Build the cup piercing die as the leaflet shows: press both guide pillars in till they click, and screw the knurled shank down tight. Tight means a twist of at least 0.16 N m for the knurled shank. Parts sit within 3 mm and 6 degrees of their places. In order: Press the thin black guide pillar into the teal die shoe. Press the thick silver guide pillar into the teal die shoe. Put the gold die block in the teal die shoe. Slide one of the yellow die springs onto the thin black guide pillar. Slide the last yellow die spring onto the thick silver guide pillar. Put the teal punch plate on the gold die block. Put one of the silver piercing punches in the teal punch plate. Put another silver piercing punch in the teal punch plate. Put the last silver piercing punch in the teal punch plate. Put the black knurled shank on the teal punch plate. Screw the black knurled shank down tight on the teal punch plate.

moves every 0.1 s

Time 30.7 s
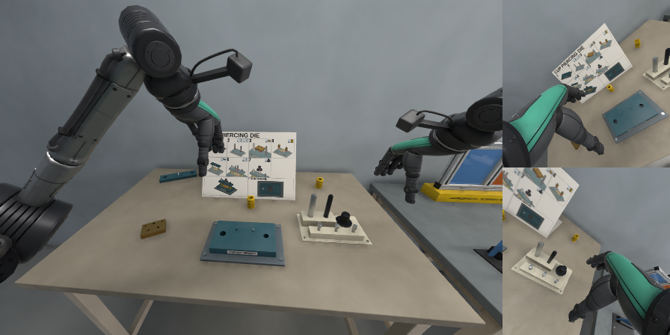C528 R588560336500600500513500599096t515488623i521606624m504606625r487607622l472604602e619557247 L479541335500600499487500401096t515512623i521394624m504394625r487393622l472396602e412548295 E506520

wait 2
Ri501500500r500489501l500498501
Ri502500500m501500500r500458494l502476507
Rm502500500r502436467l506446496
Rm502500500r503449447l507439468
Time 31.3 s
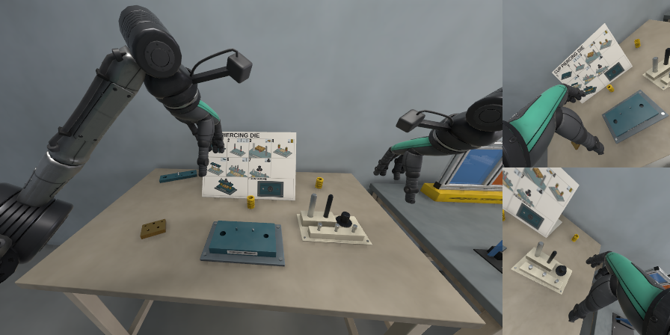C528 R588560336500600500513500599096t515488623i523605624m505606625r488563614l474578609e619557247 L479541335500600499487500401096t515512623i521394624m504394625r487393622l472396602e412548295 E506520

Ri501500500r502476456l504462454
Rl502488463
Rl500500483
Ri500498501r500501495l501500494
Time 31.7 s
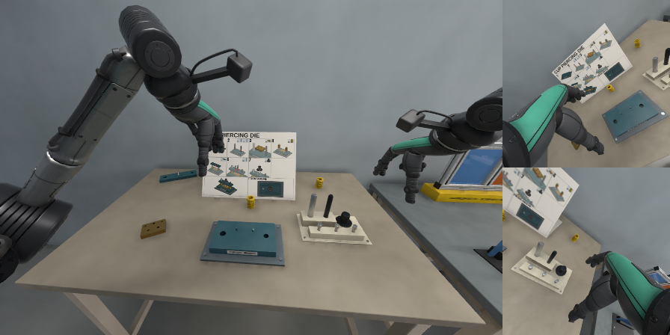C528 R588560336500600501513499599096t515488623i524605624m506606625r490539570l479539562e619557247 L479541335500600499487500401096t515512623i521394624m504394625r487393622l472396602e412548295 E506520

R497502504t500506501i500491501m500494500 L494502498e492499496
R491506510t500511501i500486501m500488500 L486505496e480497489
R483513519t500511501i500488500m500488500 L473509494e465494479
R476518528t500513500i500490499m500488500 L462513492e451492466
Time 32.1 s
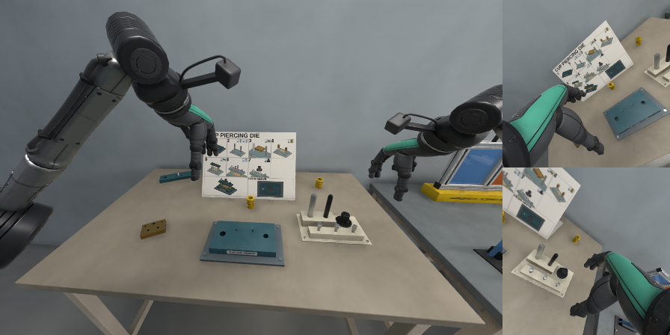C528 R584562340500600501513500599081t515498624i524592626m506596625r490540566l479539559e616558251 L474543334500600500487500401096t515512623i521394624m504394625r487393622l472396602e404547291 E506520

R471522533t500513500i500489500m500488500 L454517490500500500500e449495458
R469523535500500500500t500513500i500488500m500488500 L451517489e453500453
R471525535t500513500i500487500m500488500 L451518489e459502450
R473528533t500511500i500488500m500488500 L451518489
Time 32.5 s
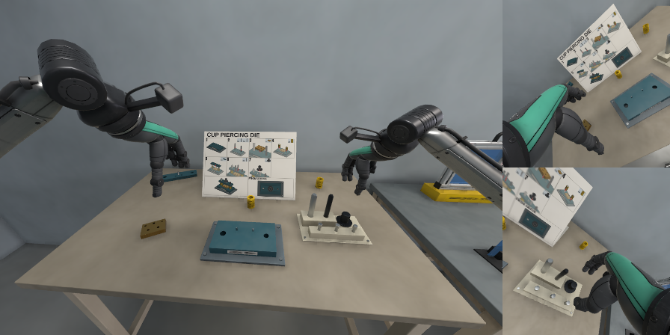C528 R573572354500600499512501599052t515513624i524578625m506581625r490540566l479539559e607561263 L454551330501600500487500401096t515512623i521394624m504394625r487393622l472396602e385546273 E506520

R479525525t500510500i500495500m500489500 L452517489
R487521515t500502500i500496500m500495500 L452517488500500501500
R495514507t500502500m500496500 L451517488
R498508503t500499500i500499500m500499500 L452517488
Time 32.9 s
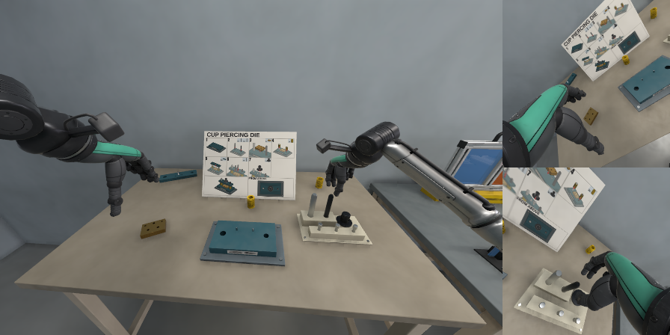C528 R567581362500600500512500599036t515520624i524571625m506572625r490540566l479539559e602564268 L434558326500600500487500401096t515512623i521394624m504394625r487393622l472396602e373540246 E506520

R499503501t501510498i500495499m500495498r500500498l500500499 L452517489
Rt500502500i501500500m500499500r500499500l500501500 L451518489
R500501500t500507499i500497499m500496499r500500499 L451518489
Rt499498501i500502501m500502501r500500501l500500501 L453517489
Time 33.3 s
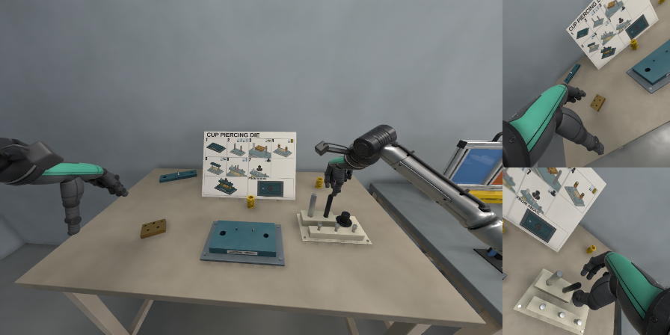C528 R566582362500600500512500599029t515525624i524569625m506569625r490540566l479539559e601565268 L414565322500600500487500401096t515512623i521394624m504394625r487393622l472396602e372529222 E506520

L459514491
L469510493
L481507496
L492503498
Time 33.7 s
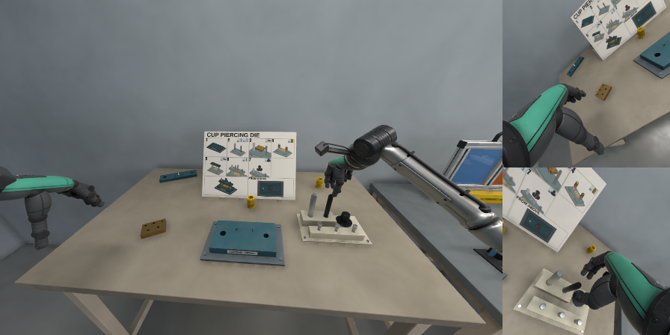C528 R567582362500600500512500599031t515524624i524570626m506570625r490540566l478539560e601565268 L401570319500600501488501401096t515512623i521394624m504394625r487393622l472396602e375527213 E506520

hold
hold
hold
hold
R501506501
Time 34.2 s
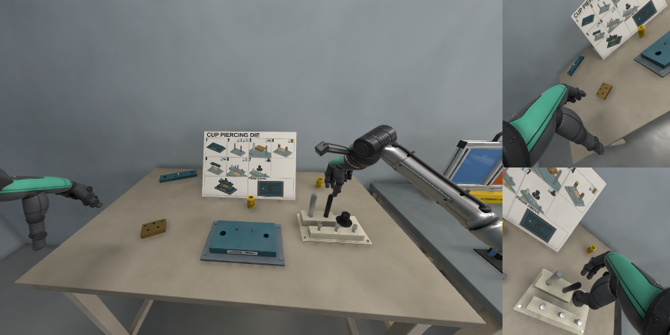C528 R567582362500600500512500599032t515524624i524570626m506570625r490540566l478539560e601565268 L400570319500600500488500401096t515512623i521394624m504394625r487393622l472396602e375526213 E506520

R501514502
R501520501
R501522500
R500520500
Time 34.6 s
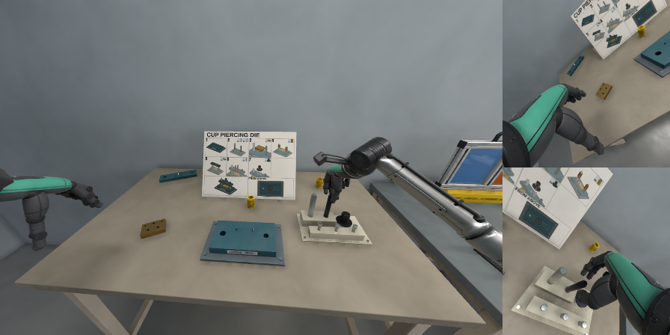C528 R567590363500600500512500599032t515524624i524570626m506570625r490540566l478539560e601568266 L400570319500600500488500401096t515512623i521394624m504394625r487393622l472396602e375526213 E506520

R500517500t500504500i500496500m500497500
R500511500t500506500i500493500m500495500
R500506500 L500500500
R500502500t500505500i500493500m500495500
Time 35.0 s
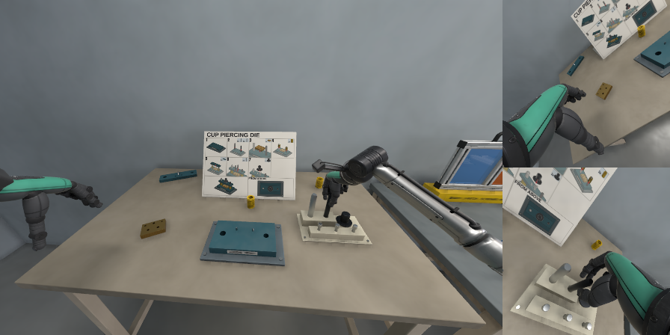C528 R567594363500600500512500599021t515529624i524564626m506566625r490540566l478539560e601570265 L400570319500600500488500401096t515512623i521394624m504394625r487393622l472396602e374526213 E506520

Rt500504500i500493500m500495500
Rt500504500i500493500m500495500
Rt500505500i500493499m500495500
Rt500505500i500493499m500495500
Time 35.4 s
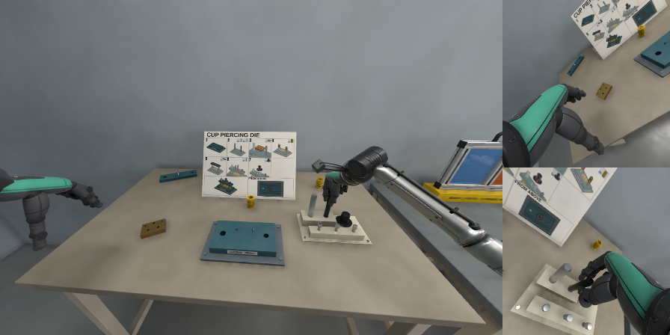C528 R567594363500600500512500599010t515533625i524556626m506560626r490540566l478539560e601570265 L400570319500600500488500401096t515512623i521394624m504394625r487393622l472396602e375526213 E506520

Rt500500499i500498500m500495500
Rt501505498i499498499m500499499
Rt501511497i498496498m500497498r500500498l501500498
Rt501514496i498495498m500497497r500500497
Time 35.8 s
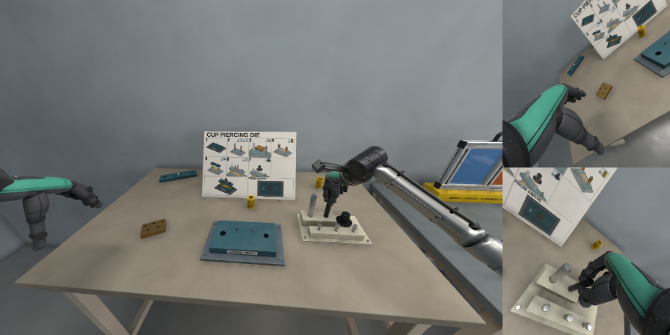C528 R567594363500600500512500599008t515534624i524555626m506559625r490540565l479539559e601570265 L400570319500600500488500401096t515512623i521394624m504394625r487393622l472396602e374526213 E506520

Rm500495498l501500497
Ri499494498r500500497l501500497
Rm500494498r500500497
R500498499i499493497m500494497r500500497l500500498
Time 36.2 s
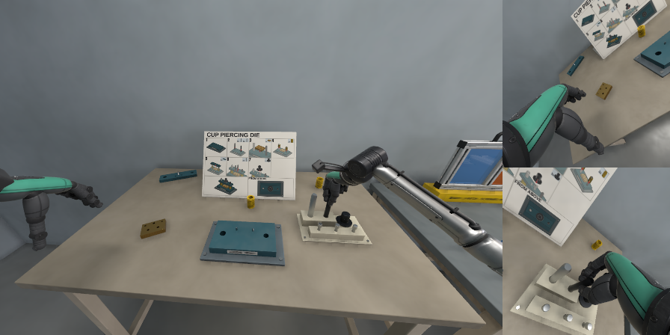C528 R567594363500600500512500599007t515535624i524555626m506559625r490540562l479539556e601570265 L400570319500600500488500401096t515512623i521394624m504394625r487393622l472396602e374526213 E506520

R500488499r500500497l500500498
R500475499
R495461495t502512496r500501497l500501498
R489455488t502513496m499493497l500501498e500482507
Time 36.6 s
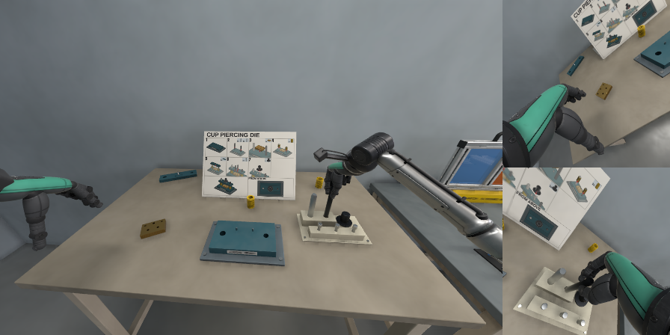C528 R566583361500600500512500599007t515535624i524554625m506559625r490540559l479540553e601567266 L400570319500600500488500401096t515512623i521394624m504394625r487393622l472396602e374526213 E506520

R478463475t502514496i498493498r500501498e502488503
R468478464t502515495m500492496r500501498l500501499e503496499
R461492458i498492497l500501499
R458496459r499501499
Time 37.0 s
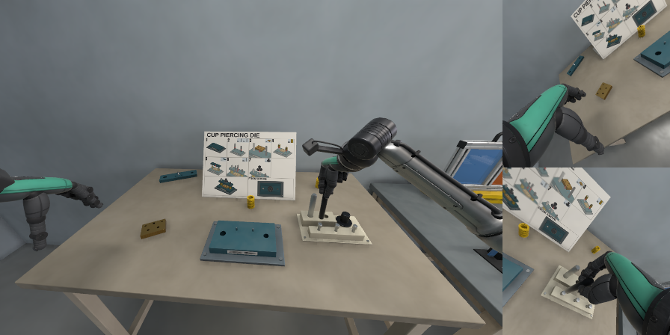C528 R552575347500600501513499599006t515535624i524554625m507559625r490541556l478541552e602565267 L400571319500600500488500401096t515512623i521394624m504394625r487393622l472396602e374527213 E506520

R453499465r499502499l500501499
R448500472
R443500485
R441501496
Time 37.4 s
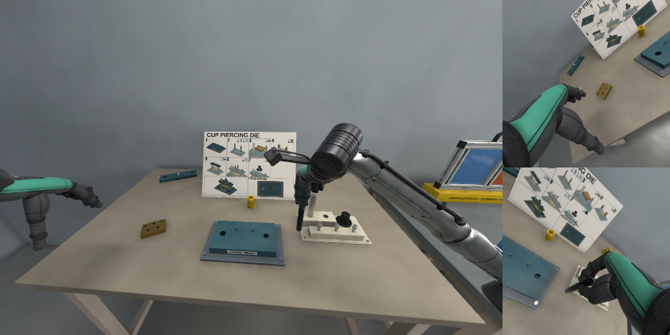C528 R531575338500600501512499599006t515535624i524554625m507559625r490543556l478542551e594567272 L400570319500600500488500401096t515512623i521394624m504394625r487393622l472396602e374527213 E506520

R442505506
R447511509e461498520
R464515508
R481517504
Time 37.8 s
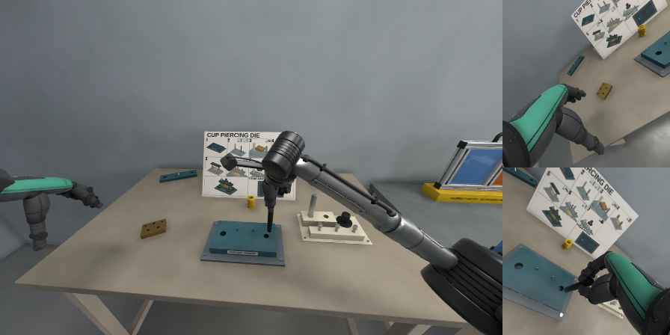C528 R513580341501600500512500599006t515535624i524554625m507559625r490543556l478542551e580567281 L400571319500600500488500401096t515512623i521394624m504394625r487393622l472396602e375526213 E506520

R494513501500500501500
R498507500
R500503500
R500501500
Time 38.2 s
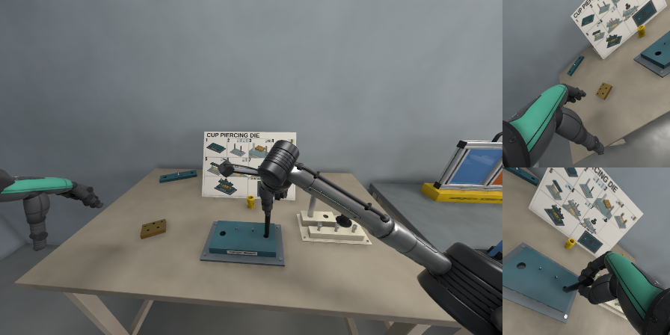C528 R511584342500600500512500599006t515535624i524554625m507559625r490543556l478542551e578569280 L400571319500600500488500401096t515512623i521394624m504394625r487393622l472396602e374527213 E506520

hold
hold
hold
hold
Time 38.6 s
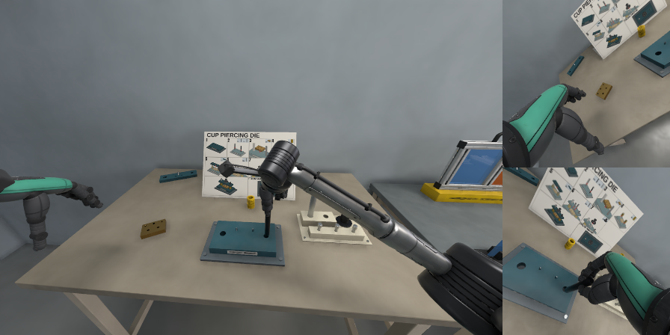C528 R511584342500600500512500599006t515535624i524554625m507559625r490543556l478542551e578569280 L400571319500600500488500401096t515512623i521394624m504394625r487393622l472396602e374527213 E506520

R499502502
R497505504
R497506503
R499505501
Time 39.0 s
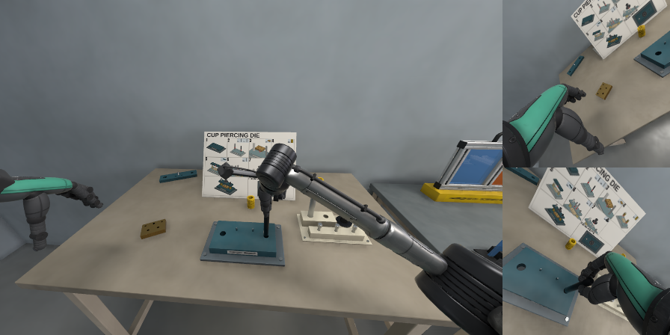C528 R510586343500600500512500599006t515535624i524554625m507559625r490543556l478542551e578569280 L400571319500600500488500401096t515512623i521394624m504394625r487393622l472396602e375527213 E506520

R500504500
R500504499
R500505498501500500500
R500506498502500500500
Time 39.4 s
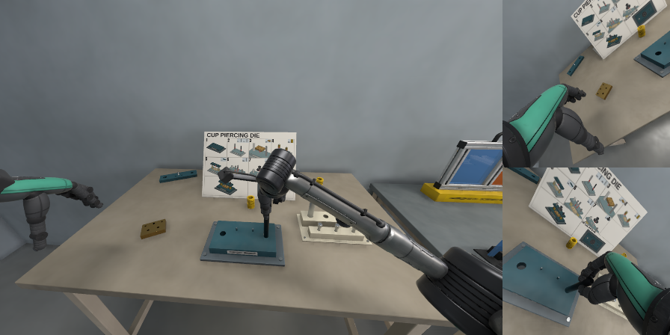C528 R510588343500600501512499599006t515535624i524554625m507559625r490543556l478542551e578570280 L400571319500600500488500401096t515512623i521394624m504394625r487393622l472396602e375527213 E506520

R500504498
R500501499
hold
Ri498494498
R500500500
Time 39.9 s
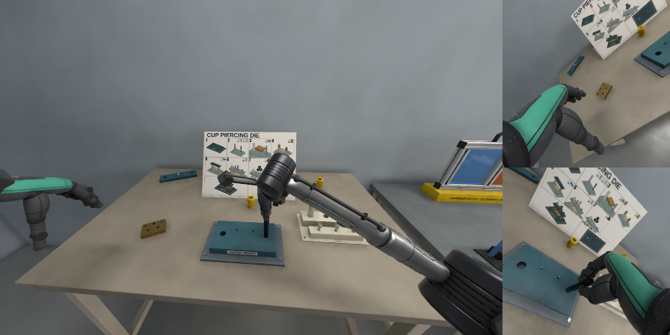C528 R510589342500600502512498599006t515535624i524554625m507559625r490543556l478542551e579571279 L400571319500600500488500401096t515512623i521394624m504394625r487393622l472396602e375527213 E506520

R500505500
R500510500
R501511500
R501509499
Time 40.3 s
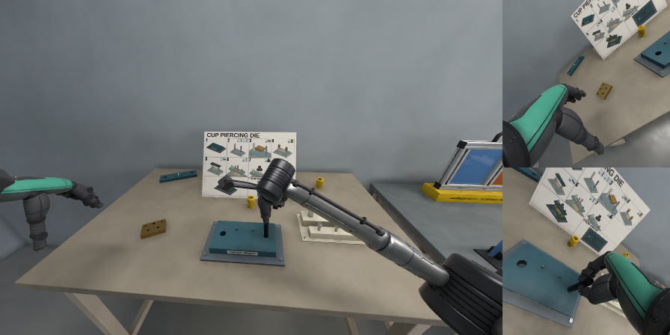C528 R510593343500600501512499599007t515535624i524555626m507559625r490543556l478542551e579573278 L400571319500600500488500401096t515512623i521394624m504394625r487393622l472396602e375527213 E506520

R500506499
R500506499
R500506500
hold
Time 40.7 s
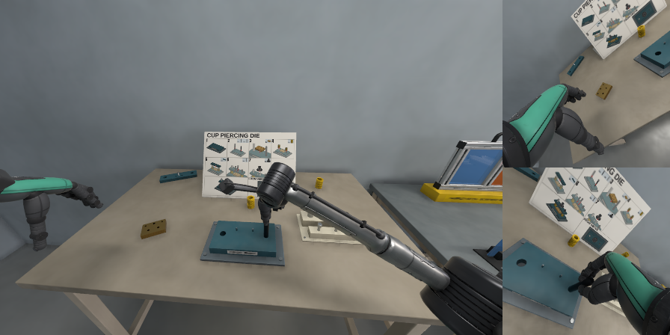C528 R510594343500600502512498599006t515535624i524554626m507559625r490543556l478542551e579573278 L400571319500600500488500401096t515512623i521394624m504394625r487393622l472396602e375527213 E506520

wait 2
R500502500
R500499500
R500497500
R500495500
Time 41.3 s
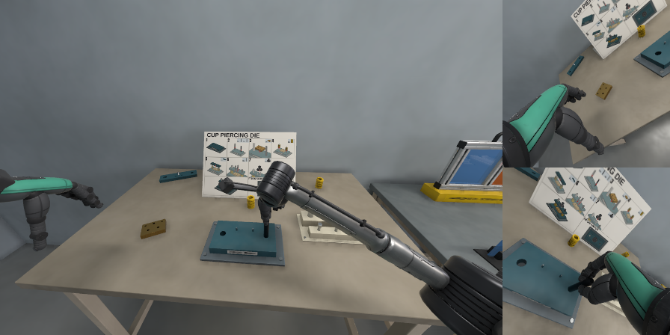C528 R510593342500600501512499599006t515535624i524554626m507559625r490543556l478542551e579573278 L400571319500600500488500401096t515512623i521394624m504394625r487393622l472396602e375527213 E506520

R500495500
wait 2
R500498500t501508498i499496499m499496498
R500499500t500501500i500499500m500499500
Rt500499500i500501500m500501500
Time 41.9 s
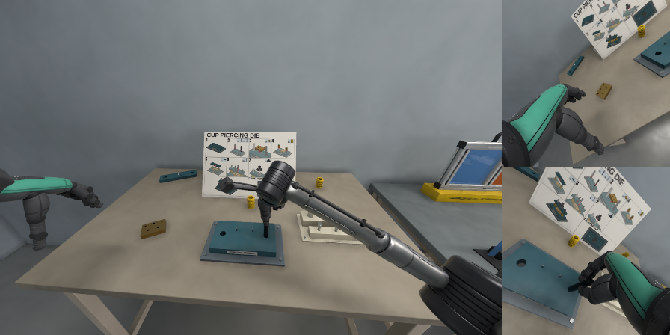C528 R510593343500600502512498599009t515534625i524555626m506560625r490543556l478542551e579573278 L400571319500600500488500401096t515512623i521394624m504394625r487393622l472396602e374527213 E506520

Rt500499500i500502500m501502500
Rt500498500i500503500m500503500
Ri500503500m500503500
Rt500493500i500511500m500508500r500499504l500499503
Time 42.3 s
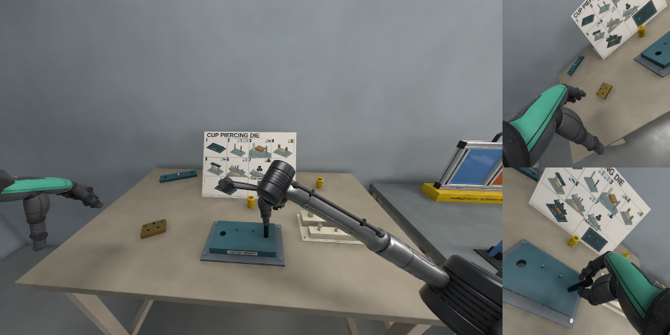C528 R510593343500600502512498599014t515532625i524558626m507563625r490543556l478542551e579573278 L400571319500600500488500401096t515512623i521394624m504394625r487393622l472396602e375527213 E506520

Rm500505500
Rt500496500r500498507l501498506
Rl501499503
R500499499r500501503l500500503
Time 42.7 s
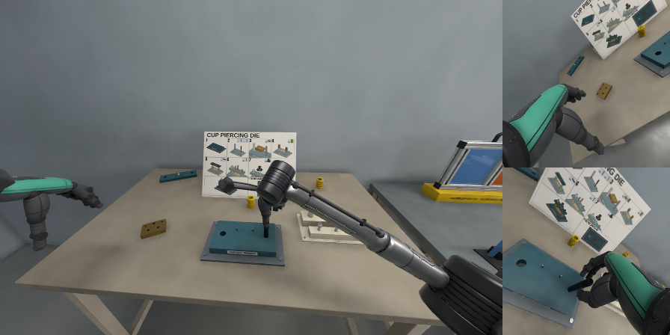C528 R510593343500600502512498599026t515526625i524567626m507568625r490541563l478540556e579573278 L400571319500600500488500401096t515512623i521394624m504394625r487393622l472396602e375527213 E506520

R500491499r500500502l500500502
R501481500r500500502e500489505
R505469503500498500500r500499503
R513464507500496499500t500498500i500501500m500501500r500500501l501500501
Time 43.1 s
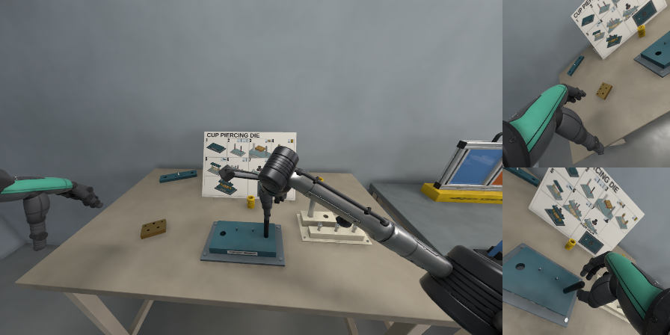C528 R512584343500600502511498599026t515526625i524567626m507568625r490541565l478540558e579569280 L400571319500600500488500401096t515512623i521394624m504394625r487393622l472396602e375527213 E506520

R526471513500491500500t500495500i500504500m500504500r500499501
R539484519500486500500
R546493523499484500500l500499501
R547497524499484500500
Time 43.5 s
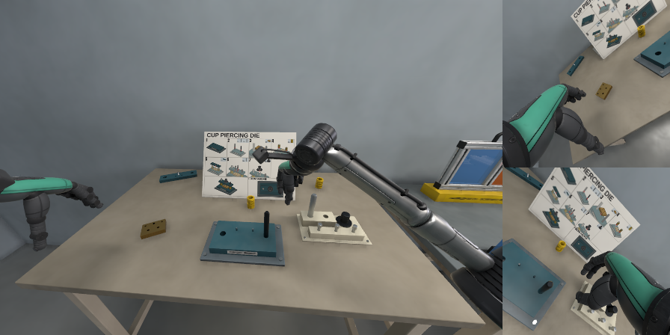C528 R527578351500600500492500600035t515522625i524571626m507571625r490540566l479539559e588566277 L400571319500600500488500401096t515512623i521394624m504394625r487393622l472396602e374527213 E506520

R546499524500483501500
R545500523500483500500
R544502523500484500500
R541505521500486500500
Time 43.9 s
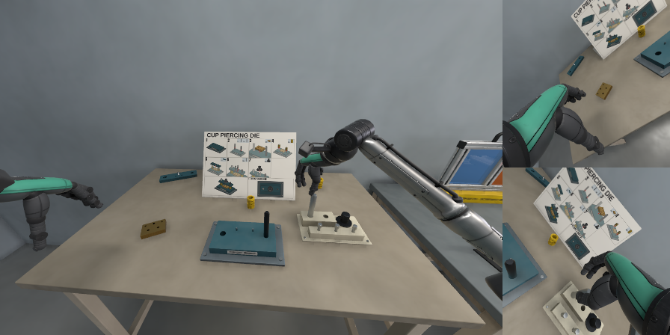C528 R546578360500600500469500595035t515522625i524571626m507572625r490540566l478539560e595564273 L400571319500600500488500401096t515512623i521394624m504394625r487393622l472396602e375527213 E506520

R530509515500490500500
R517511508500494500500
R508508504501497500500
R503504502
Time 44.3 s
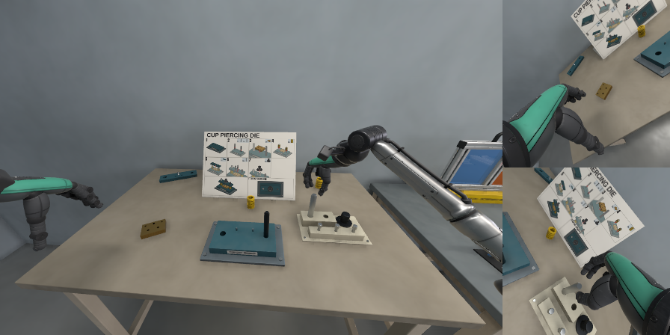C528 R553582364500600500462500592035t515522625i524571626m507572625r490540566l478539560e597565271 L400571319500600500488500401096t515512623i521394624m504394625r487393622l472396602e374527213 E506520

hold
R500501500500500500500
hold
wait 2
R501507500e503500498
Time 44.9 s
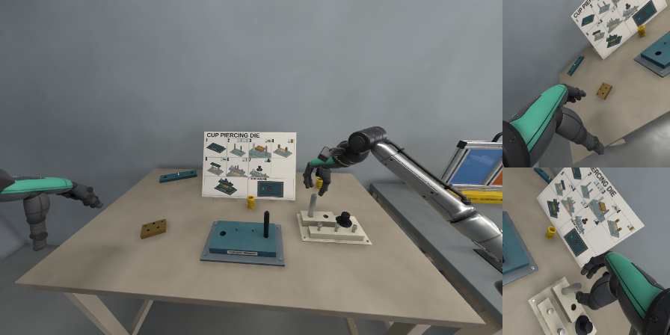C528 R553582364500600500461500592035t515522625i524571626m507572625r490540566l478539560e597565271 L400571319500600500488500401096t515512623i521394624m504394625r487393622l472396602e374527213 E506520

R501514500
R501520500
R501521500
R501520500
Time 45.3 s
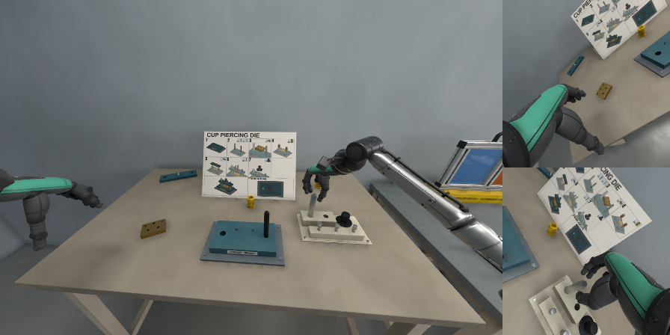C528 R553589364500600500461500592035t515522625i524571626m507572625r490540566l478539560e598567269 L400570319500600500488500401096t515512623i521394624m504394625r487393622l472396602e374526213 E506520

R501517500t500505500i499495500m500497500
R500511500t500507500i499493500m500495500
R500506499t500507500i500492500m500495500
Rt500506500i500493500m500495500
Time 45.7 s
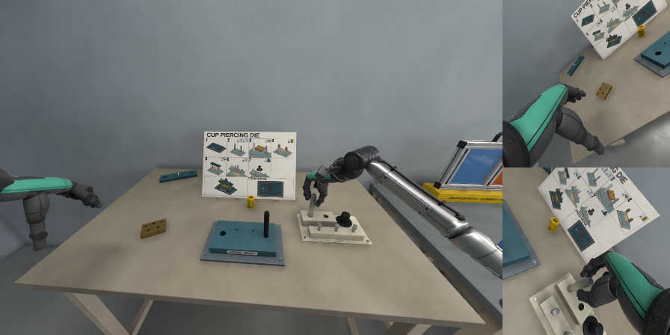C528 R553594364500600500461500592024t515528625i523565626m507567625r490540566l478539560e598569268 L400570319500600500488500401096t515512623i521394624m504394625r487393622l472396602e375527213 E506520

Rt500505500i500493500m500495500
Rt500505500i500493499m500495500
R500500500t500506500i500492499m500495500
Rt500501499i500498499m500495500
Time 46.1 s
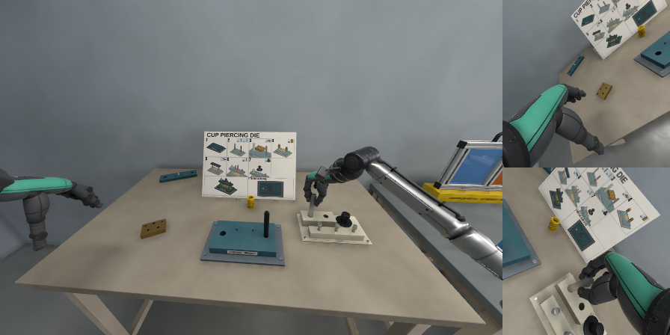C528 R553594364500600500461500592014t515532625i524559626m507562625r490540566l478539560e598569268 L400571319500600500488500401096t515512623i521394624m504394625r487393622l472396602e375527213 E506520

R500500500m500497500
Rt501510497i499495498m499497498r500501499l501500499
Rt502518495i498492497m499495497r500500497l501500497
hold
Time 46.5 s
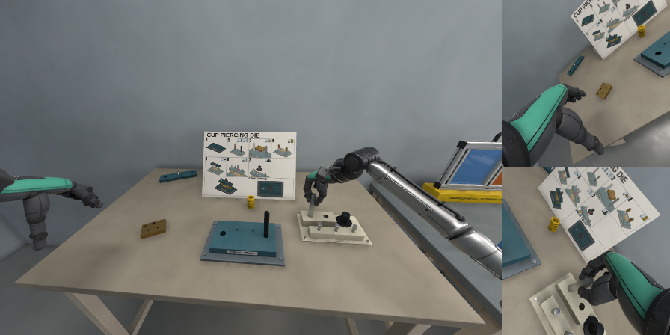C528 R553595364500600500461500592011t514533624i524558626m506560625r490540565l479539558e598569268 L400571319500600500488500401096t515512623i521394624m504394625r487393622l472396602e374526213 E506520

Ri498492498r500500497l501500497
Rr500500497l501501497
Rt502514496i498491497m500494497
R500498500r500500497l500500498
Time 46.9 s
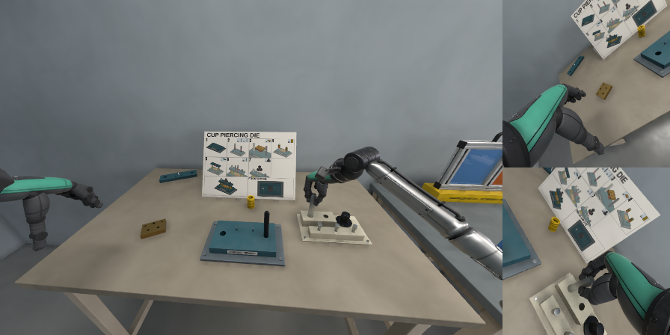C528 R553595364500600500461500592011t514533624i524558626m506561625r490540561l479540555e598569268 L400571319500600500488500401096t515512623i521394624m504394625r487393622l472396602e375527213 E506520

R500489500r500501497l500500498
R499476500
R492463498t502517495i498491497m500493498r500501497l500501498
R481458495t502519494i498490497m500492497
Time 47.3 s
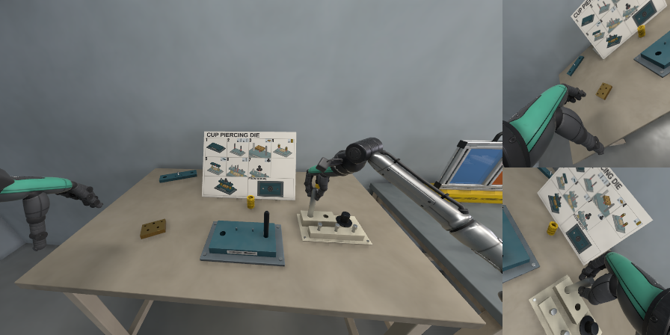C528 R552587363500600500462500592011t514533625i524558626m506560625r490541558l479540553e597567270 L400570319500600500488500401096t515512623i521394624m504394625r487393622l472396602e374526213 E506520

R465468490t503520493i498489496r500501498
R451483487m499491496l500501499
R444496486r500501499
R444498486r499502499e479499513
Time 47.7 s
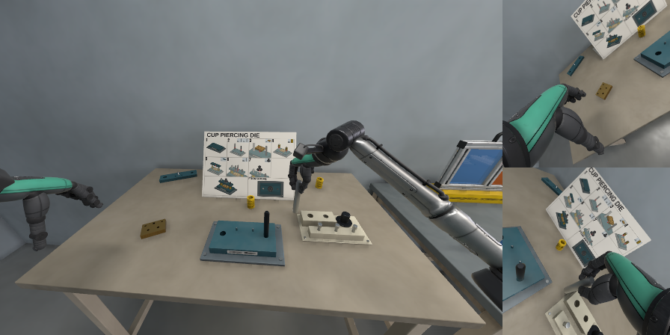C528 R535578359500600500461500592010t514534625i524558626m506560625r490542556l478541551e591565275 L400571319500600500488500401096t515512623i521394624m504394625r487393622l472396602e374527213 E506520

R444499485
R444498485
R444499485
R444499485
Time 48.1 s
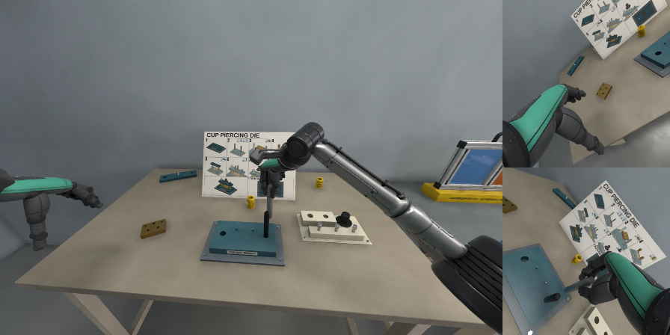C528 R511579354500600500461500592010t514534625i524558626m506560625r490543556l478541551e581564281 L400571319500600500488500401096t515512623i521394624m504394625r487393622l472396602e374527213 E506520

R444499485
R443499486
R444502486
R448505486e465495507
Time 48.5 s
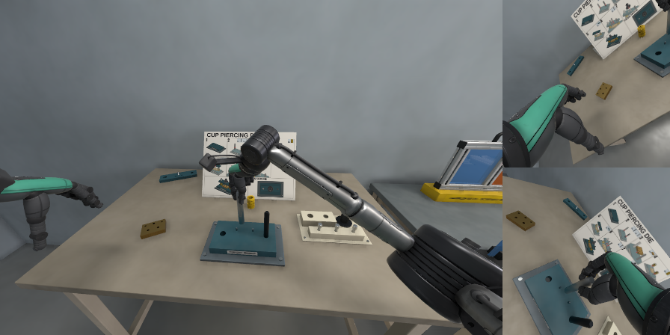C528 R488579348500600500461500592010t514534625i524558626m506560625r490543556l478541551e566564285 L400571319500600500488500401096t515512623i521394624m504394625r487393622l472396602e375527213 E506520

R462508489
R477510494
R490509497
R496504499
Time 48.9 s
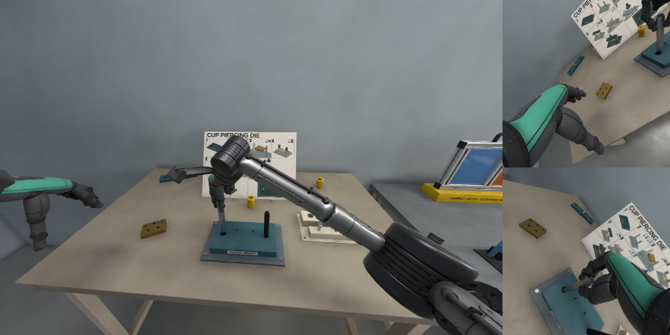C528 R477583345500600500461500592010t514534625i524558626m506560625r490543556l478541551e558564286 L400571319500600500488500401096t515512623i521394624m504394625r487393622l472396602e375527213 E506520

R499501499
R499500499
hold
hold
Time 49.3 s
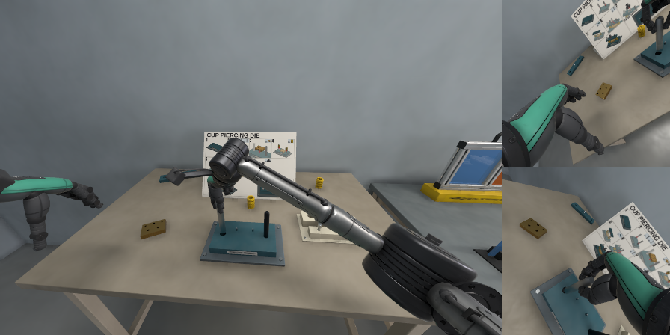C528 R476584345500600500461500592010t514534625i524557626m506560625r490543556l478541551e558564286 L400571319500600500488500401096t515512623i521394624m504394625r487393622l472396602e375527213 E506520

hold
R499502500
R497505501
R497506501
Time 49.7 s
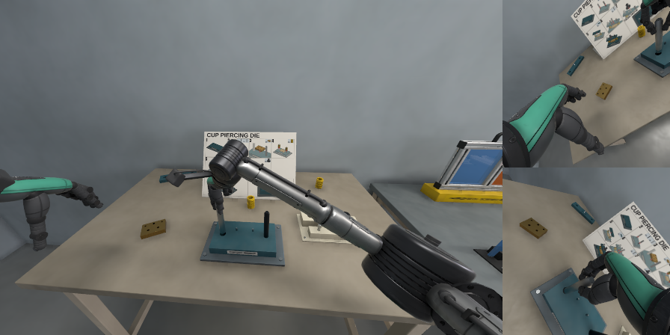C528 R476585346500600500461500592010t514534625i524557626m506560625r490543556l478541551e558565286 L400571319500600500488500401096t515512623i521394624m504394625r487393622l472396602e374527213 E506520

R499505500
R501504500
R501504500
R502504499501500501500
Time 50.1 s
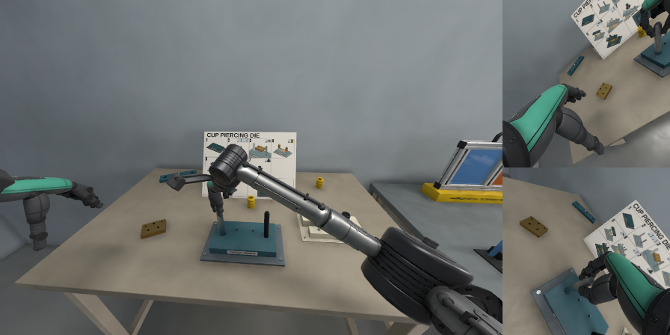C528 R475588346500600500461500592010t514534625i524557626m506560625r490543556l478541551e558566286 L400571319500600500488500401096t515512623i521394624m504394625r487393622l472396602e375527213 E506520

R502505497502500502500
R502503497t502519493i497488495m500491495
R501501498500500501500
hold
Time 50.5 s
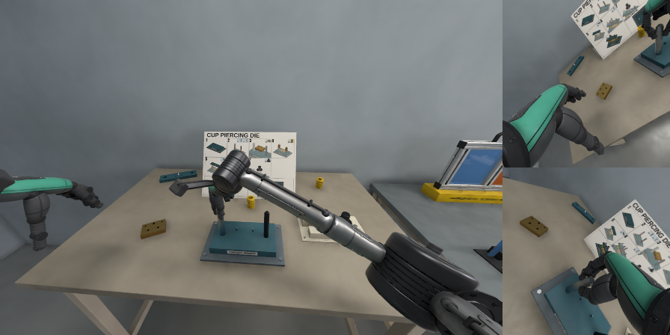C528 R476589345498600502461497592010t514534625i524557626m506560625r490543556l478541551e559568285 L400571319500600500488500401096t515512623i521394624m504394625r487393622l472396602e374527213 E506520

hold
R500504500
R500510500
R501511500
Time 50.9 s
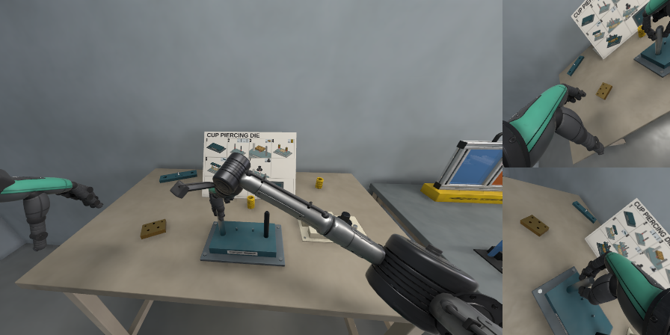C528 R476592345498600502461498592010t514533625i524557626m506560625r490543556l478541551e560569285 L400571319500600500488500401096t515512623i521394624m504394625r487393622l472396602e375527213 E506520

R500508500
R500506500
R500506499
hold
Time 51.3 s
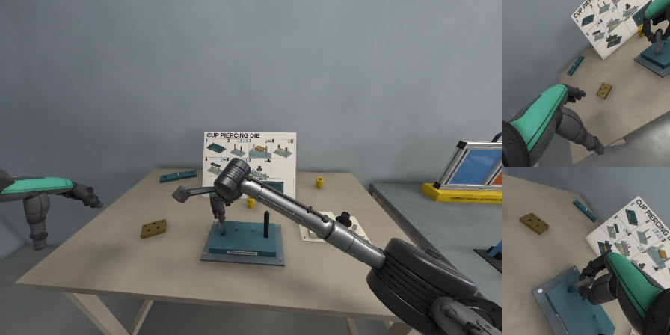C528 R476594346498600502461497592010t514534624i524557626m506560625r490543556l478541551e560570284 L400571319500600500488500401096t515512623i521394624m504394625r487393622l472396602e374527213 E506520

hold
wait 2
R500502500
R500499500
R500496499
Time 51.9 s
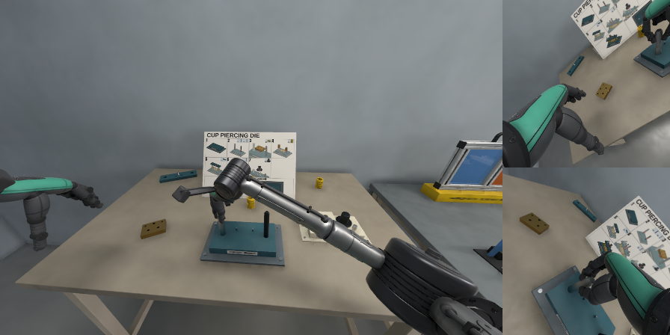C528 R476594346498600502461497592010t514534624i524557626m506560624r490543556l478541551e560570284 L400571319500600500488500401096t515512623i521394624m504394625r487393622l472396602e374527213 E506520

R500494499
hold
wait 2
R500497499t501510497i499494498m500495498
R500498499t500499500i500499500m500499500
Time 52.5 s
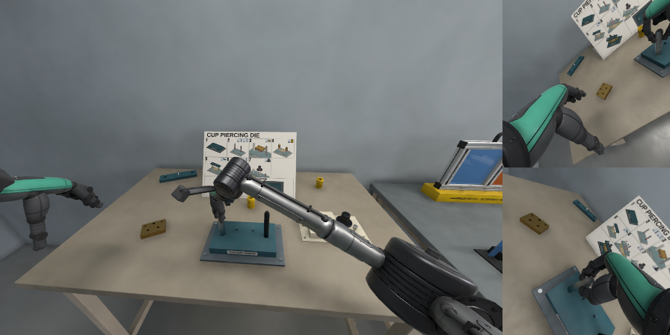C528 R476593345498600502461498592011t514533624i524558626m506561625r490543556l478541551e560570284 L400571319500600500488500401096t515512623i521394624m504394625r487393622l472396602e375527213 E506520

Ri500501500m500501500
R500499499t500499500i500502500m500502500
Rt500499499i500502499m500502499
Rt500498500i500503500m500502500
Rt501493500i500510500m500508500r500499504l500500502
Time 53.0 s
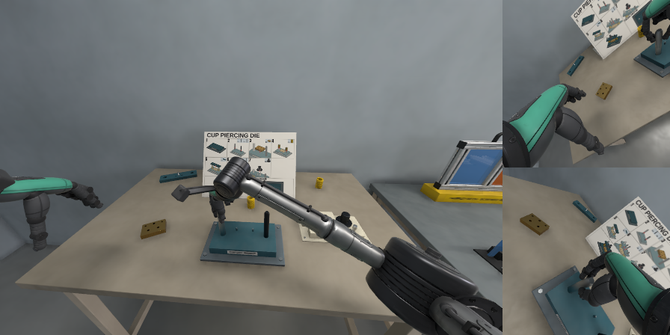C528 R476593345498600502461497592016t513531624i524560625m506564625r490543556l478541551e560570284 L400571319500600500488500401096t515512623i521394624m504394625r487393622l472396602e375527213 E506520

Ri500509500l500499503
Ri500506500m501504500r500498507l501498506
Rt501498500m501500500r500500504
Rr500501503l500500503
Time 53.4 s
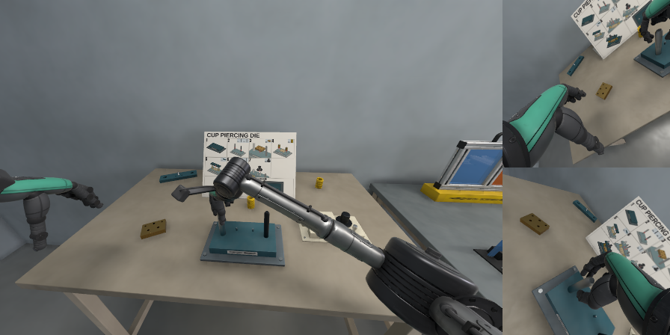C528 R476593345498600502461498592030t514525624i524569626m506570625r490541562l479540556e560570284 L400571319500600500488500401096t515512623i521394624m504394625r487393622l472396602e375527213 E506520

Rm500499500r500500502l500500502 Lr500502500
Rl500500502 Li501500500m501500500r500520501l501508504
Rl501499502 Li502500500r501552487l503537506
Rr500499501 Li502500500m502500500r502563458l507561486
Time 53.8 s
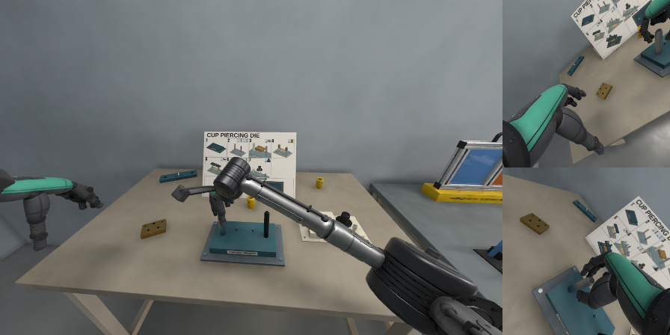C528 R476593345498600502461498592030t515525624i524569626m506569625r490541564l478539559e560570284 L400571319500600500488500401096t515512623i522395624m505394625r488417621l473408608e375527213 E506520

Lr502543447l506555457
Rr500499501 Lr502515460l504527453
Lr501501486l501504471
Rr500500501 Lr500500498l500499493
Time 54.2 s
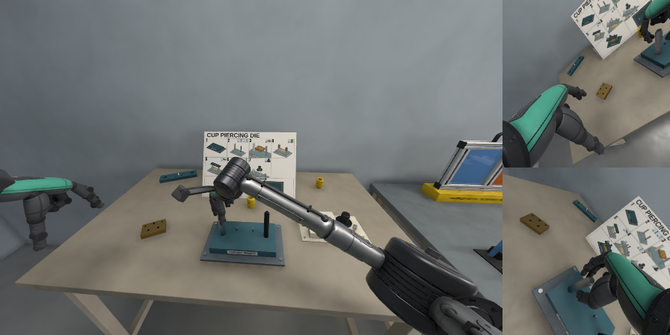C528 R476593345498600502461498592030t515525624i524569626m506569625r490540565l479539559e560570284 L400571319500600500488500401096t515512623i523394624m506394625r490460569l478462562e375527213 E506520

R500498500 L500501501t500498501i501506501m500503500r500500497l501499497
R500488500 L502506507500498500500t500492501i501511501m500508500
R502477499 L505512515500494500500t500489501i500514501m500512500
R510467496500501500500 L509521526500489500500t500488501i500511500m500512500
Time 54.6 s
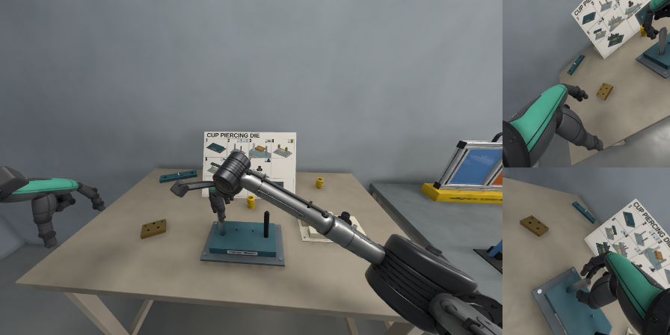C528 R476589345498600502461497592029t515525624i524569626m506569625r490540566l479539559e559568285 L401573322500600500491500400087t515505624i524405626m506401625r490460567l479461559e374527217 E506520

R521464493500502500500e516485504 L511528534500486500500i500504500m500510500
R536472488500504500500 L513532539501485500500t500495500i500503500m500505500
R548484484500505500500 L514533541501484501500t500499500i500501500m501500500
R554493481499506499500 L514534541501483501500t500489500i500506500m500504500r500499498l500500499
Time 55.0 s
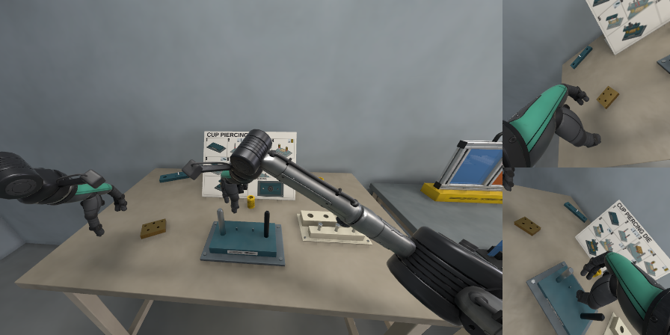C528 R489577340497600503466497594029t515525624i524569626m506569625r490540566l479539559e570565284 L406586337500600499512499401071t515497625i524411626m506410625r490460566l479461559e372535235 E506520

R556496480499506499500 L513534541501483500500t500499500i500501500m500501500r500499500l500501500
R556498480499506499500 L512535538501484500500t500493500i500503500m500504500r500500499
R555498480499505499500 L511536534501486501500t500503500i500497500m500499500r500500501l500500501
R555498479498505499500e543501474 L508530524501490501500i500498500
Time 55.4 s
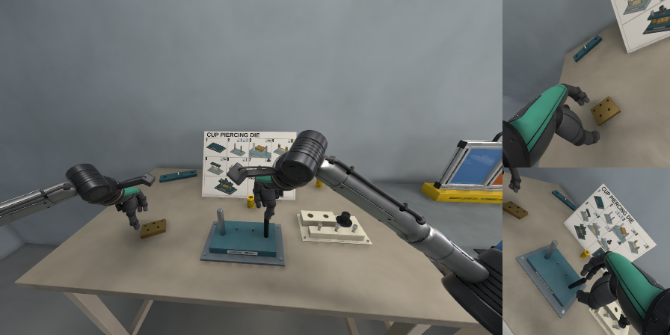C528 R511576332498600503473497596029t515525624i524569626m506569625r490540566l479539559e588569276 L412600352501600500533499406063t515492625i524414626m506413625r490460566l479461559e375550254 E506520

R555498479498506499500e543499471 L505522513501494501500m500499500
R555497479499506499500 L502512505
R555498479499506499500 L501507501
R555498480499506500500
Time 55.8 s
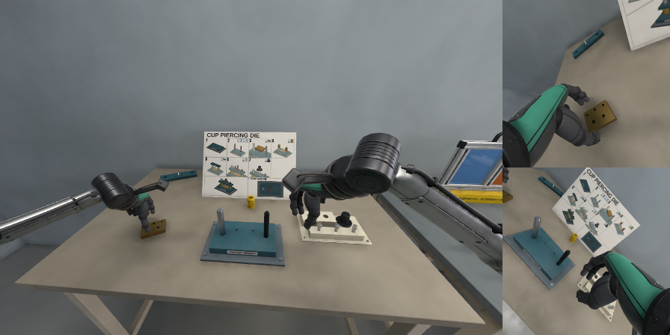C528 R533575324499600502481498598029t515525624i524569626m506569625r490540566l479539559e605568263 L413607356500600500538500408068t515494625i524412626m506412625r490460566l479461560e378555259 E506520

R555498480499506500500 L500501501500500500500
R555498480499505499500
R555497480499505499500 L500499500
R554497480499506499500e531470442
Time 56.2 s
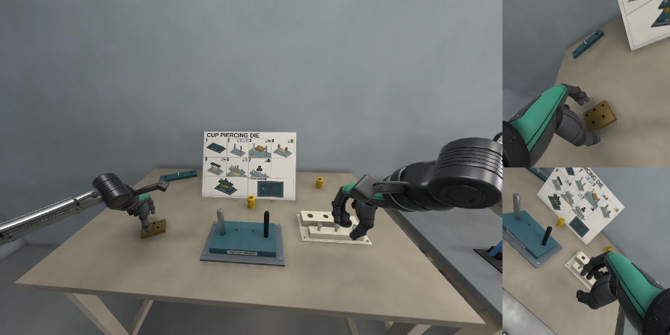C528 R556574316499600502489498599029t515525624i524569626m506569625r490540566l479539559e619564242 L413607356500600500538500408068t515494625i524412626m506412625r490460566l479461560e378555259 E506520

R554498480499506499500e527458435
R551498481499505500500e519445432
R547497482499504500500e509428431
R547497482499505500500e494421435
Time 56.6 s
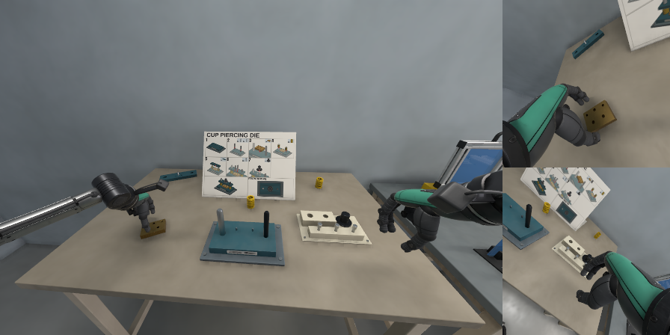C528 R576573307499600501496499600029t515525624i524569626m506569625r490540566l479539559e627541215 L413607356500600500538500408068t515494625i524412626m506412625r490460566l479461560e378555259 E506520

R552496482499506500500e484432439
R555497481499506500500e478449449
R556496481500506500500e479468457
R555496481500506500500
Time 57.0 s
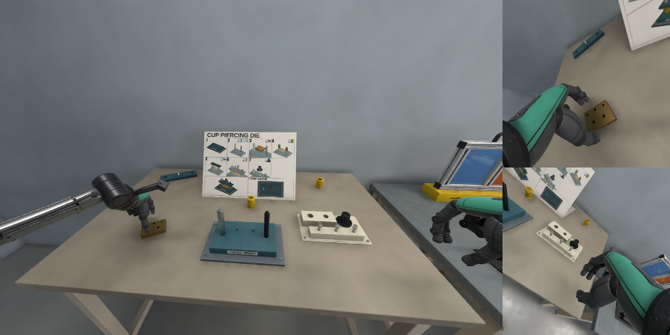C528 R598572300499600500505500600029t515525624i524569626m506569625r490540566l479539559e620519193 L413607356500600500538500408068t515494625i524412626m506412625r490460566l479461560e378555259 E506520

R552497481499506500500
R544498484499505500500
R534498488500504499500
R520499493
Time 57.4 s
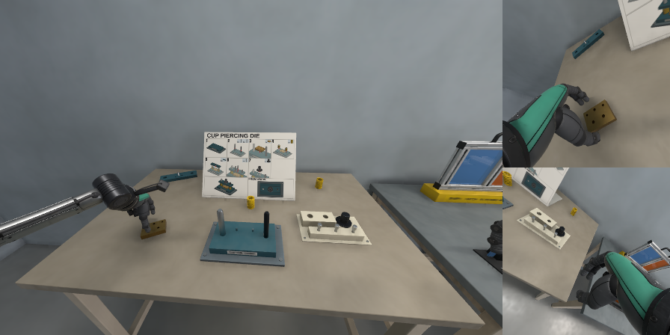C528 R616571293499600500512500599029t515525624i524569626m506569625r490540566l479539559e614517184 L413607356500600500538500408068t515494625i524412626m506412625r490460566l479461560e378555259 E506520

hold
R501500500499500500500
hold
hold
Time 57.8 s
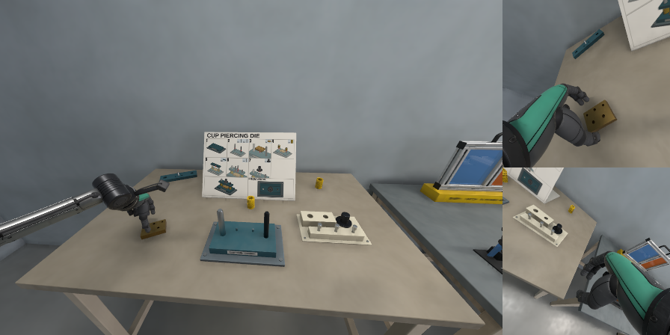C528 R619571292500600500512500599029t515525624i524569626m506569625r490540566l479539559e614517184 L413607356500600500538500408068t515494625i524412626m506412625r490460566l479461560e378555259 E506520

L500505502
L500511505
L500518505
L500520504
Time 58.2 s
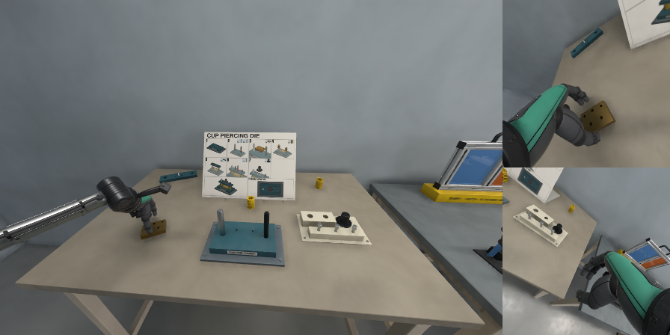C528 R619571292500600500512500599029t515525624i524569626m506569625r490540566l479539559e614517184 L413611358500600500538500408068t515494625i524412626m506412625r490460566l479461560e379557260 E506520

L500519502
L500515501t500499500i500502500m500503500
L500510500t500497500i500504500m500505500
L500506500i500504500m500505500
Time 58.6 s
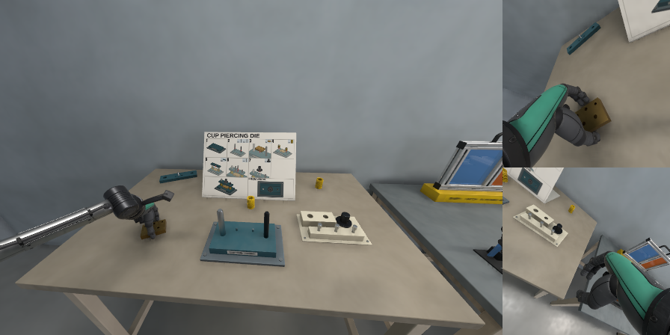C528 R619571292500600500512500599029t515525624i524569626m506569625r490540566l479539559e614517184 L413618358500600500538500408065t515494625i524414626m506414625r490460566l479461560e380559261 E506520

Lt500497500i500504500m500505500
Lt500497500i500505500m500505500
Lt500497500i500505500m500505500
Lt500497500i500505500m500505500
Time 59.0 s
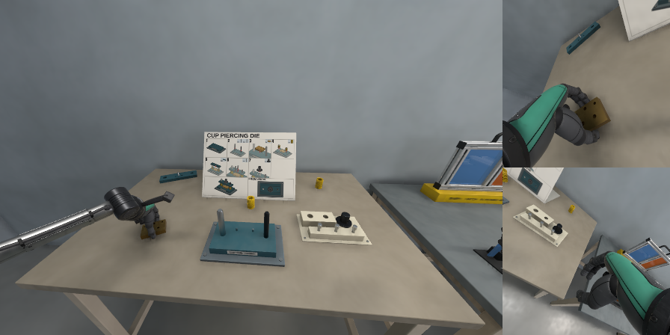C528 R619571292500600500512500599029t515525624i524569626m506569625r490540566l479539559e614517184 L413619358500600500538500408055t515490625i524420626m506420625r490460566l479461560e380559261 E506520

Lt500497500i500505500m500501500
Lt500496500i500501500m500499500
Li500499500m500499500
Lt500492499i499505499m500505499r500500499l500500499
Lt501483497i499511498m500511497r500500497l500500497
Lt502475495i499516497m500515496l501500497
Lm499513497r500500497
Lt501474495i499516498m499514497r500500497l501499498
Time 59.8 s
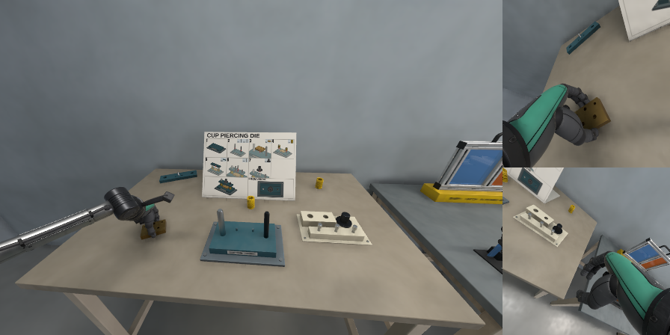C528 R619571292500600500512500599029t515525624i524569626m506569625r490540566l479539559e614517184 L413619358500600500538500408048t516486624i524423625m506422625r490460563l479461557e380559261 E506520

Lr500500497l500500498
Lr500500497l500500498
L501499499r500500497l500500498
hold
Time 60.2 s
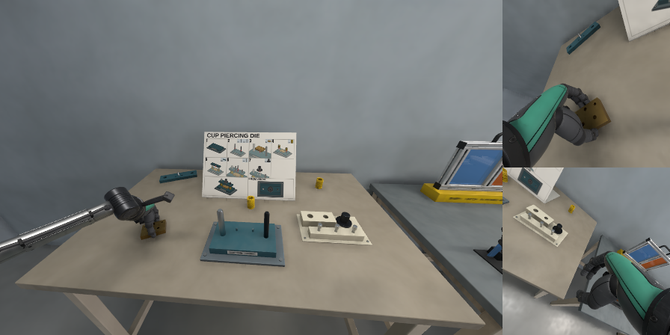C528 R619571292500600500512500599029t515525624i524569626m506569625r490540566l479539559e614517184 L413619358500600500538500408048t515486624i524423626m506423625r490460559l479460554e380559261 E506520

Li498514497r500499497l500499498
hold
hold
L500487499t503473494r499499499l500499499
L500475499e497489499
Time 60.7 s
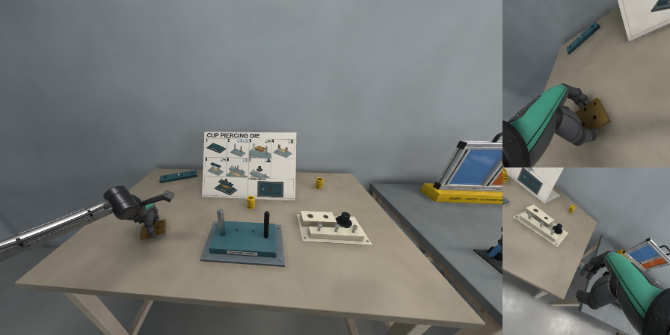C528 R619571292500600500512500599029t515525624i524569626m506569625r490540566l479539559e614517184 L413616358500600500538500408048t515487624i523423625m506423625r490459557l478459552e380559260 E506520

L501458500
L503448499r500499499l500499499
L506442498500501500500
L509442498500502500500
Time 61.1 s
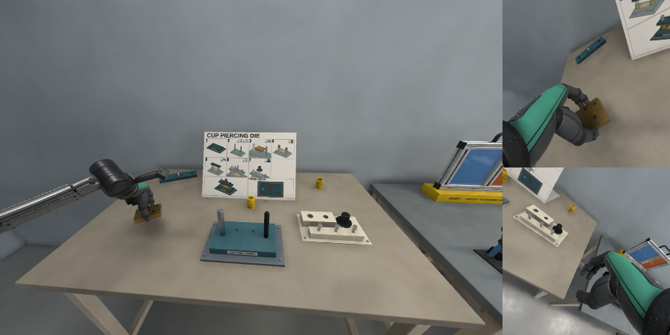C528 R619571292500600500512500599029t515525624i524569626m506569625r490540566l479539559e614517184 L415596358500600500537500407048t516486624i523423625m506423625r490458556l478458551e379554261 E506520

L515444497500503500500
L522448496500504500500
L533457494499505500500t501473495r500499500
L543469492499507500500
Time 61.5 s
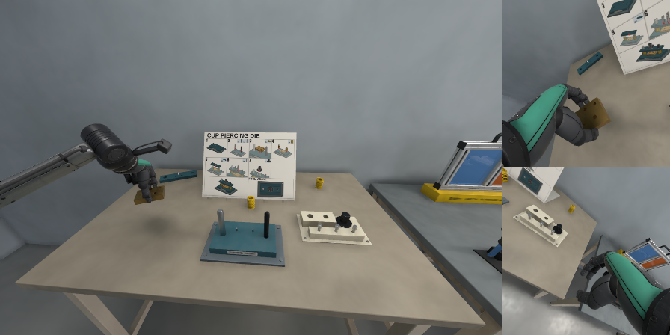C528 R619571292500600500512500599029t515525624i524569626m506569625r490540566l479539559e615517184 L425577356500600500532500405048t516487624i523423625m506423625r490457556l478458551e381552266 E506520

L551483491500508500500e513501522
L554493491500509500500
L556498490500509500500
L556498490500509499500
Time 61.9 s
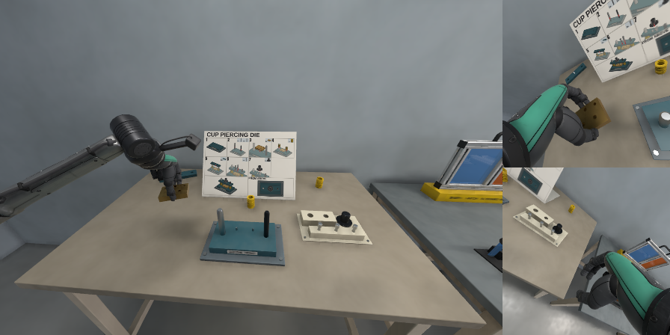C528 R619570292500600500512500599029t515525624i524569626m506569625r490540566l479539559e614517183 L447574351500600500520501402048t515487624i523424625m506423625r490457556l478458551e387553274 E506520

L556499490500509499500
L555499491500510500500
L556498490500510500500
L556499490500509500500e530502524
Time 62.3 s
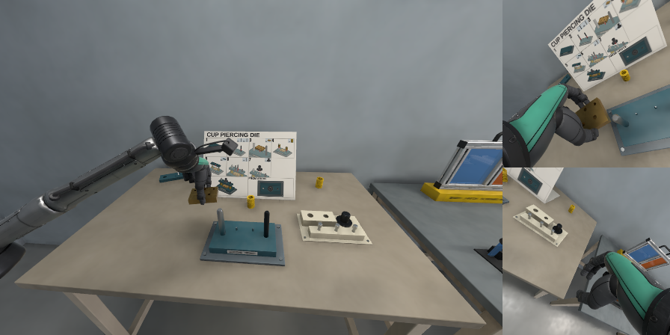C528 R619571292500600500512500599029t515525624i524569626m506569625r490540566l479539559e614517184 L470574347500600501506501400048t515487624i523424625m506423625r490457556l478458551e398556285 E506520

L556502490499509499500e531502523
L553508491500509499500e530504519
R500500499 L546521492500508500500
L536534494500506500500t500473495i500514498
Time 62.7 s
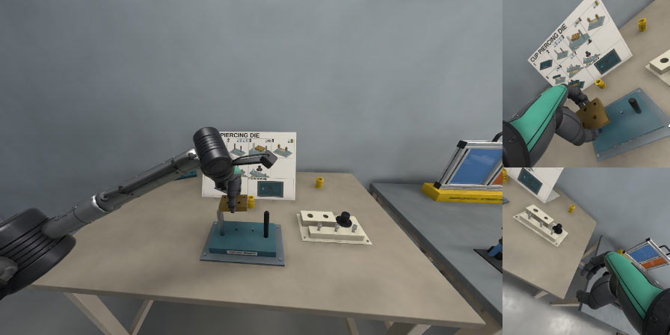C528 R619571292500600500512500599029t515525624i524569626m506569625r490540566l479539559e614517184 L490581344499600500494500400048t515487624i523424625m506423625r490457556l478458551e410558293 E506520

L522546496
L510549498500502499500
L502540499
L499527500
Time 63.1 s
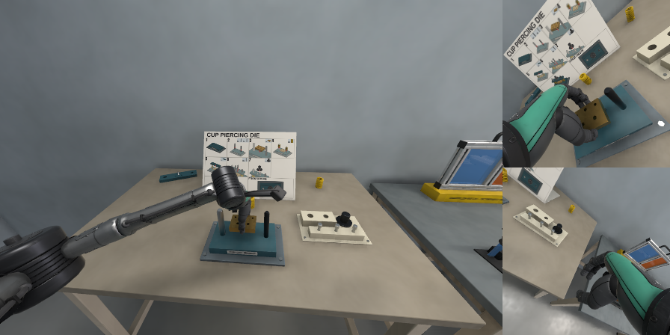C528 R619571292500600500512500599029t515525624i524569626m506569625r490540566l479539559e614517184 L495599343500600500492500400048t514487624i524424626m506423625r490457556l478458551e412567291 E506520

L499513500
L499506499
L500501499t503472494
hold
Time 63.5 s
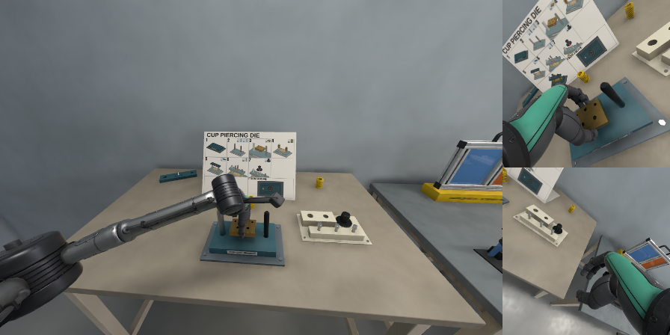C528 R619571292500600500512500599029t515525624i524569626m506569625r490540566l479539559e614517184 L494602343500600500492500400048t514487624i524424626m506423625r490457556l478458551e412569290 E506520

L500498500
hold
hold
L500502501501499500500e500498501
L500506502t503473495i498514497e501499501
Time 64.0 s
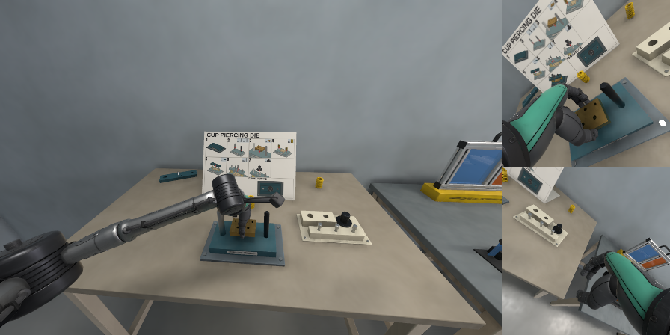C528 R619571292500600500512500599029t515525624i524569626m506569625r490540566l479539559e614517184 L495602343500600500492500400048t514487624i524424626m506423625r490457556l478458551e412568290 E506520

L500508502501498501500
L501508501
L501507500
L500506500
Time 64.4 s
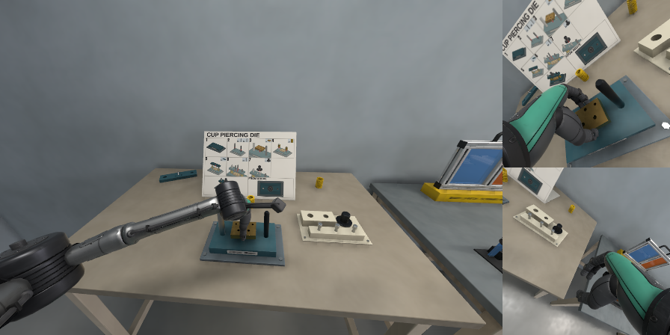C528 R619571292500600500512500599029t515525624i524569626m506569625r490540566l479539559e614517183 L495606344499600501494501400048t515487624i524424626m506423625r490457556l478458551e412569290 E506520

L500506500
L499507500
hold
hold
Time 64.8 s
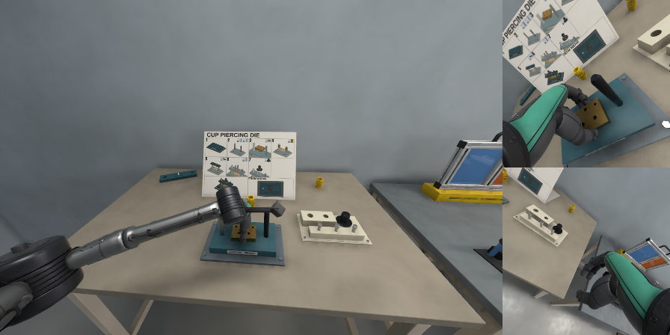C528 R619571292500600500512500599029t515525624i524569626m506569625r490540566l479539559e614517184 L495609344500600501494501400048t515487625i524424625m506424625r490457556l478458551e412571289 E506520

hold
L500500500t502486498i499507499m500506498
L500499500t500501500i500501500m500501500
L500498500i500499500m500499500
Lt500501500i500498500m500498500
Lt500501500i500498500m500498500
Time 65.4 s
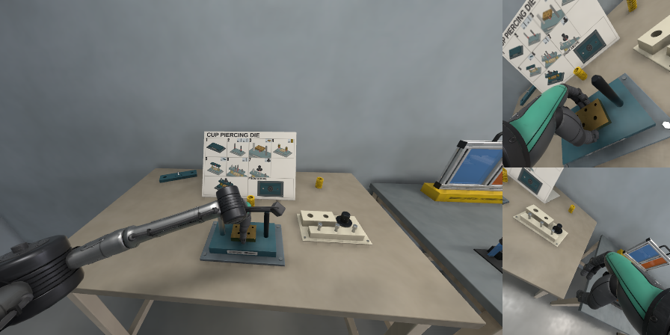C528 R619571292500600500512500599029t515525624i524569626m506569625r490540566l479539559e614517184 L495609344499600501494501400053t515490624i524422626m506422626r490457556l478458551e412570290 E506520

Lt500502500i500497500m500497500
Lt500507500i500491500m500492500r500502503l501502502
Lt500505500m500492500r500503504l500501502
Lt500502500r500502507l500501504
Lt500499500l500501503
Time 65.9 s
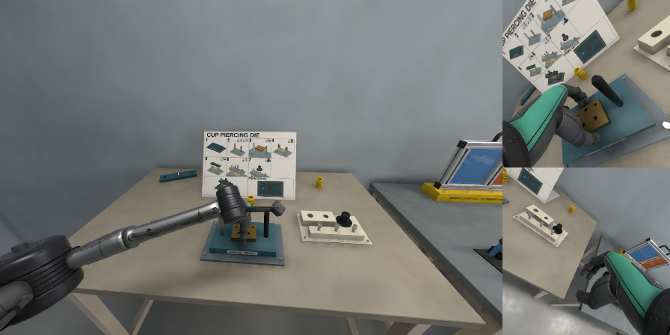C528 R619571292500600500512500599029t515525624i524569626m506569625r490540566l479539559e614517184 L495609344499600501494501400067t515495625i524414626m506414626r490460560l478459553e412570290 E506520

R501500501t500498500i500502500m500503500 L500498499t500498500r500501503l501503504
R505502509t500492500i500508500m500508500 L500489499r500500502l501502503
R511504520t500492500i500508500m500509500 L499476500r500500502l501500504
R519507534m500506500 L497460500r500500502
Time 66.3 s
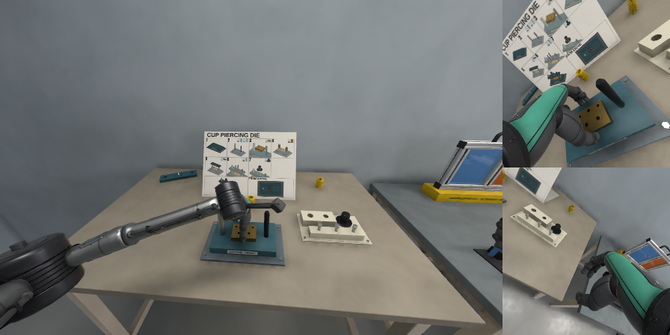C528 R621571296500600500512500599042t515519624i524575626m506575625r490540566l479539559e617518188 L495604344500600501494501400065t515494625i524413626m506413626r490460564l479461558e412569290 E506520

R524509544t500497500 L493450498r500500502l500500502e495479505
R527510549 L483448495e487477501
R527511550501500499500 L471453492500501500500e478479494
R526513550 L458466488499501500500e466485483
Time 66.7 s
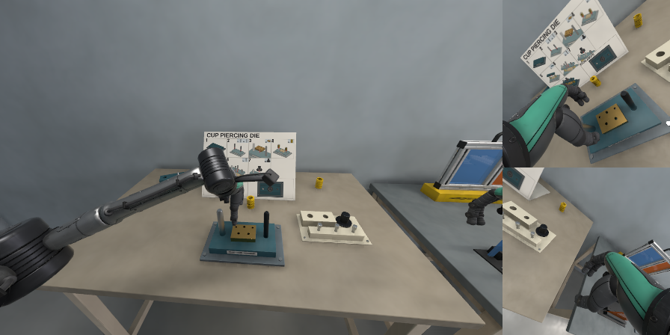C528 R631576314499600499512501599047t515516624i524577626m506578625r490540566l479539559e626532206 L488585342500600502493502400065t515494625i524413626m506413626r490460566l479461560e407561291 E506520

R526513550 L450477486499501500500
R524516550501501499500 L445487484499501500500
R521520549 L443492484
R514525548 L443494484499501501500
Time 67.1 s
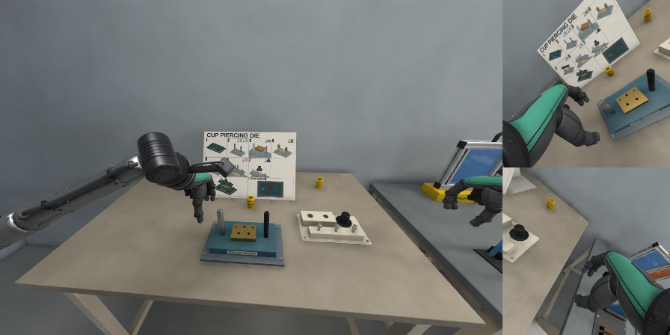C528 R641583334499600499513501599047t515516624i524577626m506578625r490540566l479539559e625555230 L467578336500600501492501400065t515494625i524413626m506413626r490460566l479461560e390556277 E506520

R508529543501500499500 L443494484499502501500
R499528529 L443494484
R493523514 L443494483499501500500
R494513504 L444493483499501500500
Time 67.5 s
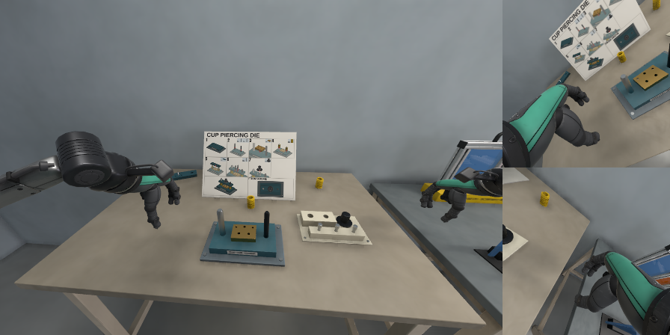C528 R642594347499600499512501599047t515516624i524577626m506578625r490540566l479539559e619562243 L443575330500600501490501400065t515494625i524413626m506413626r490460566l479461560e375546253 E506520

L444493483
L444493484500501500500e496464437
L444494484499501500500e501474442
L444493485499501500500e506479451
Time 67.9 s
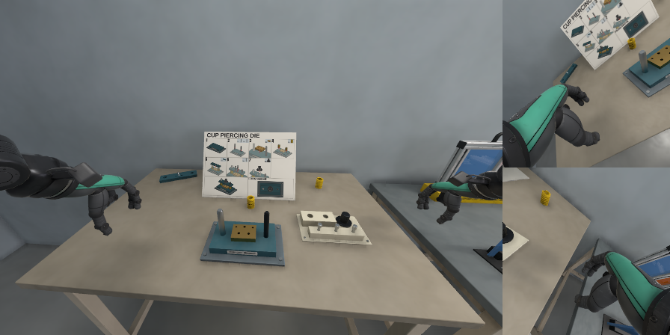C528 R641596347500600500512500599047t515516624i524577626m506578625r490540566l479539559e619562243 L420573324500600501489501401065t515494625i524413626m506413626r490460566l479461560e372532228 E506520

L447494485499501500500e508484459
Re501496499 L456495488500501500500e507491469
L468496491
R500499500 L483498495
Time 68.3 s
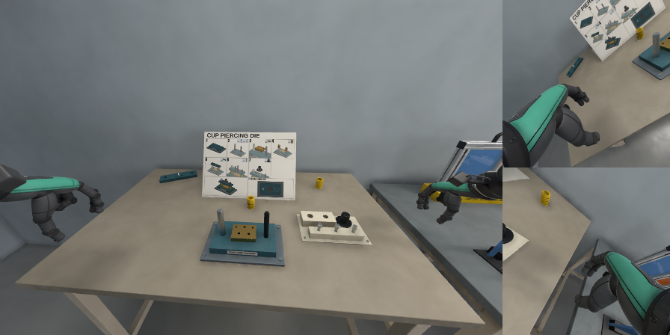C528 R641596347500600500512500599047t515516624i524577626m506578625r490540566l479539559e620562243 L402571320500600501488501401065t515494625i524413626m506413626r490460566l479461560e374527214 E506520

L494500498
hold
hold
hold
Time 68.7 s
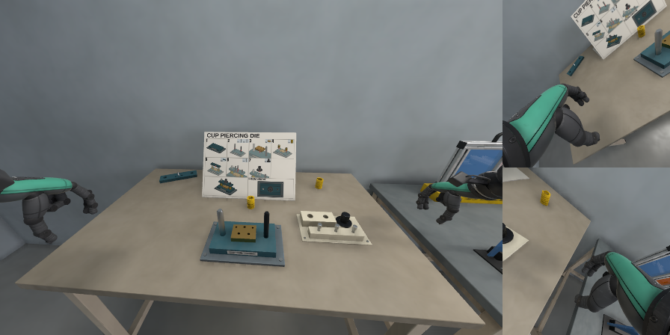C528 R641596347500600500512500599047t515516624i524577626m506578625r490540566l479539559e620562243 L400571319500600500488500401065t515494625i524413626m506413626r490460566l479461560e374527213 E506520

B504501505
B511503513
B520506524
B528509532
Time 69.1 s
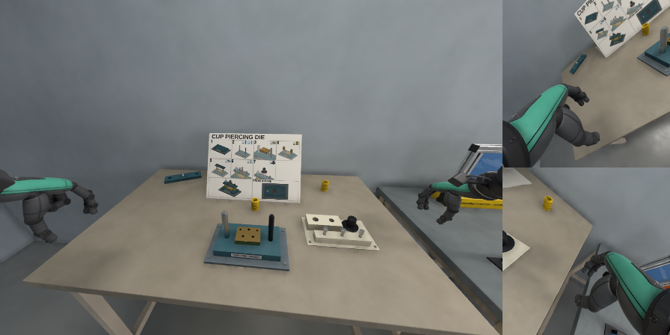C528 R641596348500600501513499599047t515516624i524577626m506578625r490540566l479539559e619562244 L400570320500600501488501401065t515494625i524413626m506413626r490460566l479461560e374527214 E506520

B534511539
B537512544
B539512548
B540513548
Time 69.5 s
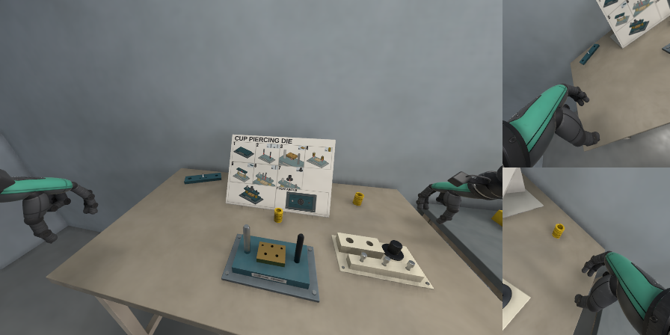C528 R641596347500600500512500599047t515516624i524577626m506578625r490540566l479539559e620562243 L400571319500600500488500401065t515494625i524413626m506413626r490460566l479461560e374527213 E506520

B539513546
B535511542
R499499500 B530509536
B523507527
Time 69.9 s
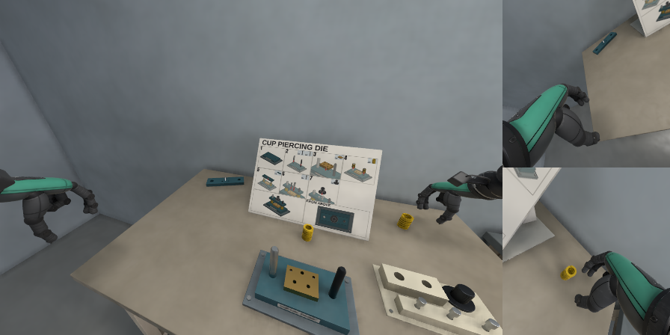C528 R641596347500600500512500599047t515516624i524577626m506578625r490540566l479539559e620561242 L400571319500600500488500401065t515494625i524413626m506413626r490460566l479461560e375527212 E506520

B516505518
hold
hold
hold
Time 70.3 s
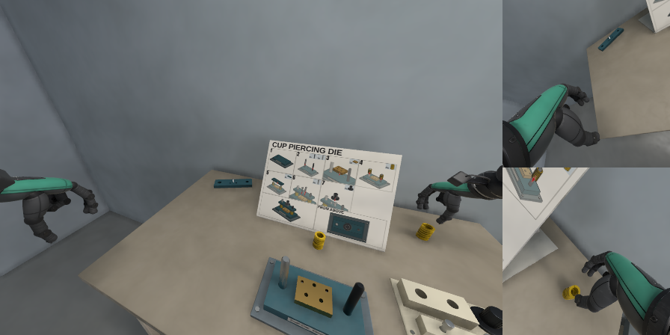C528 R641596347500600500512500599047t515516624i524577626m506578625r490540566l479539559e620561242 L400571319500600500488500401065t515494625i524413626m506413626r490460566l479461560e375527213 E506520

hold
hold
hold
E491507
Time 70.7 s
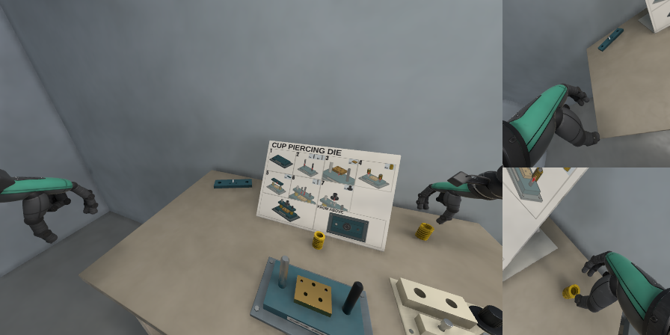C528 R641596347500600500512500599047t515516624i524577626m506578625r490540566l479539559e620562243 L400571319500600500488500401065t515494625i524413626m506413626r490460566l479461560e374527213 E506520

E468525
E439548
E419565
E419565
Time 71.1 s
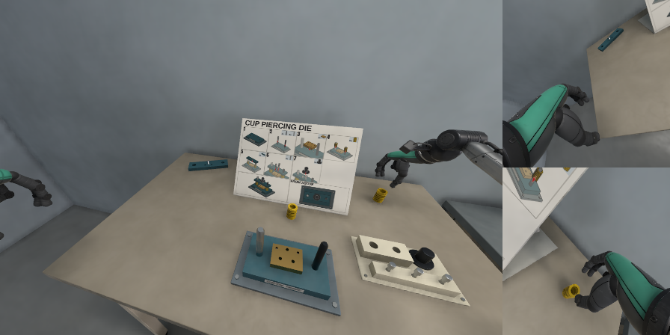C537 R616592372500600500494500600047t515516624i524577626m506578625r490540566l479539559e614558265 L385567300500600500506500400065t515494625i524413626m506413626r490460566l479461560e379524191 E496529

E442547
hold
hold
hold
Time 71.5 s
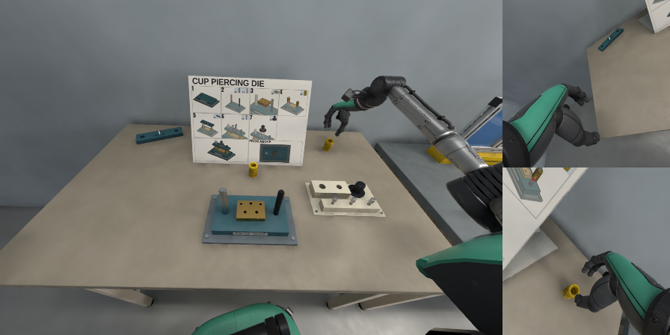C546 R586589393500600500475500597047t515516624i524577626m506578625r490540566l479539559e605555288 L373564278500600500526500403065t515494625i524413626m506413626r490460566l479461560e388520170 E484538

hold
hold
hold
R502507499
R503516498
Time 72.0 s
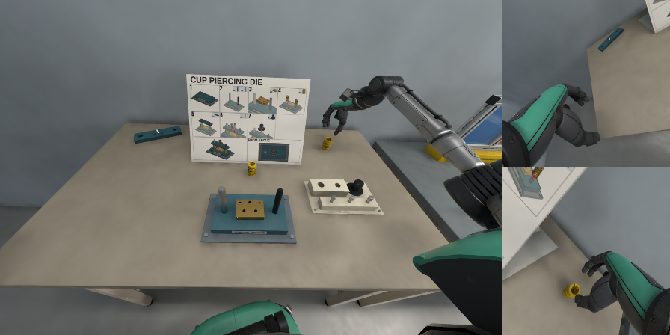C546 R585591393500600500474500597047t515516624i524577626m506578625r490540566l479539559e605555289 L372564277500600500526500403065t515494625i524413626m506413626r490460566l479461560e388520169 E484538

R504524497
R504527497
R503525498
R501520499t500504500i500496500m500497500
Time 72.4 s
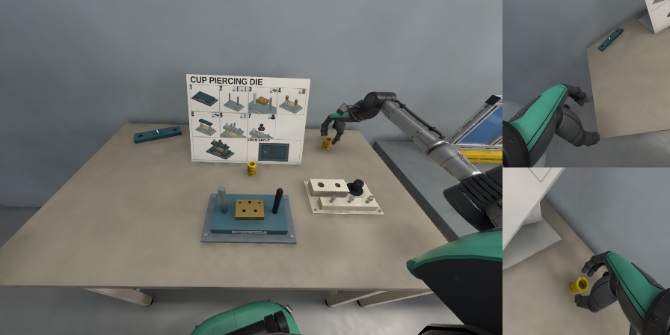C546 R587601393500600500474500597047t515516624i524577626m506578625r490540566l479539559e605558286 L372564277500600500526500403065t515494625i524413626m506413626r490460566l479461560e388520169 E484538

R500512500t500506500i500494500m500495500
R500506500i500494500m500495500
R500502500t500505500i500493500m500495500
Rt500504500i500493500m500495500
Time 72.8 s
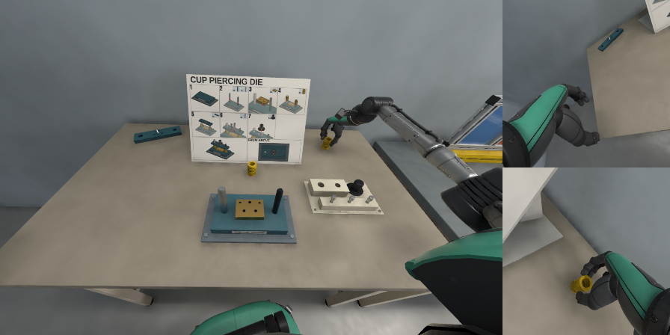C546 R587604393500600500474500597033t515522625i524569626m506572625r490540566l479539559e605559286 L372564277500600500526500403065t515494625i524413626m506413626r490460566l479461560e388520169 E484538

Rt500504500i500493500m500495500
Rt500504500i500493500m500495500
Rt500500499i500498499m500495500
Rm500495500
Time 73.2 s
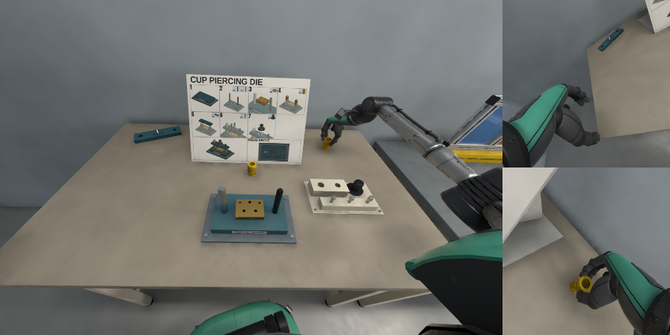C546 R587604393500600500474500597027t515523624i524565626m506566626r490540566l479539559e605559286 L372564277500600500526500403065t515494625i524413626m506413626r490460566l479461560e388520169 E484538

Rm500498500
Rt501507499i499495499r500500499
Rt501511499i499493499m500499499r500500497l500500498
Rt501509499i499494499l501500497
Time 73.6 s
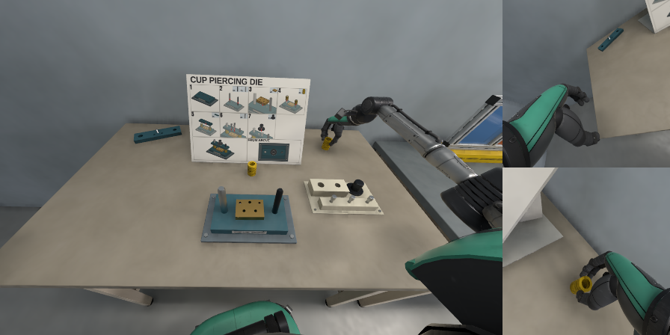C546 R587604393500600500474500597026t515524624i524564626m506565625r490540564l479539558e605559286 L372564277500600500526500403065t515494625i524413626m506413626r490460566l479461560e388520169 E484538

Rr500500497
Rm500498499r500500497l501501497
R500498500
R499490498r500500497l500500498
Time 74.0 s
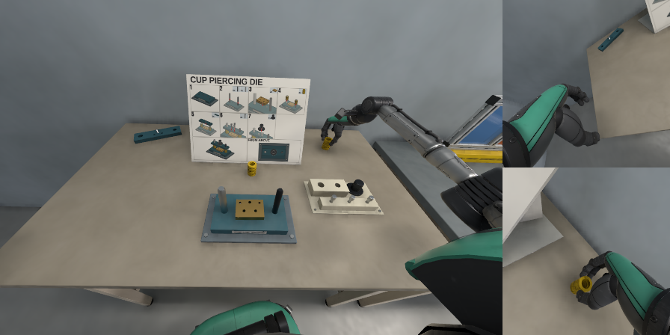C546 R587603392500600500474500597026t515524624i524564626m506565625r490540561l479540555e605559286 L372564277500600500526500403065t515494625i524413626m506413626r490460566l479461560e388520169 E484538

R496481495500498500500r500501498l500501498
R488475484500491500500t501508499i499494499r500501498
R480473473500485500500t501509499m500497499r500501498
R475477466500482500500t501510498i499493498r500501498l500501498
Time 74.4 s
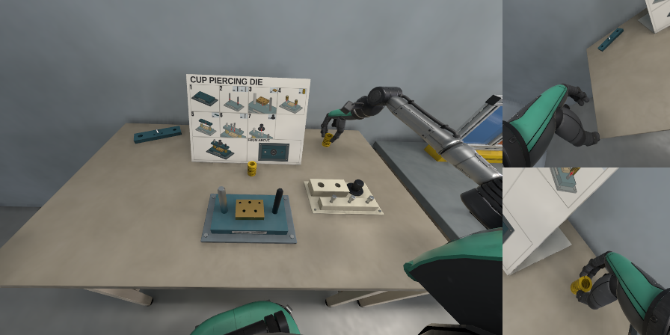C546 R581593385500600500461500592026t515524625i524564626m507565625r490541559l479541553e609556283 L372564277500600500526500403065t515494625i524413626m506413626r490460566l479461560e388520169 E484538

R473481464500481500500r500501498
R472484464499480500500
R472485464499480500500r500501498
R472485464499480501500
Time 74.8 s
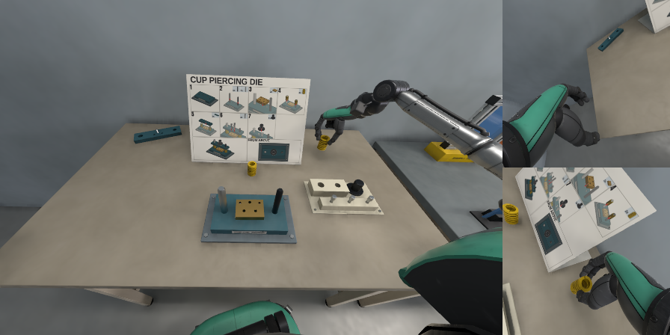C546 R569587371501600501438500578025t514524624i524564626m507565625r490542556l478541552e615551276 L372564277500600500526500403065t515494625i524413626m506413626r490460566l479461560e388520169 E484538

R473485463499480501500
R473484463499480501500
R473485463499480500500
R472485464499480500500
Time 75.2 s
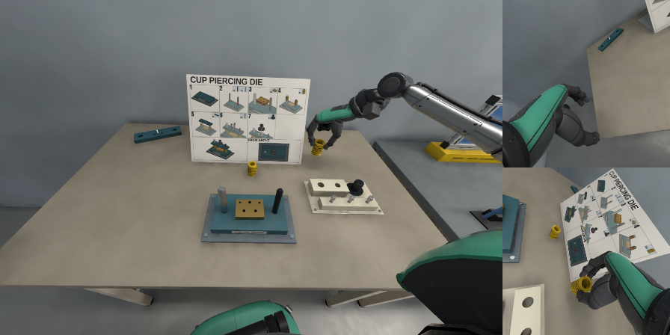C546 R558581356501600500419501558025t514524624i524564626m507565625r490543556l478541551e618546272 L372564277500600500526500403065t515494625i524413626m506413626r490460566l479461560e388520169 E484538

R472485464499481501500e504489495
R473485464499481501500
R473485464500480501500
R472485464500480501500
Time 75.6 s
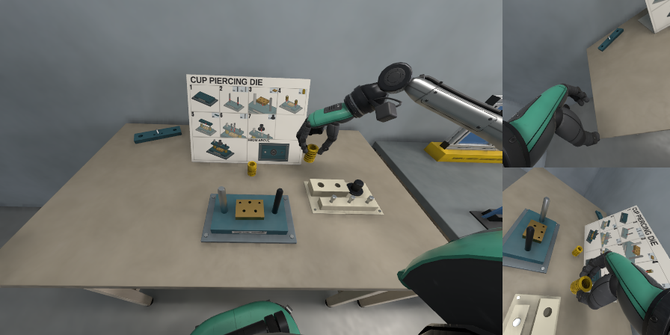C546 R546576342500600501406500534025t514524624i524564626m507565625r490543556l478541551e619542271 L372564277500600500526500403065t515494625i524413626m506413626r490460566l479461560e388520169 E484538

R472484464499480500500
R473485464499480500500
R473485464499480500500
R473485464499481501500
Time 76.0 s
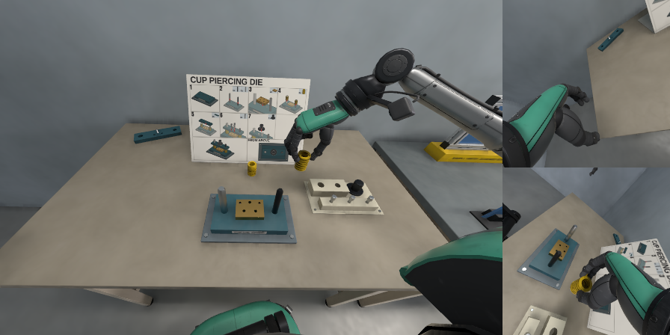C546 R535570327501600500400501507025t514524624i524564626m507565625r490543556l478541551e618545274 L372564277500600500526500403065t515494625i524413626m506413626r490460566l479461560e388520169 E484538

R473485465500481501500
R473488465500481500500
R474491467499482500500
R480499474499486500500
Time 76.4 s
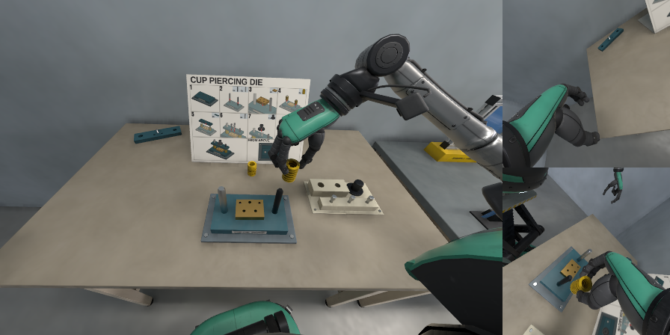C546 R524565314500600500402500481025t514524624i524564626m507565625r490543556l478541551e612551281 L372564277500600500526500403065t515494625i524413626m506413626r490460566l479461560e388520169 E484538

R488505483499491501500
R494506491500495501500t503510498l500500499
R497503496
R499501499500499500500
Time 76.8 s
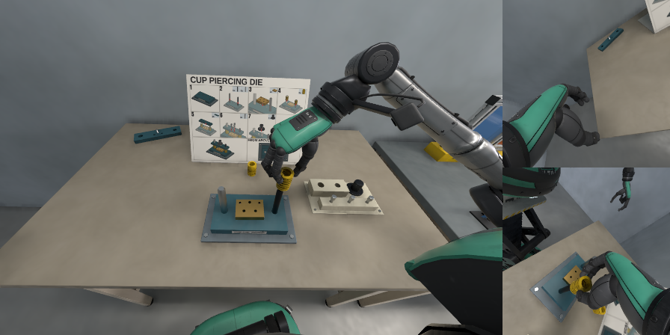C546 R521567310500600500403500475025t515524625i524564626m507565625r490543556l478541551e610554283 L372564277500600500526500403065t515494625i524413626m506413626r490460566l479461560e388520169 E484538

hold
hold
R498503498
R497507497
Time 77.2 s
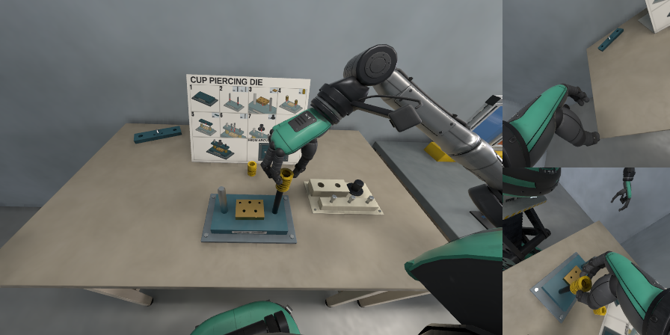C546 R521568310500600500403500474025t516524625i524564626m507565625r490543556l478541551e610554283 L372564277500600500526500403065t515494625i524413626m506413626r490460566l479461560e388520169 E484538

R497510498499500500500
R499511500
R500512501498500501500
R500515501497500501500t501510498i498492498
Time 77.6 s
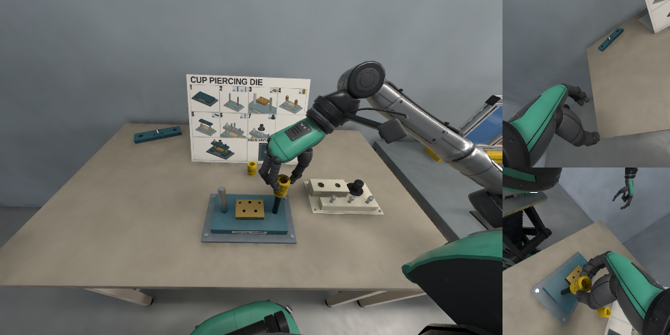C546 R520573310499600498403499474025t516524625i524564626m507565625r490543556l478541551e610555281 L372564277500600500526500403065t515494625i524413626m506413626r490460566l479461560e388520169 E484538

R500523501
R500531500
R501536499
R500535499e505501492
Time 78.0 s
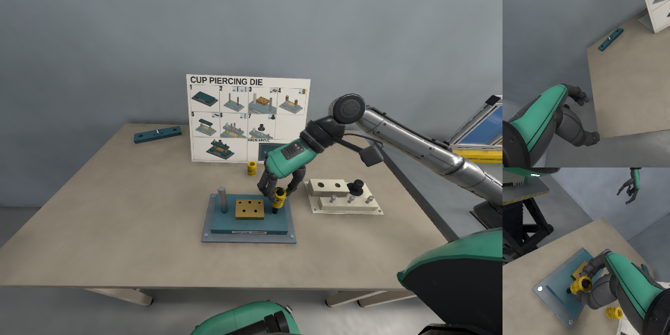C546 R520586310499600496403498474025t515524625i524564626m507565625r490543556l478541551e612557278 L372564277500600500526500403065t515494625i524413626m506413626r490460566l479461560e388520169 E484538

R500532500
R500526500
R500515499
R500505500
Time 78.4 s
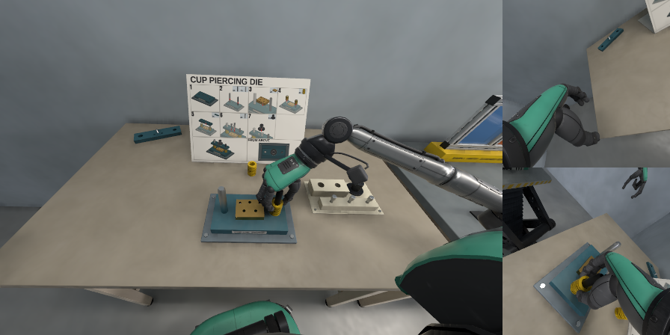C546 R520595310499600497403498474025t515524624i524564626m507565625r490543556l478541551e613558276 L372564277500600500526500403065t515494625i524413626m506413626r490460566l479461560e388520169 E484538

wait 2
R501500500t501507499i499494499m500498500
R500499500t500502500i500498500m500499500
R500499500t500499500i500501500m500501500
Rt500499500
Rt500498500i500502500m500502500
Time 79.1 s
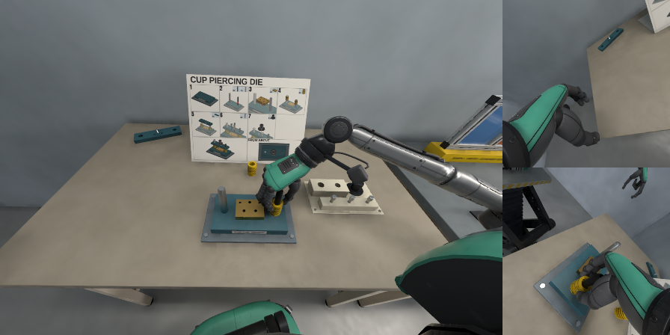C546 R520595310499600497403499474029t515522625i524565626m507566625r490543556l478541551e613558276 L372564277500600500526500403065t515494625i524413626m506413626r490460566l479461560e388520169 E484538

Rt500498500i500502500m500503500
Rt500495500i500507500m500506500r500499502l500499501
Ri500509499m500507500r500497503l501497503
Rt500498500r500498506l500499504
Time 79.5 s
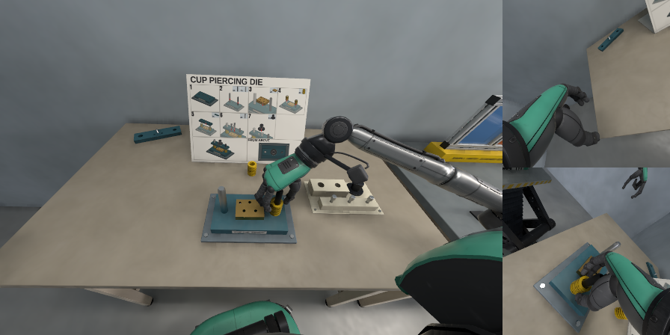C546 R520595310499600497403499474040t515518625i524573626m507573625r490540558l478539552e613558276 L372564277500600500526500403065t515494625i524413626m506413626r490460566l479461560e388520169 E484538

Rr500499504l501499503
R500498500r500500503l500501504
R500488500r500501504l501500504
R500476500r500500504l500500504
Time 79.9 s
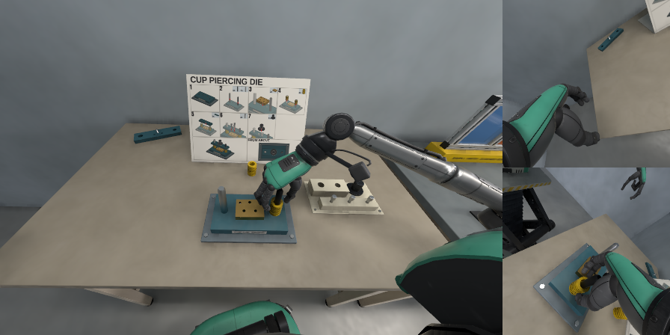C546 R520592310499600497403498474042t515518625i524575625m507574626r490540563l479540557e613557277 L372564277500600500526500403065t515494625i524413626m506413626r490460566l479461560e388520169 E484538

R500460500
R499453503500499500500t500498500i500502500m500503500r500500502
R494462518500494500500t500497500
R488481535500488500500i500502500
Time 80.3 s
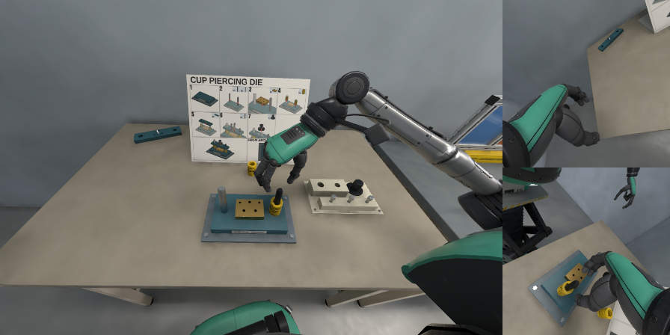C546 R519576314499600497405498469046t515516625i524577625m507577626r490540566l478539559e609557283 L372564277500600500526501403065t515494625i524413626m506413626r490460566l479461560e388520170 E484538

R483501547501484500500
R482513551501482500500
R481520552501482500500
R481522551502482500500
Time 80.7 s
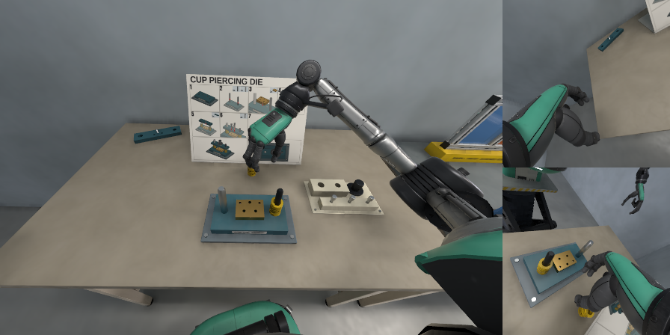C546 R512581335500600497415498447047t515516625i524577625m507577626r490540566l478539559e589563297 L372564277500600500526500403065t515494625i524413626m506413626r490460566l479461560e388520169 E484538

R482525550502482500500
R483526546502483500500
R488525534502488500500
R493521520502493500500
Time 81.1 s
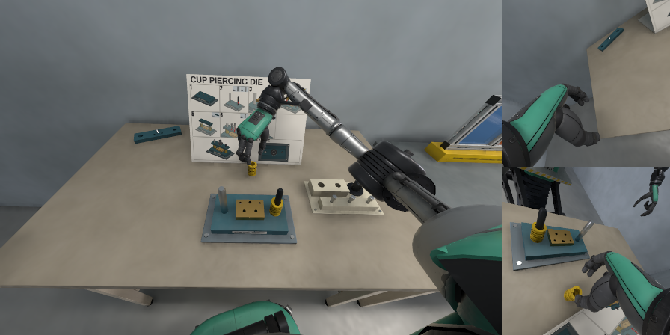C546 R506591351500600498428499431047t515516625i524577625m507577626r490540566l478539559e570561306 L372564277500600500526500403065t515494625i524413626m506413626r490460566l479461560e388520169 E484538

R498514509
R499507503
R500502501501500500500
R500501501
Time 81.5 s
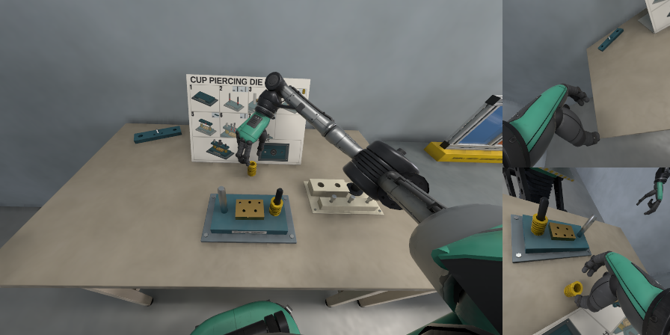C546 R505594353500600499429500430047t515516625i524577625m507577626r490540566l478539559e567561307 L372564277500600500526500403065t515494625i524413626m506413626r490460566l479461560e388520169 E484538

hold
hold
hold
R501509501
R502518502
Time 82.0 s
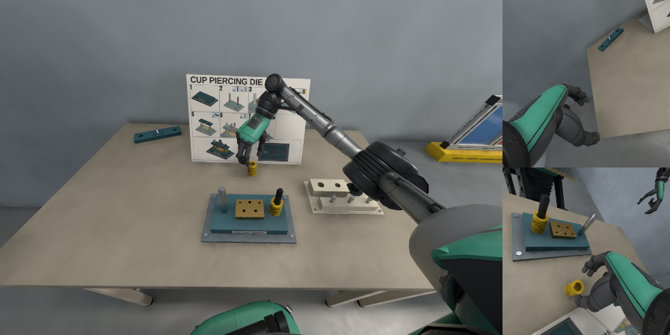C546 R506596353500600500429500430047t515516625i524577625m507577626r490540566l478539559e567562307 L372564277500600500526500403065t515494625i524413626m506413626r490460566l479461560e388520169 E484538

R502523501
R501521501t500504500i500497500m500497500
R500514500t500506500i500495500m500494500
R500507500t500506500
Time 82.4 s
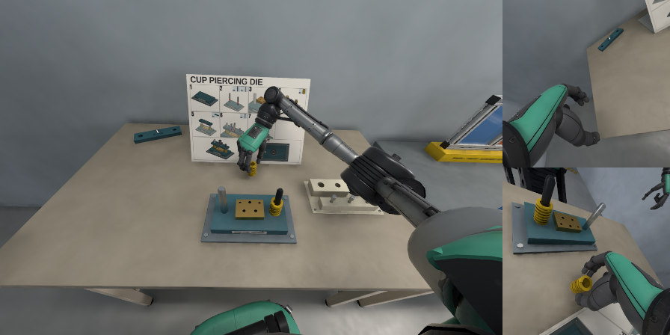C546 R506604353500600499429500429039t515520625i524574625m507573626r490540566l478539559e566564306 L372564277500600500526500403065t515494625i524413626m506413626r490460566l479461560e388520169 E484538

Rt500505500i500495500m500494500e502498500
Rt500505500i500495500m500494500
Rt500505500i500495500m500494500
Rt500505500i500495500m500494500
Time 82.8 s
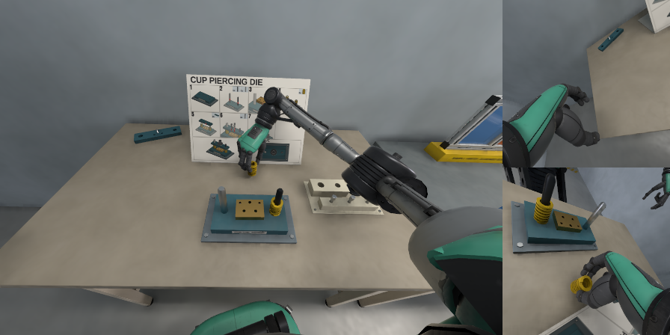C546 R506604354500600500429500430028t515525625i524568625m507567626r490540566l478539559e567564306 L372564277500600500526500403065t515494625i524413626m506413626r490460566l479461560e388520169 E484538

Rt500503499i500495500m500499499
Rt500500499i500495500
Ri500497500
Rt501507499i499499499m499496499r500500499
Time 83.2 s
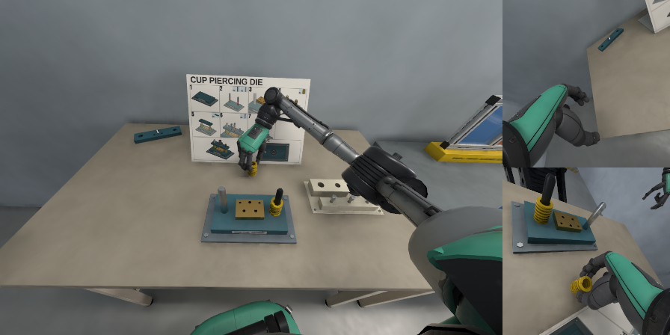C546 R506604354500600500429500430027t515524624i524564626m507567625r490540566l478539559e567564306 L372564277500600500526500403065t515494625i524413626m506413626r490460566l479461560e388520169 E484538

Rt501512498i499499499m499494499r500500497l501500498
Rt501510498m500496499
Rt500507499m500496499r500500497l501500497
Ri500497500m500495499r500500497
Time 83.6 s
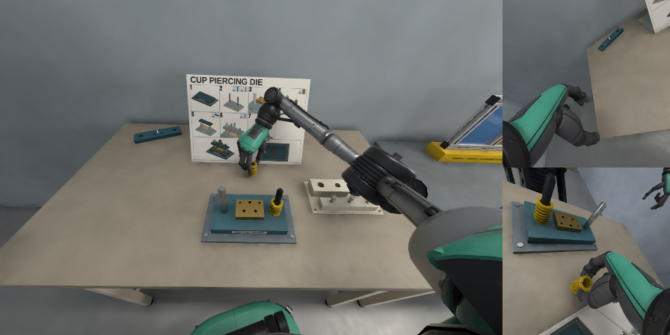C546 R506604354500600500429500430025t515526624i524566625m506567625r491540563l479539556e567564306 L372564277500600500526500403065t515494625i524413626m506413626r490460566l479461560e388520169 E484538

R500499499t500507499l500500498
R499491499r499500497l500500498
R497481496t500508498i499497499m500495498l500501498
R491471487r500501498l500501498
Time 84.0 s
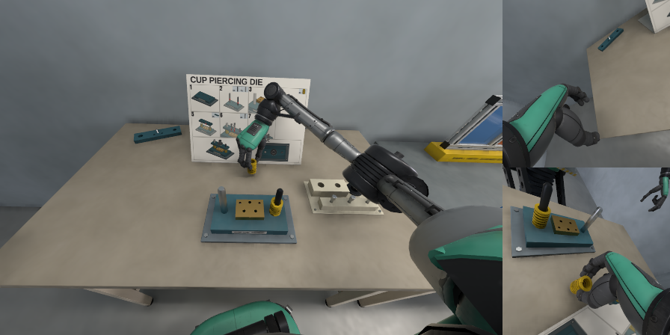C546 R505599352500600500429500430025t515526625i524565625m506566626r490540560l479540554e567563306 L372564277500600500526500403065t515494625i524413626m506413626r490460566l479461560e388520169 E484538

R484468476
R479468468t500510498m500495498r500501498l500501498
R476470464m500494498
R475472463i500497499r499501498
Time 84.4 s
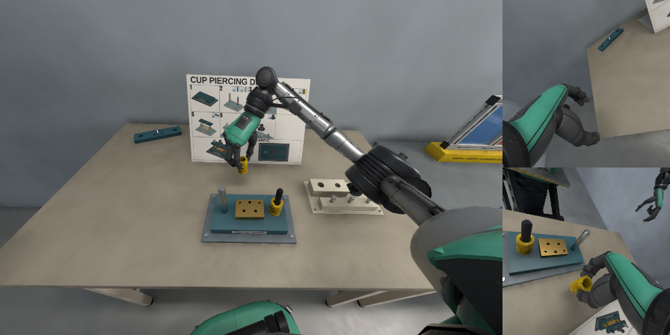C546 R496586339500600500429500430025t515526624i523565625m506566625r490541558l478541552e568563306 L372564277500600500526500403065t515494625i524413626m506413626r490460566l479461560e388520169 E484538

R474473462l500501499e496498502
R474473462r500501499
R474473463500500500500
R474473463
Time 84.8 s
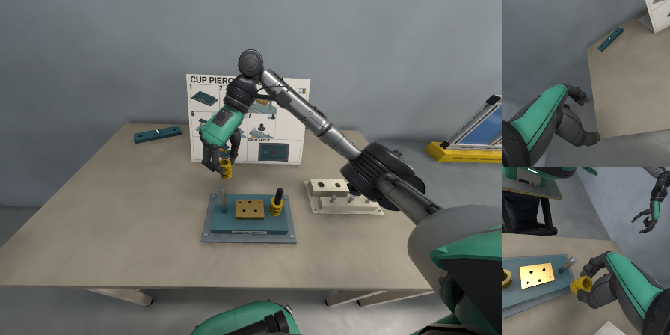C546 R485575324500600500429500430025t515526624i524565625m507566625r490542556l478542551e566562307 L372564277500600500526500403065t515494625i524413626m506413626r490460566l479461560e388520169 E484538

R475473463
R475474463
R476475465
R480480471
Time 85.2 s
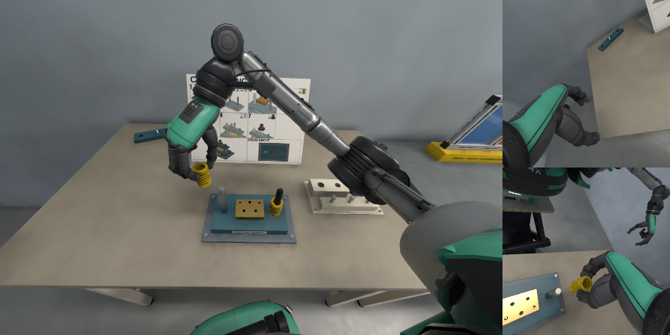C546 R475565310500600500429500429025t515526624i524565625m507566625r490542556l478542551e558560309 L372564277500600500526500403065t515494625i524413626m506413626r490460566l479461560e388520169 E484538

R486485480
R493492490
hold
hold
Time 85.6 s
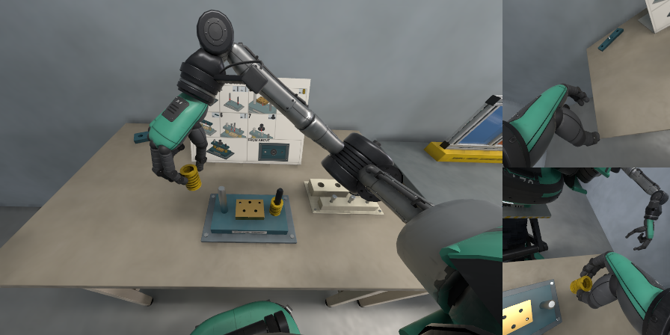C546 R472562306500600500429500429025t515526624i524565625m507566625r490542556l478542551e555559309 L372564277500600500526500403065t515494625i524413626m506413626r490460566l479461560e388520169 E484538

hold
B500502497
B500506487
B501513472
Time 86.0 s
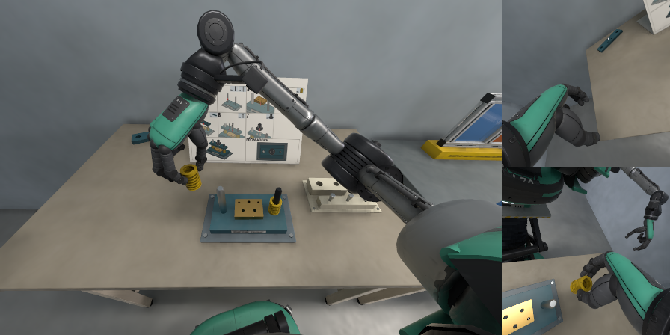C546 R472562306500600500429500430025t515526624i524565625m507566625r490542556l478542551e554559310 L372563277500600500526500403065t515494625i524413626m506413626r490460566l479461560e389520168 E484538

R499500499 B502521457
B503527445
B503532434
B504535427
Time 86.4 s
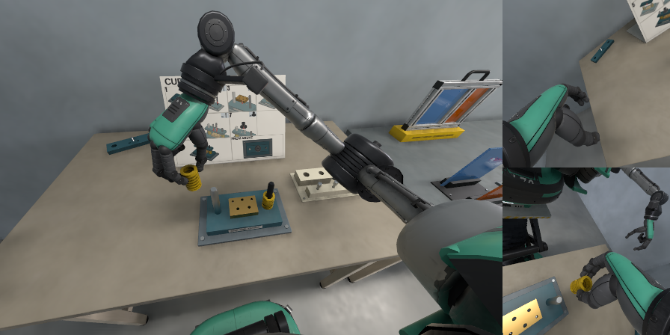C546 R472563306500600500429500430025t515526624i524565625m507566625r490542556l478542551e554559311 L372564277500600500526500403065t515494625i524413626m506413626r490460566l479461560e391520167 E484538

B504537423
B504536423
B504535425
B504533432
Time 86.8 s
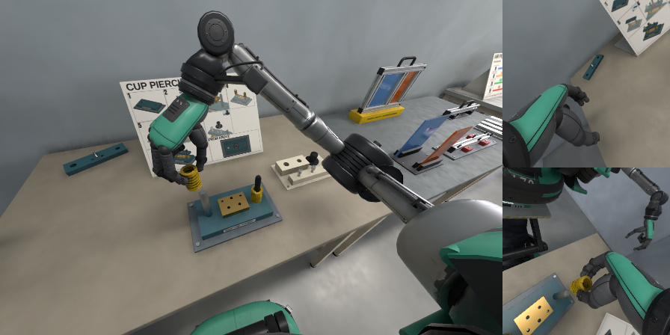C546 R472562306500600500429500430025t515526624i524565625m507566625r490542556l478542551e554559311 L372564277500600500526500403065t515494625i524413626m506413626r490460566l479461560e391520167 E484538

B503529441
B502522453
B501515467
B500508484
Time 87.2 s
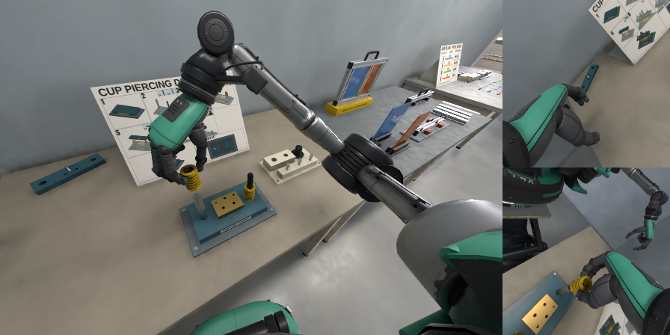C546 R472563306500600500429500429025t515526624i524565625m507566625r490542556l478542551e555559310 L372564277500600500526500403065t515494625i524413626m506413626r490460566l479461560e389520169 E484538

hold
hold
Rm499493497r500501499
hold
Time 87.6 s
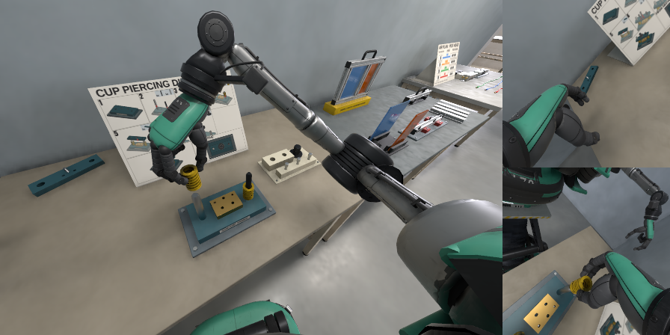C546 R472562306500600500429500429025t515526625i524565625m506566625r490543556l478542551e555559309 L372564277500600500526500403065t515494625i524413626m506413626r490460566l479461560e388520169 E484538

hold
R500499500
hold
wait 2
R500504499
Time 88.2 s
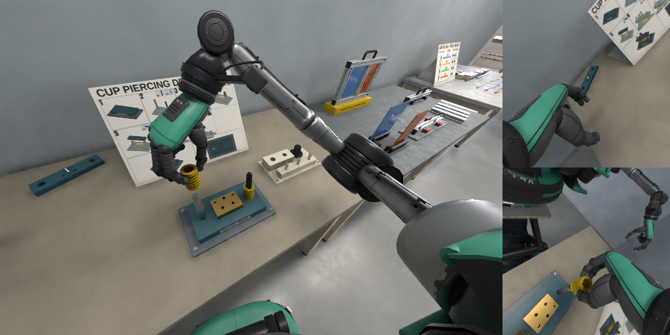C546 R472562306500600500429500429025t515526625i524565625m506566625r490543556l478542551e555559309 L372564277500600500526500403065t515494625i524413626m506413626r490460566l479461560e388520169 E484538

R499509498
R499512498
R499512498
R500512498
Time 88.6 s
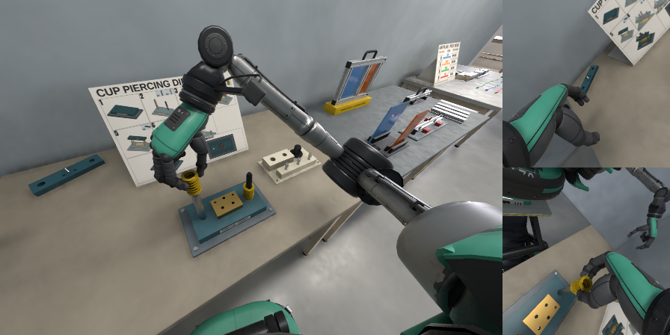C546 R472567305500600500429500430025t515526625i524565625m506566625r490543556l478542551e556561308 L372564277500600500526500403065t515494625i524413626m506413626r490460566l479461560e388520169 E484538

R500511498
R500510499
R500510500
R501513500500500501500
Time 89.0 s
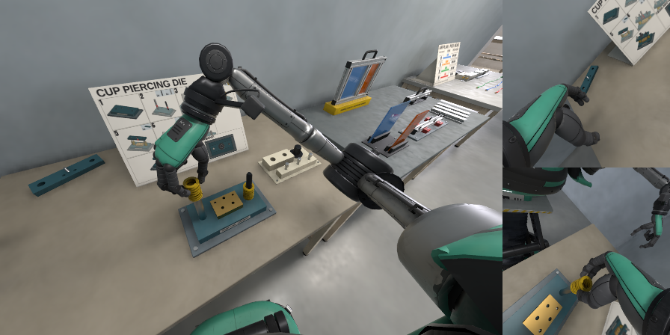C546 R472571305500600500429500429025t515526625i524565625m506566625r490543556l478542551e557564307 L372564277500600500526500403065t515494625i524413626m506413626r490460566l479461560e388520169 E484538

R501518500t499509498
R501525500
R500531500
R500534500
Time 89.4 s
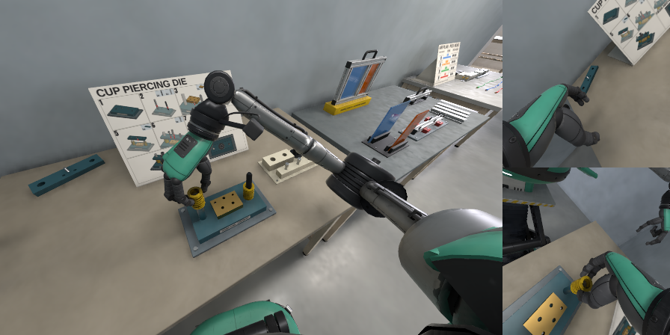C546 R472581305499600500429499429025t514526624i524565625m506566625r490543556l478542551e559568305 L372564277500600500526500403065t515494625i524413626m506413626r490460566l479461560e388520169 E484538

R500533500
R500529499
R500524499
R500513500
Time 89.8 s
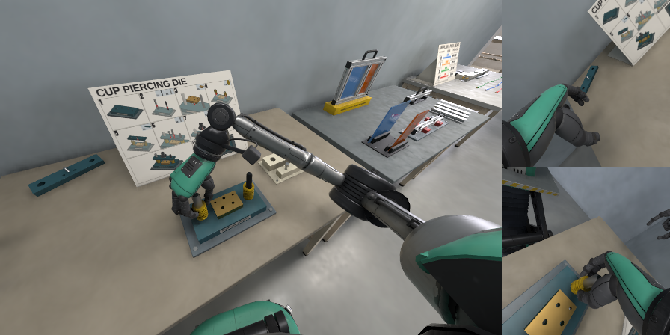C546 R472594305499600500429499429025t514526624i524565625m506566625r490543556l478542551e562573302 L372564277500600500526500403065t515494625i524413626m506413626r490460566l479461560e388520169 E484538

R500505500
hold
hold
R500498500t500507499i500498500m500495499
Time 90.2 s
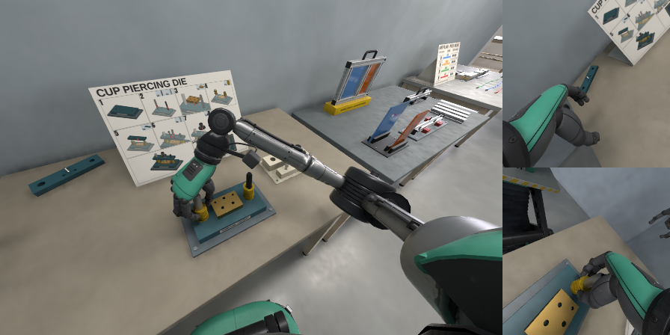C546 R472595305499600500429500429025t514526624i524565625m506566625r490543556l478542551e562574302 L372564277500600500526500403065t515494625i524413626m506413626r490460566l479461560e388520169 E484538

Rt500502500i500499500m500498500
R500498500t500499500i500501500m500501500
Rt500499500i500502500
Rt500498500i500502500m500502500
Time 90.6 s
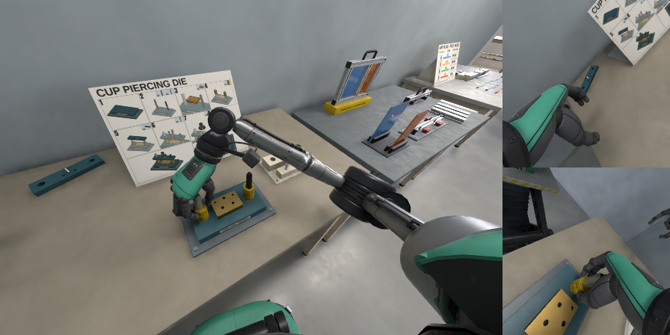C546 R472595305499600500429500429028t514524625i524566625m506567625r490543556l478542551e562574302 L372564277500600500526500403065t515494625i524413626m506413626r490460566l479461560e388520169 E484538

Rt500498500i500503500m500502500
Rt500495500i500506500m500506500r500499501l500499501
Ri500507500m500506500r500499502l500500503
Rt501497500i500506500m500505500r500498506l500499504
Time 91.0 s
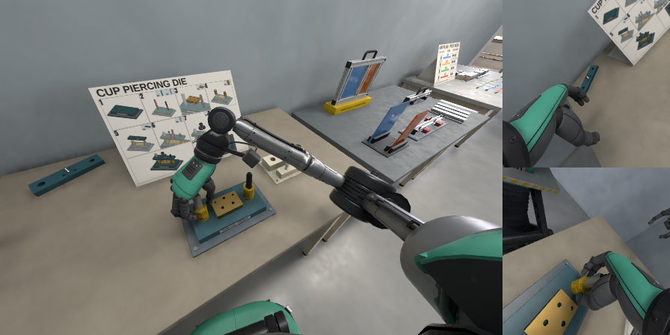C546 R472595305499600500429500429039t514519625i524573625m506573626r490542557l478542553e562574302 L372564277500600500526500403065t515494625i524413626m506413626r490460566l479461560e388520169 E484538

Rr500499504l501498506
Rr500499507 E502500
Rr500499505l500499502 E518502
Rr500499503l500500502 E546505
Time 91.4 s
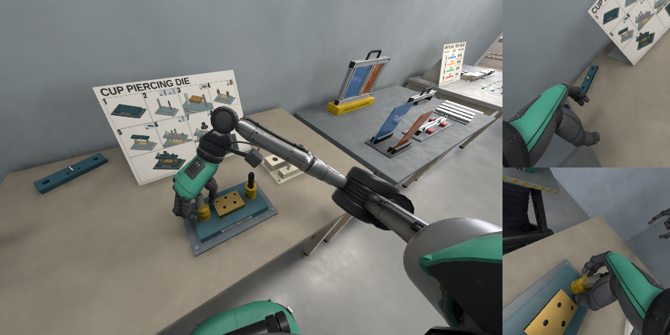C546 R474595306499600500427500431041t515519625i524575625m506575626r490540565l478540558e564574300 L374564281500600500523500403065t515494625i524413626m506413626r490460566l479461560e386520173 E486538

Rr500500502 E575509
E589511
Rl501499501 E579510
E551507
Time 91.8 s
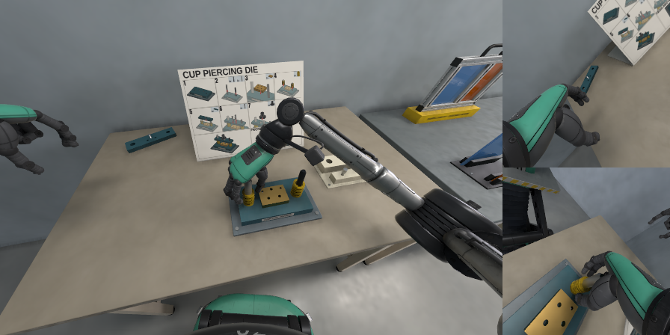C549 R501594310499600500409500459041t515519625i524575625m506575626r490540566l479539560e584573276 L398563319500600500490500400065t515494625i524413626m506413626r490460566l479461560e375519212 E505541

hold
hold
hold
hold
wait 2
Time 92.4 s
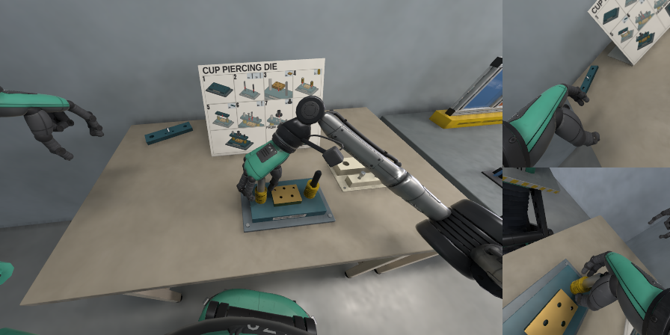C549 R505593310499600500407500464041t515519625i524575625m506575626r490540566l479539560e586573271 L403562324500600500485500401065t515494625i524413626m506413626r490460566l479461560e374519219 E508541

R500488500 L501504509500497500500t500502500i500498500m500498500
R500475500 L503509521500494500500
R500460500 L505516535500491500500i500498500
R502452500500501500500 L506521544500488500500
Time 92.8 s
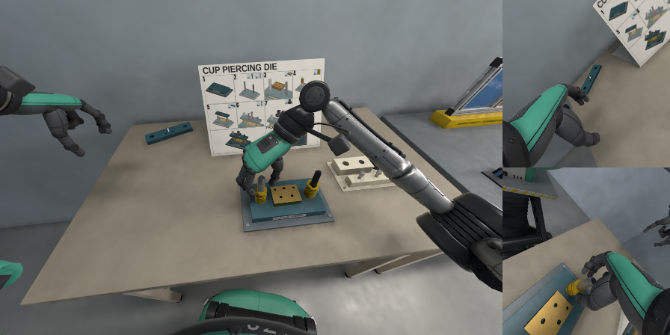C549 R505584310499600500407499464041t515519625i524575625m506575626r490540566l479539560e586569274 L404566332500600500492500400069t515495625i524411626m506411626r490460566l479461560e373521228 E508541

R513455498500507500500 L506523550501486500500
R525466497499513500500e522486495 L507523552501485500500
R534480495499517500500 L508523552501485500500
R538489494500519500500 L508523551501486501500
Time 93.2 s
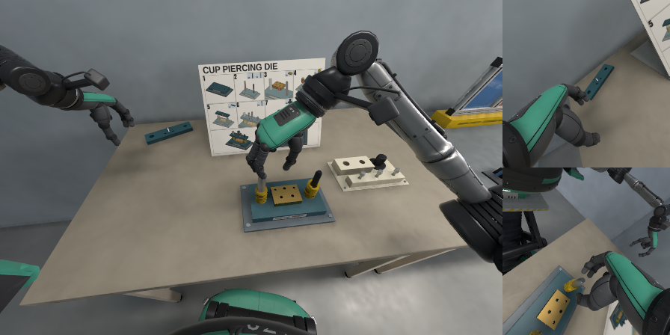C549 R513569309499600500402499478041t515519625i524575625m506575626r490540566l479539560e593564272 L407576352501600499512499401069t515495625i524411626m506411626r490460566l479461560e373533251 E508541

R539495494500520499500 L508523551501486501500
R539497494499520499500 L507524552501485501500e525531552
R539498494499520500500 L507524552501485500500
R538498494500520500500 L507524552501485501500
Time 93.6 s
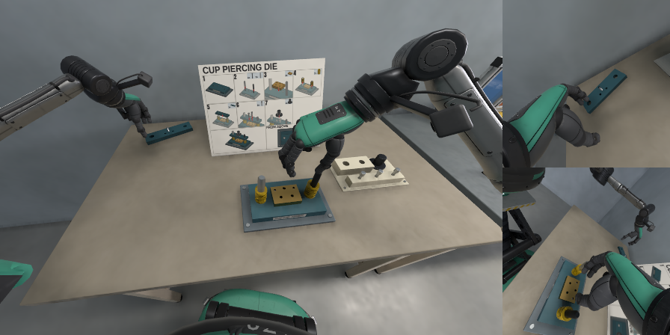C549 R529568306499600500400499507041t515519625i524575625m506575626r490540566l479539560e607563259 L411586373501600499532499405069t515495625i524411626m506411626r490460566l479461560e383546272 E508541

R539498494500520500500 L507526549501486501500
R539498494499520499500 L507527546501487501500
R538498494499520499500 L504525533501491501500
R538497494500520500500 L502520519501495501500
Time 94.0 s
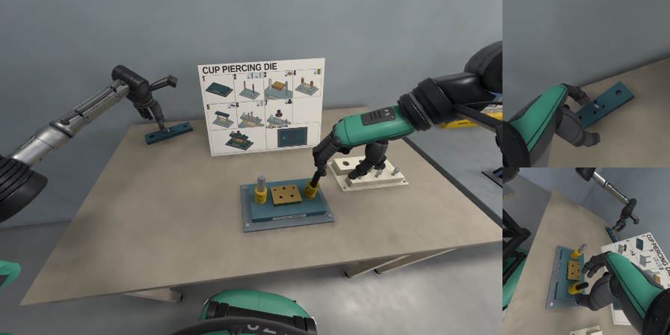C549 R545567303499600500406499535041t515519625i524575625m506575626r490540566l479539560e618559243 L413596391501600499547499412069t515495625i524411626m506411626r490460566l479461560e398553288 E508541

R538497494500520500500 L500512508
R538498494499520500500 L500506503501499500500
R537498494499520500500e516456450 L500502501501499500500
R536498494499519499500e512436446
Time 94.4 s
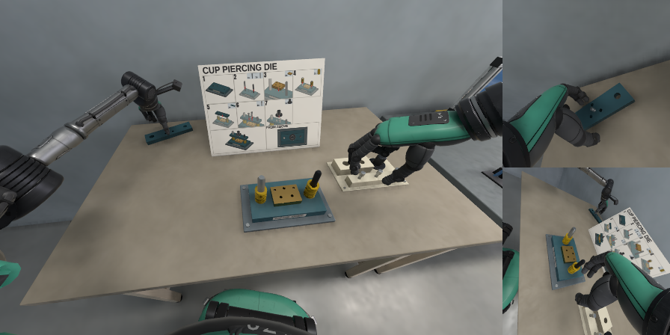C549 R561566301499600500420499560041t515519625i524575625m506575626r490540566l479539560e626546223 L414600394500600500549499413069t515495625i524411626m506411626r490460566l479461560e401555290 E508541

R533498495500518499500e501418449 L500500500
R533498495500518499500e491422453
R536498495500519500500
R538497495500520500500
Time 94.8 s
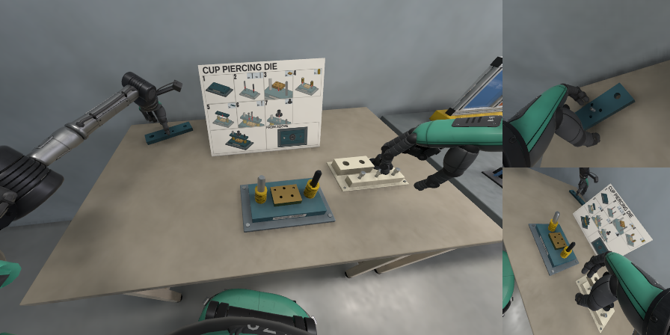C549 R575565299500600500439500579041t515519625i524575625m506575626r490540566l479539560e624517204 L414600394500600500549500413069t515495625i524411626m506411626r490460566l479461560e401555289 E508541

R539497495500520500500
R539497495500520500500
R539498495500521500500
R538498495500521499500
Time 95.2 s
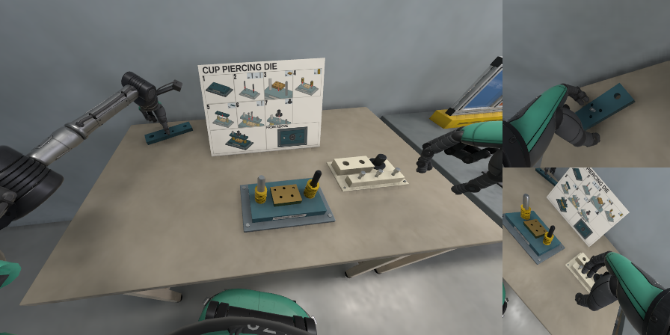C549 R591564297499600501464499593041t515519625i524575625m506575626r490540566l479539560e617507193 L414600394500600500549500413069t515495625i524411626m506411626r490460566l479461560e401555289 E508541

R538498494499520499500
R539497494499520499500e485482489
R539497495500520499500e486482492
R539498495500520499500e487483494
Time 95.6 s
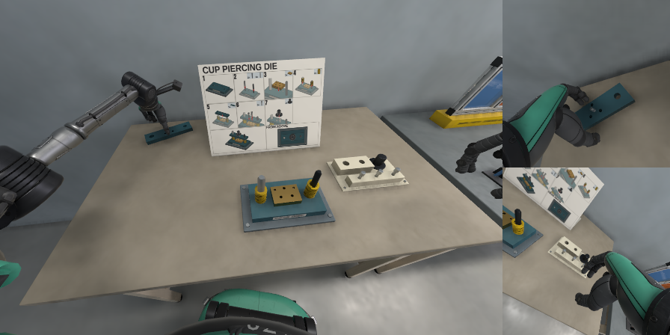C549 R607563294500600500492500600041t515519625i524575625m506575626r490540566l479539560e611500187 L414600394500600500550500413069t515495625i524411626m506411626r490460566l479461560e401555289 E508541

R535498495500518500500e489485497
R529498496500516500500e491488499
R519498498500510499500e494492501
R509499499500505499500
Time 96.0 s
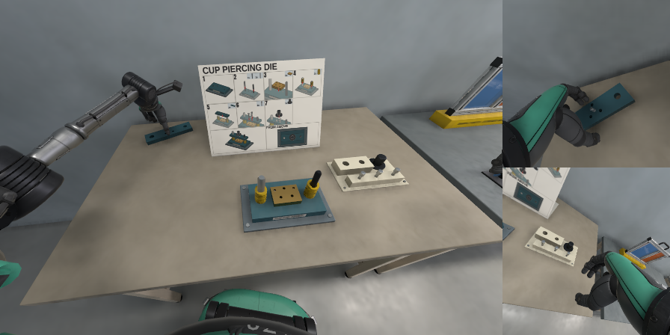C549 R620563292500600500514500599041t515519625i524575625m506575626r490540566l479539560e607495187 L414600394500600500549500413069t515495625i524411626m506411626r490460566l479461560e401555289 E508541

hold
hold
hold
L499499501
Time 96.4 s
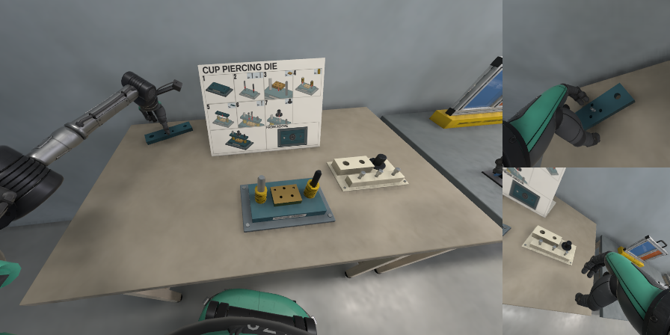C549 R620562292500600500515499599041t515519625i524575625m506575626r490540566l479539560e607494187 L414600394500600500550500413069t515495625i524411626m506411626r490460566l479461560e401555289 E508541

hold
L499500501
hold
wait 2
L499503505
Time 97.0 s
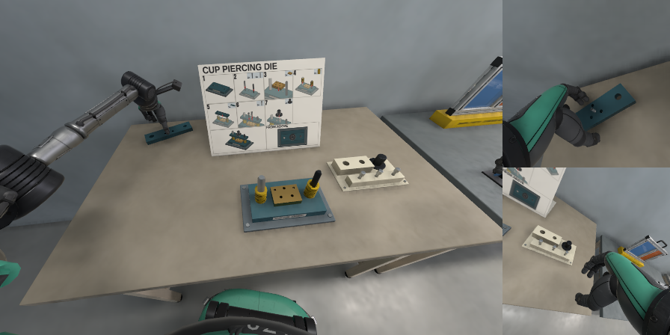C549 R620562292500600500515500599041t515519625i524575625m506575626r490540566l479539560e607494187 L413600394500600500550500413069t515495625i524411626m506411626r490460566l479461560e401554290 E508541

L497508510
L497515512
L497519511
L498519506
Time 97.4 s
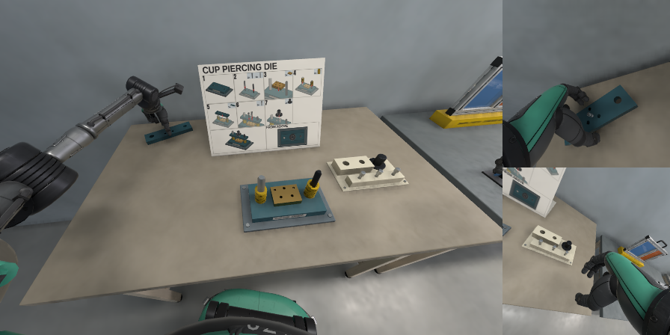C549 R620562292500600500515500599041t515519625i524575625m506575626r490540566l479539560e607494187 L412606398500600499549499413069t515495625i524411626m506411626r490460566l479461560e406556293 E508541

L499515502t500498500i500502500m500503500
L499510500t500496500i500504500m500505500
L500506500
Lt500496500i500504500m500505500
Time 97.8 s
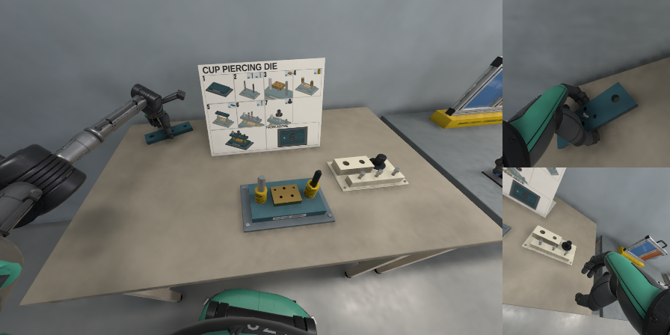C549 R620562292500600500515500599041t515519625i524575625m506575626r490540566l479539560e607494187 L412610399500600500549500413063t515492625i524414626m506415626r490460566l479461560e408557293 E508541

Lt500496500i500504500m500505500
Lt500496500i500504500m500505500
Lt500496500i500505500m500505500
Lt500496500i500505500m500501500
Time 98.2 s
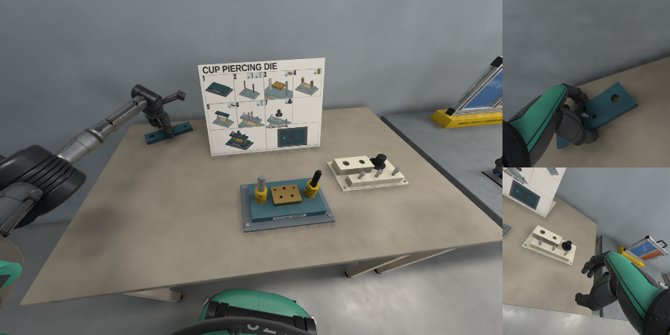C549 R620562292500600500515500599041t515519625i524575625m506575626r490540566l479539560e607494187 L412610399500600500549500413054t515488625i524420626m506419626r490460566l479461560e407557293 E508541

Lt500501500i500505500
Lt501491499m500505498r500500499
Lt502473495i499512498m500514496r500500497l500499498
Lt504456486i498521495m499522493l501500497
Lt504453484i498524495m499523493r500500497l501499497
Lt505453483i498526494m499526492r500500497l501499497
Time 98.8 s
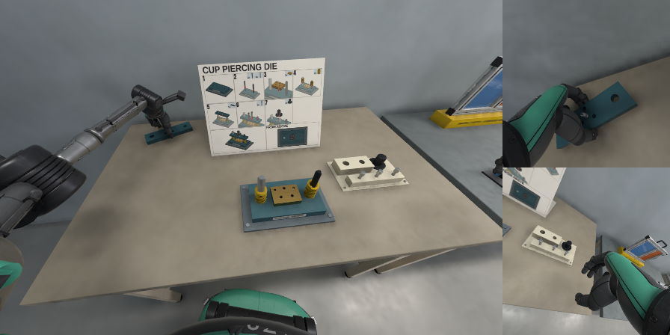C549 R620562292500600500515500599041t515519625i524575625m506575626r490540566l479539560e607494187 L412611399500600500549500413049t515485624i524421625m506421625r490460563l479461557e407557293 E508541

Lt505453483r500500497
Lr500500497l500500498
Lr500500497l500500498
hold
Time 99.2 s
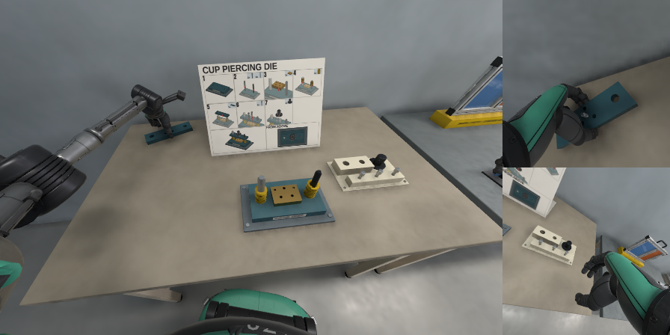C549 R620562292500600500515500599041t515519625i524575625m506575626r490540566l479539560e607494187 L412610399500600500550500413049t515486624i524421625m506421625r490460559l479460554e407557293 E508541

L500498500r500499497l500499498
L500496500
L500495500
L500494500r499499499l500499498
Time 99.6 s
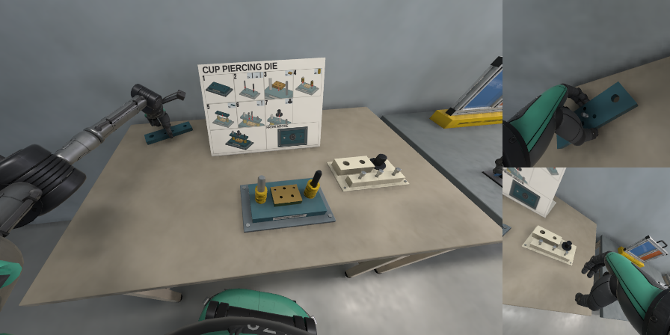C549 R620562292500600500515500599041t515519625i524575625m506575626r490540566l479539560e607494186 L412610398500600499550499413049t515486625i524422625m506421625r490459557l479459552e407557293 E508541

L500493500
L500491500
L501489499r500498499
L501488499e497493500
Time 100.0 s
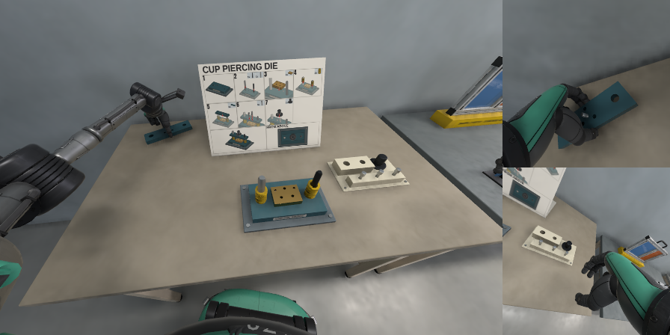C549 R620562292500600500515500599041t515519625i524575625m506575626r490540566l479539560e607494186 L412609398500600499550499413049t515486625i524422625m506421625r490457556l478458551e407557292 E508541

L501486499
L500480499
L501477498
L501476498
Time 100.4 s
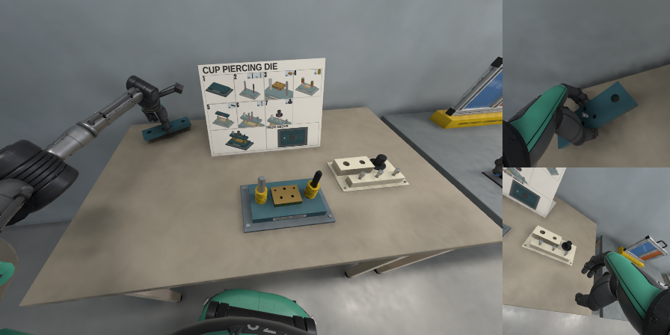C549 R620562292500600500515500599041t515519625i524575625m506575626r490540566l479539560e607494186 L412604398500600500550500413049t515486625i524422625m506421625r490457556l478458551e406555292 E508541

L502473497500501500500
L503468496
L505463493
L506460488
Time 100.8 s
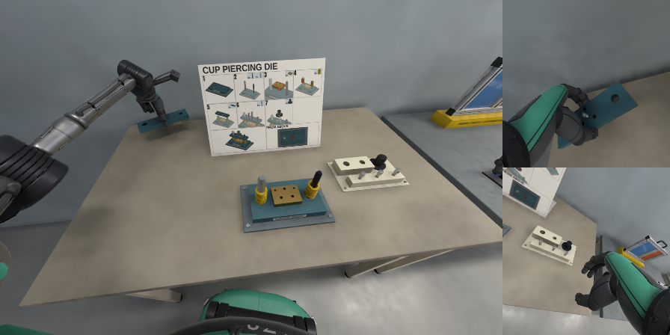C549 R620563292500600500515500599041t515519625i524575625m506575626r490540566l479539560e607494186 L413592397500600500549500413049t515486625i524422625m506421626r490457556l478458551e404552292 E508541

L510457482500501500500
L515458475500502500500
L521465466500503500500e480492485
L526474458500503500500e478494481
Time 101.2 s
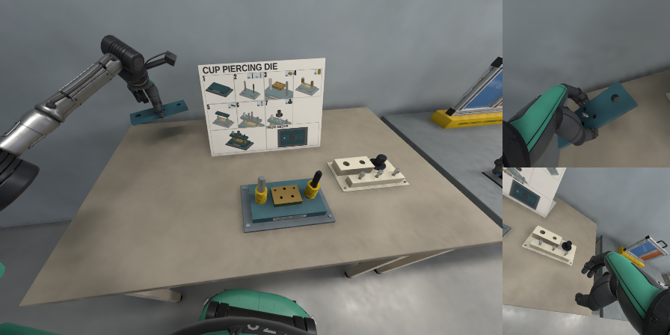C549 R620563292500600500515500599041t515519625i524575625m506575626r490540566l479539560e607494186 L420579386500600501546501411049t515486625i524422625m506422626r490457556l478458550e397549288 E508541

L529483452499503500500e478496479
L531489450499504500500e481498480
L531493450499504500500e483498481
L532493450499504500500e486497484
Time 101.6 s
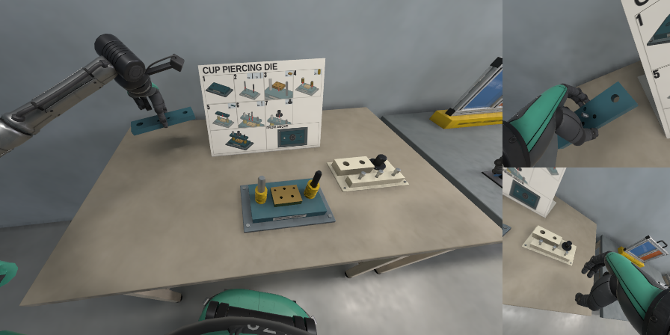C549 R620563292500600500515500599041t515519625i524575625m506575626r490540566l479539560e607494186 L432576366500600501542501409049t515486625i524422625m506422626r490457556l478458550e389547279 E508541

L532493450499503500500e489496487
L533493450499503500500
L534492452499504499500
L535493453499504499500
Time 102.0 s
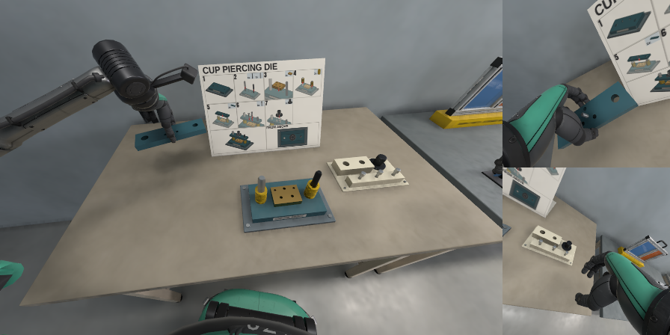C549 R620563292500600500515500599041t515519625i524575625m506575626r490540566l479539560e607494187 L445574346500600501537501407049t515486625i524422625m506422625r490457556l478458550e385546275 E508541

L537492455499504500500
L539493456499504500500
L542492459499505500500
L544492462499505500500e522502526
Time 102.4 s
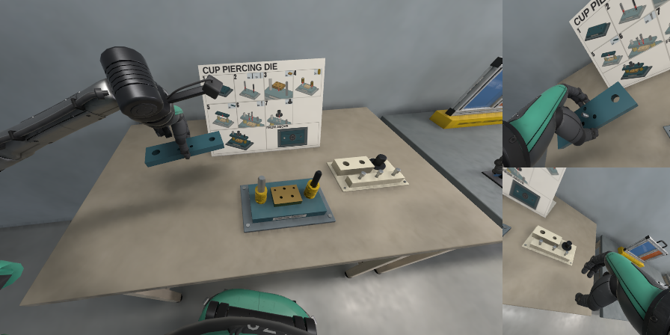C549 R620563292500600500515500599041t515519625i524575625m506575626r490540566l479539560e607494187 L460572329500600501531501405049t515486625i524422625m506422625r490457556l478458550e388548278 E508541

L548492466499505499500e526492531
L550492469499505499500e530484534
L553492474499505500500e539478538
L554491478499505500500e544473537
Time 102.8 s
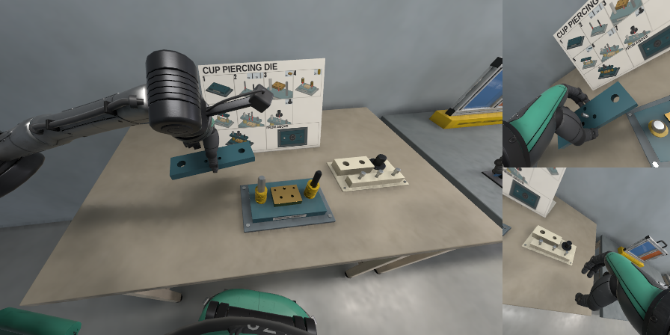C549 R620562292500600500515500599041t515519625i524575625m506575626r490540566l479539560e607494187 L480571317500600500524500403049t515486625i524422625m506422626r490457556l478458550e401543292 E508541

L556491484499505500500e548468533
L557490489499505499500e549463526
L558490491500506499500e550460520
L557491492500506499500e551458513
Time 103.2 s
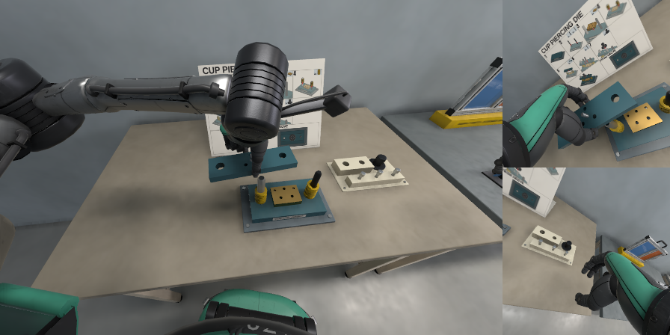C549 R620563292500600500515500599041t515519625i524575625m506575626r490540566l479539560e607494187 L503569312500600500517500401049t515486625i524422625m506422626r490457556l478458550e421530303 E508541

L557494493500505500500e553457507
L554496494500505499500e548460501
L540501495500504499500e536471498
L524504497e522486498
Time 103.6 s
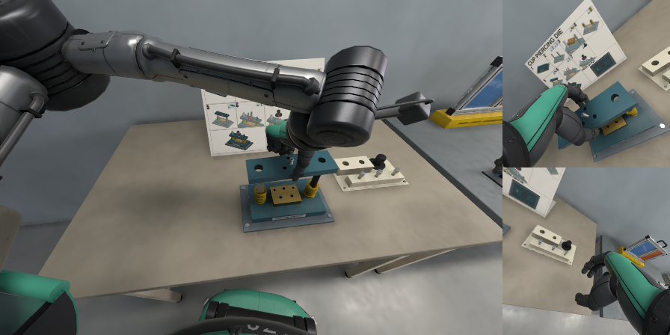C549 R620563292500600500515500599041t515519625i524575625m506575626r490540566l479539560e606494187 L522570310499600500512500401049t516486625i524422625m506422626r490457556l478458550e440515304 E508541

L510503499500501499500e510496499
L504500499e504500500
L501498499e501500500
hold
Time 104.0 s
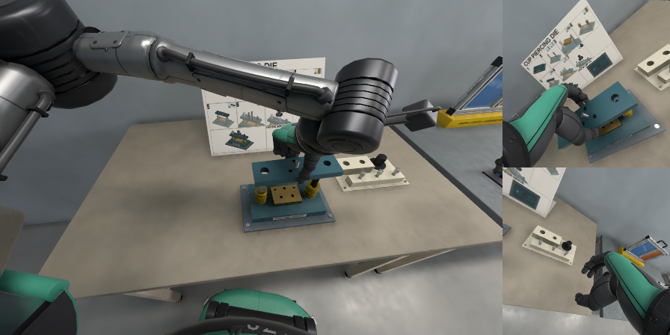C549 R620562292500600500515500599041t515519625i524575625m506575626r490540566l479539560e607494186 L524572309500600500511500401049t516486625i524422625m506422626r490457556l478458550e444514304 E508541

hold
hold
hold
L498500502500501501500
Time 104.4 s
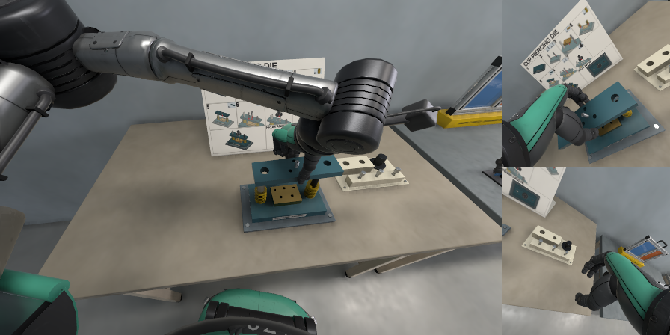C549 R620562292500600500515500599041t515519625i524575625m506575626r490540566l479539560e607494186 L524572309500600500511500401049t516486625i524422625m506422625r490457556l478458550e444514304 E508541

L496504504499501502500
L496507504499501502500
L498507502
L499507500
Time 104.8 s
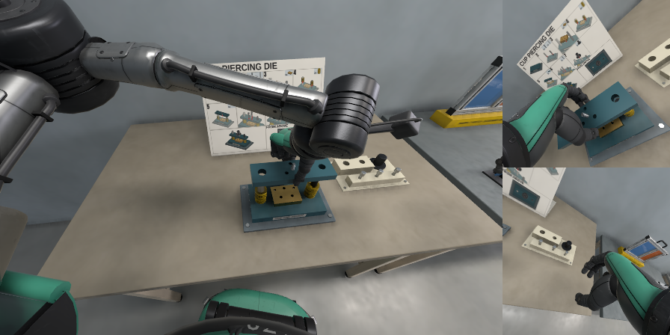C549 R620562292500600500515500599041t515519625i524575625m506575626r490540566l479539560e607494186 L523576311498600499510499400049t516486625i524422625m506422626r490457556l478458550e443516304 E508541

L499507499t503452482
L500511499
L500517499
L500522499e506508501
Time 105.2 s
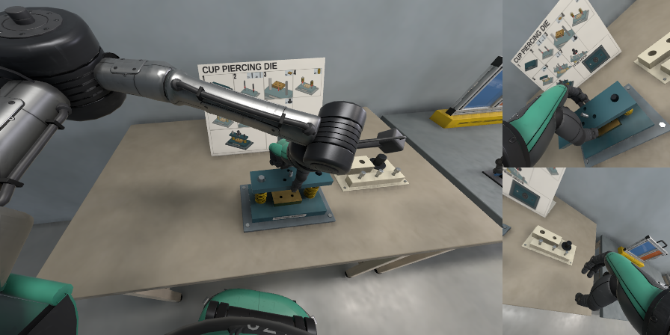C549 R620562292500600500515500599041t515519625i524575625m506575626r490540566l479539560e607494186 L523583311498600499510499400049t515486625i524422625m506422626r490457556l478458550e444519305 E508541

L500520499e504507501
L500511499e502505501
L500502499500500500500e500503501
L500496499e500500500
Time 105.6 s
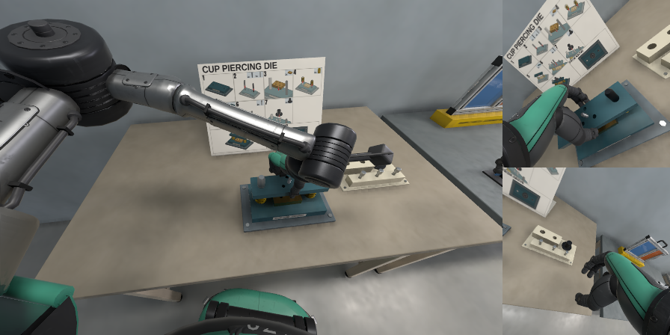C549 R620562292500600500515500599041t515519625i524575625m506575626r490540566l479539560e607494186 L523588311497600499510499400049t515486625i524422625m506422626r490457556l478458550e445522306 E508541

Le500496499
hold
hold
L500498499t502463489i498519496m500519494
L500497499t500487498i499507499m500507498
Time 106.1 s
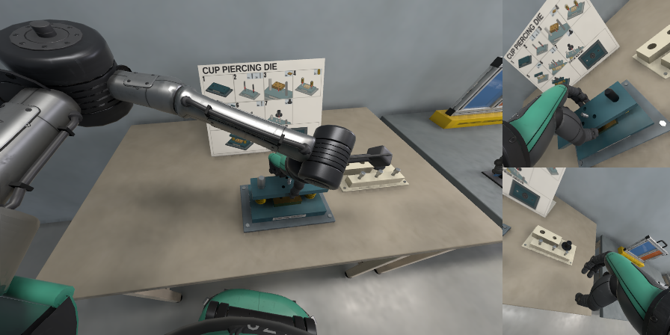C549 R620563292500600500515500599041t515519625i524575625m506575626r490540566l479539560e607494187 L523589311497600499510499400050t515486625i524422625m507422626r490457556l478458550e445522306 E508541

Lt500501500i500499500m500499500
Lt500501500i500499500
Lt500501500i500498500m500498500
L499499499t500501500i500498500m500498500
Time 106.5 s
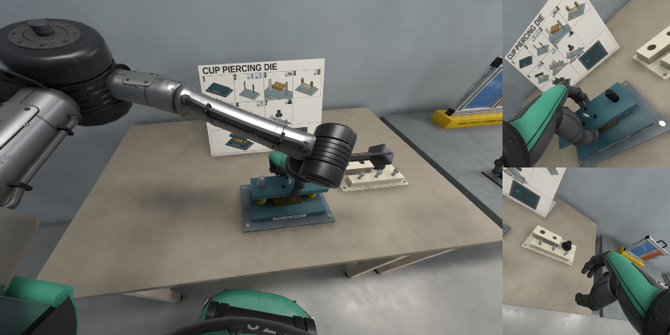C549 R620563292500600500515500599041t515519625i524575625m506575626r490540566l479539560e607494187 L523588311498600499510499400055t515489625i524419625m507419626r490457556l478458550e445521306 E508541

Lt500505500i500495500m500495500r500501501l500501501
Lt500509500i500490500m500490500r500501502l501503503
Lt500506500i500492500m500492500r500502506l500501504
Lt500502500i500497500m500497500r500501504l500501503
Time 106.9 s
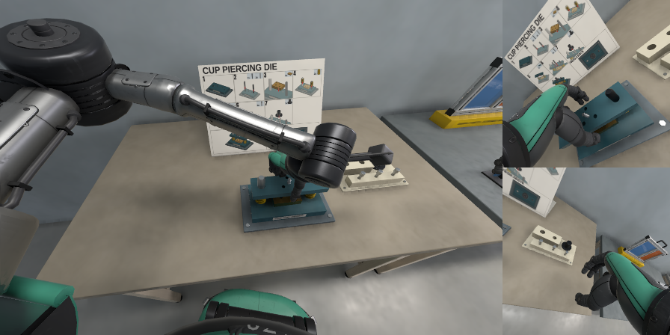C549 R620563292500600500515500599041t515519625i524575625m506575626r490540566l479539560e607494187 L523588311497600499510499400071t515496625i524410626m507410626r490459560l478460554e445521306 E508541

Li500502500m500502500r500503504l500500506
Lt500499500r500501505
hold
L499500500t500499500r500499503
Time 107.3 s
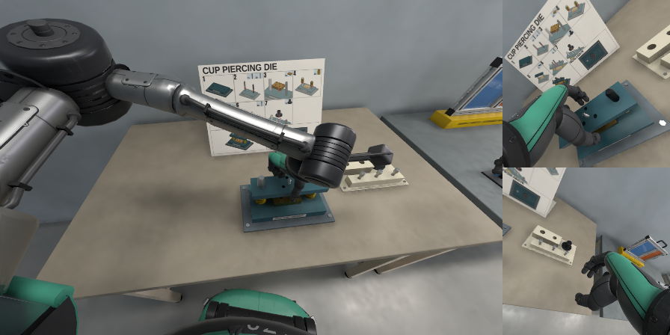C549 R620563292500600500515500599041t515519625i524575625m506575626r490540566l479539560e607494187 L523588311497600499510499400068t515495625i524412626m507412626r490460565l478460559e445521306 E508541

hold
Lr500500501
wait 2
R493503506500496500500t500506500i500495500m501495500 L500489500
R486507513500491500500 L499477501
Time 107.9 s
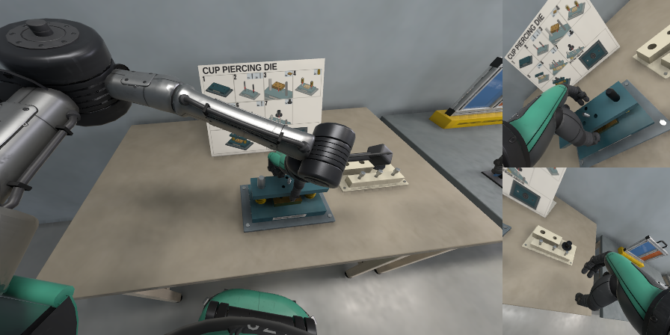C549 R619563293500600500513500599039t515520625i524574625m506574626r490540566l479539560e608495188 L523587311497600499510499400067t515494625i524412626m507412626r490460566l478460559e444521306 E508541

R478512521500486500500t500506500i500495500m500494500 L492465503
R473515526500483500500t500503499i500499500m500498499 L483461507500501500500
R469516529500482500500t501507499i499497500m500497499r500500498l500501499 L469467513500502500500e461485492
R468516530500481500500t500502500i499500500m500499500r499500500l500501500 L456479517500503501500e449491489
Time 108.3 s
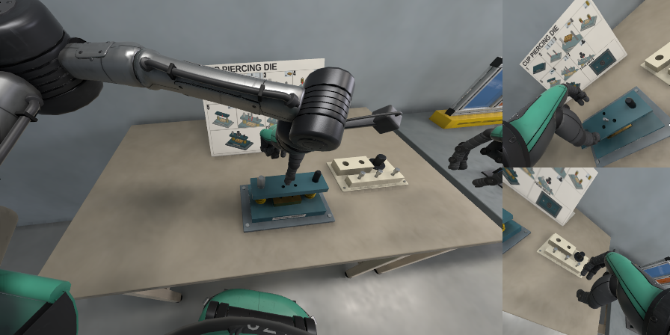C549 R609569303500600500491500600027t515527624i524569625m506568625r490540566l479539560e616502197 L516573314498600499508499400067t515494625i524412626m507412626r490460566l478460559e435515304 E508541

R467517530501481500500t500505499i500498500m500497500r500500499l500500499 L449490520500503501500
R468516529501481500500t500498500m500500501r500500501l500500501 L449494520500503500500
R476512522501485501500 L460497515500503500500
R485508516501490501500m500501500e509536521 L472498509e470502485
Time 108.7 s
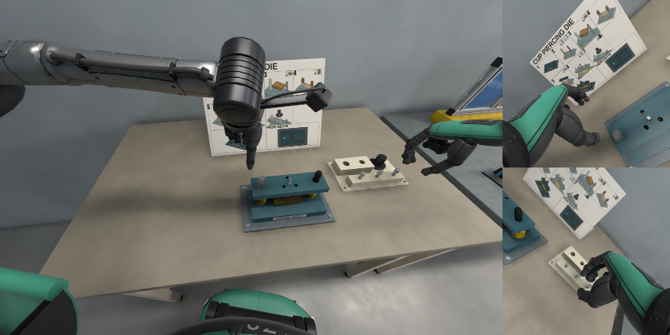C549 R597575314500600500466501594024t515528624i524567625m506567626r490540566l479539560e626521211 L497570322498600499504499400067t515494625i524412626m507412626r490460566l478460559e413517297 E508541

R490506511501493500500e503513515 L480498506500501501500
R489507510500493500500 L480498507
R487507512500493500500 L478498507500501500500
R480512518500489500500 L468498509500502500500
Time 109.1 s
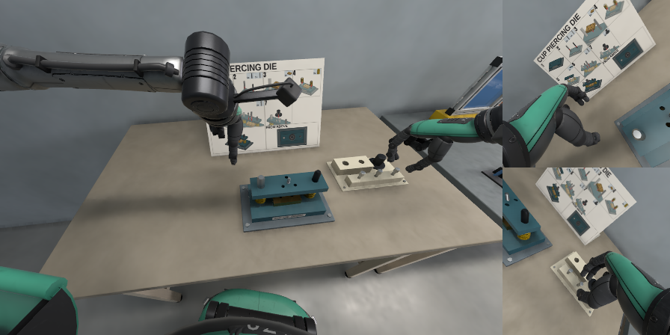C549 R592578319500600500457501590026t515527624i524567625m506567625r490540566l479539560e625519218 L488569325497600499502499400067t515494625i524412626m507412626r490460566l478460559e404517293 E508541

R474519523500485501500 L455497510500503500500
R476522521501487501500 L446496510500503500500
R485519514501492501500 L444496507500503500500e455514453
R493512506501496501500 L444495503500503500500e461514450
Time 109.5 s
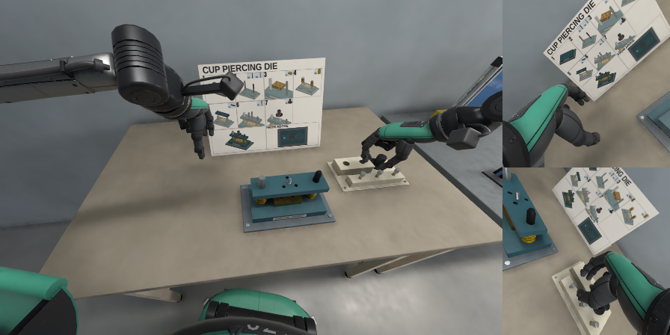C549 R584586327500600499442501581026t515527624i524567625m506567625r490540566l479539560e622512232 L469568329498600499498499400067t515494625i524412626m507412626r490460566l478460559e387523277 E508541

R498506501 L445494500500503500500
R500502500501499500500 L445495499500503500500
L444497498500503500500
L443497496500503499500
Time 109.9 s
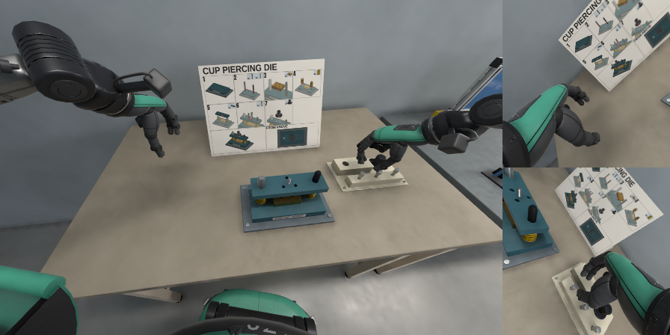C549 R583588328500600500440500580026t515527624i524567625m506567625r490540566l479539560e622513234 L446566330498600500493500400067t515494625i524412626m507412626r490460566l478460559e375531257 E508541

R500500500 L444496494500503499500
L444496492500503500500e495520452
L445496491500503500500e498521457
L445496491499503500500
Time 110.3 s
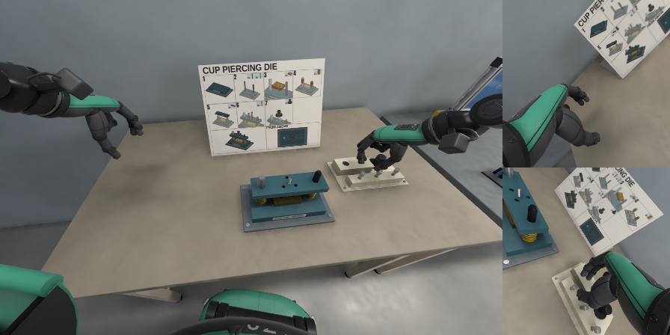C549 R583588328500600500440500580026t515527624i524567625m506567625r490540566l479539560e622513234 L423565327500600500489500401067t515494625i524412626m507412626r490460566l478460559e371539236 E508541

L447496491499503500500
L455497492500503500500
L467497493500502500500
L481498496
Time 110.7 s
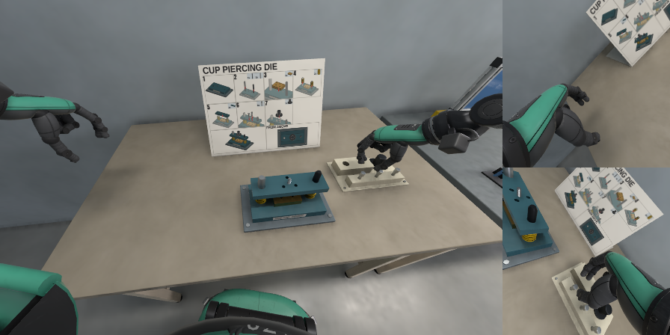C549 R583588328500600500440500580026t515527624i524567625m506567625r490540566l479539560e622513234 L404563324500600500485500401067t515494625i524412626m507412626r490460566l478460559e372544225 E508541

R500500500
hold
hold
hold
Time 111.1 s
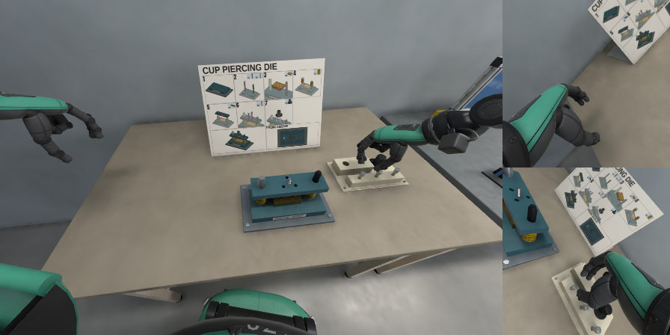C549 R583588328500600500440500580026t515527624i524567625m506567625r490540566l479539560e622513234 L402563324500600500485500401067t515494625i524412626m507412626r490460566l478460559e372544224 E508541

R500509500
R501519500
R501524500
R501521500t500502500i500498500m500497500
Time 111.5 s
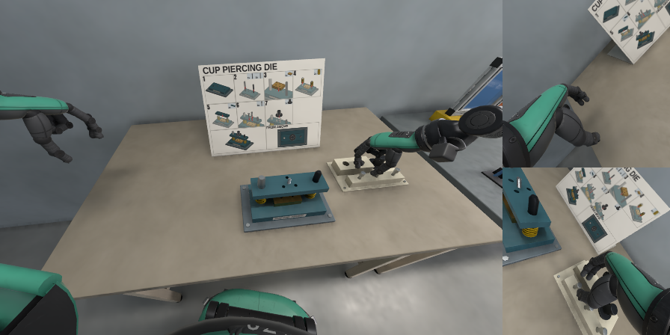C549 R584594328500600500440500580026t515527624i524567625m506567625r490540566l479539560e622514236 L402563324500600500485500401067t515494625i524412626m507412626r490460566l478460559e372544225 E508541

R500514500t500504500i500495500m500495500
R500507499
Rt500504500i500495500m500495500
Rt500503500i500495500m500495500
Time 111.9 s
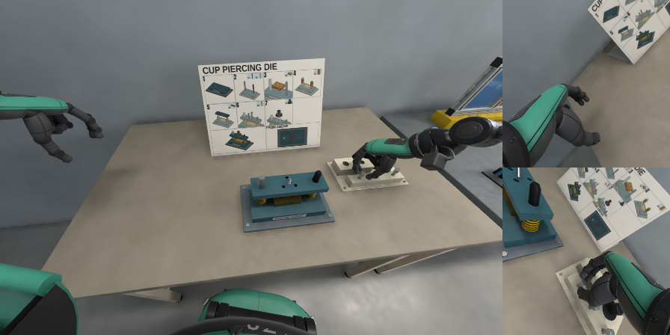C549 R584598328500600500440500580017t515531624i524562625m506562625r490540566l479539560e622516237 L402563324500600500485500401067t515494625i524412626m507412626r490460566l478460559e372544225 E508541

Rt500503500i500495500m500495500
Rt499503500i500495500m500495500
Rt499504500i500495500m500495500
Ri500495500m500495500
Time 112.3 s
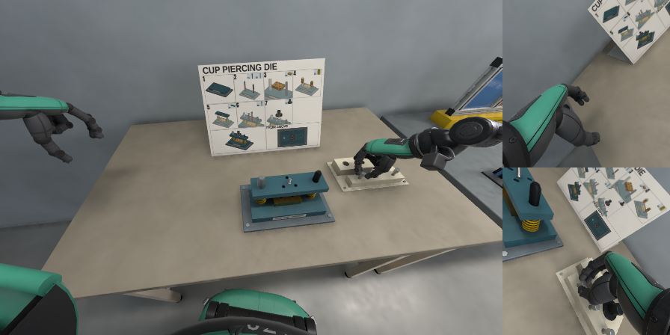C549 R584598328500600500440500580008t515534624i524556626m506556626r490540566l479539560e622515237 L402563324500600500485500401067t515494625i524412626m507412626r490460566l478460559e372544225 E508541

Rt500499500i500494500m500500499
R500500500t500504499i499498499m500498499l500500499
Rt501508498m500497499r500500497l500500498
Rt501507498i499501499m500497499l500500497
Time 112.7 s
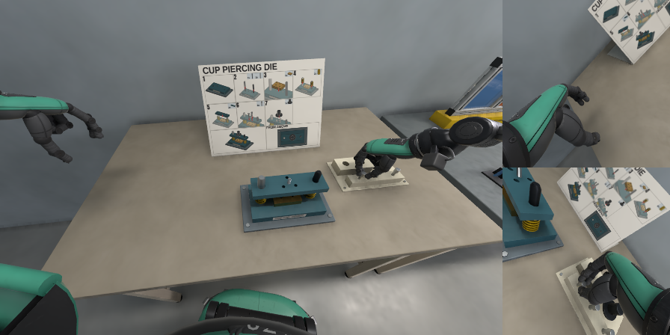C549 R584598328500600500440500580006t515534625i524554626m507556626r490540566l478539559e622515237 L402563324500600500485500401067t515494625i524412626m507412626r490460566l478460559e372544225 E508541

Rr500500497
Rt501504499i500498499r500500497l501500498
Ri499497499l501501498
hold
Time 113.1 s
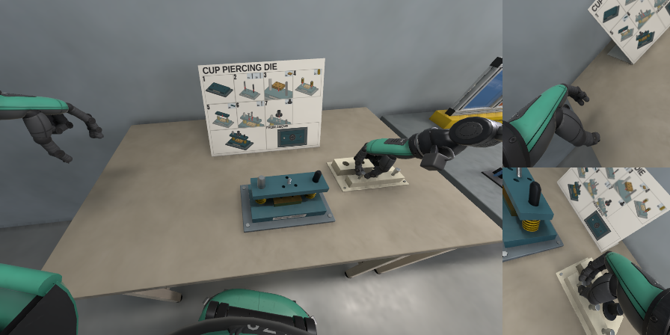C549 R584598328500600500440500580006t516534624i524555625m507555625r490540562l479540556e622515237 L402563324500600500485500401067t515494625i524412626m507412626r490460566l478460559e372544225 E508541

R500498500
R500489500
R500477500
R498461500
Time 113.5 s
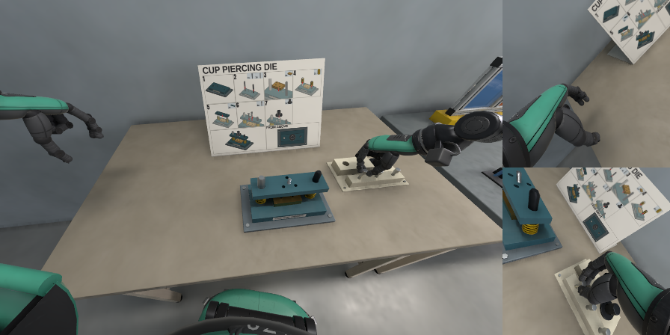C549 R584594328500600500440500580006t515534624i523555625m507555625r490540561l479540555e622515236 L402563324500600500485500401067t515494625i524412626m507412626r490460566l478460559e372544224 E508541

R496450499500499500500
R490445498500496500500
R482448496499493500500t499505498r500501499l500500499
R469457493499488500500t499506498i500497499
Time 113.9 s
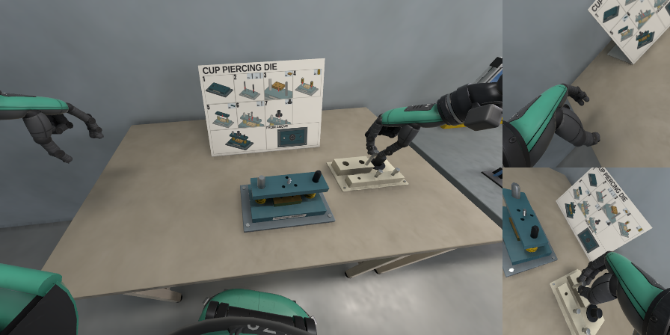C549 R580573327500600500437500577006t515534624i523555625m507555625r490541561l479540555e621510232 L402563324500600500485500401067t515494625i524412626m507412626r490460566l478460559e372544225 E508541

R459468491500484500500r500501498
R451482490500482500500l500500499
R448493489500481500500
R446499488499480501500
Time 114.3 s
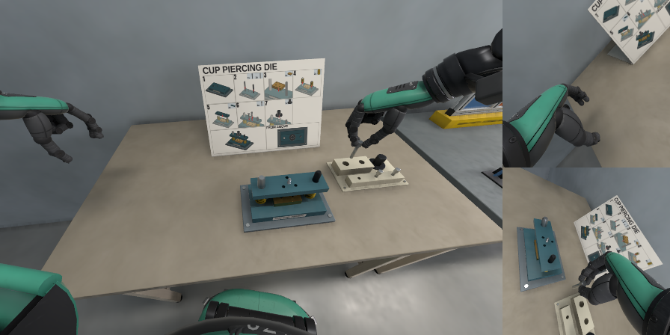C549 R561564324501600500420501560006t515535624i524555625m507556625r490541559l478540554e618505237 L402563324500600500485500401067t515494625i524412626m507412626r490460566l478460559e372544225 E508541

R446500489499480501500
R446501489500480501500
R447501489500480501500
R448504488500480501500e483501531
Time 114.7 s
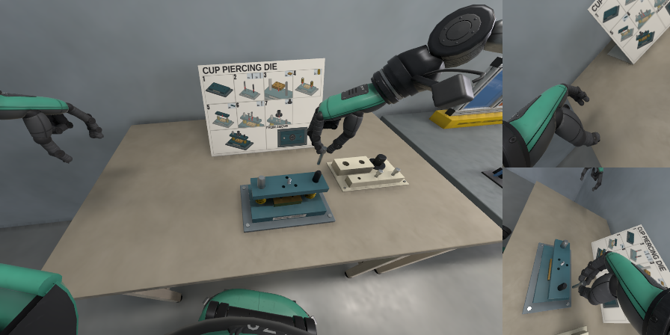C549 R539565319501600500406501535006t515535624i524555625m507556625r490541559l478540554e611501248 L402563324500600500485500401067t515494625i524412626m507412626r490460566l478460559e372544225 E508541

R451509489500482501500e482504531
R465514493500487501500
R480516497500493501500
R492511499500497501500
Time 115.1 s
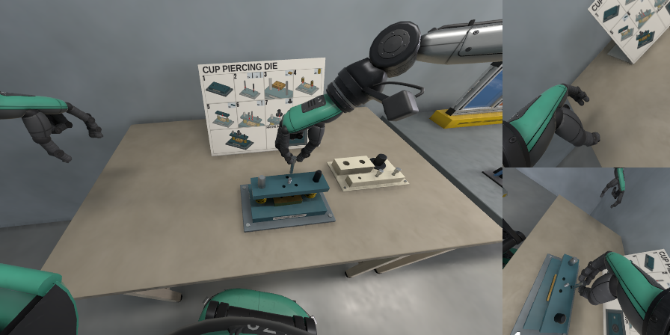C549 R523569316501600500401501516006t515535624i524555625m507556625r490541559l478540554e605502258 L402563324500600500485500401067t515494625i524412626m507412626r490460566l478460559e372544224 E508541

R497506499
R499502499
hold
R500500500
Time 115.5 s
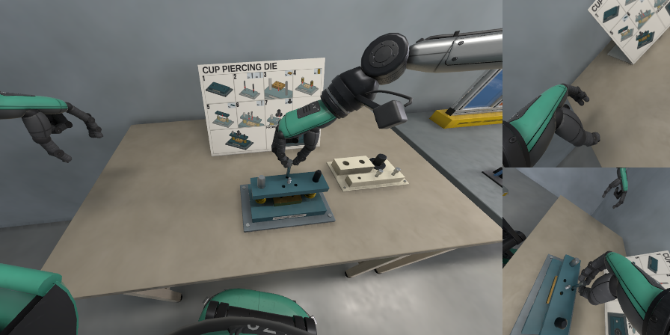C549 R522571316501600500401501515006t515535624i524555625m507556625r490541559l478540554e605503260 L402563324500600500485500401067t515494625i524412626m507412626r490460566l478460559e372544225 E508541

hold
hold
R501503503
R501507505
R501508504
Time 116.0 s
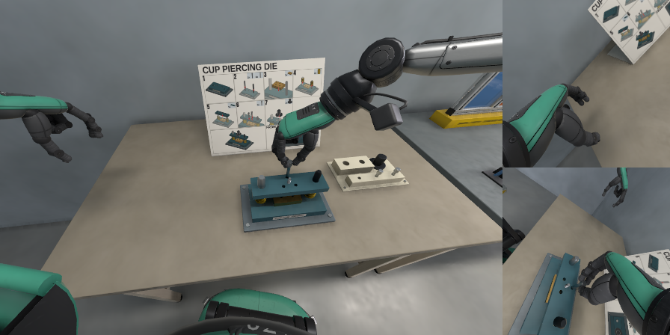C549 R523573318500600500401500515006t515535624i524555625m507556625r490541559l478540554e604504260 L402563324500600500485500401067t515494625i524412626m507412626r490460566l478460559e372544225 E508541

R500507501501500501500
R501506498503500501500t501505499
R501506496505500501500
R501503497504500501500
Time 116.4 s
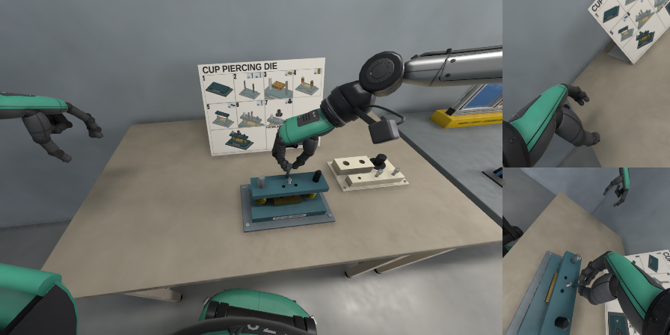C549 R523576317499600504401499515006t515535624i524555625m507556625r490541559l478540554e606505260 L402563324500600500485500401067t515494625i524412626m507412626r490460566l478460559e372544225 E508541

hold
Rm499497499
Rt500504499i499498500
R500501500r500500501l500500501
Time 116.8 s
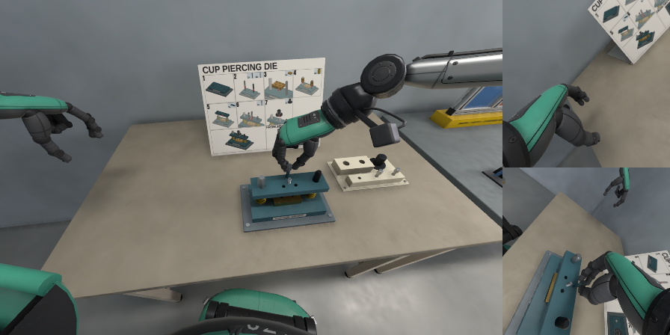C549 R523576317499600505401498515006t515535624i524555626m506555626r490541559l478540554e606505259 L402563324500600500485500401067t515494625i524412626m507412626r490460566l478460559e372544224 E508541

R500508500
R500515500i500498499
R500520500
R500519500
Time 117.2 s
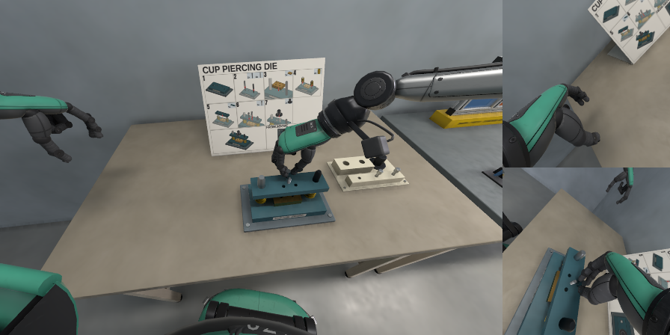C549 R523582317499600505401498515006t515534624i524555626m506555626r490541560l478540555e606507261 L402563324500600500485500401067t515494625i524412626m507412626r490460566l478460559e372544224 E508541

R500512499
R500504499
hold
hold
R500499500t500502500i500499500m500499500
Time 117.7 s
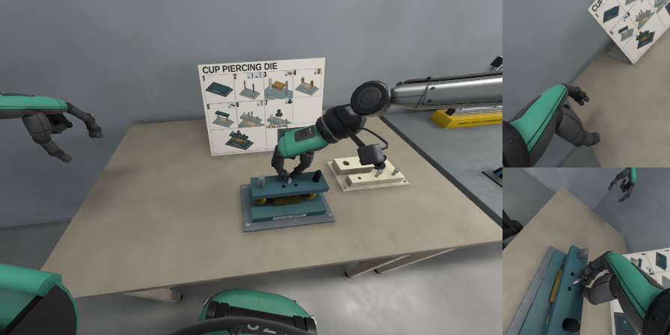C549 R523584317499600505401498515006t515535624i524555626m506555626r490541560l478540555e606508261 L402563324500600500485500401067t515494625i524412626m507412626r490460566l478460559e372544225 E508541

R500498500t501500500i500501500m500499500
Rt500499500m500501500
Rt500498500i500502500m500502500
R500499500t500498500i500502500m500503500
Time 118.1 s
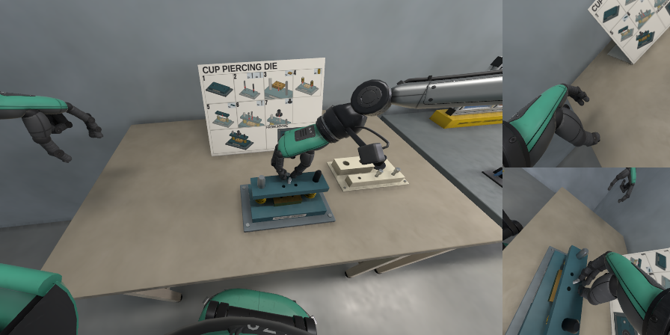C549 R523584317499600505401498515009t515533625i524556626m506556626r490541560l478540555e606508261 L402563324500600500485500401067t515494625i524412626m507412626r490460566l478460559e372544225 E508541

Rt500497500i500503500m500503500
Rt500496500i500507500m500507500r500500502l500500502
Rt500498500l501499503
Rl501498503
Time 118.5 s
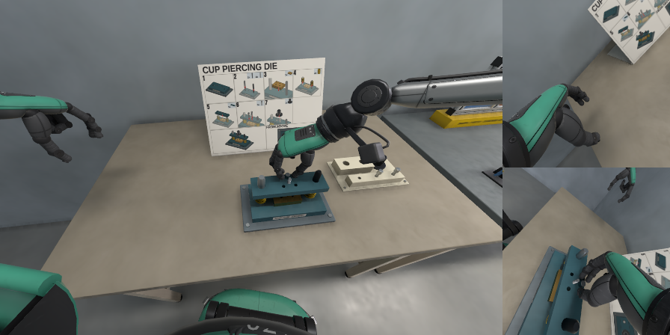C549 R523584317499600505401498515018t515529625i524563626m506563626r490541562l478540556e606507261 L402563324500600500485500401067t515494625i524412626m507412626r490460566l478460559e372544225 E508541

Rr500500502l501499503
R500498500l500500502
R500490500i499500500r499500502
R503481501t500498500i499502500m500501500r499500502
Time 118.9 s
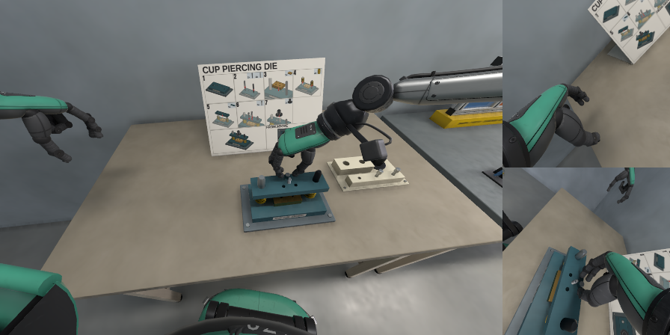C549 R523581317499600505401498515020t515529625i524564626m506564626r490541564l479539559e606507261 L402563324500600500485500401067t515494625i524412626m507412626r490460566l478460559e372544224 E508541

R517477503500498500500t500497500i500503500m500503500
R533479506500496500500r500499501
R545488509499495500500
R551497510499495500500r500499501
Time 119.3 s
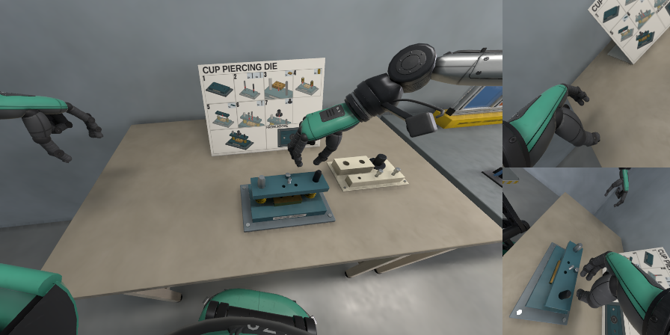C549 R537574320499600505400498510026t515527625i524567626m506567626r490540565l479539559e611509255 L402563324500600500485500401067t515494625i524412626m507412626r490460566l478460559e372544225 E508541

R553503510499495500500
R553503511499495499500
R553504511498494499500
R553504511498494499500
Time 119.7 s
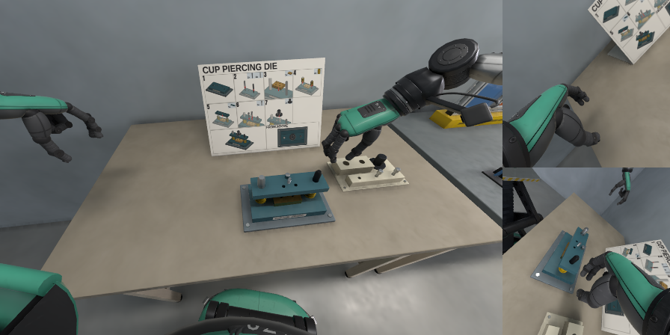C549 R558576323498600503400498502026t515527625i524567626m506567626r490540566l479539559e616515250 L402563324500600500485500401067t515494625i524412626m507412626r490460566l478460559e372544225 E508541

R554505510499494499500
R554505511499495499500
R554505511499495499500
R553507511499494499500
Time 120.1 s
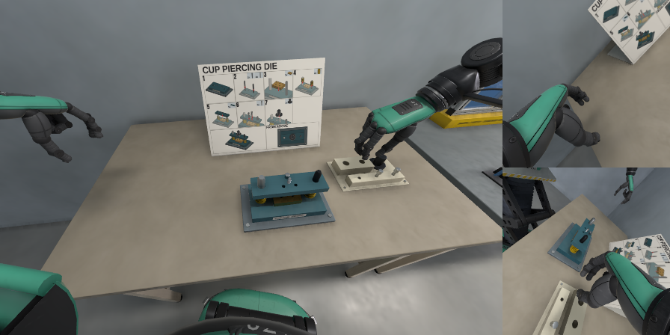C549 R581578327499600502400499495026t515527625i524567626m506567626r490540566l479539559e617518250 L402563324500600500485500401067t515494625i524412626m507412626r490460566l478460559e372544225 E508541

R550513510499494499500
R544519509499495499500
R530521506
R515519503
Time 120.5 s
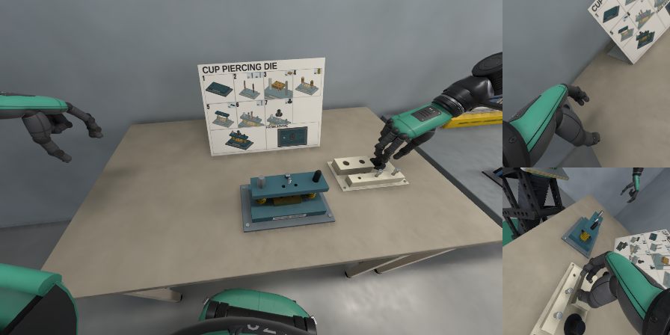C549 R596585330499600500401499489026t515527625i524567626m506567626r490540566l479539559e615522255 L402563324500600500485500401067t515494625i524412626m507412626r490460566l478460559e372544224 E508541

R505513501500499499500
R502507500
hold
R500501500
hold
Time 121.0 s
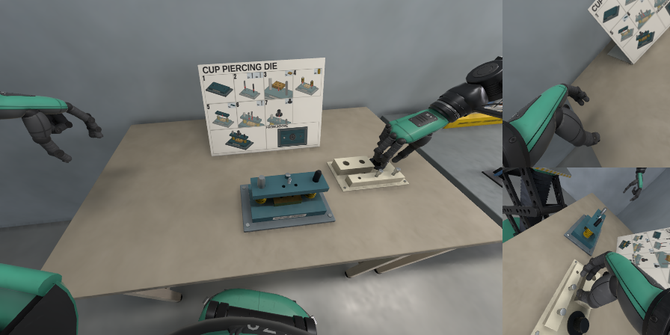C549 R597588330500600500401500488026t515527625i524567626m506567626r490540566l479539559e615523256 L402563324500600500485500401067t515494625i524412626m507412626r490460566l478460559e372544224 E508541

hold
R500500500
hold
R500502500
R500510499
R501519499e498502504
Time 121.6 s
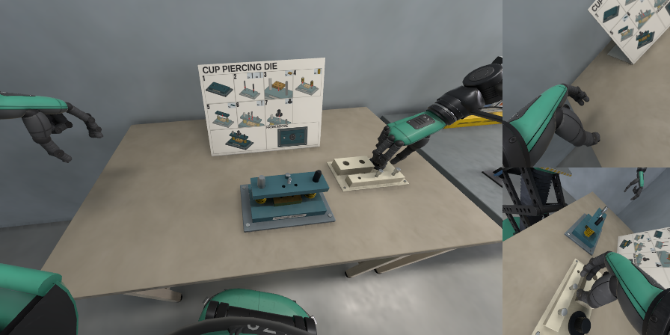C549 R597590330500600500401500488026t515527625i524567626m506567626r490540566l479539559e615524256 L402563324500600500485500401067t515494625i524412626m507412626r490460566l478460559e372544225 E508541

R501524499e497502505
R500522500t500504500i500496500m500496500e497503505
R500516499t500506500i500493500m500494500
R500508499m500494500
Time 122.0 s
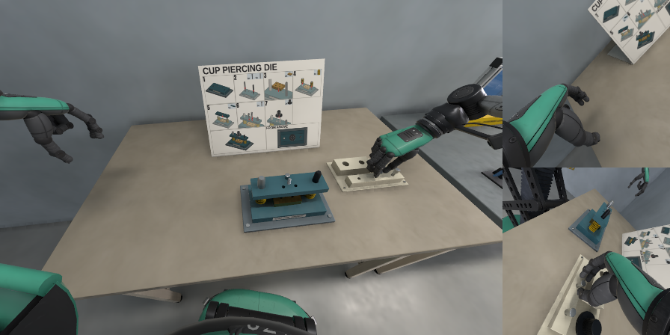C549 R597599330500600500401500488017t515531625i524562626m506563626r490540566l479539559e614526258 L402563324500600500485500401067t515494625i524412626m507412626r490460566l478460559e372544224 E508541

Rt500505499i500493499m500493499
R500500500t500505500i500493500m500493500
Rm500494500
Rt500503500i499494500m500494500
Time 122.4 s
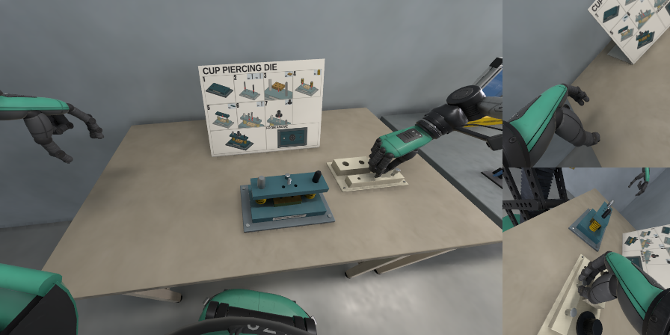C549 R597599330500600500401500488007t515534625i524556626m506556626r490540566l479539559e614526258 L402563324500600500485500401067t515494625i524412626m507412626r490460566l478460559e372544225 E508541

Rt500502499i499497499m500498499
Rt500507498i499496498m500497498r500500498l500500499
Rr500500497l500500497
Rt501508498
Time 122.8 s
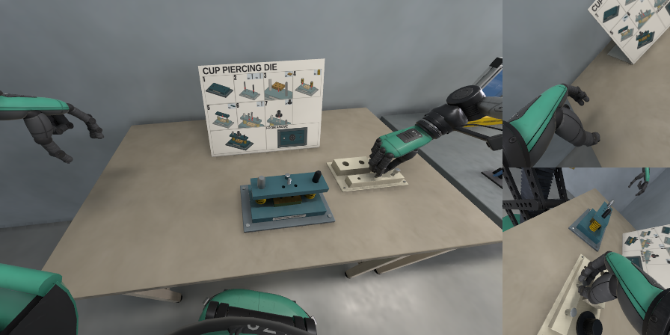C549 R597599330500600500401500488005t515535625i524555625m506555626r490540564l478539558e614526258 L402563324500600500485500401067t515494625i524412626m507412626r490460566l478460559e372544225 E508541

Rr500500497
Rm500496498r500500497l501501498
hold
hold
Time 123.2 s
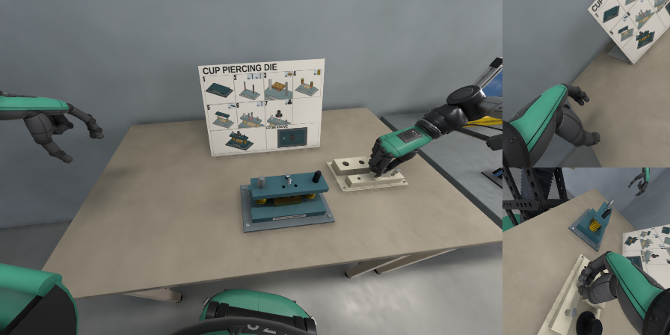C549 R597599330500600500401500488005t515535624i524555626m506555626r490540561l479540555e614526258 L402563324500600500485500401067t515494625i524412626m507412626r490460566l478460559e372544225 E508541

R500489500i499496499m500497499r500501498l500500498
R500475500
R499459500
R497449498499499500500
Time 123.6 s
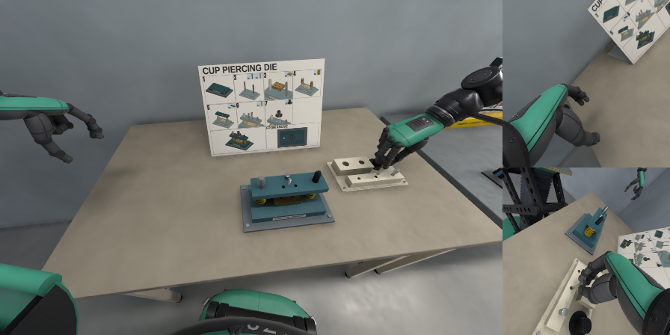C549 R597587330500600501401500488005t515535624i524555626m506555626r490541559l478540554e615523256 L402563324500600500485500401067t515494625i524412626m507412626r490460566l478460559e372544224 E508541

R493444497499497500500
R486444496500495500500
R475451493500492500500
R465460489500489500500
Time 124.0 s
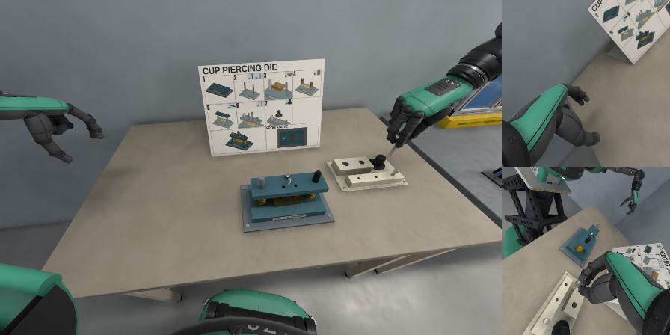C549 R589566327500600501402500480005t515535624i524555626m506555626r490541559l478540553e614515254 L402563324500600500485500401067t515494625i524412626m507412626r490460566l478460559e372544225 E508541

R454475486499485500500
R448488484499483500500
R445497484499482500500
R444499484500482500500
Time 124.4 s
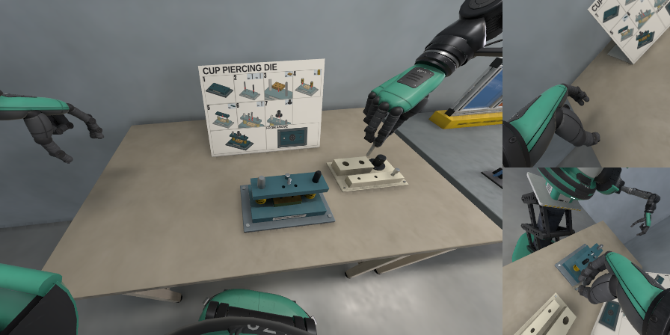C549 R568561322501600500410501457005t515535624i524555626m506555626r490541559l478540553e611510256 L402563324500600500485500401067t515494625i524412626m507412626r490460566l478460559e372544225 E508541

R444500483500482501500
R444500483500482501500
R445501483500482501500
R445502484500482500500
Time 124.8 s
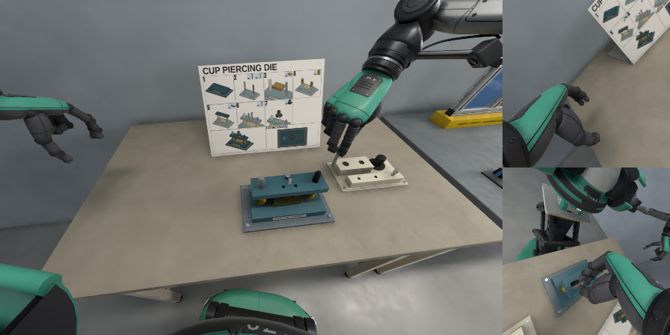C549 R545562315501600500424501435005t515535624i524555626m506555626r490541559l478540553e604507263 L402563324500600500485500401067t515494625i524412626m507412626r490460566l478460559e372544225 E508541

R447509484500483500500e478505524
R452515486500484501500e481516525
R468521490499490501500e489521519
R485520496500495501500e496518511
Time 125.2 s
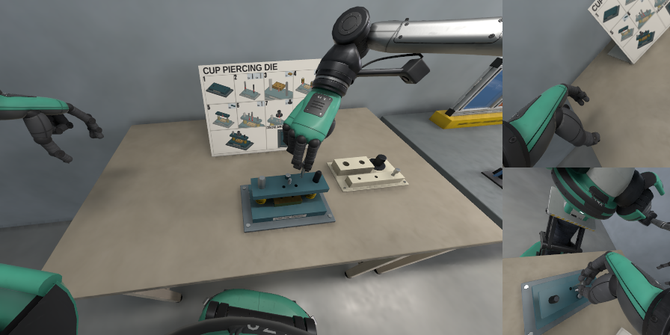C549 R528568311501600500437500422005t515535624i524555626m506555626r490541559l478540553e597511272 L403563324500600500485500401067t515494625i524412626m507412626r490460566l478460559e372544224 E508541

R496514498e501514505 Le500503500
R499506499e502507501
R500503499e502506501
Re501502500
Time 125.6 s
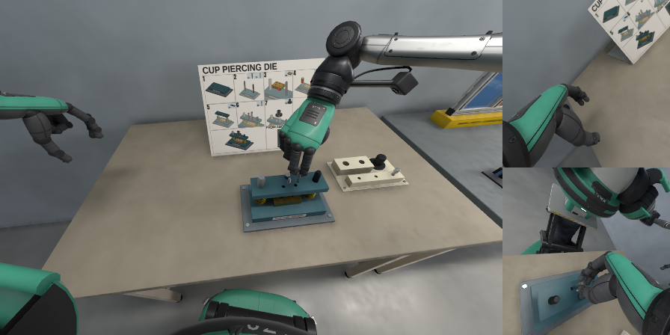C549 R527571310500600500438500422005t515535624i524555626m506555626r490541559l478540553e597515273 L402563324500600500485500401067t515494625i524412626m507412626r490460566l478460559e372544225 E508541

R500500500
hold
hold
R499504501
R498509501e500510503
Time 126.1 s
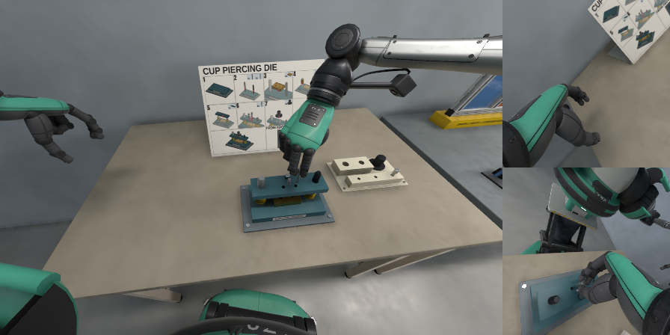C549 R527572311500600500438500422005t515535624i524555626m506555626r490541559l478540553e597516274 L402564324500600500485500401067t515494625i524412626m507412626r490460566l478460559e372544225 E508541

R499510501
R500507500
R501505501499500501500
R501507500499500502500
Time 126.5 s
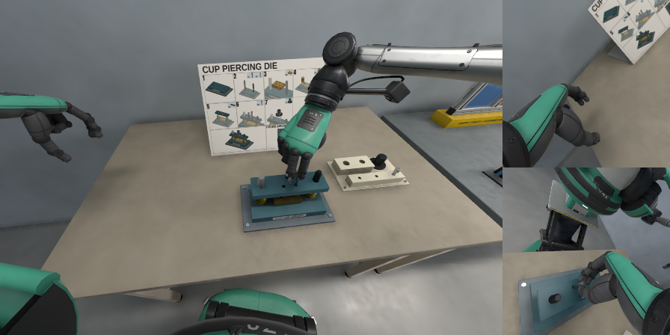C549 R527575311500600500438500422005t515535624i524555626m506555626r490541559l478540553e597518274 L402563324500600500485500401067t515494625i524412626m507412626r490460566l478460559e372544225 E508541

R501505500499500502500
hold
hold
hold
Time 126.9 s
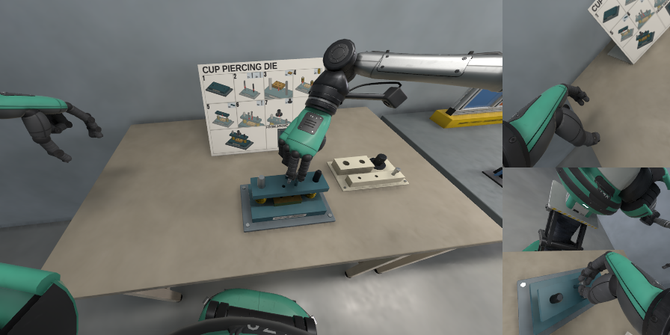C549 R527576311498600499438498422005t515535624i524555626m506555626r490541559l478540553e597519274 L402563324500600500485500401067t515494625i524412626m507412626r490460566l478460559e372544225 E508541

R500503500500501500500
R500508499
R501511499501497502500e500500500
R501511500503494504500e499497500
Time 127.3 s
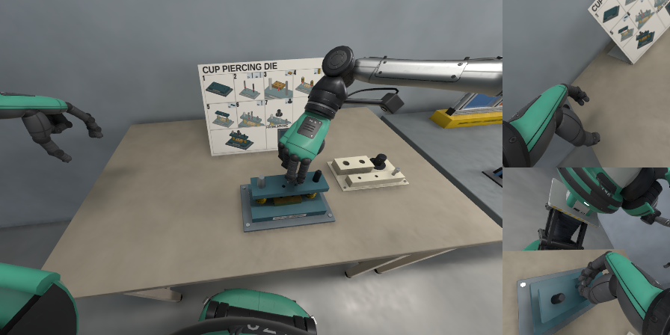C549 R527579311497600499438498421005t515535624i524555626m506555626r490541559l478540553e597520274 L402563324500600500485500401067t515494625i524412626m507412626r490460566l478460559e372544225 E508541

R500509500502495504500
R500510499
R500509500t502507498i499497499m499496498r500501500
R500507500501500500500
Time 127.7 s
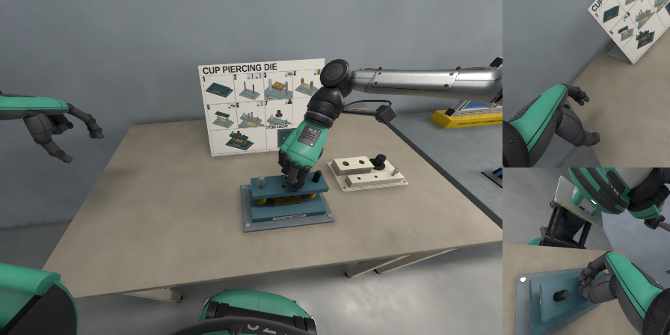C549 R527584311494600501442497419005t515535624i524555626m506555626r490541559l478540553e597520275 L402563324500600500485500401067t515494625i524412626m507412626r490460566l478460559e372544225 E508541

R500504500
Rt501505499m500497499
Rl500500501
Rt501506499r500500501
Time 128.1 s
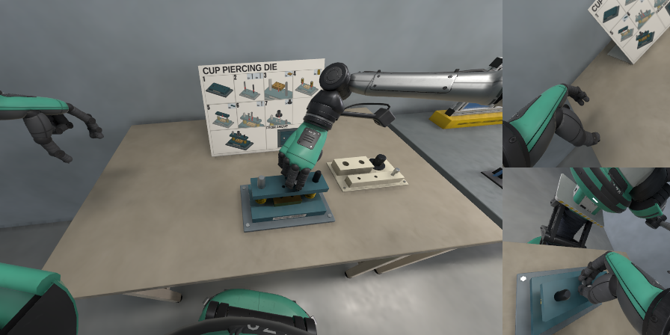C549 R527585311494600502442498419005t516535624i524555626m506555626r490542559l478540554e597520275 L402563324500600500485500401067t515494625i524412626m507412626r490460566l478460559e372544225 E508541

Rt501505499i499497499m500498499
R500499500t500501500i500499500m500499500r500500499l500500499
Rt500499500i500501500m500501500r500500499l500500499
Rt500498500
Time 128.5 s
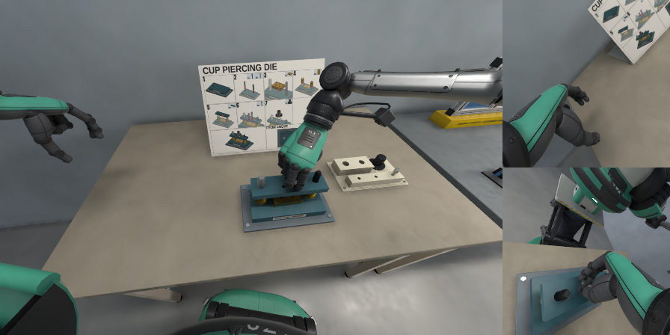C549 R527584311494600502442498419006t516535625i524556626m506556626r490542559l478540553e597520275 L402563324500600500485500401067t515494625i524412626m507412626r490460566l478460559e372544225 E508541

R500499500t500498500i500502500m500502500
Rt500497500i500503500m500503500
Rt500495499i500507499m500508499r500500501l501500501
Rr500499503l500500502
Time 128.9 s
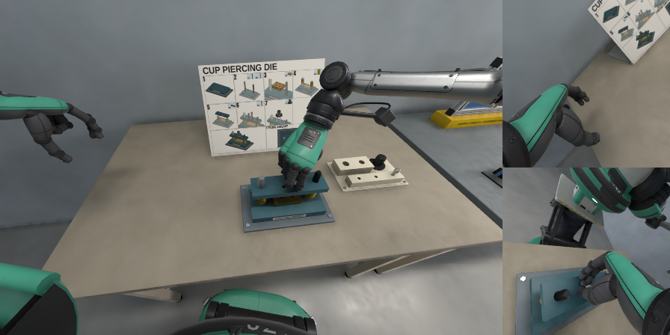C549 R527584311494600501442498419013t515531625i524560626m506560626r490541559l478540554e598520274 L402563324500600500485500401067t515494625i524412626m507412626r490460566l478460559e372544225 E508541

Rt500498500m500504500r500498503l500500503
Ri499502500m500501500r500498503l500500503
Rr500499503
R500498500l500500502
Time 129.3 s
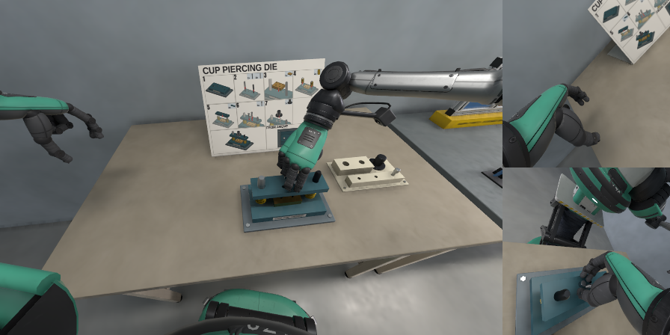C549 R527584311494600501442498419020t515529625i523564625m506564625r490539564l478540557e598520274 L402563324500600500485500401067t515494625i524412626m507412626r490460566l478460559e372544225 E508541

R500489500r500500502
R502478501t500498500i500502500m500503500
R511467503500504500500t500497500i500503500r500501502l501499502
R522463506499509499500m500503500
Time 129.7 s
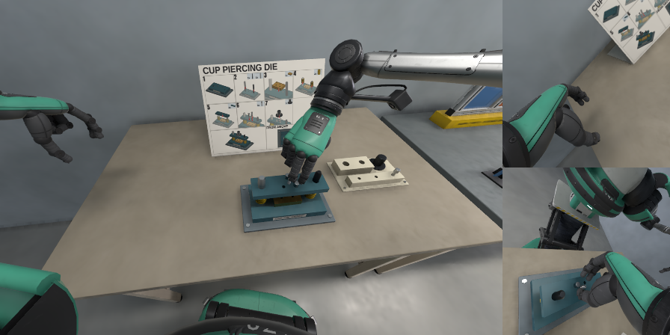C549 R530574312494600502439498421024t515527625i523566625m506566625r490540566l478539559e599517273 L402563324500600500485500401067t515494625i524412626m507412626r490460566l478460559e372544225 E508541

R536471509499514499500
R546484511499517499500
R552494513499519499500
R552498514499519499500
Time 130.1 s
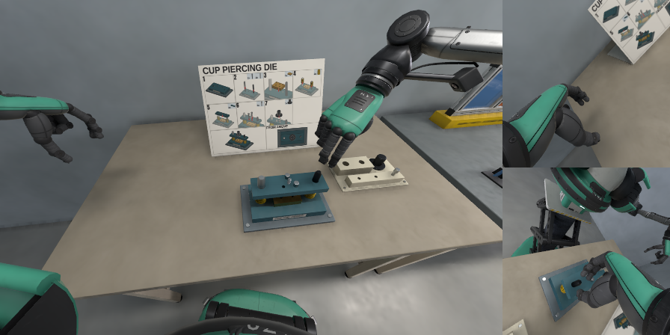C549 R549568316495600502421497438026t515526625i523567625m506567625r490540566l479539560e607515263 L402563324500600500485500401067t515494625i524412626m507412626r490460566l478460559e372544225 E508541

R551500514499519499500
R550500513499520498500e514498480
R551500513499520498500e511496482
R551499514500519499500
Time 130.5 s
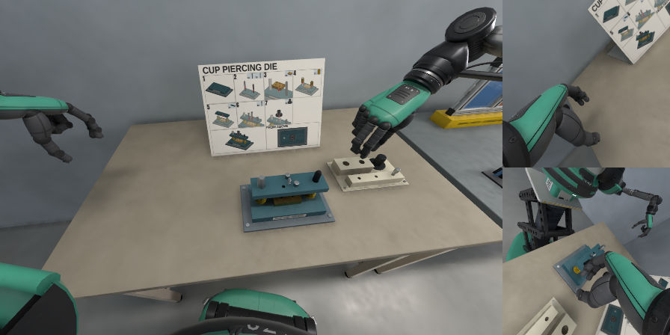C549 R570568321497600501407498462026t515526625i523567625m506567625r490540566l479539560e614515255 L402563324500600500485500401067t515494625i524412626m507412626r490460566l478460559e372544225 E508541

R551500514500519499500
R551500514499520498500
R552500514499520498500
R551501514499519498500
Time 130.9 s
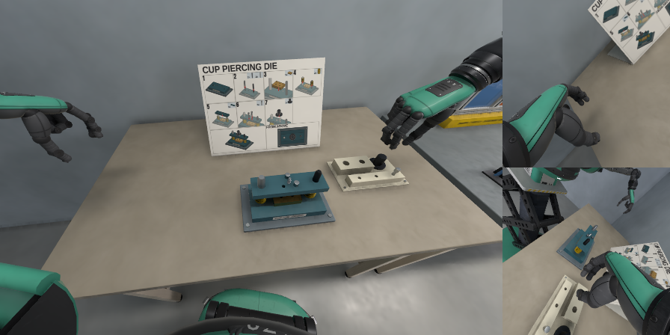C549 R592568326498600501401498490026t515526625i523567625m506567625r490540566l479539560e617517251 L402563324500600500485500401067t515494625i524412626m507412626r490460566l478460559e372544225 E508541

R550509513499519499500
R546518512500518499500
R536532510500514499500
R525541507500509499500
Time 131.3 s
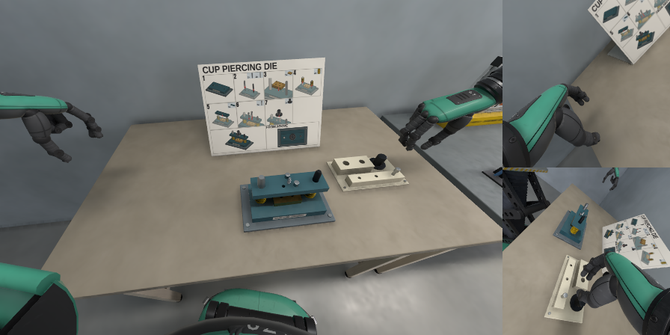C549 R609577331499600500401499512026t515526625i523567625m506567625r490540566l479539560e617520251 L402563324500600500485500401067t515494625i524412626m507412626r490460566l478460559e372544225 E508541

R512538504500505499500
R504527502
R500515500
R499508500
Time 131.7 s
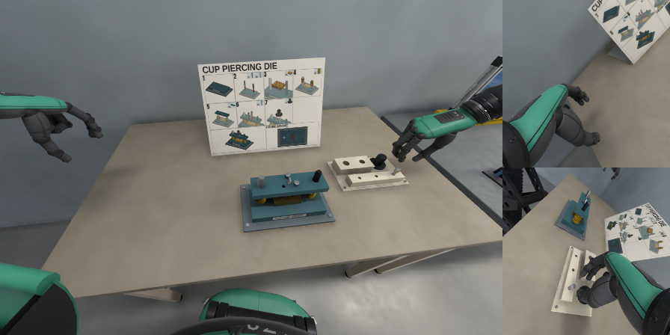C549 R611587331500600500401500515026t515526625i523567625m506567625r490540566l479539560e617525252 L402563324500600500485500401067t515494625i524412626m507412626r490460566l478460559e372544225 E508541

hold
hold
R500500500
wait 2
R500510498
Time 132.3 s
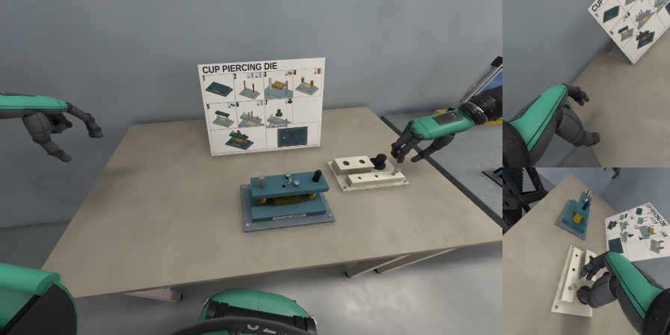C549 R611588331500600500401500515026t515526625i523567625m506567625r490540566l479539560e617525252 L402563324500600500485500401067t515494625i524412626m507412626r490460566l478460559e372544225 E508541

R500521497e499501503
R500526498
R500522500t500505500i500497500m500497500
R500516499t500507500i500495500m500495500
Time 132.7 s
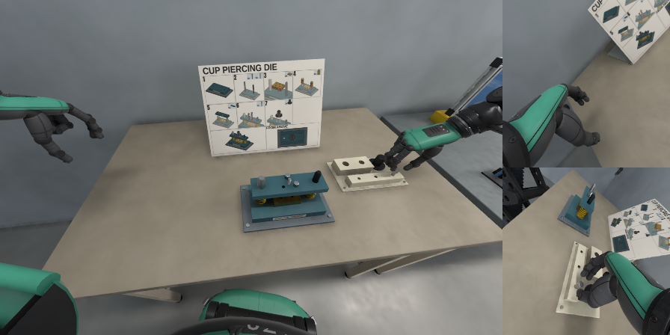C549 R611597331500600500401500515025t515527625i523567625m506567625r490540566l479539560e617527254 L402563324500600500485500401067t515494625i524412626m507412626r490460566l478460559e372544225 E508541

R500508500m500495500
Rt500506500i500495500m500495500
Rt500505500i500495500m500495500
Rt500505500i500495500m500495500
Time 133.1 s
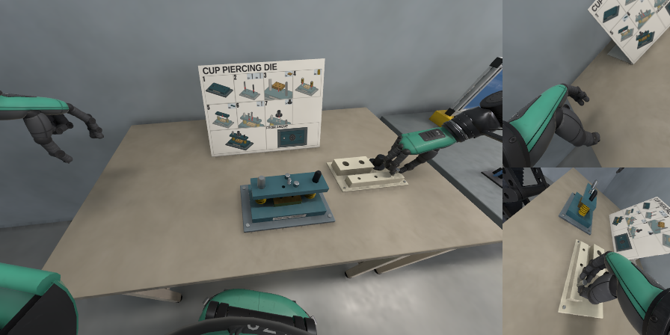C549 R611599331500600500401500515010t515535625i523560625m506560625r490540566l479539560e617527254 L402563324500600500485500401067t515494625i524412626m507412626r490460566l478460559e372544225 E508541

Rt500506500i500495500m500495500
Rt500501500i500499500m500495500
Rt500504498i500498499m500499499
Rt500508497i499496498m500498498r500500498l500500498
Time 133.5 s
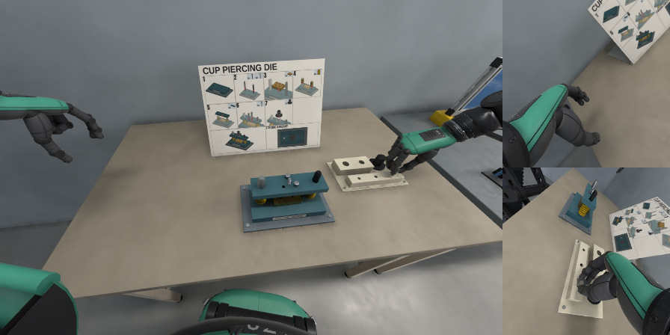C549 R611599331500600500401500515007t515536625i524558626m506557626r490540566l479539560e617527254 L402563324500600500485500401067t515494625i524412626m507412626r490460566l478460559e372544225 E508541

Ri500497499r500500497
Rt500506498m500498499l501500497
Rr500500497
Ri499497499l500501498
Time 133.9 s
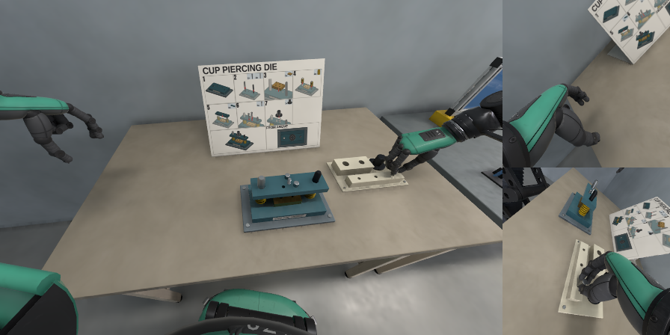C549 R611599331500600500401500515005t515537624i524558626m506557625r490540563l479539557e617527254 L402563324500600500485500401067t515494625i524412626m507412626r490460566l478460559e372544225 E508541

Rt501505499r500501498
hold
hold
R500489500t501506498r500501499l500500499
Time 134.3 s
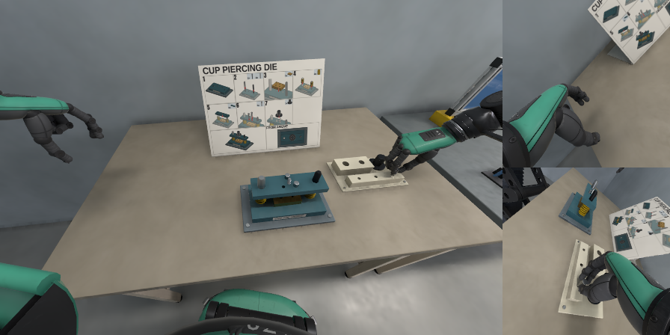C549 R611599331500600500401500515006t515537625i524558625m506557625r490541561l478540556e617527254 L402563324500600500485500401067t515494625i524412626m507412626r490460566l478460559e372544225 E508541

R500478500
R499462500r500500499
R498453499
R496446498i499496499l501500499
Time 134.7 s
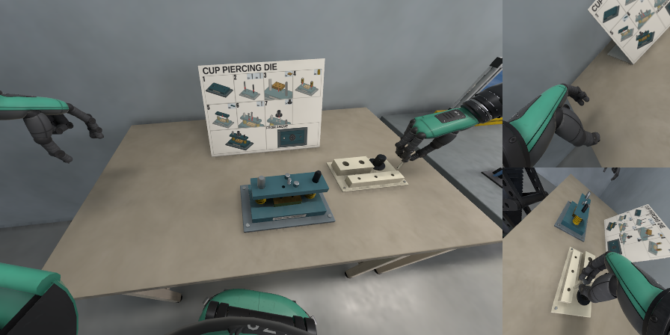C549 R611583331500600501401500515005t515537624i524558625m506557625r490541560l478540555e617522252 L402563324500600500485500401067t515494625i524412626m507412626r490460566l478460559e372544225 E508541

R492446497r499500499
R485448496499501500500t502506498m500497499
R477452495499502500500
R466463492500503500500
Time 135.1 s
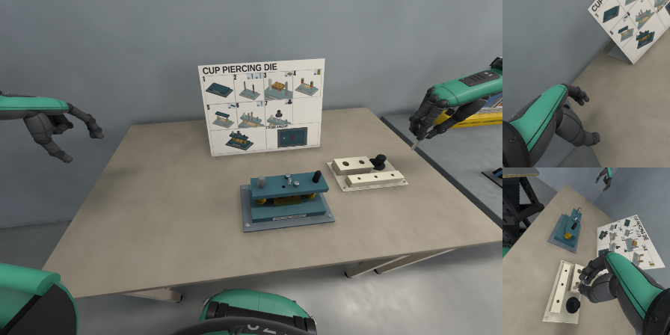C549 R603563329500600500401500517005t516537624i524558626m506557625r490541560l479540554e618515248 L402563324500600500485500401067t515494625i524412626m507412626r490460566l478460559e372544225 E508541

R457474489500504500500
R451487486500504500500e504490482
R448495486499504500500
R447500486499504500500
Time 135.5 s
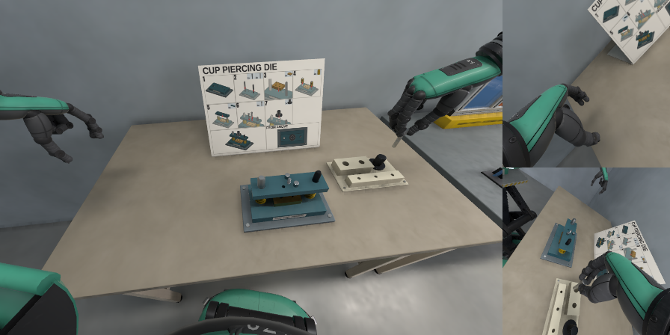C549 R583558324501600500403501523005t516537624i524558626m506557625r490541560l479540554e619511241 L402563324500600500485500401067t515494625i524412626m507412626r490460566l478460559e372544225 E508541

R447500487500505500500
R447500487500505501500
R446500486500504501500
R446500486500504501500
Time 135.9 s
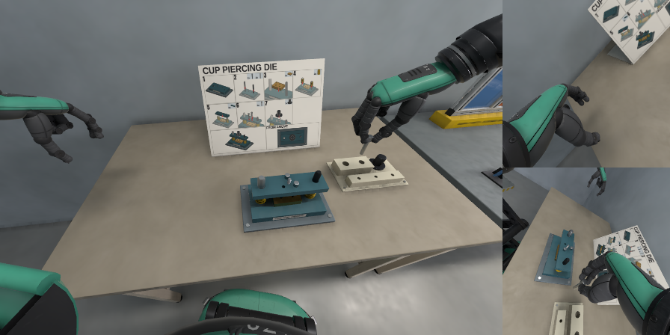C549 R561558319501600500404501528005t516537624i524558626m506557625r490541560l479540554e618508239 L402563324500600500485500401067t515494625i524412626m507412626r490460566l478460559e372544225 E508541

R446500486500505500500
R447501487500505500500
R447501487500504501500
R447503487501504501500
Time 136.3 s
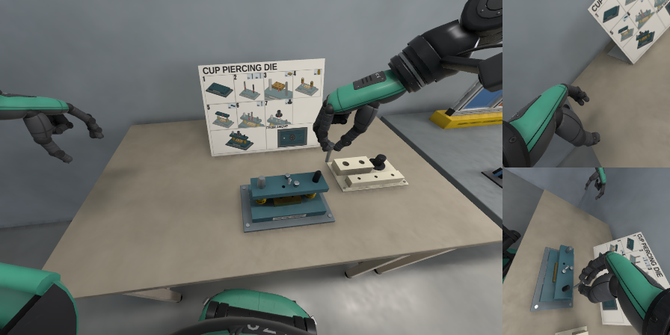C549 R539558314501600500406501535005t516537624i524558626m506557625r490541560l479540554e614501242 L402563324500600500485500401067t515494625i524412626m507412626r490460566l478460559e372544225 E508541

R448507487501505501500
R453517488500504500500e482488519
R462527490500503500500e486498522
R476528494500502501500e493507519
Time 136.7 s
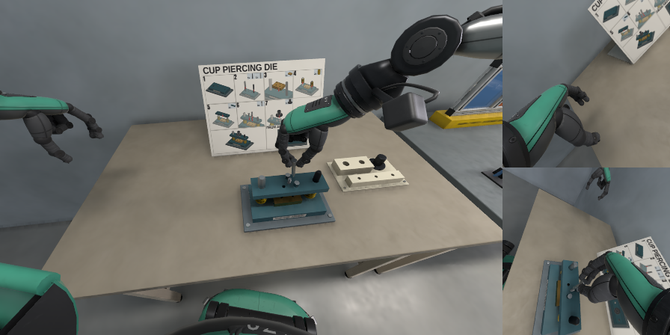C549 R521566310501600500408501539005t516537624i524558626m506557625r490541560l479540554e607496250 L402563324500600500485500401067t515494625i524412626m507412626r490460566l478460559e372544225 E508541

R490522498e498507511
R498514500e500506506
R499508500t500506498m500498499r500501499
R499503500
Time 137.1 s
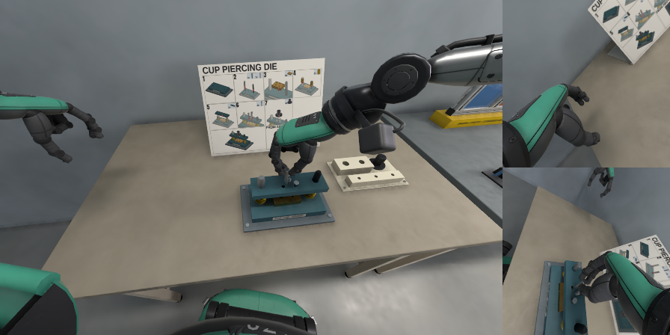C549 R519571309500600500408500540005t516537624i524558626m506557625r490542559l479540554e606497253 L402563324500600500485500401067t515494625i524412626m507412626r490460566l478460559e372544225 E508541

hold
hold
hold
hold
R502503501501500505500
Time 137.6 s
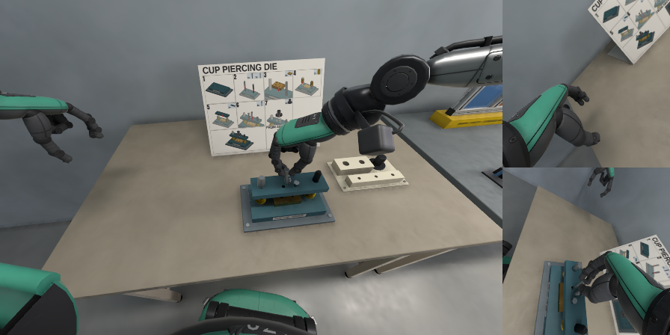C549 R520571310500600500408500540005t515537624i524558626m506557625r490542559l479540554e606498253 L402563324500600500485500401067t515494625i524412626m507412626r490460566l478460559e372544225 E508541

R503506501502500510500
R504507500502500510500
R503506500501500507500
R501505501
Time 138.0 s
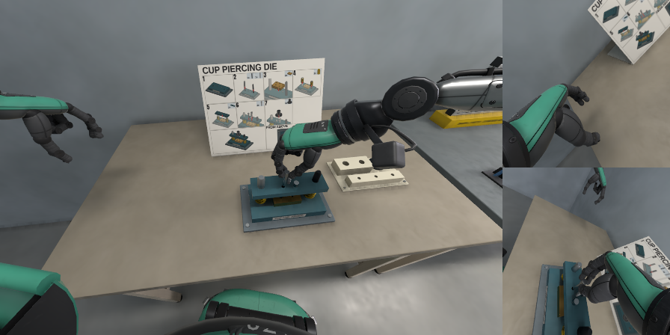C549 R520574310488599502409488540005t515537624i524558626m506557625r490542559l479540554e611505251 L402563324500600500485500401067t515494625i524412626m507412626r490460566l478460559e372544225 E508541

R499505500
R499505500
R500506500
hold
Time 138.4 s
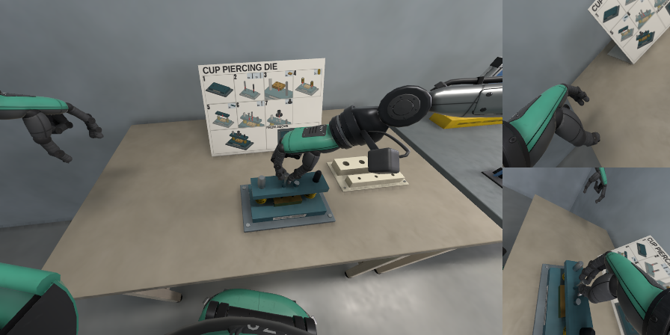C549 R520576310488599502409488539005t515537624i524558626m506557625r490542559l479540554e612506252 L402563324500600500485500401067t515494625i524412626m507412626r490460566l478460559e372544225 E508541

hold
R500500499
hold
R500501500
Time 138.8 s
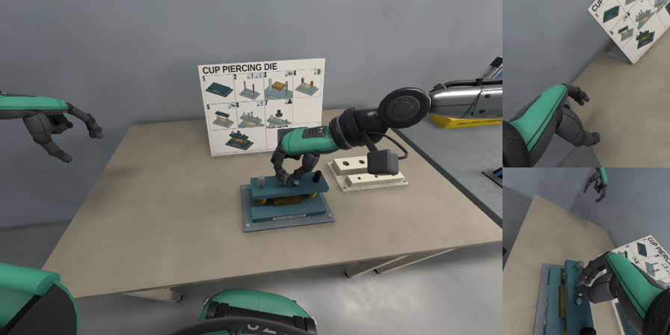C549 R520577310488599502409488540005t515537624i524558626m506557625r490542559l479540554e612506252 L402563324500600500485500401067t515494625i524412626m507412626r490460566l478460559e372544225 E508541

R500507500
R500514500
R500518500
R500517500
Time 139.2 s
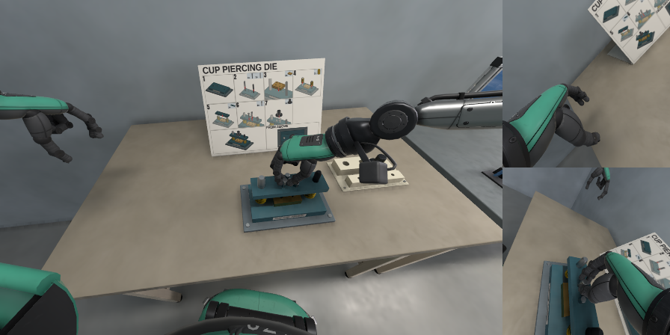C549 R520582310488599502409488539005t515537624i524558626m506557625r490542559l479540554e611507254 L402563324500600500485500401067t515494625i524412626m507412626r490460566l478460559e372544225 E508541

R500511499
hold
hold
R500500500
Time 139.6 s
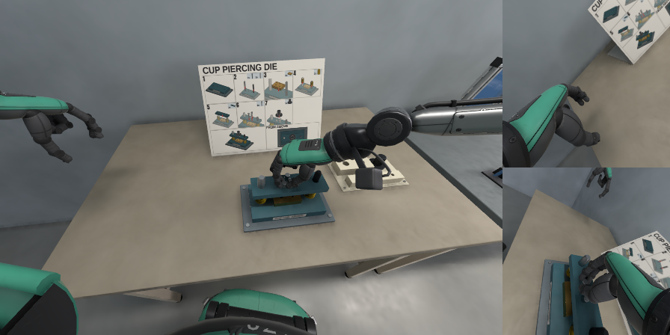C549 R520584310488599502409488539005t515537624i524558626m506557625r490542559l479540554e611508255 L402563324500600500485500401067t515494625i524412626m507412626r490460566l478460559e372544225 E508541

Rt501504499m500498499
R500499500t500501500i500499500m500499500
R500498500t500499500i500501500m500501500
Rt500499500i500502500m500502500
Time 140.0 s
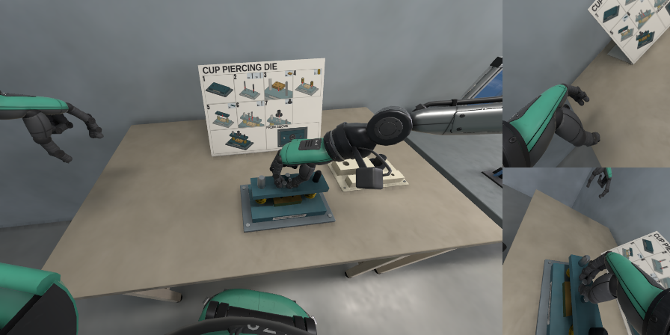C549 R520584310488599502409488539007t515536624i524559626m506558625r490542559l479540554e611507255 L402563324500600500485500401067t515494625i524412626m507412626r490460566l478460559e372544225 E508541

Rt500498500i500502500m500502500
Rt500498500i500503500m500503500
Rt500495500i500505500m500505500r500500501l500500501
Ri500504500r500500502l500499502
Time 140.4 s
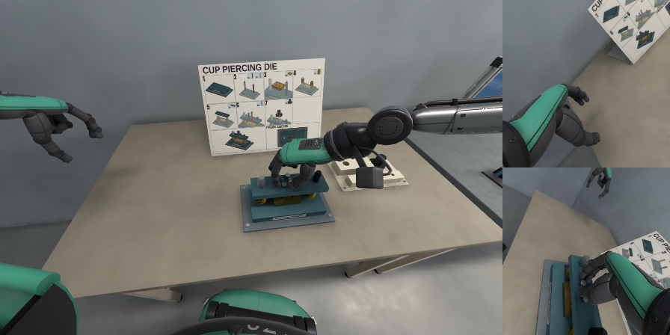C549 R520584310488599502409488539015t515533624i524563626m506562625r490542560l479540554e611507255 L402563324500600500485500401067t515494625i524412626m507412626r490460566l478460559e372544225 E508541

R500499500i500502500r500501503l500499504
R500494500t500498500r500501503l500499504
R500488500t500498500i500501500m500502500r500500502
R500481500t500492500i500507500m500507500r500500502
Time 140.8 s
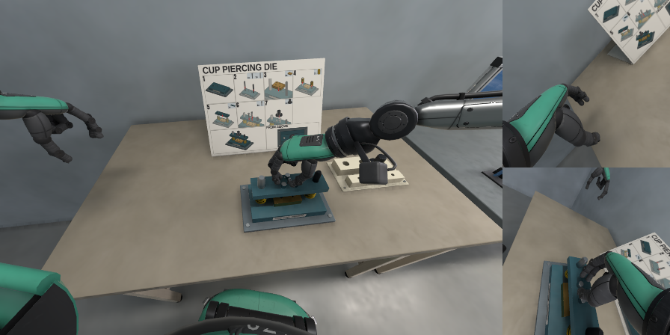C549 R520581310488599502409488540020t515530624i524565626m506565625r490542563l478539558e611507254 L402563324500600500485500401067t515494625i524412626m507412626r490460566l478460559e372544225 E508541

R500477499t500488500i500511500m500511500r500499501l501500501
R500477499r500499501
R500481500r500499501
R500489501m500502500r500499501
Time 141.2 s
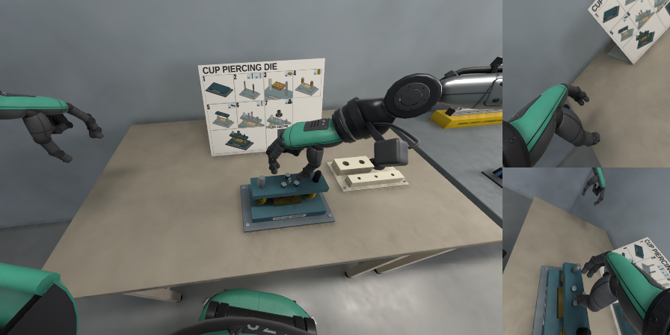C549 R520572310488599502409488540041t515519624i524575626m506575625r490541564l479539559e612505251 L402563324500600500485500401067t515494625i524412626m507412626r490460566l478460559e372544225 E508541

Rr500499501
Rr500499501
Rr500499501
hold
R502499501501501500500
R508498505501502499500
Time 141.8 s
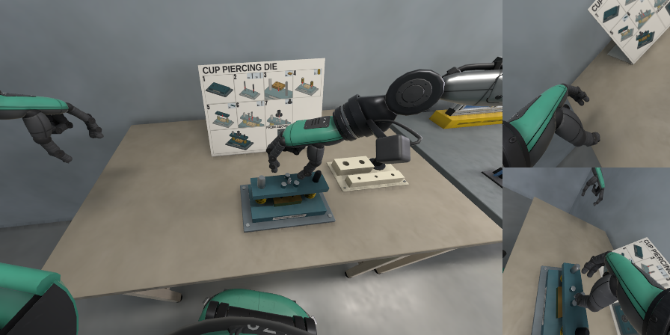C549 R520572310488599503409488540042t515518624i524575626m506575625r490540566l479539559e612505251 L402563324500600500485500401067t515494625i524412626m507412626r490460566l478460559e372544225 E508541

R516496510502504498500
R525495515503506498500e504496488
R534493520504509497500e506495483
R543490523504511496500e508497480
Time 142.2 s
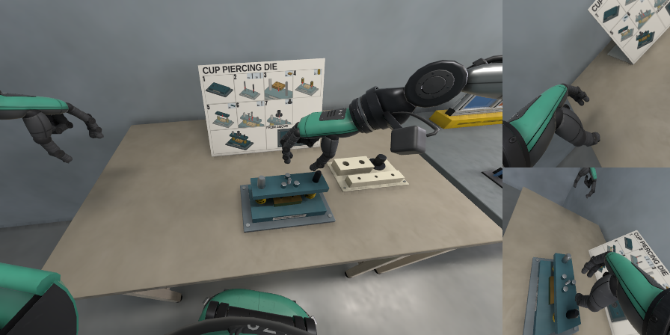C549 R530570316491599508412488547042t515518624i524575626m506575625r490540566l479539559e614504246 L402563324500600500485500401067t515494625i524412626m507412626r490460566l478460559e372544225 E508541

R551488525505513495500e509497476
R560485525506514496500e510499472
R567483524506516496500e511503470
R573482520505518496500e512507468
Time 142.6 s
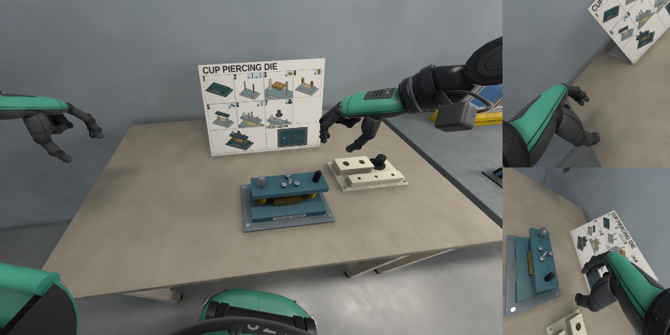C549 R554564326498599516423489562042t515518624i524575626m506575625r490540566l479539559e618504235 L402563324500600500485500401067t515494625i524412626m507412626r490460566l478460559e372544225 E508541

R578484516505519497500e511510468
R581486511505519498500e511514467
R581489506504519500500e511520469
R578494501502519501500e510524472
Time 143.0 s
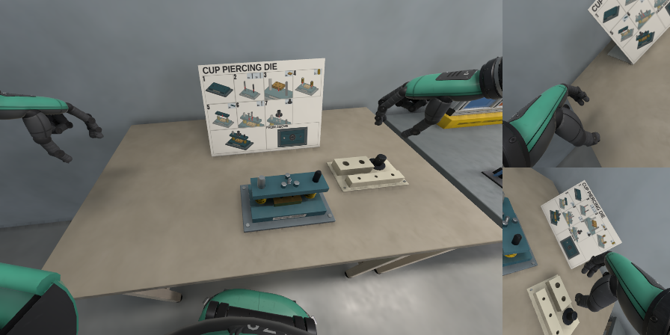C549 R587558330505597522442485580042t515518624i524575626m506575625r490540566l479539559e623511221 L402563324500600500485500401067t515494625i524412626m507412626r490460566l478460559e372544225 E508541

R573501497501518502500e508526477
R566509495500516503500e507531481
R557515495499514505500e506534487
R546522497498512505500e505537495
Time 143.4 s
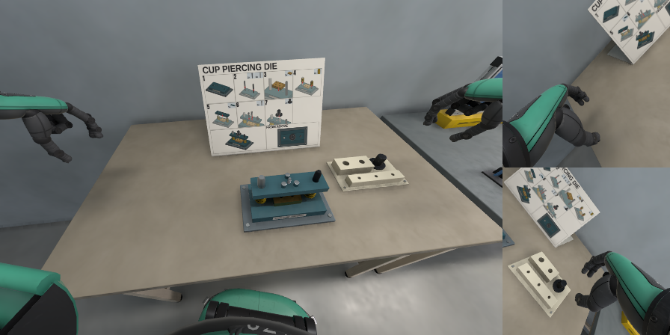C549 R614561328503598522462481591042t515518624i524575626m506575625r490540566l479539559e626524213 L402563324500600500485500401067t515494625i524412626m507412626r490460566l478460559e372544225 E508541

R535526500497510505500e503535501 Le500500500
R524530503496507506500
R513533507495505506500e500532514
R503529513496502504500e499520518
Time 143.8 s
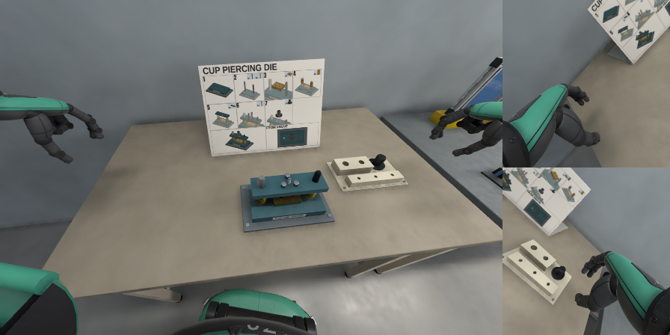C549 R624573329496599516474483595042t515518624i524575626m506575625r490540566l479539559e627540216 L402563324500600500485500401067t515494625i524412626m507412626r490460566l478460559e372545225 E508541

R497526516495500502500e497518521
R488525518495498502500e495522527
R484519520495498501500e494517528
R483517519495497499500e494512527
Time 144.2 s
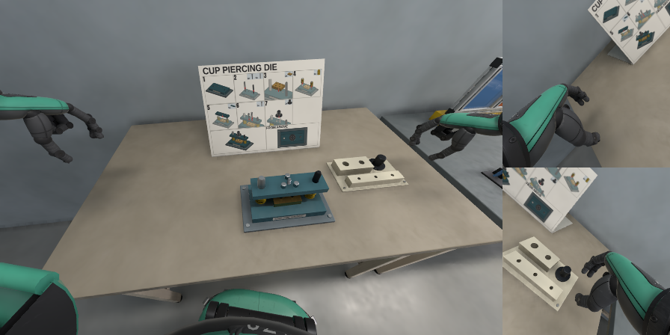C549 R621584336493599509473489596042t515518624i524575626m506575625r490540566l479539559e625548227 L402563324500600500485500401067t515494625i524412626m507412626r490460566l478460559e372545225 E508541

R482512520496496498500e494507527
R482508519496496498500e493504525
R483505517497496497500e493502523
R485503514498496497500e494500519
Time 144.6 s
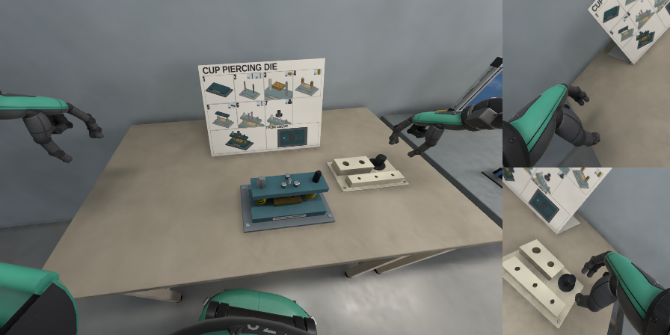C549 R614588344495600503467496594042t515518624i524575626m506575625r490540566l479539559e623550237 L402563324500600500485500401067t515494625i524412626m507412626r490460566l478460559e372545225 E508541

R488502511498497497500e495499516
R490500509498498497500e496498513
R493499507
R496499504500499498500
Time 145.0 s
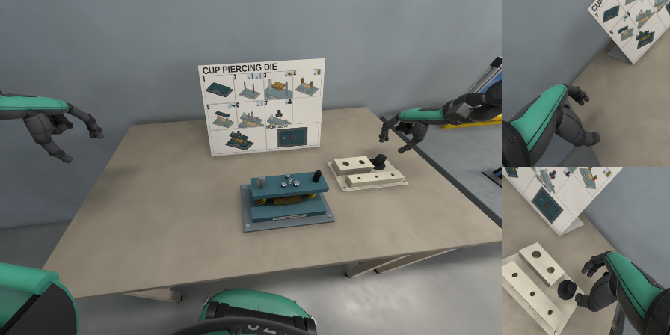C549 R610588348499600500464500593042t515518624i524575626m506575625r490540566l479539559e621550243 L402563324500600500485500401067t515494625i524412626m507412626r490460566l478460559e372545225 E508541

R499499501500499499500
hold
hold
hold
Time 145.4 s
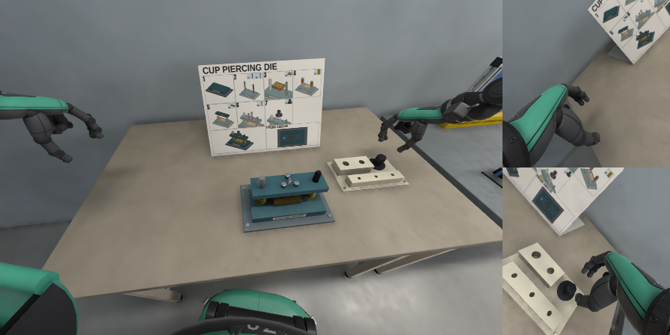C549 R609588348500600500463500593042t515518624i524575626m506575625r490540566l479539559e621550243 L402563324500600500485500401067t515494625i524412626m507412626r490460566l478460559e372545225 E508541

R499509499
R499519498
R500529498
R500532498
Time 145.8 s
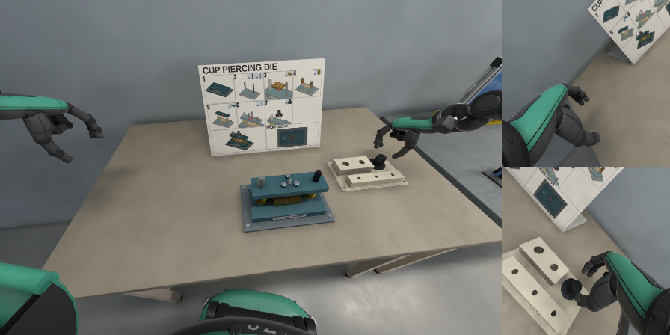C549 R609596348500600500463500593042t515518624i524575626m506575625r490540566l479539559e621552242 L402563324500600500485500401067t515494625i524412626m507412626r490460566l478460559e372545225 E508541

R500529498
R500522499t500503500i500495500m500497500
R500513500t500505500i500493500m500495500
R500507500t500505500m500495500
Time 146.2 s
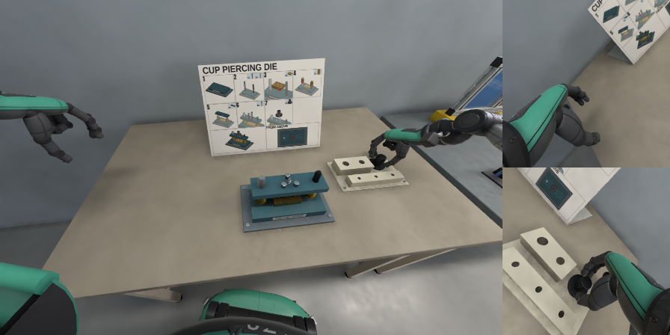C549 R609605347500600500463500593035t515521624i524570626m506572625r490540566l479539559e620554242 L402563324500600500485500401067t515494625i524412626m507412626r490460566l478460559e372545225 E508541

R500502500t500504500i500493499m500495500
Rt500504500i500493499m500495500
Rt500504500i500494500m500495500
Rt500504500i500496500m500495500
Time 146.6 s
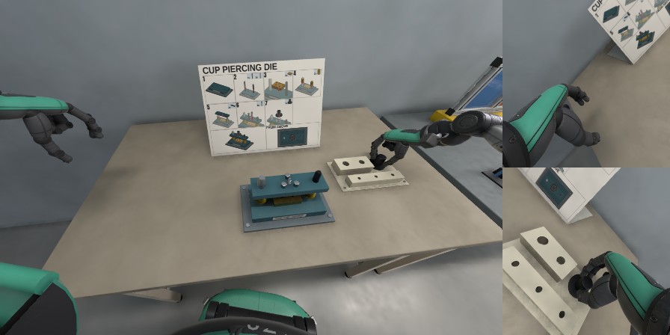C549 R609605347500600500463500593024t515526624i524563626m506566625r490540566l479539559e620555242 L402563324500600500485500401067t515494625i524412626m507412626r490460566l478460559e372545225 E508541

Rt500504500i500501500m500495500
Rt500499500m500495500
Rt500504499i499497499m500498499
Rt501511498i499493499m500496498r500501498l500501498
Rr500500497l501500497
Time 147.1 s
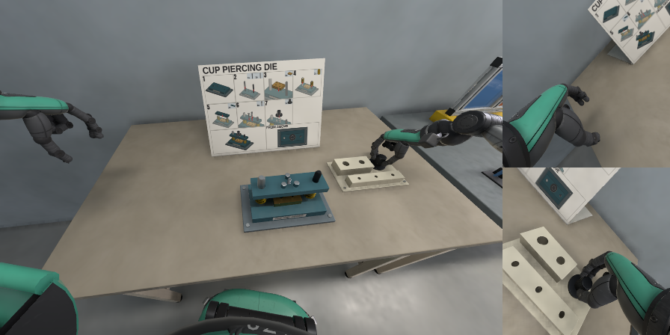C549 R609605347500600500463500593021t515527625i524562625m507564625r490540565l479539558e620555242 L402563324500600500485500401067t515494625i524412626m507412626r490460566l478460559e372545225 E508541

Rt501512497m500495498r500500497l501500497
Rt501512497i499494498r500500497l501500497
Rt501514496i499492497m499493497r500500497
R500498500r500500497l500500498
R500489500t501515496i499492498r500500497l500500498
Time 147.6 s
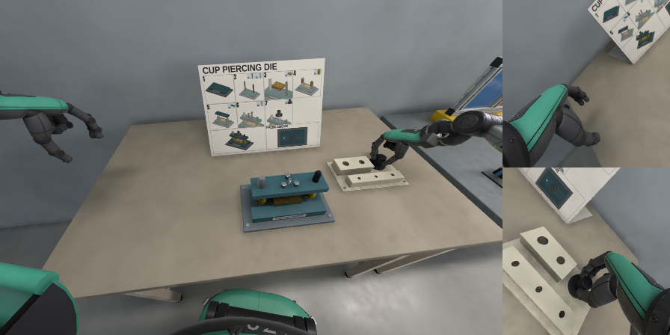C549 R609605347500600500463500593020t515528624i524562625m506563625r490540561l479539555e620555242 L402563324500600500485500401067t515494625i524412626m507412626r490460566l478460559e372545225 E508541

R500477500m500493497l500500498
R500460500t501516495i498491497m500492497r500501497l500501498
R498449499500499500500t502518495i498490497m500491497e503483502
R494442497500497500500l500501499
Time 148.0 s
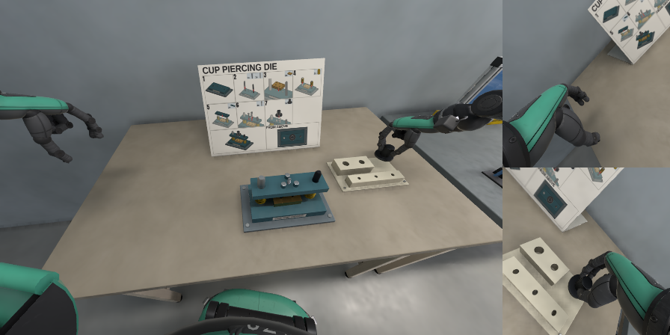C549 R609591347500600500463500593019t515528624i524561625m506563625r490541557l479540552e621551242 L402563324500600500485500401067t515494625i524412626m507412626r490460566l478460559e372545225 E508541

R489443495500495500500r499501499l500501499
R480449491500491500500
R471456488500488500500
R463470484499484500500r500502499l500501499
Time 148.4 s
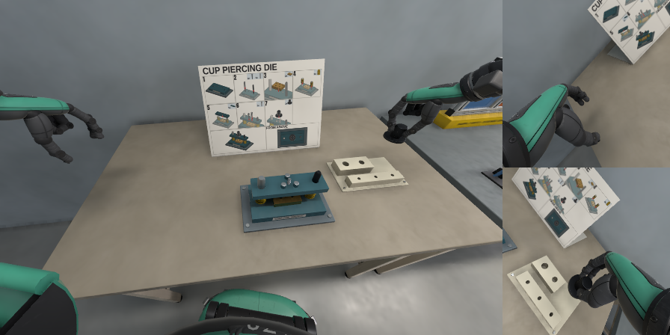C549 R601571344500600500453500588019t515528624i524561626m506563625r490541557l478541551e621546244 L402563324500600500485500401067t515494625i524412626m507412626r490460566l478460559e372545225 E508541

R458483482499481500500
R455494481500480500500
R454498481500480501500
R454499480500480501500e498502504
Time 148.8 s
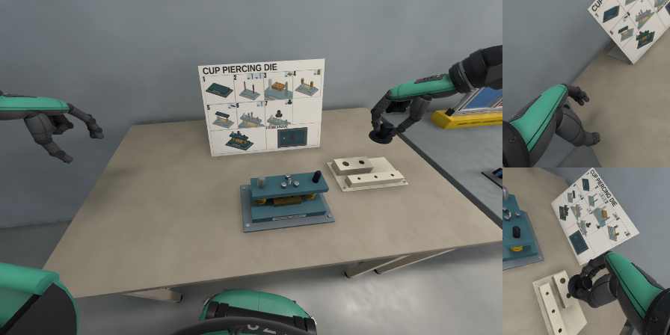C549 R584567337501600500431500572019t515528624i524561626m506563625r490543556l478542550e621546245 L402563324500600500485500401067t515494625i524412626m507412626r490460566l478460559e372545225 E508541

R455499480499480501500e497501507
R455499480499480500500
R455500481500480500500
R455499481500480501500
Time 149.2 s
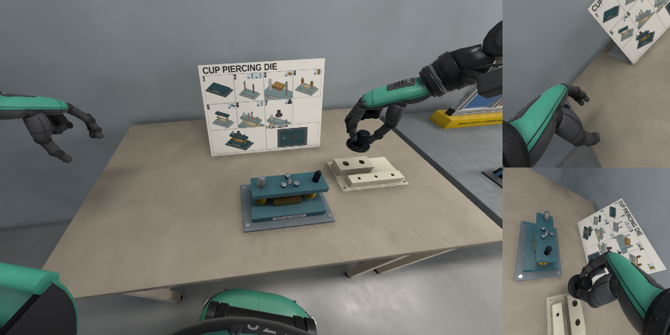C549 R565566329501600500413501550019t515528624i524561626m506563625r490543556l478542550e619547248 L402563324500600500485500401067t515494625i524412626m507412626r490460566l478460559e372545225 E508541

R455499481499480501500
R455499481500480501500
R455499481500480500500
R455499480500481500500
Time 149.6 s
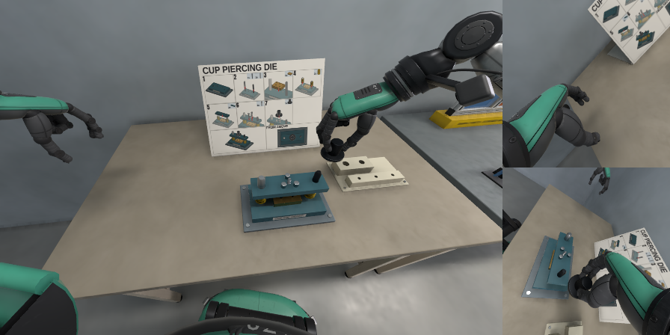C549 R546566322500600500403500523019t515528624i524561626m506563625r490543556l478542550e614550256 L402563324500600500485500401067t515494625i524412626m507412626r490460566l478460559e372545225 E508541

R455500481500480500500e483503522
R456504481500480501500e482504522
R458507482500482501500e481506521
R470512486499487501500e485508514
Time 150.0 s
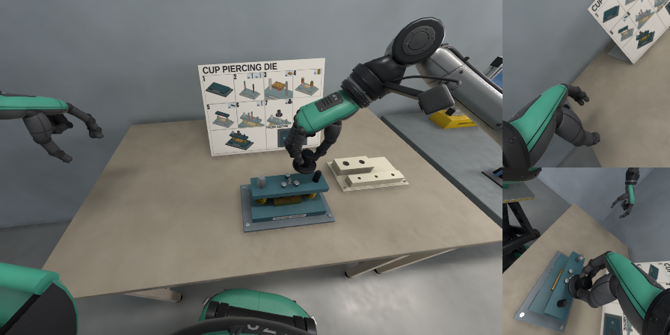C549 R528568314500600500400500496019t515528624i524561626m506563625r490543556l478542550e607552265 L402563324500600500485500401067t515494625i524412626m507412626r490460566l478460559e372545225 E508541

R483513493500492500500t503518495i497489497
R493510497
R497505498
R499501499
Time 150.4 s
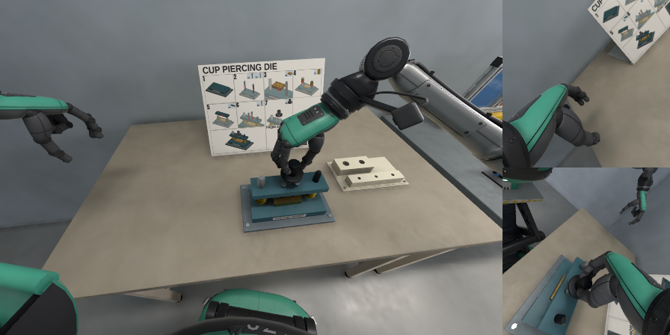C549 R523573312500600500401500489019t515528624i523561626m506563625r490543556l478542550e605554267 L402563324500600500485500401067t515494625i524412626m507412626r490460566l478460559e372545225 E508541

hold
hold
hold
R499503499
R499507498
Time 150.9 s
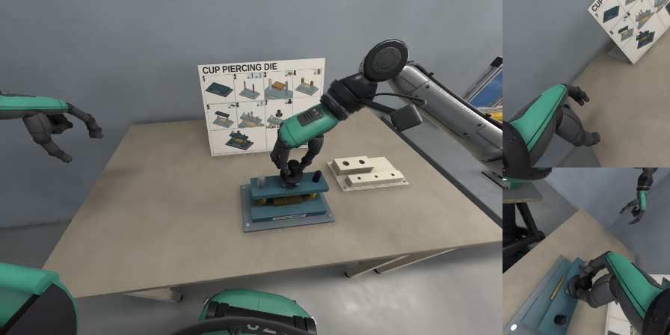C549 R523573312500600500401500489019t515528624i523561626m506563625r490543556l478542550e605554266 L402563324500600500485500401067t515494625i524412626m507412626r490460566l478460559e372545225 E508541

R499508498
R500505499
R500504500
R500504500
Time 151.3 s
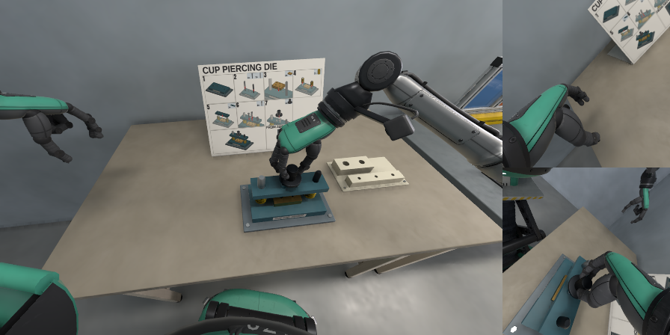C549 R522576312500600500401500489019t515528624i523561626m506563625r490543556l478542550e605555266 L402563324500600500485500401067t515494625i524412626m507412626r490460566l478460559e372545225 E508541

R500503500
hold
hold
R500502500499520500500
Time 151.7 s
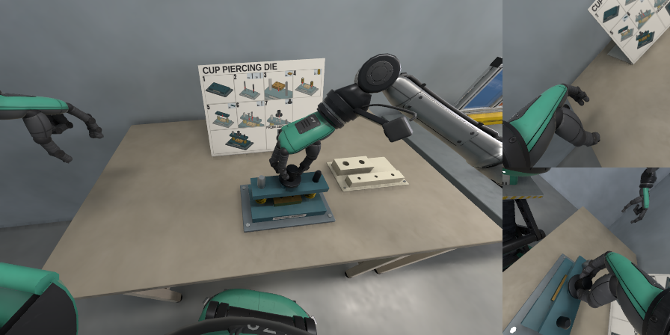C549 R522577312500600500400500491019t515527625i523561626m506562625r490543556l478542550e605556266 L402563324500600500485500401067t515494625i524412626m507412626r490460566l478460559e372545225 E508541

R500502500499540500500
R501502499500551499500i499490496m500493497
R501502499500552499500
R501502500500553500500
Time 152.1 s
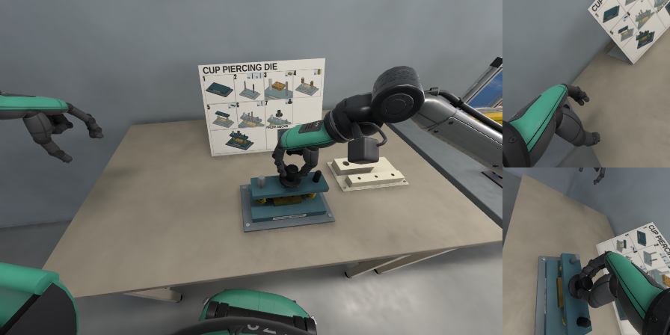C549 R522577312500600500418500557019t513528624i524560625m506563625r490543556l478542550e611554259 L402563324500600500485500401067t515494625i524412626m507412626r490460566l478460559e372545225 E508541

R501501500500553500500
R502501500500553499500
R502501500500553499500
R502501500501553499500
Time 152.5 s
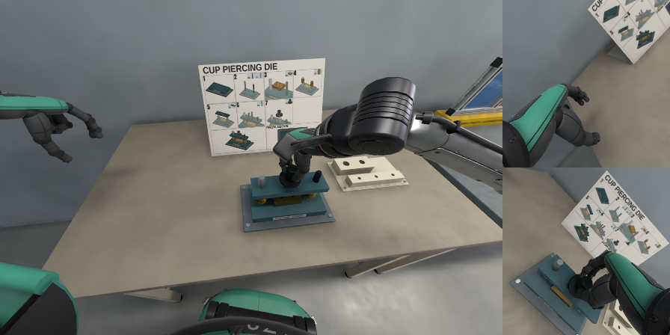C549 R523577312499600499477500597019t514528624i525561626m507563625r490543556l478542550e609554262 L402563324500600500485500401067t515494625i524412626m507412626r490460566l478460559e372545225 E508541

R502500500500553499500e468494534
R501500499500553499500e467475537
R501500499500552499500e468458535
R501500499499551499500e468440530
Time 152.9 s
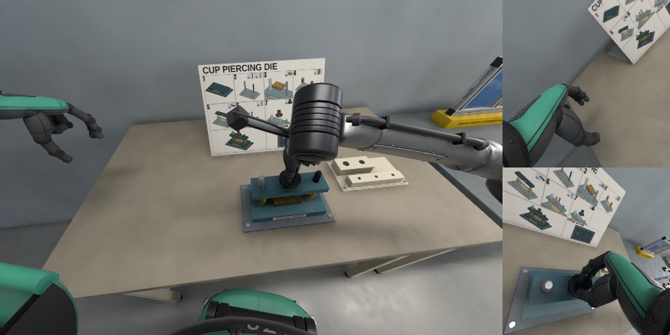C549 R523577312499600500548500588019t515528624i525561626m507563625r490543556l478542550e596545276 L402563324500600500485500401067t515494625i524412626m507412626r490460566l478460559e372545225 E508541

R502500499499550499500
R502500499499550498500t504518495i497488496
R502501499499549499500t503514496i498491497m500494498
R502501499500536499500t501506499i499496499m500498499
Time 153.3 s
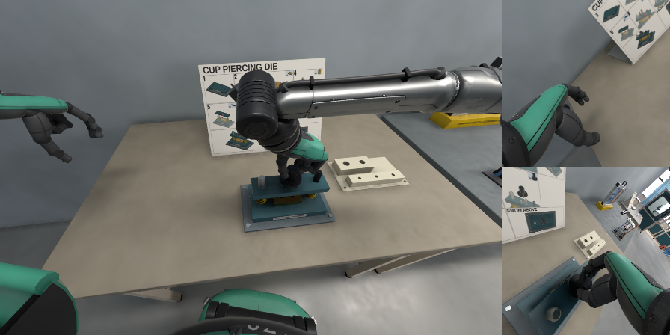C549 R523577312500600500593500537019t516527625i525561625m507562625r490543556l478542550e583521284 L402563324500600500485500401067t515494625i524412626m507412626r490460566l478460559e373545225 E508541

R501500498500520500500t499500500i500501500m500501500
Rt499499500i500502500m500502500
R501501499499502500500t499499500i500502500m500502500
Rt500499500i500502500m500503500
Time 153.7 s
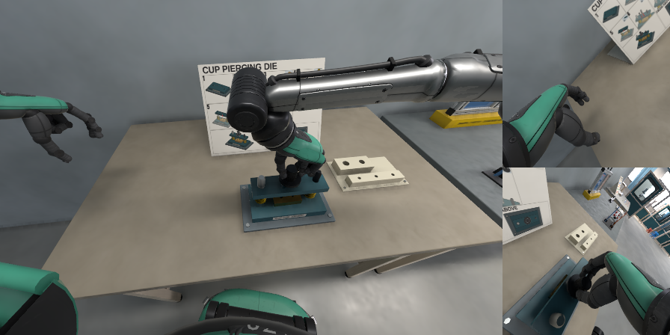C549 R523577312501600500596499526025t515524625i525563626m507565625r490543556l478542550e579518284 L402563324500600500485500401067t515494625i524412626m507412626r490460566l478460559e372545225 E508541

Rt500497499i500506500m500505500r500499501l500500501
Rt500495499i499509500m500507500r500498504l500498504
Ri499507500l501498506 L500500500
Rt500499500r500499506l501499503
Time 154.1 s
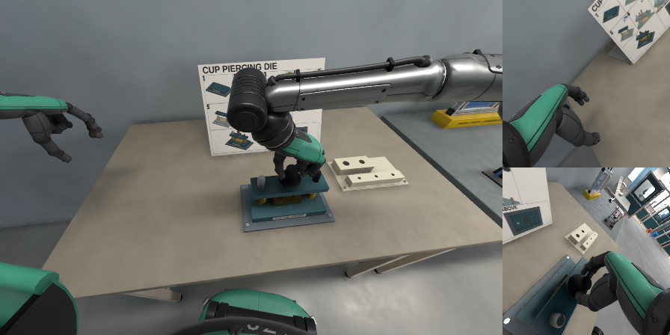C549 R523577312500600500596500527037t515520624i524572626m507572625r490541560l478540555e579518284 L402563324500600500485500401067t515494625i524412626m507412626r490460566l478460559e372545225 E508541

R500500500500498501500l501498503e501494498
R499500500500482501500r500500502l501498503e506477491 Le500500500
R499500500500462501500t500501500r500500502e512457480
R500500499500449500500r500500502e523463475
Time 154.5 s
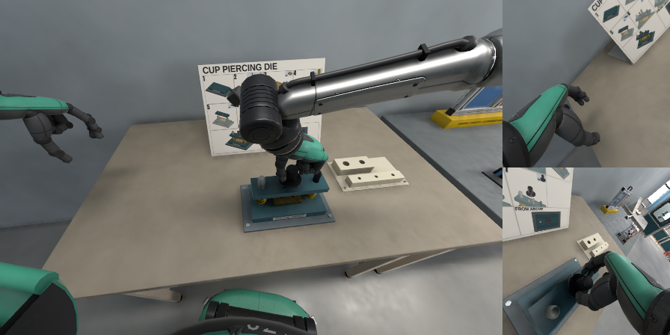C549 R523577312500600500582500558036t515521624i524572626m507572625r490541563l479538558e581509280 L402563324500600500485500401067t515494625i524412626m507412626r490460566l478460559e372545225 E508541

R501499499500446500500r500500502l500501501
R501500500500446501500r500500502
R501500501500445501500l500501501
R500500500500445501500
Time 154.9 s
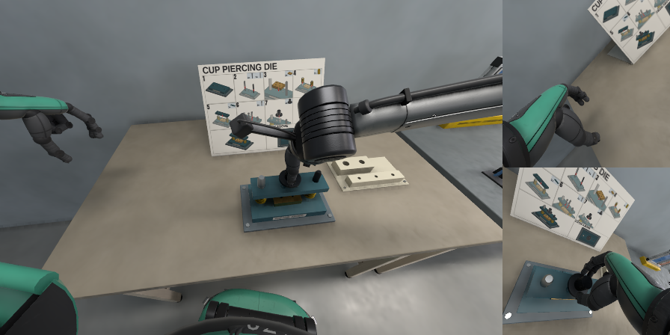C549 R523577312501600499518501598036t515521624i524572626m507572625r490541566l479539559e597508270 L402563324500600500485500401067t515494625i524412626m507412626r490460566l478460559e372545225 E508541

R500500499500445501500e544517465
R500499499500447502500
R499499500500449502500
R499499501500451502500
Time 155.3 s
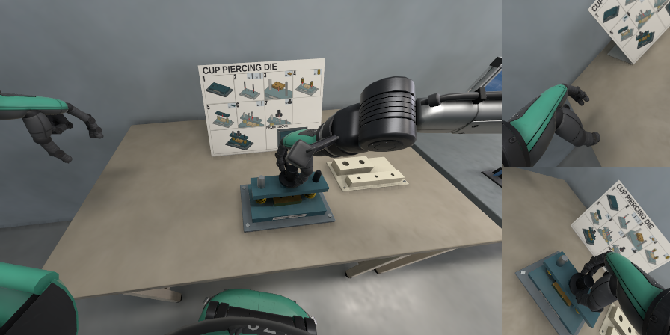C549 R523577312501600500447501585036t515521624i524572626m507572625r490541566l479539559e612515258 L402563324500600500485500401067t515494625i524412626m507412626r490460566l478460559e372545225 E508541

R500499502500454502500e511511489
R500499501500455502500
R499499500500455502500e500513507
R499500500499454501500
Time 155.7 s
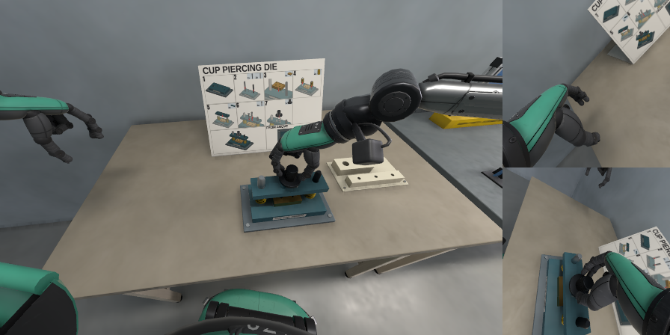C549 R523577312501600501407500536036t515521624i524572626m507572625r490541566l479539559e614519256 L402563324500600500485500401067t515494625i524412626m507412626r490460566l478460559e372545225 E508541

R500499501499452501500
R500499500499448501500e481516528
R500500500499446501500
R499500499499445501500e468509534
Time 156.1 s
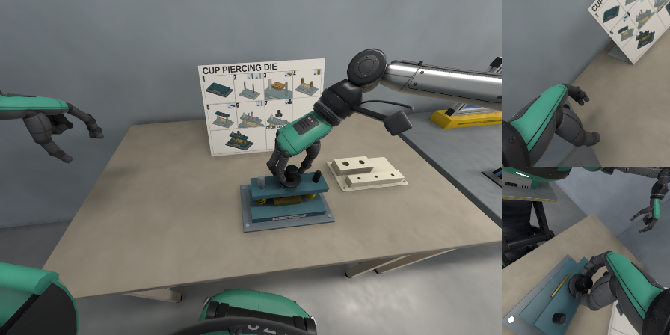C549 R523577312500600501406501465036t515521624i524572626m507572625r490541566l479539559e607526267 L402563324500600500485500401067t515494625i524412626m507412626r490460566l478460559e372545225 E508541

R500500499499445501500
R500499500499445501500e461504531
R501500500500445500500
R501500500500444499500t500501500i500498500m500499500e458499525
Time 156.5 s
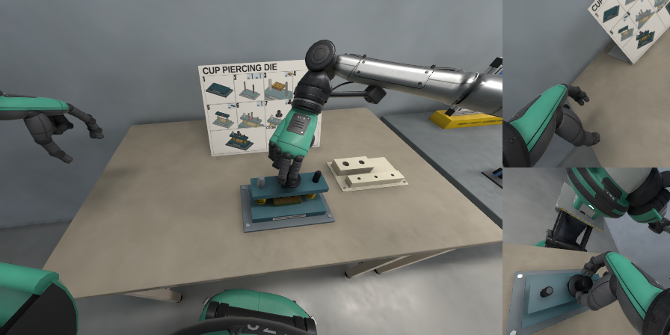C549 R523577312499600501457500410036t515521624i524572626m507572625r490541566l479539559e593528279 L402563324500600500485500401067t515494625i524412626m507412626r490460566l478460559e372545225 E508541

R501500499500444499500t500505500i500494500m500495500
R500500499500446499500e464484514
R500500499500459499500t500504500i500494500m500495500e472477508
R501499500500476499500t500499500i500494500m500495500e483480503
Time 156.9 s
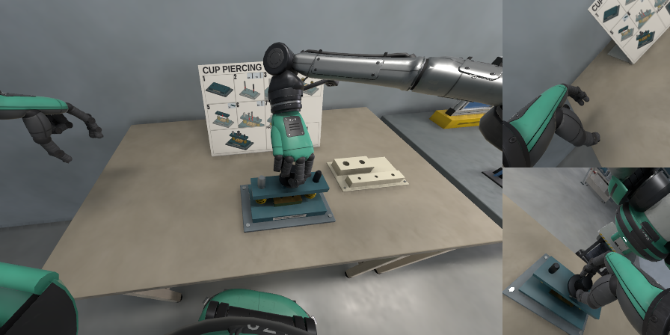C549 R523577312499600500521500402026t516525624i524565626m507567625r490541566l479539559e579523285 L402563324500600500485500401067t515494625i524412626m507412626r490460566l478460559e372545225 E508541

R501499500500490499500i500494500m500495500
Ri500494500m500495500
Ri500498499m500495500
R500500500t500501500i499497499m500499500
R500500500500501500500t500508498i499495498m499497498r500500499l500500499
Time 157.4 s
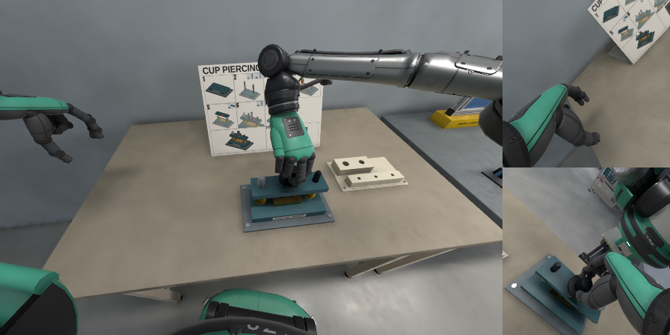C549 R523577312500600500526500404023t515523624i524561626m507562626r490541566l479539559e577521286 L402563324500600500485500401067t515494625i524412626m507412626r490460566l478460559e372545225 E508541

R500500500500516500500t501514497i499492498m499495497r500500497l500500497
R499500500500536500500l501500497e519500493
R499500500500550500500m500495498r500500497
R500500500500554500500i498492497r500500497l501501498e536500483
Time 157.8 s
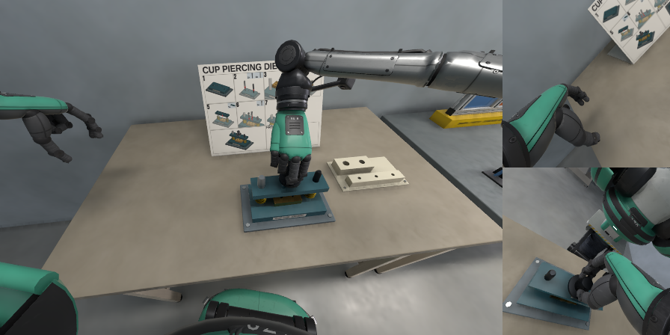C549 R523577312500600500485501401020t515526624i525560626m506561625r490541563l479539557e584521283 L402563324500600500485500401067t515494625i524412626m507412626r490460566l478460559e372545225 E508541

R500500500500555500500t502513497i498491497m500493498l501501498
R499500501500555500500t503515496i497490497m500493497r500500497l500500498e539497475
R499500501500555500500t503516496m500492497l500500498
R500500501500555500500r500501497l500500498e536490468
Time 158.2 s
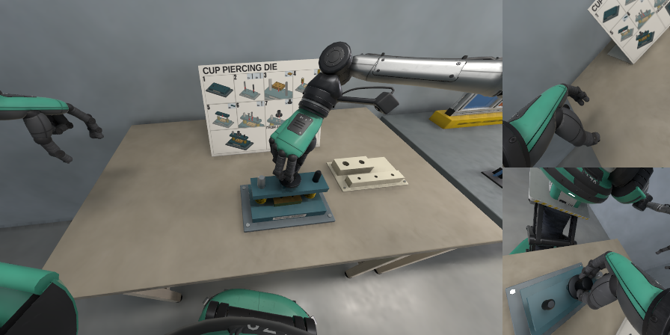C549 R523577312501600500420501440019t515526624i524560626m507561625r490541560l479540554e599521273 L402563324500600500485500401067t515494625i524412626m507412626r490460566l478460559e372545225 E508541

R500501501500555500500l500501498
R501501501500555500500t503516496r500501498l500501498e527482465
R501501500501553500500
R501501500501549499500r499501498l500501499
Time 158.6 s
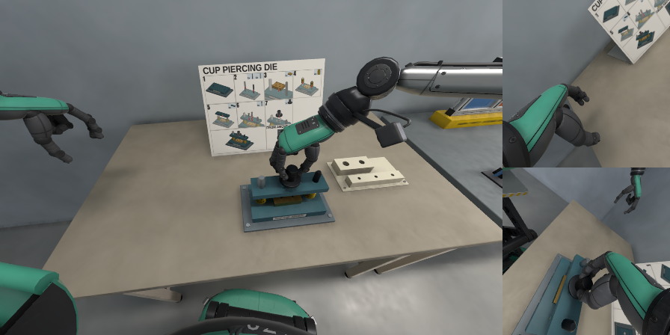C549 R523577313500600500401500512019t514526624i524560626m507561625r490542557l478541552e610514260 L402563324500600500485500401067t515494625i524412626m507412626r490460566l478460559e372545225 E508541

R501502500500545499500e500465479
R502502500500540500500
R502502499501536499500
R502502499500535499500e487475495
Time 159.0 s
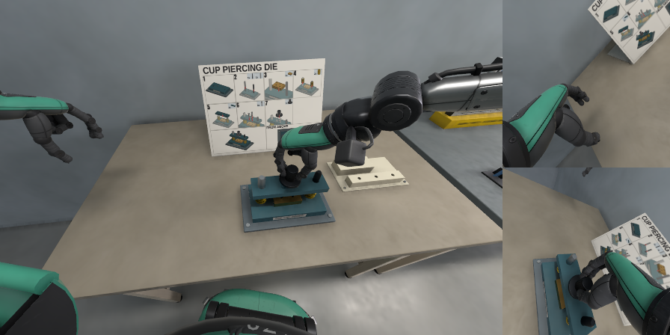C549 R523577313499600500424499564019t514526624i524560626m507561625r490542556l478542551e607499253 L402563324500600500485500401067t515494625i524412626m507412626r490460566l478460559e372545225 E508541

R503502499500536498500e495494502
R503502499500538498500e500510511
R503502499501542498500e493511519
R503502499501548499500t504515496i498488496m499492497r500501500
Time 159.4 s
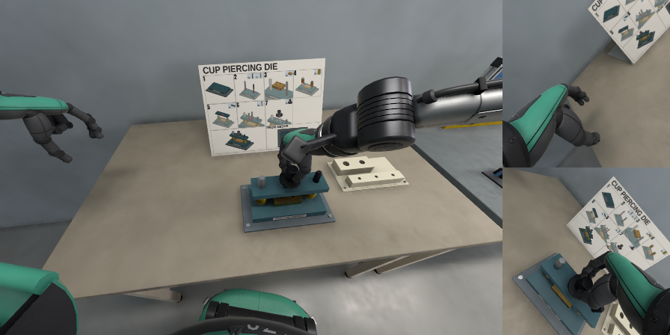C549 R523577313499600499467500594019t515527624i524560626m507562625r490542556l478542551e605500256 L402563324500600500485500401067t515494625i524412626m507412626r490460566l478460559e372545225 E508541

R503502498500552499500
R502502498500554498500e453482530
R502502498499555498500
R501502498499555498500e447490527
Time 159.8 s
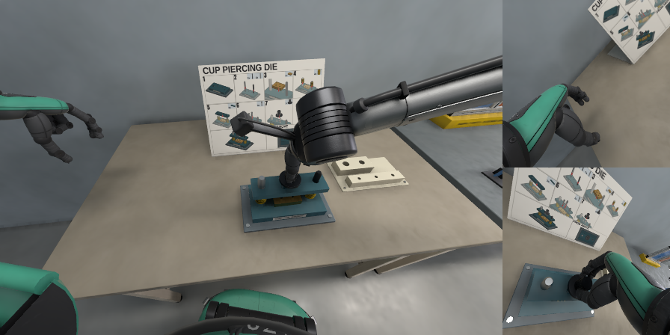C549 R523577313498600500540500592019t517527624i524560626m506561625r490543556l478542551e590495268 L402563324500600500485500401067t515494625i524412626m507412626r490460566l478460559e372545225 E508541

R501502498499555498500
R501502498499555498500
R500502498499548498500t501510498i498493498m500496499e466507517
R500502498499531498500t500502500i500499500m500499500
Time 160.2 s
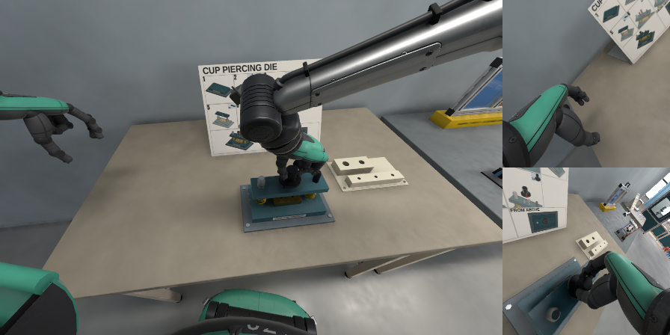C549 R523577313499600501592501540019t516526624i524560626m506561625r490543556l478542551e573495276 L402563324500600500485500401067t515494625i524412626m507412626r490460566l478460559e372545225 E508541

R500502498499514499500t500499500i500501500m500501500
Rt501499500i500502500m500502500
R500501498499501499500t501498500i500502500m500502500
Rt500498500i500502500m500502500
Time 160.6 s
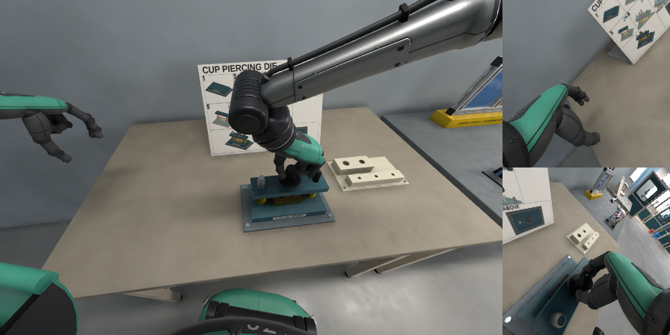C549 R523577312500600500596500528024t517524624i525563626m506563625r490543556l478542551e571496277 L402563324500600500485500401067t515494625i524412626m507412626r490460566l478460559e372545225 E508541

Rt499494500i500509499m500508500r500499502l500499502
Rt499496500i500512499m500508500r500498504l501497503
R500500500t499498500i499508499r500498507l501498505
Rt499501500i499502500l500499503
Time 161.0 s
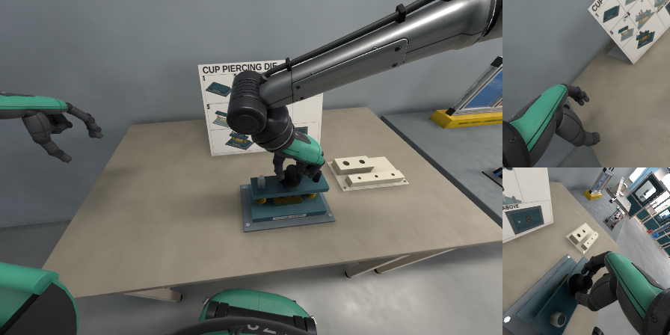C549 R523577312500600500596500528037t516520624i524573625m506571625r490541560l479539554e570496277 L402563324500600500485500401067t515494625i524412626m507412626r490460566l478460559e372545225 E508541

R500500500500493500500t499502500l500500502
R500499500500474501500r500500502l500500502
R501499500500456501500i500499500r500500502e528493486
R501499500500448501500r500500502
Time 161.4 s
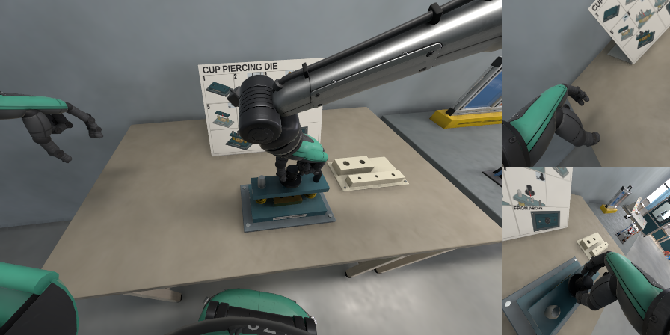C549 R523577312500600500582500557035t515522624i524572626m506572625r490541564l478539557e576495274 L402563324500600500485500401067t515494625i524412626m507412626r490460566l478460559e372545225 E508541

R501499499500446501500l501500502e542499478
R500500499500446501500
R500500500501445501500e550511472
R500500500500445501500r500499501l500500501
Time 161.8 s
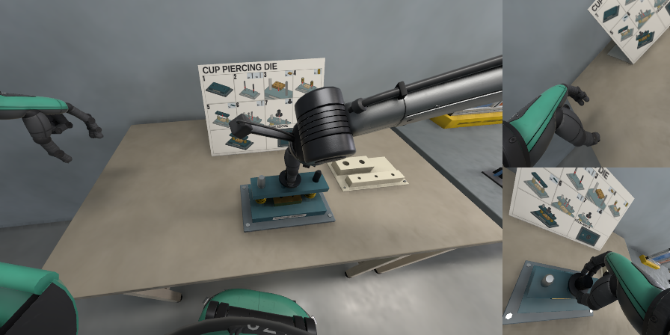C549 R523577312500600499519501598035t515522624i524572626m506572625r490541566l479539559e594496265 L402563324500600500485500401067t515494625i524412626m507412626r490460566l478460559e372545225 E508541

R500499500500446501500e544519471
R500499500500450501500
R499499500500453502500
R499499501500456502500e517516488
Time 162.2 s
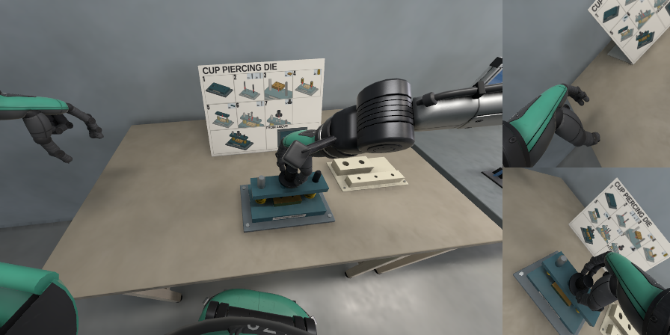C549 R523577312501600500450501587035t515522624i524572626m506572625r490540566l479539560e608504256 L402563324500600500485500401067t515494625i524412626m507412626r490460566l478460559e372545225 E508541

R499499501500458502500e513522496
R499499501500459502500e512535504
R500500500499458501500
R501500500499457501500
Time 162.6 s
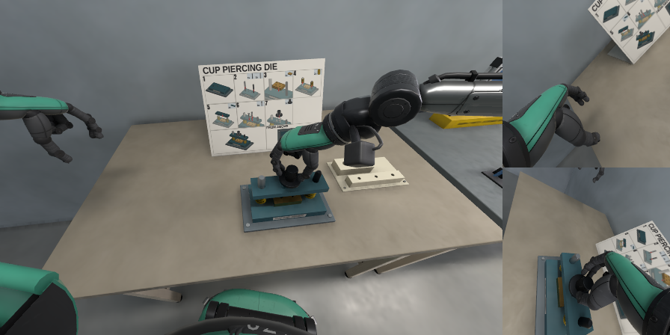C549 R523577312501600500410501544035t515522624i524572626m506572625r490540566l479539560e613515256 L402563324500600500485500401067t515494625i524412626m507412626r490460566l478460559e372545225 E508541

R500499500499454501500
R499499500499449501500
R499499500499446501500e476516532
R499500500499445502500
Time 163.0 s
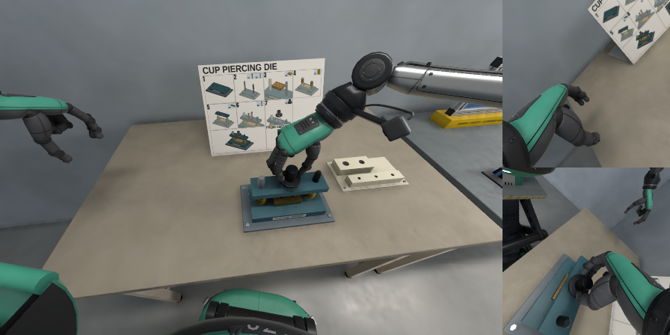C549 R523577312501600500403501477035t515522624i524572626m506572625r490540566l479539560e607524266 L402563324500600500485500401067t515494625i524412626m507412626r490460566l478460559e372545225 E508541

R500500499500445501500e465506533
R500500499500445500500
R501499500500445500500e459501529
R501500500500445500500i500499500m500499500
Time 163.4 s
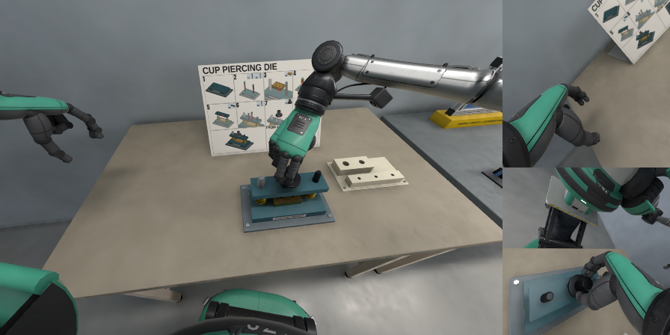C549 R523577312499600500447500415035t515522624i524572626m506572625r490540566l479539560e593526279 L402563324500600500485500401067t515494625i524412626m507412626r490460566l478460559e372545225 E508541

R501500500500445499500t500505500i500494500m500495500e461498520
R500500500500446499500e462491516
R500500500500457499500t500505500i500494500m500495500e469482510
R500500500500475498500t500499500i500494500m500495500
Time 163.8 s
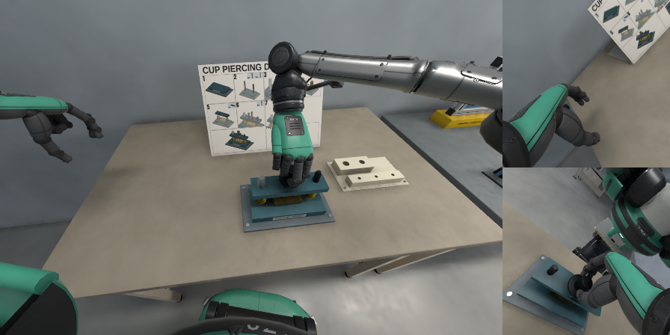C549 R523577312498600500515500401026t515525625i524566626m506567625r490540566l479539560e580523285 L402563324500600500485500401067t515494625i524412626m507412626r490460566l478460559e372545225 E508541

R501500500501489498500t500499500i500494500m500495500e491489501
R501500499i500494500m500495500
Ri500499500m500495500
Rt500505499i499497499m500498499r500500499
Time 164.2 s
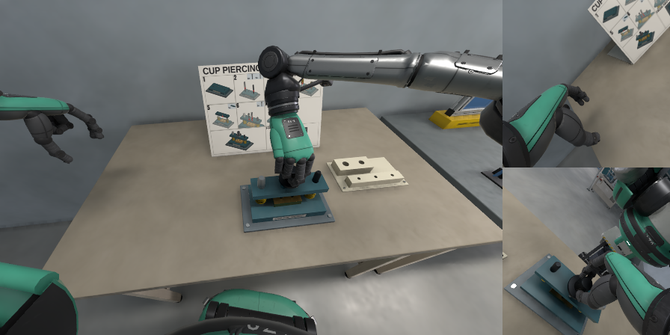C549 R523578312500600500525500403023t515524625i524561626m506561626r490540566l479539560e577521286 L402563324500600500485500401067t515494625i524412626m507412626r490460566l478460559e372545225 E508541

Rt501512497i499494498m500497498r500500498l500500498
R500500501500514500500t501518496i499491497m500494497r500500497l501500497
R500500500500534500500t501518495m500493496r500500497e518502494
R500500500500549500500i498490497m499491497r500500497l501501497
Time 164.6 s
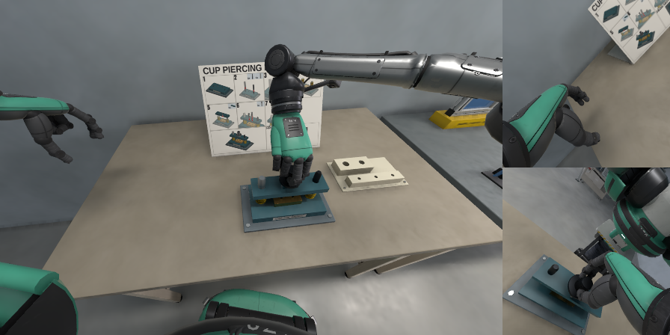C549 R523578312500600500504500400019t514527624i524561626m507562625r490540564l479539557e581521284 L402564324500600500485500401067t515494625i524412626m507412626r490460566l478460559e372545225 E508541

R500500500500554500500t503517496r500500497e535500484
R499500500500555500500r500500497l501500498
R499500500500555500500m500491496r500500497l500500498e539495475
R500500500500555500500
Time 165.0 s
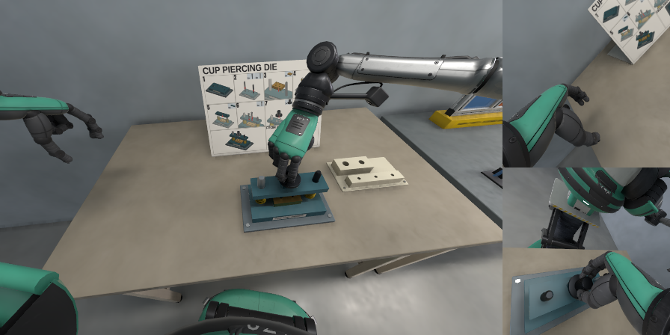C549 R523578312501600500434501425019t514527624i524560626m506561625r490540560l479540554e595521277 L402563324500600500485500401067t515494625i524412626m507412626r490460566l478460559e372545225 E508541

R500500500500555500500r500501497l500500498e538491467
R500500500500555500500
R500500500500555500500l500501498e528484465
R501501500500552500500
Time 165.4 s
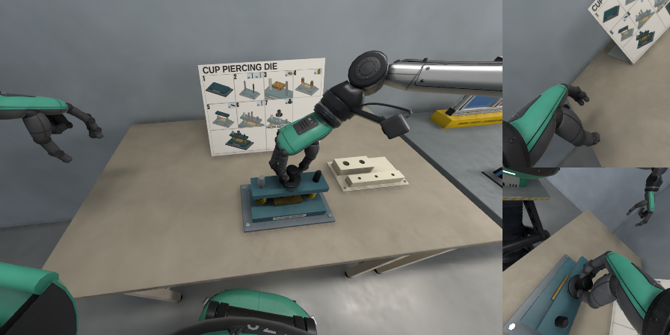C549 R523577312501600500400501492019t514527624i524560626m506561625r490540558l479540552e608516263 L402563324500600500485500401067t515494625i524412626m507412626r490460566l478460559e372545225 E508541

R501501500501549500500t504518495r500501499e510472473
R501501499501545499500
R501501499500540500500e491459483
R501502499500536500500t504517495i498490496r499501499l500501499
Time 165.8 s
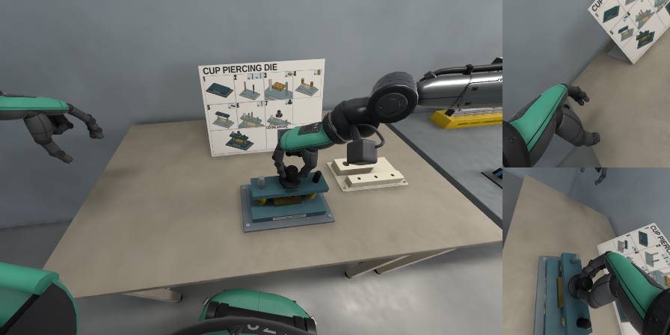C549 R523577313500600500415500553019t514527624i524561626m506561625r490541557l478541551e609503254 L402563324500600500485500401067t515494625i524412626m507412626r490460566l478460559e372545225 E508541

R502502499500534499500e484470493
R502502498500535498500e492489500
R502502499500537499500e500507508
R502501499501539499500e498513516
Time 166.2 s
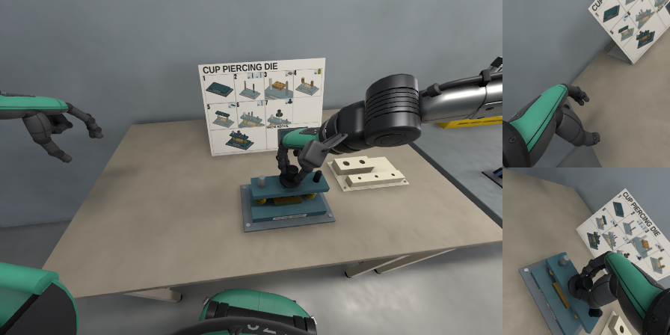C549 R523577312500600499450500587019t515527624i524561626m506562625r490542556l478542551e605497254 L402563324500600500485500401067t515494625i524412626m507412626r490460566l478460559e373545225 E508541

R502501499501544499500
R502502498500550498500
R501502498500554498500e455483529
R501502499500555498500
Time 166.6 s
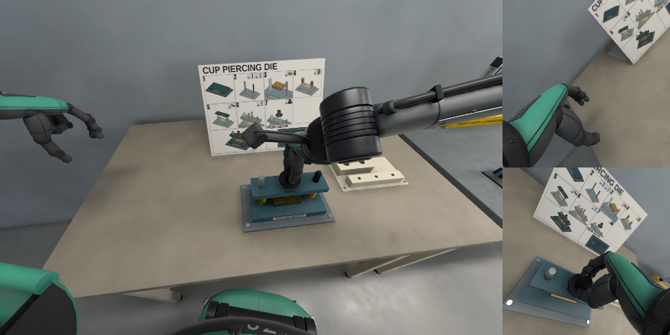C549 R523577313499600500515500599019t516528624i524562626m506562625r490542556l478542551e595495264 L402563324500600500485500401067t515494625i524412626m507412626r490460566l478460559e372545225 E508541

R501501499500555499500e450489526
R501501498499555499500
R501501498499555498500
R500501498499551498500t501513497i499492498m500494498r500501500e462505518
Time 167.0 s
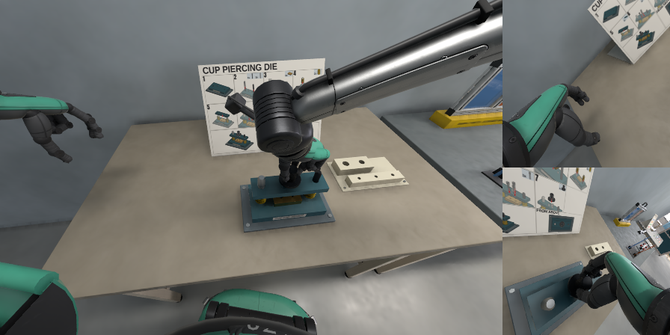C549 R523577313499600500580501560019t516527624i524561625m506561625r490542556l478542551e577494274 L402563324500600500485500401067t515494625i524412626m507412626r490460566l478460559e372545225 E508541

R500501498500536498500t500504499i500497499m500498499
R500501499500518499500t500499500i500501500m500501500r500499500
R500501499499506500500t500499500i499501500m500501500r500499500
Rt501498500i499502500m500502500
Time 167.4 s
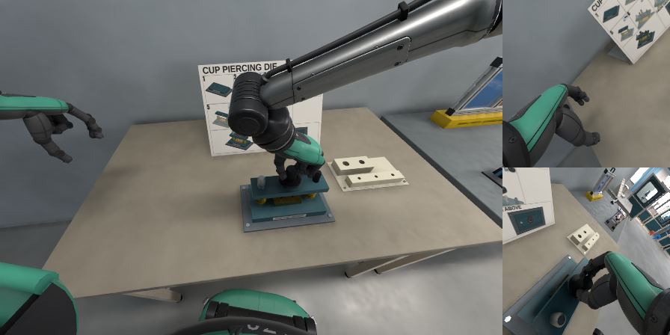C549 R523578312500600500596500529023t516525624i524563626m506563625r490542556l478542551e570495277 L402563324500600500485500401067t515494625i524412626m507412626r490460566l478460559e372545225 E508541

Rt501498500i500502500m500502500
Rt500494500i500507500m500507500r500500501l500499501
Rt499495500i500510499m500508500r500499504l500499503
Rt499498500i500507500m500506500l501497504
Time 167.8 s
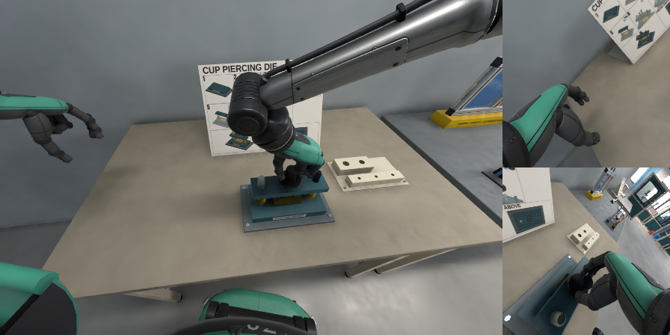C549 R523578312500600500596500529033t516521624i524569626m506569625r490541557l478541552e570495277 L402563324500600500485500401067t515494625i524412626m507412626r490460566l478460559e372545225 E508541

R500500500500499500500t499501500i500503500r500499507l501499505
R501500500500483500500i500499500
R501499500500463500500r500500504l500500502
R501498500500450501500r500500502l500500502e534492482
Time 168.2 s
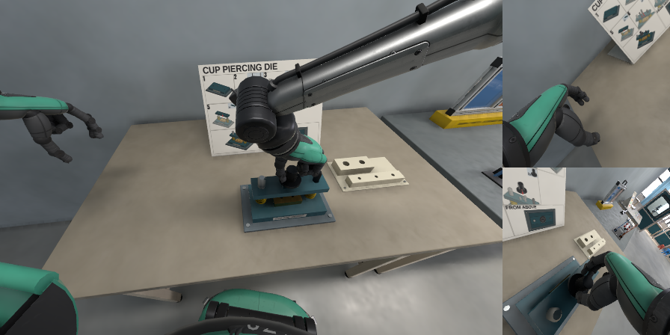C549 R523578312500600499586500551035t515522624i524572625m506572625r490540564l478540557e574494275 L402563324500600500485500401067t515494625i524412626m507412626r490460566l478460559e372545225 E508541

R501499500500446501500r500500502
R501499500501445501500l501500502
R500500500501446501500e550509474
R500500500500446501500
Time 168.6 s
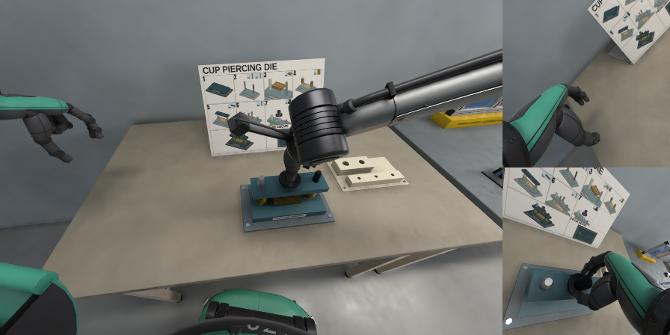C549 R523578312500600500526500596035t515522624i524572625m506572625r490540566l479539559e592495266 L402563324500600500485500401067t515494625i524412626m507412626r490460566l478460559e372545225 E508541

R500500499500446501500l500500501e546518471
R500499500500448501500
R500499500500452501500
R499500500499455502500e520516486
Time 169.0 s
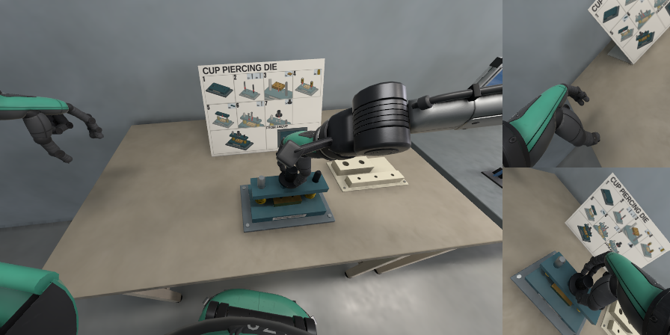C549 R523578312501600500455501589035t515522624i524572625m506572625r490540566l479539560e607502256 L402563324500600500485500401067t515494625i524412626m507412626r490460566l478460559e372545225 E508541

R499499501500457502500e517523493
R499498502500459502500e517537501
R500499501500458501500e515550508
R501500500499455501500e505551515
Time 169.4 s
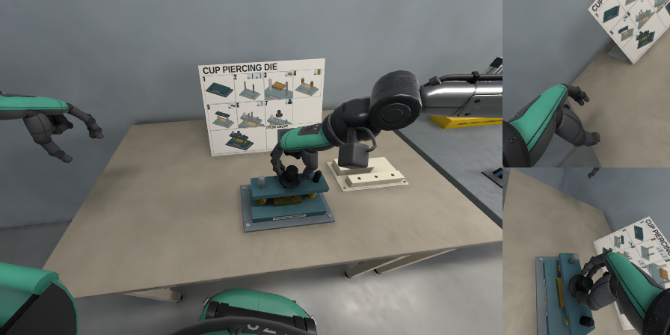C549 R523577312501600501413501549035t515522624i524572625m506572625r490540566l479539560e613515256 L402563324500600500485500401067t515494625i524412626m507412626r490460566l478460559e372545225 E508541

R501500500499452501500
R500499500499449502500
R499500500500446501500
R499499500500445501500e471511533
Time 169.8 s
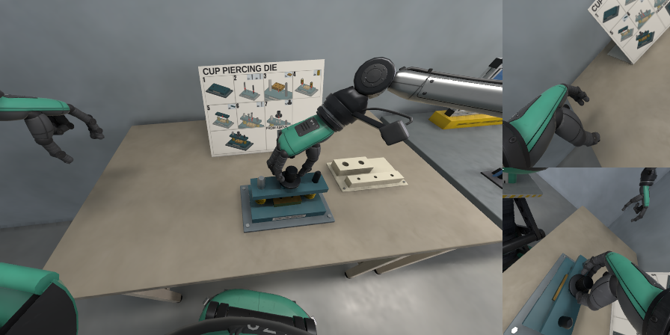C549 R523578312500600501402500481035t515522624i524572625m506572625r490540566l479539560e609528266 L402564324500600500485500401067t515494625i524412626m507412626r490460566l478460559e372545225 E508541

R500499500499445501500
R501500500499445500500e462502532
R500500500500445500500e459497529
R500500500500446499500e457493526
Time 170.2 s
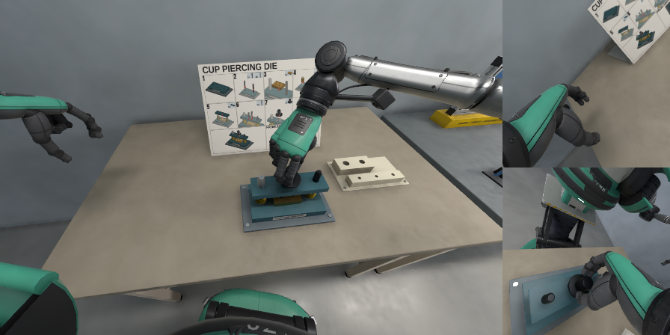C549 R523578312499600500443500418035t515522624i524572625m506572625r490540566l479539560e594529278 L402563324500600500485500401067t515494625i524412626m507412626r490460566l478460559e372545225 E508541

R500499499500446499500t500505500i500496500m500495500
R501500499501446499500e462487517
R501500500500454499500i500495500m500495500e469478510
R501500501500471499500t500499500i500495500m500495500e479479505
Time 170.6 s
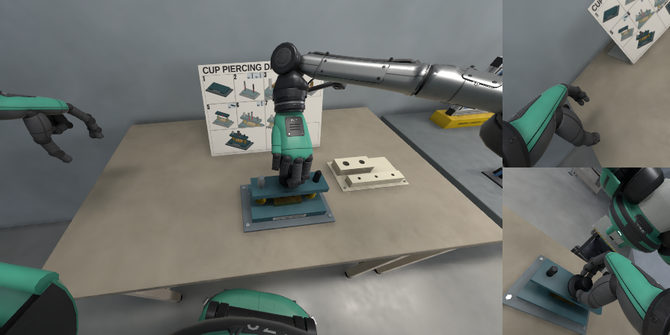C549 R523578312499600500512500401027t515525625i524568625m506567625r490540566l479539560e580524285 L402563324500600500485500401067t515494625i524412626m507412626r490460566l478460559e372545225 E508541

R500499500500487499500i500495500m500495500
R501500500501496499500i500495500m500495500
R501500500i500495500m500495500
Ri500495500m500499500
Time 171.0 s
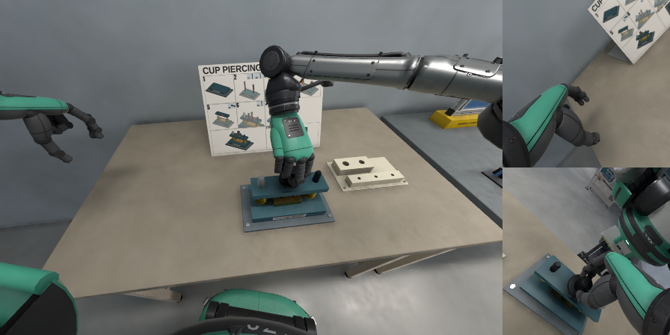C549 R523578312499600500524500403023t515524624i524562625m506562626r490540566l479539560e578522286 L402563324500600500485500401067t515494625i524412626m507412626r490460566l478460559e372545225 E508541

Rt500502500i500499500m500499500
R500500501500509499500t500508499i499497499m500496498r500500499l500500499e503496498
R500500501500529499500t501515497i498494498m499493497r500500497l501500497
R500500500500546500500t502518495i498492497m499491496e528501489
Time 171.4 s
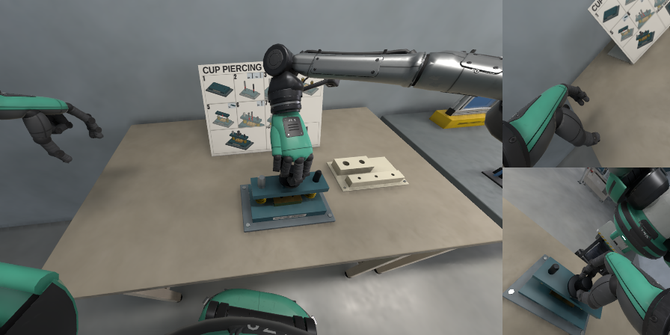C549 R523577312501600500507500400021t514526624i524561626m506562626r490540565l479539558e580521285 L402563324500600500485500401067t515494625i524412626m507412626r490460566l478460559e372545225 E508541

R500500500500554500500r500500497
R500500500500555500500t502517496i499490497m500489496r500500497l501500498e537499481
R499500500500555500500l501500498
R500500500500555500500r500500497l500500498e541494470
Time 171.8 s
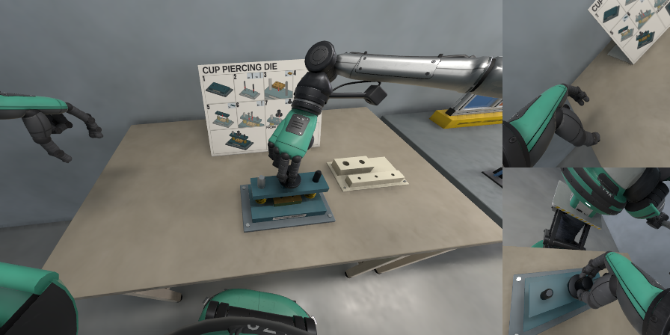C549 R523578312501600500437500423019t514526624i524560625m506561626r490540561l479539555e594521277 L402563324500600500485500401067t515494625i524412626m507412626r490460566l478460559e372545225 E508541

R500500500500555500500t503517495r500500497l500500498
R500500500500554500500e534489467
R501501500500554500500t504518495r500501497l500501498
R501501500500553500500e521480468
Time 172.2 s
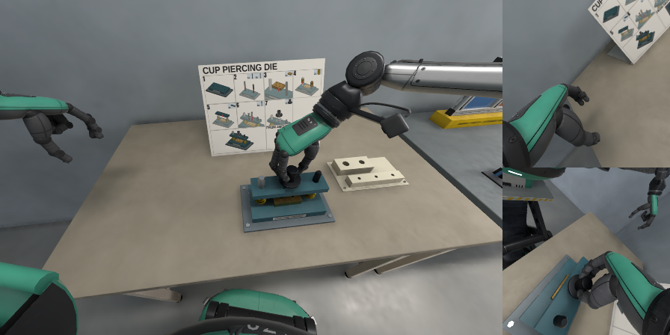C549 R523578312501600500401501488019t514526624i525560625m506561626r490540559l479540553e607517264 L402563324500600500485500401067t515494625i524412626m507412626r490460566l478460559e372545225 E508541

R501501500500550500500
R501501499500547499500r500501499l500501499e502465477
R501501499500542499500
R501502499501537499500
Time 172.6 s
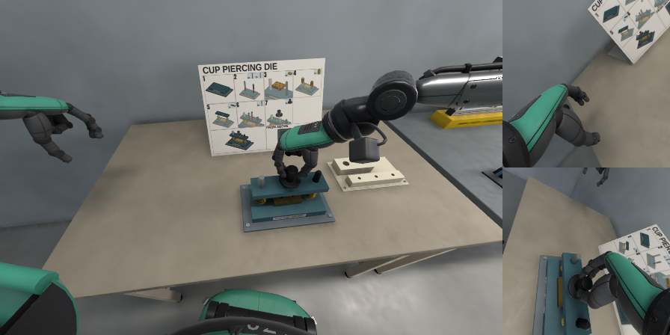C549 R523577313500600500414500551019t514526624i525560625m506561626r490541557l478541552e609504255 L402563324500600500485500401067t515494625i524412626m507412626r490460566l478460559e372545225 E508541

R502502498501535499500t504518495r499501499l500501499e486469492
R502502498500536499500e492487499
R502502498500537500500e497506508
R502502498500540499500e497512516
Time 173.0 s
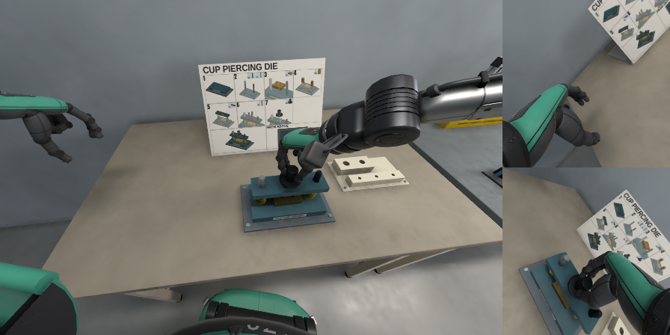C549 R523577313500600500449500586019t515527624i525560626m506561626r490542556l478542551e606498254 L402563324500600500485500401067t515494625i524412626m507412626r490460566l478460559e373545225 E508541

R502502498500545499500
R502502498500551499500
R501502498500554499500
R501502498500555498500e451486530
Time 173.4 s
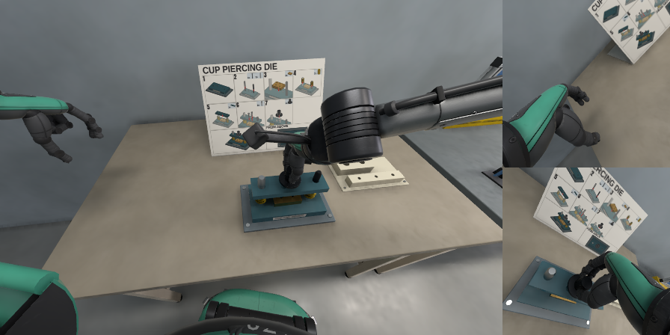C549 R523577313499600500515500599019t516527624i525561626m506561626r490542556l478542551e596497264 L402563324500600500485500401067t515494625i524412626m507412626r490460566l478460559e372545225 E508541

R501502498499555498500
R500502498499554498500e451495525
R500502498499554499500
R500501498500551499500t501513497i498492497m499493497r500501500
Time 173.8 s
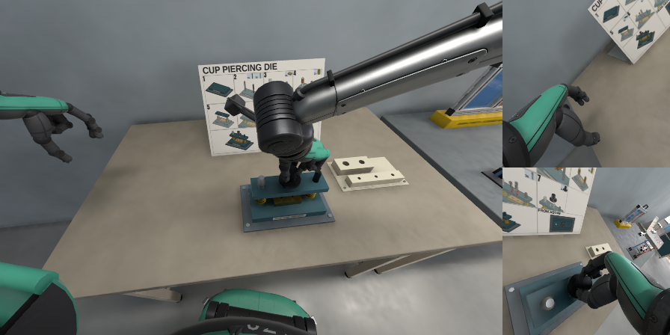C549 R523578313499600500579500561019t516527624i525561626m506560626r490542556l478542551e578494274 L402563324500600500485500401067t515494625i524412626m507412626r490460566l478460559e372545225 E508541

R499501498500536499500t501504499i499497499m500498499e475505512
R499501499499519499500t500499500i500501500m500501500r500499500
R500501499499507499500i500501500r500499500
Rt501498500i500502500m500501500
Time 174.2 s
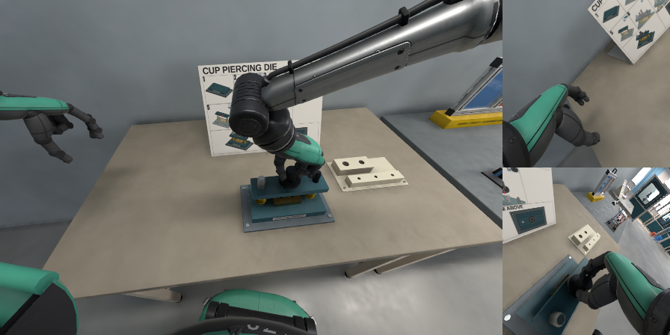C549 R523578312500600500595500531022t515525624i525562626m506562626r490542556l478542551e571496277 L402563324500600500485500401067t515494625i524412626m507412626r490460566l478460559e372545225 E508541

Rt501498500i500502500m500502500
Rt500495500i500507500m500507500r500500501l500499501
Rt499495500i499511500m500510500r500499504
Rt499498500i499508500l501498505
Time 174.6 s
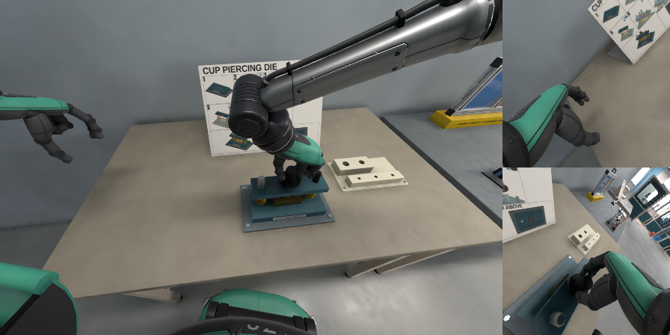C549 R523578312500600500595500531033t516521624i525569626m506568626r490541557l478541552e571496277 L402563324500600500485500401067t515494625i524412626m507412626r490460566l478460559e372545225 E508541

Rt499501500i499503500m500504500r500499507l501499503
R500500500500498500500l501499506
R500500500500481501500r500500504
R500499500500461501500r500500502l500499504e524493487
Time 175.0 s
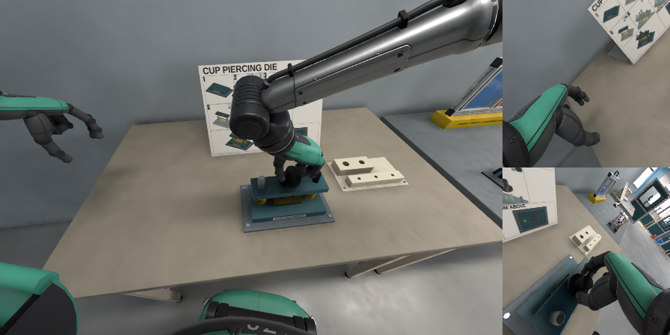C549 R523578312500600500592500539036t515522624i524572626m506572626r490540564l479540558e573496277 L402563324500600500485500401067t515494625i524412626m507412626r490460566l478460559e372545225 E508541

R501499500500449501500r500500502
R501499499500447501500e541498479
R501499500500446501500
R500500500501446501500l501500500e549509473
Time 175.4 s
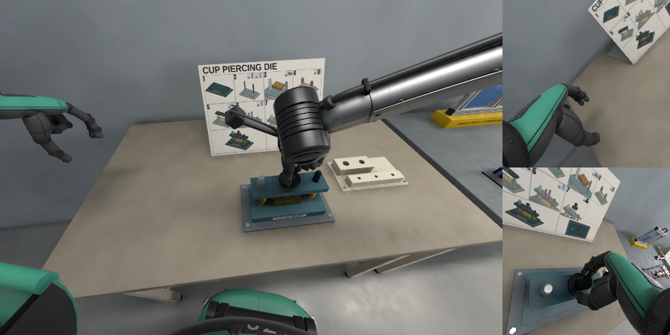C549 R523578312500600499542501591036t515522624i524572626m506572626r490540566l478539559e588495269 L402563324500600500485500401067t515494625i524412626m507412626r490460566l478460559e372545225 E508541

R500500500501446501500
R499499500500446501500e545518471
R500499500500449501500
R500499500500453501500e527517480
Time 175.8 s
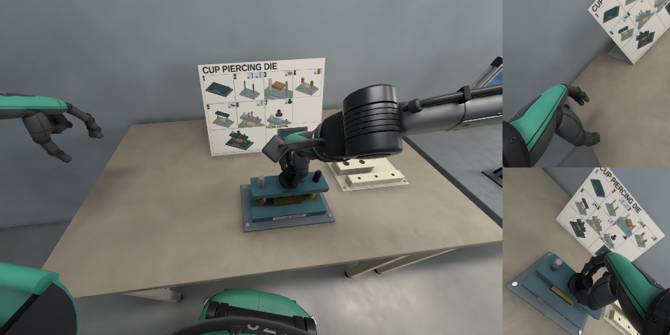C549 R523578312501600500468501595036t515522624i524572626m506572626r490540566l479539559e605501258 L402563324500600500485500401067t515494625i524412626m507412626r490460566l478460559e372545225 E508541

R499500500500456502500
R499499501500458502500
R499499501500459502500e513533502
R499499501499458501500e510546511
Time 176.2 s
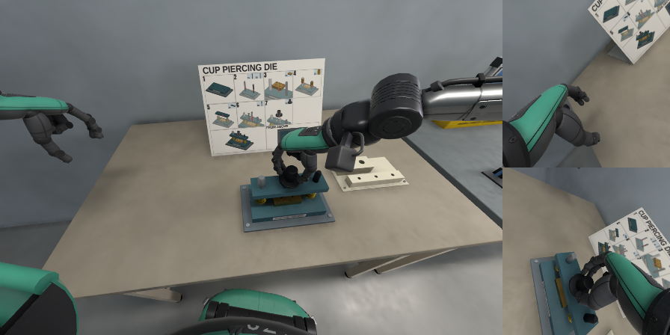C549 R523578312501600501420500560036t515522624i524572626m506572626r490540566l479539559e612510255 L402563324500600500485500401067t515494625i524412626m507412626r490460566l478460559e372545225 E508541

R501500500499455501500
R501500500499452501500
R500499500500448502500
R499499500499446501500
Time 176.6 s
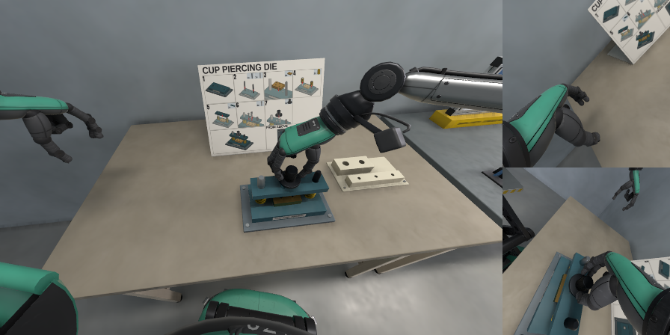C549 R523578312501600501400501498036t515522624i524572626m506572626r490540566l479539559e611524262 L402563324500600500485500401067t515494625i524412626m507412626r490460566l478460559e372545225 E508541

R499499500499446501500
R499499500499446501500e465507534
R500500500500446500500
R500500500500445500500e459499529
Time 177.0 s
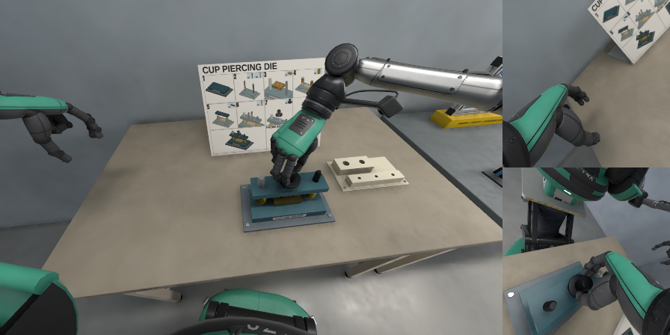C549 R523578312499600501429500430036t515522624i524572626m506572626r490540566l479539559e598528275 L402563324500600500485500401067t515494625i524412626m507412626r490460566l478460559e372545225 E508541

R501500499500445500500e459495525
R501499499500446499500t500505500i500494500m500494500
R501500500500446499500e463490516
R500500500500456499500t500505500i500493500m500494500e468481511
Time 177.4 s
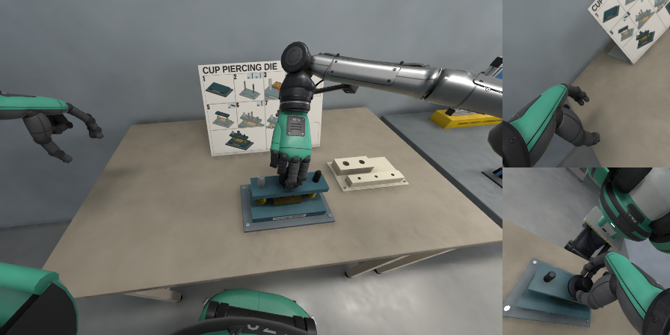C549 R523578312498600500498500400028t515525624i524568626m506568626r490540566l479539559e583526284 L402563324500600500485500401067t515494625i524412626m507412626r490460566l478460559e372545225 E508541

R500499500500473498500t500499500i500493500m500494500
R500499500500488498500i500494500m500494500e489490502
Ri500493500m500494500
Ri500498499m500493499
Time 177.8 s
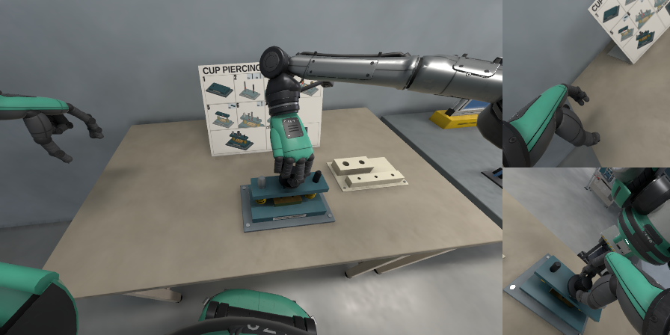C549 R523578312500600499523499403023t515524625i524562626m506562626r490540566l479539559e578522286 L402563324500600500485500401067t515494625i524412626m507412626r490460566l478460559e372545225 E508541

Rt500506499i499496498m500497498
Rt501513498i498494498m500495497r500500498l500500498
R500500501501512500500t501518496i498491497m499492496r500500497
R500500500501532500500t501514496m499492496l501500497e519500493
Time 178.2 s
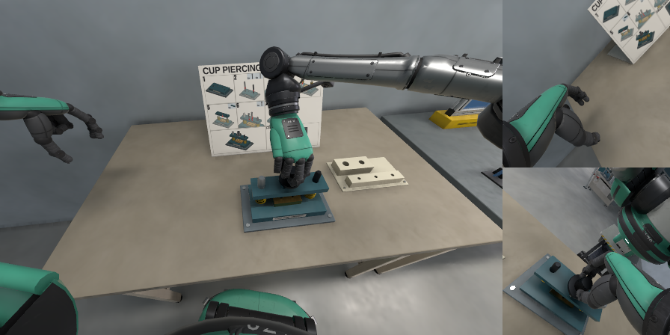C549 R523578312500600500518500402020t515526624i524561626m506561626r490540564l479539558e579522285 L402563324500600500485500401067t515494625i524412626m507412626r490460566l478460559e372545225 E508541

R500500500500547500500t501514496r500500497
R500500500500553500500t502515496i498490497m500491496r500500497l501501497e535501484
R499500500500554500500t502516496
R499500500500554500500t503516496r500500497l500500498e539495475
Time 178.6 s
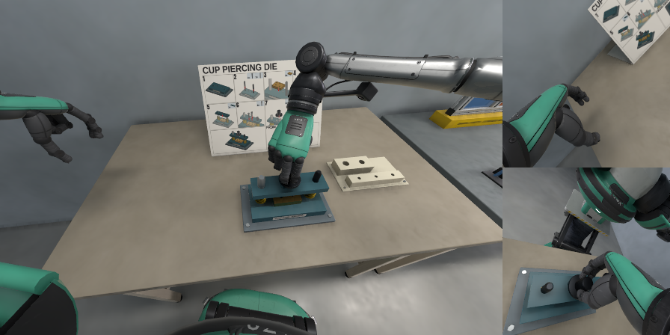C549 R523578312501600501450501413019t514526624i524560626m506561625r490540561l479540555e591522279 L402563324500600500485500401067t515494625i524412626m507412626r490460566l478460559e372545225 E508541

R500500501500554500500l500500498
R500500501500554500500r500501497l500500498
R500500501500555500500e534490467
R501500500500555500500r500501498l500501498
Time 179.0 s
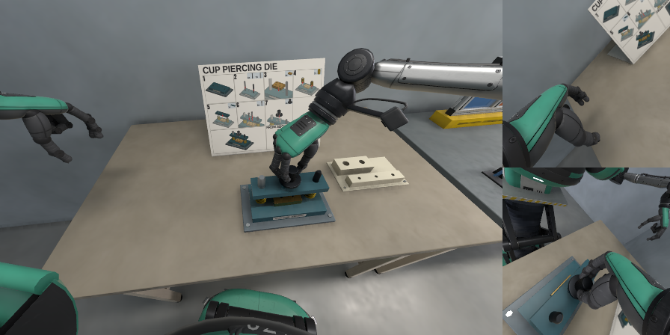C549 R523578312501600500404501472019t514526624i524560626m506561625r490541558l479540553e605519267 L402563324500600500485500401067t515494625i524412626m507412626r490460566l478460559e372545225 E508541

R501500500500552500500e520477468
R501501500500549500500
R501501500501545500500r500501499l500501499
R502501499501541500500e494464483
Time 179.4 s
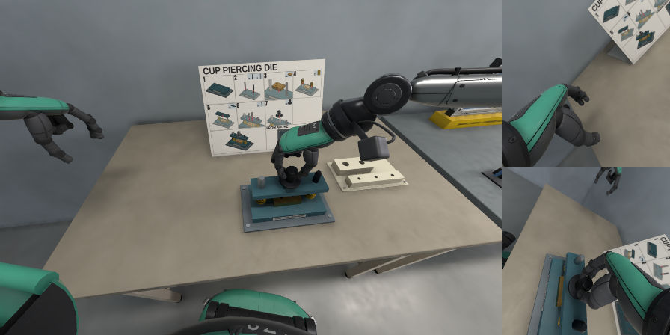C549 R523578313500600500408500540019t514526624i524560626m506561625r490541557l478541551e611509256 L402564324500600500485500401067t515494625i524412626m507412626r490460566l478460559e372545225 E508541

R502501499500537499500
R502502499500536499500r499502499e488473494
R502502499500537499500e495495502
R503502499500539499500e499511510
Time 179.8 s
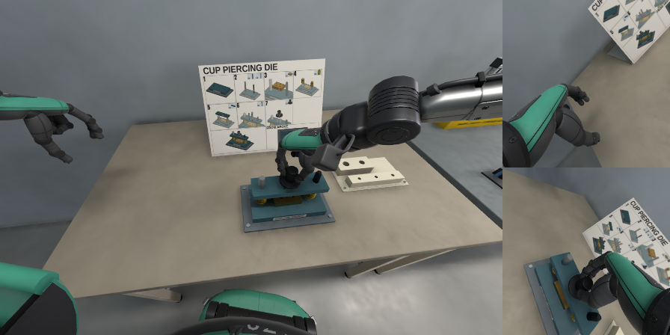C549 R523578313499600500439500580019t514527624i524560626m506561625r490543556l478542551e607499254 L402564324500600500485500401067t515494625i524412626m507412626r490460566l478460559e373545225 E508541

R503502499500542499500e494512518
R503502498500548498500
R502502498500552498500
R502502498500554498500e455485531
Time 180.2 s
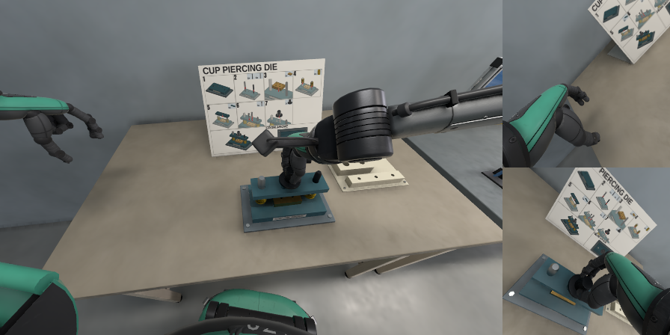C549 R523578313499600500500500600019t515527624i524561626m506561625r490543556l478542550e600500262 L402563324500600500485500401067t515494625i524412626m507412626r490460566l478460559e372545225 E508541

R502502498500554498500
R502502498500554498500e450491527
R501501498499554498500
R501501498499555498500e454496519
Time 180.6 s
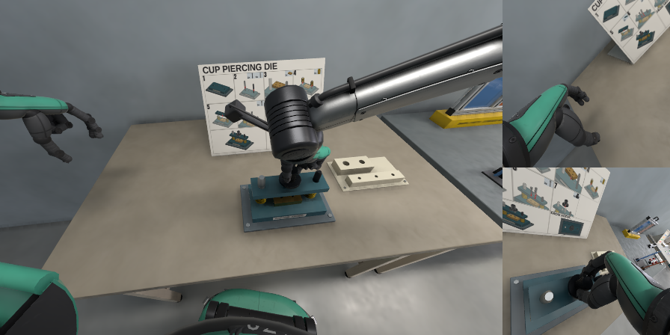C549 R523578313499600501569500573019t515527624i524561626m506561625r490543556l478542550e582496273 L402563324500600500485500401067t515494625i524412626m507412626r490460566l478460559e372545225 E508541

R500501498499548499500t501510498i499494498m500495498
R500501498500531499500t500502500i500499500m500499500
R500501498499514499500t500499500i500501500m500501500
Rt501499500i500502500m500501500
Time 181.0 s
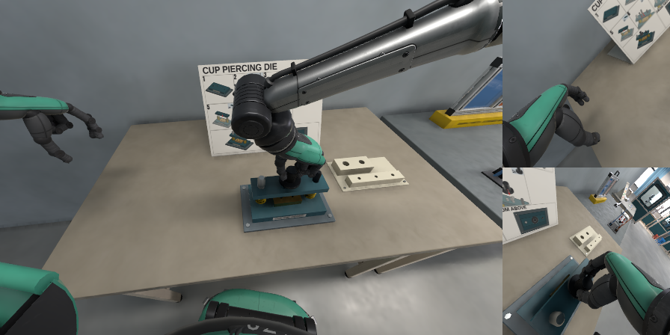C549 R523578313500600501594500533022t515525625i524562626m507562626r490543556l478542550e572497277 L402563324500600500485500401067t515494625i524412626m507412626r490460566l478460559e372545225 E508541

Rt501498500i499502500m500502500
Rt500497500i500502500m500502500
R500500499500500500500t500493500i500510500m500509500r500498502l500499502
Rt500496500i500511499r500499504l500499503
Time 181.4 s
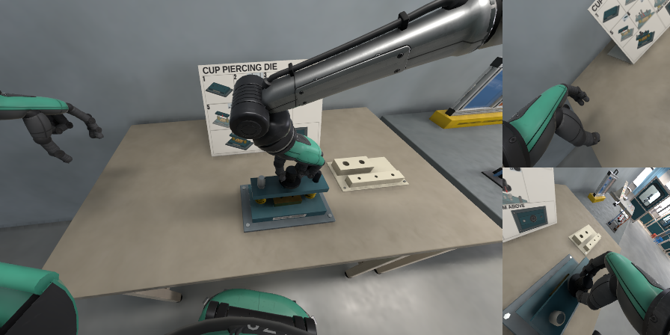C549 R523578312500600500595500533029t515522624i524566626m507566626r490543556l478541551e572497278 L402563324500600500485500401067t515494625i524412626m507412626r490460566l478460559e372545225 E508541

Rt500499500i499507499r500498507l501498506
Rt500502500i500501500l500500504
R500500500500492500500r500499503l500500502
R500500501500473500500r500500502l500500502e514493491
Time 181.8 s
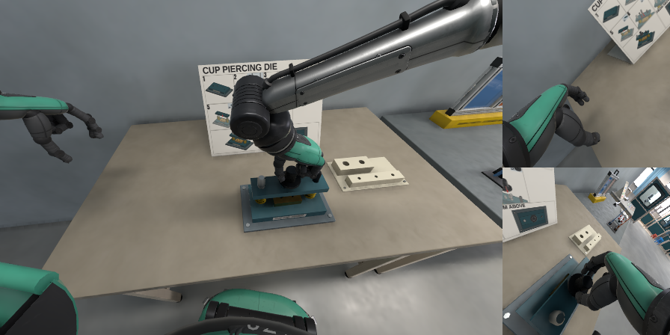C549 R523578312500600500593500536036t515521624i524573626m507572626r490541563l478540556e572497277 L402563324500600500485500401067t515494625i524412626m507412626r490460566l478460559e372545225 E508541

R501499501500456501500r500500502
R501498500500448501500
R501499499500447501500r500500502l501500502e544500478
R501500499501446501500
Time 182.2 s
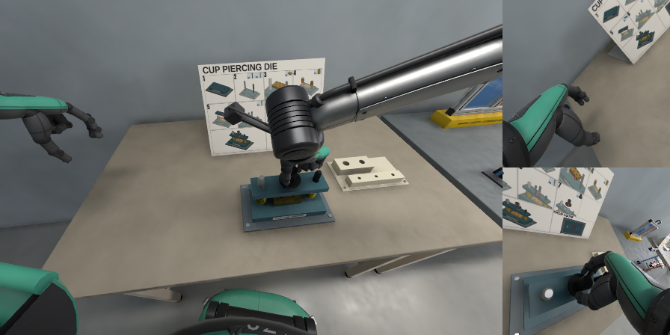C549 R523578312500600499551501586036t515522624i524572626m507572626r490541565l478540558e586495270 L402563324500600500485500401067t515494625i524412626m507412626r490460566l478460559e372545225 E508541

R500499500501446501500e549510471
R499500500500446501500l500499501
R499499500500448501500e540518472
R500499500500451501500
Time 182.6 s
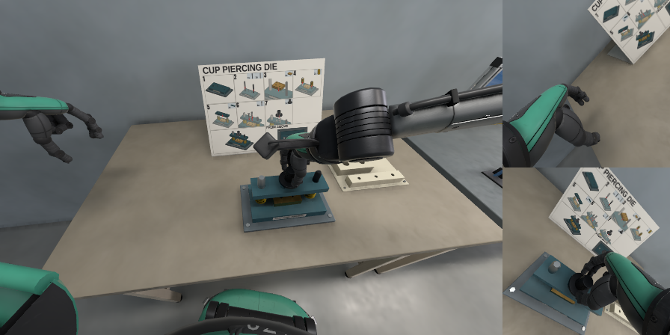C549 R523578312501600499478501598036t515522624i524572626m507572626r490541566l478539560e604501259 L402563324500600500485500401067t515494625i524412626m507412626r490460566l478460559e372545225 E508541

R500499500500454501500
R499499501500457502500
R499499501500459502500
R499499501500459502500e513537504
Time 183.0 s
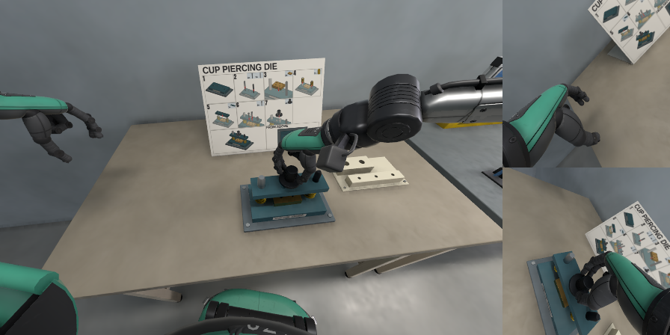C549 R523578312501600500425501567036t515522624i524572626m507572626r490541566l478539560e611508254 L402563324500600500485500401067t515494625i524412626m507412626r490460566l478460559e372545225 E508541

R499499500499457501500e509548512 Le500498500
R501500500499454501500
R501500500499451501500
R499499500500448502500
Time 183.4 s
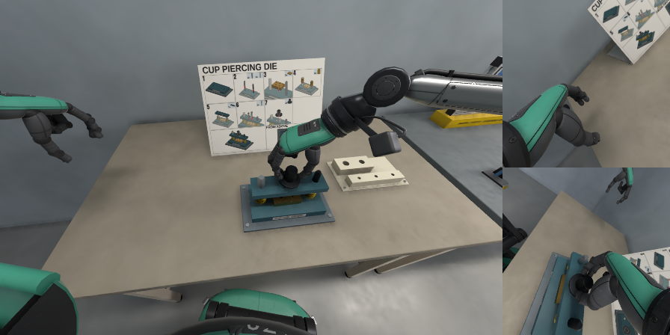C549 R523578312501600500400501510036t515522624i524572626m507572626r490541566l478539560e612523261 L402563324500600500485500401067t515494625i524412626m507412626r490460566l478460559e372544225 E508541

R499499499499446501500e474513532
R499499500499446501500
R500499500499446501500e464506533
R500500500500446500500
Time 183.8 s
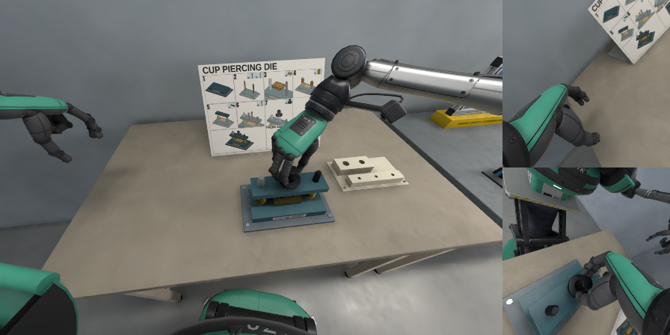C549 R523578312499600500421500439036t515522624i524572626m507572626r490541566l478539560e601528273 L402563324500600500485500401067t515494625i524412626m507412626r490460566l478460559e372544225 E508541

R500500500500446500500e459495527
R500500500500446499500
R501500500500447499500e461493519
R501500499500449499500t500502500i500496500m500497500e465487514
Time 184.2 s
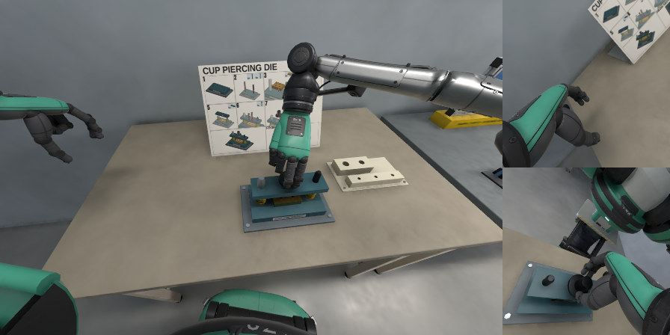C549 R523578312499600500485500401036t515522624i524572626m507572626r490541566l478539560e585528283 L402563324500600500485500401067t515494625i524412626m507412626r490460566l478460559e372544225 E508541

R501499500500463499500t500508500i500490500m500491500e474481508
R500499500500480499500t500512500i500486500m500487500
R501500500501493499500t500512500i499492500m500488500e493489501
Rt500498499i499494499m500494499
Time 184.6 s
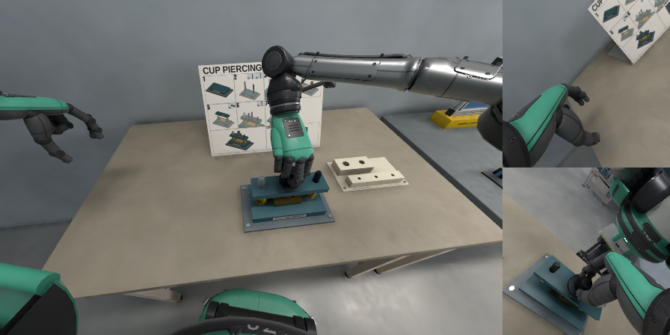C549 R523578312499600500520500402021t515526626i524562627m507562627r490541566l478539560e578522285 L402563324500600500485500401067t515494625i524412626m507412626r490460566l478460559e372544225 E508541

Rt500512496i498493497m499495497l501500499
Rt502524491i498488495m499490494r500500497l501500497
R500500501500500500500t503536487i497485494m499487493
Rt504534487r500500497
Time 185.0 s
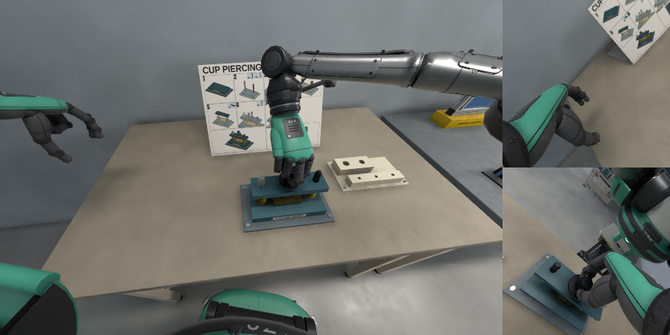C549 R523578312500600500520500402019t515527624i524560625m506561625r490541563l479539557e578521285 L402563324500600500485500401067t515494625i524412626m507412626r490460566l478460559e372544225 E508541

R500499500500502500500i498484494m499486493r500500497l501501497
R500500499500519500500t504532487e510498496
R500500499500540499500r500500497
R500500499500552499500t504531488i496484494r500501497l500500498e533499485
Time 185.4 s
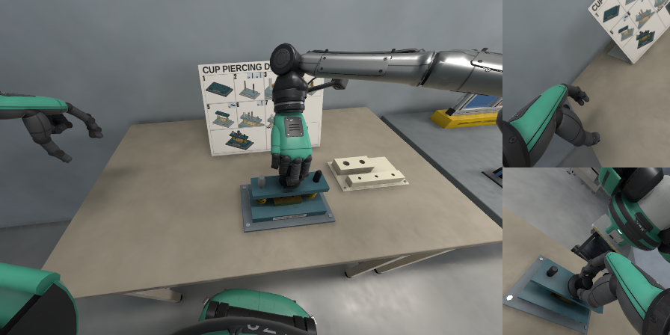C549 R523578312500600500494500400018t514528624i526560626m505561625r490541561l479540555e582520283 L402563324500600500485500401067t515494625i524412626m507412626r490460566l478460559e372544225 E508541

R500500499500556500500
R500500499500556500500r500501497l500500498e541498476
R499500499500556500500e540494472
R499500500500556500500
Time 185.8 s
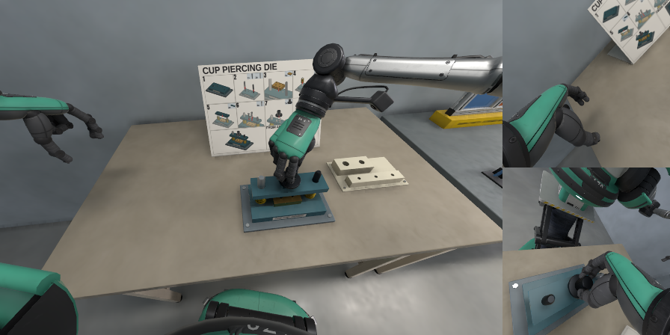C549 R523578312501600500426501433018t514528624i525560626m505561625r490541557l479540552e597520275 L402563324500600500485500401067t515494625i524412626m507412626r490460566l478460559e372544225 E508541

R500500500500556500500t506531488r500501499l500501499e536490466
R500501499500556500500 Le500500501
R500501499500556500500e522478466
R500501499500552500500
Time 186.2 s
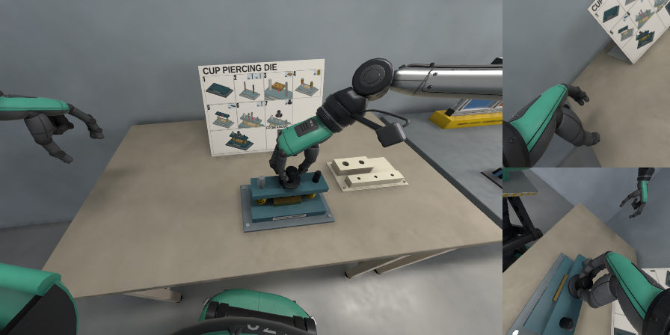C549 R523578313501600500400501505018t514528624i525560626m505561625r490542557l478541551e609514261 L402563324500600499485499401067t515494625i524412626m507412626r490460566l478460559e372544225 E508541

R500501499500546500500e501463476
R500501499501542500500
R501502499500537499500
R501502499500533499500e474456491
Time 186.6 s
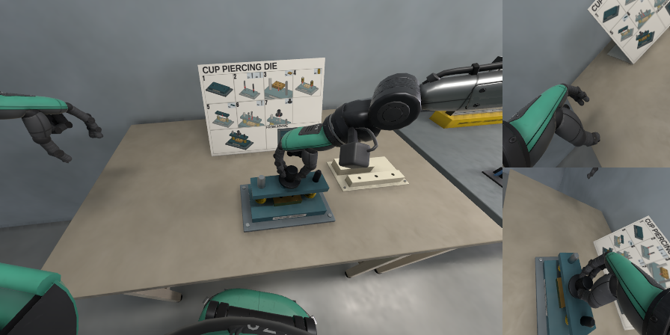C549 R523578313499600500420500561018t514528624i525561626m505561625r490542557l478541551e606498253 L402563324500600500485500401067t515494625i524412626m507412626r490460566l478460559e372544225 E508541

R501502499500531499500e479470496
R501502499500534498500e490490503
R502502499500539499500e498511513
R502502499500544499500i496483493r499501499l500501499e494511519
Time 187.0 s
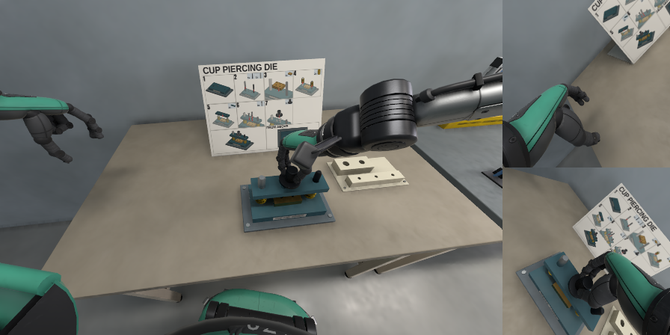C549 R523578313500600500457500590018t514528624i525561626m505562625r490542557l478541551e602492254 L402563324500600500485500401067t515494625i524412626m507412626r490460566l478460559e372544225 E508541

R502502499500549499500
R502502499500551498500
R502502499500544498500e460486522
R502502499500536498500
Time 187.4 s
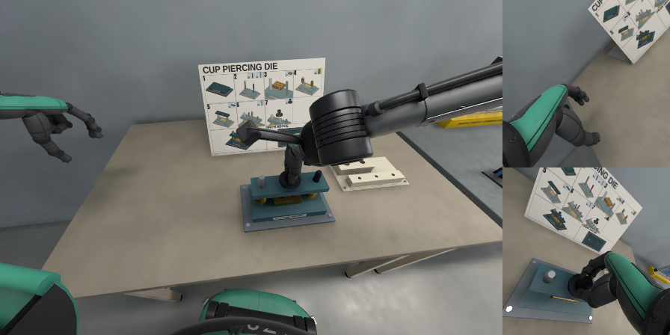C549 R523578313499600500522500598018t514528624i524561626m505561625r489543556l478542551e590490263 L402563324500600500485500401067t515494625i524412626m507412626r490460566l478460559e373544225 E508541

R502502499500531499500
R502502498500530499500
R503502498499530499500e472498512
R503502499499531499500t509531488
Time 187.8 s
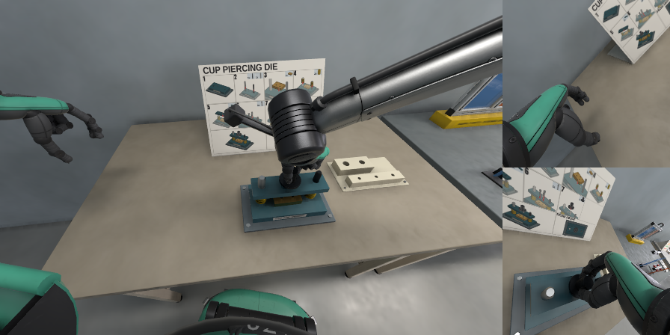C549 R523578313499600501560500580018t511529624i524560625m505563625r489543556l478542551e579488268 L402563324500600500485500401067t515494625i524412626m507412626r490460566l478460559e372544225 E508541

R503501498499531499500
R503501498499531499500e483510515
R503501497499530499500t514531488m500484493e487515516
R503501497499528499500
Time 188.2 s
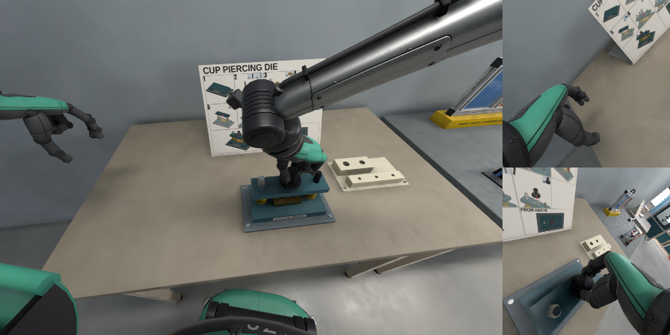C549 R523578313499600501587500549017t507529623i524558625m506563625r489543556l478542551e572491274 L402563324500600500485500401067t515494625i524412626m507412626r490460566l478460559e372544224 E508541

R503501496499518499500t517531488
R502501496499508499500t519531487
Rt520532487m498483493
hold
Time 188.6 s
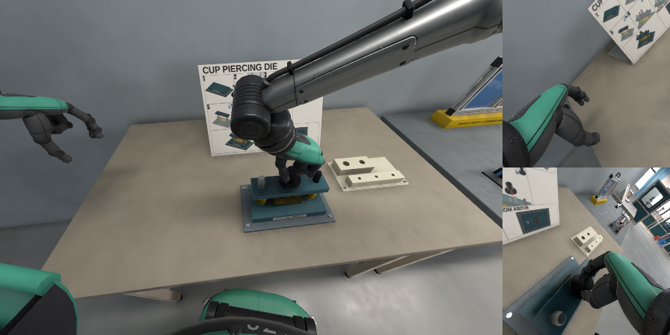C549 R523578313500600501594500535016t506530623i525558625m507563625r489543556l478542551e570493275 L402563324500600500485500401067t515494625i524412626m507412626r490460566l478460559e372544224 E508541

R502500497t516523493i497489496m499488495
Rt505507499i499497499m500497499
R502499497t500499500i500501500m501501500
Rt500499500i500501500m500502500
Rt500498500i499501500m500502500
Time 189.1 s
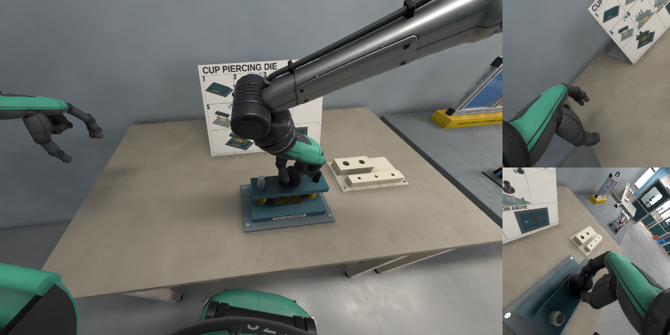C549 R523578312500600501594500535021t506527624i526561626m507564625r489543556l478542551e570493275 L402563324500600500485500401067t515494625i524412626m507412626r490460566l478460559e372544225 E508541

Rt500498500i499501500m500503500
Rt502495500i500507500m500506500r500499502l500499501
Rt505491500i500514499m500511500r500498504l500498504
R500497500t506488501i499518499m500513500r501497505l501498506
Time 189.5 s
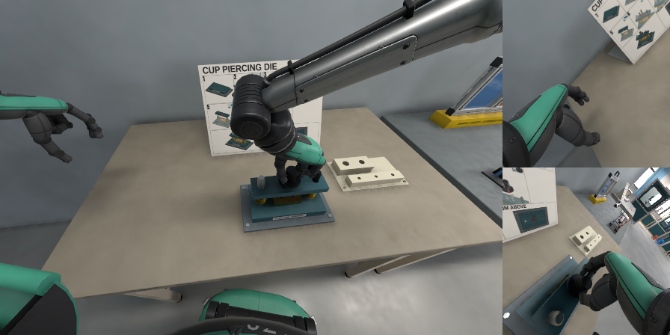C549 R523578312500600500594500534037t510520624i525571625m507573625r490541559l478540553e570493276 L402563324500600500485500401067t515494625i524412626m507412626r490460566l478460559e372544225 E508541

R500489500t506492501i499512500m499509500r500499506l501500504
R502479500i499505500l501500502
R506466499500498500500r500500504l500500502
R514459498500495500500t501500500r500500502
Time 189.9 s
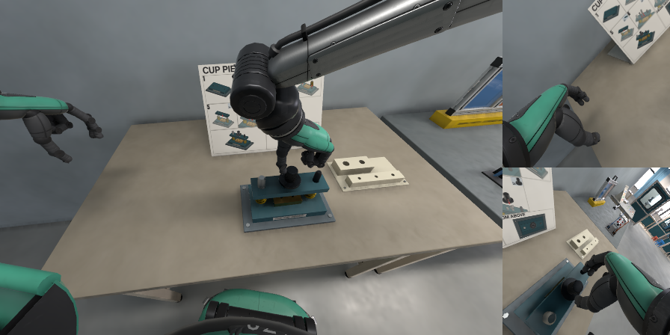C549 R525568312500600500593500536050t514514625i524580625m506579625r490540564l478540557e572490273 L402563324500600500485500401067t515494625i524412626m507412626r490460566l478460559e372544224 E508541

R528464495500490500500r500500502l500500502
R540473492500487500500e547492467
R548482491500484500500r500500501e554499462
R550486491500483500500l501500501e556508459
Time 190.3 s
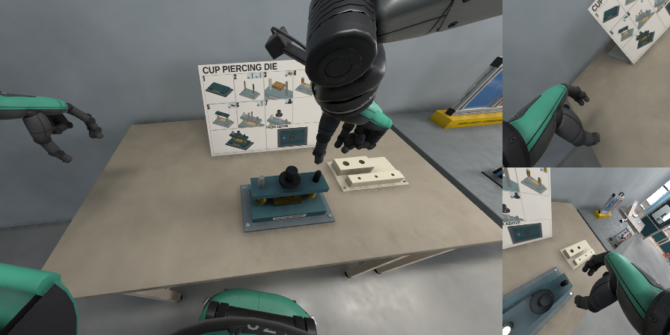C549 R541557309500600500584500554050t514514625i524580625m506580625r490540566l478540558e590487260 L402563324500600500485500401067t515494625i524412626m507412626r490460566l478460559e372544225 E508541

R549489490500483500500e555517457
R546491491500485500500e549522457
R536493493500488499500l500499501e537522465
R524495495500492499500e525521478
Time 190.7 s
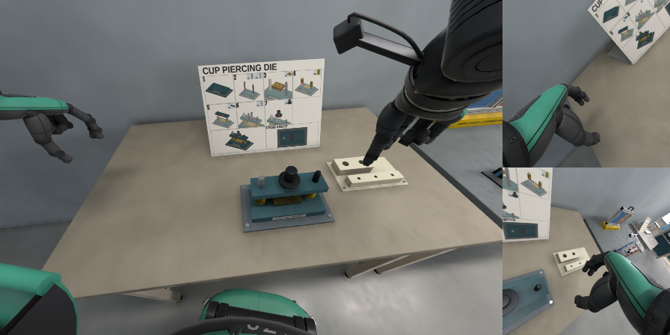C549 R558554305500600501572500569050t514514625i524580625m506580625r490540566l479539560e610495243 L402563324500600500485500401067t515494625i524412626m507412626r490460566l478460559e372544225 E508541

R512498498499496499500e513513490
R504499500e505505497
hold
hold
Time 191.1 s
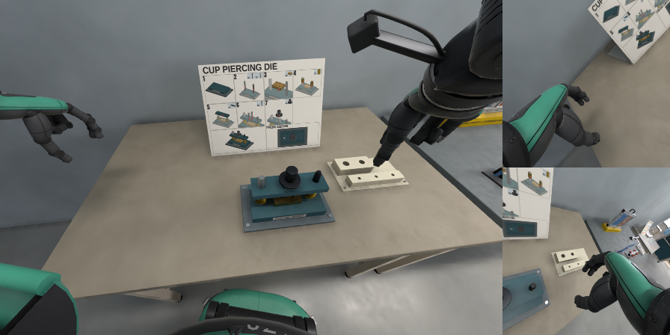C549 R560553305500600500570500571050t514514625i524580625m506580625r490540566l478539560e614499240 L402563324500600500485500401067t515494625i524412626m507412626r490460566l478460559e372544225 E508541

hold
hold
hold
hold
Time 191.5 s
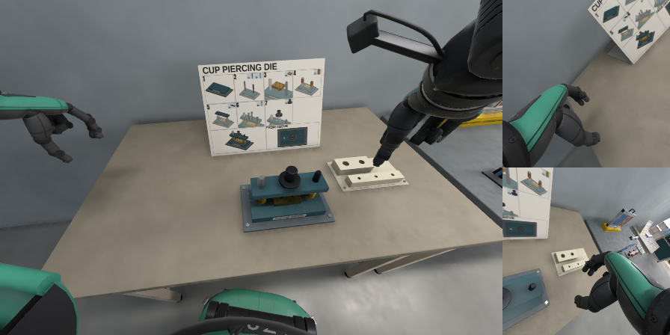C549 R560553305500600500571500571050t514514625i524580625m506580625r490540566l478539560e614499240 L402563324500600500485500401067t515494625i524412626m507412626r490460566l478460559e372544225 E508541

hold
hold
hold
hold
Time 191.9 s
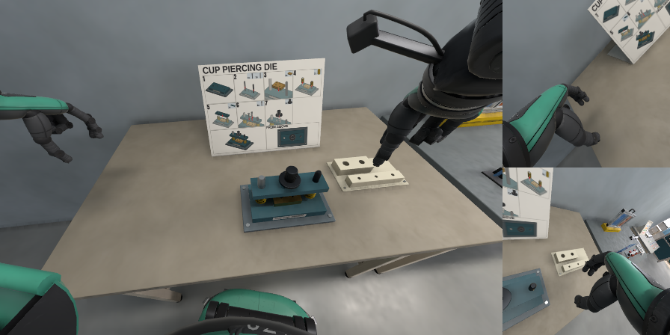C549 R560553305500600500571500571050t514514625i524580625m506580625r490540566l478539560e614499240 L402563324500600500485500401067t515494625i524412626m507412626r490460566l478460559e372544225 E508541

done
